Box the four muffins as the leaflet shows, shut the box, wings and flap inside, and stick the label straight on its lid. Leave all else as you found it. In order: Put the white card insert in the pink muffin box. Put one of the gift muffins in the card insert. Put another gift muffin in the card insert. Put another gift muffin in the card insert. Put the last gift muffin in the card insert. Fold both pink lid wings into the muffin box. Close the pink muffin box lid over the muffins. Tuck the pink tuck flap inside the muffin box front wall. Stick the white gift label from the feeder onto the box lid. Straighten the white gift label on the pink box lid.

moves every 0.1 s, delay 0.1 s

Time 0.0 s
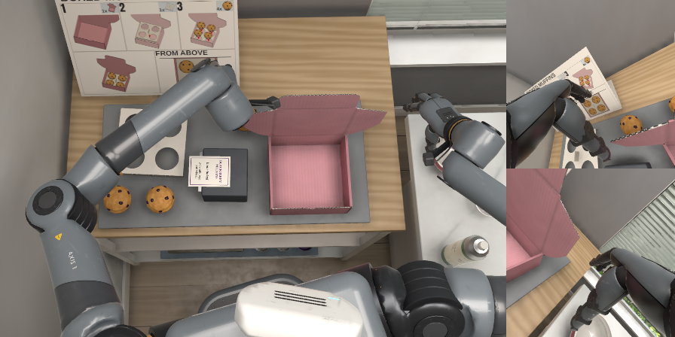C575 R596800353500600499472501596096t517487622i529606624m506607625r482607621e635711257 L486790369500600500528500404096t517513622i529394624m506393625r482393621e422731291

hold
R497497507501497498500 L496499501499500497500
R493494519503493494500 L489496503498501492500
R484488528504488490500 L484494507499501485500
R473481532504484487500 L483493512502500477500
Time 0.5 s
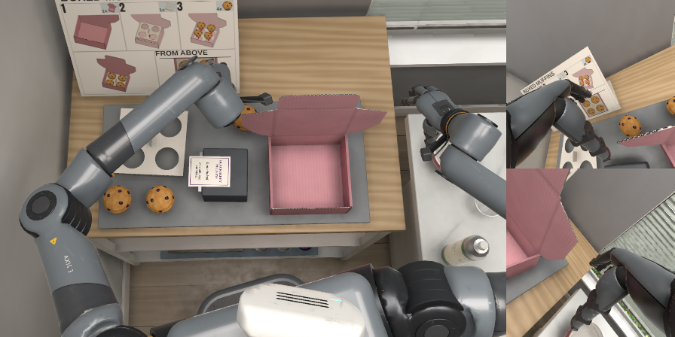C575 R593798360508600503462500593096t517487622i529606624m506607625r482607621e634709265 L483789371512599499527495404096t517513622i529394623m506393625r482393621e417732288

R467473531504484486500 L485491517506497472500
R468467527504487487500 L490491521511493468500
R468466522504490490500 L494492520514490466500e491530472
R466468519503491495500 L497493517516488466500
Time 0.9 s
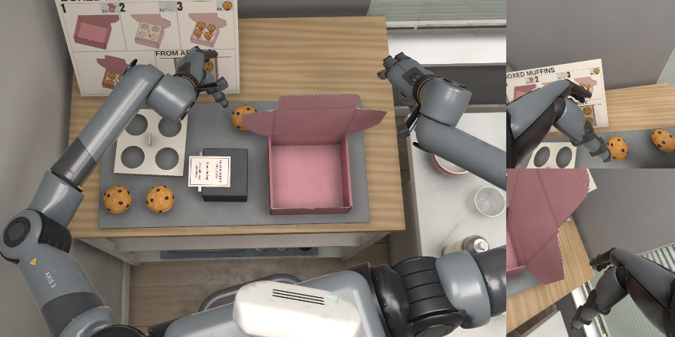C575 R579785373525596512444504583096t517487622i529606623m506607625r482607621e631704280 L480784380554583515533496406096t517513622i529394623m506393625r482393621e409740277

R462470516502492500500 L498494513517486467500
R458474514502492503500 L497495508517486467500
R455477512501492505500 L495495502516487466500
R454478510501493508500 L492495495516488465500
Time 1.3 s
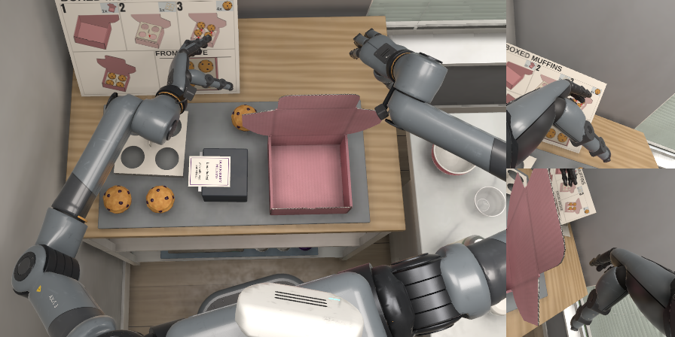C575 R561773379521596517434501576096t517487622i529606623m506607625r482607621e628711288 L479780385580541544550497413096t517513622i529394623m506393625r482393621e411755264

R454478508501493509500 L491490489515490465500
R455478506500493509500 L491484485514492464500
R455478504499493509500 L490478483513493463500
R455477504499492509500 L487474483512495462500
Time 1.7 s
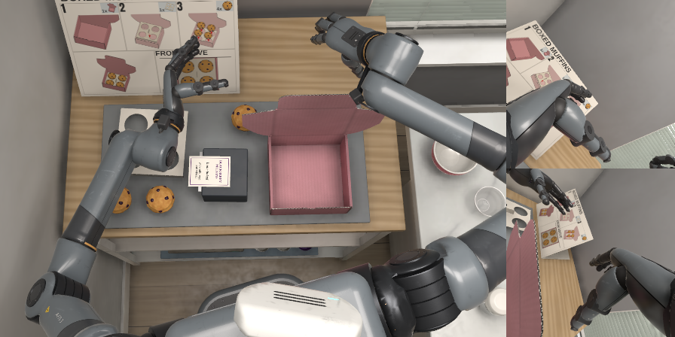C575 R540764382506598518427492568096t517487622i529606623m506607625r482607621e622719298 L474771379580486558557487419096t517513622i529394623m506393625r482393621e414762254

R456475505499493509500 L485470484512497462500
R457474505498494510500 L483467485511498462500
R458473503497494510500 L481465486510500461500
R459472502497494509500 L479463489509502461500
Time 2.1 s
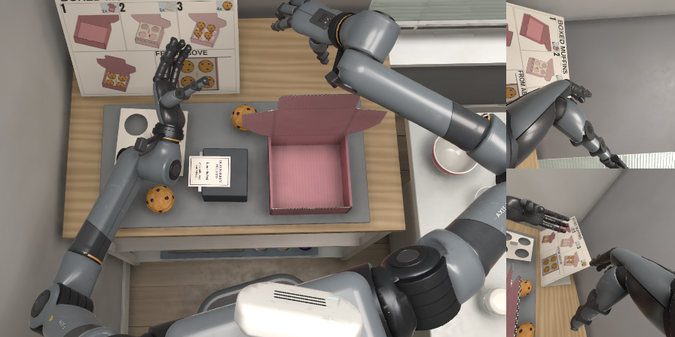C575 R520752384491598515422483561096t517487622i529606623m506607625r482607621e614724308 L465755373555437554547470417096t517513622i529394623m506393625r482393621e415765250

R465475501498494507500 L477463492508503462500
R473480498499494504500 L476463495508504462500
R484487497500496502500 L476465498507505462500
L478466500506506463500
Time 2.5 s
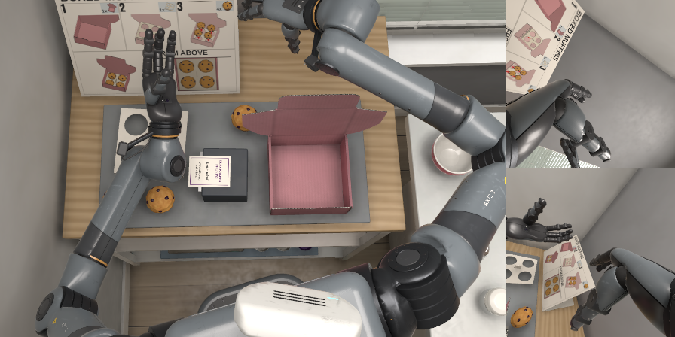C575 R507744383483598512419479555096t517487622i529606623m506607625r482607621e606725315 L453739370512411543520460411096t517513622i529394623m506393625r482393621e417767250

R500499500 L479469501506507463500
L479473502505508463500
L479477503505509463500
L479481504504509463500
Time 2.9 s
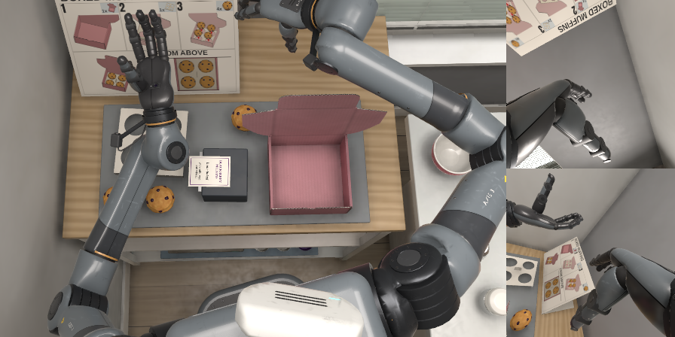C575 R508743383483598512419479554096t517487622i529606623m506607625r482607621e606725315 L442726370466413537487466407096t517513622i529394623m506393625r482393621e422769252

L480485504504509463500
L482488503504509463500
L485490503503510464500
L488493503502510464500
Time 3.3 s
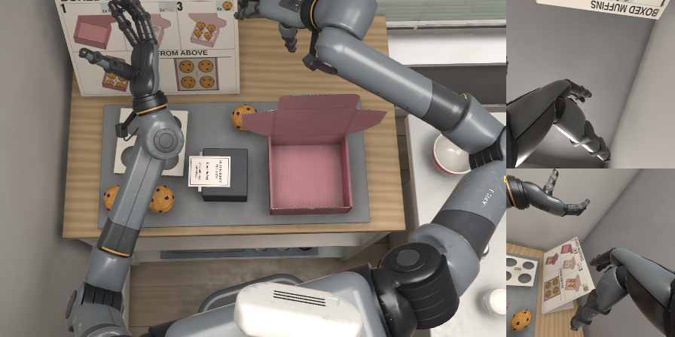C575 R507743383483598512419479555096t517487622i529606623m506607625r482607621e606725315 L432722372429442540459487410096t517513622i529394623m506393625r482393621e430772253

L490495503502511464500
L492497502502511464500e511502504
L495497501502512464500e501499503
L497496499502513464500e494497502
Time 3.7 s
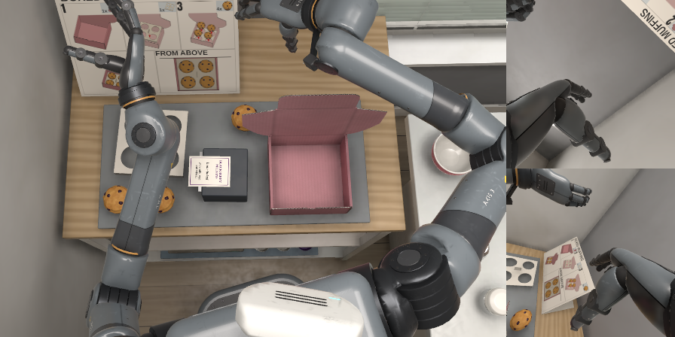C575 R508743383483598512419479555096t517487622i529606623m506607625r482607621e606725315 L429722374417479551446513417096t517513622i529394623m506393625r482393621e435773254

L497495497501513464500e494498501
L496494495501513464500e498499500
L493493492498513464500
L489494489494513465500
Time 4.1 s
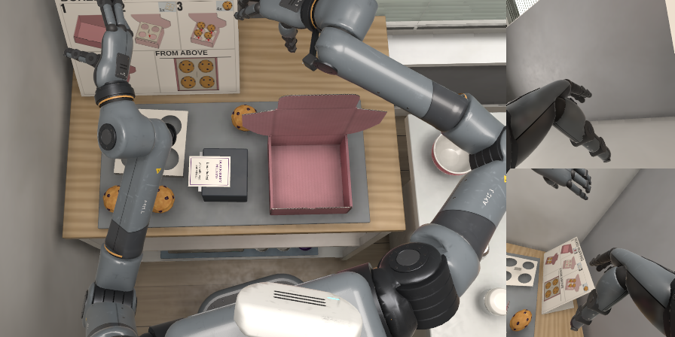C575 R507743383483598512419479554096t517487622i529606623m506607625r482607621e606725315 L427721373429522567447546429096t517513622i529394623m506393625r482393621e434772254

L483499484486512469500
L476506478476511475500
L475510474472509478500
L477512473473506476500
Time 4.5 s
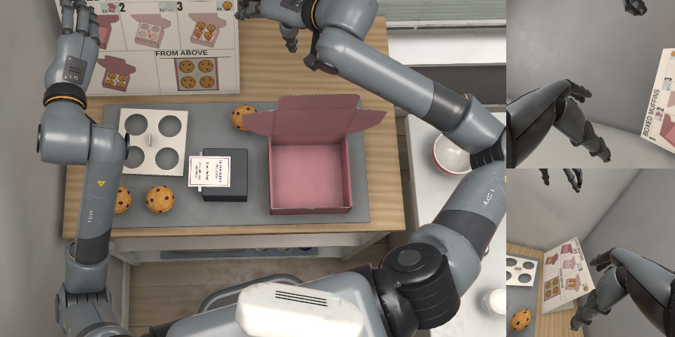C575 R507743383483598512419479554096t517487622i529606623m506607625r482607621e606725315 L418724363462569561457545422096t517513622i529394623m506393625r482393621e419766256

L484510477478503479500e491490511
L490506484485500485500
L495503491492499491500
hold
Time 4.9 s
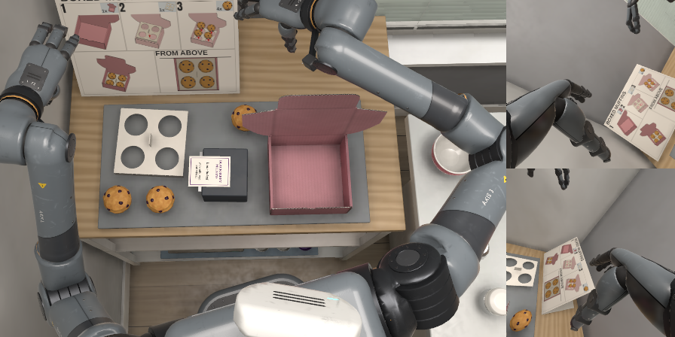C575 R507743383483598512419479554096t517487622i529606623m506607625r482607621e606725315 L414728355483588543465536413096t517513622i529394623m506393625r482393621e417763259

hold
hold
hold
Re493515500
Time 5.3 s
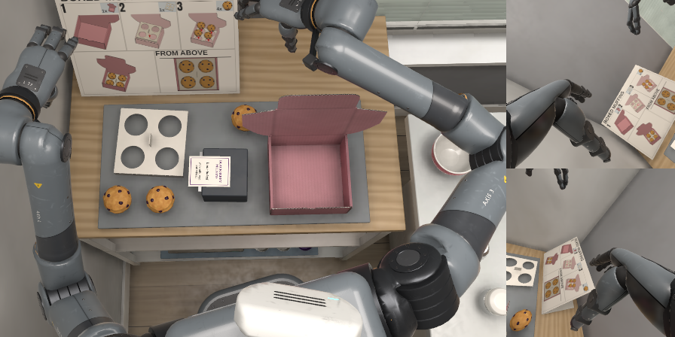C575 R507743383483598512419479555096t517487622i529606623m506607625r482607621e606725315 L414728354483589543466535413096t517513622i529394623m506393625r482393621e417763259

Re486530499
Re481535498
Re478534498
Re475533498
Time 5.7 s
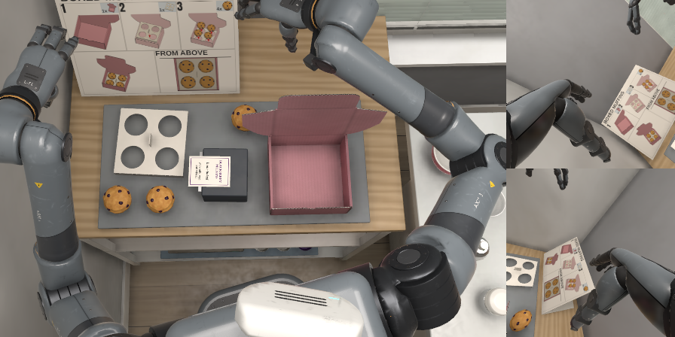C575 R507743383482598512419479554096t517487622i529606623m506607625r482607621e599739314 L414728354483589543466535413096t517513622i529394623m506393625r482393621e417762259

Re472531497
Re470529496 L500500500
Re468527496
R500501499e467523496 L500500500499500500500
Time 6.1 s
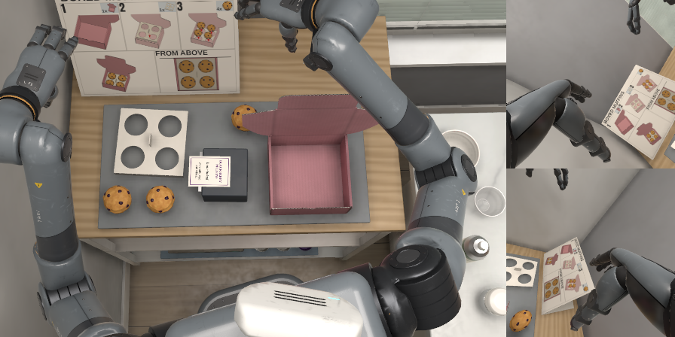C575 R507743383482598512419479554096t517487622i529606623m506607625r482607621e589749313 L414728354483589543466535413096t517513622i529394623m506393625r482393621e417762259

Re477514497
R500500500
hold
L501500499
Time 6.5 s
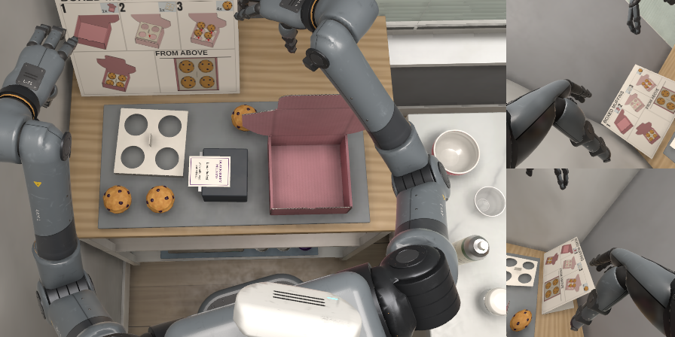C575 R507743383482598512419479554096t517487622i529606623m506607625r482607621e580756311 L414728354483589542466535413096t517513622i529394623m506393625r482393621e417762259

hold
hold
B500500495
B499500487
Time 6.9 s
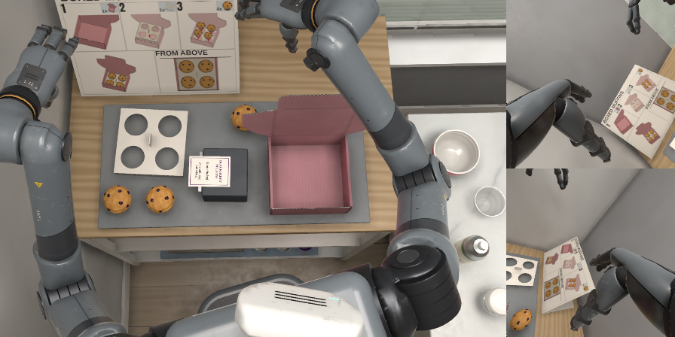C575 R508743383483598512419479555096t517487622i529606623m506607625r482607621e580756311 L414728355483589542466535413096t517513622i529394623m506393625r482393621e417762259

B498500476
R503500500 L503499500 B498500466
B497500457
L503499501 B496500449
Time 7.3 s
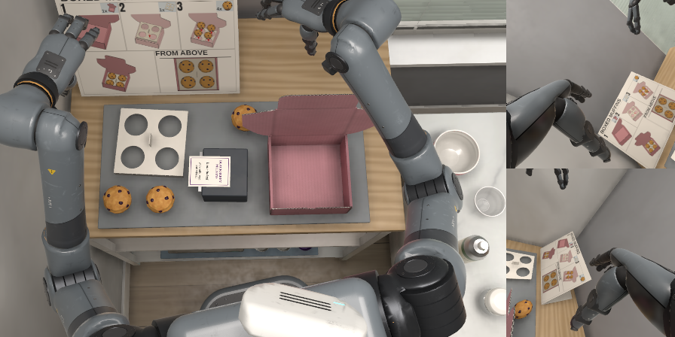C575 R523743382484598514424479562096t517487622i529606623m506607625r482607621e588756303 L427728363487589544457535416096t517513622i529394623m506393625r482393621e421762267

B496500442
R501500499 B496500436
B495500431
L501500500 B494500427
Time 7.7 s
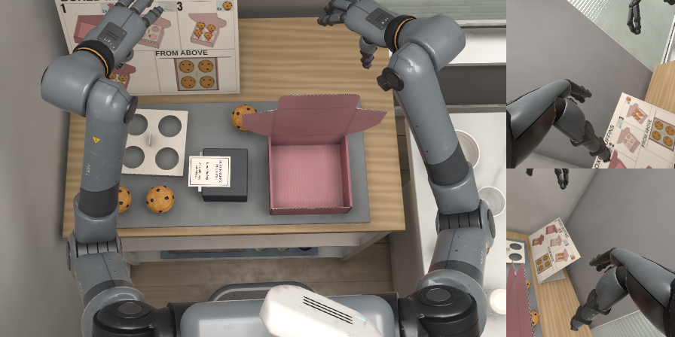C575 R549744377486598516436479574096t517487622i529606623m506607625r482607621e599756291 L451728373494589545444535425096t517513622i529394623m506393625r482393621e428762278

B494500423
B494500420
B494500419
R500499499 B494500419
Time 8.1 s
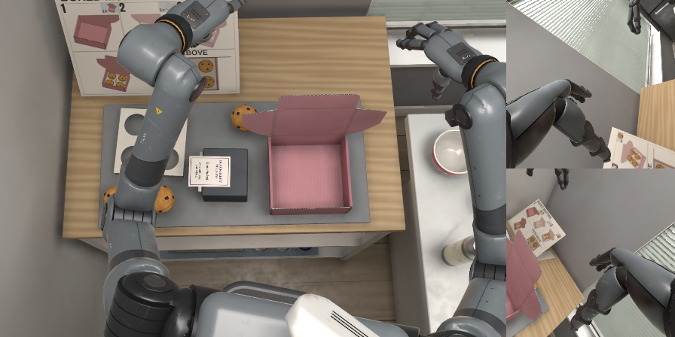C575 R589744359491598519457479588096t517487622i529606623m506607625r482607621e614756260 L493728382506589545426535442096t517513622i529394623m506393625r482393621e447762298

B495500420
B495500422
B494500426
B494500431
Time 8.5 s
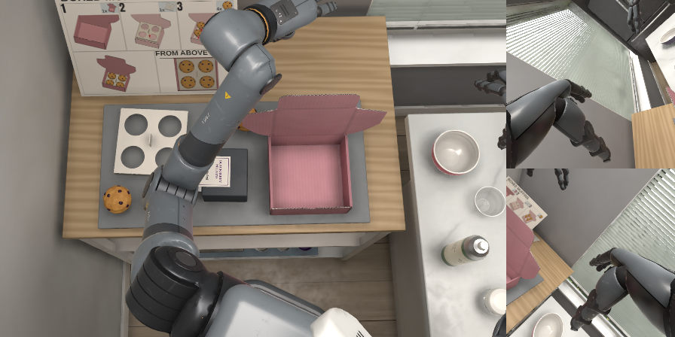C575 R618743335496598521479479595096t517487622i529606623m506607625r482607621e620756233 L531728380517589542415534461096t517513622i529394623m506393625r482393621e466762309

B495500437
B496500444
R499500501 B497500452
B497500460
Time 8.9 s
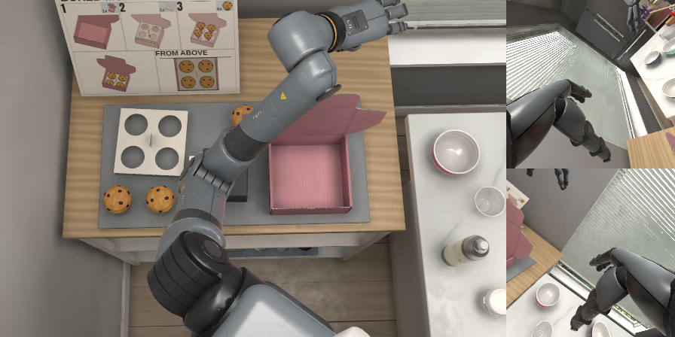C575 R636743313499598521496479598096t517487622i529606623m506607625r482607621e620756212 L558728372524589539409535476096t517513622i529394623m506393625r482393621e482762314

R499500502 L498500501 B497500469
R498500501 B498500478
L498500500 B499500488
R498500502 L498500501 B498500499
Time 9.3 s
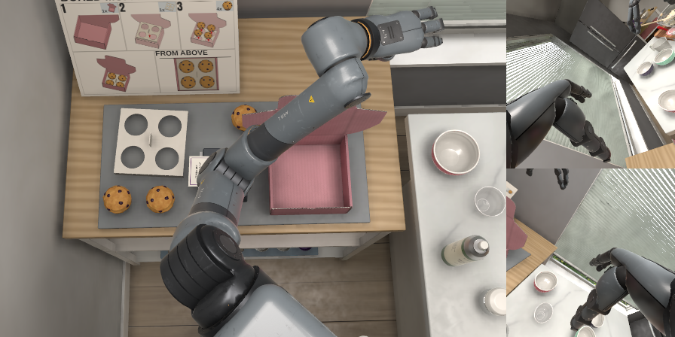C575 R642743303501598521503479598096t517487622i529606623m506607625r482607621e619756204 L568728368527589537408535483096t517513622i529394623m506393625r482393621e488762315

R499500502 B491500514
B479500530
R496498499 L495499499 B467499546
R492495496 B458498557
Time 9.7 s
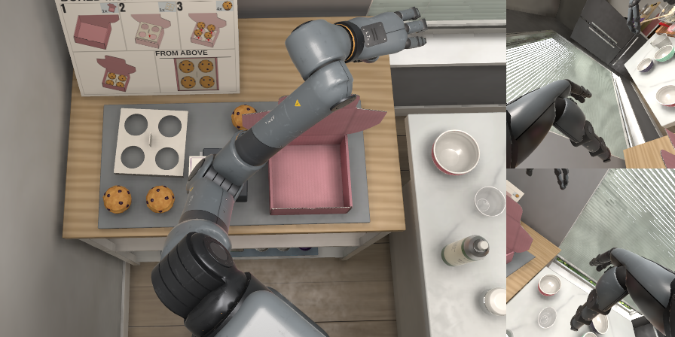C575 R631745309499598521496479598096t517487622i529606623m506607625r482607621e614756206 L552729367523589538409534476096t517513622i529394623m506393625r482393621e475762307

L491496494 B452497565
R495496497500500500500 B449497566
B450497564
B455498558
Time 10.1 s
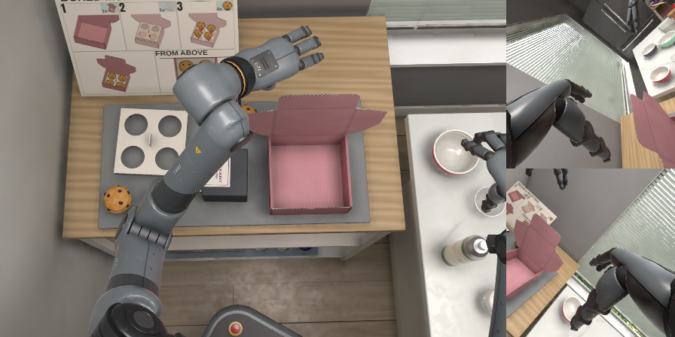C575 R593743312495598520476479595096t517487622i529606623m506607625r482607621e601756210 L504728352516589543416535458096t517513622i529394623m506393625r482393621e444762280

R505502501 B463498549
R504502501 B473499535
B485500519
R503502503 L503501503
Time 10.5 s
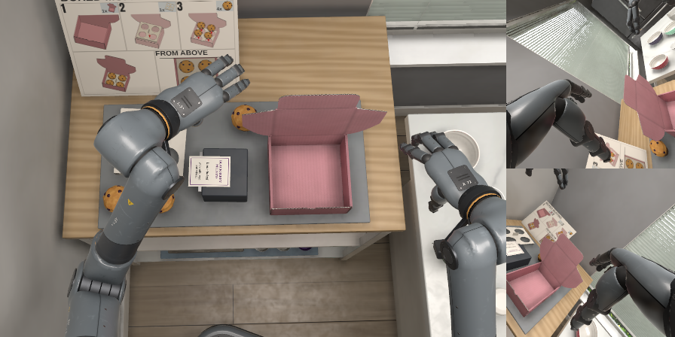C575 R574743310493598520465479591096t517487622i529606623m506607625r482607621e593756211 L481728340511589545422535449096t517513622i529394623m506393625r482393621e429762262

R505503503 L506502505
R505503503
hold
hold
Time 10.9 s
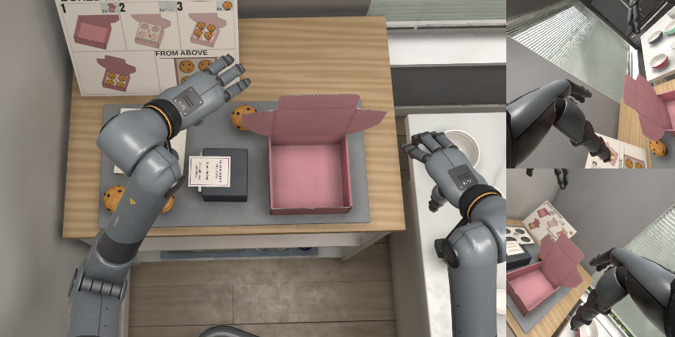C575 R577744312492598519465479592096t517487622i529606623m506607625r482607621e593756210 L484729343510589544421534449096t517513622i529394623m506393625r482393621e430762262

hold
hold
hold
L502501501
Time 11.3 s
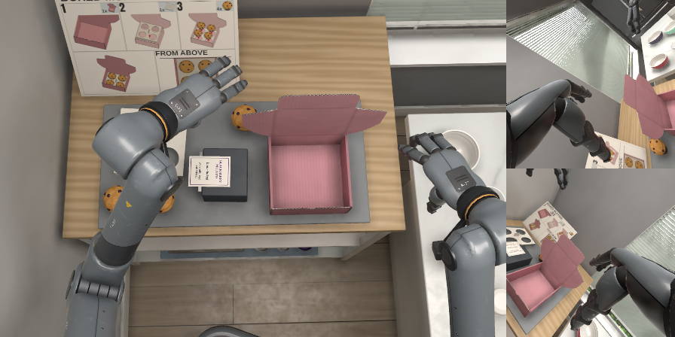C575 R575743311492598519465479591096t517487622i529606623m506607625r482607621e593756210 L482728342510589544422535449096t517513622i529394623m506393625r482393621e430762262

hold
hold
L499499499r501506501
Lr503532498
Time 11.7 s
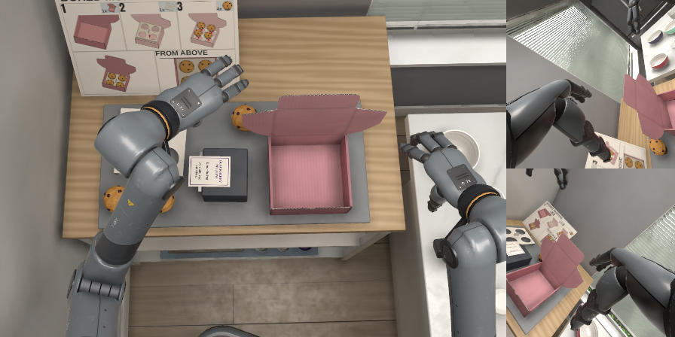C575 R576743311492598519465479591096t517487622i529606623m506607625r482607621e593756211 L482728342510589544422535448096t517513622i529394623m506393625r482394621e430762262

Lr505561475
Lr504558450
Lr502534452
hold
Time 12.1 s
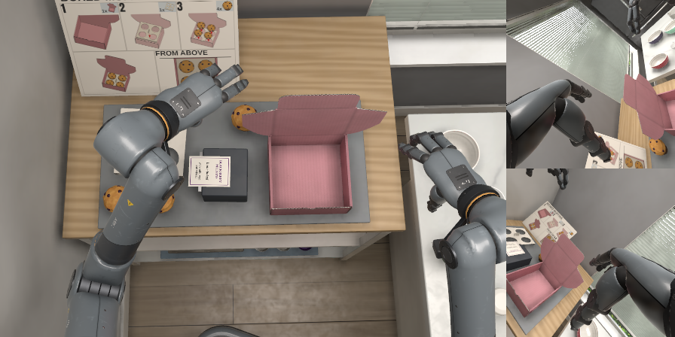C575 R576743311492598519465479591096t517487622i529606623m506607625r482607621e593756211 L483728342510589544422535448096t517513622i529394623m506393625r487458587e430762262

Lr500501492
Lr500500495
hold
Rr501494501
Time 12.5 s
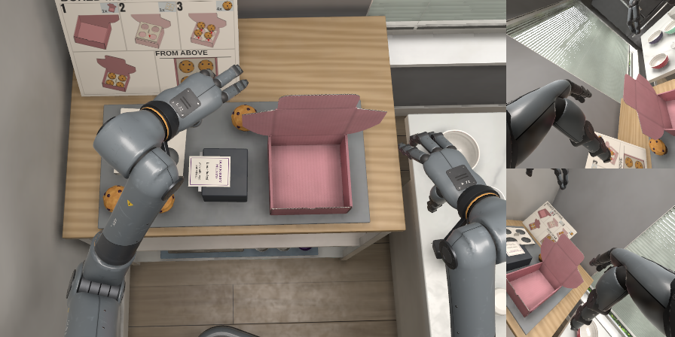C575 R576743311492598519465479591096t517487622i529606623m506607625r482607621e593756211 L482728342510589544422535448096t517513622i529394623m506393625r487460568e430762262

Rr503467498
Rr505439475
Rr504444454
Rr502467450
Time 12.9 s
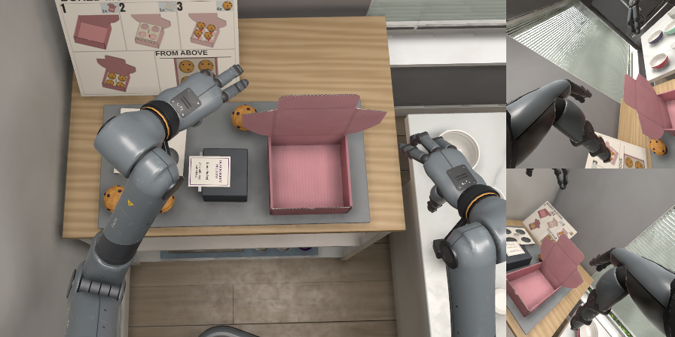C575 R576743311492598519465479591096t517487622i529606623m506607625r487549600e593756211 L483728342510589544422535448096t517513622i529394623m506393625r487460567e430762262

Rr500491471
hold
Rr500500495
R500501500 L500501500
R500504500e500504500 L500504500e500504500
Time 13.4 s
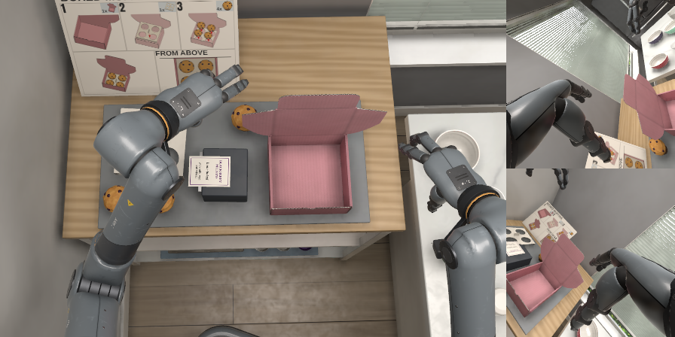C575 R576743311492598519465479591096t517487622i529606623m506607625r487540569e593756211 L483728342510589544422535448096t517513622i529394623m506393625r487460567e430762262

R500509500e500510500 L500509500e500510500
R500514500e500515500 L500515500e500515501
R500519500e500519500 L500519500e500519500
R500523500e500522498 L500523500e500522498
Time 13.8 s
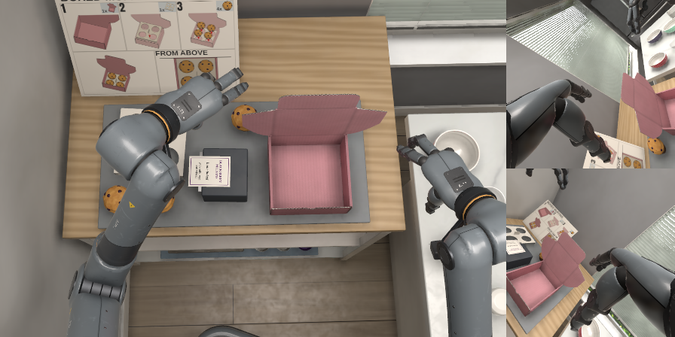C575 R576749311492598519465479591096t517487622i529606623m506607625r487540567e593762210 L483733342510589544422535448096t517513622i529394623m506393625r487460567e430769262

R500526500e499523498 L500525500e499523497
R500524499e499522498 L500524500e499522498
R500520499e500520500 L499520499e500520500
R500518500e500519501 L500519499e500520501
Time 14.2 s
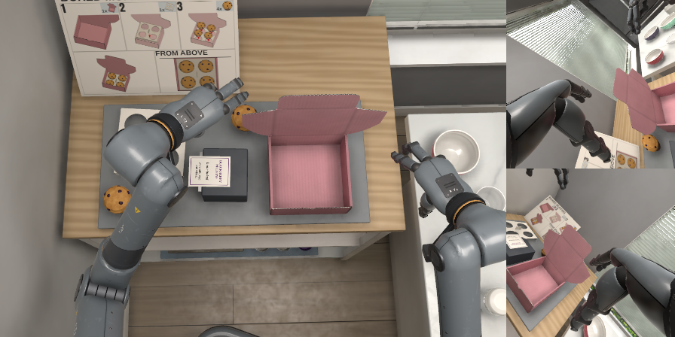C575 R576759311492598519465479591096t517487622i529606623m506607625r487540567e593772210 L483744342510589544422535449096t517513622i529394623m506393625r487460567e429778261

R500520500e500520501 L500519500e500520501
R500521500e500521500 L500521500e500520500
R500521500e500521499 L500521500e500521499
R500519500e500520500 L500520500e500520500
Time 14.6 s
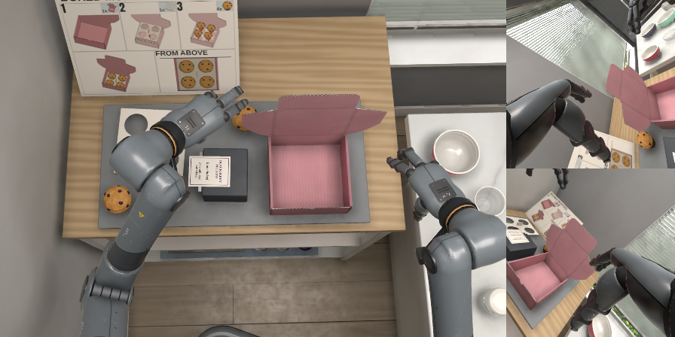C575 R576768311492598519465479591096t517487622i529606623m506607625r487540567e593781210 L482753342510589544422535448096t517513622i529394623m506393625r487460567e429787261

R500520500e500520500 L500520500e500520500
R499519500e500520500 L500519500e500519501
R499519500e500520500 L500519500e500520501
R500519500e500520500 L500519500e500520501
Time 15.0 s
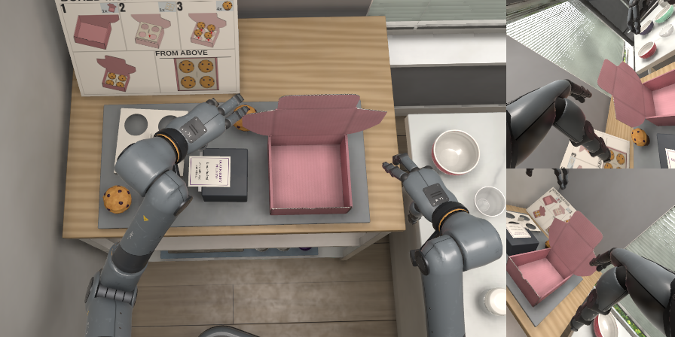C575 R576777311492598519465479591096t517487622i529606623m506607625r487540567e593790210 L483762342510589544422535449096t517513622i529394623m506393625r487460567e429796261

R500521500e500521499 L500521500e500521499
R500520499e500520500 L500520499e500520500
R500520499e500520500 L500520499e500521500
R500520500e500520500 L500520500e500520500
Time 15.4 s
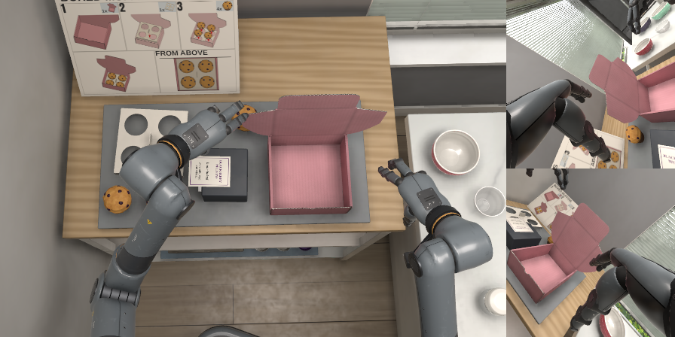C575 R576786311492598519465479591096t517487622i529606623m506607625r487540567e593799210 L483771342510589544422535448096t517513622i529394623m506393625r487460567e429805261

R500520500e500520500 L500520500e500520500
R500518500e500519501 L500518500e500519501
R500514500e501518502 L499514500e501517503
R500509500e501513503 L499509500e501513504
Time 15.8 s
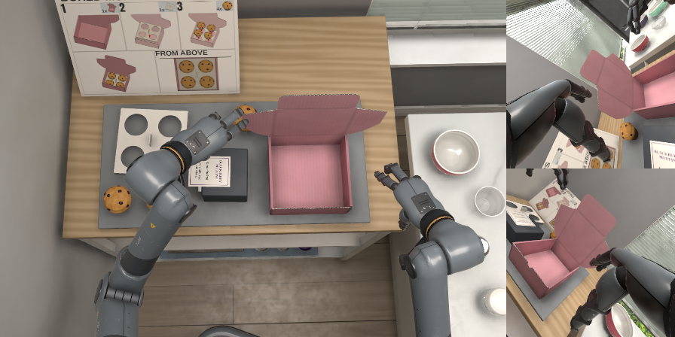C575 R576795311492598519465479591096t517487622i529606623m506607625r487540567e593807210 L483779342510589544422535448096t517513622i529394623m506393625r487460567e430814262

R500505500 L500504500
hold
R500500499
L500501499
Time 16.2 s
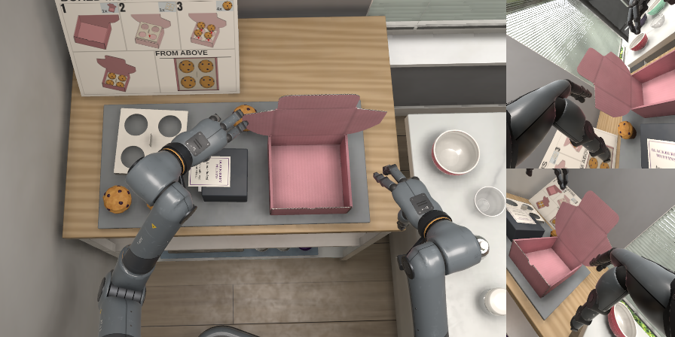C575 R576796311492598519465479591096t517487622i529606623m506607625r487540567e593809211 L482781342510589544422535448096t517513622i529394623m506393625r487460567e430815262

hold
Rt500502501i500499501m500498500 L500501500t500498501i500501501m500502500
R501501501t500505501i500496501m500495500 L494506502500502501500t500493502i499507501m500507500
R501501502500499500500 L486513505500505502500t500489502i499511501m500512500
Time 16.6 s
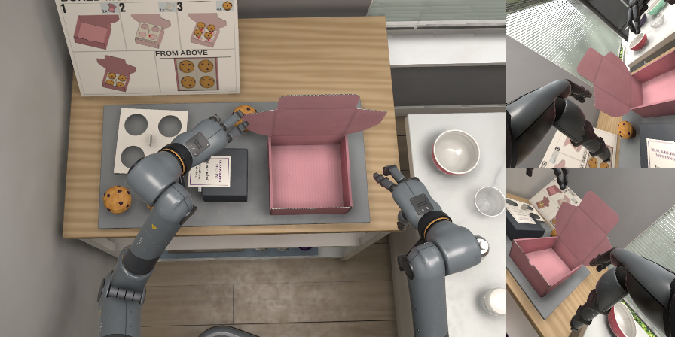C575 R576796311492598519465479591096t517487622i529606624m506607625r487540567e593809211 L482781342510589544422535448096t517513622i529394624m506393625r487460567e430815262

R500501502t500504501i499493501m500495500 L475522509499509504500t500490501i499514501m500512500
Rt500505501m500495500 L466530512498512505500t500488500i499512500m500512500
Rt500503501i500497500m500499500 L462533514499514506500t500490500i499512500m500512500
Rt500507501m500498500r500500499 L462533514499516506500t500490500i499511500m500512500e483496497
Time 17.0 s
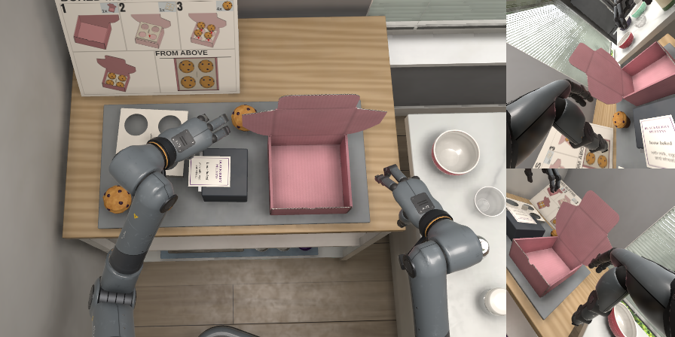C575 R576797312492598519464479591088t517494624i528597625m506600625r487540567e593808211 L470792346511590541412528461072t517498624i527411625m506409625r487460567e421815258

Rt500501500i500500499r500499500 L463534513498516507500t500488500i499512500m500512500e486493501
Rt500502500i500499500m500498500r500500499 L464535514498515508500t500489500i499512500m500512500
Rt500498499r500500501 L464535514497515508500t500490500i500505500m500507500
Rm500498500 L465535514497515507500t500492500i500504500m500505500
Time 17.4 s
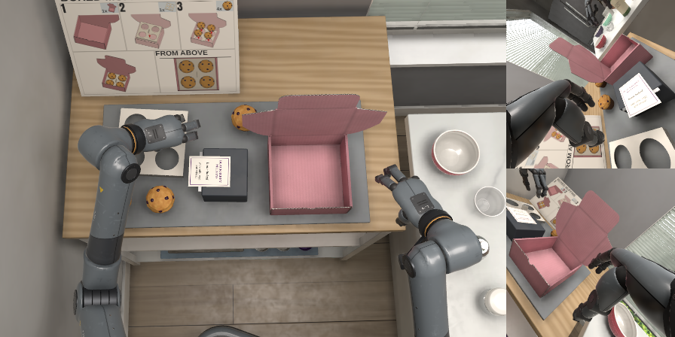C575 R576797312492598519464479591084t517497624i528597624m506599625r487540567e593808211 L456806351511592537404519480048t517487624i526424625m506422625r487460567e416813259

Rt500499500m500499500 L465532513498513507500t500500499i500502500
L466529512498512506500t500493499i499507499m500506499r500500498
L475525509499508504500t500498500i500501500m500502500r500500499
L486522505500504503500t500493499i500503499m500503499
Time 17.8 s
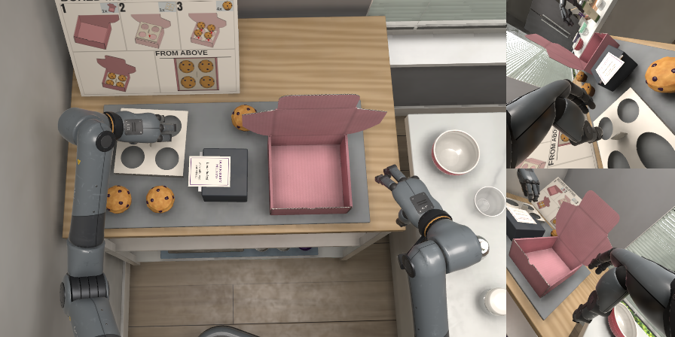C575 R576797312492598519464479591085t517496624i528597625m506597625r487540567e593809211 L439821357509595531400509502034t517480623i526430624m506429624r487460566e411805264

L495514501t499500500i500497500m500499500r500500501
L499505500t500501500
Lm500498501
hold
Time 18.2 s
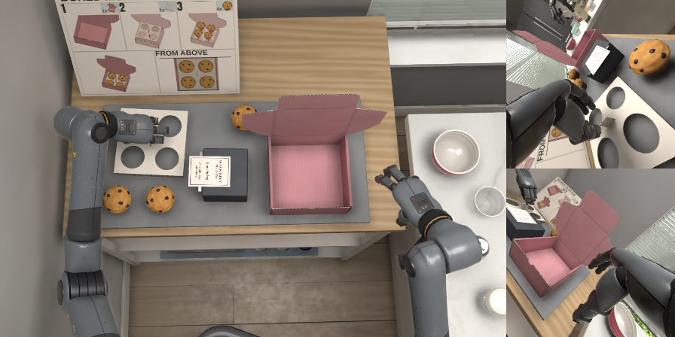C575 R576797312492598519464479591084t517496624i528597625m506597625r487540567e593809211 L437826358508595531400507504033t517478623i526428624m506429624r487460567e411805264

L500500500t500499500i500501500m500501500
L499509499t500495500i500504500m500505500
L498519499500501500500
L498522499i500504500m500505500
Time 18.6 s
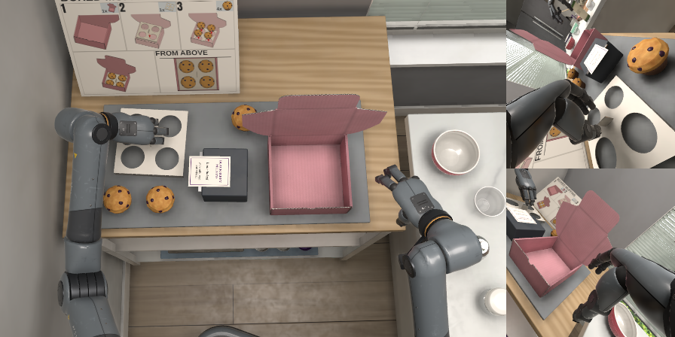C575 R576797312492598519464479591084t517496624i528597625m506597625r487540567e593809211 L436830358508595531400507505027t517475623i526431624m506432625r487460567e411806263

L499520500t500497500i500504500m500505500
L500513500t500497500i500504500m500505500
Li500504500m500505500
Lt500497500i500504500m500505500
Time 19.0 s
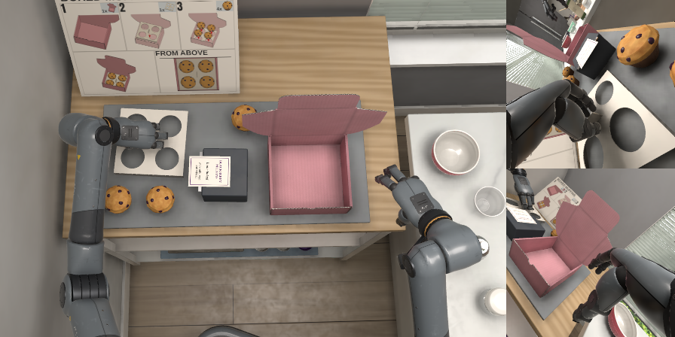C575 R576797312492598519464479591084t517496624i528597625m506597625r487540567e593809211 L436836358508595531400507505019t517472623i525435624m506437625r487460567e412807262

Lt500497500i500504500m500505500
Lt500496500i500504500m500505500
Lt500496500i500504500m500505500
Lt500496500i500504500m500505500
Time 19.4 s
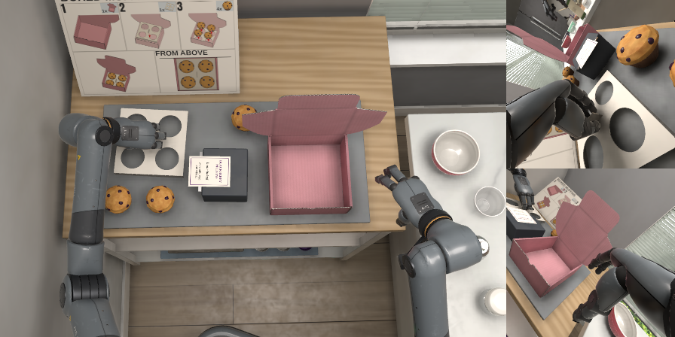C575 R576797312492598519464479591084t517496624i528597625m506597625r487540567e593809211 L436836358508595531400507505010t517468623i525440624m506443625r487460567e412807262

Lt499496500i500504500m500505500
Lt499496500i500504500m500504500
Lt500496500i500504500
Lt500498500i500505500
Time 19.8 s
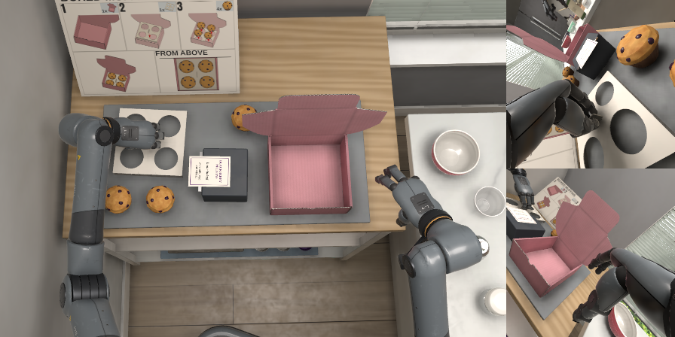C575 R576797312492598519464479591084t517496624i528597625m506597625r487540567e593809211 L436836358508595531400507505002t517464624i524445625m506447625r487460567e412807262

Lt501497499i500501499m500503498
Lt502486495i500505497m500508495r500500498
Lt503477490i499509495m500513493r500500497
Lt503474488i499512495m500513493
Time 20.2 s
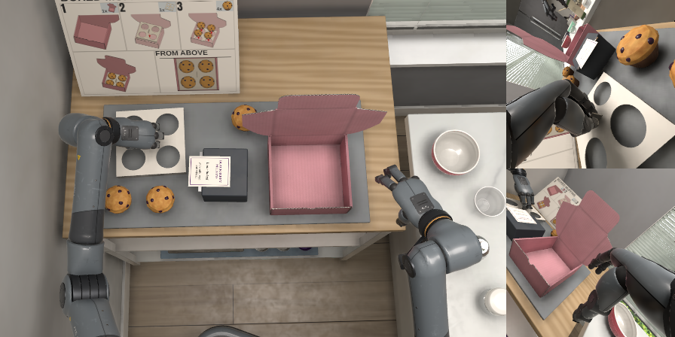C575 R576797312492598519464479591084t517496624i528597625m506597625r487540567e593809211 L436836358508595531400507505000t517461623i524446623m506449624r487460565e412807262

Lr500500497
Lt503476489r500500497
L500499500
L500491499r500500497
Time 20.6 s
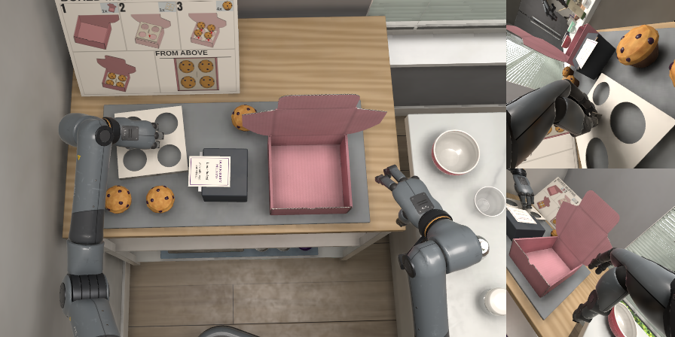C575 R576797312492598519464479591084t517496624i528597625m506597625r487540567e593809211 L436836358508595531400507505000t517461622i524447624m506449624r487460562e412807262

L500481499
L502470497
L506462493i499512494r500499497
L515462486500499499500
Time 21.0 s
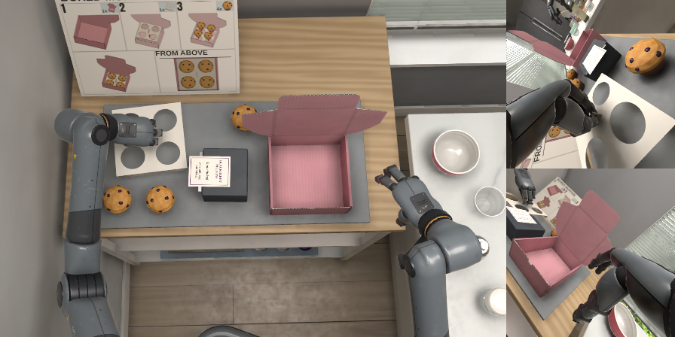C575 R576797312492598519464479591084t517496624i528597625m506597625r487540567e593809211 L437824356508595531400507505000t517461622i524447624m506450624r487460559e410805263

L526466480e503507496
L536476477e508512494
L543485476500499500500t503476489i499512495r500499499
L546492476
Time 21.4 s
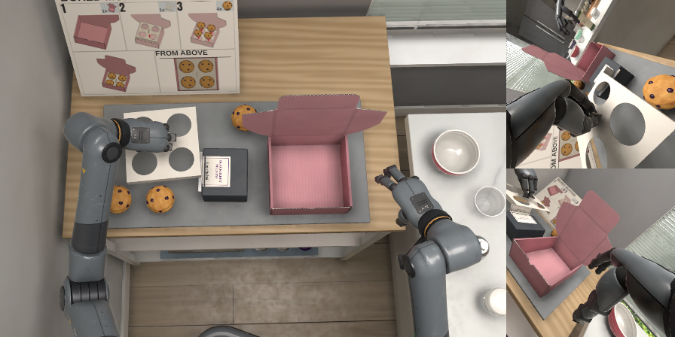C575 R576797312492598519464479591084t517496624i528597625m506597625r487540567e593809211 L452813347508595531400507503000t517461622i524447623m506449624r487459557e413810260

L547495476
L548496477500499499500
L548498477
L548499479e517510497
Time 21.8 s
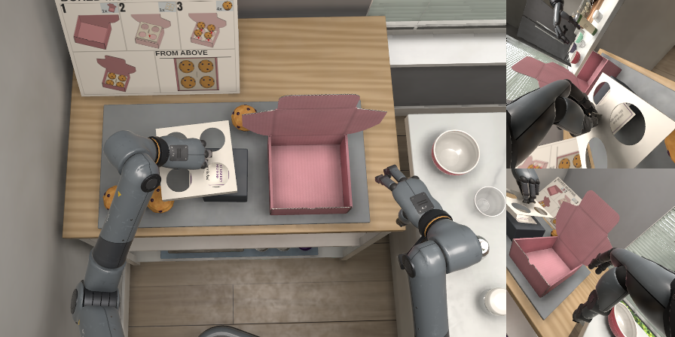C575 R576797312492598519464479591084t517496624i528597625m506597625r487540567e593809211 L473811337507595531400507502000t517461622i524447624m506449624r487458556e418815257

L549499481e520508500
L551499484500499499500
L551500487
L551501493500499500500
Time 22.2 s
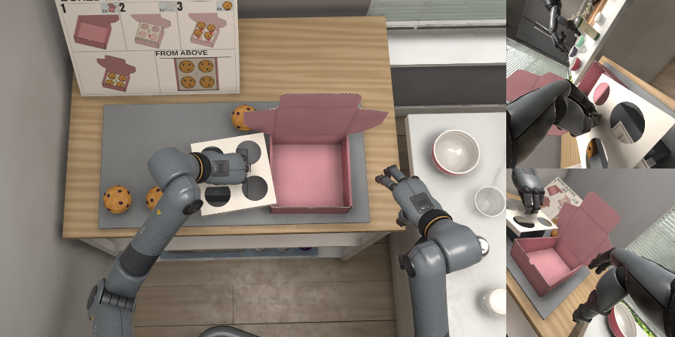C575 R576797312492598519464479591084t517496624i528597625m506597625r487540567e593809211 L492811330507595531400508501000t517461622i524447624m506450624r487458556e424817258

L552502499500499500500
L553502502500499500500
L553501504500499500500e533494513
L550497502500499499500
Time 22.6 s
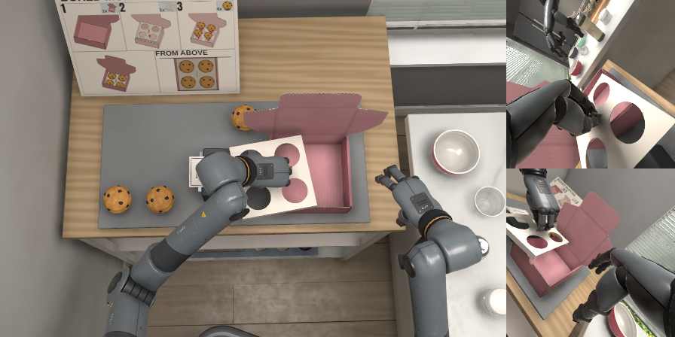C575 R576797312492598519464479591084t517496624i528597625m506597625r487540567e593809211 L518812330506595531400507499000t517461622i524447624m506450624r487458556e439815265

L546495500500499499500
L535496504
L523499509
L511500508
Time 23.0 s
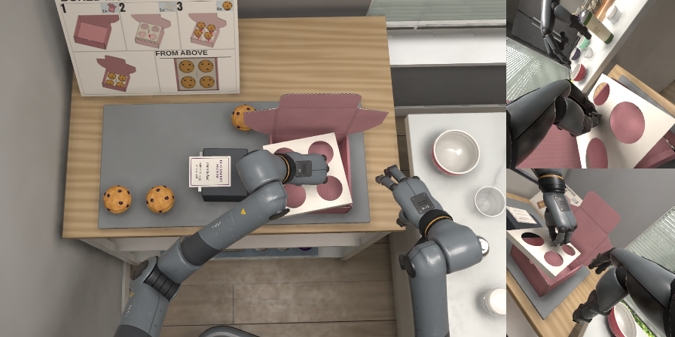C575 R576797312492598519464479591084t517496624i528597625m506597625r487540567e593809211 L535811332506595530400507498000t517461622i524447624m506450624r487458556e450810269

L503500503t502477489r500499500
hold
hold
L500501501501503500500
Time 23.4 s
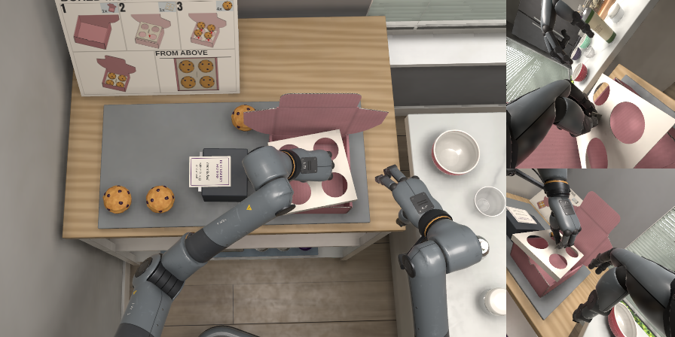C575 R576797312492598519464479591084t517496624i528597625m506597625r487540567e593809211 L535811333507595531400508498000t517460622i524447624m506449624r486457556e451810270

L499502503501506500500
L499502504500509499500
L499502504500511498500
L499501503501509499500
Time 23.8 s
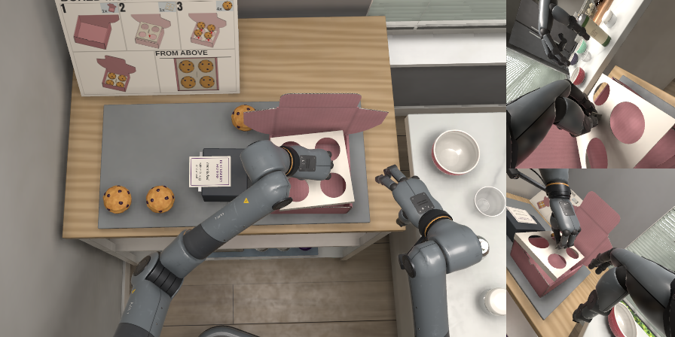C575 R576797312492598519464479591084t517496624i528597625m506597625r487540567e593809211 L535812334512595530401509511000t517461622i524447624m506449624r486457556e450808271

L499501502501507500500
hold
hold
L499506503499500499500
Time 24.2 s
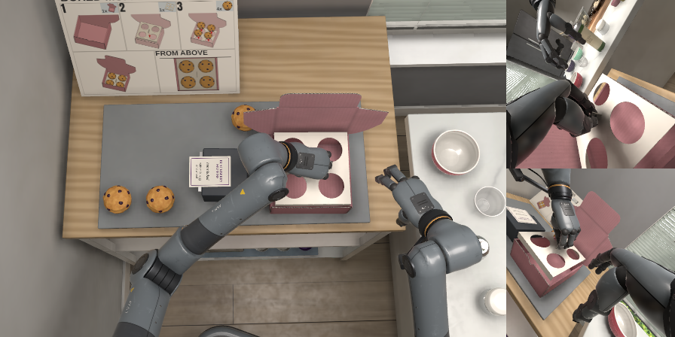C575 R576797312492598519464479591084t517496624i528597625m506597625r487540567e593809211 L535812335514594530402509517000t517461622i524447624m506449624r486457556e450807272

L499511505498501499500
L499514503
L500514501
L500519500
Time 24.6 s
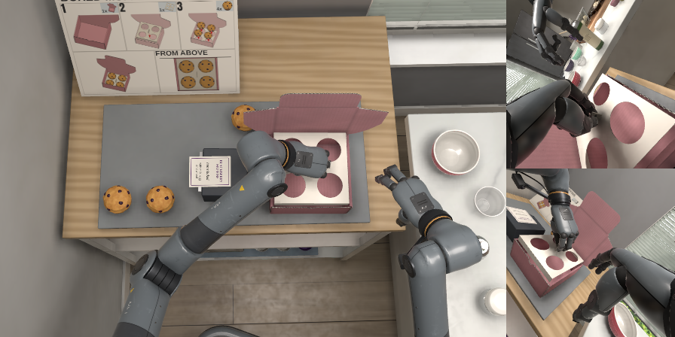C575 R576797312492598519464479591084t517496624i528597625m506597625r487540567e593809211 L535818336515595528402510518000t517461622i524447624m506449624r486457556e449809271

L500523499
L500528499
L500529500
L500525500
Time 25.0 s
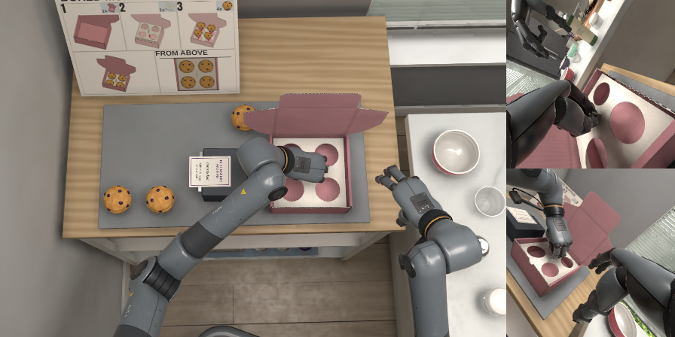C575 R576797312492598519464479591084t517496624i528597625m506597625r487540567e593809211 L535829336515595528402510518000t517460622i524447624m506449624r486457556e448812268

L501518499
L500513499
L500510500
L500506500
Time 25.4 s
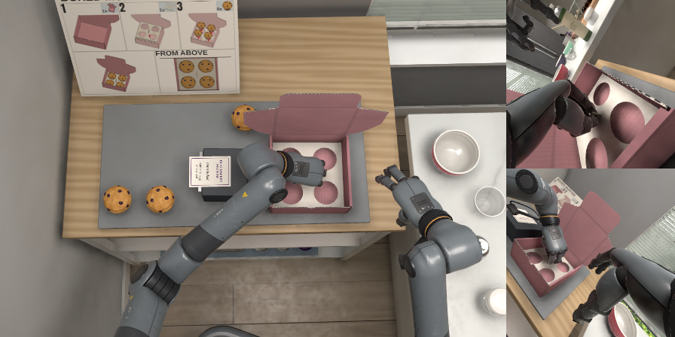C575 R576797312492598519464479591084t517496624i528597625m506597625r487540567e593809211 L535836336515595528402510518000t517460622i524447624m506449624r486457556e448813266

hold
hold
Lt502477490i499513494
L500501501500499500500
hold
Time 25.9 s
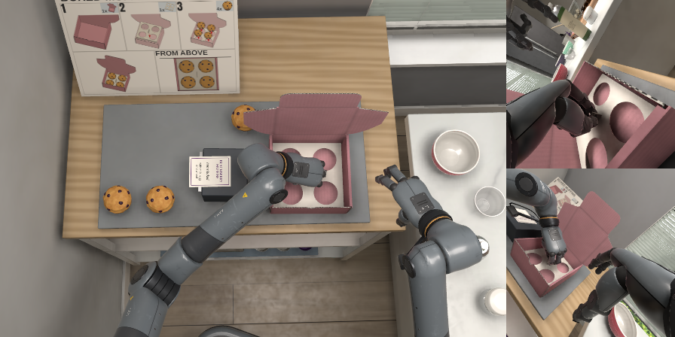C575 R576797312492598519464479591084t517496624i528597625m506597625r487540567e593809211 L535836336515595529402510517000t517461622i524447624m506449624r486457556e448814266

hold
hold
L499501502
L499501502500499500500
hold
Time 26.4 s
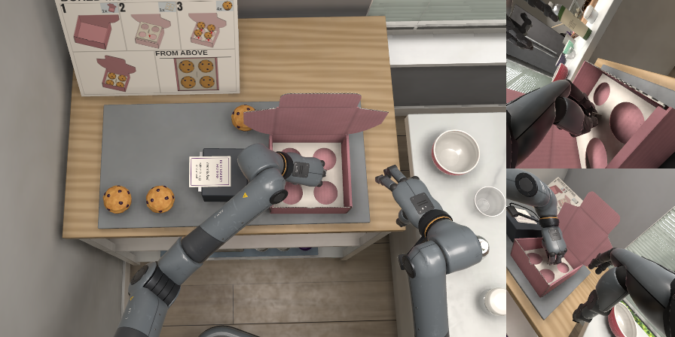C575 R576797312492598519464479591084t517496624i528597625m506597625r487540567e593809211 L535836336515595529402510517000t517461622i524447624m506449624r486457556e448814266

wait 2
Lt501488496i499507497m500506497
Lt501500500i500501500m500501500
Lt500501500i500499500m500499500
L500501501t500501500i500498500m500498500
Lt500501500i500498500m500498500
Lt500502500i500497500m500497500
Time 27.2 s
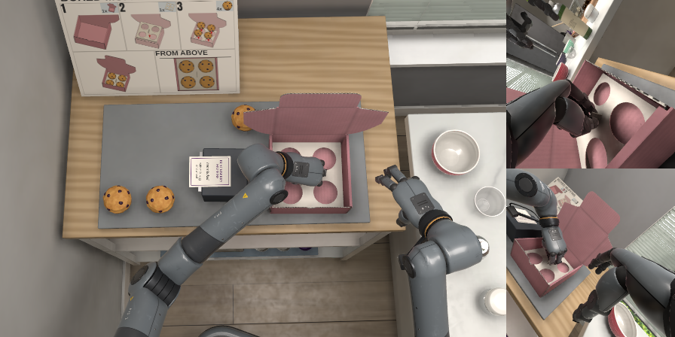C575 R576797312492598519464479591084t517496624i528597625m506597625r487540567e593809211 L535836336514595529402510516000t517463623i524445624m506447625r486457556e448814266

Lt500507500i501493500m500490500r500501504
Lm500491500r500501505
Lt500504501i500496501m500494500r500501505
Lm500498500r500501505
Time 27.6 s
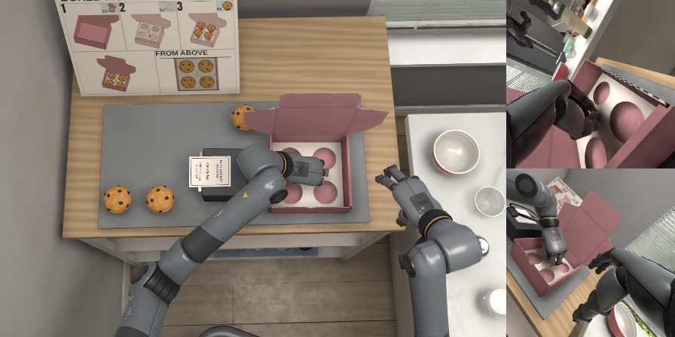C575 R576797312492598519464479591084t517496624i528597625m506597625r487540567e593809211 L535837337514595529402510516014t517469623i525439624m506439625r487458560e448814266

Lr500501505
Lt500499500r500501504
hold
hold
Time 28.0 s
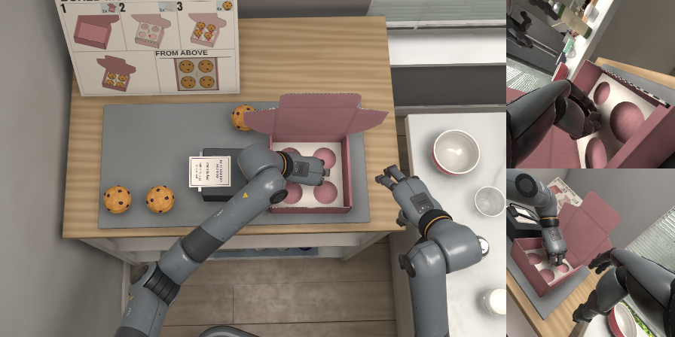C575 R576797312492598519464479591084t517496624i528597625m506597625r487540567e593809211 L535837337514595529402510516014t517469624i525438625m506438624r487459566e448814266

L500486500t500505500i501495500m500495500r500500501
L497472499499499499500t500511500i501489500m500489500e502496504
L486463498497496499500t500516500i502484500m500484500
L474462496494492499500t500518500i502482500m500482500
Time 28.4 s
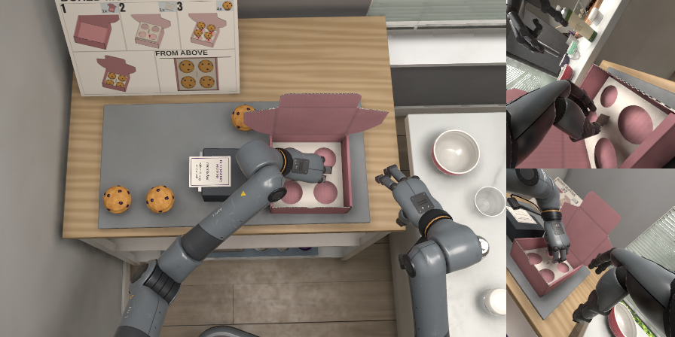C575 R576797312492598519464479591084t517496624i528597625m506597625r487540567e593809211 L533826336515595528402511513033t517478624i526429625m506428625r487459567e447813267

L462469494492489499500t500518500i502482500m500482500
L452480493490487498500t500518500i502482500m500482500
L448491493489486499500t500513500m500488500
L446499494489486499500
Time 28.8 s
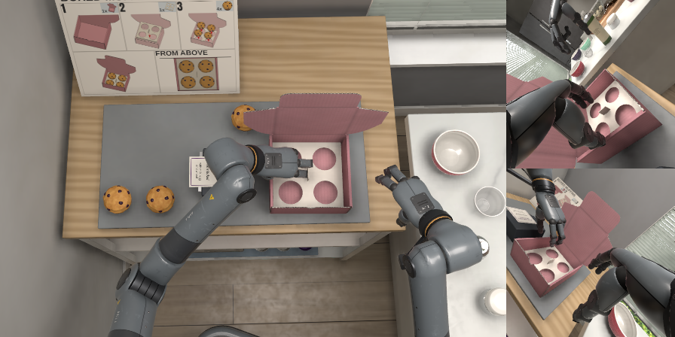C575 R576797312492598519464479591084t517496624i528597625m506597625r487540567e593809211 L513816333513598517401514493076t517499624i528407625m506407625r487459567e437815264

L446503494490486499500e477512481
L446505493490487499500e479511479
L445507492489487499500e478509479
L445507492490486498500e479508478
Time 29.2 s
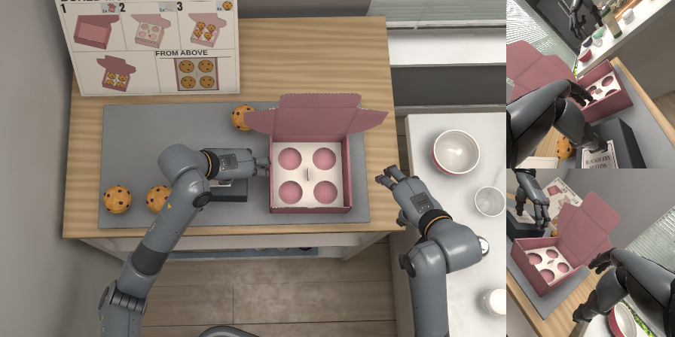C575 R576797312492598519464479591084t517496624i528597625m506597625r487540567e593809211 L490818329513599505405514471080t517502624i528405625m506405625r487459567e427820254

L445507491491486498500e480508476
L445506491491486497500e482507477
L446506491491486497500
L446506490491487497500
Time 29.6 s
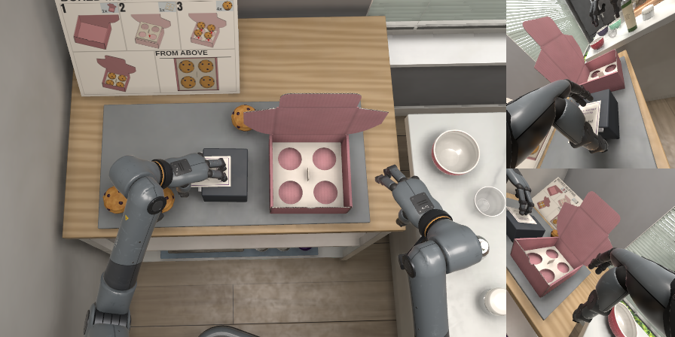C575 R576797312492598519464479591084t517496624i528597625m506597625r487540567e593809211 L466821325518598496415514449080t517502624i528405625m506405625r487459567e419824244

L447506490491488498500
L452508492492489499500
L466514495494493499500
L481517497497496500500
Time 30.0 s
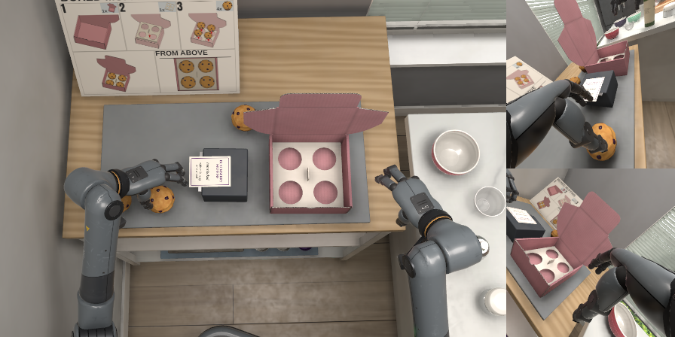C575 R576797312492598519464479591084t517496624i528597625m506597625r487540567e593809211 L446824321523597488424510436080t517502624i528405625m506405625r487459567e414824236

L492512499499498500500
L498504500
hold
L500500499
L500501499
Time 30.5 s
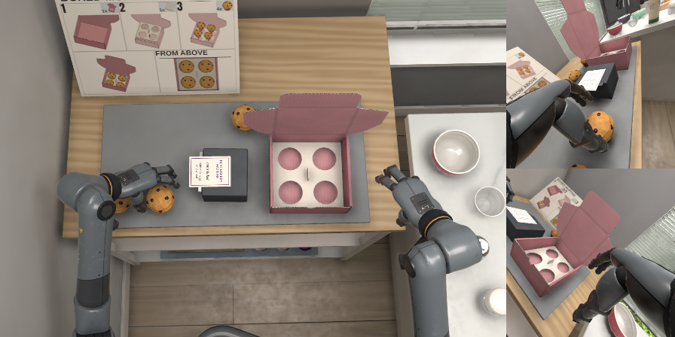C575 R576797312492598519464479591084t517496624i528597625m506597625r487540567e593809211 L444828321523597488425509434080t517502624i528405625m506405625r487459567e413825234

L500506499500500501500
L501511499
L501515499
L500516500
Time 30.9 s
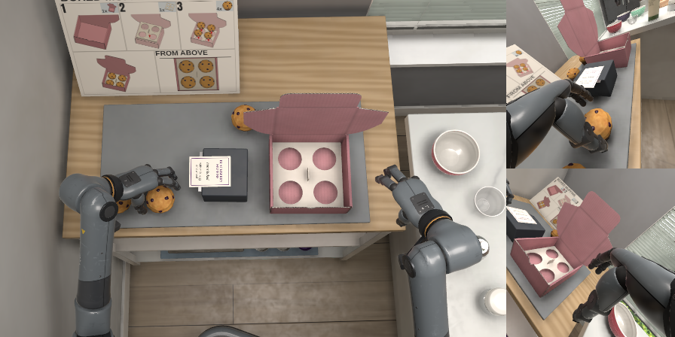C575 R576797312492598519464479591084t517496624i528597625m506597625r487540567e593809211 L444832320522597487425509434080t517502624i528405625m506405625r487459567e414826232

L499515500
L500513500e505503496
L500508500
hold
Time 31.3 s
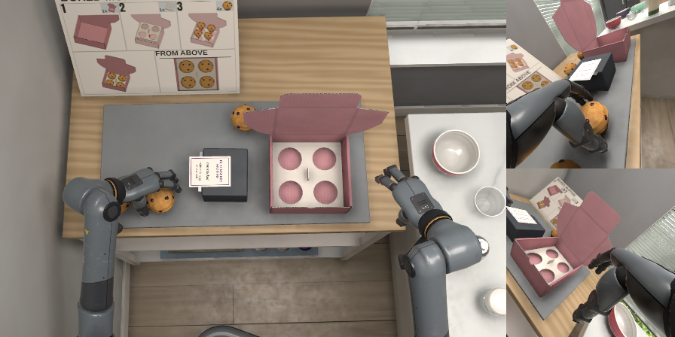C575 R576797312492598519464479591084t517496624i528597625m506597625r487540567e593809211 L444837320522597487425509434080t517502624i528405625m506405625r487459567e415827230

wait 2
Lt500496500i500504500m500506500
Lt500490500i499510500m500511500
Lt500489500i499511500m500512500
Lt500490500i499510500m500512500
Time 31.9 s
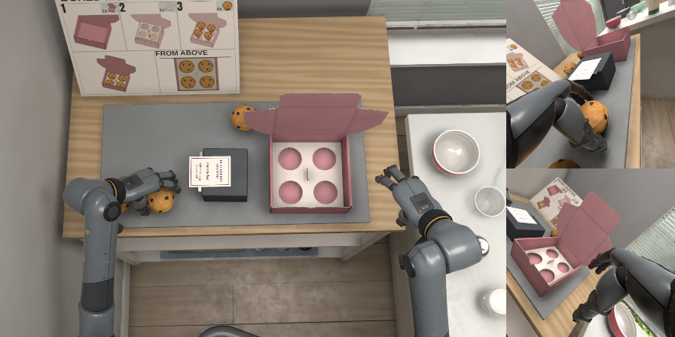C575 R576797312492598519464479591084t517496624i528597625m506597625r487540567e593809211 L444837320522597488425509434067t517496624i527412625m506413625r487459567e415827230

Lt500495500i499510500m500503500
Lt500499500i500499500m500500499r500500499
Lt500494500i500499500m500501499r500500497
hold
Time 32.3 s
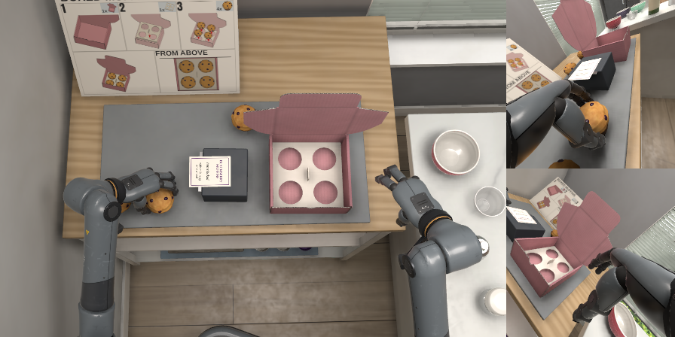C575 R576797312492598519464479591084t517496624i528597625m506597625r487540567e593809211 L444837320522597488425509434061t517494624i527417625m506417625r487459567e415827230

Li500502500m500503500r500500497
Lt501495500i500504500m500504500r500500497
Lm500505500r500500497
Lt501495500r500500497
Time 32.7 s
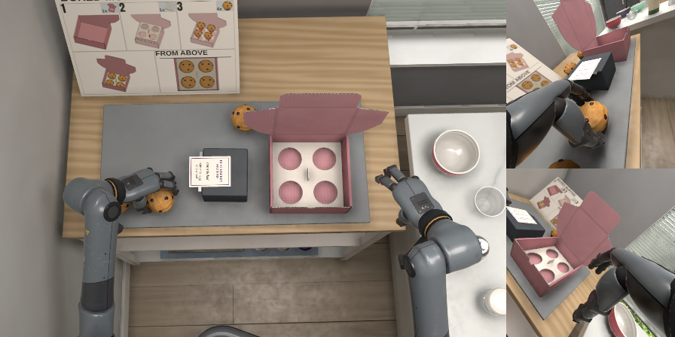C575 R576797312492598519464479591084t517496624i528597625m506597625r487540567e593809211 L444837320522597488425509434059t517492624i527416625m506417625r487459562e415827230

Lt500494500r500500497
L501495499
L501486499
L506476499t500494500r500499499
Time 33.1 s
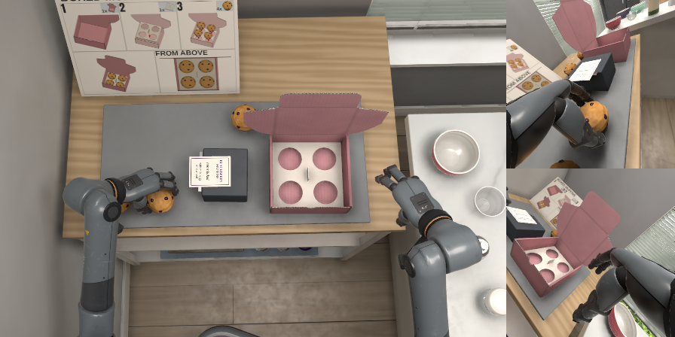C575 R576797312492598519464479591084t517496624i528597625m506597625r487540567e593809211 L444835320522597488425509434058t517491624i527417625m506418625r487459559e415826231

L515469498499499501500
L525465497t500494499i500504499m500504499
L533465497499499500500r500499499
L540471499498499500500t500495500i500504500m500505500
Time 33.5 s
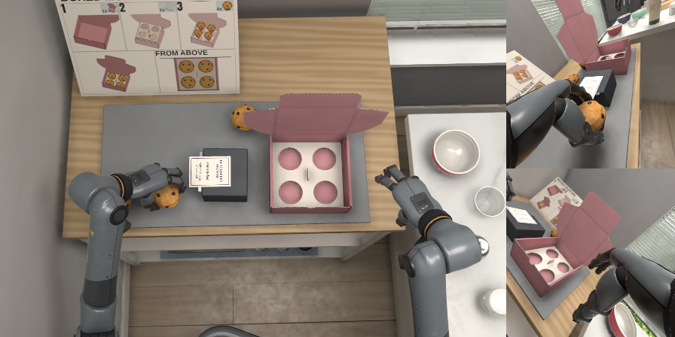C575 R576797312492598519464479591084t517496624i528597625m506597625r487540567e593809211 L455820319521597487426507433052t517487623i527419624m506420624r487458558e416825237

L545479501498499501500t500494500i500504500m500506500
L548486504498499500500e519498520
L550492505498499500500e522499518
L551496504499499501500e521498517
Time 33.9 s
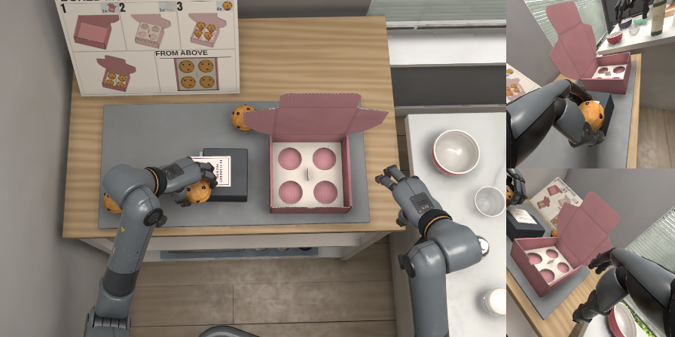C575 R576797312492598519464479591084t517496624i528597625m506597625r487540567e593809211 L475814320521596484427504431050t517487624i526421625m506421625r487458558e424823247

L550497504500499501500
L550498504499498500500
L551498504
L551499504500499501500
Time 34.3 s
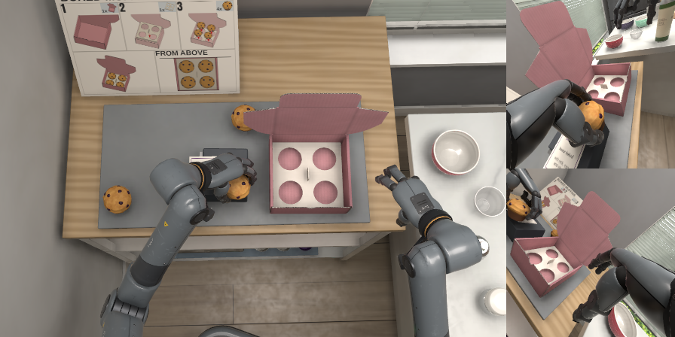C575 R576797312492598519464479591084t517496624i528597625m506597625r487540567e593809211 L498813322520596482429502430049t517487624i526422625m506422625r487458558e433821255

L551500504500499501500
L551502504
L550503504500499500500t500493499i500502500m500505499
L549506504
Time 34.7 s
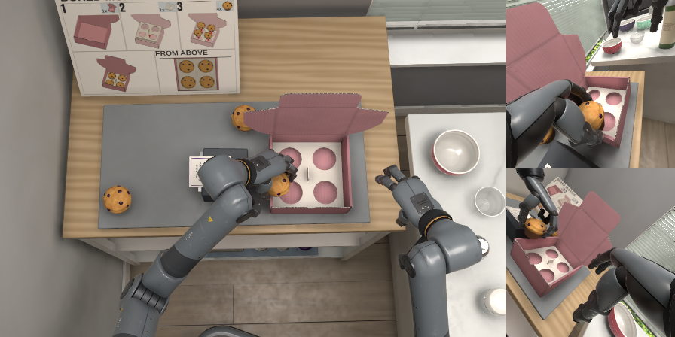C575 R576797312492598519464479591084t517496624i528597625m506597625r487540567e593809211 L520814325518597482430500429048t517486624i526422625m506422625r487458558e445818261

L550509504500500500500e523489512
L547514504e517488512
L542520505500499500500e511488511
L531523504e505492508
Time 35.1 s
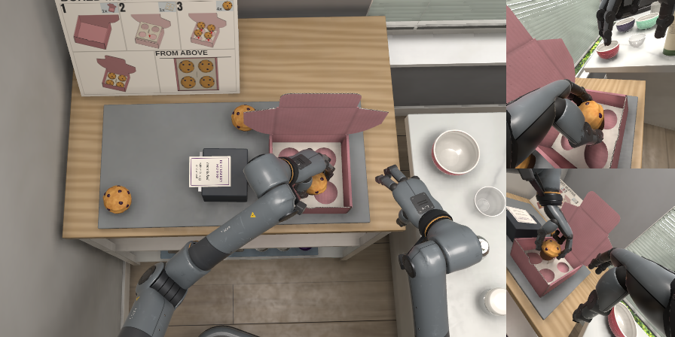C575 R576797312492598519464479591084t517496624i528597625m506597625r487540567e593809211 L541820327517597481430498429047t517486623i526422625m506422625r487458558e453812267

L517523502e501499501
L506518501e499503497
L501509500
hold
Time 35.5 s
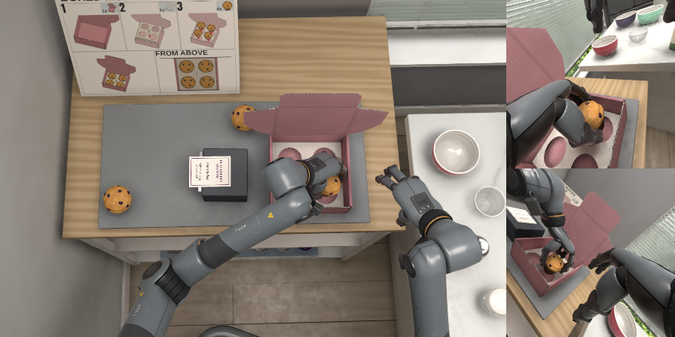C575 R576797312492598519464479591084t517496624i528597625m506597625r487540567e593809211 L546827327518597481430499428047t516486623i526422625m506423625r487458558e454812267

hold
hold
hold
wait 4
L501505499501499498500
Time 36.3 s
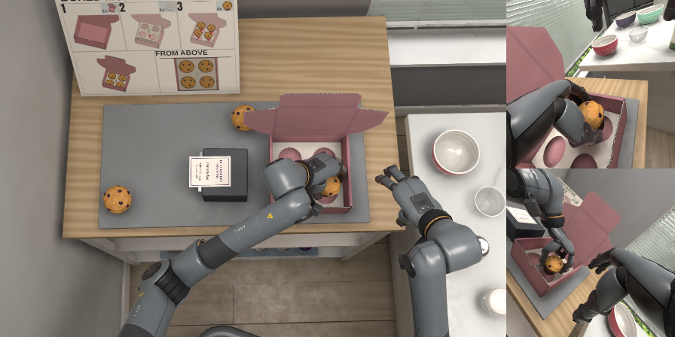C575 R576797312492598519464479591084t517496624i528597625m506597625r487540567e593809211 L546827327518597482430499428047t516485623i526422625m506423625r487458558e453812267

L503511499503499497500
L503513498
L502512499502499498500
L500511500
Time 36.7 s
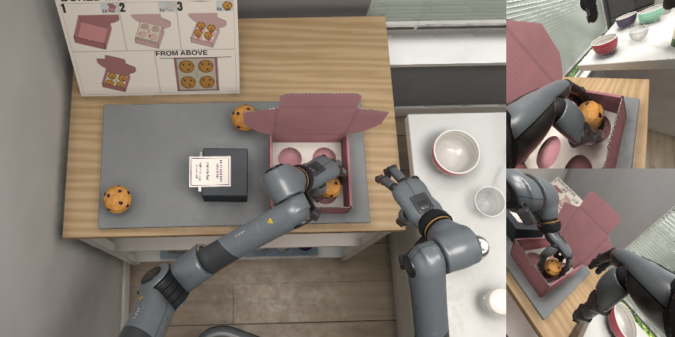C575 R576797312492598519464479591084t517496624i528597625m506597625r487540567e593809211 L547832327521597485431503428047t516485623i526422625m506423625r487458558e453814265

L499511499500500500500
L499509500499501501500
L499507500
L499503500
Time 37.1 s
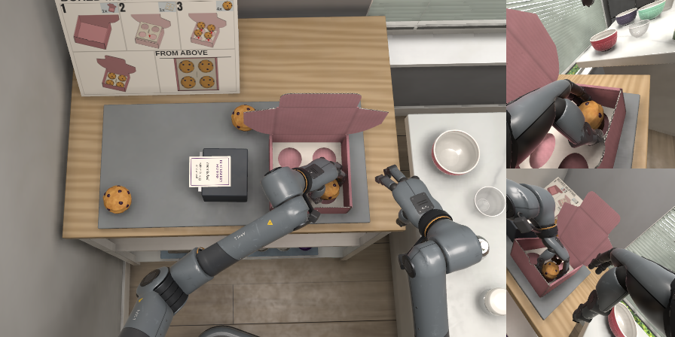C575 R576797312492598519464479591084t517496624i528597625m506597625r487540567e593809211 L547837327521597484431503428047t516485623i526422625m506423625r487458558e452816263

L499501500
hold
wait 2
L500500500t500497500m500502499
Lt500501500i500500501m500501500
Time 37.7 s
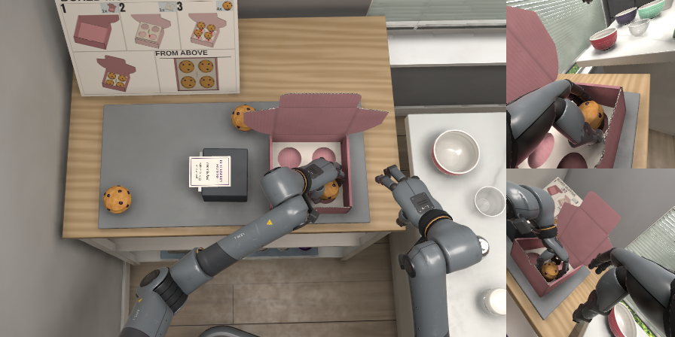C575 R576797312492598519464479591084t517496624i528597625m506597625r487540567e593809211 L546837327521597484431503428047t517485623i526422625m506423625r487458558e452816263

Li500499500m500499500
Lt500502500i500498500m500498500
Lt500502500i500497499m500497500
Lt500503500i500496500m500497500
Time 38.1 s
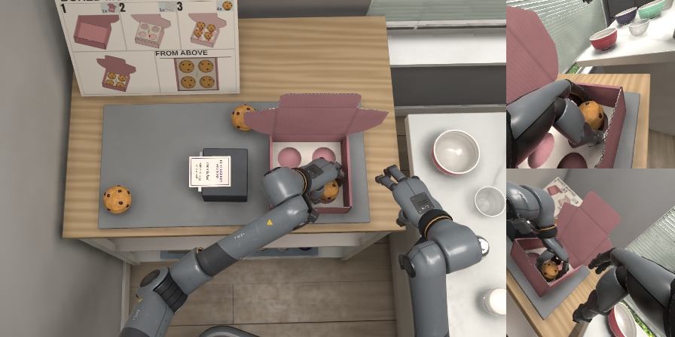C575 R576797312492598519464479591084t517496624i528597625m506597625r487540567e593809211 L546837327521597484431503428051t516488623i527420625m506421625r487458558e452816263

Lt500509500i501492500m500490500r500501503
Lt500510500i501492500m500488500r500502506
Lt501509500m500489500r500502507
Lt500502500m500497500r500501505
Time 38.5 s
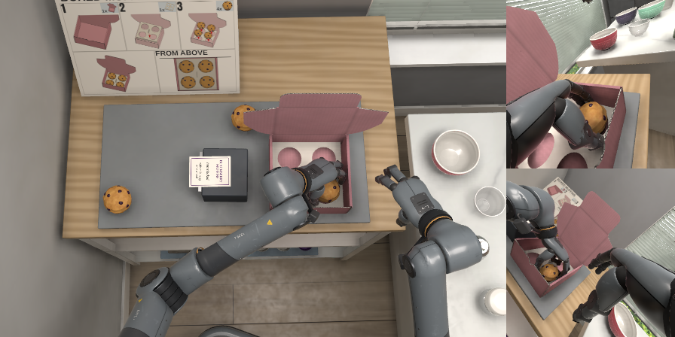C575 R576797312492598519464479591084t517496624i528597625m506597625r487540567e593809211 L546837327521597484431503428070t517497623i527413625m506409625r487460563e452816263

Lt500498500i500498500m500501500r500500503
Li500498500m500503500r500500502
L500500500500500501500
Lr500500501
hold
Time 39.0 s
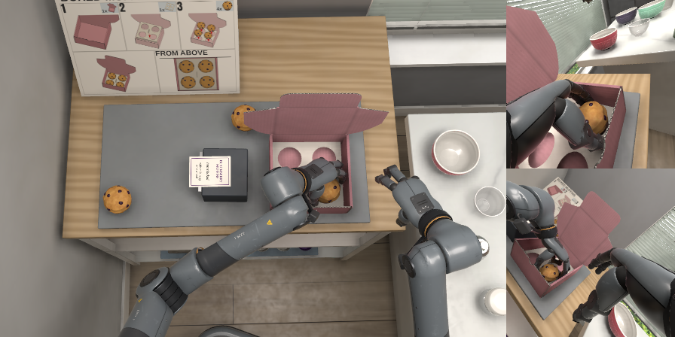C575 R576797312492598519464479591084t517496624i528597625m506597625r487540567e593809211 L546837327521597484431503428069t517496623i527411625m506411625r487460566e452816263

hold
L500487500
L500473500i500499500
L500464500
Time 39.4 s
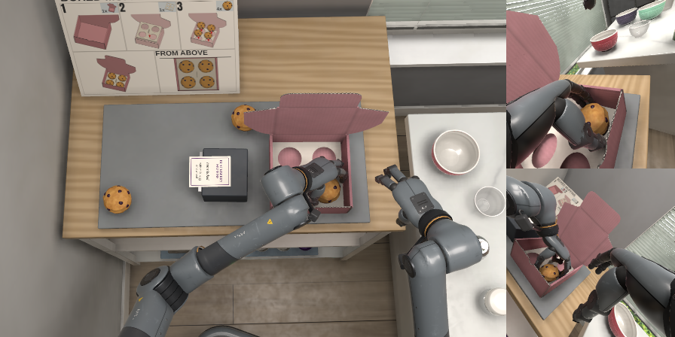C575 R576797312492598519464479591084t517496624i528597625m506597625r487540567e593809211 L546831327520597484431503428069t517496623i527411625m506411625r487460566e452814265

L497462501
L483465504i500501500
L468473508i500501500
L456484511
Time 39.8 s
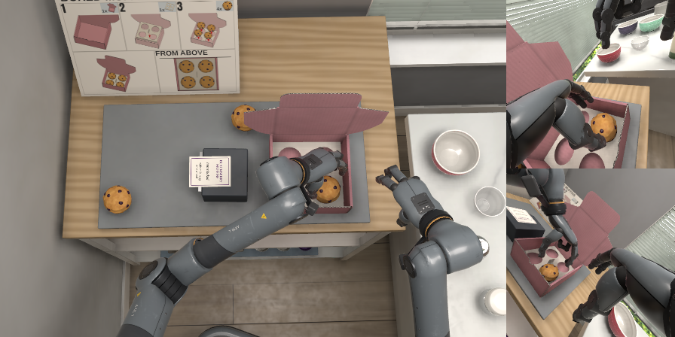C575 R576797312492598519464479591084t517496624i528597625m506597625r487540567e593809211 L539817329520597485431503428068t517496623i527411625m506411625r487460566e450811268

L450493511501499500500
L448498511
L448500510501499500500
L448501510502499500500
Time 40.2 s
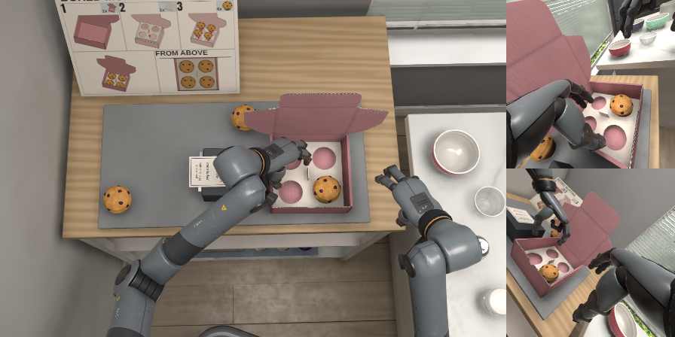C575 R576797312492598519464479591084t517496624i528597625m506597625r487540567e593809211 L517815333521597487432505427068t517496623i527411625m506411625r487460566e436814266

L448502510503499500500
L449502511503499500500
L450503512502499500500
L451504517502499500500
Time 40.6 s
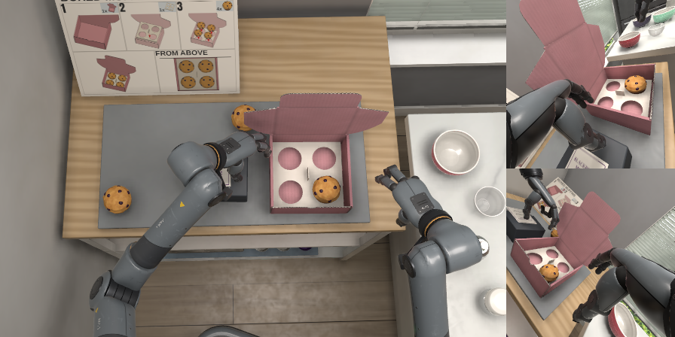C575 R576797312492598519464479591084t517496624i528597625m506597625r487540567e593809211 L494816338522597491433508426068t517496623i527411625m506411625r487460566e423815260

L456504523503499500500
L473506534502498502500
L492508544501497503500
L510507547501497504500
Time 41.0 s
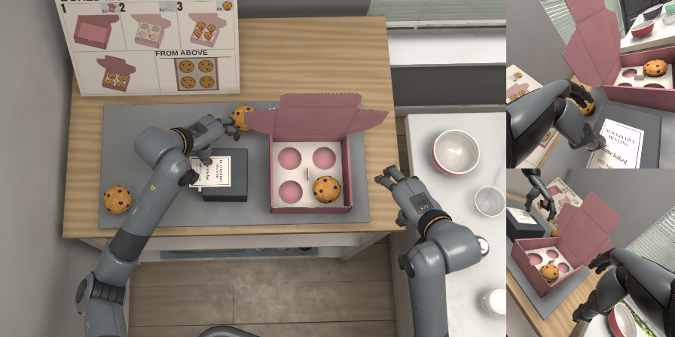C575 R576797312492598519464479591084t517496624i528597625m506597625r487540567e593809211 L481818350521598495435510425068t517496623i527411625m506411625r487460566e419812261

L523507545501498504500
L530507540502498503500
L532508534503497503500
L524514521
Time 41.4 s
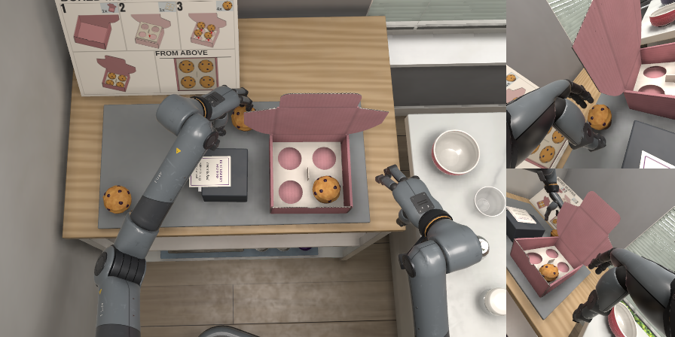C575 R576797312492598519464479591084t517496624i528597625m506597625r487540567e593809211 L492822371516599496437507423068t517496623i527411625m506411625r487460566e434801276

L514518510503499501500
L506513503502499500500
L502504500
hold
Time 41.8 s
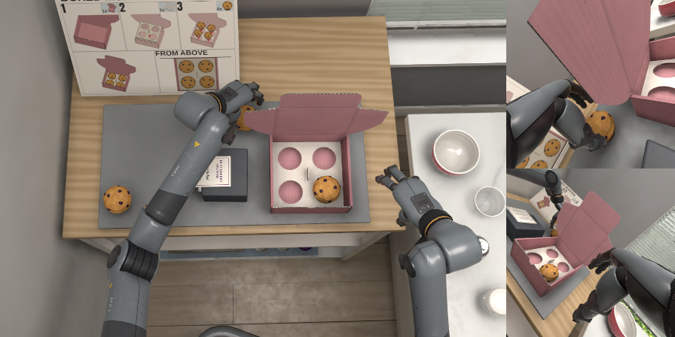C575 R576797312492598519464479591084t517496624i528597625m506597625r487540567e593809211 L496827374515599498438508422068t517496623i527411625m506411625r487460566e438801277

hold
hold
hold
L500506500t500505500i500495500m500495500
L500512500501500500500t500506500i501494500m500494500
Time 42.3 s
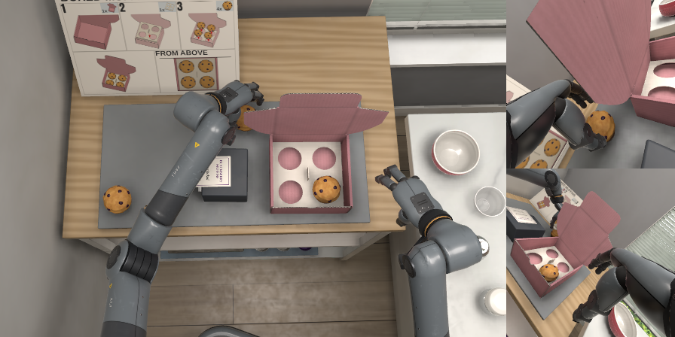C575 R576797312492598519464479591084t517496624i528597625m506597625r487540567e593809211 L496828374515599499438508422070t517496623i527410625m506410625r487460566e438801276

L500515500
L500515500
L500515500
L500514499
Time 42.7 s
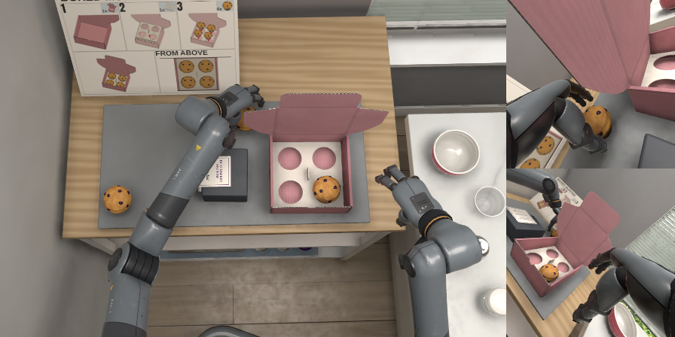C575 R576797312492598519464479591084t517496624i528597625m506597625r487540567e593809211 L496835374515599499438509422080t516501623i528405625m506405625r487460566e438803275

L500508499
L500502500
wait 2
Lt500496500i500503500m500502500
Lt500490500i499508500m500508500
Lt500487500i499512500m500512500
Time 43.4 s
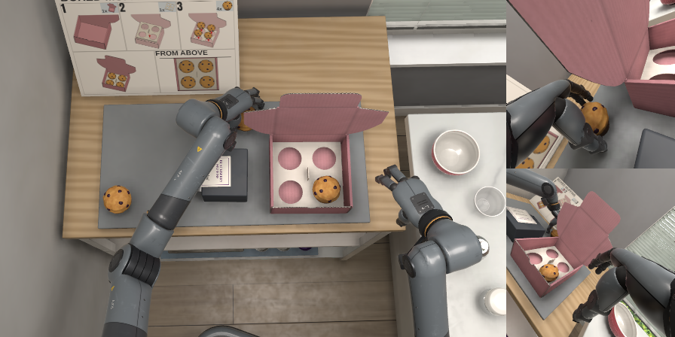C575 R576797312492598519464479591084t517496624i528597625m506597625r487540567e593809211 L496837374515599499438509422077t517500623i528407625m506406625r487460566e438804275

Lt500487500i499512500m500512500
Lt500489500i499511500m500512500
Lt501497500i500499500m500500499
Lt501493500i501500500m500500499r500500497
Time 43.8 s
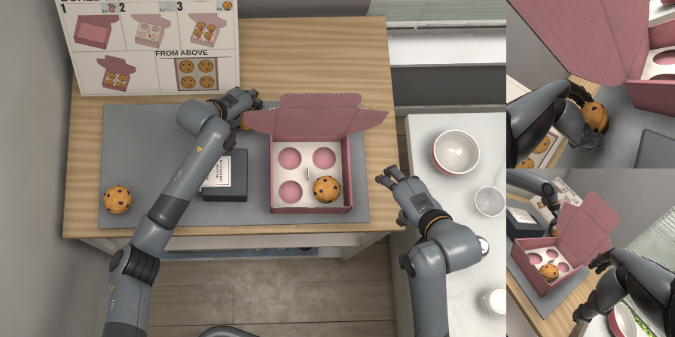C575 R576797312492598519464479591084t517496624i528597625m506597625r487540567e593809211 L496837374515599499438509422060t516493623i527416625m506416625r487460566e438804275

hold
Lt500492500i500504500m500503500r500500497
Lm500504500r500500497
Lm500505500r500500497
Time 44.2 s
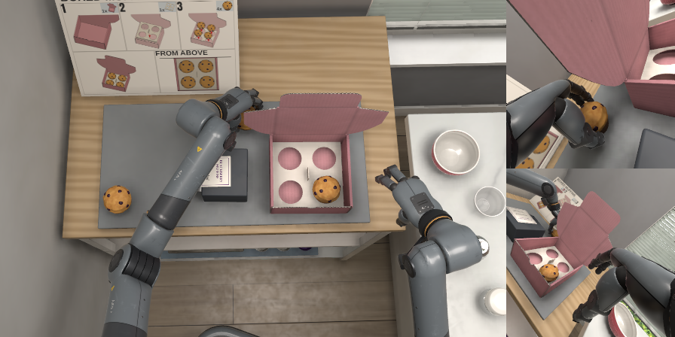C575 R576797312492598519464479591084t517496624i528597625m506597625r487540567e593809211 L496837374515599499438509422060t517490623i527414625m506414625r487460563e438804275

hold
Li500504500r500500497
L500498500
L499490499
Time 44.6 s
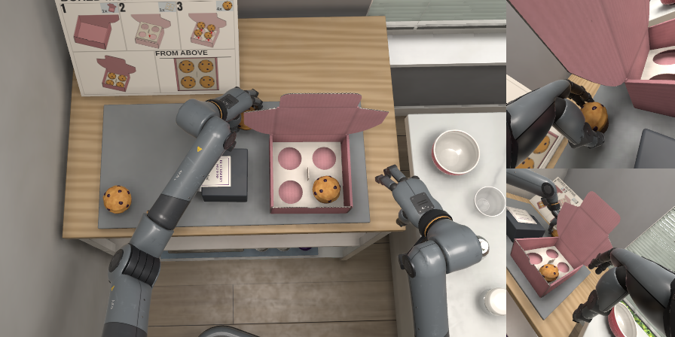C575 R576797312492598519464479591084t517496624i528597625m506597625r487540567e593809211 L496837374515599499438509422058t516490623i527416625m506415625r487460559e438804275

L496480498r500499499
L487472494
L477468488500500501500
L470469479t501493500i500504500r500499499
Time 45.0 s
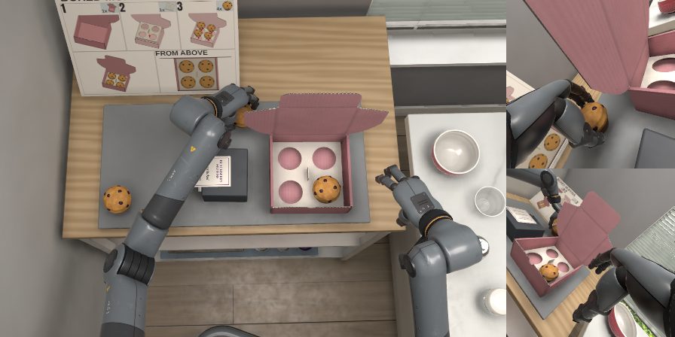C575 R576797312492598519464479591084t517496624i528597625m506597625r487540567e593809211 L490825371514599500438509422057t516490624i527416625m506416625r487459558e433804274

L470472470499501500500
L478476461499502500500
L490478455498502500500
L504482452498502501500
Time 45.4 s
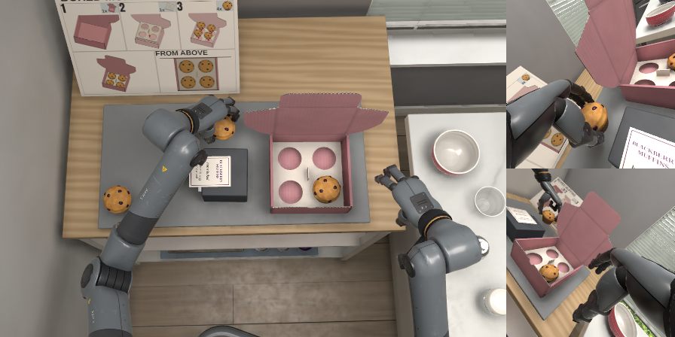C575 R576797312492598519464479591084t517496624i528597625m506597625r487540567e593809211 L481814355514599499437509423056t517489624i527417625m506416625r487458558e421808266

L516485454
L531490462
L543494471
L550498480500500501500t500494500m500504500
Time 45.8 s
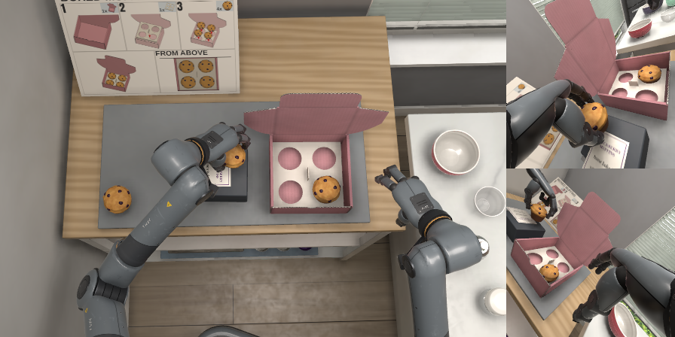C575 R576797312492598519464479591084t517496624i528597625m506597625r487540567e593809211 L493810338513599499436508423056t517489624i527417625m506416625r487458558e422812263

L552501486501500501500
L552506485501500500500
L548512483501499500500
L539522481
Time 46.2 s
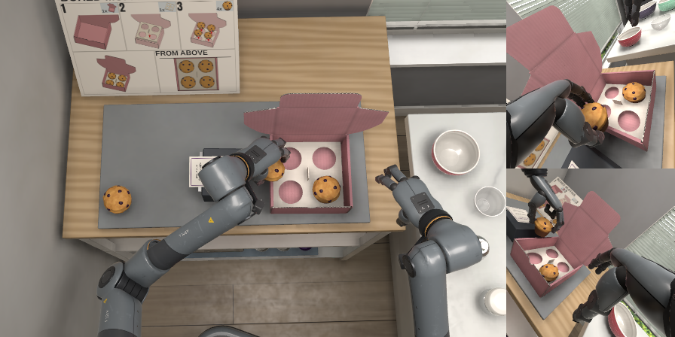C575 R576797312492598519464479591084t517496624i528597625m506597625r487540567e593809211 L516813332512599500437508423055t517488624i527417625m506417625r487458558e434813266

L528531481501500500500
L516531487
L506525494
L501515497
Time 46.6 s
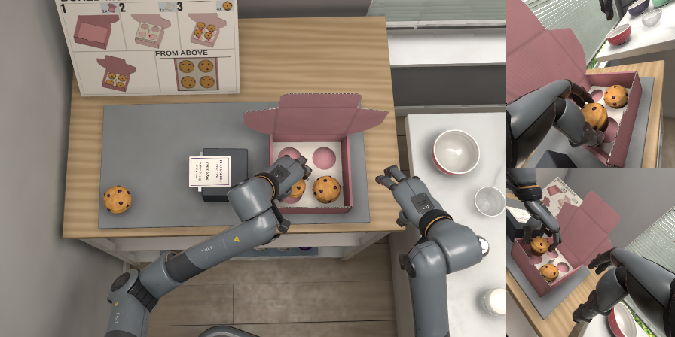C575 R576797312492598519464479591084t517496624i528597625m506597625r487540567e593809211 L524825326512599501437508423055t517488624i527417625m506417625r487458558e436818261

hold
L500500500
Lt500493500i500504500m500504499
L500500500
L501506501
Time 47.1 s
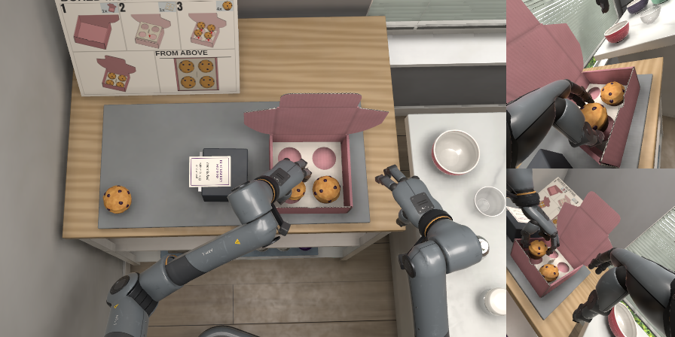C575 R576797312492598519464479591084t517496624i528597625m506597625r487540567e593809211 L524827326512599501437508423054t517488624i527418625m506417625r487458558e435818260

L502513501
L501515500501500500500
L500514500
L500513500
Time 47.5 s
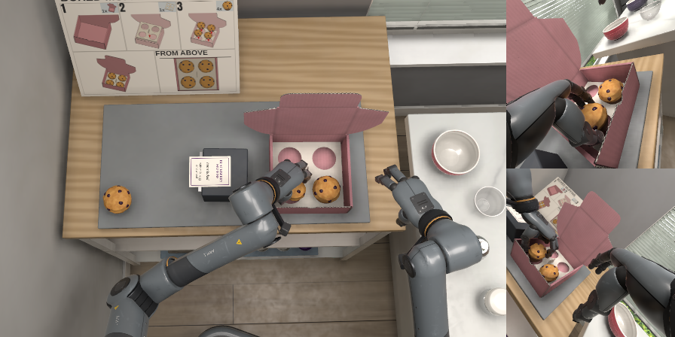C575 R576797312492598519464479591084t517496624i528597625m506597625r487540567e593809211 L525832326512599502437509423054t516488624i527418625m506418625r487458558e435819258

L500510500
hold
hold
hold
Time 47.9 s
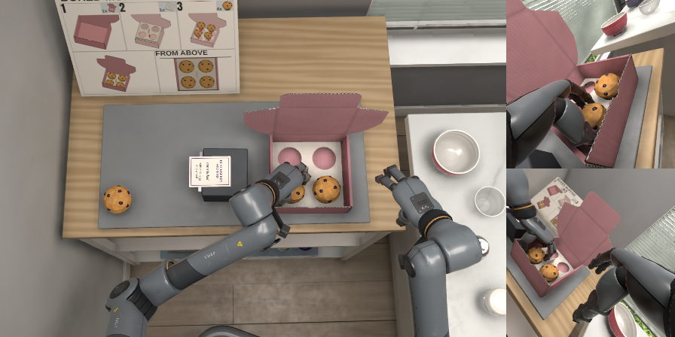C575 R576797312492598519464479591084t517496624i528597625m506597625r487540567e593809211 L525835326512599502437509423053t516488624i527418625m506418625r487458558e435820257

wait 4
Lt500497500i500501500m500502500
Lt500501500i500499500m500501500
Lm500499500
Lt500502500i500498500m500498500
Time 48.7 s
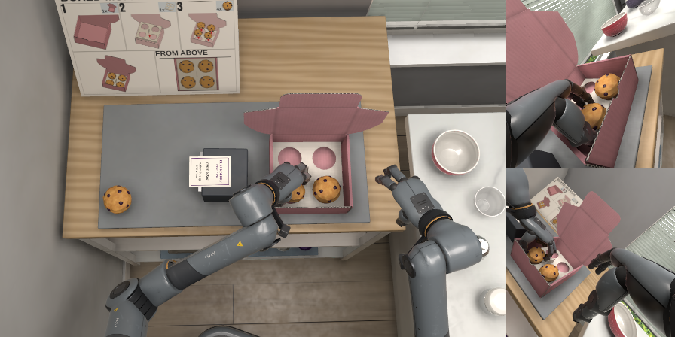C575 R576797312492598519464479591084t517496624i528597625m506597625r487540567e593809211 L525835326512599502437509423056t516489624i527417625m506417625r487458558e435820257

Lt500502500i500498500m500497500
Lt500503500i500497500m500497500
Lt500505500i500495500m500495500r500501503
Lr500501505
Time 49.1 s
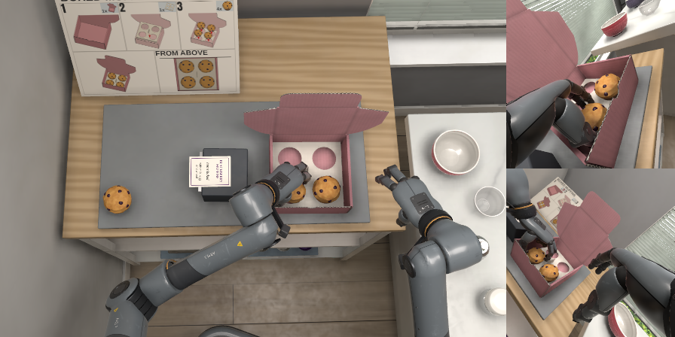C575 R576797312492598519464479591084t517496624i528597625m506597625r487540567e593809211 L525835326512599502437509423062t516492624i527414625m506413625r487458558e435820257

Lt501503500r500502506
Lr500501505
Lr500501504
Lr500500503
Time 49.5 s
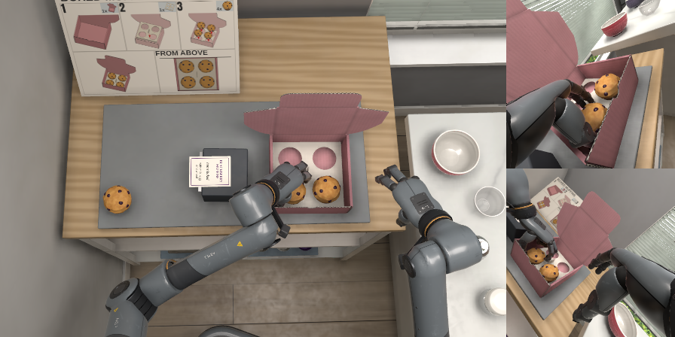C575 R576797312492598519464479591084t517496624i528597625m506597625r487540567e593809211 L525835326512599502437509423067t517495624i527412625m506411625r487460565e435820257

hold
hold
R508490504503501500500m500499500r500500499 L500487499
R518480508506503501500t500505501i500497500m500497500 L500474500
R528471510509506503500t500501500i500498500m500498500 L500466500
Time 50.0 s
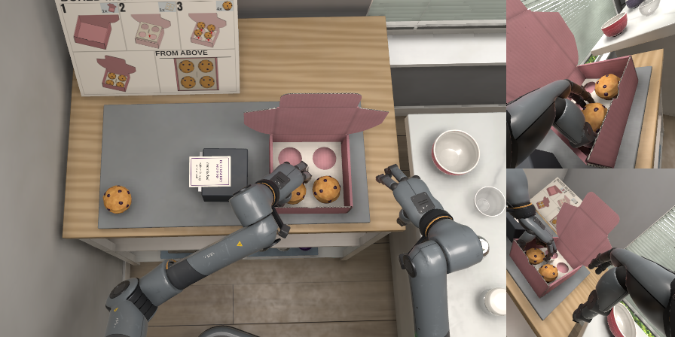C575 R578794313492597522465476591084t517496624i528597625m506597625r487540567e594807212 L525831326512599502437509423068t517495624i527411625m506411625r487460566e435819259

R534466511513508504500t500503500m500498500 L497464499499499500500
R535463512514508504500t500508501i500496501m500496500r500500498 L481472499499494499500
R533465512513507503500t500499500i500499500m500499500r500500501 L465485499500489499500
R525472510511505502500t500498499i500501500m500501500r500500501 L454499499499485498500
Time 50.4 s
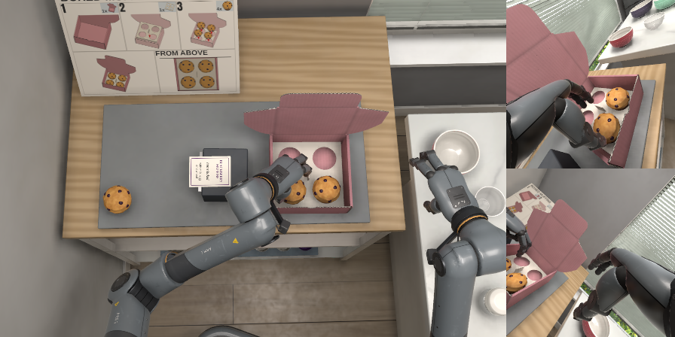C575 R591781318490592538476461589078t517500624i528594625m506594625r487540566e596805213 L521819326513599502440509421068t517495624i527411625m506411625r487460566e435817261

R516480507508504502500 L450507500499483498500
R508490504 L449508500499483499500
R503497501 L448505501499483499500
L448500502500482499500
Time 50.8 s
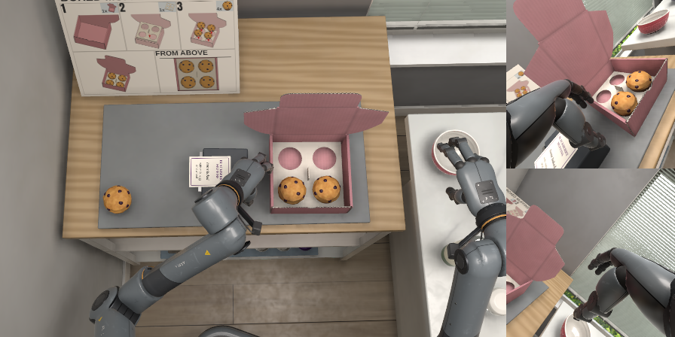C575 R599772322490587549482450585080t517498623i528595625m506595625r487540567e596802215 L497820326515599505464510407068t517495624i527411625m506411625r487460566e422822248

L449497503500482499500
L449497503499482499500
L448499503499482499500
L449504502499483499500
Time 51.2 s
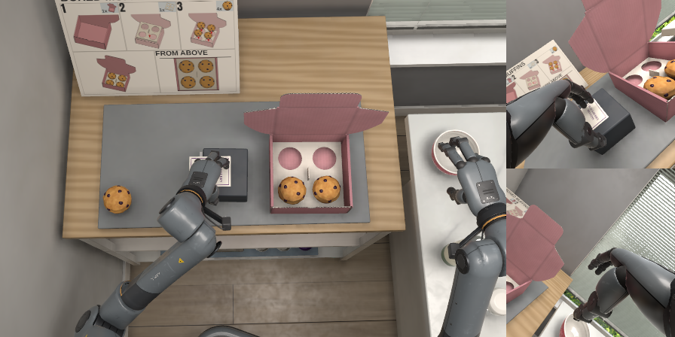C575 R599771322490587549482450585080t517498623i528595625m506595625r487540567e596802215 L475819327516598509491510401068t517495624i527411625m506411625r487460566e415824239

L450510502499483499500
L452516501499483499500
L453521499499482498500
L454520497499480497500
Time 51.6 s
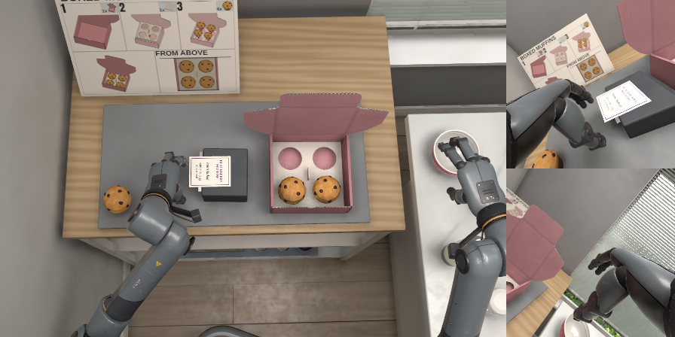C575 R599771322490587549482450585080t517498623i528595625m506595625r487540567e596803215 L453824328516598511517508402068t517495624i527411625m506411625r487460566e412826228

L454516495499477497500
L458508493499474497500
L463499491499473497500
L469491491498473498500
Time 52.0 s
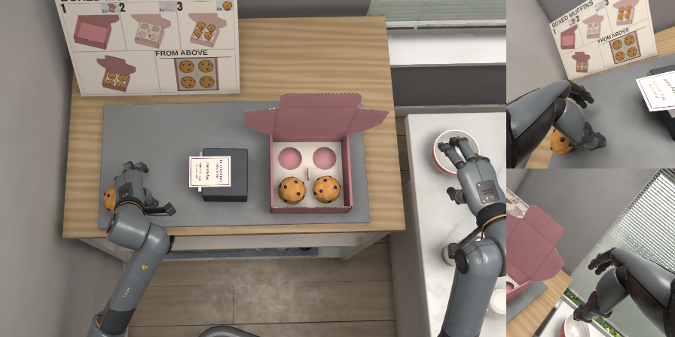C575 R599771322490587549482450585080t517498623i528595625m506595625r487540567e596803215 L433829325517597516552505414068t517495624i527411625m506411625r487460566e414828220

R500500500 L474488490498473498500
L478489491499475498500e508502509
L480494492499478498500e506501508
L486501494499484498500e506501504
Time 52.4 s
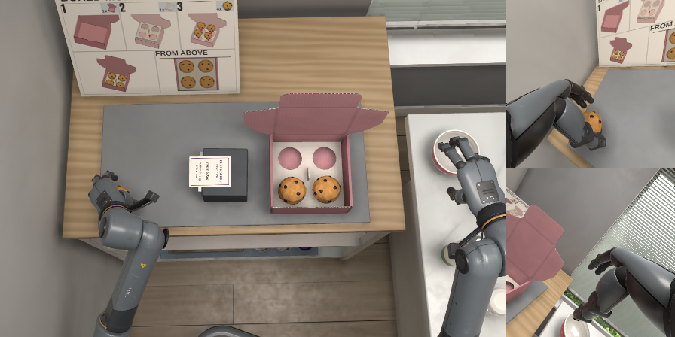C575 R599772322490587549483450585080t517498623i528595625m506595625r487540567e596803215 L422825321513597520580501441068t517495624i527411625m506411625r487460566e418829223

L491507496499489499500
L496506498
hold
hold
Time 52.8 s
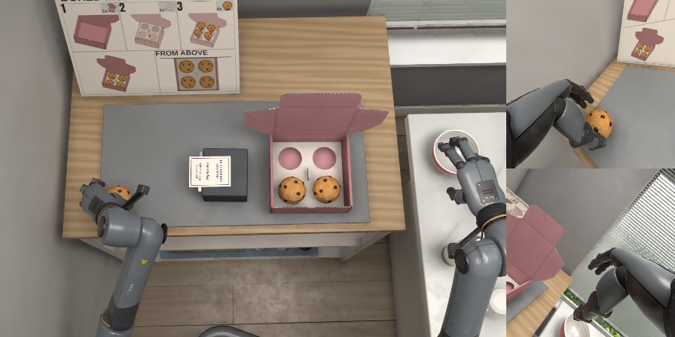C575 R599772322490587549483450585080t517498623i528595625m506595625r487540567e596803215 L418827319512597521588499452068t517495624i527411625m506411625r487460566e419829223

hold
L499506501t500506500i501494500m500494500
L497513502
L498516501500499500500
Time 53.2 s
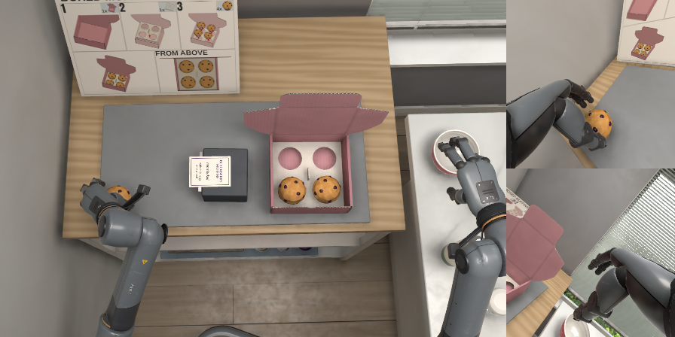C575 R599772322490587549483450585080t517498623i528595625m506595625r487540567e596803215 L418829320512597521588499452073t517498624i528408625m506408625r487460566e419829222

L500516501
L500516500
L500514499
L500508500
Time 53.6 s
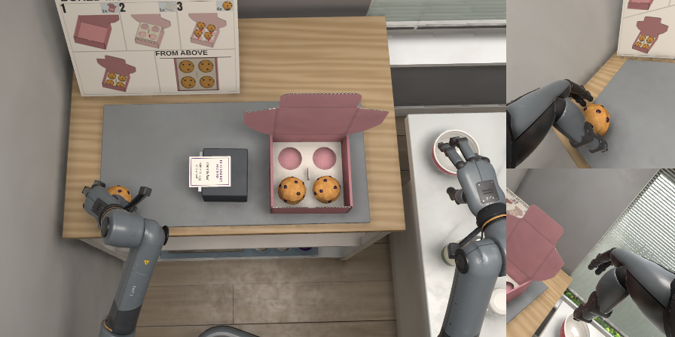C575 R599772322490587549483450585080t517498623i528595625m506595625r487540567e596803215 L418836320512597521588500453080t517501624i528406625m506405625r487460566e420830219

L500503500
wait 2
Li500501500m500502500
Lt500494500i499507500m500508500
Lt500490500i499510500m500512500
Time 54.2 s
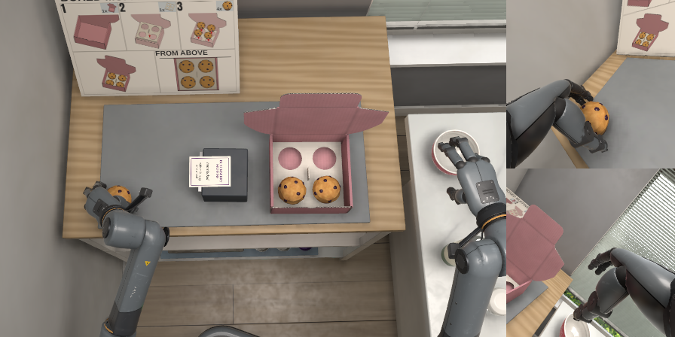C575 R599771322490587549483450585080t517498623i528595625m506595625r487540567e596803215 L418837320512597521588500453077t517500624i528407625m506407625r487460566e420830217

Li499510500m500512500
Lt500491500i499510500m500512500
Lt500505500i500498500m500501500
Lt500498500i500499500
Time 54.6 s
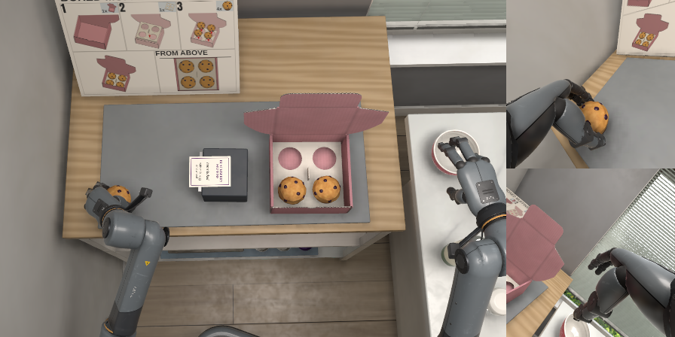C575 R599772322490587549482450585080t517498623i528595625m506595625r487540567e596803215 L418837320512597521588500453063t517496624i527415625m506418625r487460566e420830217

Lt500494500i500499500m500500499r500500497
Lt500493500i500502500m500502499
Lm500504499r500500497
Li500503500r500500497
Lm500504500r500500497
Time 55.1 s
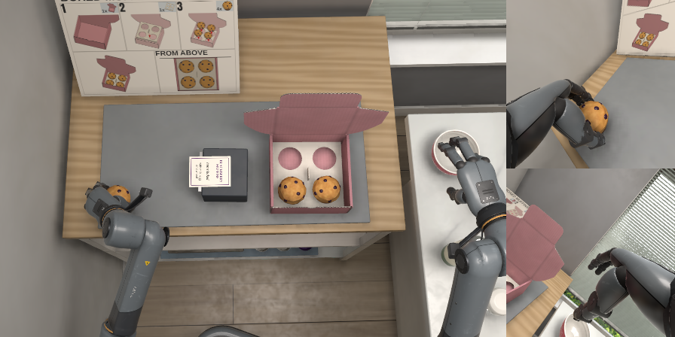C575 R599772322490587549483450585080t517498623i528595625m506595625r487540567e596803215 L418837320512597521588500453060t517493624i527415625m506417624r487460563e420830217

Lt500495500i500503500
L500498500r500500497
L501490500r500499498
L503479501e497498512
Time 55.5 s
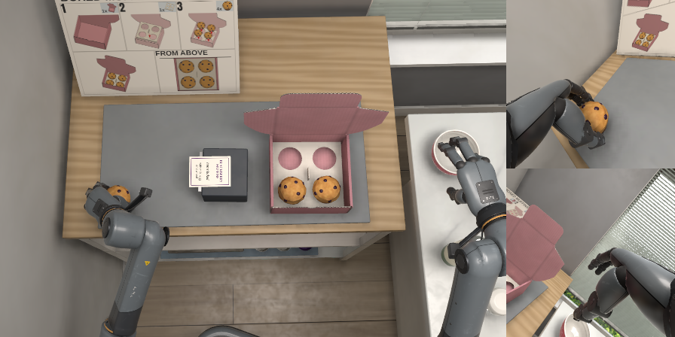C575 R599771322490587549482450585080t517498623i528595625m506595625r487540567e596803215 L418836320512597521588500453059t517492624i527416625m506418625r487460559e420830218

L513472506500502500500
L525470513501504500500m500504499r500499499
L535474520502505500500
L540479525503506500500
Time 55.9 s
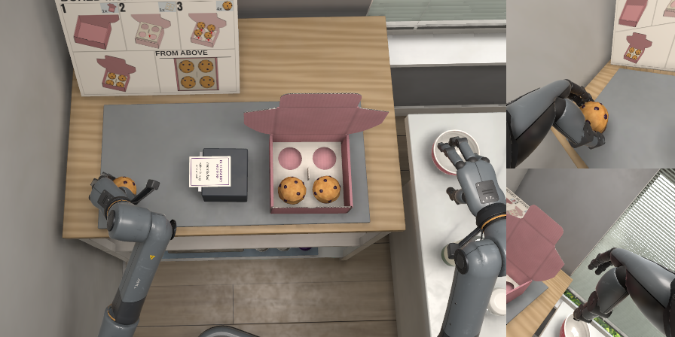C575 R599771322490587549482450585080t517498623i528595625m506595625r487540567e596802215 L428824326513597522586500448058t516492624i527417625m506419624r487458558e422829230

L542484528505507499500t501494500i500502500
L542487530507508498500e512495525
L543489529507508497500e512495523
L544491526506507497500
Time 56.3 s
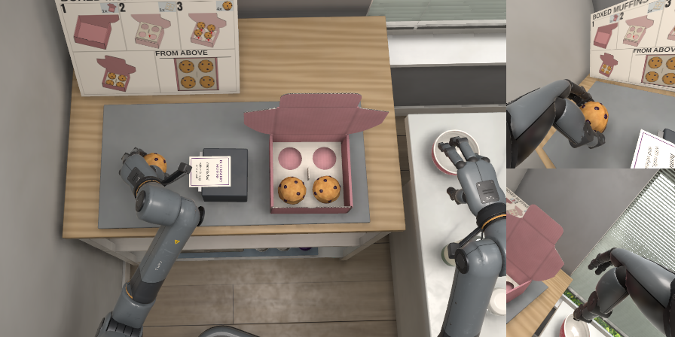C575 R599772322490587549483450585080t517498623i528595625m506595625r487540567e596803215 L447818339518594529579504439057t517491624i527417625m506419624r487458558e428827243

L548493521505506498500i500503500m500504500
L551494516504505499500
L553495510502504499500
L553495505500503500500e525492517
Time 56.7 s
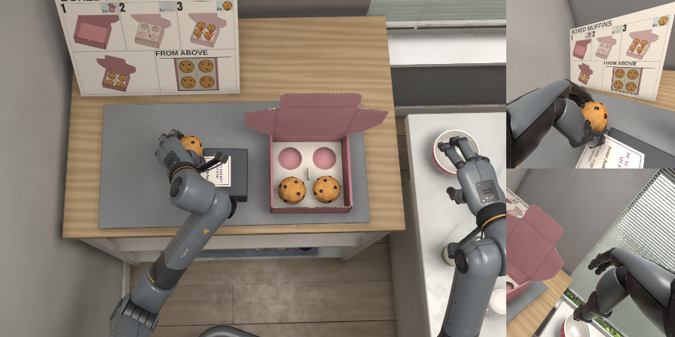C575 R599772322490587549483450585080t517498623i528595625m506595625r487540567e596803215 L469815346521592532575505434056t517491624i527418625m506420625r487458558e439824251

L554496501499503500500e526490517
L554497499498502500500e523488518
L554498497497501501500t500494499i500503499m500504499e521485520
L553498495496501501500e527485517
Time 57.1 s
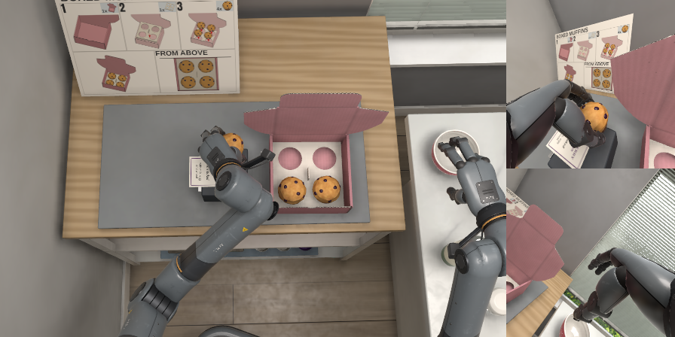C575 R599771322490587549483450585080t517498623i528595625m506595625r487540567e596802215 L493814346521594528573504432056t517491624i527418625m506420625r487458558e449819259

L554499494496501501500e534485512
L554499494496501501500
L554499495497501501500
L554501496497501502500
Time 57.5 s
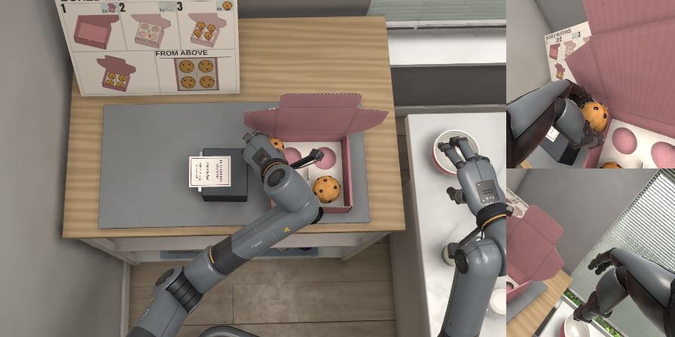C575 R599772322490587549483450585080t517498623i528595625m506595625r487540567e596802215 L517814344519596523572502431055t517491623i527419624m506421624r487458558e465811264

L554503498497501501500e535475507
L553506500498501501500e529471511
L547515505499501500500e521470513
L538524509499501499500t500493500i500503500m500505500e516473511
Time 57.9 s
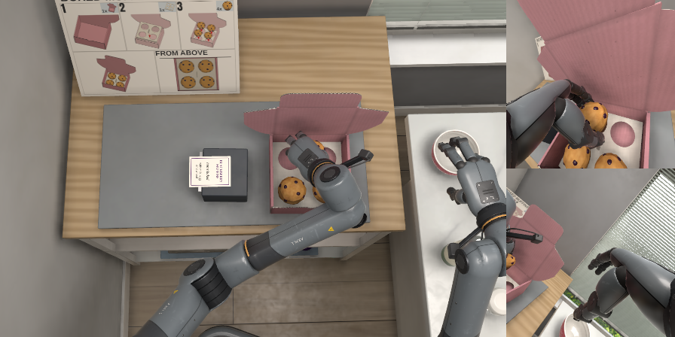C575 R600772322490587549483450585080t517498623i528595625m506595625r487540567e596803215 L540818344517597519571501430054t517490623i527419624m506421624r487458558e478799268

L522527508e510485505
L509524504e502496501
L502514501
hold
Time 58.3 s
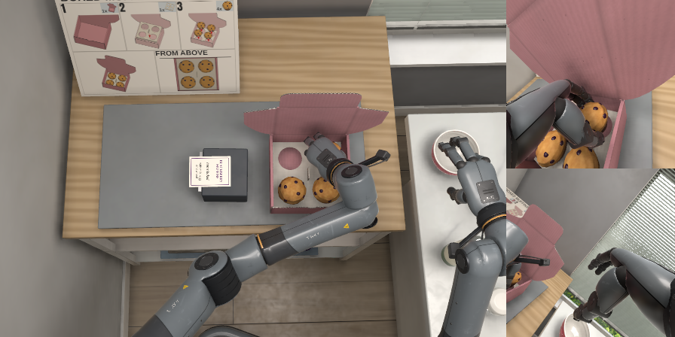C575 R599772322490587549483450585080t517498623i528595625m506595625r487540567e596802215 L546827347517597518571500430053t517490623i527419624m506422625r487458558e481794269

hold
L500500500
L500501501
L500506503
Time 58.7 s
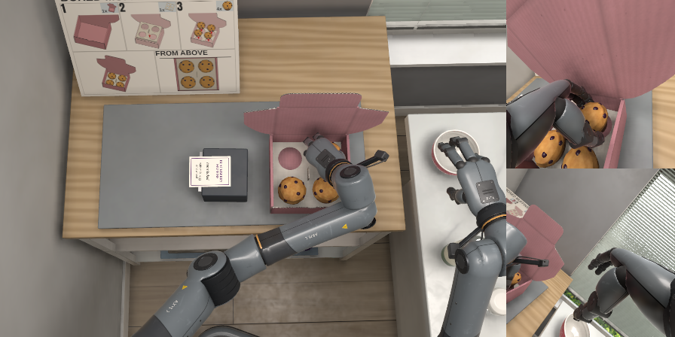C575 R599772322490587549483450585080t517498623i528595625m506595625r487540567e596802215 L546828347518597518571500430053t517490623i527420624m506422625r487458558e481795269

L500512504
L499515503
L500515501e497501501
L500513500e496501502
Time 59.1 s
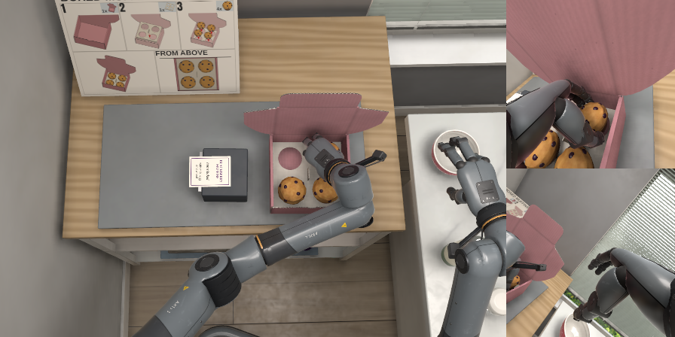C575 R599772322490587549483450585080t517498623i528595625m506595625r487540567e596803215 L546834348518597518571500430053t517490623i527420624m506422625r487458558e481795269

L499509500e497501502
L499505500
hold
hold
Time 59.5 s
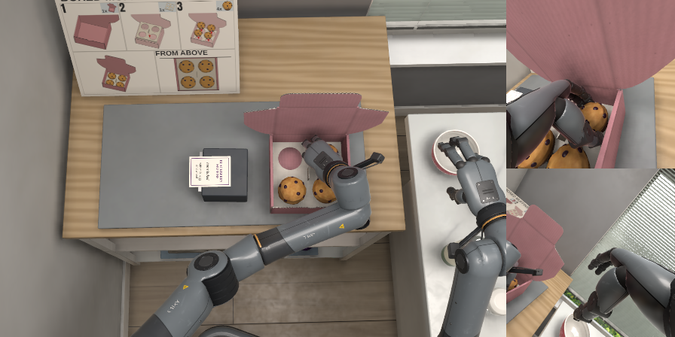C575 R599771322490587549483450585080t517498623i528595625m506595625r487540567e596803215 L546837348518597518571500430052t517490623i527420624m506422625r487458558e481795270

Lt500495500i500502500m500503499
L500500500t500498500i500501500m500501500
Lt500501500i500499500m500499500
Lt500501500i500498500m500498500
Lt500502500i500497500m500498500
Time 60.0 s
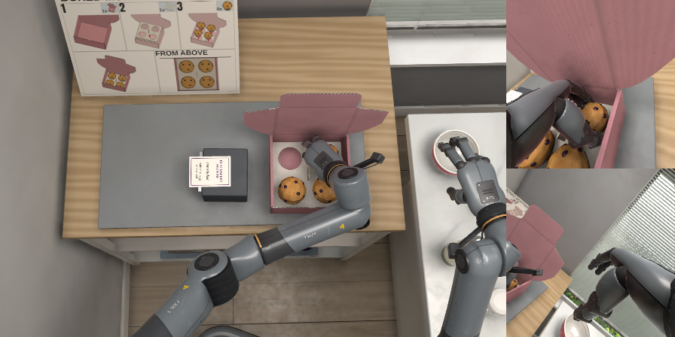C575 R599772322490587549483450585080t517498623i528595625m506595625r487540567e596803215 L546837348518597518571500430054t517491623i527419624m506421625r487458558e481795270

Lt500503500i500497500m500497500
Lt500506500i501495500m500492500r500500501
Li501493500m500489500r500501505
Lt500503500i501493500m500489499r500502506
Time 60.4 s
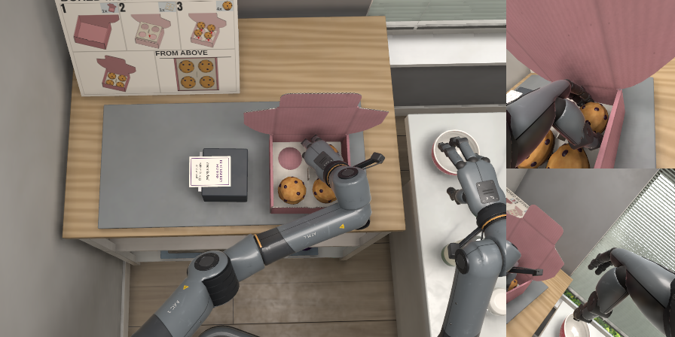C575 R599772322490587549483450585080t517498623i528595625m506595625r487540567e596803215 L546837348518597518571500430065t516496623i527415625m506414625r487458560e481795270

Lt501500500i501494500m500495499r500501505
Lt500499500i500495500m500501500r500500504
Lr500500503
hold
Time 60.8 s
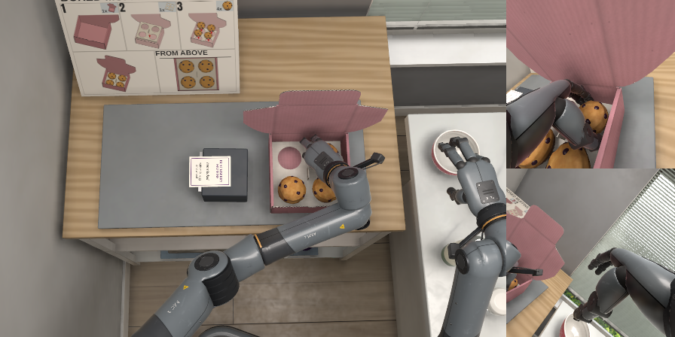C575 R599772322490587549483450585080t517498623i528595625m506595625r487540567e596803215 L546837348518597518571500430070t517496623i527410625m506409624r487459565e481795270

hold
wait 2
Li500499499e502502497
Le504504493
hold
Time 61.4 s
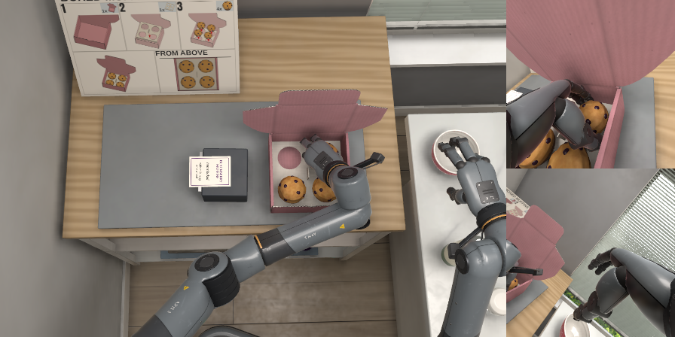C575 R599772322490587549483450585080t517498623i528595625m506595625r487540567e596803215 L546837348518597518571500430069t517496623i527410624m506411625r487460567e482796268

Li500499500e503502496
hold
hold
R490497505t500504500i500499500m500498500 L500487500e496496505
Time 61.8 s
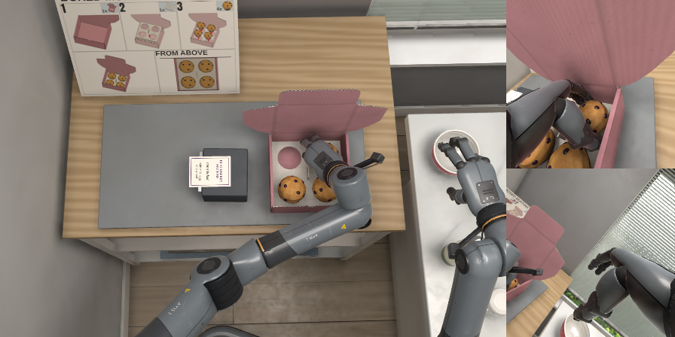C575 R599771322490587549483450585080t517498623i528595625m506595625r487540567e596803215 L546837348518597518571500430069t517496623i528410624m506411625r487460567e483796267

R478494511501501501500t500509500i499493500m500492500 L500474499i500500501e495492509
R467491517502501502500t500513500i499489500m500488500 L500465499i500501500e497489509
R460488521502502503500t500513500i499489500m500488500 L497464499500502500500
R458488523502502504500t500512500i499489500m500488500 L485469495501508502500
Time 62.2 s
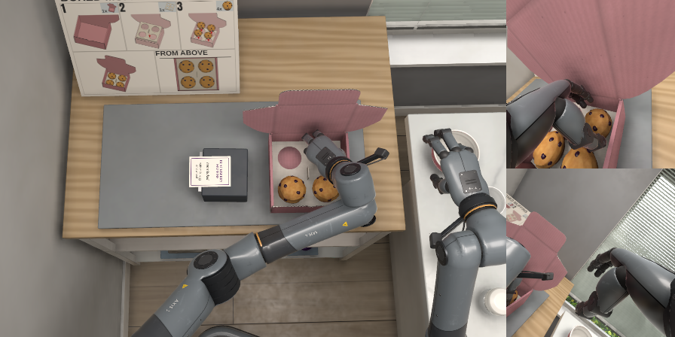C575 R586768329488585551486448584058t517510623i527585625m506584625r487540567e592802221 L546823348518597519570500429069t517496623i527411625m506411625r487460567e480793271

R458488523503502504500t500511500i499489500m500489500 L471477489502515504500
R457488524503502504500t500503500i499494500m500495500 L458487488503519505500
R457487524503502504500t500502500i499494500m500496500 L451493489503520506500
R458487524503502503500t500502500m500498500 L448495491503519506500
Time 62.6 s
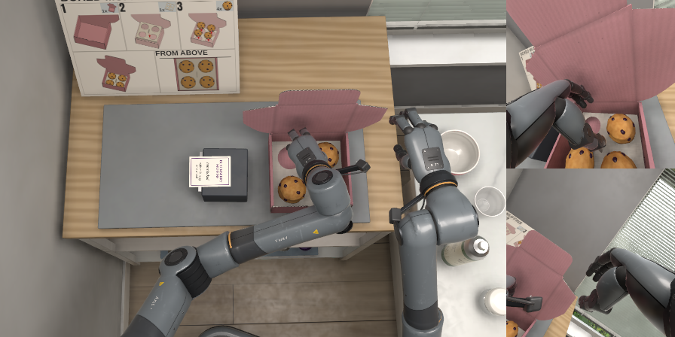C575 R568762340484583554492444583041t517518623i526576625m506575625r487540567e584799231 L529816343516597518549508413069t517496623i527411624m506411625r487460567e459804273

R459488523502502503500i500496499m500497499r500500499 L449494493503518505500
R461489523502502503500t500501500i500499500m500499500r500500499 L449492495503518505500
R463490522502502503500t500502500i500498500m500498500 L449491497503517505500
R470492517t500501500i500501500m500500501r500500501 L449491500502517504500
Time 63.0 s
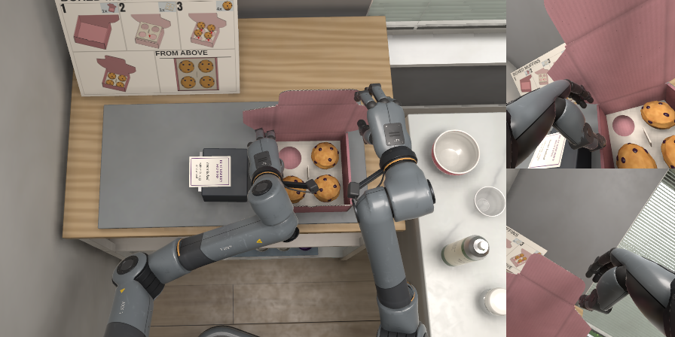C575 R552758349483581556496442582036t517520623i526572625m506573624r487540566e576796238 L510813341515597519526515405069t517496623i527411624m506411625r487460567e440809270

R479494511501501501500r500500501 L449491503502518504500
R490497506m500501500e497495504 L451491507503519505500
L452492513503519506500
L455493520502520506500
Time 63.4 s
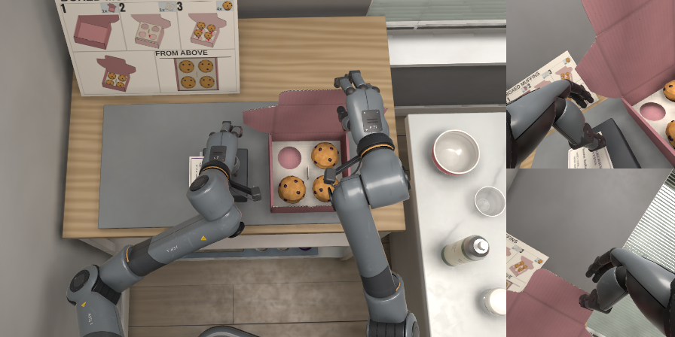C575 R544756354482580557498441581036t517521623i526573625m506573625r487540567e572792242 L485808344513597519493520402069t517496623i527411624m506411625r487460567e412807262

L459493526501521505500
L465494527502520505500
L472495523503518505500
L484496514502514504500
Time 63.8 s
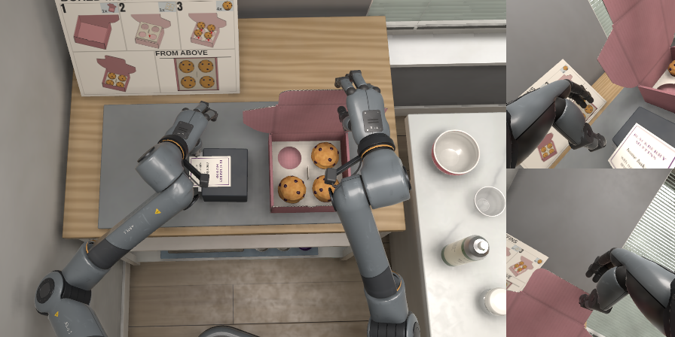C575 R544756354482580557498441581036t517521623i526573625m506573625r487540567e572792242 L469806355510598518462521410069t517496623i527411624m506411625r487460567e401799261

L494497506501510502500
L499499502501505501500
hold
hold
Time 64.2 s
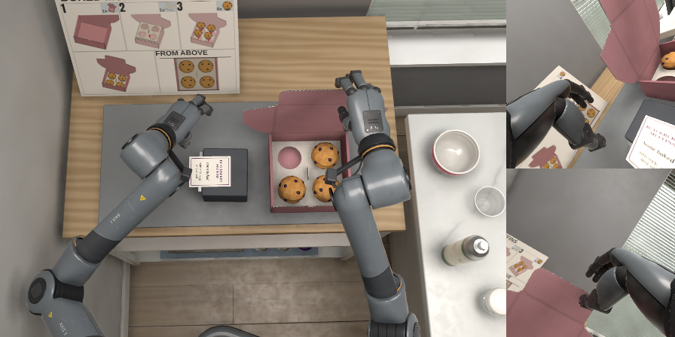C575 R545756353482580558498441581036t517521623i526573625m506573625r487540567e572792242 L467805356510598519453521414069t517496623i527411624m506411625r487460567e400797261

hold
hold
L500501499
hold
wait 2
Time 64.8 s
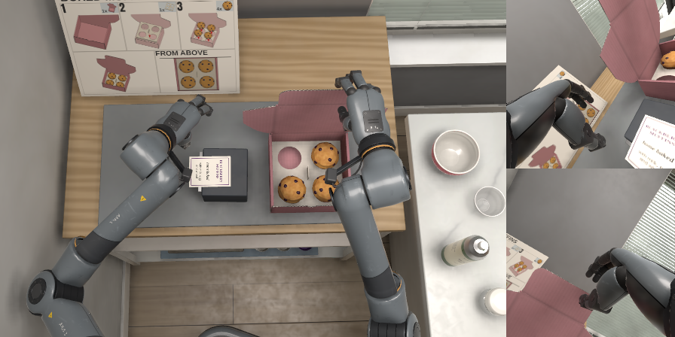C575 R545756353482580557498441581036t517521623i526573625m506573625r487540567e572792242 L467805356510598519453521414069t517496623i527411624m506411625r487460567e400798261

B503500500
B511500500
R500501501 B518500499
B516500497
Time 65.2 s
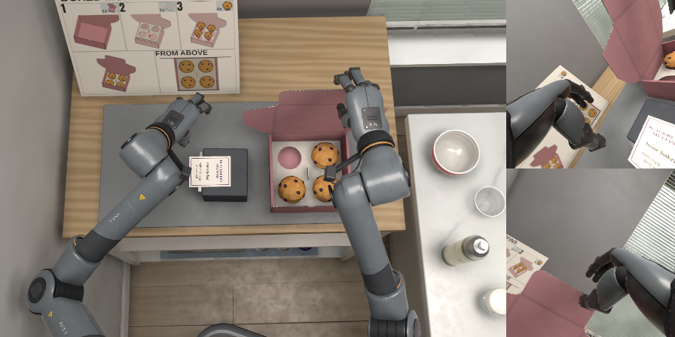C575 R544755357482580558497441581036t517521623i526573625m506573625r487540567e572792247 L467805359510598519454522414069t517496623i527411624m506411625r487460567e400798264

hold
hold
hold
hold
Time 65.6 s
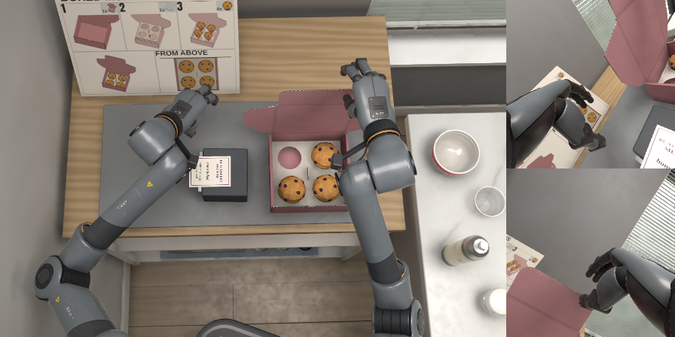C575 R547756358482580558498441581036t517521623i526573625m506573625r487540567e574792248 L470805362510598519453521414069t517496623i527411624m506411625r487460567e402798267

hold
hold
hold
hold
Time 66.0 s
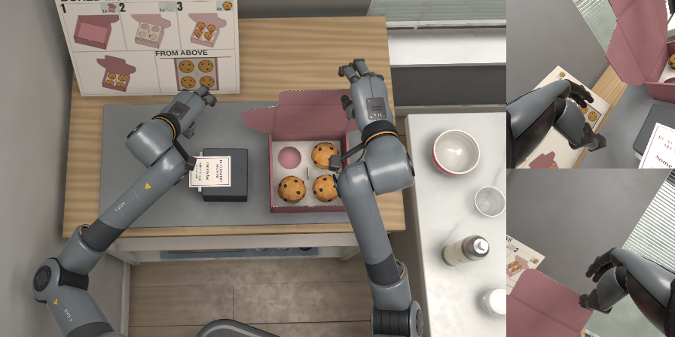C575 R546756360482580557498442581036t517521623i526573625m506573625r487540567e574792248 L469806363510598518454521414069t517496623i527411624m506411625r487460567e401798267

hold
hold
R499506503t500505500i500495500m500495500
R499512505500499501500t500510500i499490500m500489500
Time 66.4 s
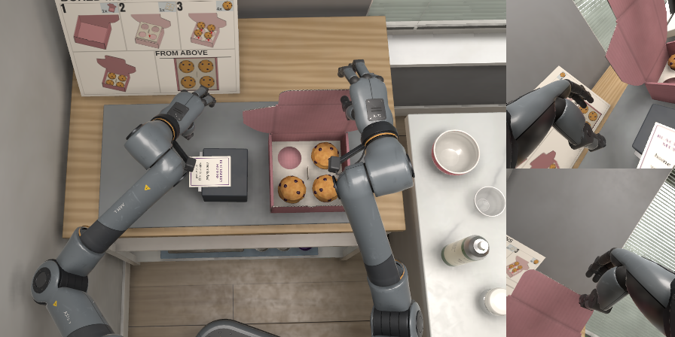C575 R546756359482580558498441581036t517521623i526573625m506573625r487540567e573792248 L469805362510598519454521414069t517496623i527411624m506411625r487460567e401798266

R499517503t500506500i499494500m500494500
R499519499t500505499i500498499m500498499r500500499
R500520498t499500500i500498500m500498500r500500499
R500517499t499502500i500496500m500495500r500500499
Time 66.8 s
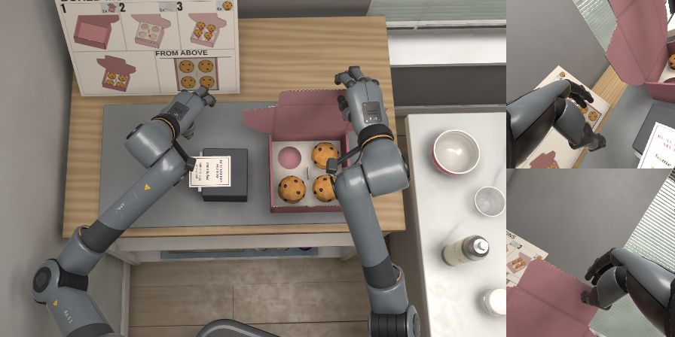C575 R546764360481580557498441581021t517529623i525566624m506566624r487540567e573796246 L469805362510598519454521414069t517496623i527411624m506411625r487460567e401798266

R500511500t500502501i500497501m500496501r500500501
Rt500504500i500497500m500497500r500500501
Rt501504499m500498499r500499500
Rt501510497i500494498m500495498r500500497
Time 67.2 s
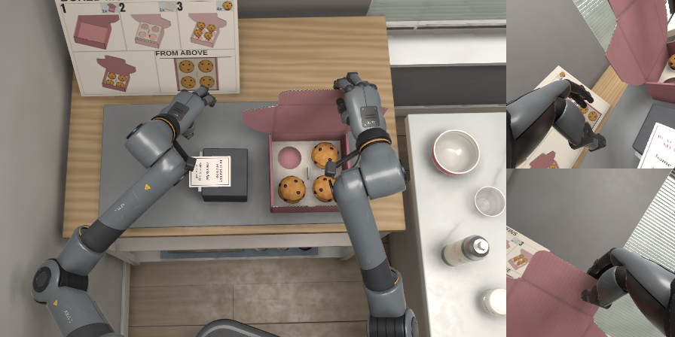C575 R546768360481580557498441581013t517532623i525562625m506561625r487540567e573799244 L469805362510598519454521414069t517496623i527411624m506411625r487460567e401798266

R500500498t500501500i500499500m500499500r500500499 L500500500t500502500i500498500m500498500
R501500491501500500500t500503500i500498500m500498500 L501503502500504503500t500506500i501494500m500494500
R502501481502500500500t500502500i500499500m500499500r500500498 L501506504500508506500
R502502472504500500500t500497501i500501500m500502500r500500501 L501509505500512508500
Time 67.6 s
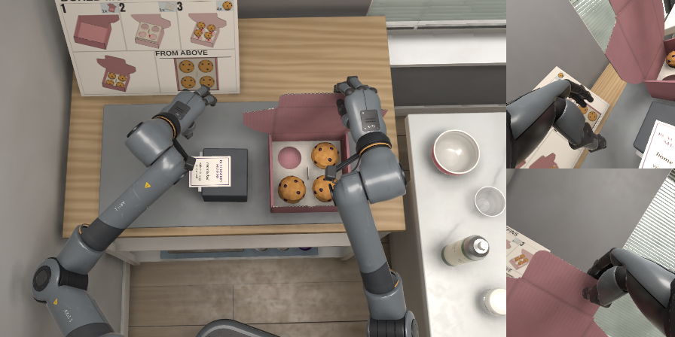C575 R546768356481579559498440580006t517536623i525559624m506558624r487540565e574802242 L469807363507598518448519417078t516500623i528406624m506406625r487460567e402796268

R501504466505500500500 L501511506501514509500i500499500
R501507465505500500500m500503501 L499510505501512507500
R501509465505500500500 L498507504500508505500
R501512465505500500500 L498504502500504503500
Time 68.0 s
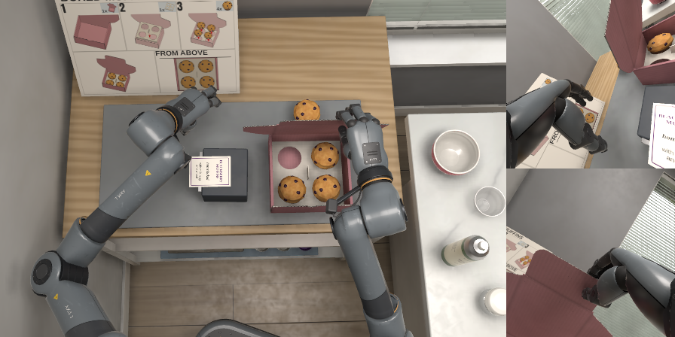C575 R547770341481573565498433575012t517533624i525561624m506561625r487540566e575813230 L469811365499598518432512428080t516502623i528405624m506405625r487460567e402793271

R501514466506499500500
R501516467506499500500
R501519468505500500500i500499500
R500521470505500500500
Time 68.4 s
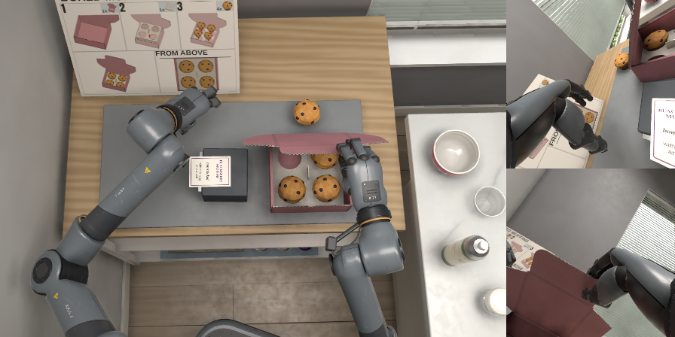C575 R547777326481567571498427568013t517532624i525562625m506561625r487540566e574823213 L468812365498598518431512428080t516502623i528405624m506405625r487460567e402793271

R500523471505500500500
R501525473506499500500
R501526474506499500500
R501527476505500500500
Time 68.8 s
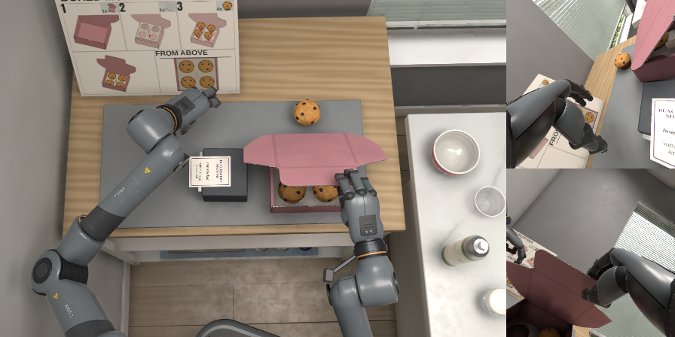C575 R547787314481560577498421561013t517532624i525561625m506561625r487540566e571830192 L468812365498598518431512428080t516502623i528405624m506405625r487460567e402793271

R500528479505500500500
R500524485504500500500
R500518490503500500500
R500510495
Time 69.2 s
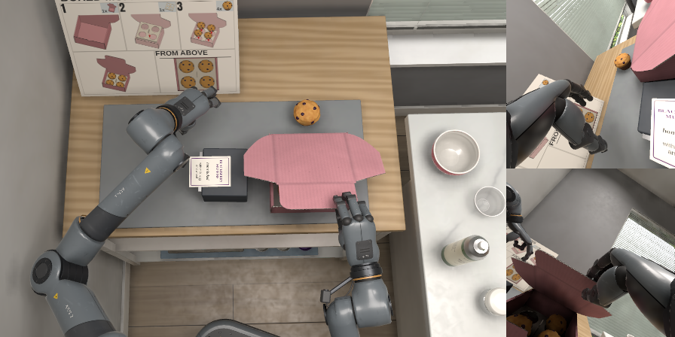C575 R548797307481555581498417556013t517532624i525561625m506561625r487540566e566831177 L468811365498598518431512428080t516502623i528405624m506405625r487460567e402793271

hold
hold
L514503502500502501500
L528506504500503502500
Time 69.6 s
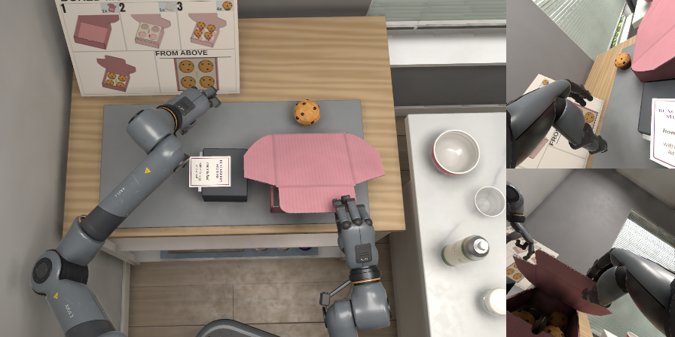C575 R547798307481555581498417556013t517532624i525561625m506561625r487540566e566831176 L470812366498598518431512429080t516502623i528405624m506405625r487460567e404793272

L541508506501504503500
L549510508501505503500
L553511508501506503500
L553511507501507504500
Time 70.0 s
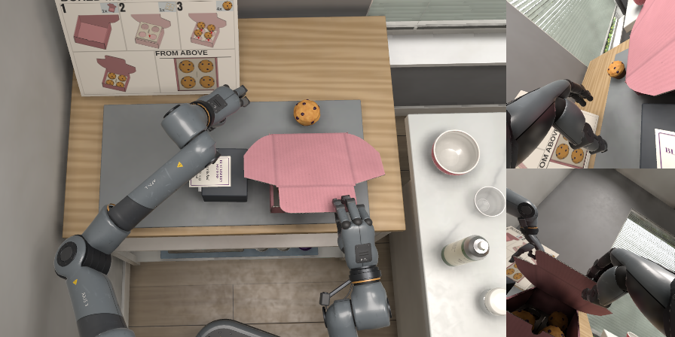C575 R548798307481555581498417556013t517532624i525561625m506561625r487540566e566831176 L491816369495598519425509434080t516502623i528405624m506405625r487460567e418794280

L552511507501507505500
L552511508501507504500
L553510509500506504500
L553509508500506504500
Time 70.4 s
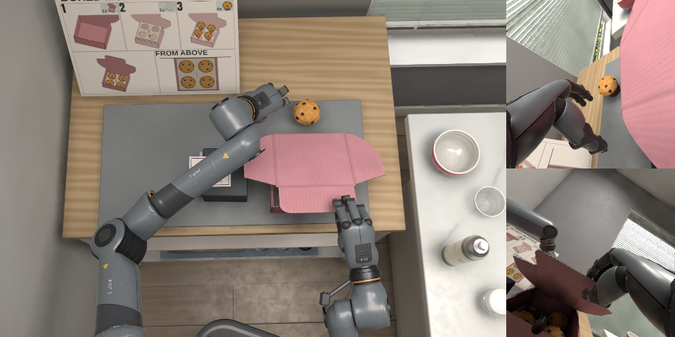C575 R548798307481555581498417556013t517532624i525561625m506561625r487540566e566831176 L513821373490598519418503442080t516502623i528405624m506405625r487460567e437792288

L551507507501505503500
L547506507501504502500
L535509505
L523512503501501500500
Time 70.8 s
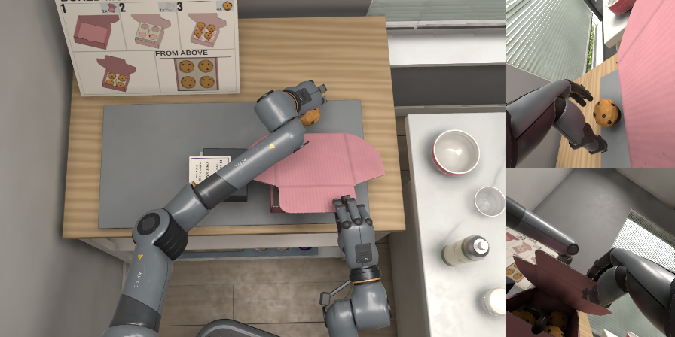C575 R548798307481555581498417556013t517532624i525561625m506561625r487540566e566831176 L532824376487597520415500447080t516502623i528405624m506405625r487460567e454787290

L510509502
hold
L499500500
L499500500500500500500
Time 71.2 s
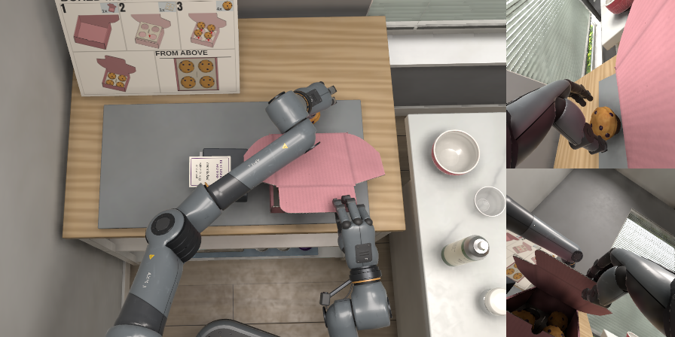C575 R548798307481555581498417556013t517532624i525561625m506561625r487540566e566831176 L536827377487597521415500448080t516502623i528405624m506405625r487460567e461785290

hold
L500501500
L499506501
L498511503
L499515502
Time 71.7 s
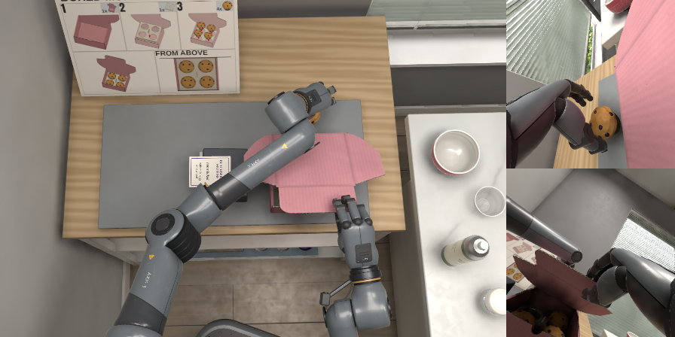C575 R548798307481555581498417556013t517532624i525561625m506561625r487540566e566831176 L535829377487597521415500448080t516502623i528405624m506405625r487460567e461786289

L501516501
L500516500
L500513499
L500508499
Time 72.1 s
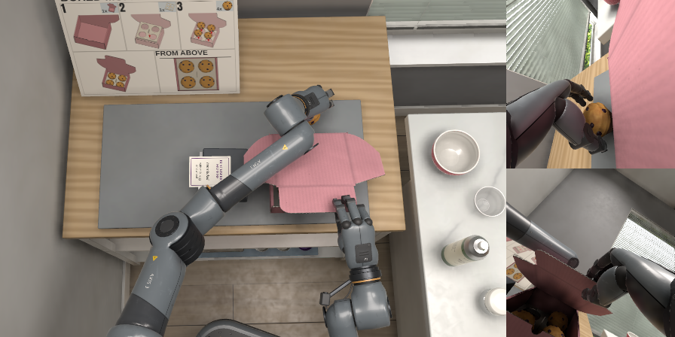C575 R548798307481555581498417556013t517532624i525561625m506561625r487540566e566831176 L535836377487597521415500448080t516502623i528405624m506405625r487460567e463788288

L500503500
hold
hold
Lt500496500i500504500m500502500
Lt500491500i499509500m500508500
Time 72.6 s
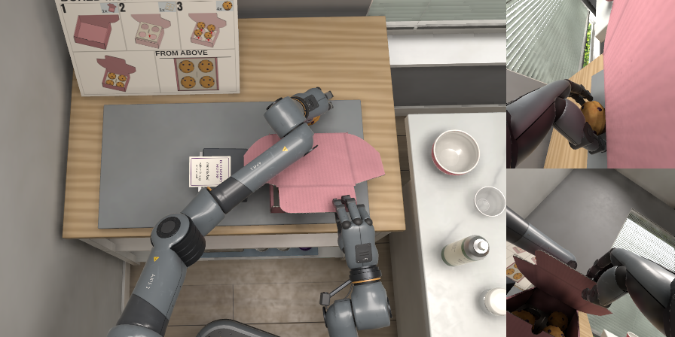C575 R548798307481555581498417556013t517532624i525561625m506561625r487540566e566831176 L535837377487597521415500448079t516501623i528406624m506405625r487460567e463788288

Lt500487500i499513500m500512500
Lt500487500i499513500m500512500
Lt500501500i499511500m500512500
Lt501497500i500501500m500500499
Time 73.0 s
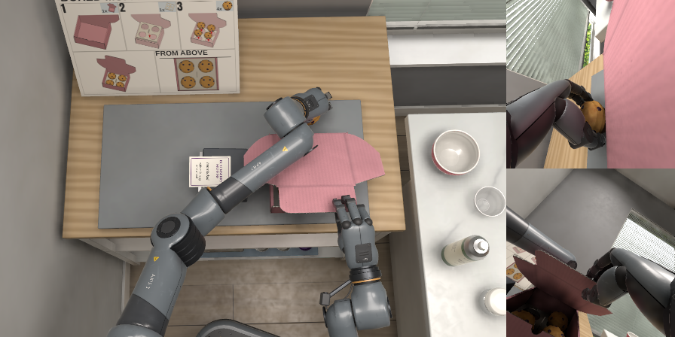C575 R548798307481555581498417556013t517532624i525561625m506561625r487540566e566831176 L535837377487597521415500448061t516494623i527417625m506416625r487460567e463788288

Lt501491500m500500499r500500497
Li500498500
Lt500490500i500502500m500502500r500500497
Lt500493500i500505500m500504500r500500497
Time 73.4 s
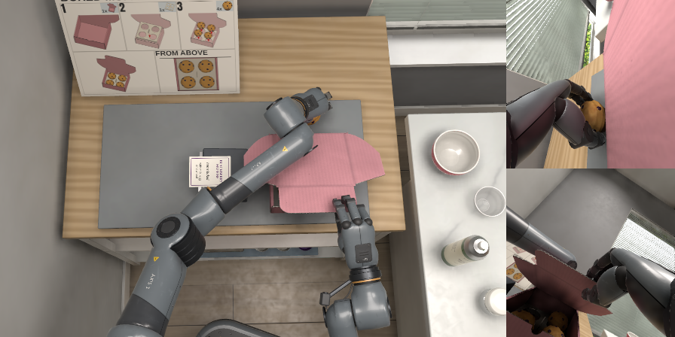C575 R548798307481555581498417556013t517532624i525561625m506561625r487540566e566831176 L535837377487597521415500448060t517491624i527415625m506414624r487460564e463788288

Lm500505500r500500497
Lr500500497
hold
L500498500i500503500r500499498
L500490500
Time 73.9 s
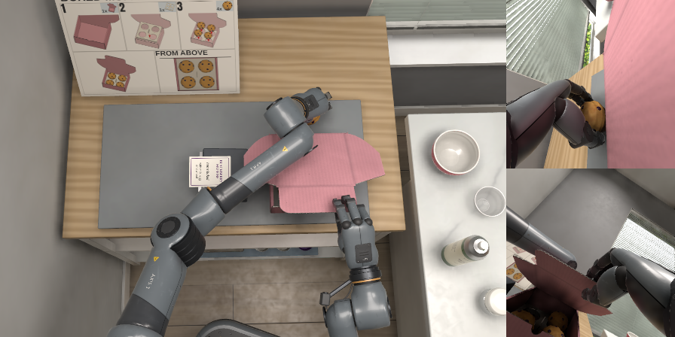C575 R548798307481555581498417556013t517532624i525561625m506561625r487540566e566831176 L535837377487597521415500448058t517491624i527417625m506415625r487460560e463788288

L500479498
L499468493m500502500r500499498
R500500499 L497461487
L495457480499500500500t500493500i500504500m500504500r500499499
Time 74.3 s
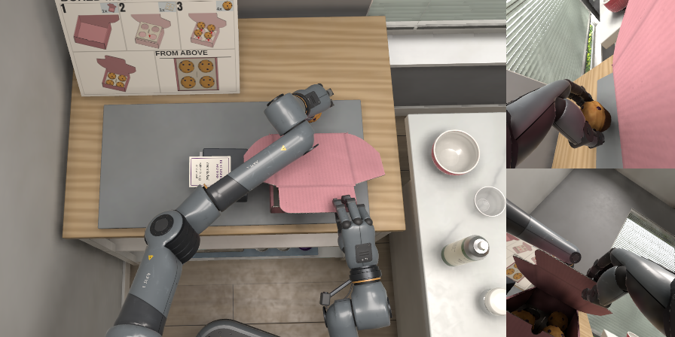C575 R548798307481555581498417556013t517532624i525561625m506561625r487540566e566831176 L535824375487597521415500448057t517490624i527417625m506415625r487458558e458787290

L493456475499499500500e476496505
L487459470499497501500
L482465466497496502500
L478470464497496502500
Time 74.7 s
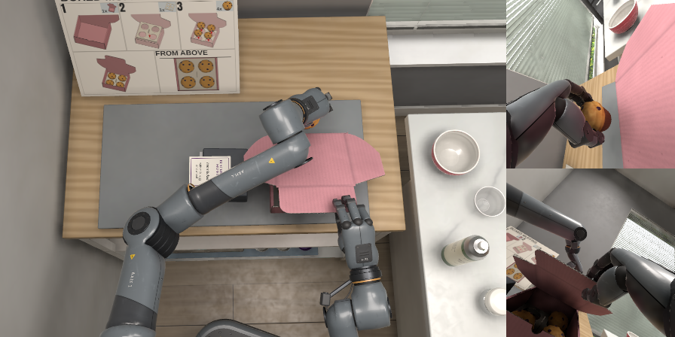C575 R548798307481555581498417556013t517532624i525561625m506561625r487540566e566831176 L530807362486597519417499445056t516490624i527418625m506416625r487458558e446787291

L475472463497495502500
L471474464497494503500
R500499501 L468476466497495503500
R501493504499500501500 L463478473497497502500
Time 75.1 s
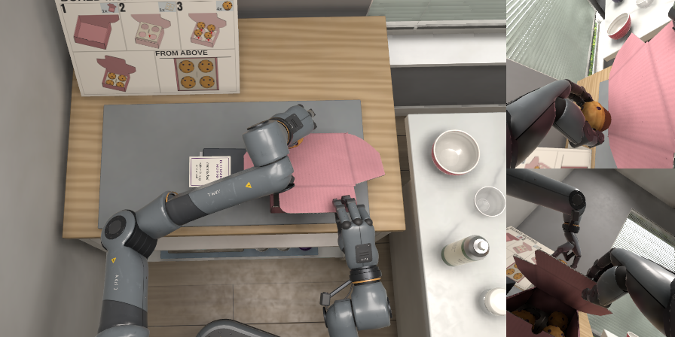C575 R548798307481555581498417556013t517532624i525561625m506561625r487540566e566831176 L517795346482597516421495439055t517489624i527419625m506417625r487458558e435788289

R502486509497500501500 L457480482498498501500
R501478515496500500500 L453484496500501500500
R500473520495500500500 L451488508501503499500
R499473523494500500500 L451496517502504498500t500493499i500504500m500504499
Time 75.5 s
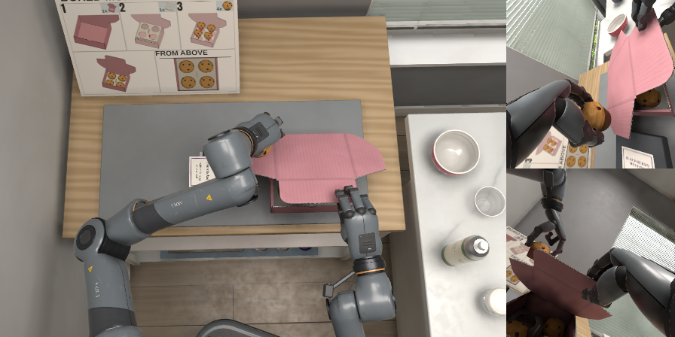C575 R548791312480559578498420560013t517532624i525561625m506561625r487540566e569831184 L500788342482597516421496439055t517489624i527419625m506417625r487458558e424788286

R499474525494500500500 L452505521502505498500
R500474526495500500500 L457518520502504499500
R500476527495500500500 L463529518501503500500
R500479529495501500500 L470538516501501500500
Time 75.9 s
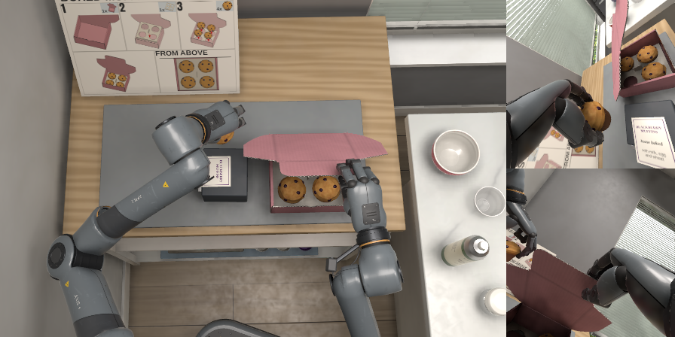C575 R548779325480566572498426567012t517532624i525561625m506561625r487540566e575825209 L478795351486597520417499445054t516488623i527419625m506418625r487458558e408792276

R500481530494501500500 L477541513
R499483531494500500500 L482536509
R499484532495500499500 L488526506
R500487533495500499500 L494514503
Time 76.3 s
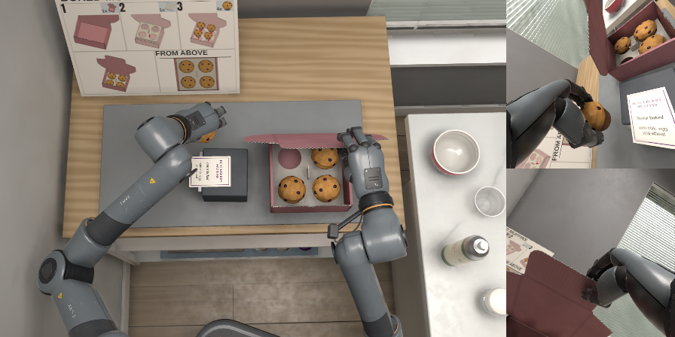C575 R547772339480573566498433574013t517532624i525561625m506561625r487540566e576815227 L470810356486597521417500444053t516488623i527420625m506418625r487458558e404797270

R500489533495500500500
R500492533495501500500
R499494532495501500500 L502499498
R499496527497500500500 L510498490500499500500
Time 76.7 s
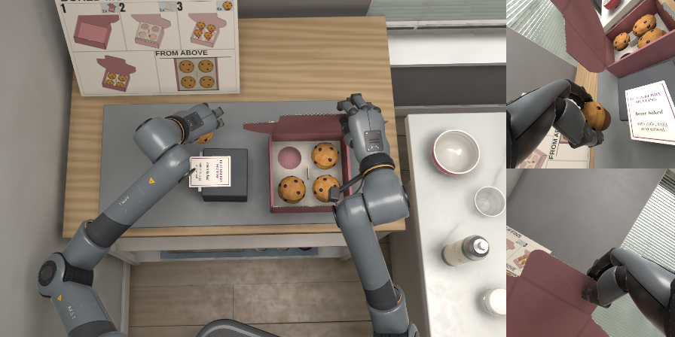C575 R547768353481578559498440580013t517532624i525561625m506561625r487540566e575803240 L470812356486597521417500444053t516488623i527420625m506418624r487458558e404797270

R499498519498500500500 L520497481
R500500509 L531497472500500501500
R501500502 L538497468
L545496475500499501500
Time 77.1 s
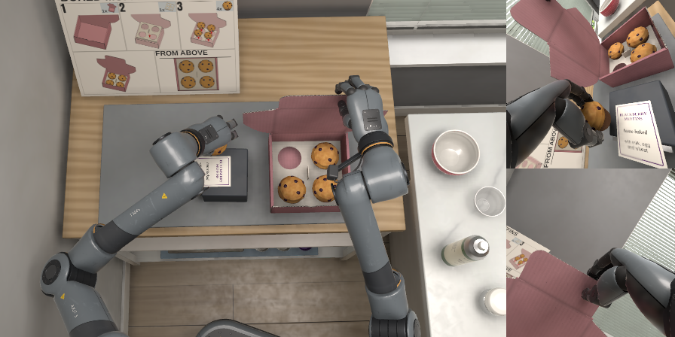C575 R547768358481580557498441581013t517532624i525561625m506561625r487540566e574799243 L482811345485597521417499444053t516488623i527420625m506418624r487458558e407799270

L550496486
L553497494500499499500
L554499499500499499500
L553504503500499499500
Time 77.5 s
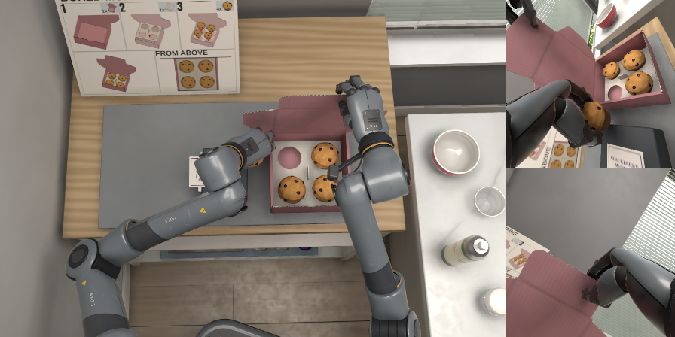C575 R547768358481579558498441581013t517532624i525561625m506561625r487540566e574800243 L505810342484597520419499442053t516488623i527420625m506418624r487458558e422800279

L549511506501499499500
L540523510
L529533512
L516534509
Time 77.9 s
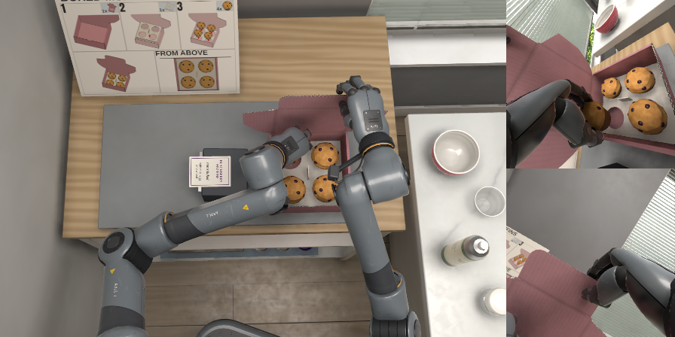C575 R547768358481579558498441581013t517532624i525561625m506561625r487540566e574800243 L523819346484597520419499441053t516488623i527420625m506418624r487458558e436801282

L506527504
L501516501
hold
hold
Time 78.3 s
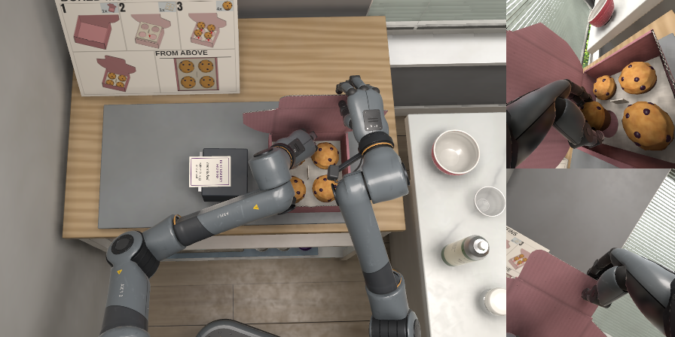C575 R547768358481579558498441581013t517532624i525561625m506561625r487540566e574800243 L525827347485597521419500441053t516488623i527420625m506418624r487458558e437803281

L499500500500499500500
hold
hold
L499506501
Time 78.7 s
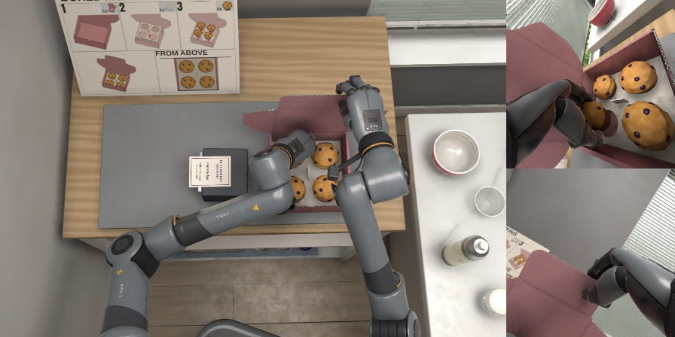C575 R547768358481579558498441581013t517532624i525561625m506561625r487540566e574800243 L525827347485597520420500440053t516488623i527420625m506418624r487458558e437803281

L499513503
L499516502
L499516501
L500513500
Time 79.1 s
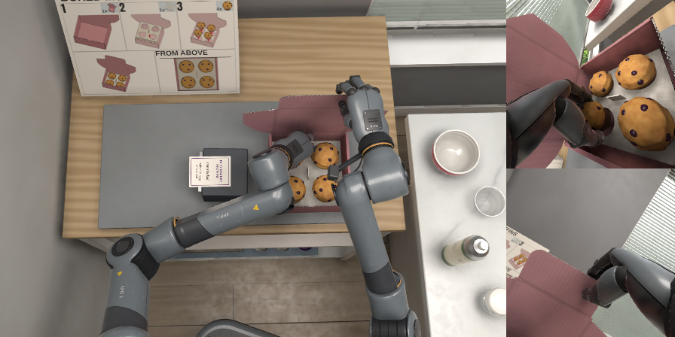C575 R547768358481579558498441581013t517532624i525561625m506561625r487540566e574800243 L524833348485597520420500440053t516488623i527420625m506418624r487458558e437805279

L500509499
L500505499
hold
hold
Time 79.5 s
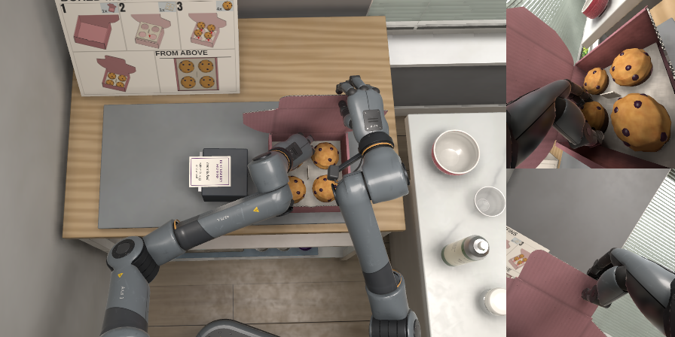C575 R547768358481579558498441581013t517532624i525561625m506561625r487540566e574800243 L525836348485597520420500440053t516488623i527420625m506418624r487458558e437806278

hold
hold
hold
L499499501
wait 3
Lt500497500i500501500m500501500
Lt501500500i500501500m500501500
Lt500501500i500499500m500499500
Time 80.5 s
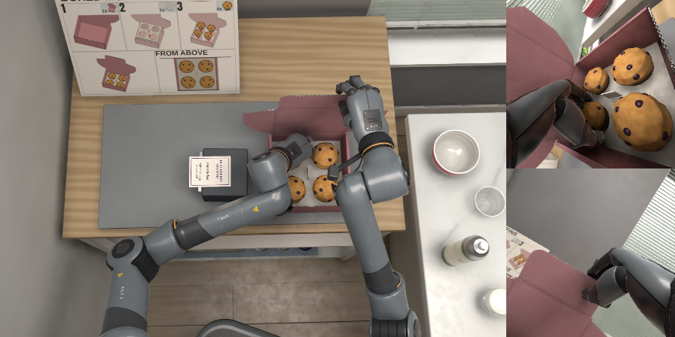C575 R547768358481579558498441581013t517532624i525561625m506561625r487540566e574800243 L524836348485597520420500440053t516488623i527420625m506418624r487458558e437806279

Lt500502500i500498500m500498500
Lt500502500i500497500m500497500
Lt500503500i500497500m500497500
Lt500506500i501493500m500494500r500501503
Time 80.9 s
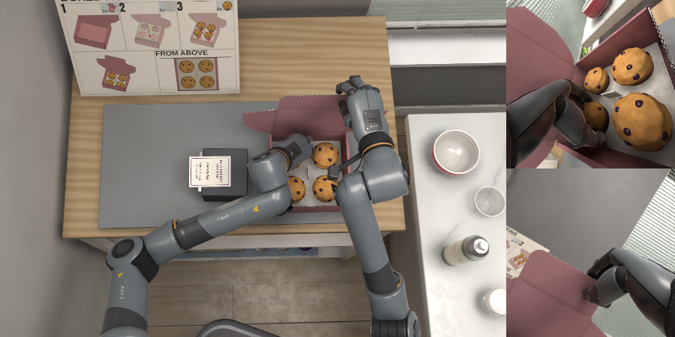C575 R547768358481579558498441581013t517532624i525561625m506561625r487540566e574800243 L524836348485597520420500440058t516490623i527417625m506415625r487458558e437806279

Lt500505500m500496500r500501505
Lr500501505
Li500499500r500501505
Lr500501504
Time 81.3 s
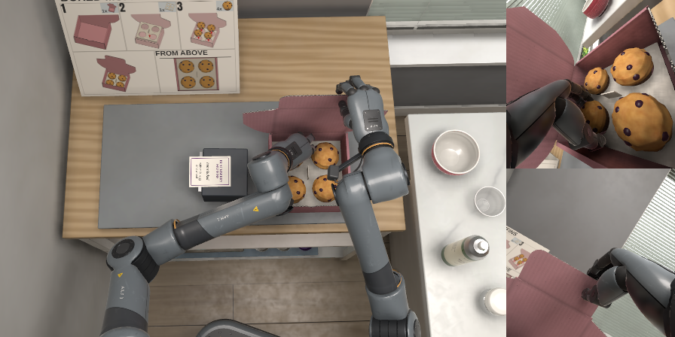C575 R547768358481579558498441581013t517532624i525561625m506561625r487540566e574800243 L524836348485597520420500440068t516495623i527411625m506411625r487459563e437806279

hold
Lr500500502
hold
hold
Rt500505500i500495500m500495500 L500487500
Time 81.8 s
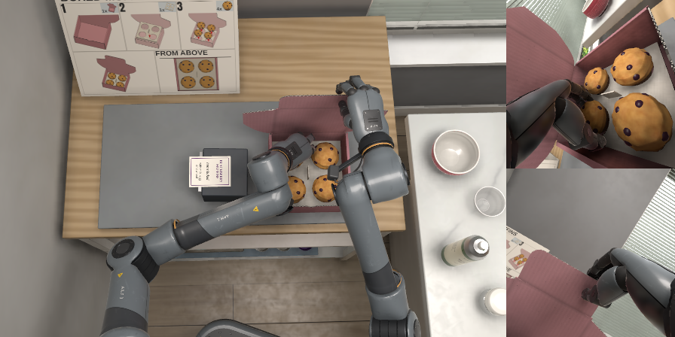C575 R547768358481579558498441581013t517532624i525561625m506561625r487540566e574800243 L524836348485597520420500440069t516496623i527411625m506411625r487460567e437806279

L500473500
Rt500505500i500495500m500494500 L500465500
Rt500501500i500496500m500494500 L499462498500499499500
R499501497503500500500t500502500i500499500m500497500 L489465495499493494500
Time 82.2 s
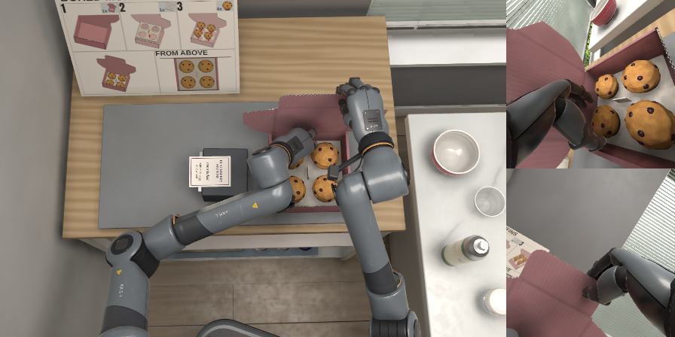C575 R547768358481579558498441581005t517535624i524557625m506555625r487540566e574800243 L524822348486597521420501440069t516496623i527411625m506411625r487459567e437802282

R498503493508501499500t500508497i500496498m500498498 L479472491498486488500
R498506488512501499500t501514495i500494497m500497497r500500497 L471482489497482484500
R499509485515500500500t502517494i499491497m500495496 L468489489497480481500
R500514486517500501500t502514495m500494497r500500497e499530469 L467491491497479481500
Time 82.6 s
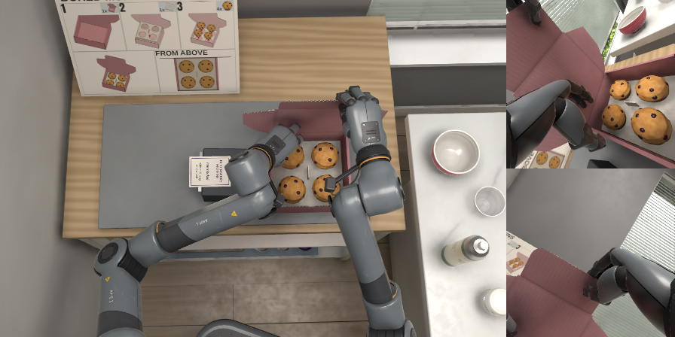C575 R547769354482569570498428570000t517539623i524556624m506554624r487540564e573809235 L514813343504599516440515422069t516496623i527411625m506411625r487459567e428808274

R500519489518500501500r500500497e500527468 L467490494498480481500
R499524493518499500500t502511496r500500497e494525470 L468490498498480481500
R499527498518499500500i499493497m500493497e481524474 L470490501497479481500
R499528504517500500500r500500497e471521481 L473491505497479481500
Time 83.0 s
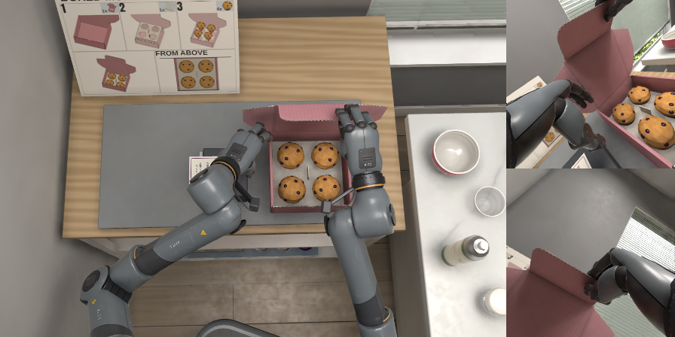C575 R547776350481547586499412548000t517540622i524554624m506554624r487540561e570820223 L500807341528594518473526407069t516496623i527411625m506411625r487459567e421817261

R499526506515500500500 L476492507497480481500
R499521506512500500500 L481492510496480482500
R499516505508500501500i500495498r500501498 L484492511496479482500
R499511504 L486493513497479481500
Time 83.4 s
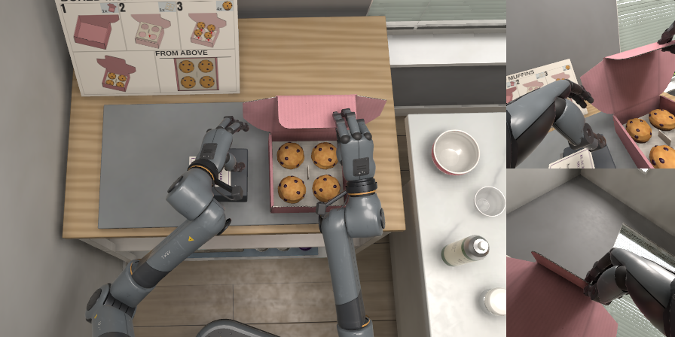C575 R547783353481529594499405530000t516539623i524554624m506555624r487540559e559824220 L492803345547584525511523403069t516496623i527411625m506411625r487459567e425823253

R499507503500500500500m500494498 L487493515497480481500e517508492
Rr500501499 L488492517496481482500
L488491518497481482500
L490490519498484485500
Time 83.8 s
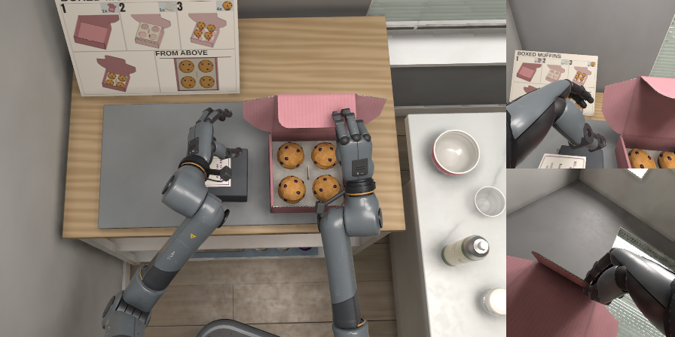C575 R547783353482528594499404528000t516539623i524554624m506556624r487542557e558824220 L487799352561570538544510411069t516496623i527411625m506411625r487459567e434826251

L492490518498487489500
L494493512499490492500
L498497505499493494500
hold
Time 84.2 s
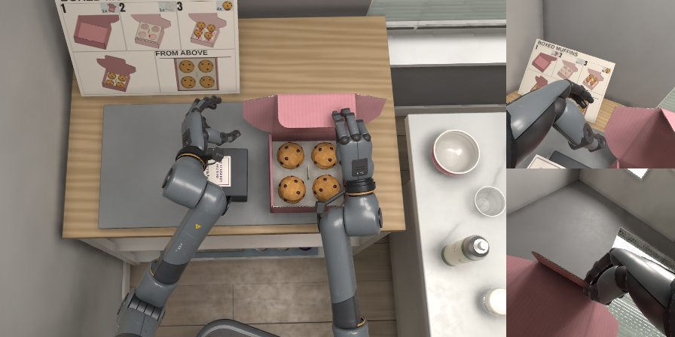C575 R547783353482528594499404528000t516539623i524554624m506556624r487542557e558824220 L484795358563562546558501419069t516496623i527411625m506411625r487459567e440826253

L499500501500499499500
hold
hold
hold
hold
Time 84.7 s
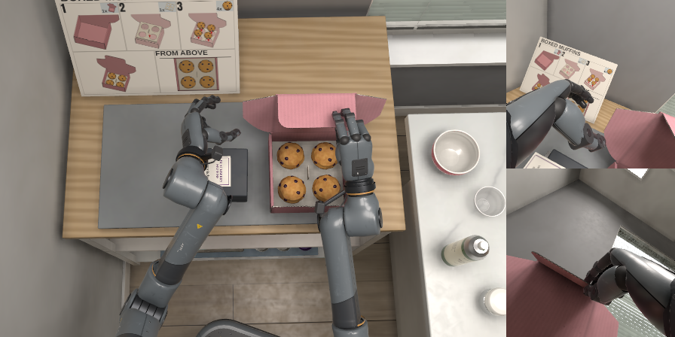C575 R547783353481528594499404528000t516539623i524554624m506556624r487542557e558824220 L484796358564561547559500419069t516496623i527411625m506411625r487459567e440826253

L500501501
hold
hold
L500501501
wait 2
R499504499t502506498i500497499m500496499 Lt500493500i500505500m500506500
R499504496t500499500i500499500m500499500 Lt500487500i499510500m500511500
R499505489i500501500m500501500 Lt500487500i499511500m500512500
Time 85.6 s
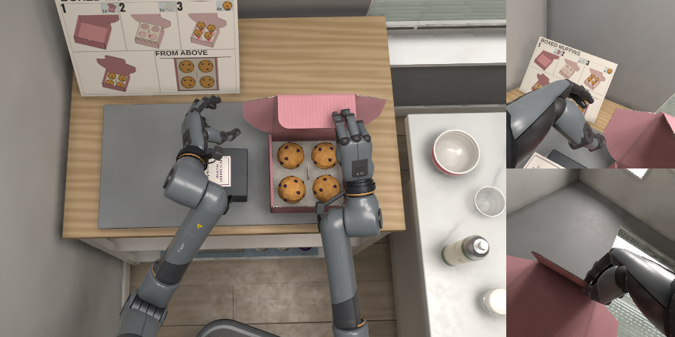C575 R547784352482528594499404528000t517539623i524555624m506556624r487542557e558824219 L484796358564562547559500419063t516493623i527413625m506413625r487459567e440826253

R499505483t500499500i500502500m500502500 Lt500490500i499511500m500510500
R499504479t500499500m500502500 Lt501497500i500501500m500502500
R501501479499499501500t500498500i500502500m500502500 Lt500501500i500502500m500502500
R506491485495499505500t500490500i501509500m500508500r500499504 Li500502500
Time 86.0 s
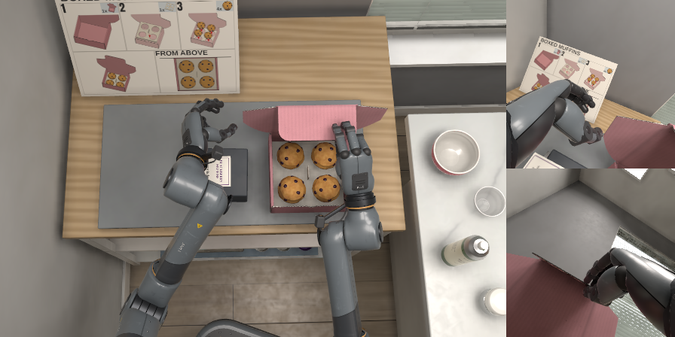C575 R547785343481529594500404530006t516536623i524558625m506559625r487542557e560828211 L484796358564561547559500419043t517482623i526423625m506423625r487459567e440826253

R511480494490500509500t500485500i502516500m500514499r500498506 Lt500495499i499506499m500504499r500500499
R520477505485501514500t500485501i501516500m500517499r500498506 Lt500499500i500502500m500502500r500501500
R528482511482502517500t500491500i501509500m500510500r500499506 Lt500497500i500502500m500502500
R534498507481503518500m500503500r500500504e524487513 Lt501493500i500503500m500504500r500500498
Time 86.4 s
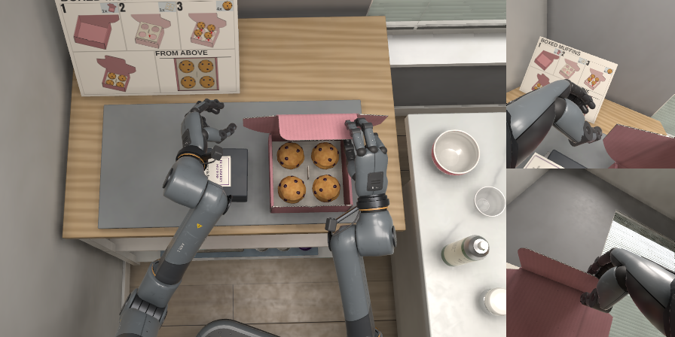C575 R555777344474544586518415549037t516521624i526574625m506576624r487540563e569824216 L484796358564561547559500419038t517481623i526426625m506426624r487460567e440826253

R539516502480504518500 Lt500499500i500499500m500499500r500499500
R540522501480504518500m500498500 Lm500499500
R537522502480502518500r500500501 Li500498500
R532518504480501518500 Lm500499500r500500501
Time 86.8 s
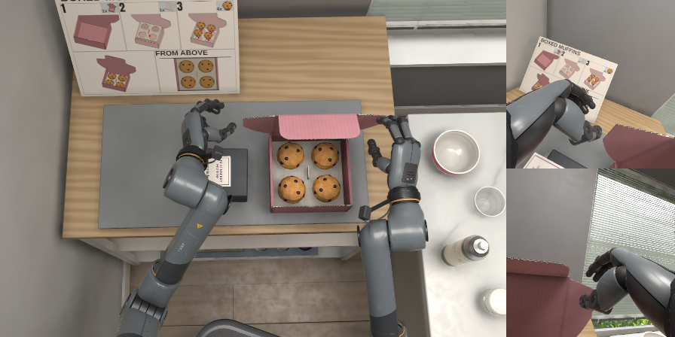C575 R571786345463559571541442570038t516520623i526574625m506574624r487540566e578820217 L484796358564561547559500419037t517479623i526426625m506426624r487459566e440826253

R527512507480500519500
R523510511480499520500
R520510514481499519500
R512515518485500516500
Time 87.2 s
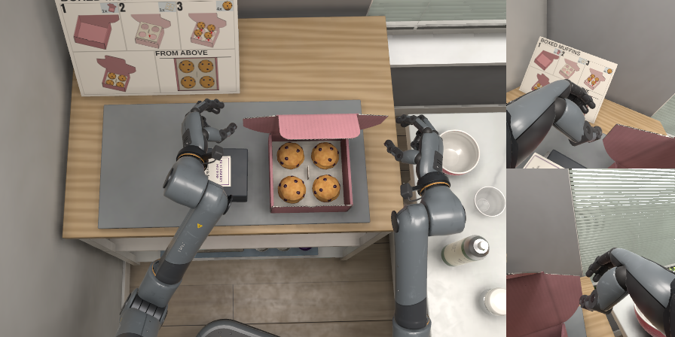C575 R581792349443564552552479583037t516520623i526574625m506574624r487540567e584811225 L484796358564561547559500419038t517480623i526426625m506426624r487459567e440826253

R505519521488501512500
R500515516490501509500
R499507509493501506500
hold
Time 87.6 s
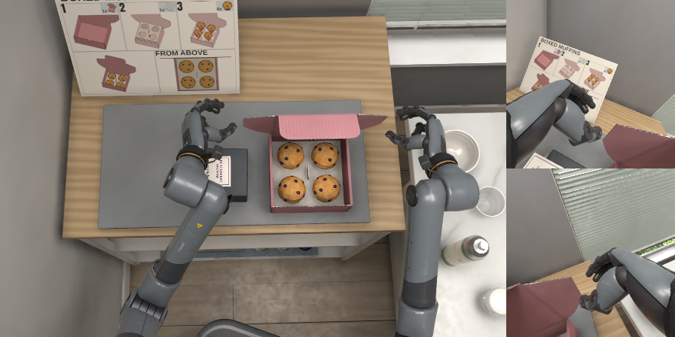C575 R582798355434562542554501584037t516520623i526574625m506574624r487540567e584805233 L484796358564562547559500419038t517480623i526426625m506426624r487459567e440826253

hold
R500499500500500500500
R500500500
hold
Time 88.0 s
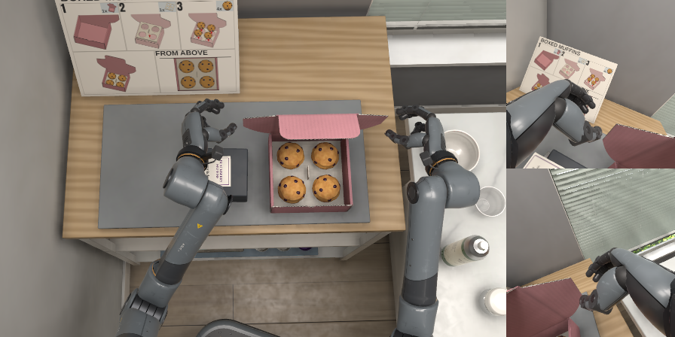C575 R582798355434562542555502584037t516520623i526574625m506574624r487540567e583805233 L484796358564562547559500419038t517480623i526426625m506426624r487459567e440826253

R500500500t501502500i500498500m500498500 L501500499t500498500i500503500m500503500
R497497503t501504500i500495500m500496500 L507500495t500496500i500505500m500505500
R493495505501501499500m500496500 L513501491i500505500
R489496504t500504500i500495500m500496500 L517501493500499500500t500496500i500505500m500505500e505501499
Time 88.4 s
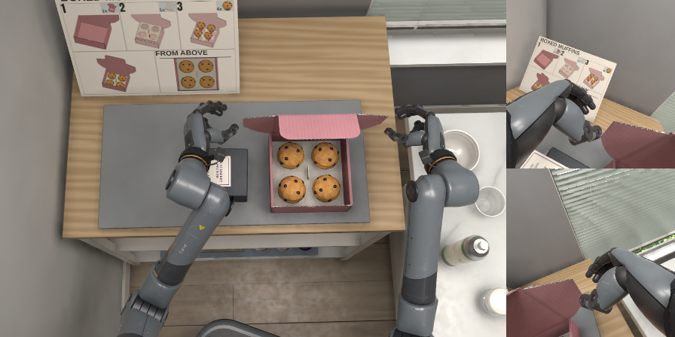C575 R580797357434562543555501583031t517523623i526570625m506571624r487540567e583805234 L487796356564561547559500419030t517477623i526430625m506430624r487459567e442827252

R486498502501500500500i500495500m500496500 L519501496i500505500m500505500e500498504
R485499501t500503500i500495500m500496500 L519501498t500497500i500505500m500505500e500497506
R484500499t500503500i500495500m500496500 L519500499t500497500i499505500m500505500e500496508
R485500499t500503500i500495500m500496500 L518499500t500497500i499505500m500505500e501497508
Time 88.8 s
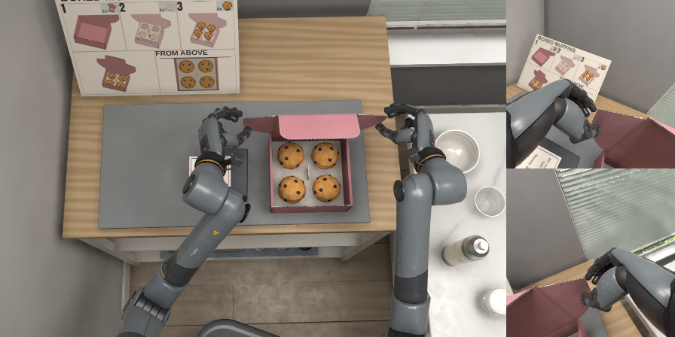C575 R574796357434562543555500583023t517526623i525565625m506566624r487540567e580806234 L496796355563562547560500420022t517474623i525436625m506436625r487459567e442825254

R487500499t500503500i500495500m500496500 L515500500t500497500i499505500m500505500
R492499499t500503500i500495500m500496500 L509500500t500497500i499506500m500505500
Rt500504500i500495500m500496500 Lt500496500i499506500m500505500
Rt500504500i500495500m500496500 Li499506500m500505500
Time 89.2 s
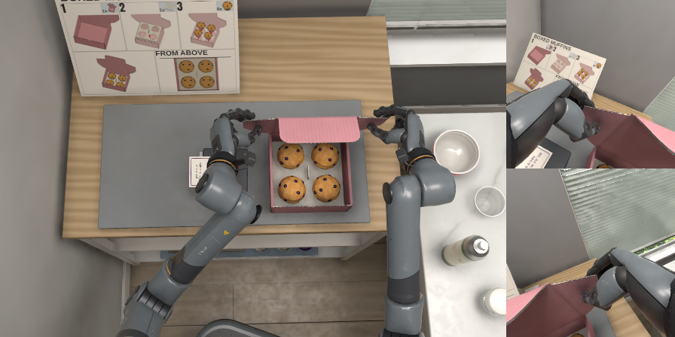C575 R570796357434562543555500583014t517529623i525559625m506561624r487540567e579807234 L500796355563562547560500420012t517470623i524443625m506441625r487459567e443825256

Rt500504500i500495500m500496500 Lt500496501i499506500m500505500
Rt500504500i499495500m500496500 Lt499500500i500502499m500501499
Rt500502500i500495500m500495500 Lt500494498i500503498m500502498r500500499
Rt500503499i500498499m500499499 Lt501489496i500504497m500505497r500500497
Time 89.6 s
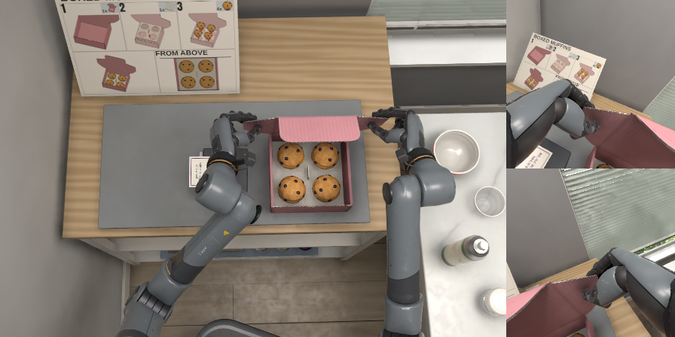C575 R570796357434562543555500583007t517532624i524553625m506558625r487540567e579807234 L500796355563561547560500420007t516469624i524448624m506443624r487459567e443825256

Rt501509497i500497498m500497498r500500498 Lt502485495i500506497m500507496
Rt501515495i500495497m500495497r500500497 Lt502488497m500507497r500500497
R500500500m500494497 L499499499t502489497m500508497r500500497
Ri500495498m500492496r500500497 Lr500500497
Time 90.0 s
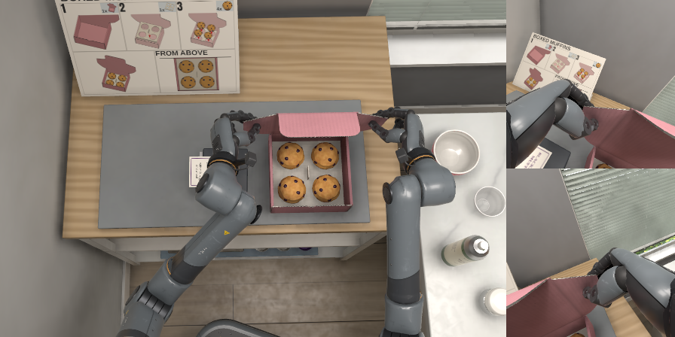C575 R570796357434562543555500584001t517537622i524550623m506557624r487540564e579807234 L500796355563561547560500420000t517465623i524451622m506445624r487459563e443825256

Rr500500497 Lt502489496i500504499r500500497
Rm500493497 Lr500500497
Rr500500497 Lt501488496i500505499m500507497
Lr500499497
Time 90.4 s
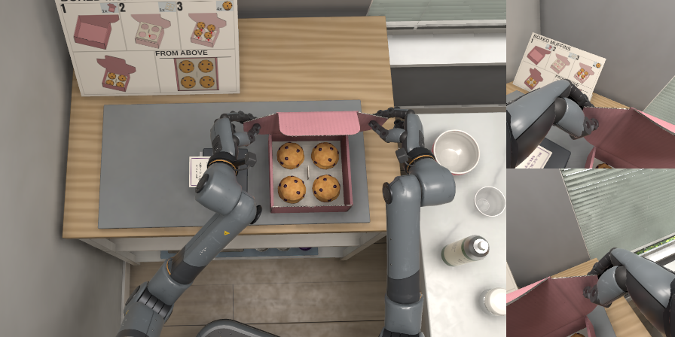C575 R570796357434562543555500584000t517537622i524550623m506556624r487540561e579807234 L500796355563561547560500420000t517465622i524451623m506446624r487459559e443825256

hold
Rt502512496r500501498
Lt502487496i500505498m500508497r500499499
hold
Rm500493497r500501498
hold
R500500496500502500500 L501500496500499499500
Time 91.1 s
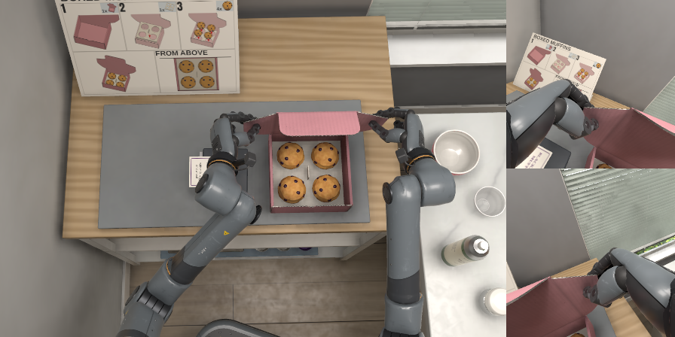C575 R570796357434562543555500584000t517537622i524550623m506556624r487542557e579807234 L500796355563561547560500420000t517465623i524452623m506447625r486458557e443825256

R499501490501504501500 L502502489501496498500
R496503484502506503500 L505503483502494498500e500505488
R492503482502507503500 L509503482502494497500e495503493
R489503484502507503500 L511503485502494497500e496501496
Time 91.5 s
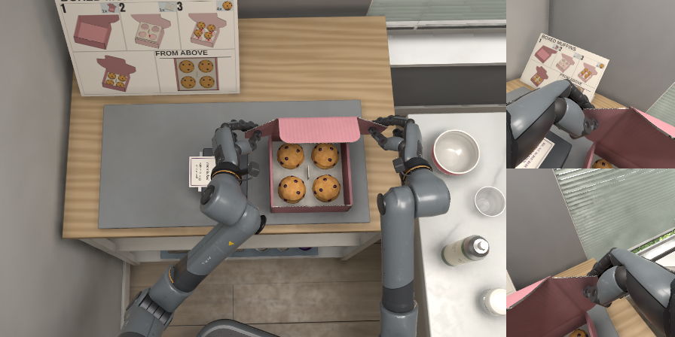C575 R569797351437559550562499579000t517538622i524550623m506556624r487542557e576813228 L501797349561558553566500424000t517464623i524452623m506447624r486458557e443827252

R486502488502506503500t502510497i499494498r500501500e493513486 L513502488501494498500t502487496i499507498e504501497
R488501492e499507490 L511501492501496498500
R493501497500501501500i499492497m500497499e500503496 Li499509496m500503498
R496500500
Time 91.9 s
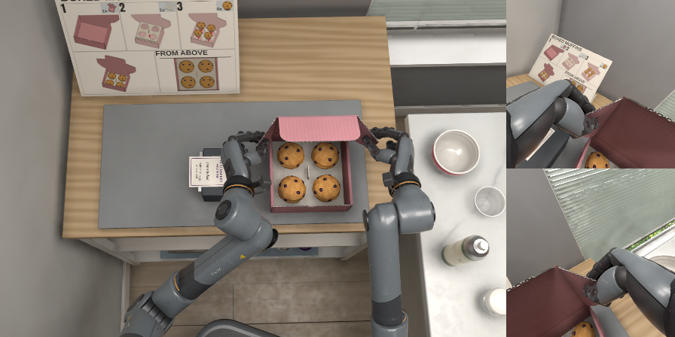C575 R566798347439556556567500574000t518537622i524551624m506552622r486543556e575817224 L505798346559556558570500429000t517465623i524451624m506450623r486458557e444827250

hold
Lm500501500
hold
R494500500501500500500t501506498i500496498m500499499 L505501498500499500500t501493498i500505498m500501500
R488501498502502502500t500501500i500499500m500499500e497505495 L510501496501497499500t500501500i500501500m500500499e503499503
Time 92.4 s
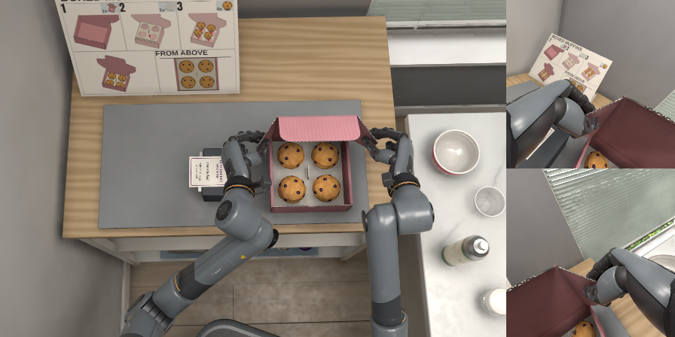C575 R566798347439556556567500574000t518537623i524551624m506552623r486543557e574818224 L505798346559556559571500429000t517464623i524450624m506450623r486458557e444827250

R482501496503506503500t500499500i500501500m500501500e494508491 L516501495503494497500i500499500m500499499e503497506
R478501494505510504500t500498500i500501500m500503501e488511489 L521502494505490496500t499501500i500499500m500498500e506496509
R478502494505511505500i500501499m500504500e486511489 L522502494505489496500t499501499i500500499m500497500e508495510
R481503494505508504500t499499499i500500499m500504500e487509490 L519503494504492496500t499501499i500500499m500497500e507496508
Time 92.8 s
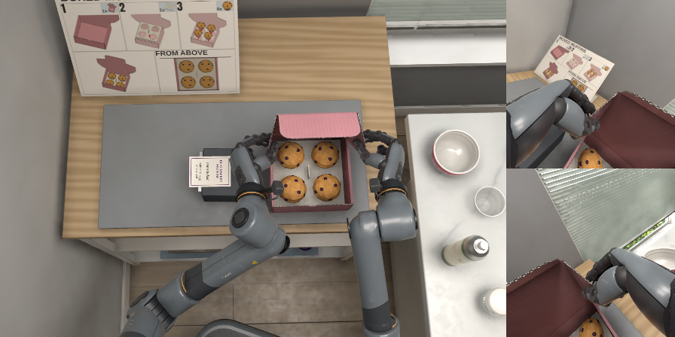C575 R559798345444550566576500565005t518533623i524557625m506554623r486543557e570822219 L511798344553550569579500439006t518468624i524444626m506448623r486458557e447826254

R486505492504505503500i500497498m500502500e495508488 L513506492503495497500t499501499i500501498m500497500e503499502
R492509486e503507483 L507510486i500504497
R496513483501499501500i499493498e504508480 L503513482501501499500i499506497
R498515483t500503499i499492497 L501515481i499508497
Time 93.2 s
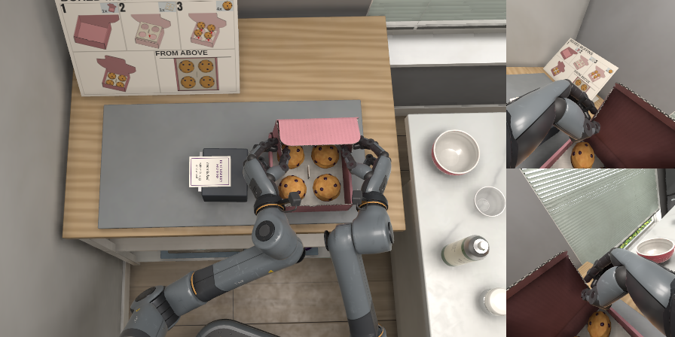C575 R556800341447545572581500559011t517531623i525561625m506557623r486543557e570824214 L514800340549545575584500445013t517472623i525440625m506445623r486458557e447826253

R499517484t500504499i499491497 L501516483i499509497
R499518485500499501500i499490497 L500518485500501500500t501498500i499509497
R499519487501499501500t501505499i499490497 L500519486t501497500i499509497
R500520488t501502500i500497499m500502501r500497510 L500520487501501499500
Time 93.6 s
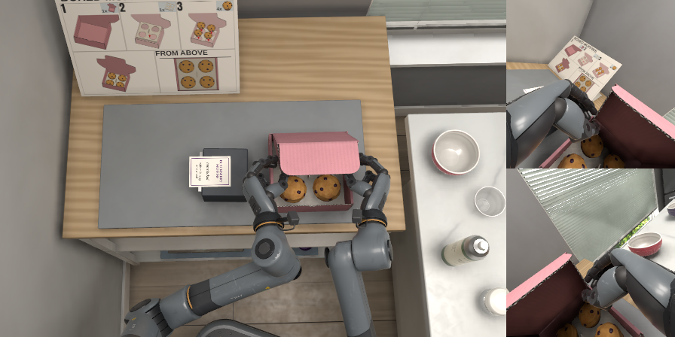C575 R557807333447543573581500559010t516531623i525558625m506557623r486543557e568829202 L514808332550544575583500445012t517472623i524443624m506445623r486458557e442830245

R500520490t501504499m500500501r500498507 L499519489t501496499i499508498e492504483
R500519492m500500501r500499504 L498519492t501496499
R501515495500499501500t500503500i500499500r500501498 L499515494t501496499
R500508498t500501500m500501500 Lt501496499
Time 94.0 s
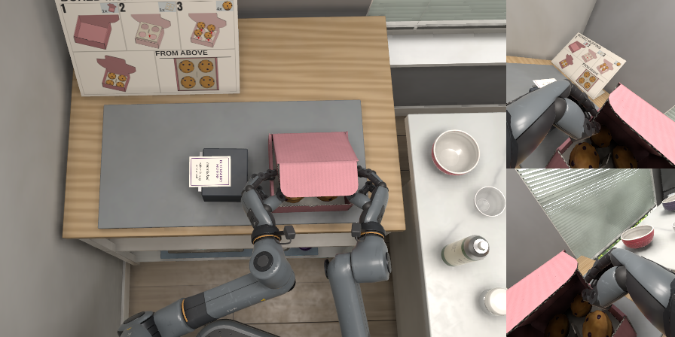C575 R558816328446543573580500560009t517533622i525558624m506557624r487541563e567831196 L513816327550543575583500444009t517471623i524447624m506445623r486458557e438831239

hold
Rt500499500
Ri500499499m500501500r500500501 Lt501496499i500504498
Ri500499500 Lt500502500i501495499m500491501r500501504
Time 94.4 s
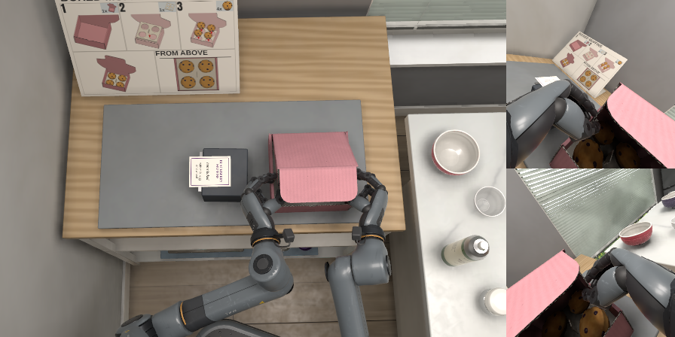C575 R558816328446542573580500560010t517532623i525559625m506558624r487541561e567831195 L513816327550543575583500444009t517471623i524446624m506445623r486458557e438831239

Rt500501500i500501500m500499500r500500499 Lt500507500i501486500m500486501r500501505
Rt501500500m500501500r500500499 Lt500509500i501486499r500501505
Rt500499500i500502500 Li501485500r500501505
R500500500t500497500i500502500m500503500 Lt500502500i501491500r500501505
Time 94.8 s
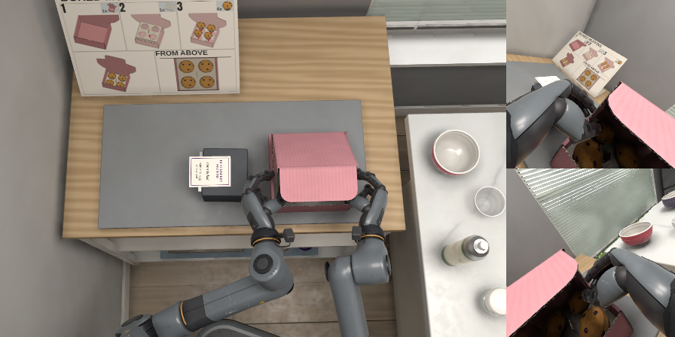C575 R558817328445542572580500560011t517532623i525560625m506558624r487541561e567831195 L513817327551543575583500444028t517477623i525434623m506432624r487459562e438831239

Rt500496500i500503500m500503500 Lt499498501i500497502
Rt500491500i501512500m500511500r500500502
Rt500486501i501514500m500516501r500499504 Li500502501m500499500r500500501
Rt500482501i502522499m500518501r500499505 Lt500499500
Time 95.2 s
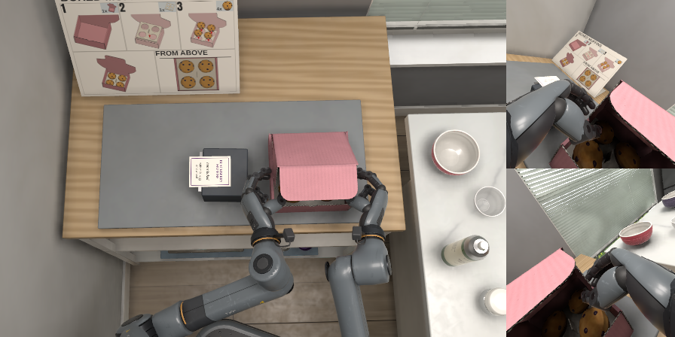C575 R558817328445542572580500560025t517525623i525567625m506565624r487541562e567831195 L513817327551543575583500444031t517477624i526429625m506431624r487460566e438831239

Rt500481500i502523498m500519500 Li500501500
Rt500481500i502519500m500519500
Rt500481500i501514501m500519500r500500501
Rt500485499i501511501m500516500
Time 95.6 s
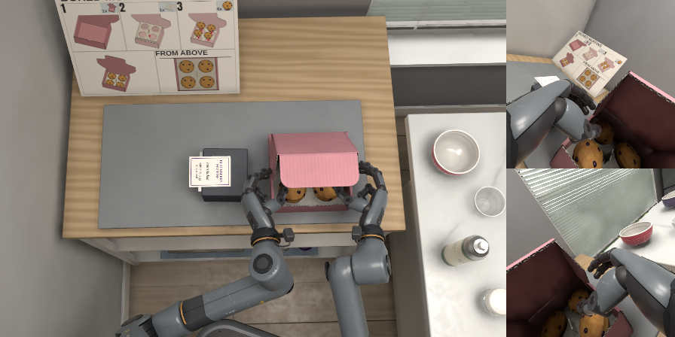C575 R558817328445542572580500560072t517503624i528593624m506589625r487540566e567831195 L513817327551543575583500444030t517476624i526430625m506430624r487460567e438831239

Rt500492499
hold
hold
hold
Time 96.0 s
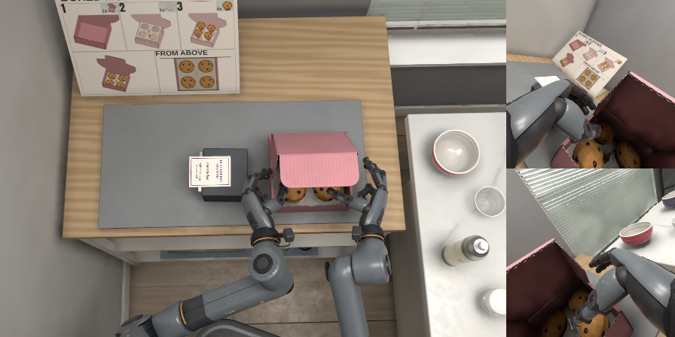C575 R558817328445542572580500560094t517492623i529602625m506602625r487540567e567831195 L513817327551543575583500444030t517476624i526430625m506430624r487460567e438831239

hold
R500500494 L500500494
R501501484 L501501483
R501501476e503502477 L501500475
R501500472e504501474 L500499471
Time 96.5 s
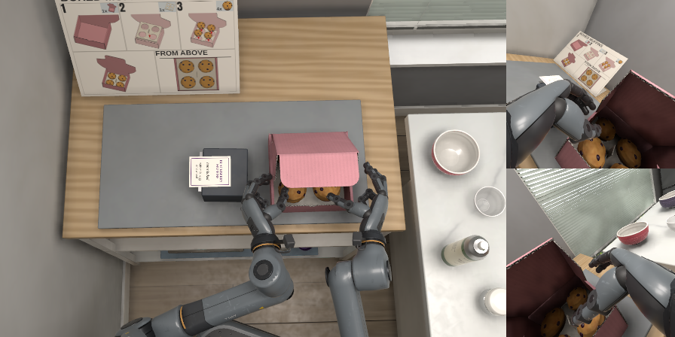C575 R558817322446542572580500560094t517492623i529602625m506602625r487540567e568831189 L514817321551543575583500444030t517476624i526430625m506430624r487460567e438832235

R503498472499499499500 L494492481
R507492474496497498500 L485480501
R508478482490496497500 L477470519e494497511
R505460495483494496500 L474466528e496495518
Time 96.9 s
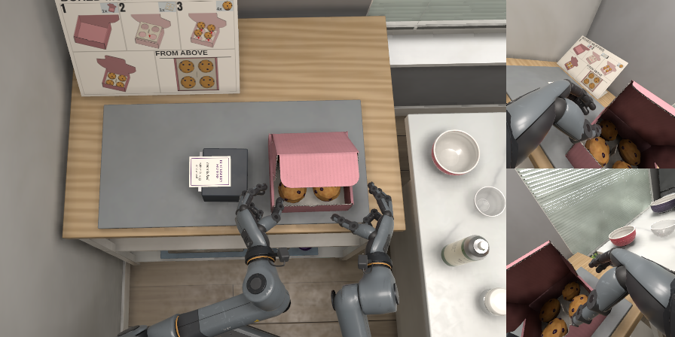C575 R560812311445549568578502562094t517492623i529602625m506602625r487540567e575829183 L508809319551543575583500444030t517476624i526430625m506430624r487460567e435832235

R502448504479493494500 L473466532501501500500e495494520
R500445508478493492500 L473466535504503501500e490493521
R499448512480491489500 L474471535508508504500e476490517
R500454519483487484500 L476479533513514507500e457486508
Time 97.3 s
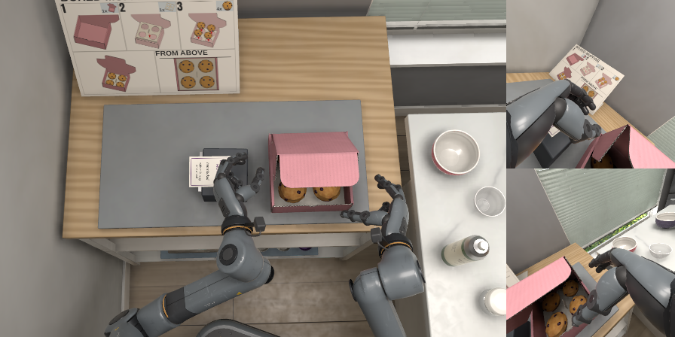C575 R561791313446572542572514569094t517492623i529602625m506602625r487540567e591815212 L496794334554540574579506439030t517476624i526430625m506430624r487460567e429828243

R501464524488483482500 L480487527518519508500e446482498
R502476527493480482500 L485494521519521508500
R503487529497477483500 L490500516519522508500
R504494531499476485500 L494504513519523508500
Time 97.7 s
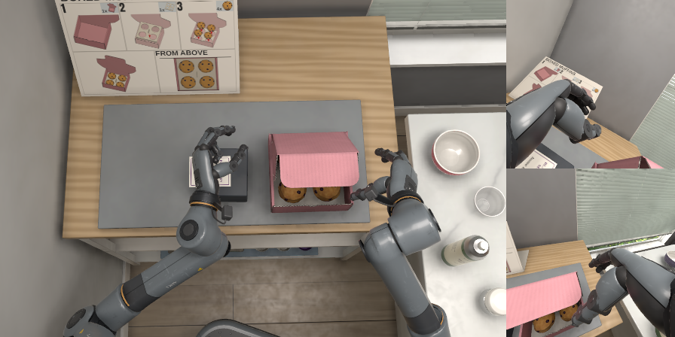C575 R562780324459590517551507586094t517492623i529602625m506602625r487540567e596795231 L490790344571529564555533423030t517476624i526430625m506430624r487460567e408820241

R503499530499476486500 L496508512519523508500
R499502528499475487500 L496510511518523507500
R492504523498475487500 L497512509517523507500
R485505517497476487500 L499514508517524508500
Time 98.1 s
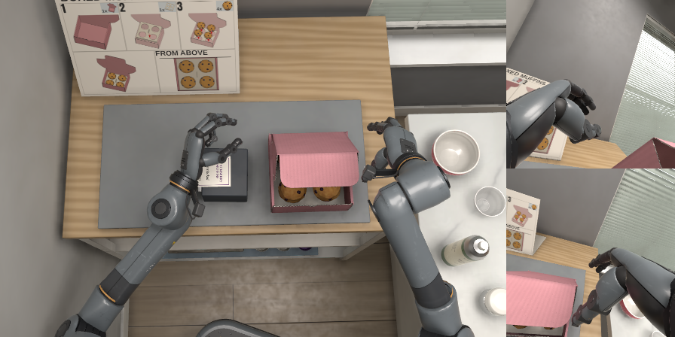C575 R562781335475597501516503599094t517492623i529602625m506602625r487540567e595784239 L489792349587524544522560423030t517476624i526430625m506430624r487460567e411823237

R475506507496478488500 L500514508517524508500
R462507494495481488500 L500512508517524507500
R455509485495485489500 L499511508517524507500
R456511481495489491500 L498510508516524508500
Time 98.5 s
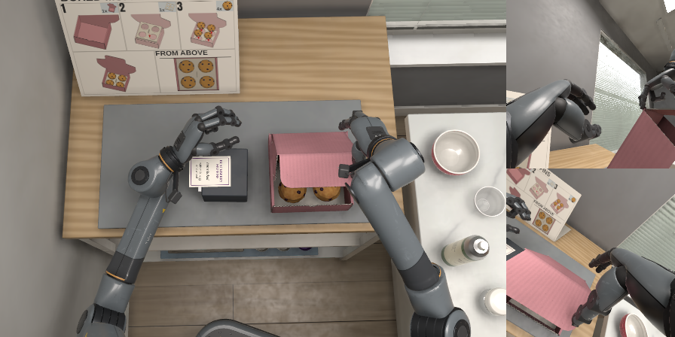C575 R550783335492599490489509599094t517492623i529602625m506602625r487540567e591779245 L489797351595526520493577437030t517476624i526430625m506430624r487460567e418824244

R466514483496493493500 L499509508516524509500
R479517489498496496500 L499508508516524509500
R490514494499498498500 L496506508516522510500
R496507498 L491502507516519512500
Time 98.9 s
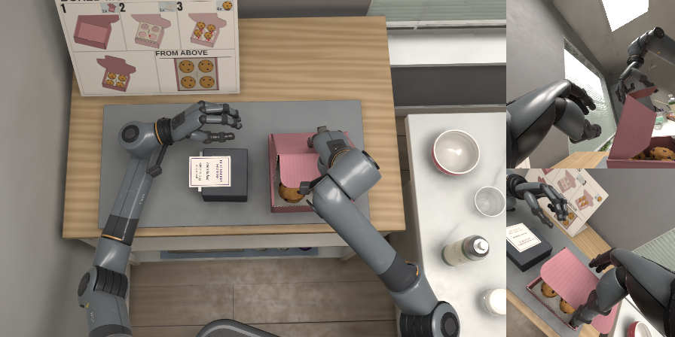C575 R537790328503599485481515597094t517491623i529602625m506602625r487540567e587782247 L488801354592538492461587470030t517476624i526430625m506430624r487460567e421810269

L480501501512510512500
L466505492505496509500
L458515484502492506500e469512471
L459526482504499505500
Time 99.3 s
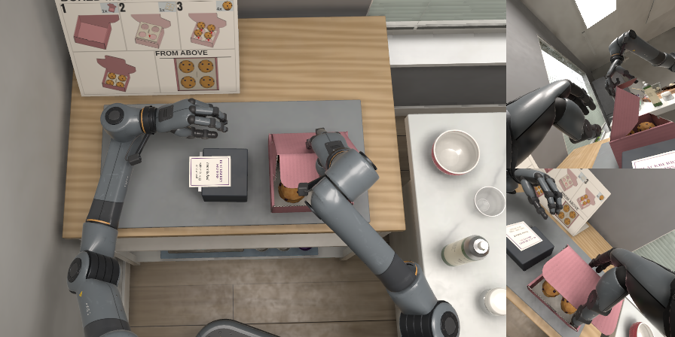C575 R537791328503599485481515597095t517491623i529602625m506602625r487540567e586782247 L475805352585552495448583481030t517476624i526430625m506430624r487460567e413807268

L464534483505506504500
R502501501 L467538485506509504500
L470536486507511505500
L473531486508512505500
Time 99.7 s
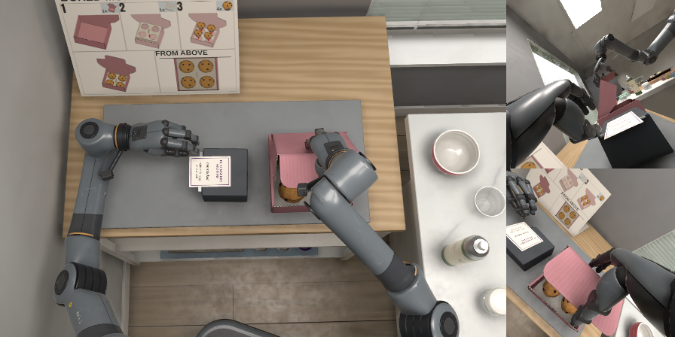C575 R537791328503599485481515597095t517491623i529602625m506602625r487540567e586782247 L459821345581558491441581495030t517476624i526430625m506430624r487460567e410806266

L480522490508511505500
L490512495506509504500
L496505498504507503500
L499502499
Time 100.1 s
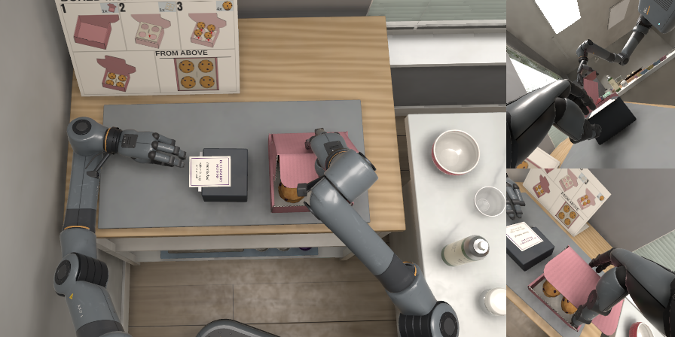C575 R537791328503599485481515597095t517491623i529602625m506602625r487540567e586782247 L453827342576563487438578510030t517476624i526430625m506430624r487460567e411803270

hold
L500500499500500501500
hold
hold
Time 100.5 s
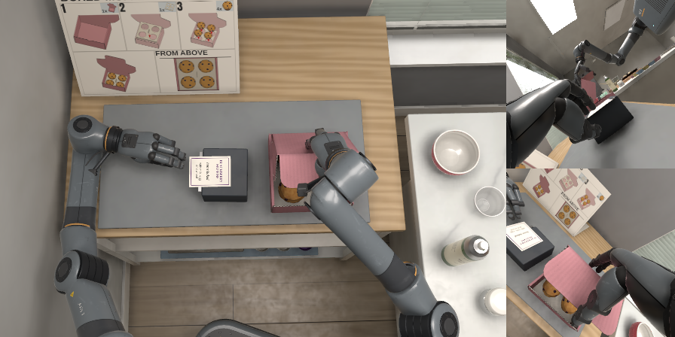C575 R537791328503599485481515597095t517491623i529602625m506602625r487540567e586782247 L453828341575564486437577512030t517476624i526430625m506430624r487460567e411802271

R501499504493500499500t500508501m500494500
R502498508488500498500t500514501m500489500
R502501507494500498500t500502500m500488500
R502506502503500500500t499505501i500496501m500499500
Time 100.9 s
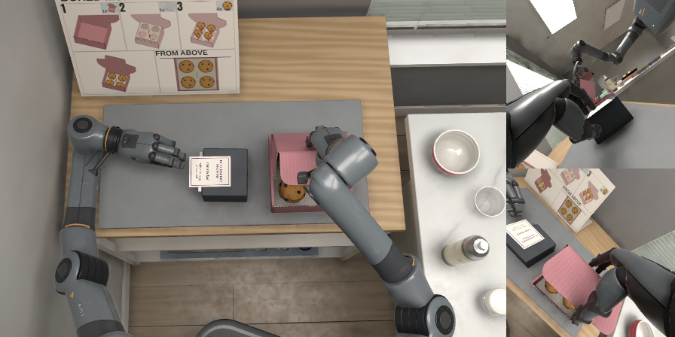C575 R537790330505597476481525595092t517492623i529603624m506598624r487540567e583777250 L453827341575564486437577512030t517476624i526430625m506430624r487460567e411802271

R503512496514500503500t499512503i499493502m500497501r500500498
R504515491523500505500t500521503i499491502m500496501r500500497
R505516488526500506500t500521503m500495501
R504517488526500505500t499516502i499490502m500493501r500500497
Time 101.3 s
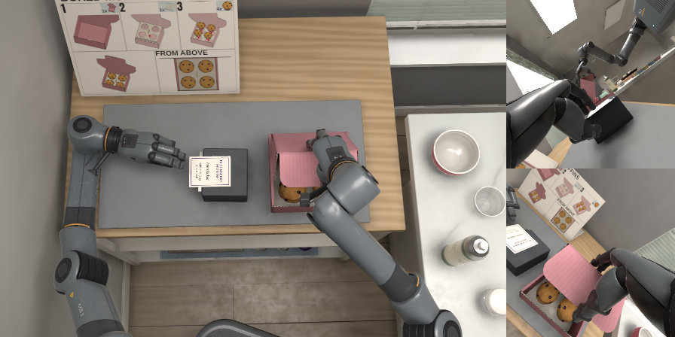C575 R538794328498600507480493598083t517499625i529601625m506598625r487540564e592791238 L453827341575564486437577512030t517476624i526430625m506430624r487460567e411802271

R503518490526500505500i499490502m500491500r500500497
R503517492524500505500i499489502
R503517495515500503500t501509500r500500497
R502517499506500501500
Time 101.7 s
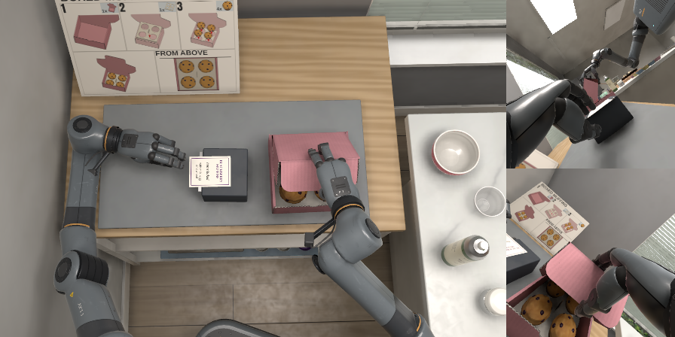C575 R538801326492592539481460590076t516503625i528597626m506594624r487540561e596806220 L453827341575564486437577512030t517476624i526430625m506430624r487460567e411802271

R501517502t502510500r500501497
R501518502t501511500i500492500m500494500
R502520499502500501500
R502523496506500502500r500501499 L501501502
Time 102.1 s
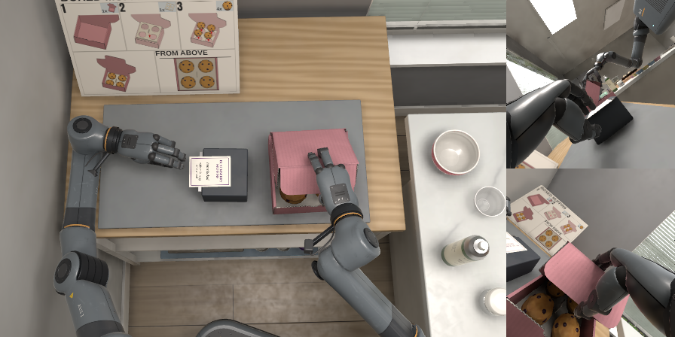C575 R538804326492590543482456588077t517502624i528597625m506594624r487541558e595808218 L453827341575564486437577512030t517476624i526430625m506430624r487460567e411802271

R502525494508500502500
R502525494507500502500
R502524495506500502500i500493502m500494501r500502499
R502523496506500502500
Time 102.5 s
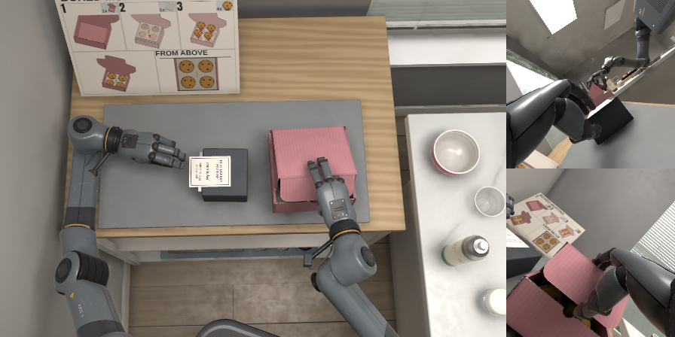C575 R538813322489581557483442579079t517501624i528597625m506595624r487542557e591818203 L453827341575564486437577512030t517476624i526430625m506430624r487460567e411802271

R502517498503500502500
hold
hold
hold
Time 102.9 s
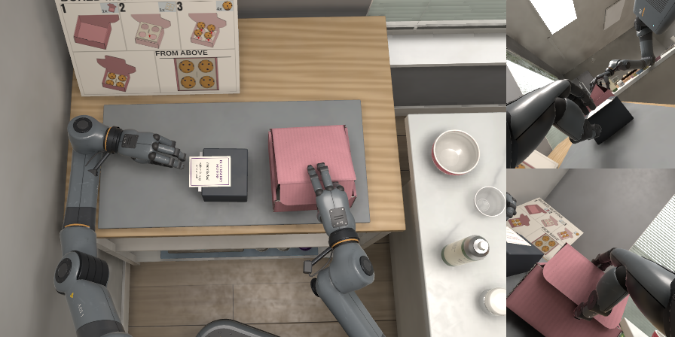C575 R539816322488578561484437576080t517500624i528598625m506595624r486543556e589821199 L453827341575564486437577512030t517476624i526430625m506430624r487460567e411802271

R502507502493501499500t501511501i500492501m500494501
R504510502488501498500t501510501i500493501
R506509501484501498500t501510501i500493501e519481519
R507507500482501498500t500512501i500492501m500492501
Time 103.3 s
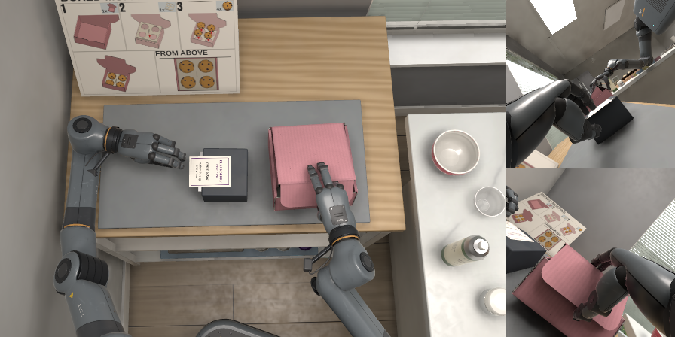C575 R539818321489585552483447583086t517496624i528600625m506598624r486543556e593817203 L453827341575564486437577512030t517476624i526430625m506430624r487460567e411802271

R507505498481501497500t501517501i500491501m500490500
R504500497482500496500t499494499i500501499m500504500r501497511
R502501499482500496500t499489499
R501502502485500497500t499486498m500506500
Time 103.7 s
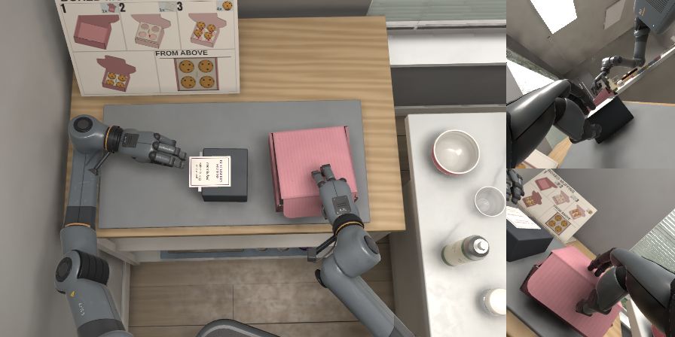C575 R542820320494595530482469593070t517506625i528593625m506592625r487541561e597810210 L453827341575564486437577512030t517476624i526430625m506430624r487460567e411802271

Rt500494499i500502500
R500501501498500500500t500499500i500501500
R500500499t500502500
Rm500499500
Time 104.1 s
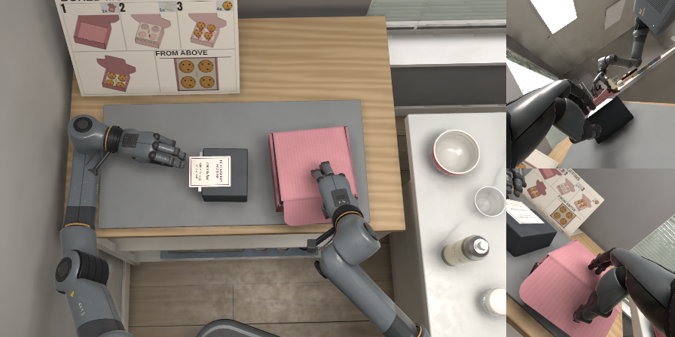C575 R542821320496598520481479596082t517497623i528595625m506596625r487540567e598806216 L453828342575564486437577512030t517476624i526430625m506430624r487460567e411802271

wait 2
R500499500
R499497499499500499500
R499498500495500498500
R499501503490500498500
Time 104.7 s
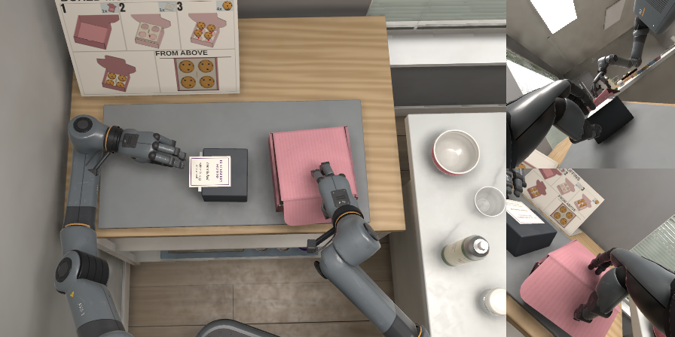C575 R542820320497598518481481596080t517498623i528595625m506595625r487540567e597805218 L453827341575564486437577512030t517476624i526430625m506430624r487460567e411802271

R500502504489500498500
R500503503491500498500
R500502501494500499500
hold
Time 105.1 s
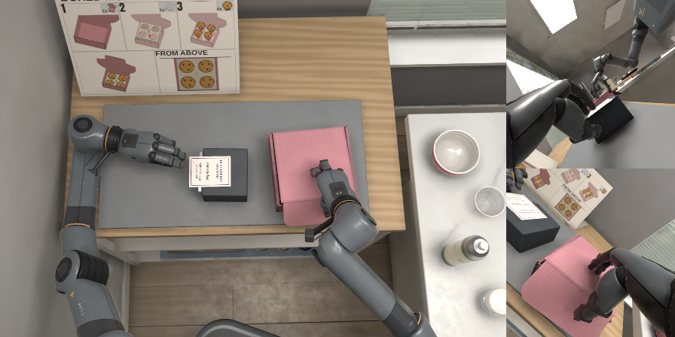C575 R542821321500600504481496598080t517498623i528595625m506595625r487540567e596802225 L453828342575564486437577512030t517476624i526430625m506430624r487460567e411802271

hold
hold
R501497492t500502500
R501493485t500506501i500498500m500498500r500500499
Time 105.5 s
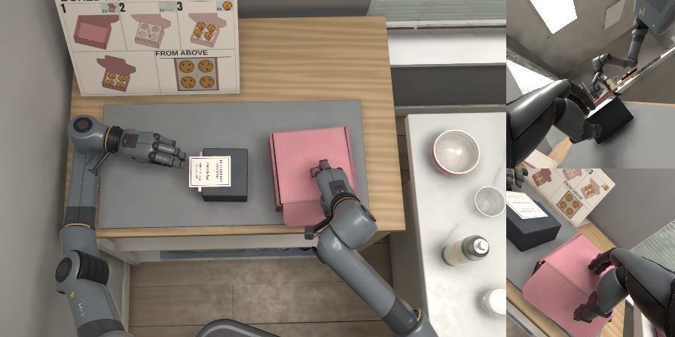C575 R542821319499600503480497598080t517499623i528595625m506595625r487540567e597802224 L453828342575564486437577512030t517476624i526430625m506430624r487460567e411802271

R502490482t500510501i500496501m500496500r500500497
R502489482t500510501i500495501m500495500
R502487485t500497500i500499500m500499500r500500501
R501484488i500501499m500501500
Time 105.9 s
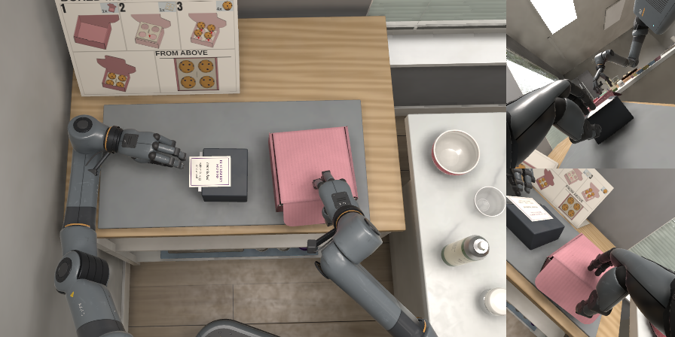C575 R543816312499600504481496598067t517507624i528591626m506591625r487540564e599802220 L453827341575564486437577512030t517476624i526430625m506430624r487460567e411802271

R501484489t500493499m500502500
R501486491
R501491495
R500497498
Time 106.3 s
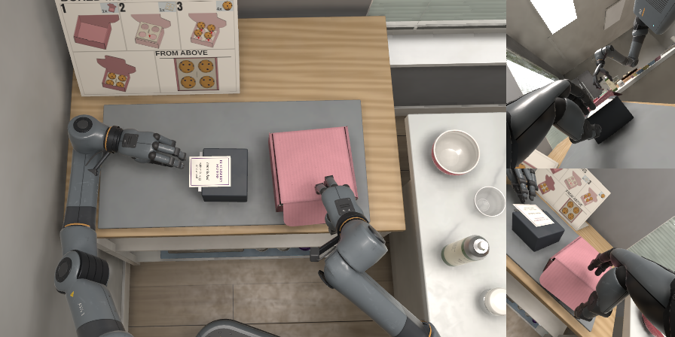C575 R543810308500600503481496598076t517501624i528593625m506593625r487540567e601801219 L453827341575564486437577512030t517476624i526430625m506430624r487460567e411802271

hold
hold
R495502501504499502500t500506500i499494500m500495500
R488504502508499503500
R477508504511499504500m500495500
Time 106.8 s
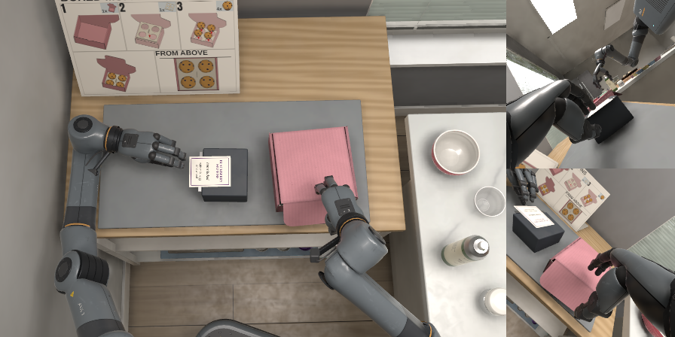C575 R541811309498600507480492598071t517503623i528590625m506591625r487540567e600803218 L453828342575564486437577512030t517476624i526430625m506430624r487460567e411802271

R466511507513499505500t500501500i500499500m500499500
R457512509516499507500t500506500i500497500m500497500r500500499
R453511508519498509500t500502500i500498500r500499500
R457511504522498510500t500504500i500497500r500500499
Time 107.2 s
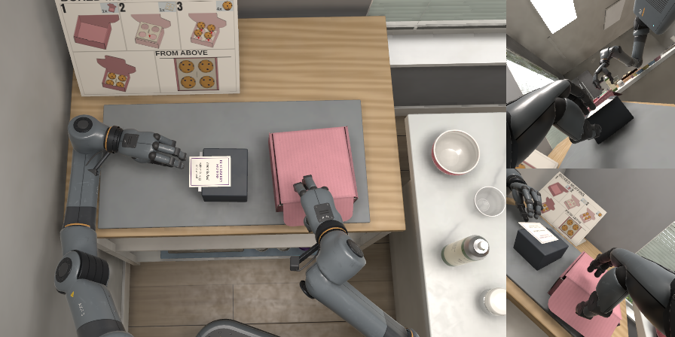C575 R525815313488595528480470593062t517508624i527586625m506587625r487540566e592813215 L453828342575564486437577512030t517476624i526430625m506430624r487460567e411802271

R466512499524498511500t500499500i500499500r500500501
R491513488525497511500
R518515477525497510500t500499500
R536516472522497508500
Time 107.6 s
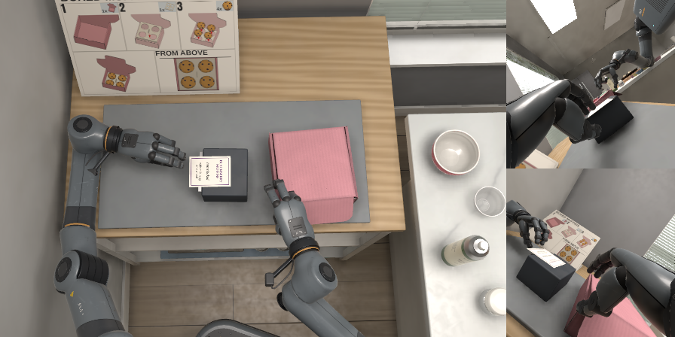C575 R515819311473576559485437576060t517509624i527584625m506585625r487540567e583825192 L453828342575564486437577512030t517476624i526430625m506430624r487460567e411802271

R544516472519497506500
R548517476518498505500
R549519482518499506500
R548521491517499506500
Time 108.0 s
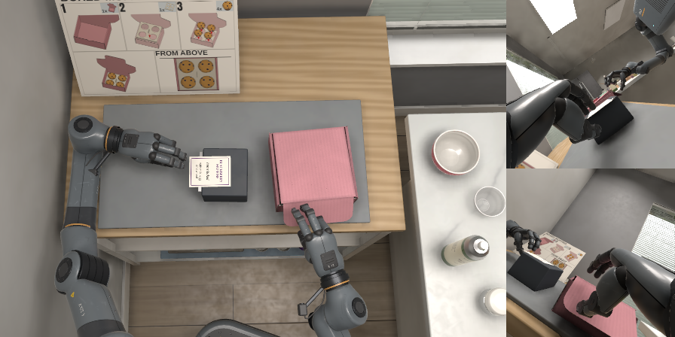C575 R534824301464553577490416553060t517508624i527584625m506585625r487540567e570828165 L453827341575564486437577512030t517476624i526430625m506430624r487460567e411802271

R544522500515499506500
R532520508511499505500
R518516513507500503500
R508508509
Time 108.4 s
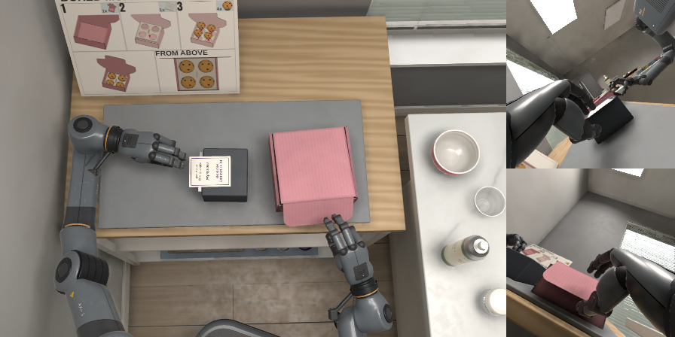C575 R549832302459534585496407535060t517508623i527584625m506585625r487540567e565831169 L453827341575564486437577512030t517476624i526430625m506430624r487460567e411802271

hold
hold
R501500500500500500500
hold
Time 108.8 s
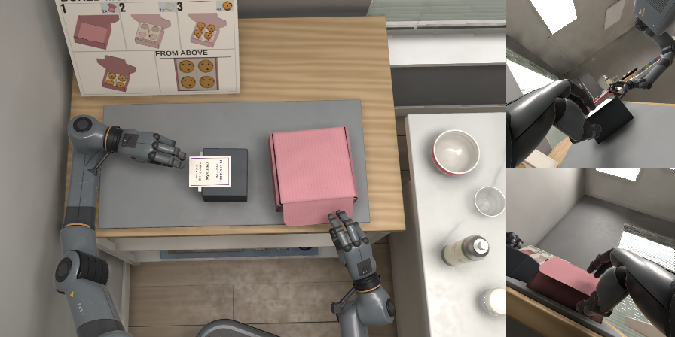C575 R550833303459532585496406534060t517508623i527584625m506585625r487540567e565831170 L453827341575564486437577512030t517476624i526430625m506430624r487460567e411802271

R500501500
R499500501
R499499507
R499499515
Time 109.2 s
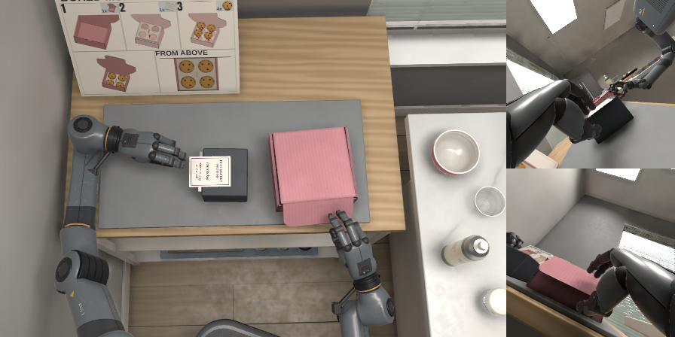C575 R550834304459532585496406534060t517508623i527584625m506585625r487540567e565831172 L453827341575564486437577512030t517476624i526430625m506430624r487460567e411802271

R498499519
R498498518
R498496516
R498493513500501500500
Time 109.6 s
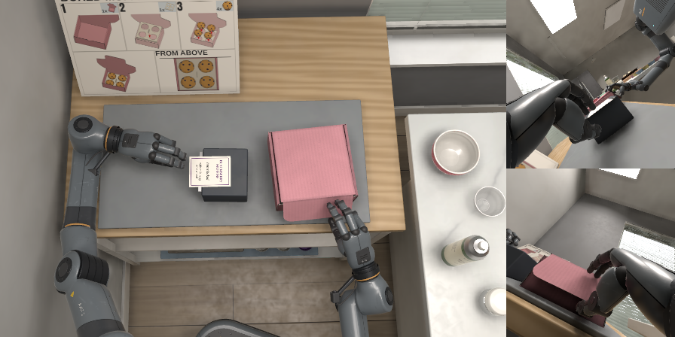C575 R550833312459532585496406534060t517508623i527584625m506585624r487540567e566832179 L453827341575564486437577512030t517476624i526430625m506430624r487460567e411802271

R500489506
R501483499
R501482496
R500481495
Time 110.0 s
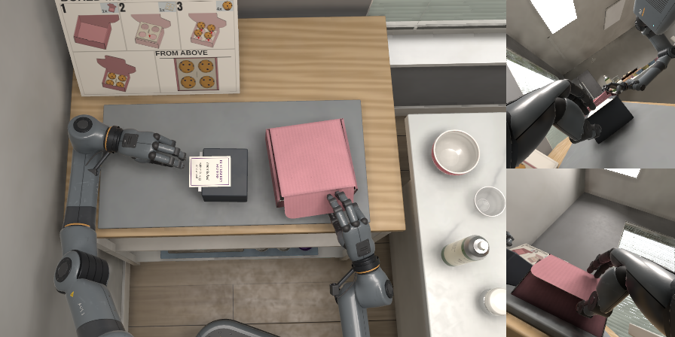C575 R550827314460532586497406534060t517508623i527584625m506585625r487540567e567831179 L453828342575564486437577512030t517476624i526430625m506430624r487460567e411802271

R500481496
R500481497
R500481499
R500481501
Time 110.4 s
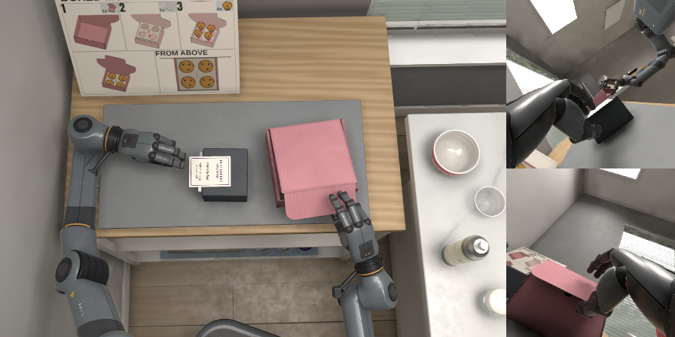C575 R550819312460532586497406534060t517508623i527584625m506585625r487540567e570831177 L453827341575564486437577512030t517476624i526430625m506430624r487460567e411802271

R500481502
R500481502
R500481502
R500481503
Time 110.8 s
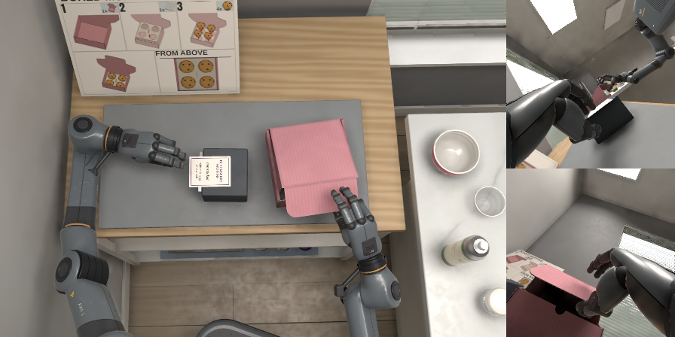C575 R550811313460533586496406534060t517508623i527584625m506585625r487540567e574830179 L453828341575564486437577512030t517476624i526430625m506430624r487460567e411802271

R500481504
R500482505
R499482506
R499482506
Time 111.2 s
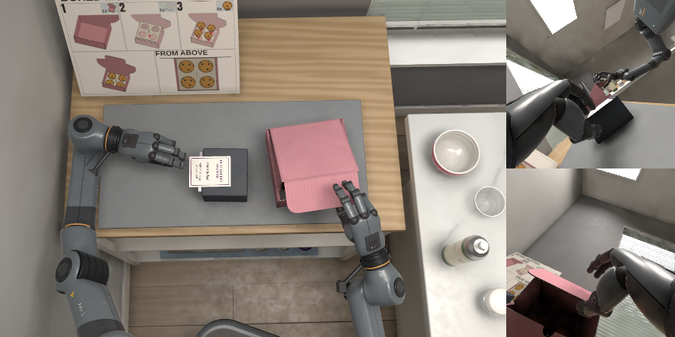C575 R549802315460532586497406534060t517508623i527584625m506585625r487540567e577828182 L453827341575564486437577512030t517476624i526430625m506430624r487460567e411802271

R499482507
R499482508
R499483508
R499486507
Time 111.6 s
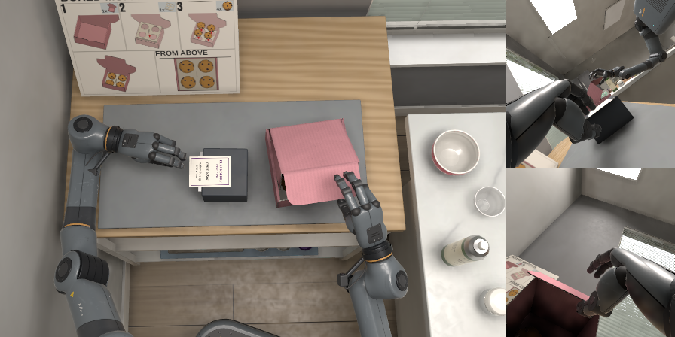C575 R549795318460532586497406534060t517508623i527584625m506585625r487540567e581826188 L453827341575564486437577512030t517476624i526430625m506430624r487460567e411802271

R500492504
R500497501
hold
hold
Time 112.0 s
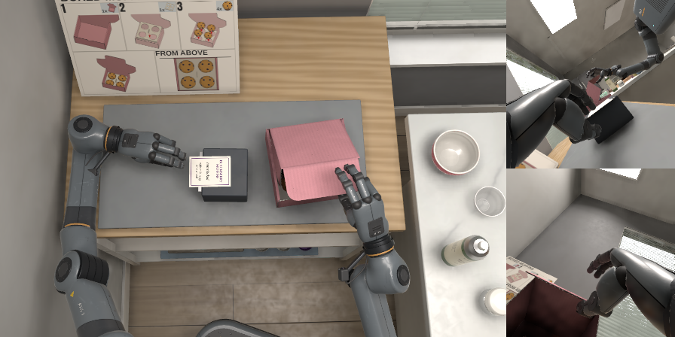C575 R549792320460532586497406534060t517508623i527584625m506585625r487540567e582826189 L453828341575564486437577512030t517476624i526430625m506430624r487460567e411802271

R501502491t500495500i501506500m500505500
R502505482t500489500i501511500m500511500
R502506478t501487501i501515500m500516500
R500505478t500488500i501509501
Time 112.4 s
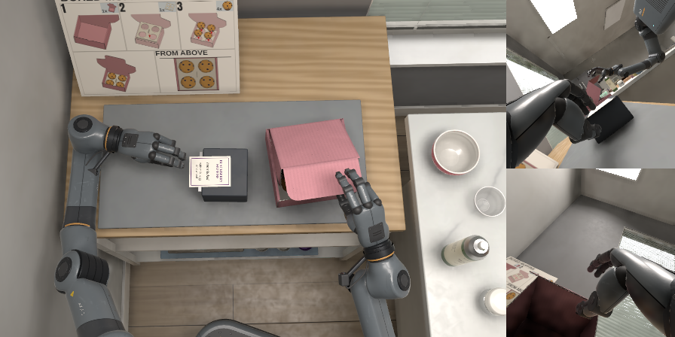C575 R549793315460532586497406534074t517501624i528592625m506592625r487540567e582826182 L453828342575564486437577512030t517476624i526430625m506430624r487460567e411802271

R490503479499500499500
R478500482498500499500t500497499i500503500
R464496488497500499500m500501500
R454494494495500498500
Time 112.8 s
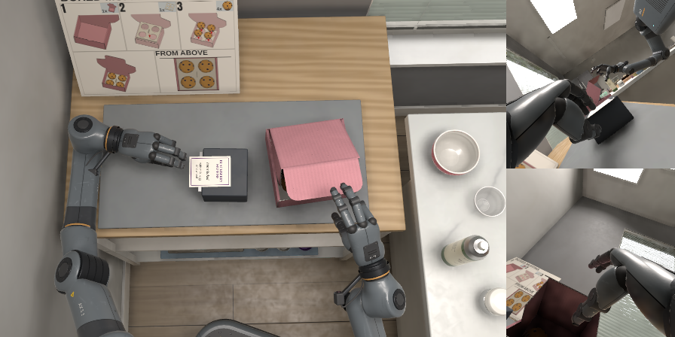C575 R543794306461535585496407536092t517492623i529601625m506601625r487540567e579827176 L453827341575564486437577512030t517476624i526430625m506430624r487460567e411802271

R449496499491500496500e507498520
R449499503488500495500e518493533
R450503505485500494500
R451506507482500493500
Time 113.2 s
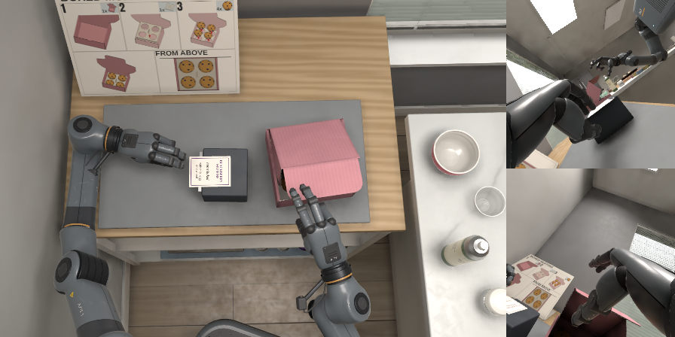C575 R523793306463546580491412547094t517492623i529602625m506602625r487540567e581826184 L453827341575564486437577512030t517476624i526430625m506430624r487460567e411802271

R455507510478501492500
R460505512476501490500
R474499514474500489500
R492491517474500489500
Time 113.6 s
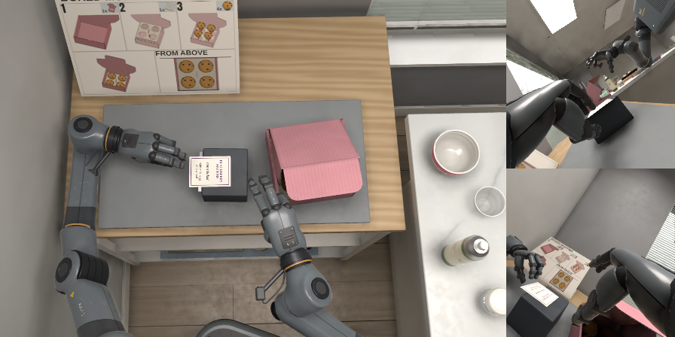C575 R502797310472577558481436575094t517492623i529602625m506602625r487540567e584815220 L453828341575564486437577512030t517476624i526430625m506430624r487460567e411802271

R512481519475501489500
R528474520475501490500
R536473520476500491500
R540477520478500491500
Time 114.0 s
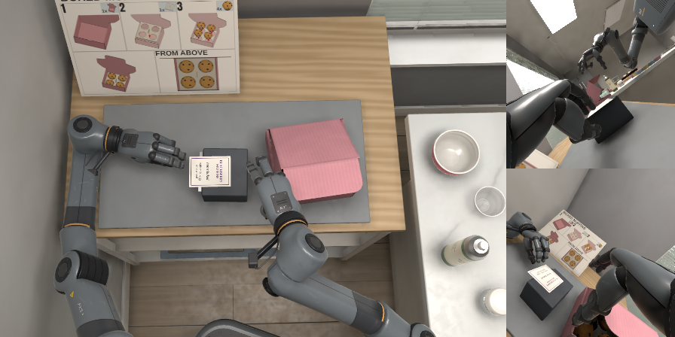C575 R510789318487596525474473593094t517492623i529602625m506602625r487540567e584797240 L453828341575564486437577512030t517476624i526430625m506430624r487460567e411802271

R543484520479501491500
R545493519479501492500
R543504517481501493500
R537513514485501494500
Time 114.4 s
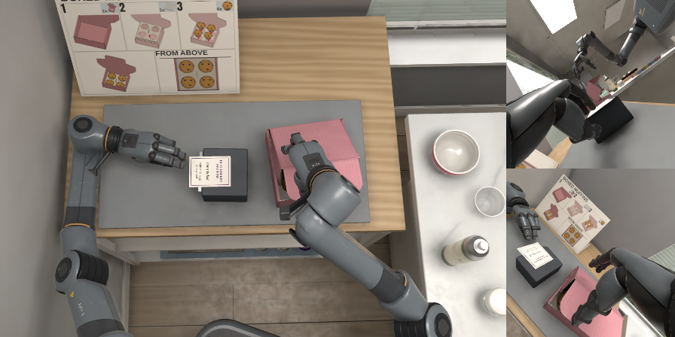C575 R529784325500600492473507596094t517492623i529602625m506602625r487540567e585782247 L453828341575564486437577512030t517476624i526430625m506430624r487460567e411802271

R525518509490500495500
R514518505495500497500
R506512502
hold
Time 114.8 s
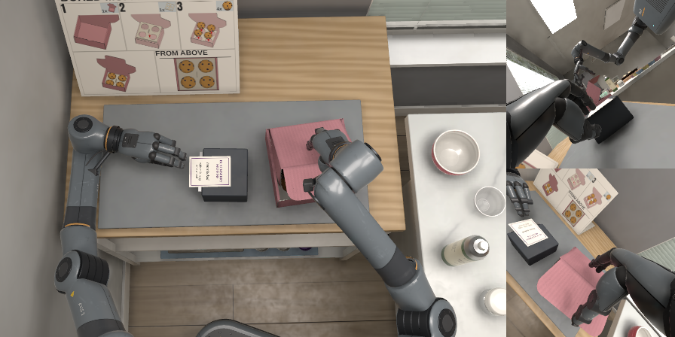C575 R539792328506598479474522594094t517492623i529602625m506602625r487540567e585781248 L453828342575564486437577512030t517476624i526430625m506430624r487460567e411802271

hold
hold
R502502506499498500500t500505501i500498500m500497500
R504504510499495500500t500510501i499492500m500492500
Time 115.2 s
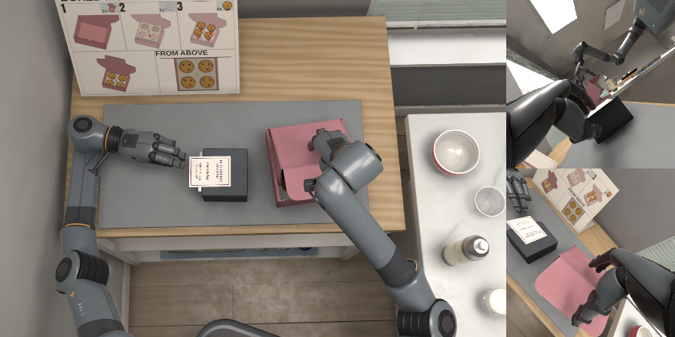C575 R539792329506598479474522594094t517492623i529602625m506602625r487540567e585781248 L453827341575564486437577512030t517476624i526430625m506430624r487460567e411802271

R503509504503496501500t500513500i499489500m500488500
R502513496508499502500t500511500i499490500m500488500
R503515492513500504500t500509500i499490500m500489500
R503515491516500505500t500503500i500498500m500497500r500500499
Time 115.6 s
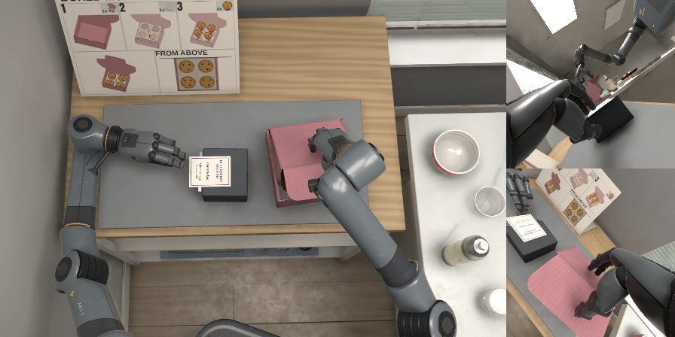C575 R540797330505599487470514594068t517505624i528590625m506589625r487540567e588787243 L453828342575564486437577512030t517476624i526430625m506430624r487460567e411802271

R503516493519500506500t500508500i500496500m500496500r500500498
R502516496521500507500t500513499i500494500m500494499r500500497
R502515497521500507500t500516499i499492500m500492499r500500497
R502513497521500506500t500511499r500500497
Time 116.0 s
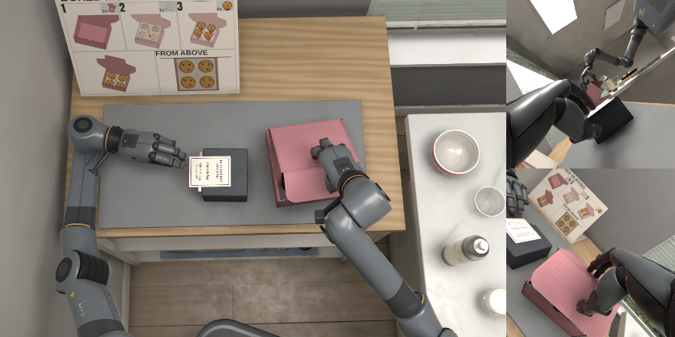C575 R541803328495599516470483594052t517514624i527584625m506583624r487540565e594802227 L453827341575564486437577512030t517476624i526430625m506430624r487460567e411802271

R502511497521500506500t500505499i500495499m500496500r500500497
R502511498520500506500t500501500i500495499m500496500r500500497
R501511502514500505500t500501500r500500497
R500511505507500502500r500501498
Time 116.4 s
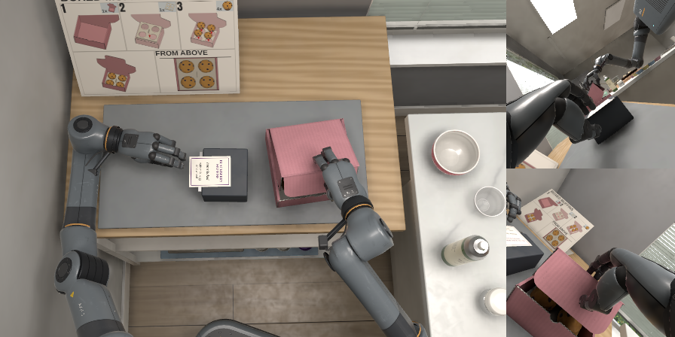C575 R541807328486589544473454584041t517520623i526578624m506577624r487540561e593813213 L453827341575564486437577512030t517476624i526430625m506430624r487460567e411802271

R499511507501500500500t500501500
R499509506t499491501i500505501m500506501r500500506
R500505503t499487500i501507500m500509501
Rt499486500
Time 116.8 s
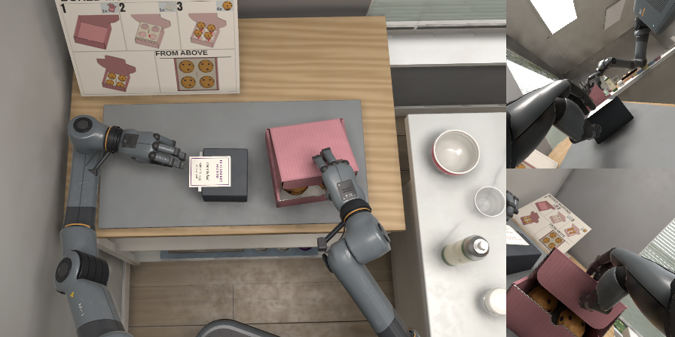C575 R541811330486587547473451583042t517518623i526578624m506576624r487541561e592813213 L453827341575564486437577512030t517476624i526430625m506430624r487460567e411802271

Rt500490499i500503500m500504500r500500503
Rr500500501
Rt500498500
Rt500501500
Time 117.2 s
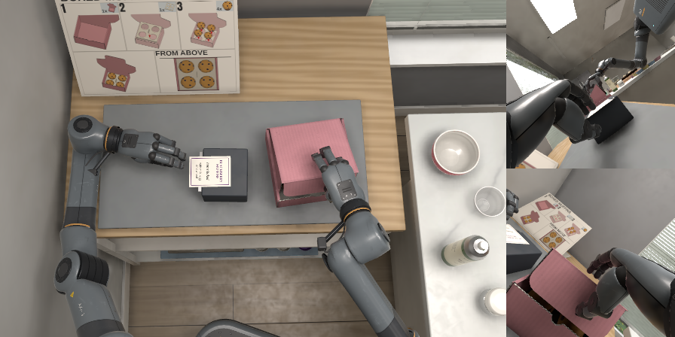C575 R541811330486587546473451583064t517503623i527584625m506584625r487540567e592814213 L453827341575564486437577512030t517476624i526430625m506430624r487460567e411802271

Rt500503500
Rt500505500
Rt500506501
Rt500506501
Rt500506501
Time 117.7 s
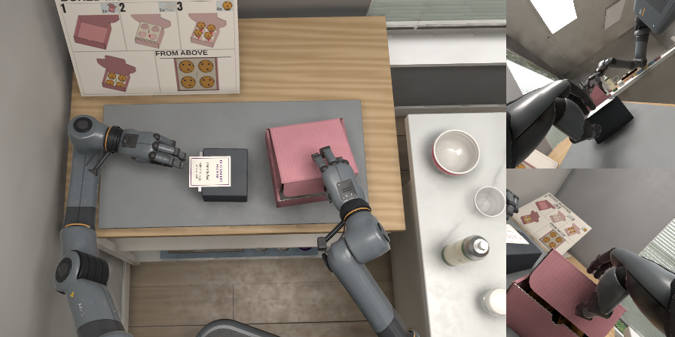C575 R541811330486587546473451583063t517505623i527584625m506584625r487540567e592814213 L453827341575564486437577512030t517476624i526430625m506430624r487460567e411802271

Rt500506500
hold
hold
Rt500503500
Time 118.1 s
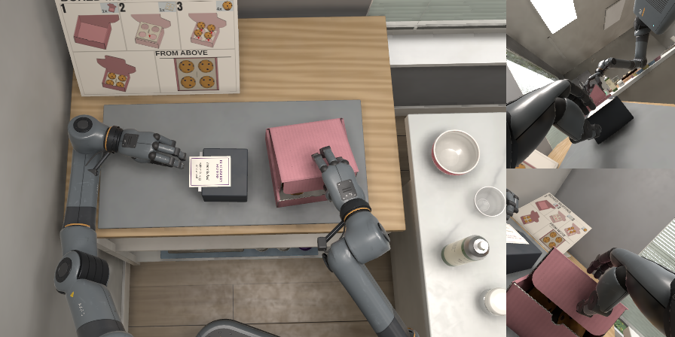C575 R541811330486587546473451583058t517510624i527584625m506584625r487540567e592814213 L453827341575564486437577512030t517476624i526430625m506430624r487460567e411802271

hold
R500501500501499501500
R499507499504499502500
R498513497506499503500
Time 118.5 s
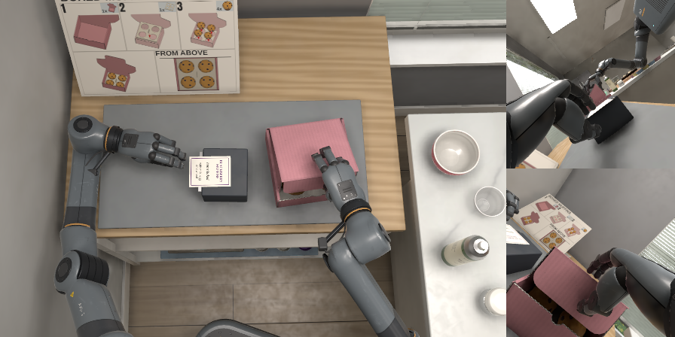C575 R541812330484586549473449582057t516510624i527584625m506584625r487540567e591815212 L453827341575564486437577512030t517476624i526430625m506430624r487460567e411802271

R498516496508500503500
R499514496508500502500
R499509498
R499504500501500501500t501501500
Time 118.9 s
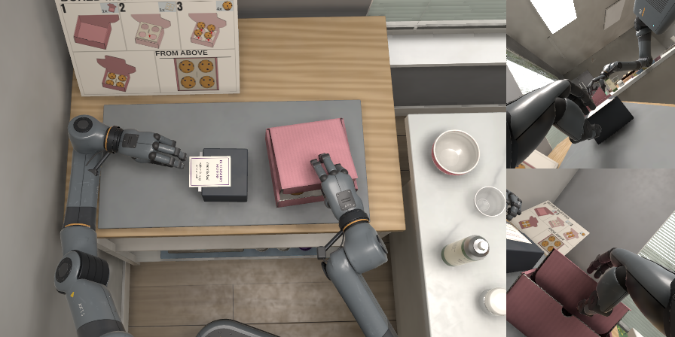C575 R541817329482580556475441576057t516510624i527584625m506584625r487540566e588820205 L453827341575564486437577512030t517476624i526430625m506430624r487460567e411802271

hold
hold
R501500500497500499500t502498500i500503500m500503500r500499501
R503500499493500498500t502491500i501509500m500509500
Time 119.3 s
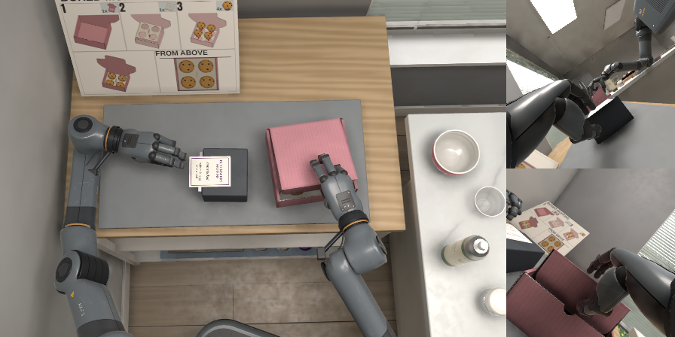C575 R541818329481581556475441577058t516510624i527584625m506584625r487540566e588820205 L453827341575564486437577512030t517476624i526430625m506430624r487460567e411802271

R504501498490501497500t501487500i501511500m500511500
R505502498487501496500t500487499m500508500
R505501498485500495500t499493500r500501499
R505501498484500494500t499499500
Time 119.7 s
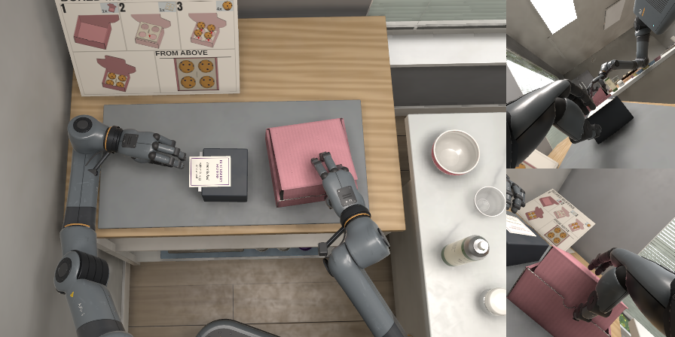C575 R543819327487591539472459587083t518496623i528595625m506595625r487540567e593813211 L453827341575564486437577512030t517476624i526430625m506430624r487460567e411802271

R503502500483500494500t499502500
R501503503483500495500t500503500
R500504504485500495500t500502500i500499500
R499504504486500496500
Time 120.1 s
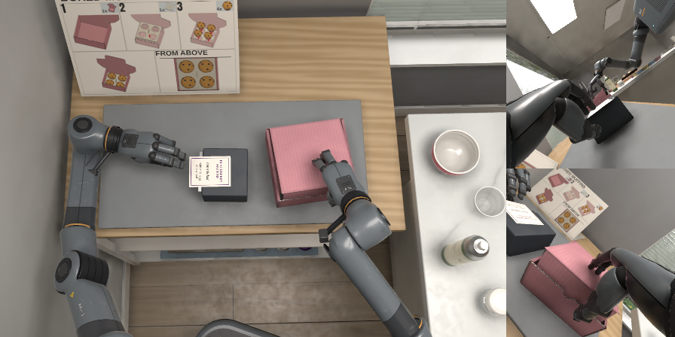C575 R544820327495599515470484594081t517498624i528595625m506595625r487541566e594805222 L453827341575564486437577512030t517476624i526430625m506430624r487460567e411802271

R500503503489500497500
R500502502493500498500
hold
R500500500499500499500
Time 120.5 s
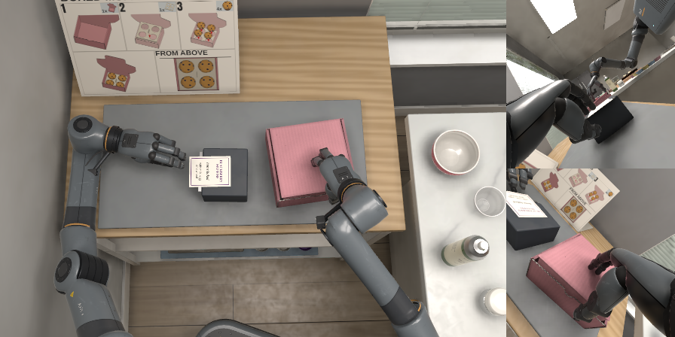C575 R544821328498600504469496595080t517498624i528595625m506595625r487541566e593802228 L453828341575564486437577512030t517476624i526430625m506430624r487460567e411802271

hold
hold
hold
R500502500
R500504500
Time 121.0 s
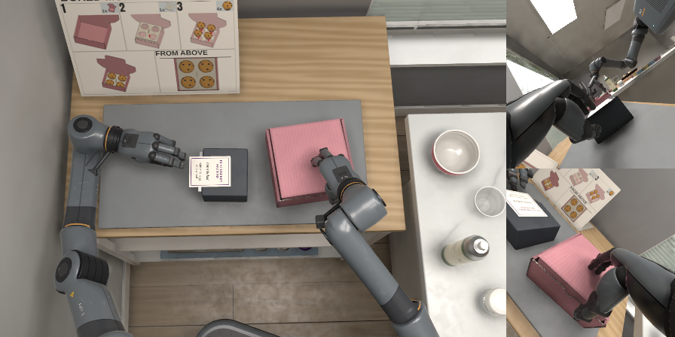C575 R544821328499600504469496595080t517498624i528595625m506595625r487541566e593802228 L453827341575564486437577512030t517476624i526430625m506430624r487460567e411802271

R500506500
R500506500
R500506500
R500505500
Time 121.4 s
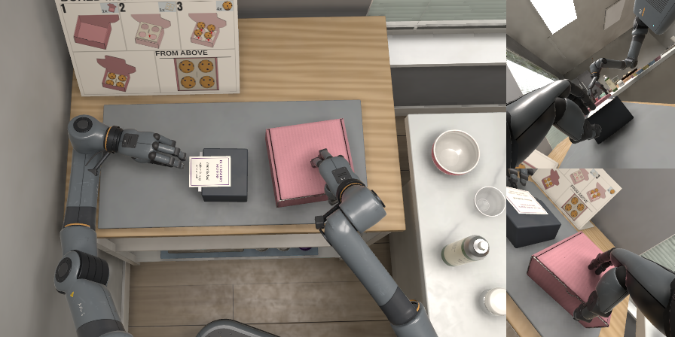C575 R544824328499600504469496595080t517498624i528595625m506595625r487541566e593803227 L453827341575564486437577512030t517476624i526430625m506430624r487460567e411802271

R500505500
R500506500
hold
hold
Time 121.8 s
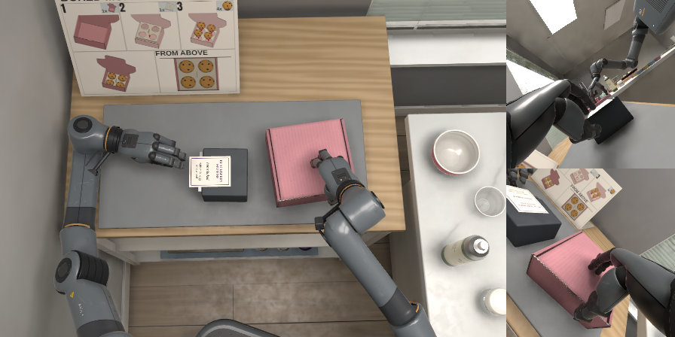C575 R544825328499600505469495595080t517498624i528595625m506595624r487541566e593803227 L453827341575564486437577512030t517476624i526430625m506430624r487460567e411802271

hold
L506500499
L513500497500499500500
Rm500501501 L515500496
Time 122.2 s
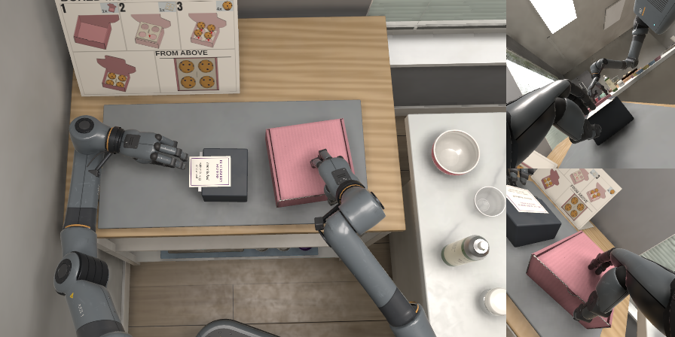C575 R544825328499600505469495595080t517498624i528595625m506594624r487541566e593803227 L456827341575564486437576511030t517476624i526430625m506430624r487460567e411803270

L515500497500499500500
Rm500501501 L514499497
L512500497500499500500
L508500499
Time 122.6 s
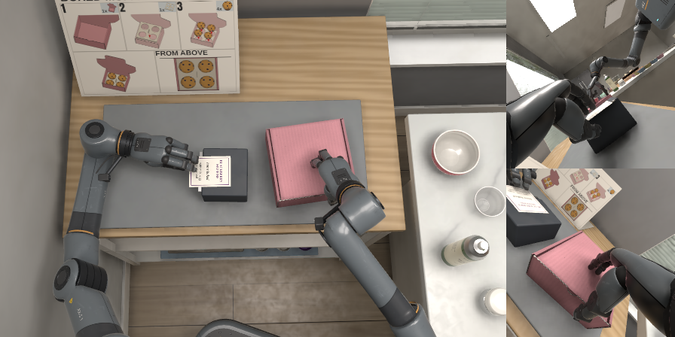C575 R544825328499600505469495595080t517498624i528595625m506595624r487541566e593803227 L462827339575565487436576511030t517476624i526430625m506430624r487460567e410805267

Rm500502501
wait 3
Rm500502501
L500502501
hold
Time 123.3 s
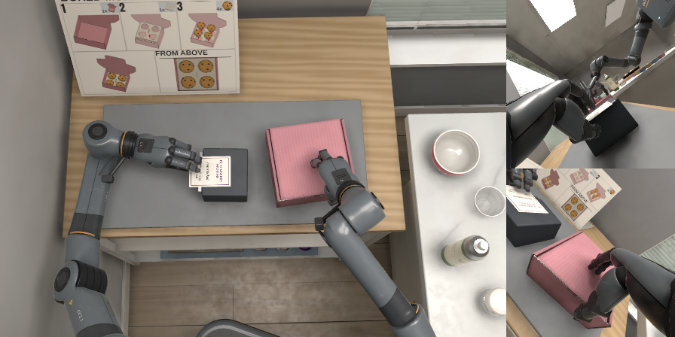C575 R544824328499600505469495595080t517498624i528595625m506595624r487541566e593803227 L463827339575565488436576511030t517476624i526430625m506430624r487460567e410806267

hold
hold
L500499501t500495500i500505500m500504500
hold
Lt500495500i500505500m500504500
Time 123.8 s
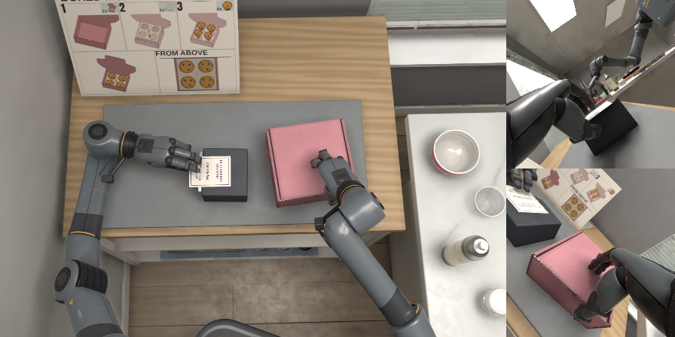C575 R544824328499600505469495595080t517498624i528595625m506595624r487541566e593803227 L463827339575565488436576511026t517474624i525432625m506431624r487460567e410806267

Lt500495500i500505500m500504500
Rm500503501 Lt500496500i500505500m500504500
Lt500495500i500505500m500504500
Lt500495500i500505500m500504500
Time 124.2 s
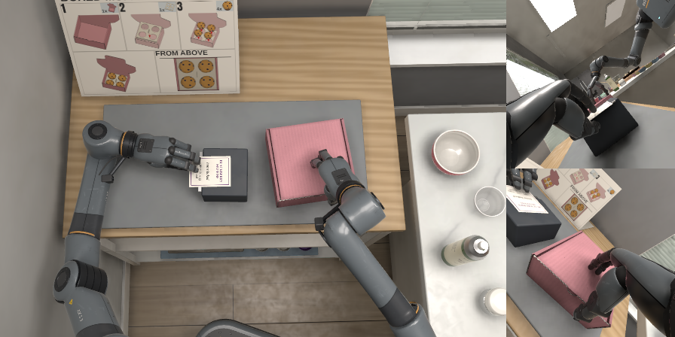C575 R544824328499600505469495595080t517498624i528595625m506595625r487541566e593803227 L463827339575565488436576511015t517469624i525438625m506436624r487460567e410806267

Lt500495500i500505500m500504500
R500504500 L501499501t500495500i500505500m500504500
R500497500 L503491501t500495500i499505500m500504500
R500489500 L504484501t500499500i500501500m500504500
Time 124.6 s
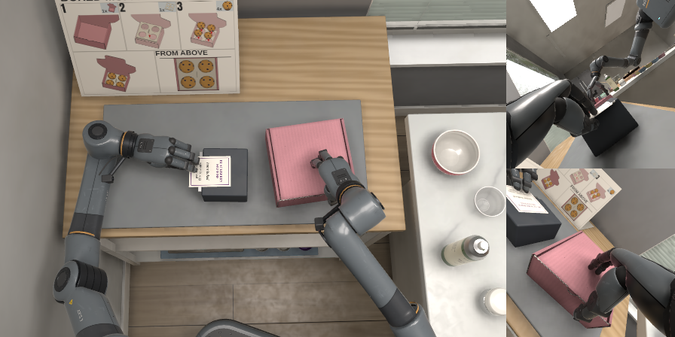C575 R544824328499600505469495595080t517498624i528595625m506596625r487541566e593803227 L463826339575565487436576510005t517464624i524444625m506441624r487460567e409805266

R500481501m500499500 L507481500500500499500m500505500
R501478500m500498499 L508480500m500505500
R501479500 L509480500t500501500m500505500
R500483500 L510481500t500495498i500503499m500500499
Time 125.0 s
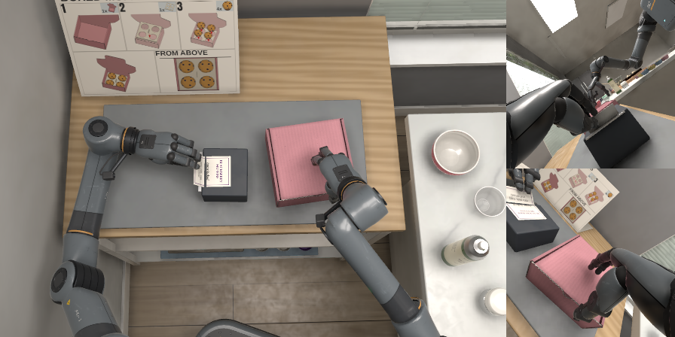C575 R544817328499600504469496595080t517498624i528595625m506596625r487541566e593800230 L466818339576564487437577510001t517463624i524444625m506447624r487460567e408804266

R499491500 L511482500t501489497i499506498m500501498r500500497
L512483500t501485495i499508497m500503497
L511483500r500500497
L509485500m500503499r500500497
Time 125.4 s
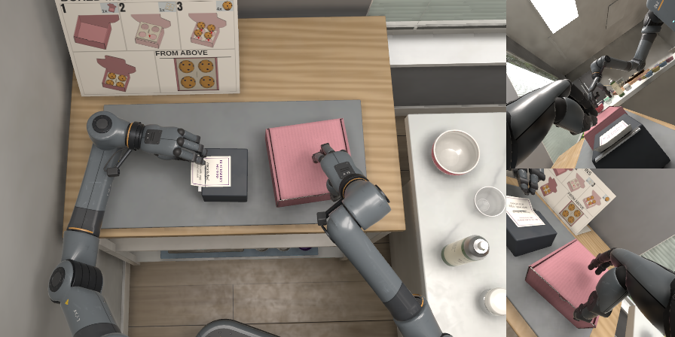C575 R544813328499600503469496595080t517498624i528595625m506595625r487541566e593799231 L471810339576564487437577511000t517457622i524447624m506448623r487460564e408803267

L505492500r500500497
L501498499t501495499i500504499m500501500r500500497
Lt501501500i500501500m500498501r500500497
Lr500499498
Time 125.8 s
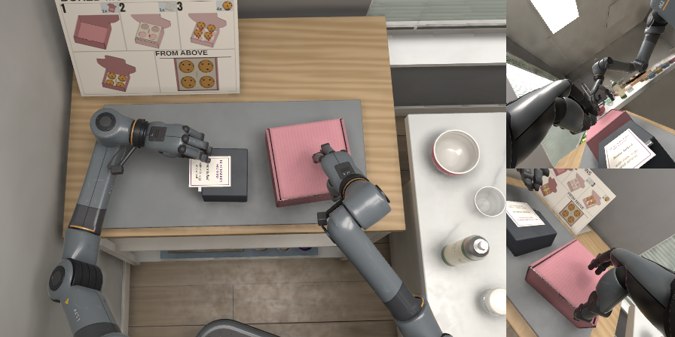C575 R544813328499600503469496595080t517498624i528595625m506595625r487541566e593799230 L473807339576564487437577510000t516457622i524446624m506448623r487460561e408803267

L500500500m500500501
Lt500499500i500502499r500499501
hold
L500499499
Lr500500501
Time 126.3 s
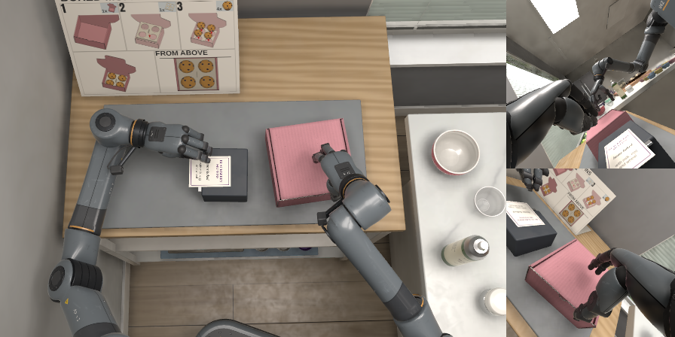C575 R544813328499600503469496595080t517498624i528595625m506595625r487541566e593799230 L473807339576564487437577510000t516459623i524447624m506447624r487458560e408803267

Li500502500m500500499
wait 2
R497496501 L496504501500500501500t501500500i500499500m500498500r500501501
R492490501 L489510501500500503500t500508501i501491501m500491501r500501503
R485495500500502499500 L481518503501499505500t500516501i501488501m500485501r500501505
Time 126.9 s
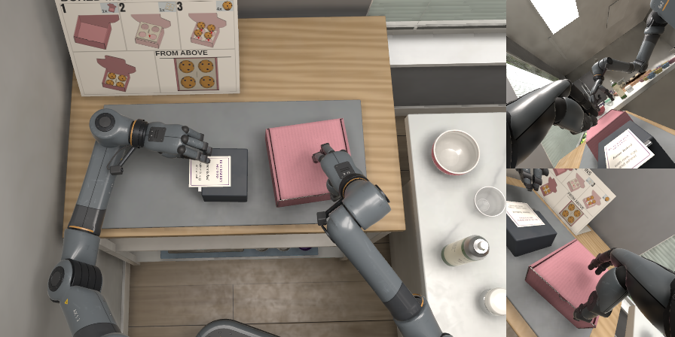C575 R543813328499600503469496595080t517498624i528595625m506595625r487541566e593799231 L472807339576564487437577510000t516459623i524447625m506447624r487459561e407803267

R477508499499503498500 L473526506501499506500t500517501i501486500m500485501r500500505
R480499494498507495500 L471529506501500506500t500512500i501490499r500500503
R491474487497512491500 L471530504501501506500
R502456486497511491500 L476525500501501506500
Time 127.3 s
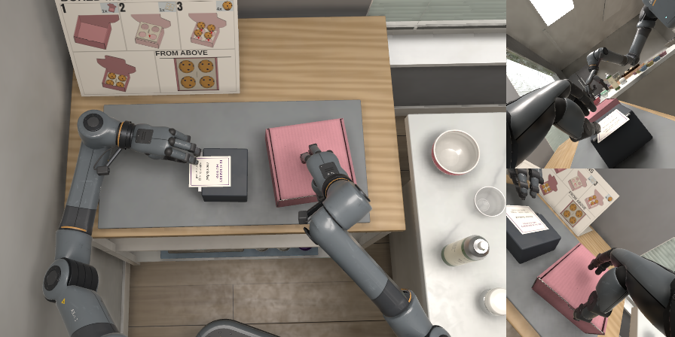C575 R535810326505600501477500597080t517498624i528595625m506595625r487541566e589796237 L460820341570571489430570511028t517476624i525432625m506430625r487459566e406800268

R512451490 L481517496501500504500
R525456498500498501500 L488510496
R536465507502490507500 L496504498500500501500
R541486511503488509500
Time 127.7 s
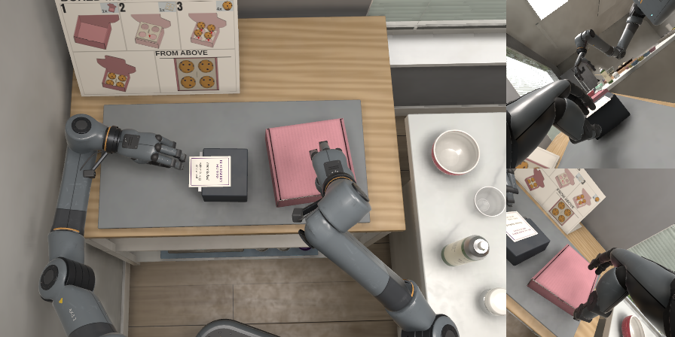C575 R543791324509600500481502598080t517498624i528595625m506595625r487541566e592789239 L452827340566574489427567512030t517477624i526430624m506430625r487460567e404800267

R542512510502491508500
R538531508501495505500
R532540506
R524538503
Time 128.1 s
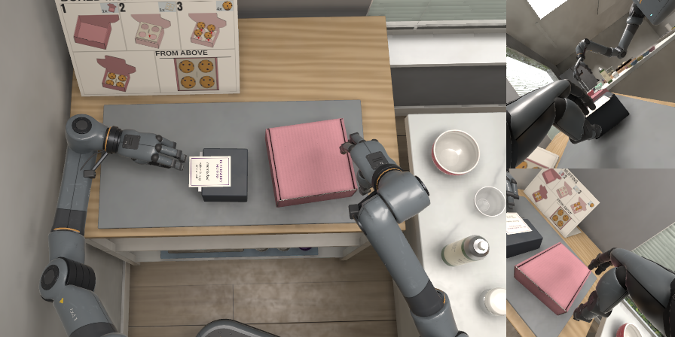C575 R560797328498600503469497595080t517498624i528595625m506595625r487541566e598794230 L452827340566574489427567512030t517477624i526430624m506430625r487460567e404800267

R518530502
R511518501 L500500500
R504507500
hold
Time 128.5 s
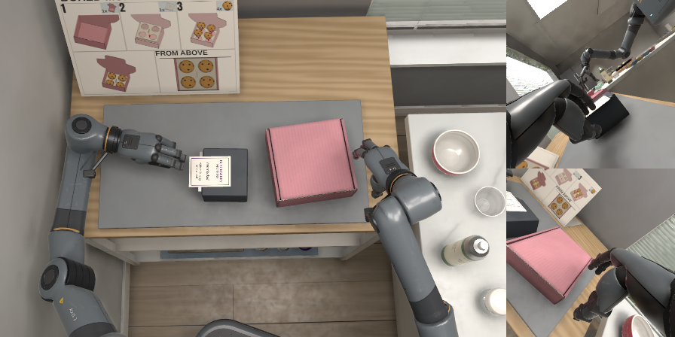C575 R567808329498600503469497595080t517498624i528595625m506595625r487541566e598797226 L452827340566574489427567512030t517477624i526430624m506430625r487460567e404800267

hold
R500500500
hold
L505500499
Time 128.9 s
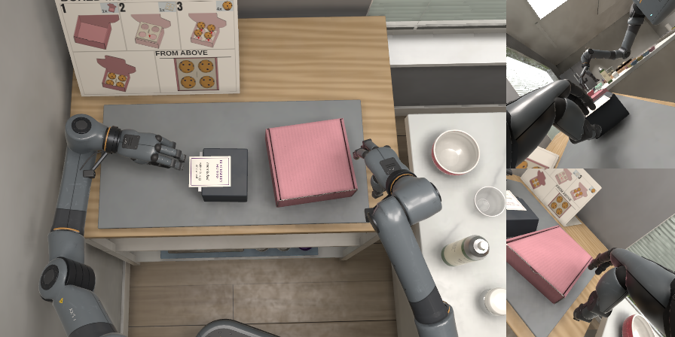C575 R566808329498600503469497595080t517498624i528595625m506595625r487541566e598797226 L452827340566574489427567512030t517477624i526430624m506430625r487460567e404800267

L512500499
L516500498
L518500497e504507497
L518500497e505507498
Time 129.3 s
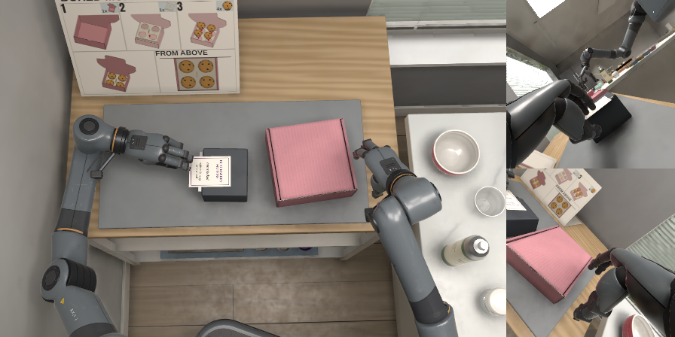C575 R566808329498600503469497595080t517498624i528595625m506595625r487541566e598797226 L459827340566575489426567512030t517477624i526430624m506430625r487460567e405802267

L516500498e504505498
L511500499
L505500499
hold
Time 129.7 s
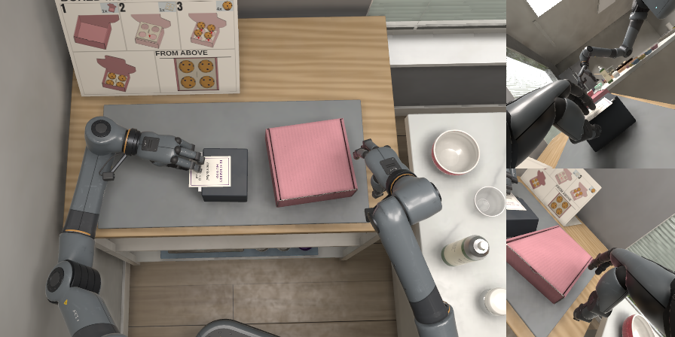C575 R566808329498600503469497595080t517498624i528595625m506595625r487541566e598797226 L464827339566575489426567512030t517477624i526430624m506430625r487460567e407803266

hold
Lt500498500m500501500
Lt500494500i500504500m500506500
Lt500494500
Lt500495500m500506500
Lt500495500i500504501m500506500
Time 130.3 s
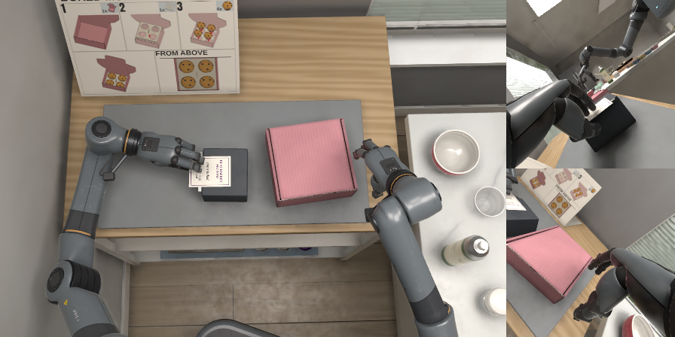C575 R566808329498600503469497595080t517498624i528595625m506595625r487541566e598797226 L464827339566574489427567512021t517472624i525433624m506435625r487460567e407803266

Lt500495500i500504501m500506500
Lt500495500i500505500m500501500
Lt500495500i499507499m500500499
Lt500495500i499507500m500500499
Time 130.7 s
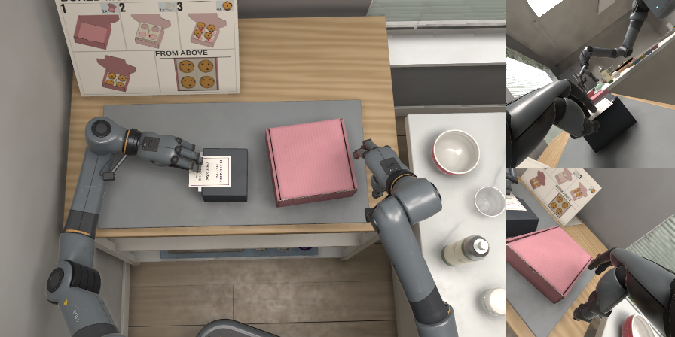C575 R566808329498600503469496595080t517498624i528595625m506595625r487541566e598797226 L464827339566574489427567512012t517466624i525438625m506438626r487460567e407803266

L500498500t500495500
L503490500t500494500i500500499
L505483500t501495498i500504498m500503499
L508480499t501492497i500504498m500504498r500500498
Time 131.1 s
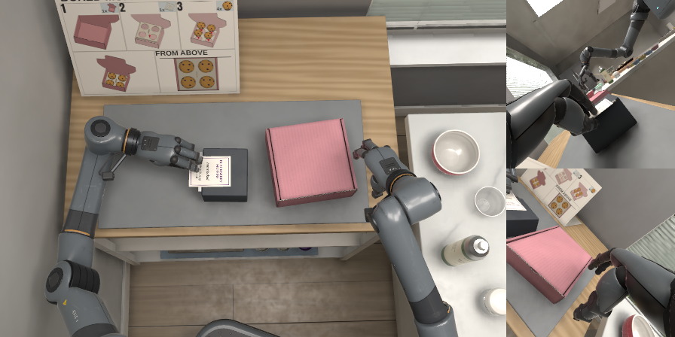C575 R566808329499600503469497595080t517498624i528595625m506595625r487541566e598797226 L464824339566574489427567512006t517462624i524442625m506438625r487460567e406803266

L509480499t501494497i500505499m500504498r500500497
L510481500t501494498i500505499m500504499
L511481500r500500497
L511482500r500500497
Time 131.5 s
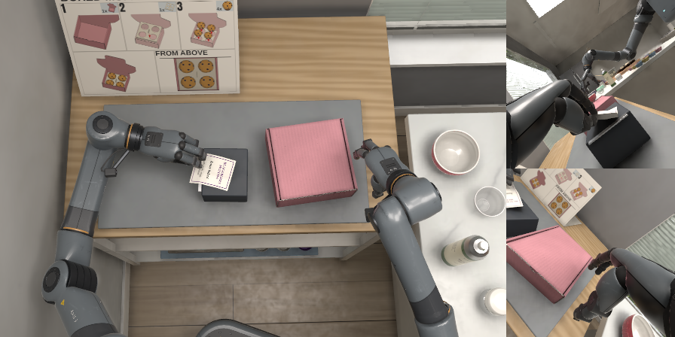C575 R566808329498600503470497595080t517498624i528595625m506595625r487541566e598797226 L468816339566574489426567512000t517457622i524446624m506443623r487460564e405801267

L511483500t500495499
L511483500i500504499m500501500r500500497
L509485499t501495498
Lt501494498i500506498m500502499r500499497
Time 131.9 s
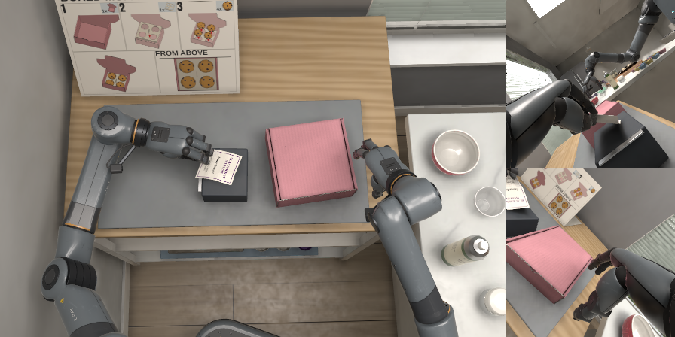C575 R566808329498600503470497595080t517498624i528595625m506595625r487541566e598797226 L473808339566574489426567512000t517457622i524445624m506444623r487459560e405800268

L501498500m500502499
Lr500499498
Lt501493498r500499498
R500500500500499499500t500496500i500504500m500504500 L501497500500499498500
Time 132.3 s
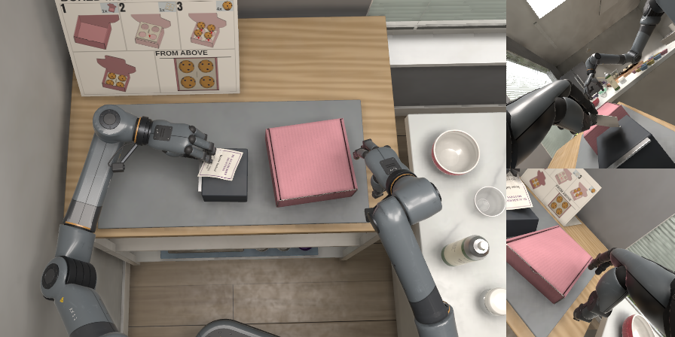C575 R566808329498600503470497595080t517498624i528595625m506595625r487541566e598797226 L474807339566574489427567512000t517457622i524446624m506445623r487458558e405800268

R500500503499495499500t500491499i501506500m500509500 L506488502499498495500r500499499
R502499506498489498500t500491499i501506500m500509500 L511481505497495490500i499507498
R505497509497484497500 L516479509494491483500
R508497509497480496500i500504499 L519482513491487478500t502492497m500502499
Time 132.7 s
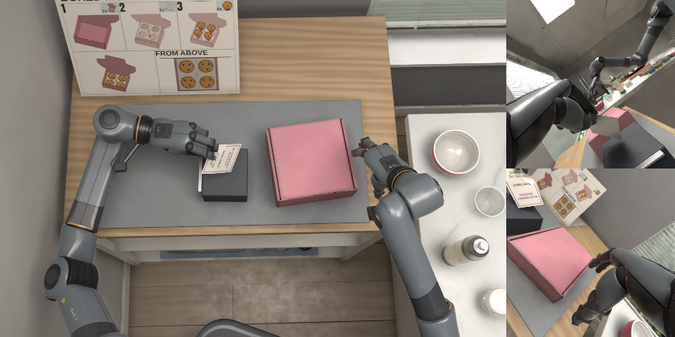C575 R567808331501600501458499591096t517490623i529601625m506604625r487541566e598793230 L477801341575566491434575505000t517456622i524446625m506445623r486457556e408803267

R509496508497477495500 L517484516489485477500i499507497e522528488
R510496507496476495500 L515486516486485478500
R510496507497477495500 L515487517484485480500t502491497i499508497m500502500
R509497507498479495500 L516487518482485481500
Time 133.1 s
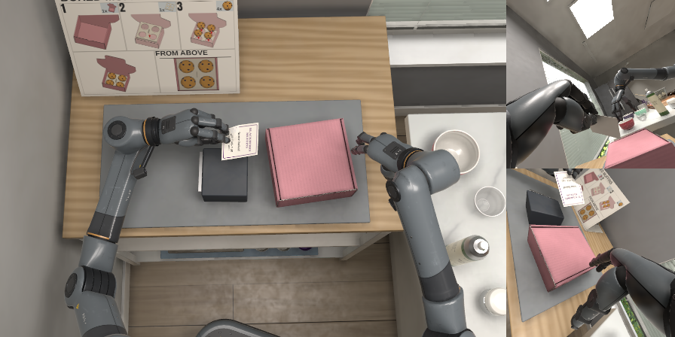C575 R571807334508600497430508571096t517489622i529604624m506605625r487541566e596784238 L485793348593537500464591478000t517456622i524446624m506445623r486457556e417814262

R509498506497481496500 L517486517480486482500
R508498505497483497500 L516486516478487484500
R506498504499487497500 L515485515477488484500
R503499502499492498500 L515484513477489484500
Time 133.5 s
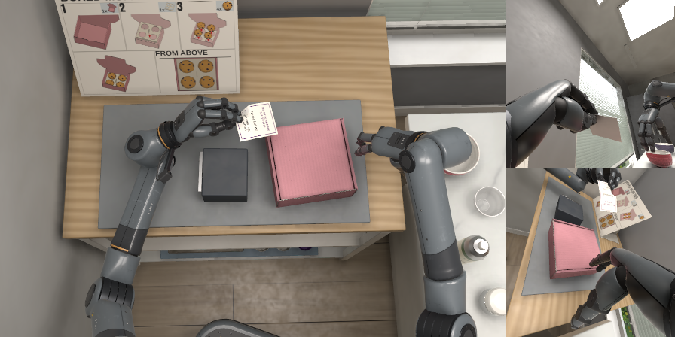C575 R575806337514599497414514548096t517489622i529605624m506605625r487541566e592777245 L492786356598513511495584446000t517456623i524446625m506445623r486457556e425821257

R501499500499496499500 L514484511477490484500
L513485509477489484500
L513488507477488486500
L516494505477487489500
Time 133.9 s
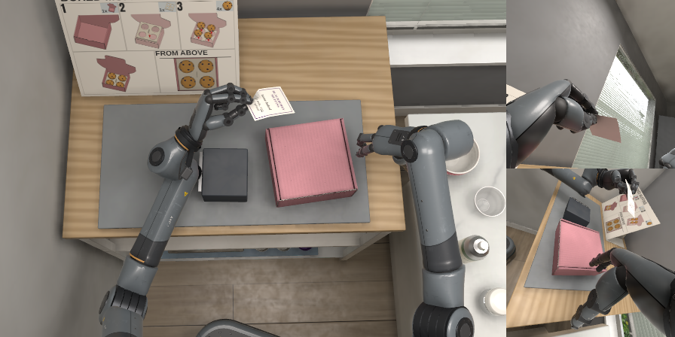C575 R576806337516599497411516543096t517489622i529605624m506605625r487541566e591775246 L497779361597497523520562424000t517456623i524446625m506445623r486457556e430824254

L523503500478483494500
L528511495481481502500e505502498
L532518488487481512500e500499503
L532522483493482521500e504499505
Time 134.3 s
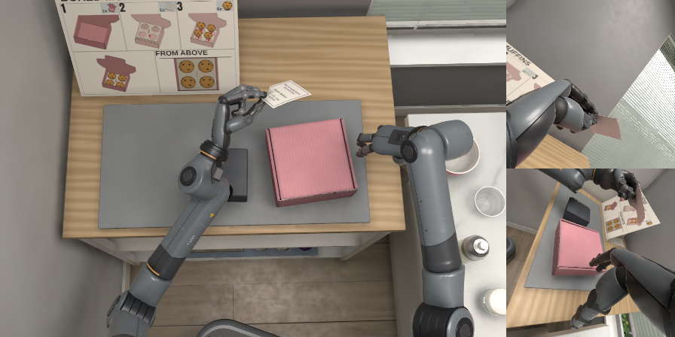C575 R576806337516599497411516543096t517489622i529605624m506605625r487541566e591775246 L508782362587503550546532417000t517456623i524446625m506445623r486457556e433826252

L530524481496484525500e511500504
L529524481497484525500t503490496i499509496m500502499e518500504
R500500500 L528522480497484525500
L527521478495484524500e530498506
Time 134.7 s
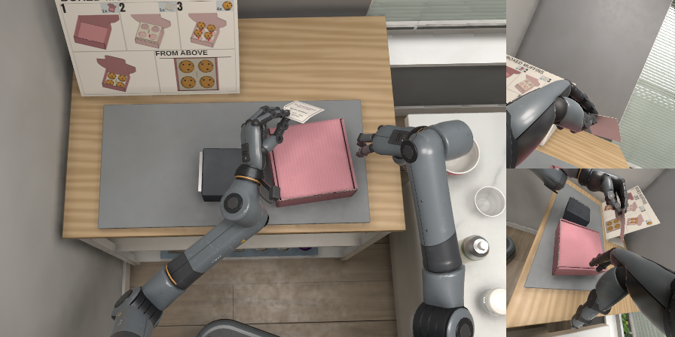C575 R576806337516599497411516543096t517489622i529605624m506605625r487541566e591775246 L520793354564535568552545428000t517456623i524446625m506445623r486457556e441826253

L528519474493483524500e529492516
L526516471493483523500e527486524
L521514469493484522500e528484522
L516512470494486520500e529488512
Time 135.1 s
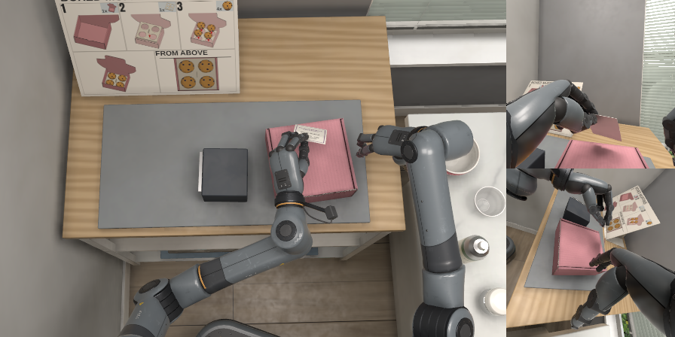C575 R576806337516599497411516543096t517489622i529605624m506605625r487541566e591775246 L530801344533556576552556435000t517456622i524446624m506445623r486457556e450823259

L510511477496489514500e523495502
L504509485498493508500
L501505494499497504500
L500502499t503493498i499508497m500501500
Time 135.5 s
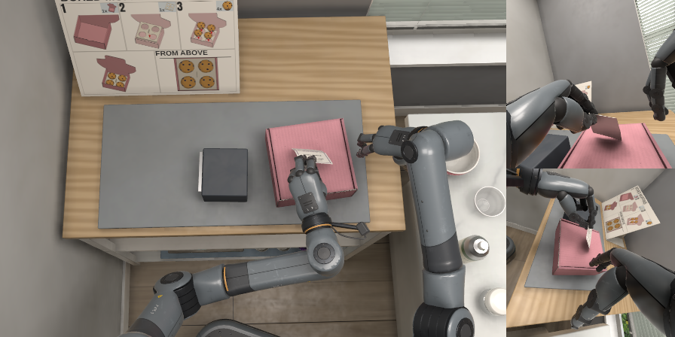C575 R576806337516599497411516543096t517489622i529605624m506605625r487541566e591775246 L534806334506565576549564441000t517456622i524446624m506445623r486457556e460820261

Lt503494498m500500501
hold
L500500500501500499500i499507498
L500501501503498496500m500501499
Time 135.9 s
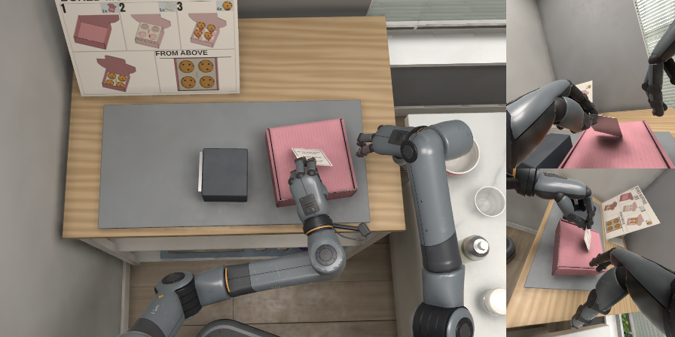C575 R576806337516599497411516543096t517489622i529605624m506605625r487541566e591775246 L534807334506565576549564441000t517457623i524446624m506445624r486457556e460820261

L499502501505496493500
L499502501507495490500
L500503501508494489500t502492497
L500504502507495491500i499507497
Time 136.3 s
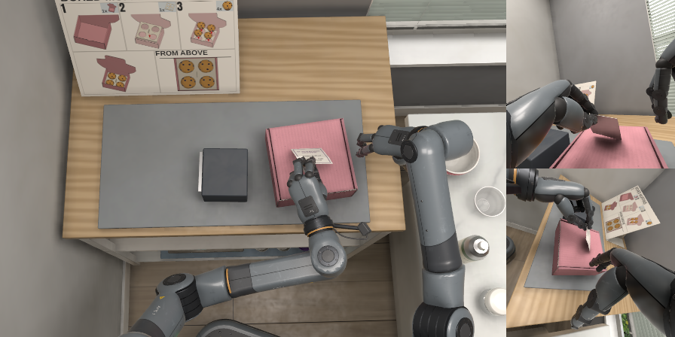C575 R576806337516599497411516543096t517489622i529605624m506605625r487541566e591775246 L533807334508557581560563450000t517457623i524447625m506445623r486457556e462820260

L500506504505496494500
L500511507503498497500i499508497
L501514506t503491497
L501515501
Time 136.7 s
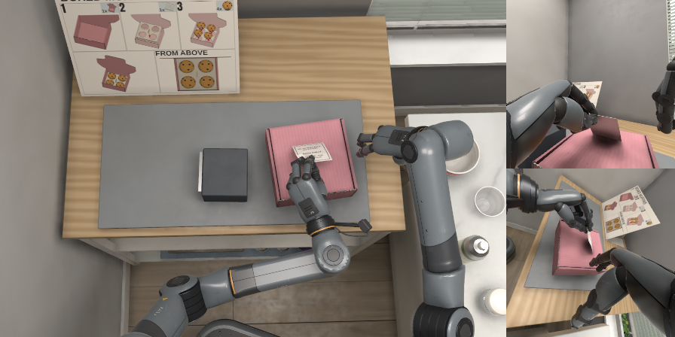C575 R576806337516599497411516543096t517489622i529605624m506605625r487541566e591775246 L534811337508551586567561457000t517457623i524447625m506445623r486457556e463820260

L501514497
L501513495m500502500
L501511495
L500506498
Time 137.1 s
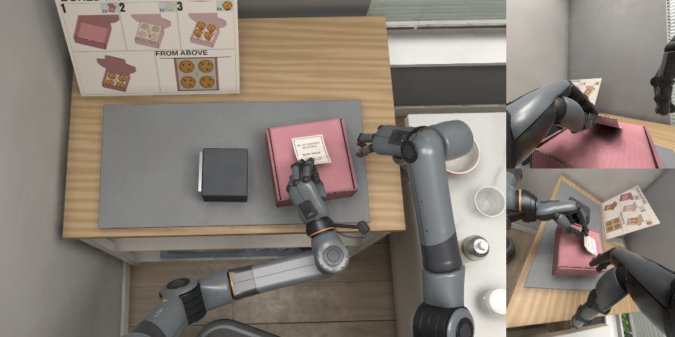C575 R576806337516599497411516543096t517489622i529605624m506605625r487541566e591775246 L534817336508551586567561457000t517457623i524447625m506446624r486457556e463821258

hold
hold
hold
R489503502
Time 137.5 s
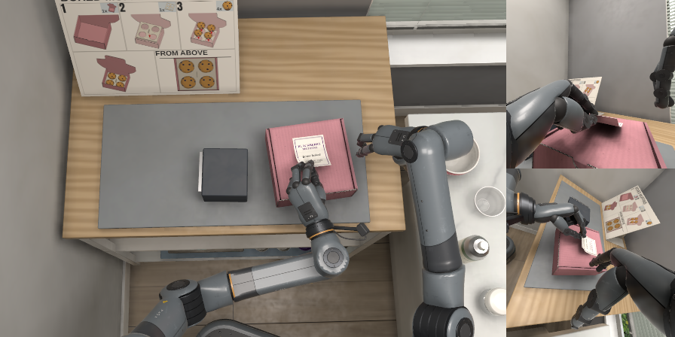C575 R576806337516599497411516543096t517489622i529605624m506605625r487541566e591775246 L534818335508551585567561457000t517457623i524447625m506446624r486457556e463822257

R478507505
R471509507
R470508508
R470508507
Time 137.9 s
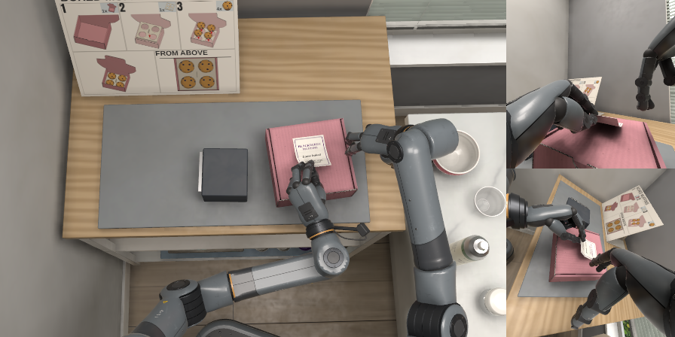C575 R566809339516599497411516543096t517489622i529605624m506605625r487541566e586777248 L534818335508551585566561457000t517457623i524447625m506446624r486457556e463822258

R471509507 L500500499
R471509507
R470508507501500500500
R471508507
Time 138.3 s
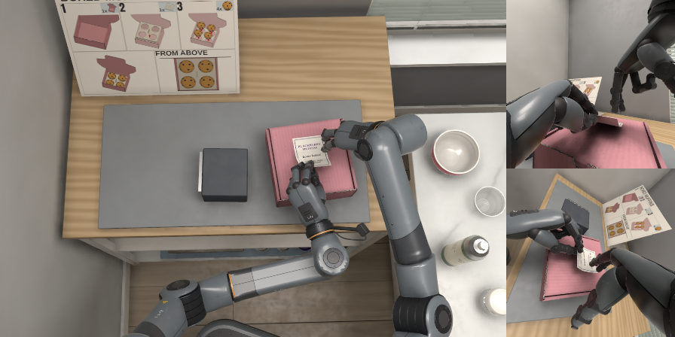C575 R553813343516599497411516543096t517489622i529605624m506605625r487541566e580779251 L534818335508551585566561457000t517457623i524447625m506446624r486457556e463822257

R474509506
R484511503
R494513499
R500514497
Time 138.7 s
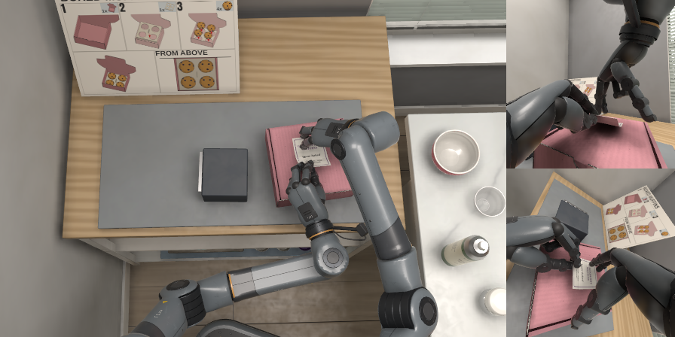C575 R544817345516599497411516544096t517489622i529605624m506605625r487541566e576780253 L534818335508551585567561457000t517457623i524447625m506446624r486457556e463822257

R501513496
R500508497
hold
hold
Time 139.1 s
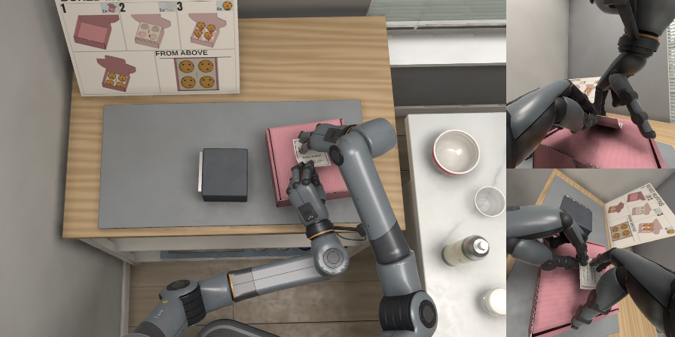C575 R544821343516599498411515544096t517489622i529605624m506605624r487541566e577783251 L534818335508551585566561457000t517457623i524447625m506446624r486457556e463822257

hold
R500502500m500501500
R500503500
hold
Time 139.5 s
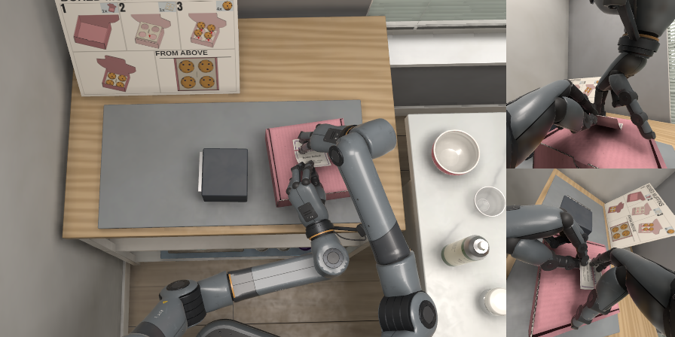C575 R544821343516599498411515544096t517489622i529605624m506604624r487541566e577783251 L534818335508551585566561457000t517457623i524447625m506446624r486457556e463822257

R500503500
R500504500
hold
Rm500502501
Ri500499500 Li499509496m500501499
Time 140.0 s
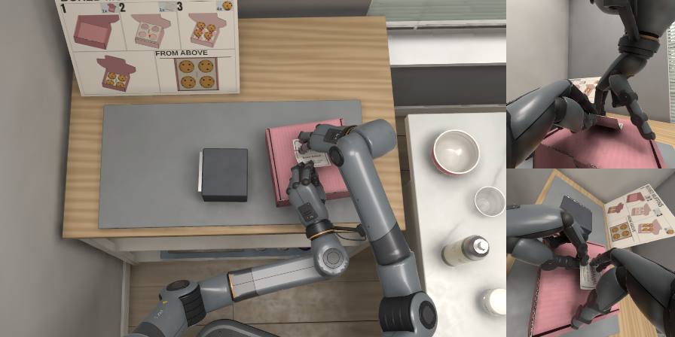C575 R544821343515599498411514544096t517489622i529605624m506604624r487541566e577783251 L534818335508551586566561457000t517457623i524447625m506446624r486457556e463822257

Ri500498500
Ri500497501m500503500 Lt501495498i500505498
Ri500496501 Lt500499500i500500501m500500501
Ri500495501m500504500 Lt500501500i500499500m500499500
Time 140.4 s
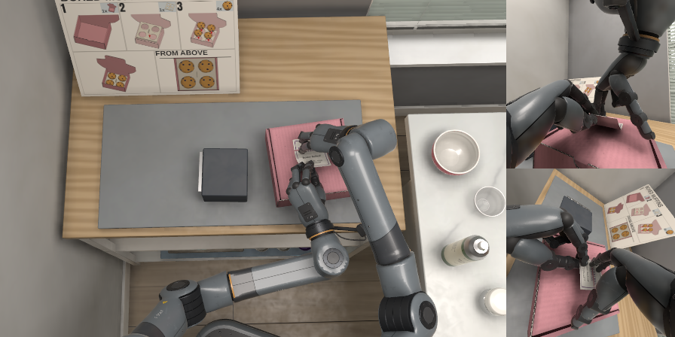C575 R544821343515599498411514544096t517489622i529603624m506604625r487541566e577783251 L534818335508551586566561457000t517457623i524447625m506446624r486457556e463822257

Ri499495501 Lt500502500i500498500m500498500
Ri499495501 Lt500502500i500497500m500497500
Ri499494502m500505499 Lt501503500i500497500m500497500
Ri499493502 Lt501510500i501492500m500492500r500501504
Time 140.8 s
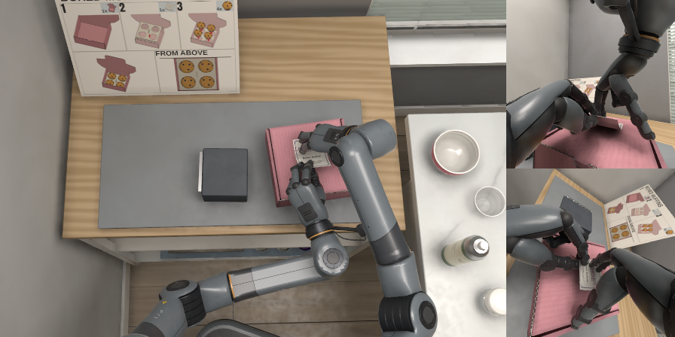C575 R544821344515599498411514544096t517489622i529600624m506604625r487541566e577783251 L534818335508551586567561457000t516459623i524444625m506443624r486457556e463822257

Ri499492502m500505499 Lt501512500m500494500r500501505
Ri499492502 Lt501513500r500501505
Lt502511501r500501505
R503505499m500499500 Lt503508501r500501505
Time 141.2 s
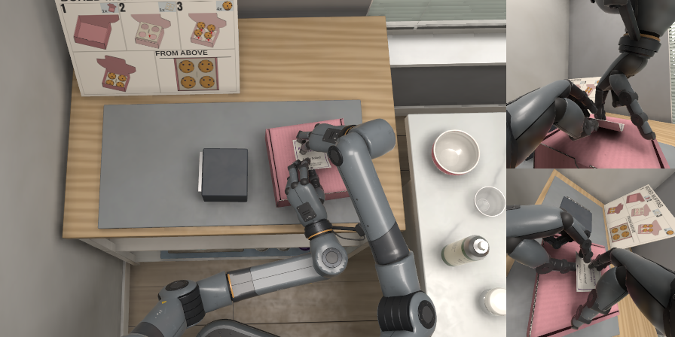C575 R543821344515599498411514544096t517489622i528597626m506608624r487541566e576783251 L533818335508551586567561457014t515468622i525438625m506437624r487458561e462822257

R504505499m500497501 L503500500t503505501r500501504
Ri500497500m500496501 L502500500r500501503
Ri500498500m500496501 Lt501499500
R501505500i500499500 L499500501t500498500r500500501
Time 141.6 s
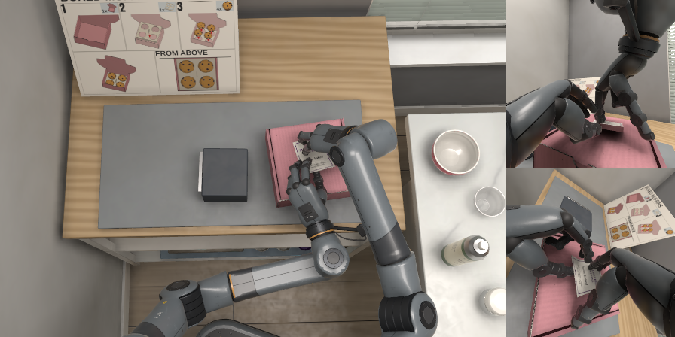C575 R544821343515599498411514544095t517489622i528594627m506607624r487541566e577783251 L534818335508551586567561457022t518476624i525437625m506437624r487460566e463822257

Ri500501500m500496501 Lt500496500
L500501499t499495500
Rm500495501 L500501496t499495500
Ri500501500 L501501494t499496500
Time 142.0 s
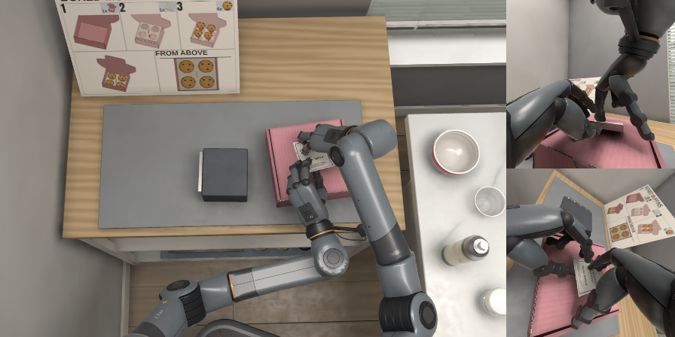C575 R544821343514599498411514544095t517489622i528595626m506607624r487541566e577783251 L534818335508551586566561457020t518473624i525437625m506437624r487460567e463822257

Ri500502499 L501501493t499497500
L502498490t500497500
Ri500504499 L503494486t500498499
Ri501506499 L503490481
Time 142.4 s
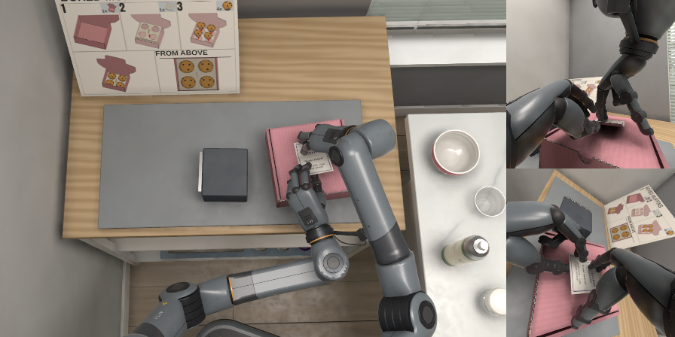C575 R544821344515599498411514543093t517489622i528596626m506601625r487541566e577783251 L534818331508551585566561457016t516469624i525437625m506437624r487460567e463823256

Rm500502500 L501488478e498502496
R501504500i500505499m500503500 L489493482e489504497
Rm500503500 L473501490e474508495
Rm500503500 L468495492499499501500e472508495
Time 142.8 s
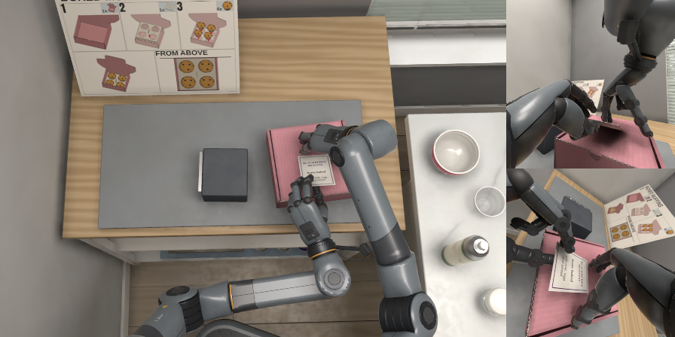C575 R544822343515599498411514544096t517489622i529603625m506602625r487541566e577783251 L533814323509551586566561457015t517468623i525437625m506437624r487460567e460824254

Rm500503500 L475476488t501501500e484503499
R500505500m500504500 L486467487
Rm500505500 L493470491501500500500
Rm500506500 L496480496501500499500t500501501
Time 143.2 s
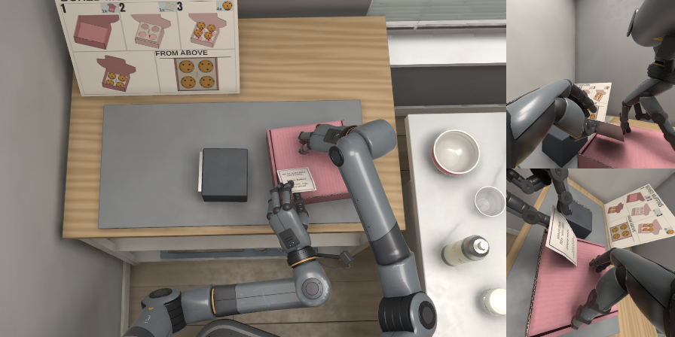C575 R544822343515599498411514544096t517489622i529604624m506602624r487541566e577783251 L522804317508552585566561456015t517469623i525437625m506437624r487460567e452826254

Rm500506500 L498492500
L499499501
Rm500507500
hold
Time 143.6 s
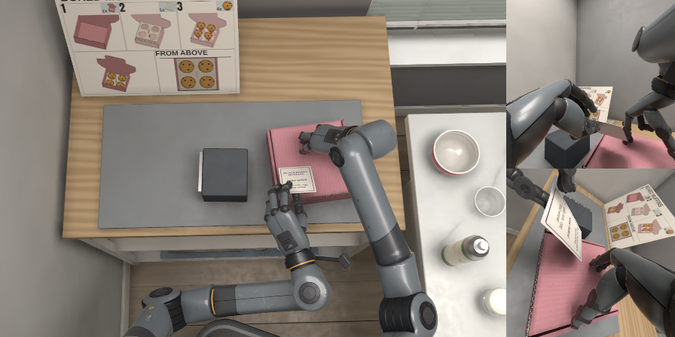C575 R544822343515599498411514544096t517489622i529604624m506603625r487541566e577783251 L521801317509551585567561457016t517470624i525437625m506437624r487460567e452826254

R500505500m500508500 Lt499500500
hold
L499501503
R499505500m500508499
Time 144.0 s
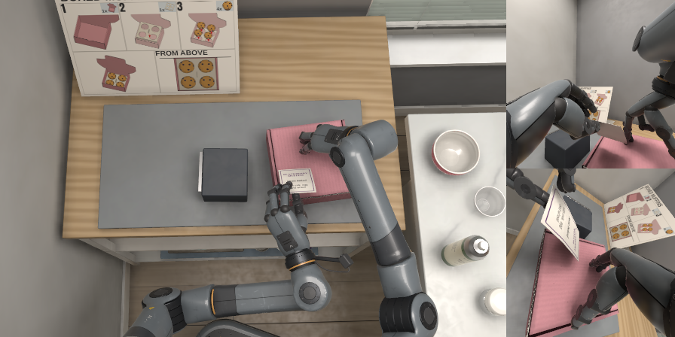C575 R544821343515599499411514544096t517489622i529604624m506604625r487541566e577783251 L521801317508551586567561457016t516470624i525437625m506437624r487460567e452826254

hold
Lt500500499
Rm500508499
R499504500 Lt500499500i500504500m500502501
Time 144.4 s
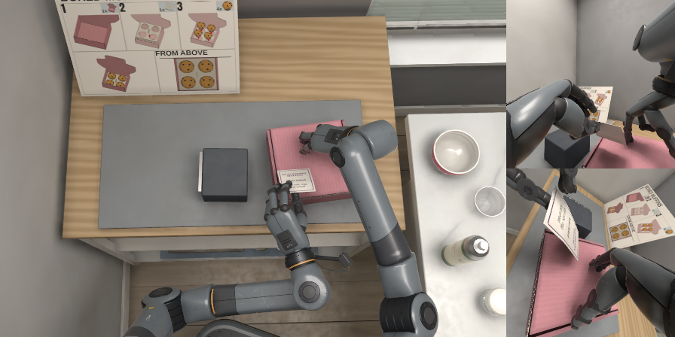C575 R544821343515599499411514544096t517489622i529604624m506605625r487541566e577783251 L521801317508551586567561457016t516470624i525437625m506437624r487460567e452826254

R500498501 Lt500501500i499506499m500504500
R503491501 Li499507499m500504500
R513487503m500499500 Li499506500m500505500
R525487504499500499500m500495501 Lm500505500
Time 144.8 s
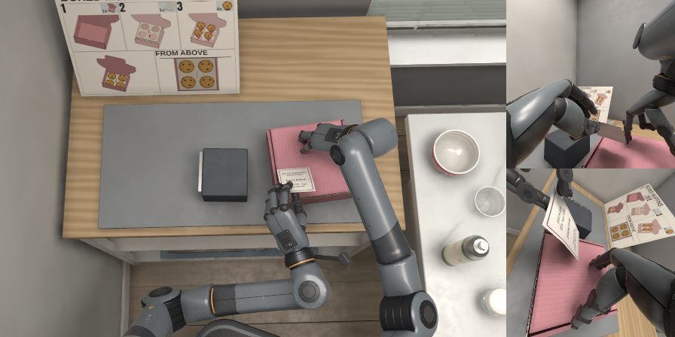C575 R545819344516599498411515543096t517489622i529604624m506612624r487541566e577781252 L521801318508551585567561457012t516470623i524443624m506441624r487460567e452826254

R531489504m500494501 Li500505500m500505500
R532489505499500500500m500496500 L501500500m500505500
R531489505 Lt501498500i500502500m500500499
R530489506 L500500500t501494499i500502499m500501499r500500498
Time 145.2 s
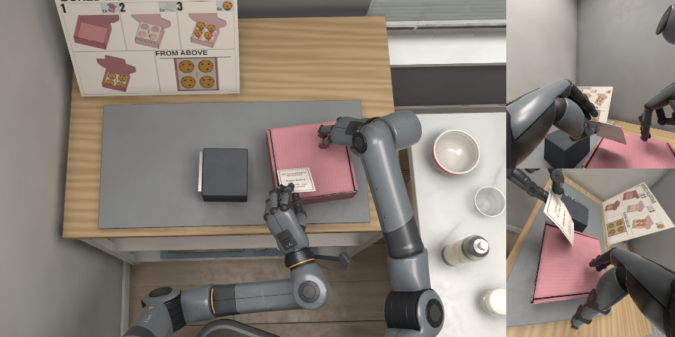C575 R557815346516599496411516543096t517489622i529604624m506606625r487541566e578776253 L521801317508551585567561457007t516470623i524448625m506446625r487460567e452825254

R526491505499500499500 Lr500500497
R520492503 Lt500494499i500503499m500502500
R511495502 L499500500r500500497
Lm500502500r500500497
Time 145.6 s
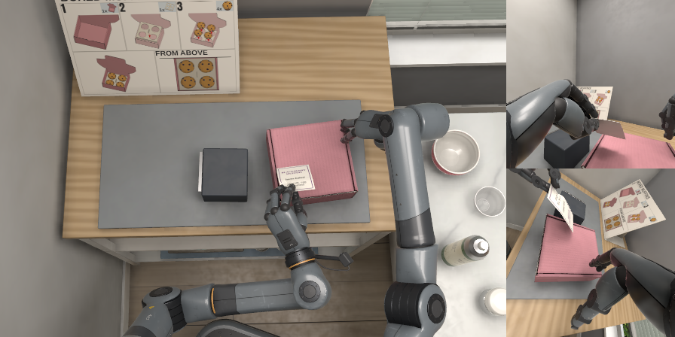C575 R569810348517599495411517543096t517489622i529604624m506605624r487541566e576767256 L521801317508551585567561457000t517464622i524450624m506447624r487460564e452825254

Lt500498500i500502500
Lm500502500r500500497
Lt501497499i500503499r500499498
Lt501496499i500504499m500502499r500499498
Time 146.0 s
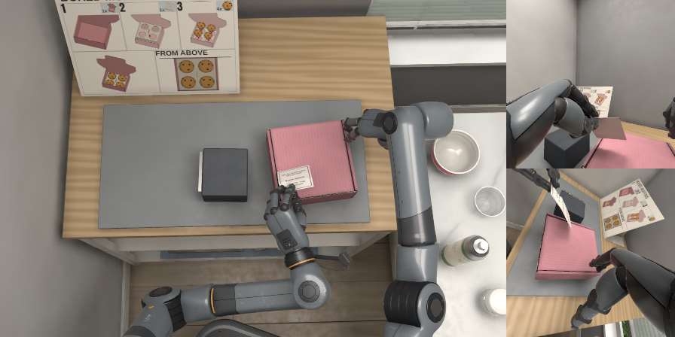C575 R570810348517598495411517543096t517489622i529604624m506605624r487541566e576767256 L521801317508551585567561457000t517464623i524450624m506449624r487460561e452826254

L500500499m500502499r500499498
L500499498r500499498
Lt501495499
Lt501494499i500504499m500502500r500499499
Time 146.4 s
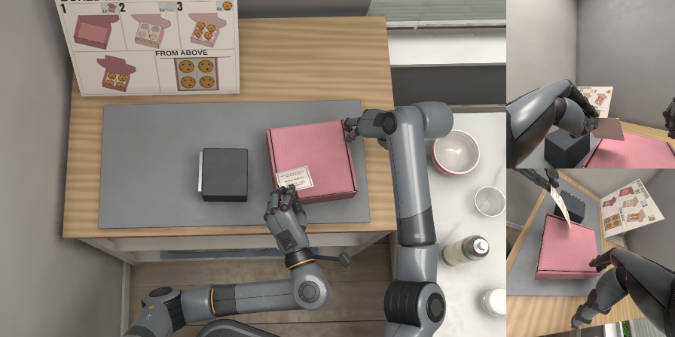C575 R570810348517598495411517543096t517489622i529604624m506605624r487541566e576767256 L521801317508551585567561457000t517464623i524451624m506451623r487458558e452826254

hold
Lt501494498i500505498r500499499
L504501504500501501500t501493498i500506498m500502499
L510502512502502503500t501492498
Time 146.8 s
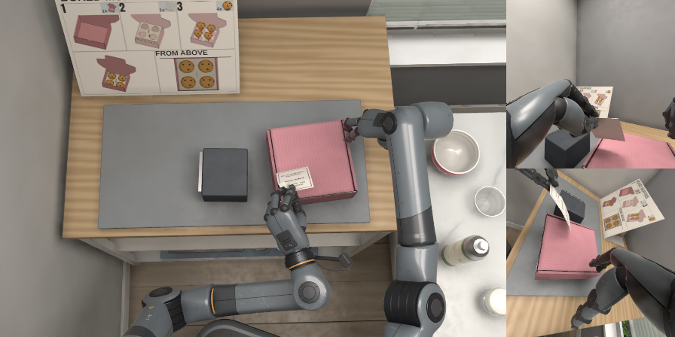C575 R570810348517598495411517543096t517489622i529604624m506605624r487541566e576767256 L521801317508551585566561457000t517463623i524451624m506452624r486457557e453825254

L515503518503503504500m500502499
L518504520503503504500t501491497i499507497m500503499
L519504521504503505500t501490497
L519504521504504505500t502489496i499508497m500504498e507490515
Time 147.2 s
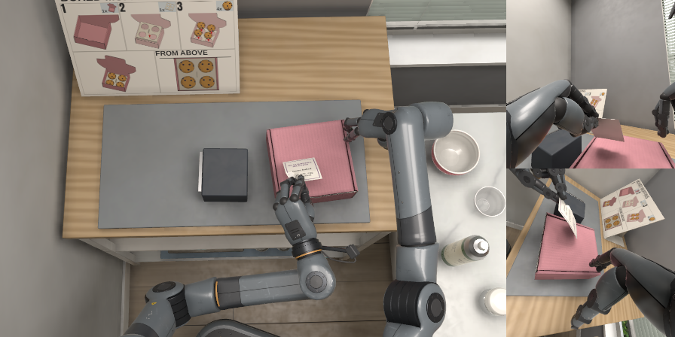C575 R570810348517598495412517543096t517489622i529604624m506605624r487541566e576767256 L528802325509548587561567457000t517462623i524451624m506452623r486457557e456822258

L515506518503503504500t502489496
L508509514502502503500
L504512511
L501514509500501500500
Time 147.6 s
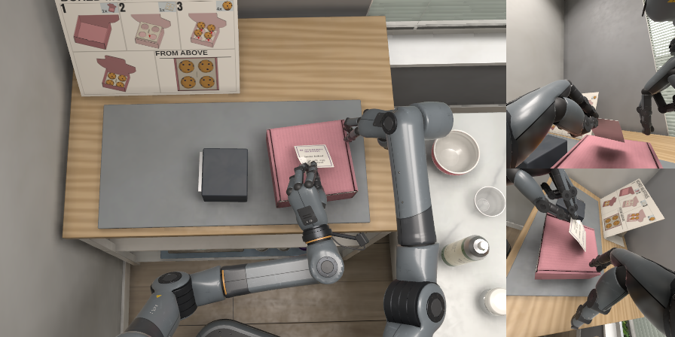C575 R570810348517598495412517543096t517489622i529604624m506605624r487541566e576767256 L534805333509545589555572458000t517462623i524452624m506453623r486457557e458820262

L499515506
L498515504
L500514501
L501512497
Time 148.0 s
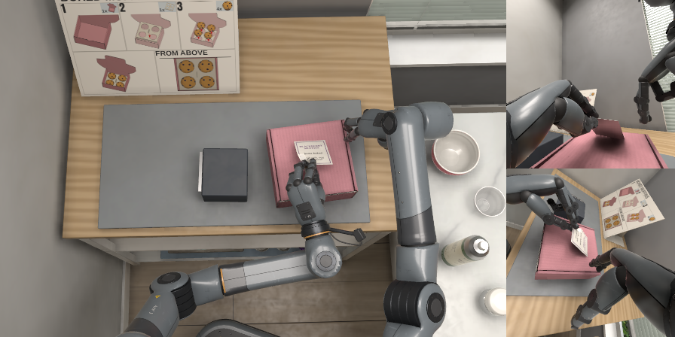C575 R570810348517598495412517543096t517489622i529604624m506605624r487541566e576767256 L533812336509545589555572458000t517462623i524452624m506453623r486457557e457821261

L501511495
L500511495
L500511495
L500511495
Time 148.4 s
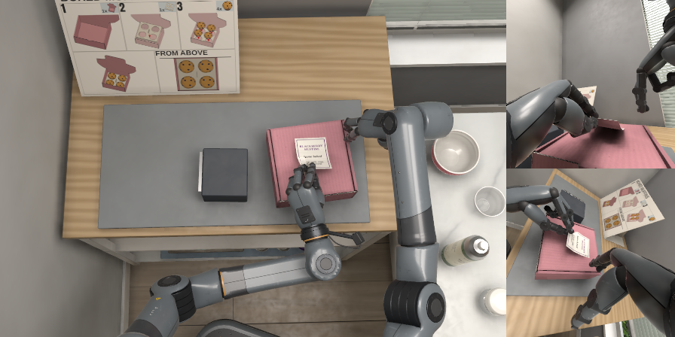C575 R570810348517598495411517543096t517489622i529604624m506605624r487541566e576767256 L534816334509545589555572458000t517462623i524452624m506453623r486457557e457822260

L500508497
hold
L499504501
hold
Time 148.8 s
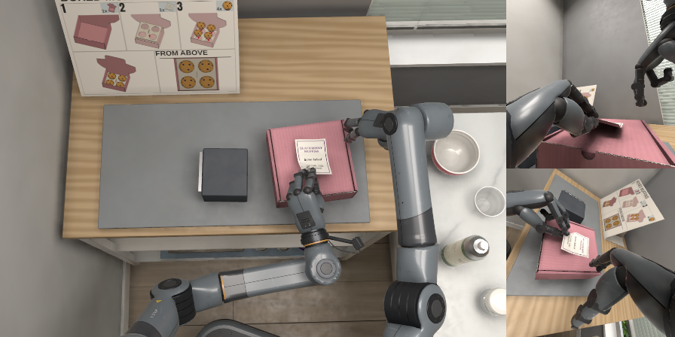C575 R570810348517598495412517543096t517489622i529604624m506605624r487541566e576767256 L534819332510545589555572458000t517462623i524452624m506451624r486457557e457822258

hold
L499499502499498500500
L500496502499496500500
L501494501500495500500
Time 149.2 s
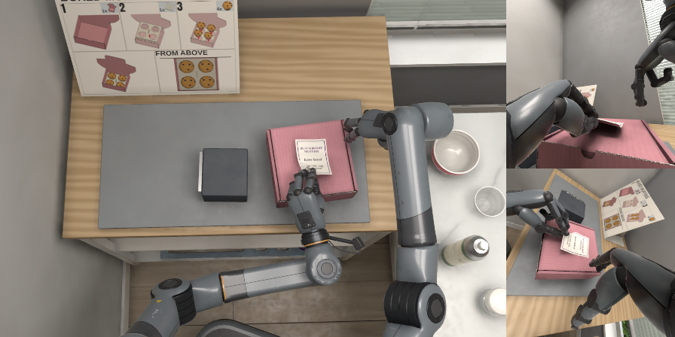C575 R570810348517598495412517543096t517489622i529604624m506605624r487541566e576767256 L534819332508545589556572459000t516462623i524452624m506452624r486457557e459822258

L502494500500495500500
L502499499500496500500
L502504499500496500500
hold
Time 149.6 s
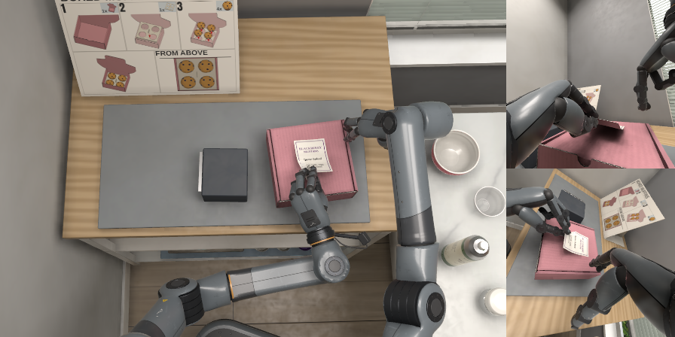C575 R570810348517598495411517543096t517489622i529604624m506605624r487541566e576767256 L535817332503545589558572462000t516462623i524452624m506452623r486457557e462821258

L500501500
hold
hold
R490502498501500500500
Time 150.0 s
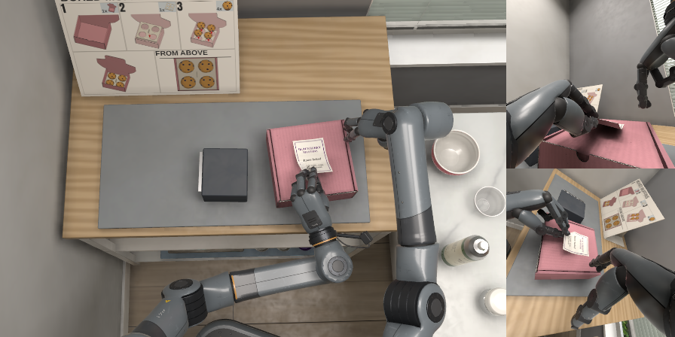C575 R570810348517598495411517543096t517489622i529604624m506605624r487541566e576767256 L535818332501545589559572463000t516462623i524452624m506452623r486457557e464821258

R479504497
R474505496502500500500
R471505495 Lt503488496r500500499
R471506494501500500500
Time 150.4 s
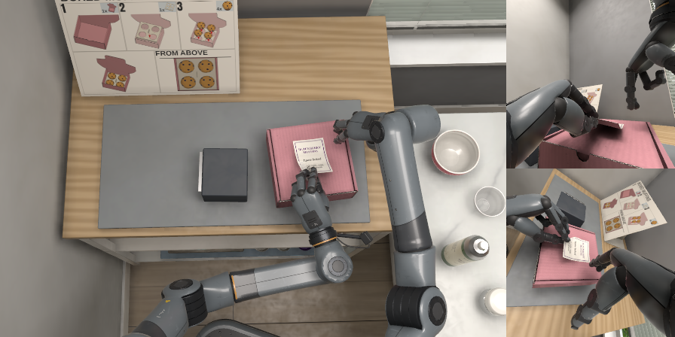C575 R560812347517599498412516544096t517489622i529604624m506605624r487541566e578775253 L535818332501545589559572463000t517462623i524452624m506452623r486457557e464821258

R472506495502500500500
R473506496
R476506496501500500500
R485509496e501507497 L500500500
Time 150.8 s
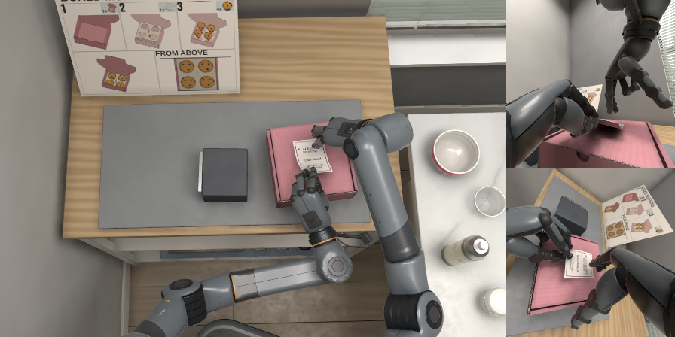C575 R548815344517599500412516544096t517489622i529604624m506605624r487541566e578781252 L535818332501545589559572463000t517462623i524452624m506452623r486457556e464821258

R494513497e503506496
R499513497
R499512497
R499508499
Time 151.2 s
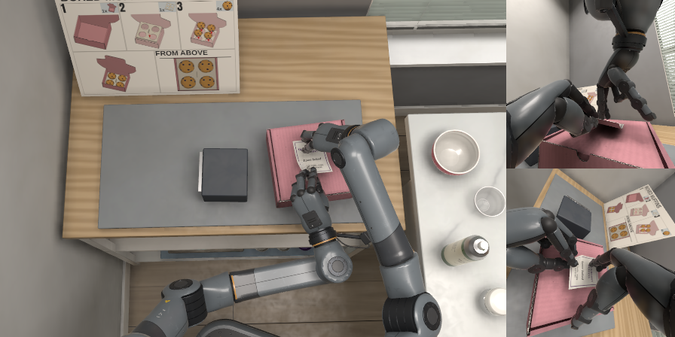C575 R546820343517598500412516544096t517489622i529604624m506605624r487541566e579784250 L535818332501545589559572463000t517462623i524452624m506452623r486457556e464821258

hold
hold
hold
R500502500
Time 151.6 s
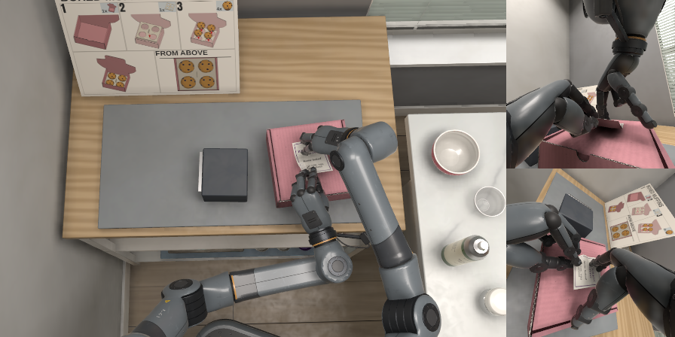C575 R545821343517599500412515544096t517489622i529604624m506605624r487541566e579784250 L535818332501545589559572463000t517462623i524452624m506452623r486457556e464821258

R500504500
R500505500
R500506500m500501501
hold
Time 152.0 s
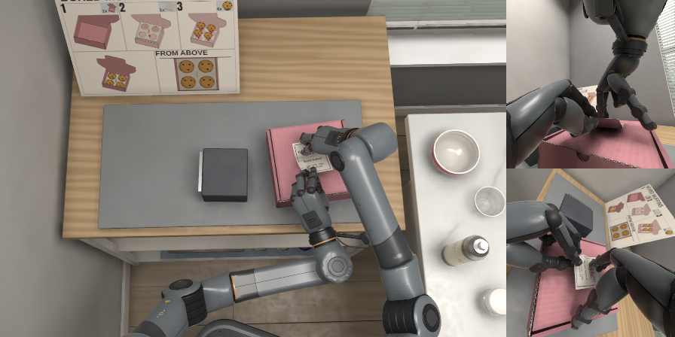C575 R545822343517599501411515544096t517489622i529604624m506604624r487541566e579784250 L535818332501545589559572463000t517462623i524452624m506452623r486457556e464821258

R501506500
R501507500499500499500
hold
Rm500503500
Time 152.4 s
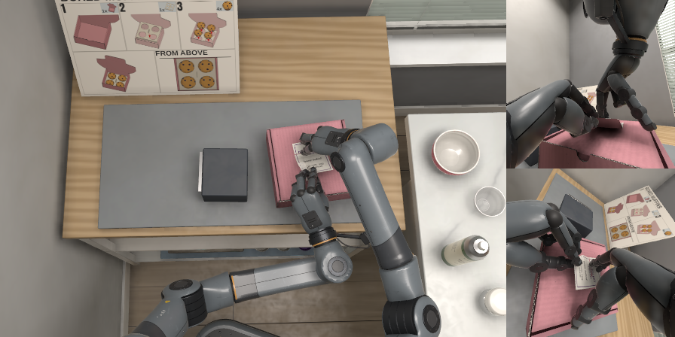C575 R545822343516599502411513544096t517489622i529604624m506603625r487541566e579785249 L535818332501545589559572463000t517462623i524452624m506452623r486457556e464821258

hold
Rm500504500
hold
R501507500 L498501501500502500500
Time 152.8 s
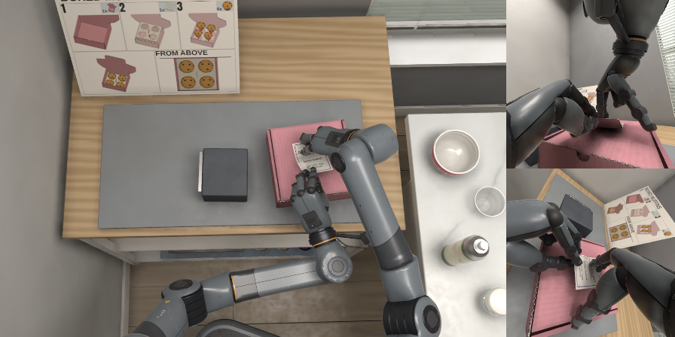C575 R545822343516599502411513544096t517489622i529604624m506604624r487541566e579785249 L535818332501545589559572463000t517462623i524452624m506452623r486457556e464821258

R501508500 L497501501500503500500
Rm500504501 L497501502500503500500
Rm500504501 L497501502500503500500
hold
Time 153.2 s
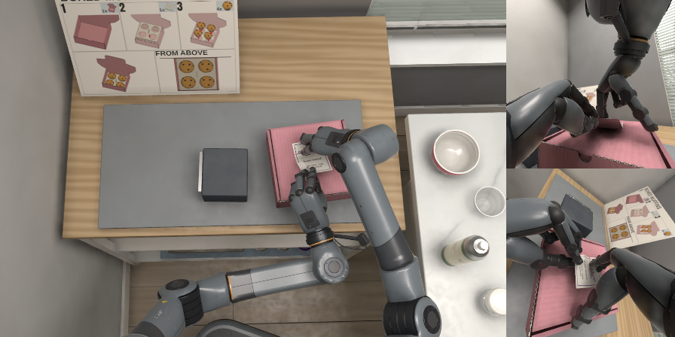C575 R545822343515599502411513544096t517489622i529604624m506604625r487541566e579785249 L534818332505545589558572461000t517462623i524452624m506453623r486457556e460822258

Rm500505500
hold
hold
R500509500499500497500
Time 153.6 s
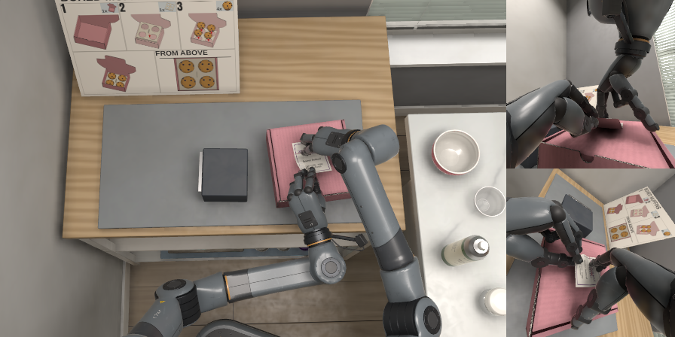C575 R545822343515599502411513544096t517489622i529604624m506605625r487541566e579785249 L534818332505545589557572461000t517462623i524452624m506453623r486457556e460822258

R500509500501500496500
R500510499503500496500
R500510499503500496500
R500509500501500496500
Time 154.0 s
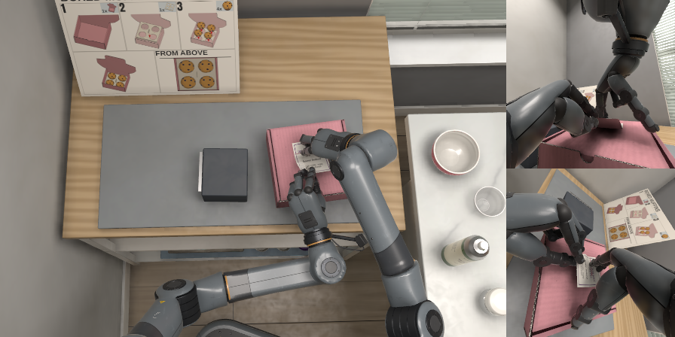C575 R545822342518598509411512545096t517489622i529604624m506605625r487541566e582788247 L534818332505545589557572461000t517462623i524452624m506453623r486457556e460822258

R500509501499500497500
Rm500505500
hold
Ri500502500
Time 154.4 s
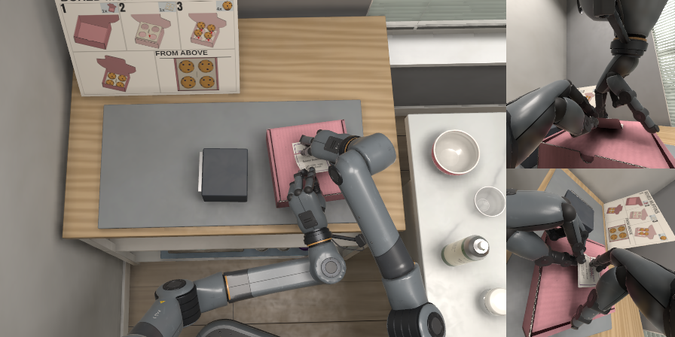C575 R545822342518598510411512545096t517489622i529604624m506605625r487541566e582788246 L534818332505545589557572461000t517462623i524452624m506453623r486457556e460822258

hold
hold
Ri500501500 Lt501494498i500504498m500501499
Lt501500500i500499500m500501500
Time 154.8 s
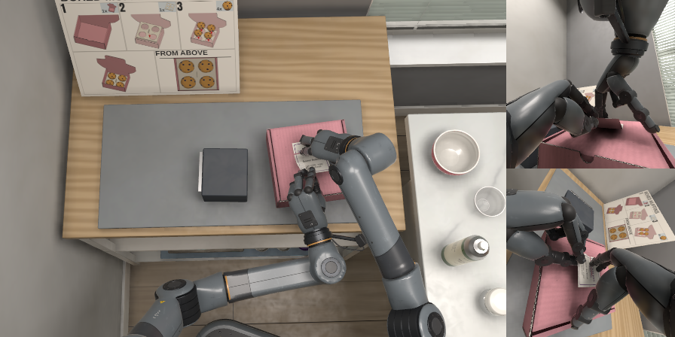C575 R545822342518598510411512545096t517489622i529605624m506605625r487541566e582788246 L534818332505545589557572461000t517462623i524452624m506453623r486457556e460822258

Lt500501500m500499500
Rm500505499 Lt500501500i500498501m500498500
Lt500502500i500496501m500497500
Lt501502500m500497500
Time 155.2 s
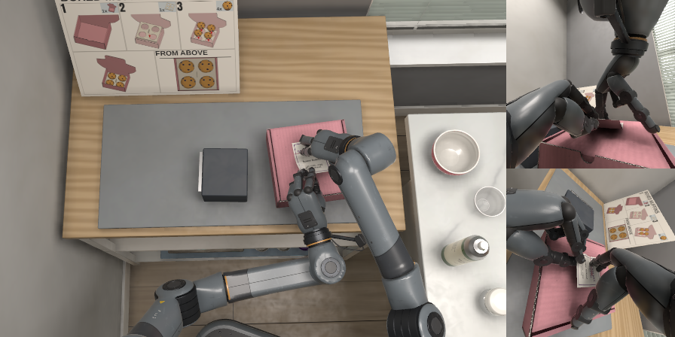C575 R545822342518598510411512545096t517489622i529605624m506605624r487541566e582788246 L534818332505545589557572461000t517465623i524452624m506451623r486457556e460822258

Lt501509500i501486501m500488501r500502504
Lt501512500i502483501m500487501r500503506
Lt501513500i501486500m500489501r500502508
Ri500499500 Lt501511500
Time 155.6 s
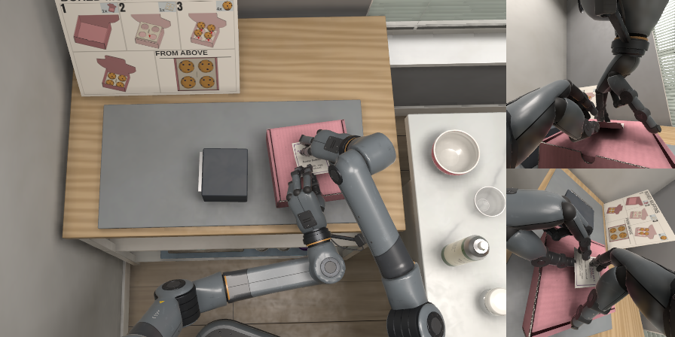C575 R545822342518598510411512545096t517489622i529605624m506606624r487541566e582788246 L533818332505545589557572461020t516474623i525438625m506438624r487460562e460822258

Rm500504500 Lt501507500m500498500r500500504
Lm500499500r500500503
Rm500500501
Rm500499501 Lt502501501
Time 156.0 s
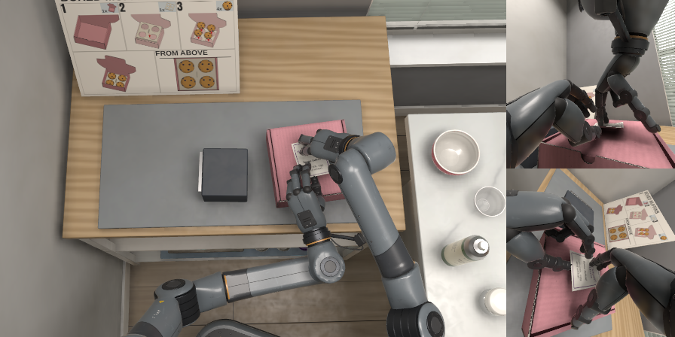C575 R545822342518598510411512544096t517489622i529605624m506610624r487541566e582788247 L533818332505545589557572461027t516479623i525436625m506436624r487460566e460822258

Rm500498501 Lt502500501
Ri500499501m500497501 Lt503499501
Rm500496500
Ri500499500 Lt502499500
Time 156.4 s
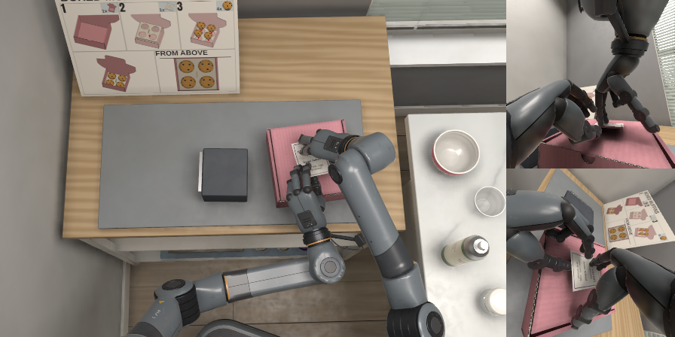C575 R545822342518598510411512544096t517489622i529604624m506609624r487541566e582788247 L533818332505545589557572461026t517478624i525436625m506436624r487460567e460822258

Rm500495501 Lt502499500
Rm500496501 Lt501499500
Ri500497501m500498500 L500501501
Ri499494502 L498500501t501499500
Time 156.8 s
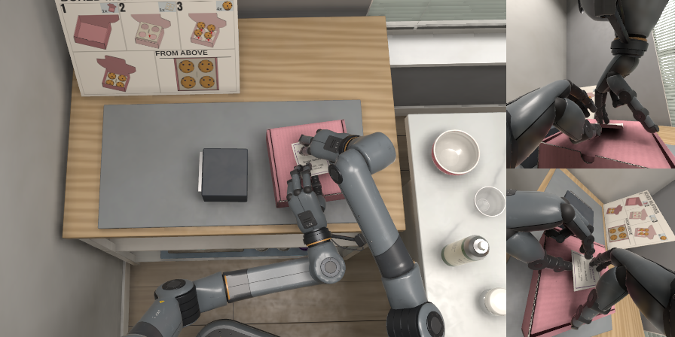C575 R545822342518598510411511544096t517489622i529604624m506606625r487541566e582788247 L534818332505545589557572461024t518476623i525436625m506436624r487460567e460822258

Ri499493502 L497500500t500499500
L496500500
Ri499492502m500501500
Ri499491502 Lt498498500
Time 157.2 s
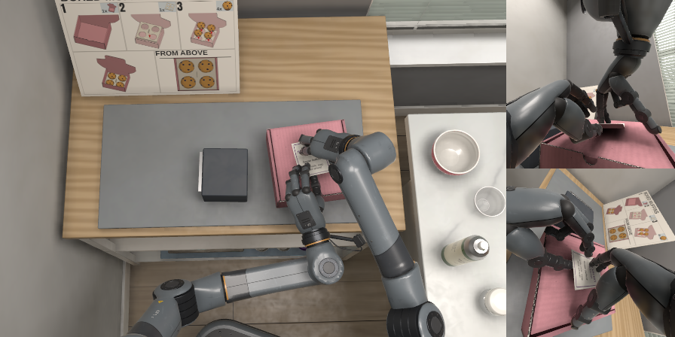C575 R544822343517598510411511544096t517489622i529603624m506604624r487541566e582788247 L532818332505545589557572461024t518476624i525436625m506436624r487460567e458822258

Ri499490502
Lt498498500
Ri499489503
Ri499488503 Lt500498500
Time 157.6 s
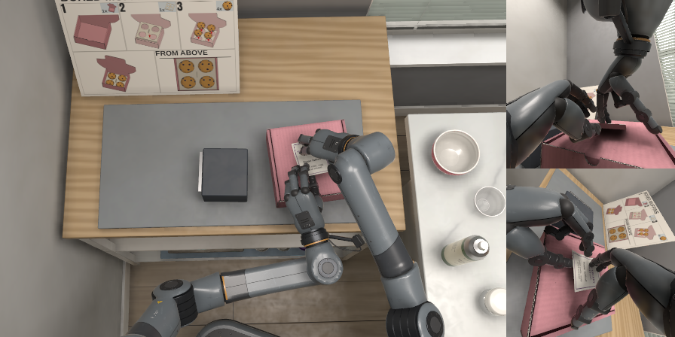C575 R544822343517598510411511545096t517489622i529602624m506605624r487541566e582788247 L532818332505545589557572461022t517474624i525436625m506436624r487460567e458822258

Ri499487503 Lt500497500
L501502502t500497500
L501502503
hold
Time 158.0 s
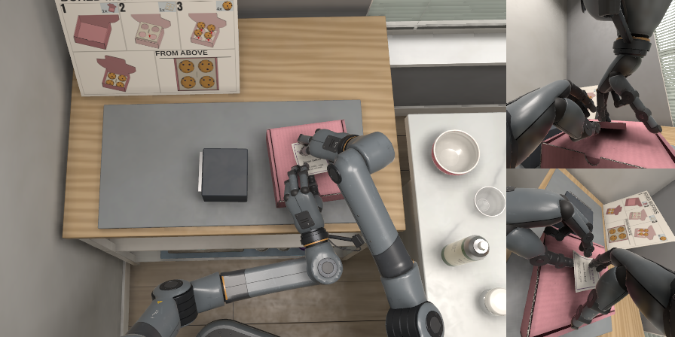C575 R544822343517598510411511545096t517489622i529601625m506605624r487541566e581788247 L532818332505545589557572461019t517472624i525436625m506436624r487460567e458822258

Lt500499500
hold
L502502502t500496500i500505500m500503500
L503503503t500495500i499506500m500505500
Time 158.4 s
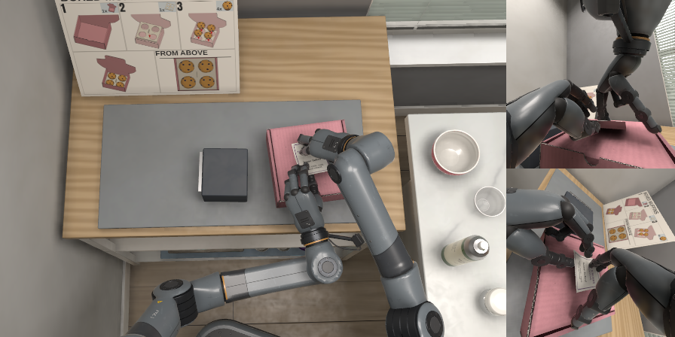C575 R544822343517598510411511545096t517489622i529601625m506605624r487541566e581788247 L532818332505545589558572461018t517471624i525436625m506436624r487460567e458822258

L503504505t500495500i499506500
Lt500495500i499507499m500505500
Lt500495500i499507500m500505500
Lt500495500m500505500
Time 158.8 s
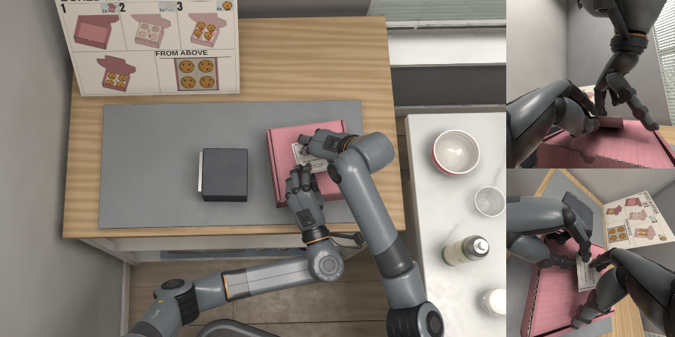C575 R544822343517598510411511544096t517489622i529601625m506605624r487541566e581788247 L533819333505545589557572461004t517464624i524445625m506443625r487460567e459822258

Lt500495500i500504500m500505500
Lt500498500m500501500
Lt501495498i500504498m500501499r500500499
Lt501492497i500506498m500503498r500500497
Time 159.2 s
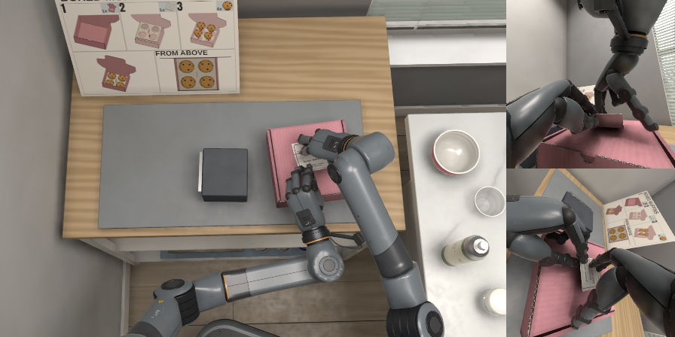C575 R544822343517598510411511545096t517489622i529601625m506605624r487541566e581788247 L533819333505545589557572461000t517462624i524447625m506445625r487460566e459822258

hold
Lt501491497m500504498r500500497
L499501501499502500500r500500497
L498501501499505500500e488500504
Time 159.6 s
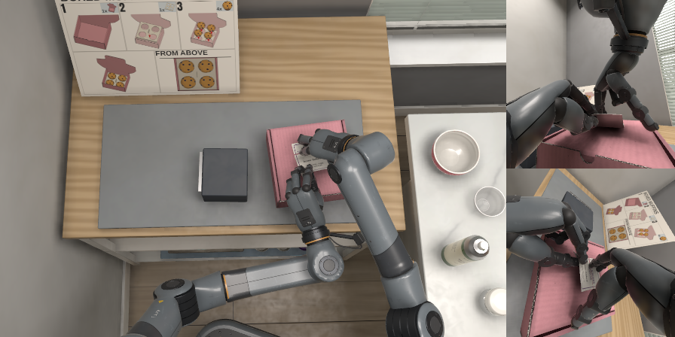C575 R544822343517598510411511544096t517489622i529601625m506605624r487541566e581788247 L533819333506545589557572460000t517461624i524448625m506446624r487460563e458822258

L498501500500505501500m500503499r500500497
R504510500 L498501501500505500500r500500497
L498501501500505500500t501492498
L498501501500504500500i500505498r500499497
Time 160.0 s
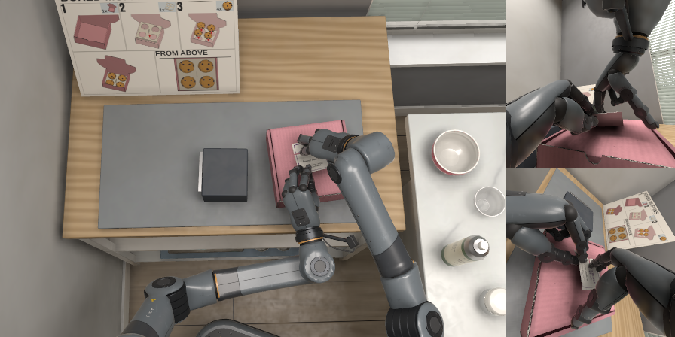C575 R544822343517598510411511544096t517489622i528601625m506605624r487541566e581788247 L532819333513545588553572455000t517461623i524448625m506446624r487460559e453822259

hold
hold
Lr500499499
hold
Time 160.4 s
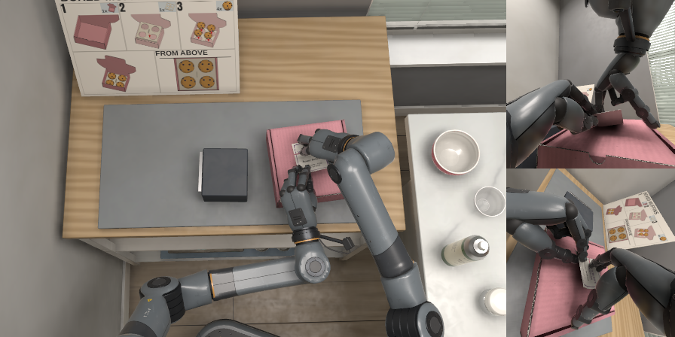C575 R544822343517598510411511544096t517489622i528600625m506605624r487541566e581788247 L531819333515545588553572454000t517460624i524448625m506446624r487458557e451823259

R505509500
R505506500
R505503500
R507501501
R508500502i499491502
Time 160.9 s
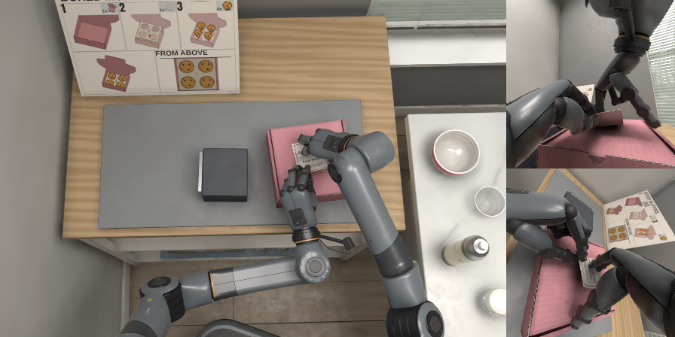C575 R545821343518598509411512544095t517489622i528596626m506605624r487541566e582787247 L532819333515545588553572454000t517460624i524448625m506446624r487458557e451823259

hold
hold
Ri500500499
Ri500502499
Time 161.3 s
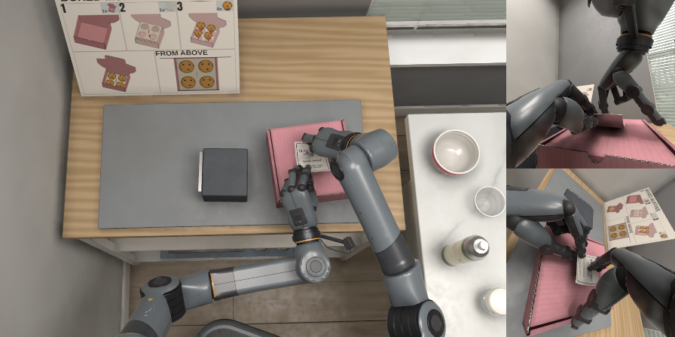C575 R546821343519598508412514545093t517489622i528592627m506605624r487541566e582787247 L532819333515545588553572454000t517460624i524448625m506446624r487458557e451823259

R501503500i500503499
R501504501498500499500i500501500
R500506501497500499500i500501500
R500507501i500501500
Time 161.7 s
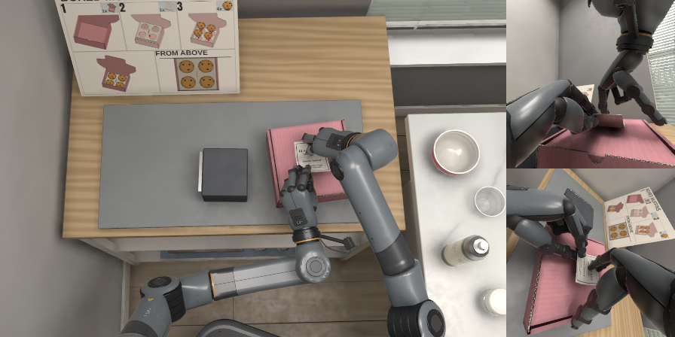C575 R547821343520598507412515544094t517489622i528593627m506605624r487541566e581786248 L532819333515545588553572454000t517460624i524448625m506446624r487458557e451822259

R500508500
Ri500503500
Ri500504499
Ri501506498
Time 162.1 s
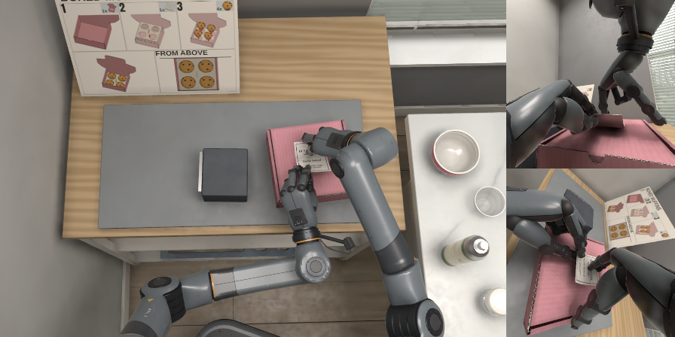C575 R546821343519598507412514544094t517489622i528593627m506605624r487541566e581786248 L532819333515545588553572455000t517460624i524448625m506446624r487458557e451822259

Ri501508497
Ri501511496
Ri501513496
R499507501498500498500i502515495
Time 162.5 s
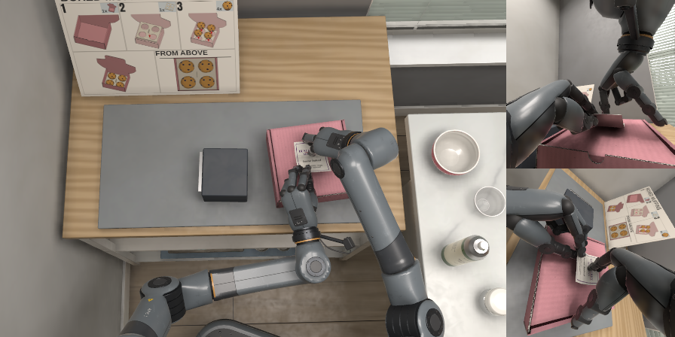C575 R547821343519598507412514544094t517489622i528593627m506605624r487541566e581786248 L532819333515545588553572455000t516460624i524448625m506446624r487458557e451823259

R499507501496500498500i502516494
R498507502494500498500i502515494
R499507502494500498500i501512495
R500508501494500498500
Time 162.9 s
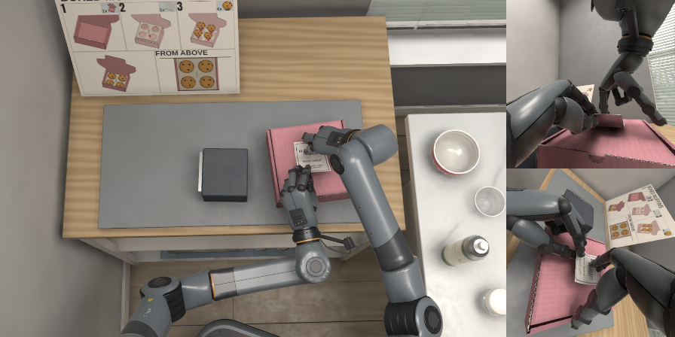C575 R546821344519598502412516544096t517489622i529606624m506603624r487541566e578784250 L532819333515545588553572454000t517460624i524448625m506446624r487458557e451822259

R500509500m500503501
Ri500502499m500504501
Ri500498501
Ri500497501m500506501
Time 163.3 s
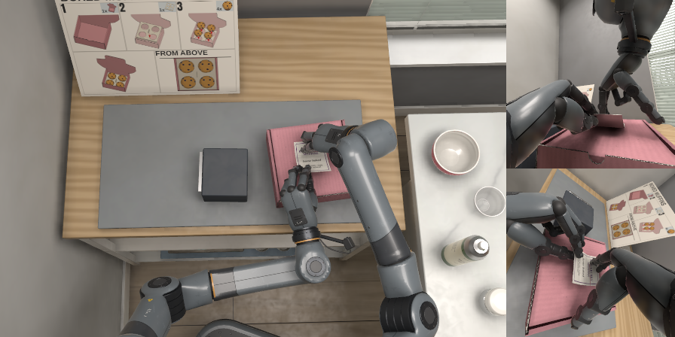C575 R546821344519598500412517543096t517489622i529606623m506602624r487541566e577783251 L532819333515545588553572455000t517460624i524448625m506446624r487458557e451822259

Ri500498501
Ri500498501m500507501
R501510499498500497500
R500510498500500495500m500508501
R500510498501500495500
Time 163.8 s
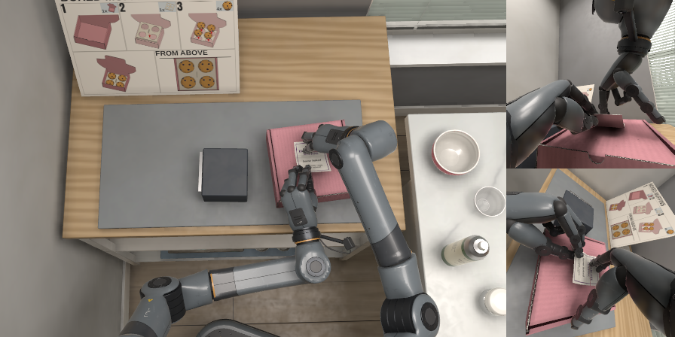C575 R546821344521598503412518544096t517489622i529604624m506603625r487541566e578784250 L532819333515545588553572455000t517460624i524448625m506446624r487458557e451822259

R500510499500500496500m500508500
hold
Rm500508499
Rm500509499
Ri500501499
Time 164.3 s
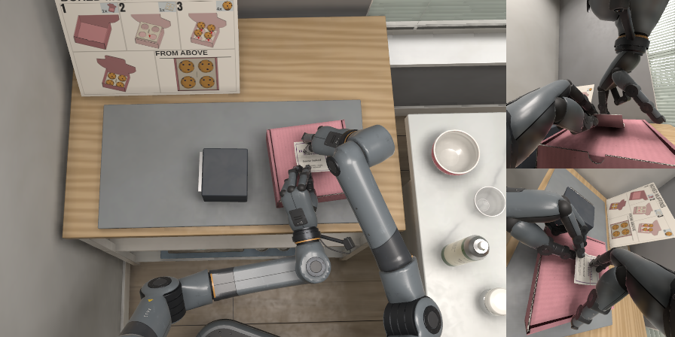C575 R546821343522597505412518544096t517489622i529603624m506604625r487541566e579785249 L532819333515545588553572455000t517460624i524448625m506446624r487458557e451822259

hold
Ri500502499m500509499 Lt501495498i500503499m500502499
Rm500510499 Lt500499500i500501500m500501500
Ri500505499 Lt500501500i500499500m500499500
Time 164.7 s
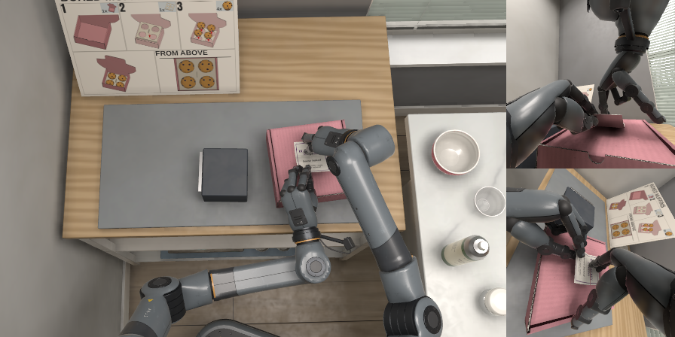C575 R546821343522597505412518544096t517489622i529601625m506604625r487541566e579785249 L532819333515545588553572455000t517461624i524448625m506446625r487458557e451822259

Ri501505498 Lt500502500i500499500m500498500
Ri501505498 L500501501t500502500i500498500m500497500
Lt500503500i500497500m500497500
Rm500510499 Lt501506500i501491500m500493500r500501502
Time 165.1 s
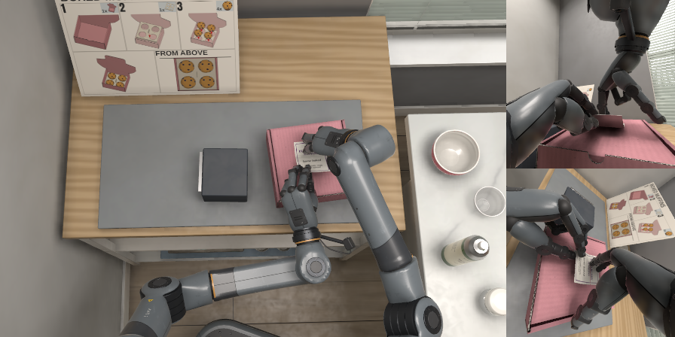C575 R547821343522597505412518544096t517489622i529607623m506605625r487541566e579785249 L532819333515545588553572455003t516464624i524446625m506444625r487458557e451823259

Ri500499501m500510498 Lt501509499i501490500m500492500r500501505
Ri500498501 Lt501509499r500502507
Lt500508499r500501506
Ri500498501m500511499 Lt500507500r500501505
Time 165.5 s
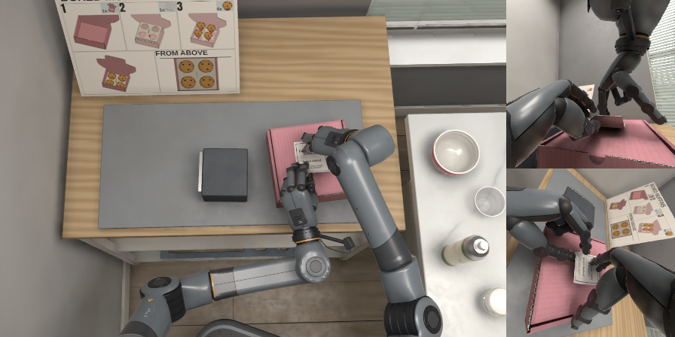C575 R547821343522597505412518545096t517489622i529606623m506604624r487541566e579785249 L532819333515545588553572455019t517472623i525436625m506436625r487460563e451822259

Ri500498501 Lt500501500r500500503
Lt500497501r500500502
Ri500498501
hold
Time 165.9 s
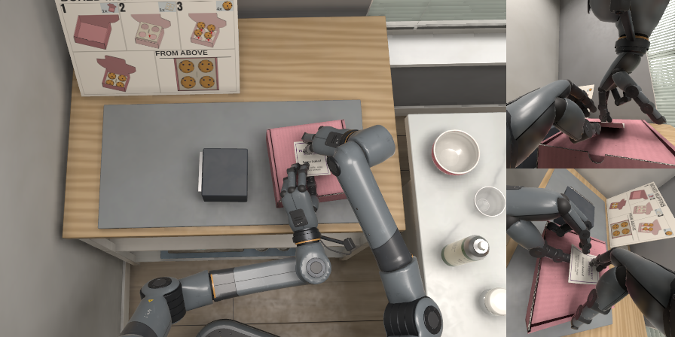C575 R547821343522597505412518545096t517489622i529605624m506605624r487541566e579785249 L532819333515545588553572455020t517472624i525436625m506436625r487460566e451823259

Lt500498500
hold
hold
hold
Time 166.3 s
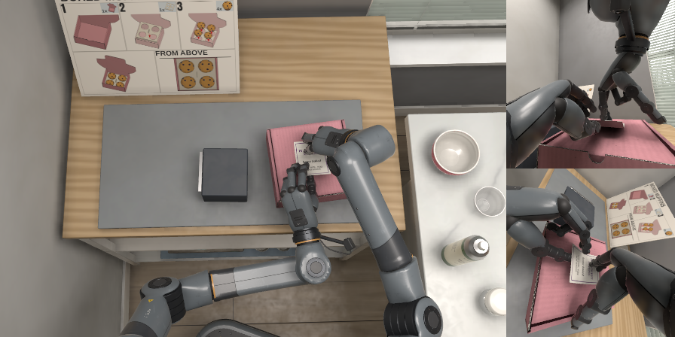C575 R547821343522597505412518545096t517489622i529603624m506605624r487541566e579785249 L532819333515545588553572455019t517471624i525436625m506436625r487460566e451823259

L499501503
L498501504
Ri500501500
hold
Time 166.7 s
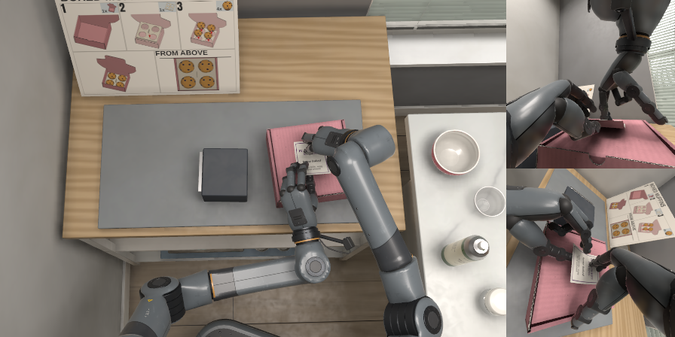C575 R547821343522597505412518545096t517489622i529603624m506605624r487541566e579785249 L531819333515545588553572455018t517471624i525436625m506436625r487460566e451822260

hold
Ri500501500 L501502499
L502502495
L502501493
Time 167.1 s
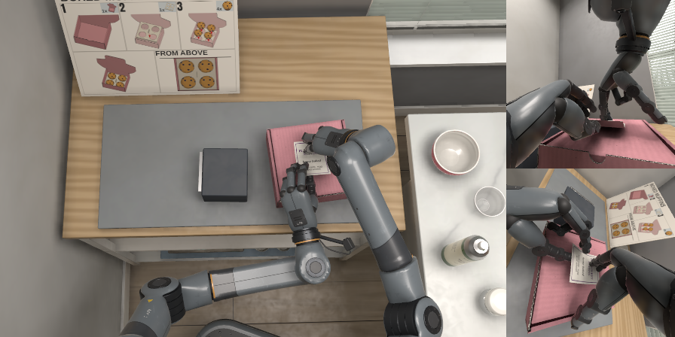C575 R547821343522597505412518545096t517489622i529604624m506605624r487541566e580785249 L532819332515545588553572455018t517471624i525436625m506436625r487460566e451823259

L502501493
L502501492
L502500491
Ri500502499 L501500495
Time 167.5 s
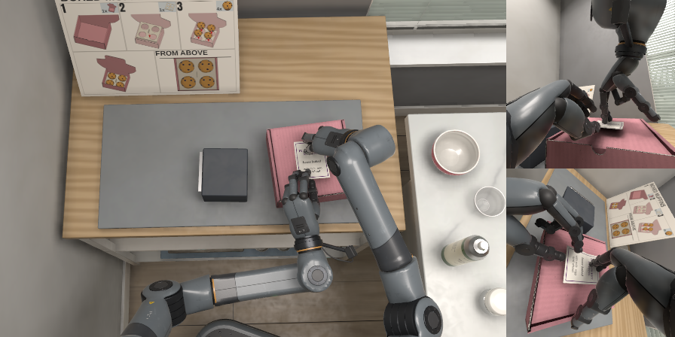C575 R547821343522597505412518545096t517489622i529604624m506605624r487541566e580785249 L533819328515545588553572455018t517471624i525436625m506436625r487460566e452823258

hold
hold
L501495496t500502500i500498500m500498500
L501489489t500508500i501492500m500492500
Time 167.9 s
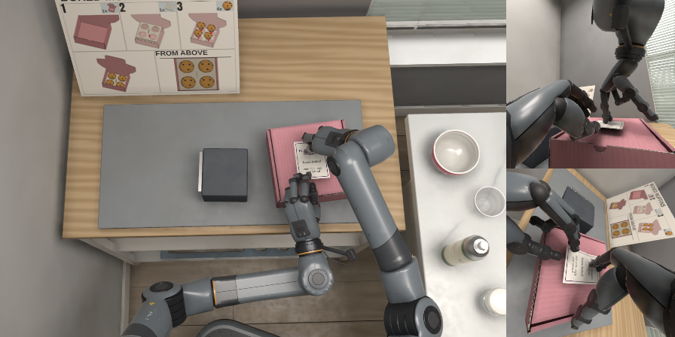C575 R547821343522597505412518545096t517489622i529602625m506605625r487541566e579785249 L533817326515545588553572455019t517471624i525436625m506436625r487460566e452824257

Ri500504499m500510499 L495485486t500513500i501487500m500487500
L487482486t500514500i501486500m500486500
Ri500504499 L478477486m500491500
L472474488e476501500
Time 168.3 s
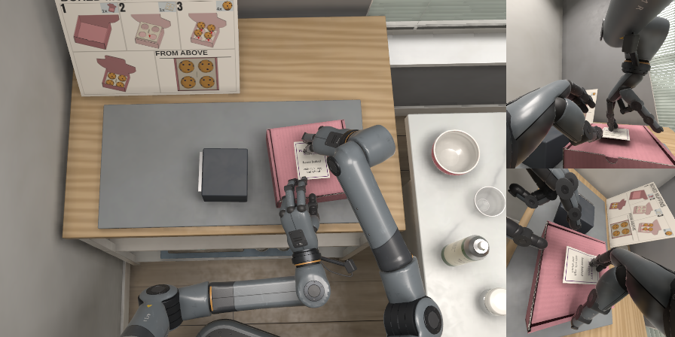C575 R547821343522597505412518545096t517489622i529606624m506605625r487541566e579785249 L528809318515545588552572454047t517485624i526421625m506421625r487460566e448825255

L474478491e479499501
Ri500499500 L481485495
L490492499
hold
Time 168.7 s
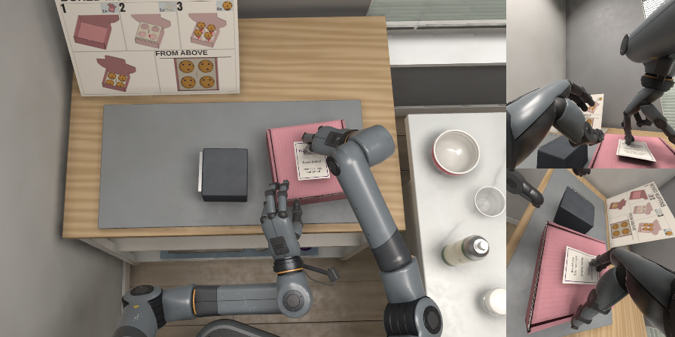C575 R547821343523597505412518545096t517489622i529603625m506605625r487541566e579785249 L520801314515545588552572454050t517486624i527420625m506420625r487460566e441825255

Ri500503499
hold
R499510500
R499508495i500504499
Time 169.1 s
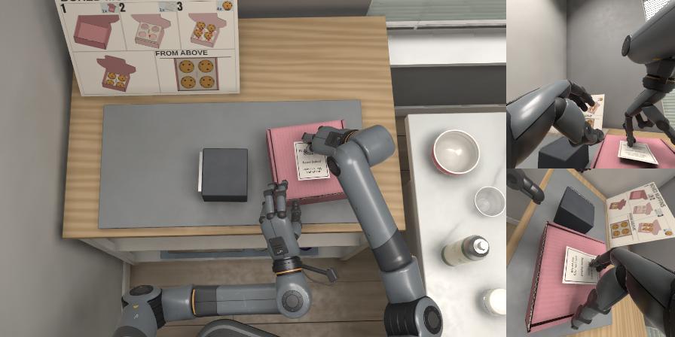C575 R547821343522597505412518545096t517489622i529604624m506605625r487541566e580785249 L520801315515545588553572454050t517486624i527420625m506420625r487460566e441825255

R500507489
R501506485
R501505484i500499500m500503500
R502505484i500498501m500498501
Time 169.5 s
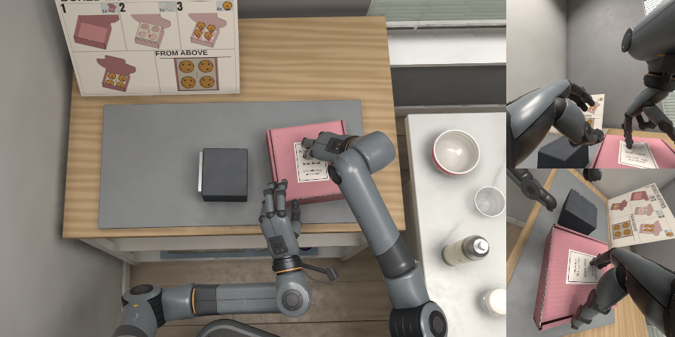C575 R547821338523597505413518545096t517489622i529606623m506616623r487541566e584788246 L520801315515545588553572454050t517486624i527420625m506420625r487460566e441825255

R502504485m500494501
R503504484m500491502
R504504484m500490502
R504503485m500490502
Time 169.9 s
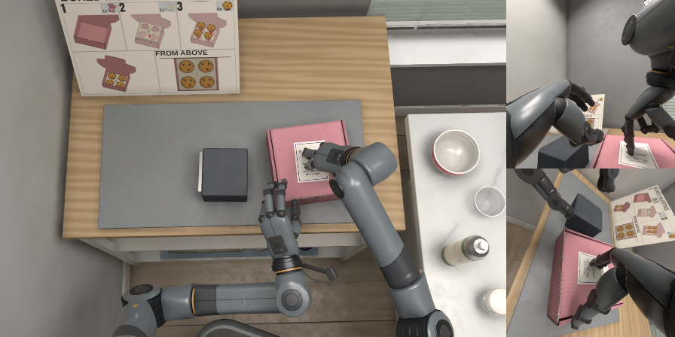C575 R548821332523597504412519544096t517489622i529605624m506612623r487541566e588791241 L519801315515545588553572454050t517486624i527420625m506420625r487460566e441825255

R503503486m500490502
Rm500491501
R501503497i500499500
R500503499m500495501
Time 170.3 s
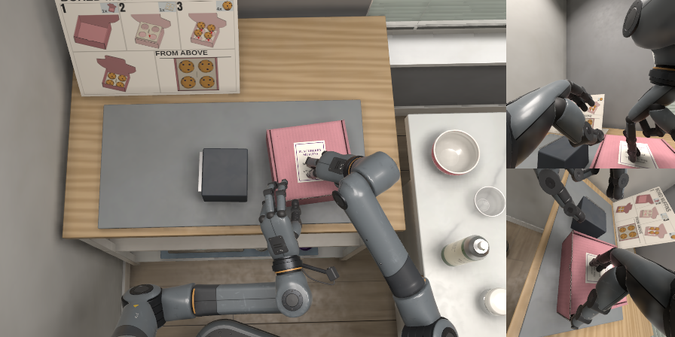C575 R549821328524597504412520544096t517489622i529605624m506603624r487541566e590792239 L520801315515545588553572454050t517486624i527420625m506420625r487460566e441825255

hold
R500499500500500500500m500502500
R500492500499500499500m500504500
R501483500
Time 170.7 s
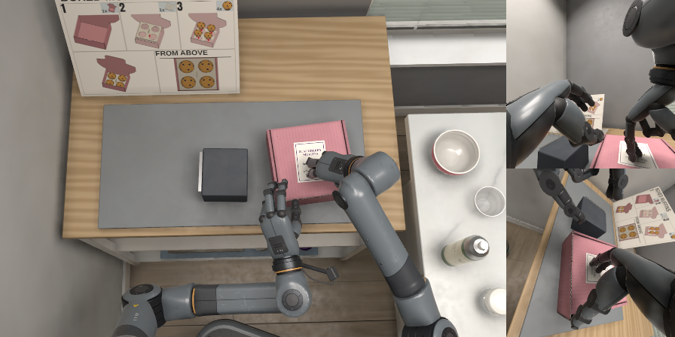C575 R549820328524597503413520544096t517489622i529604624m506603625r487541566e590792239 L520801315515545588553572454050t517486624i527420625m506420625r487460566e441825255

R505474499
R511469497
R518468495i500501500 L500500499
R522471493
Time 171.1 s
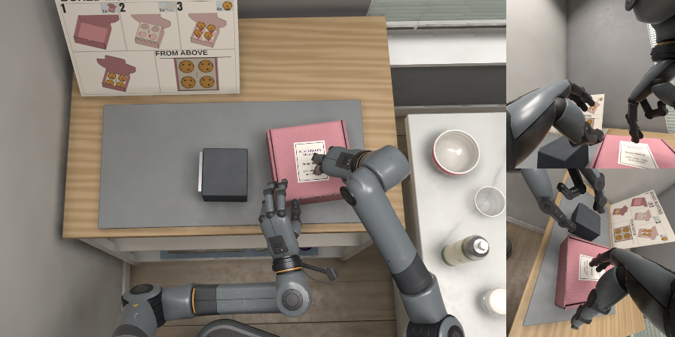C575 R553807327524597503413521544096t517489622i529604624m506605625r487541566e592787240 L520801315515545588553572454050t517486624i527420625m506420625r487460566e441825255

R520476494
R516482495
R509490497
hold
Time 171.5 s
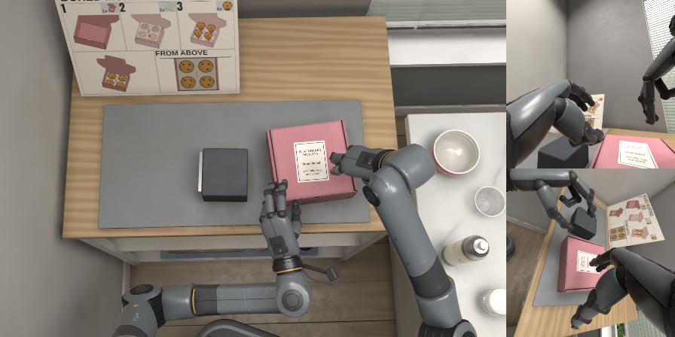C575 R560799325524597503413521544096t517489622i529605624m506605625r487541566e596783239 L520801315515545588553572454050t517486624i527420625m506420625r487460566e441825255

hold
hold
hold
hold
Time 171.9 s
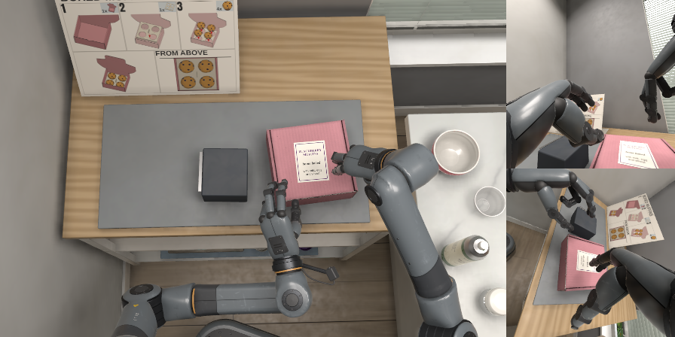C575 R560799325524597503413521544096t517489622i529605624m506605625r487541566e595783239 L520801315515545588553572454050t517486624i527420625m506420625r487460566e441825255

hold
hold
hold
hold
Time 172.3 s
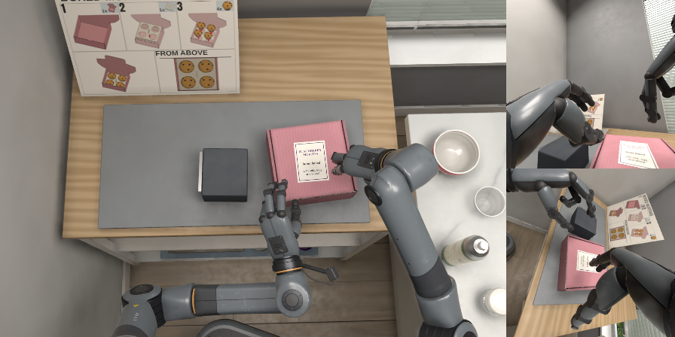C575 R560799325524597503413521544096t517489622i529605624m506605625r487541566e595783239 L520801315515545588553572454050t517486624i527420625m506420625r487460566e441825255

done
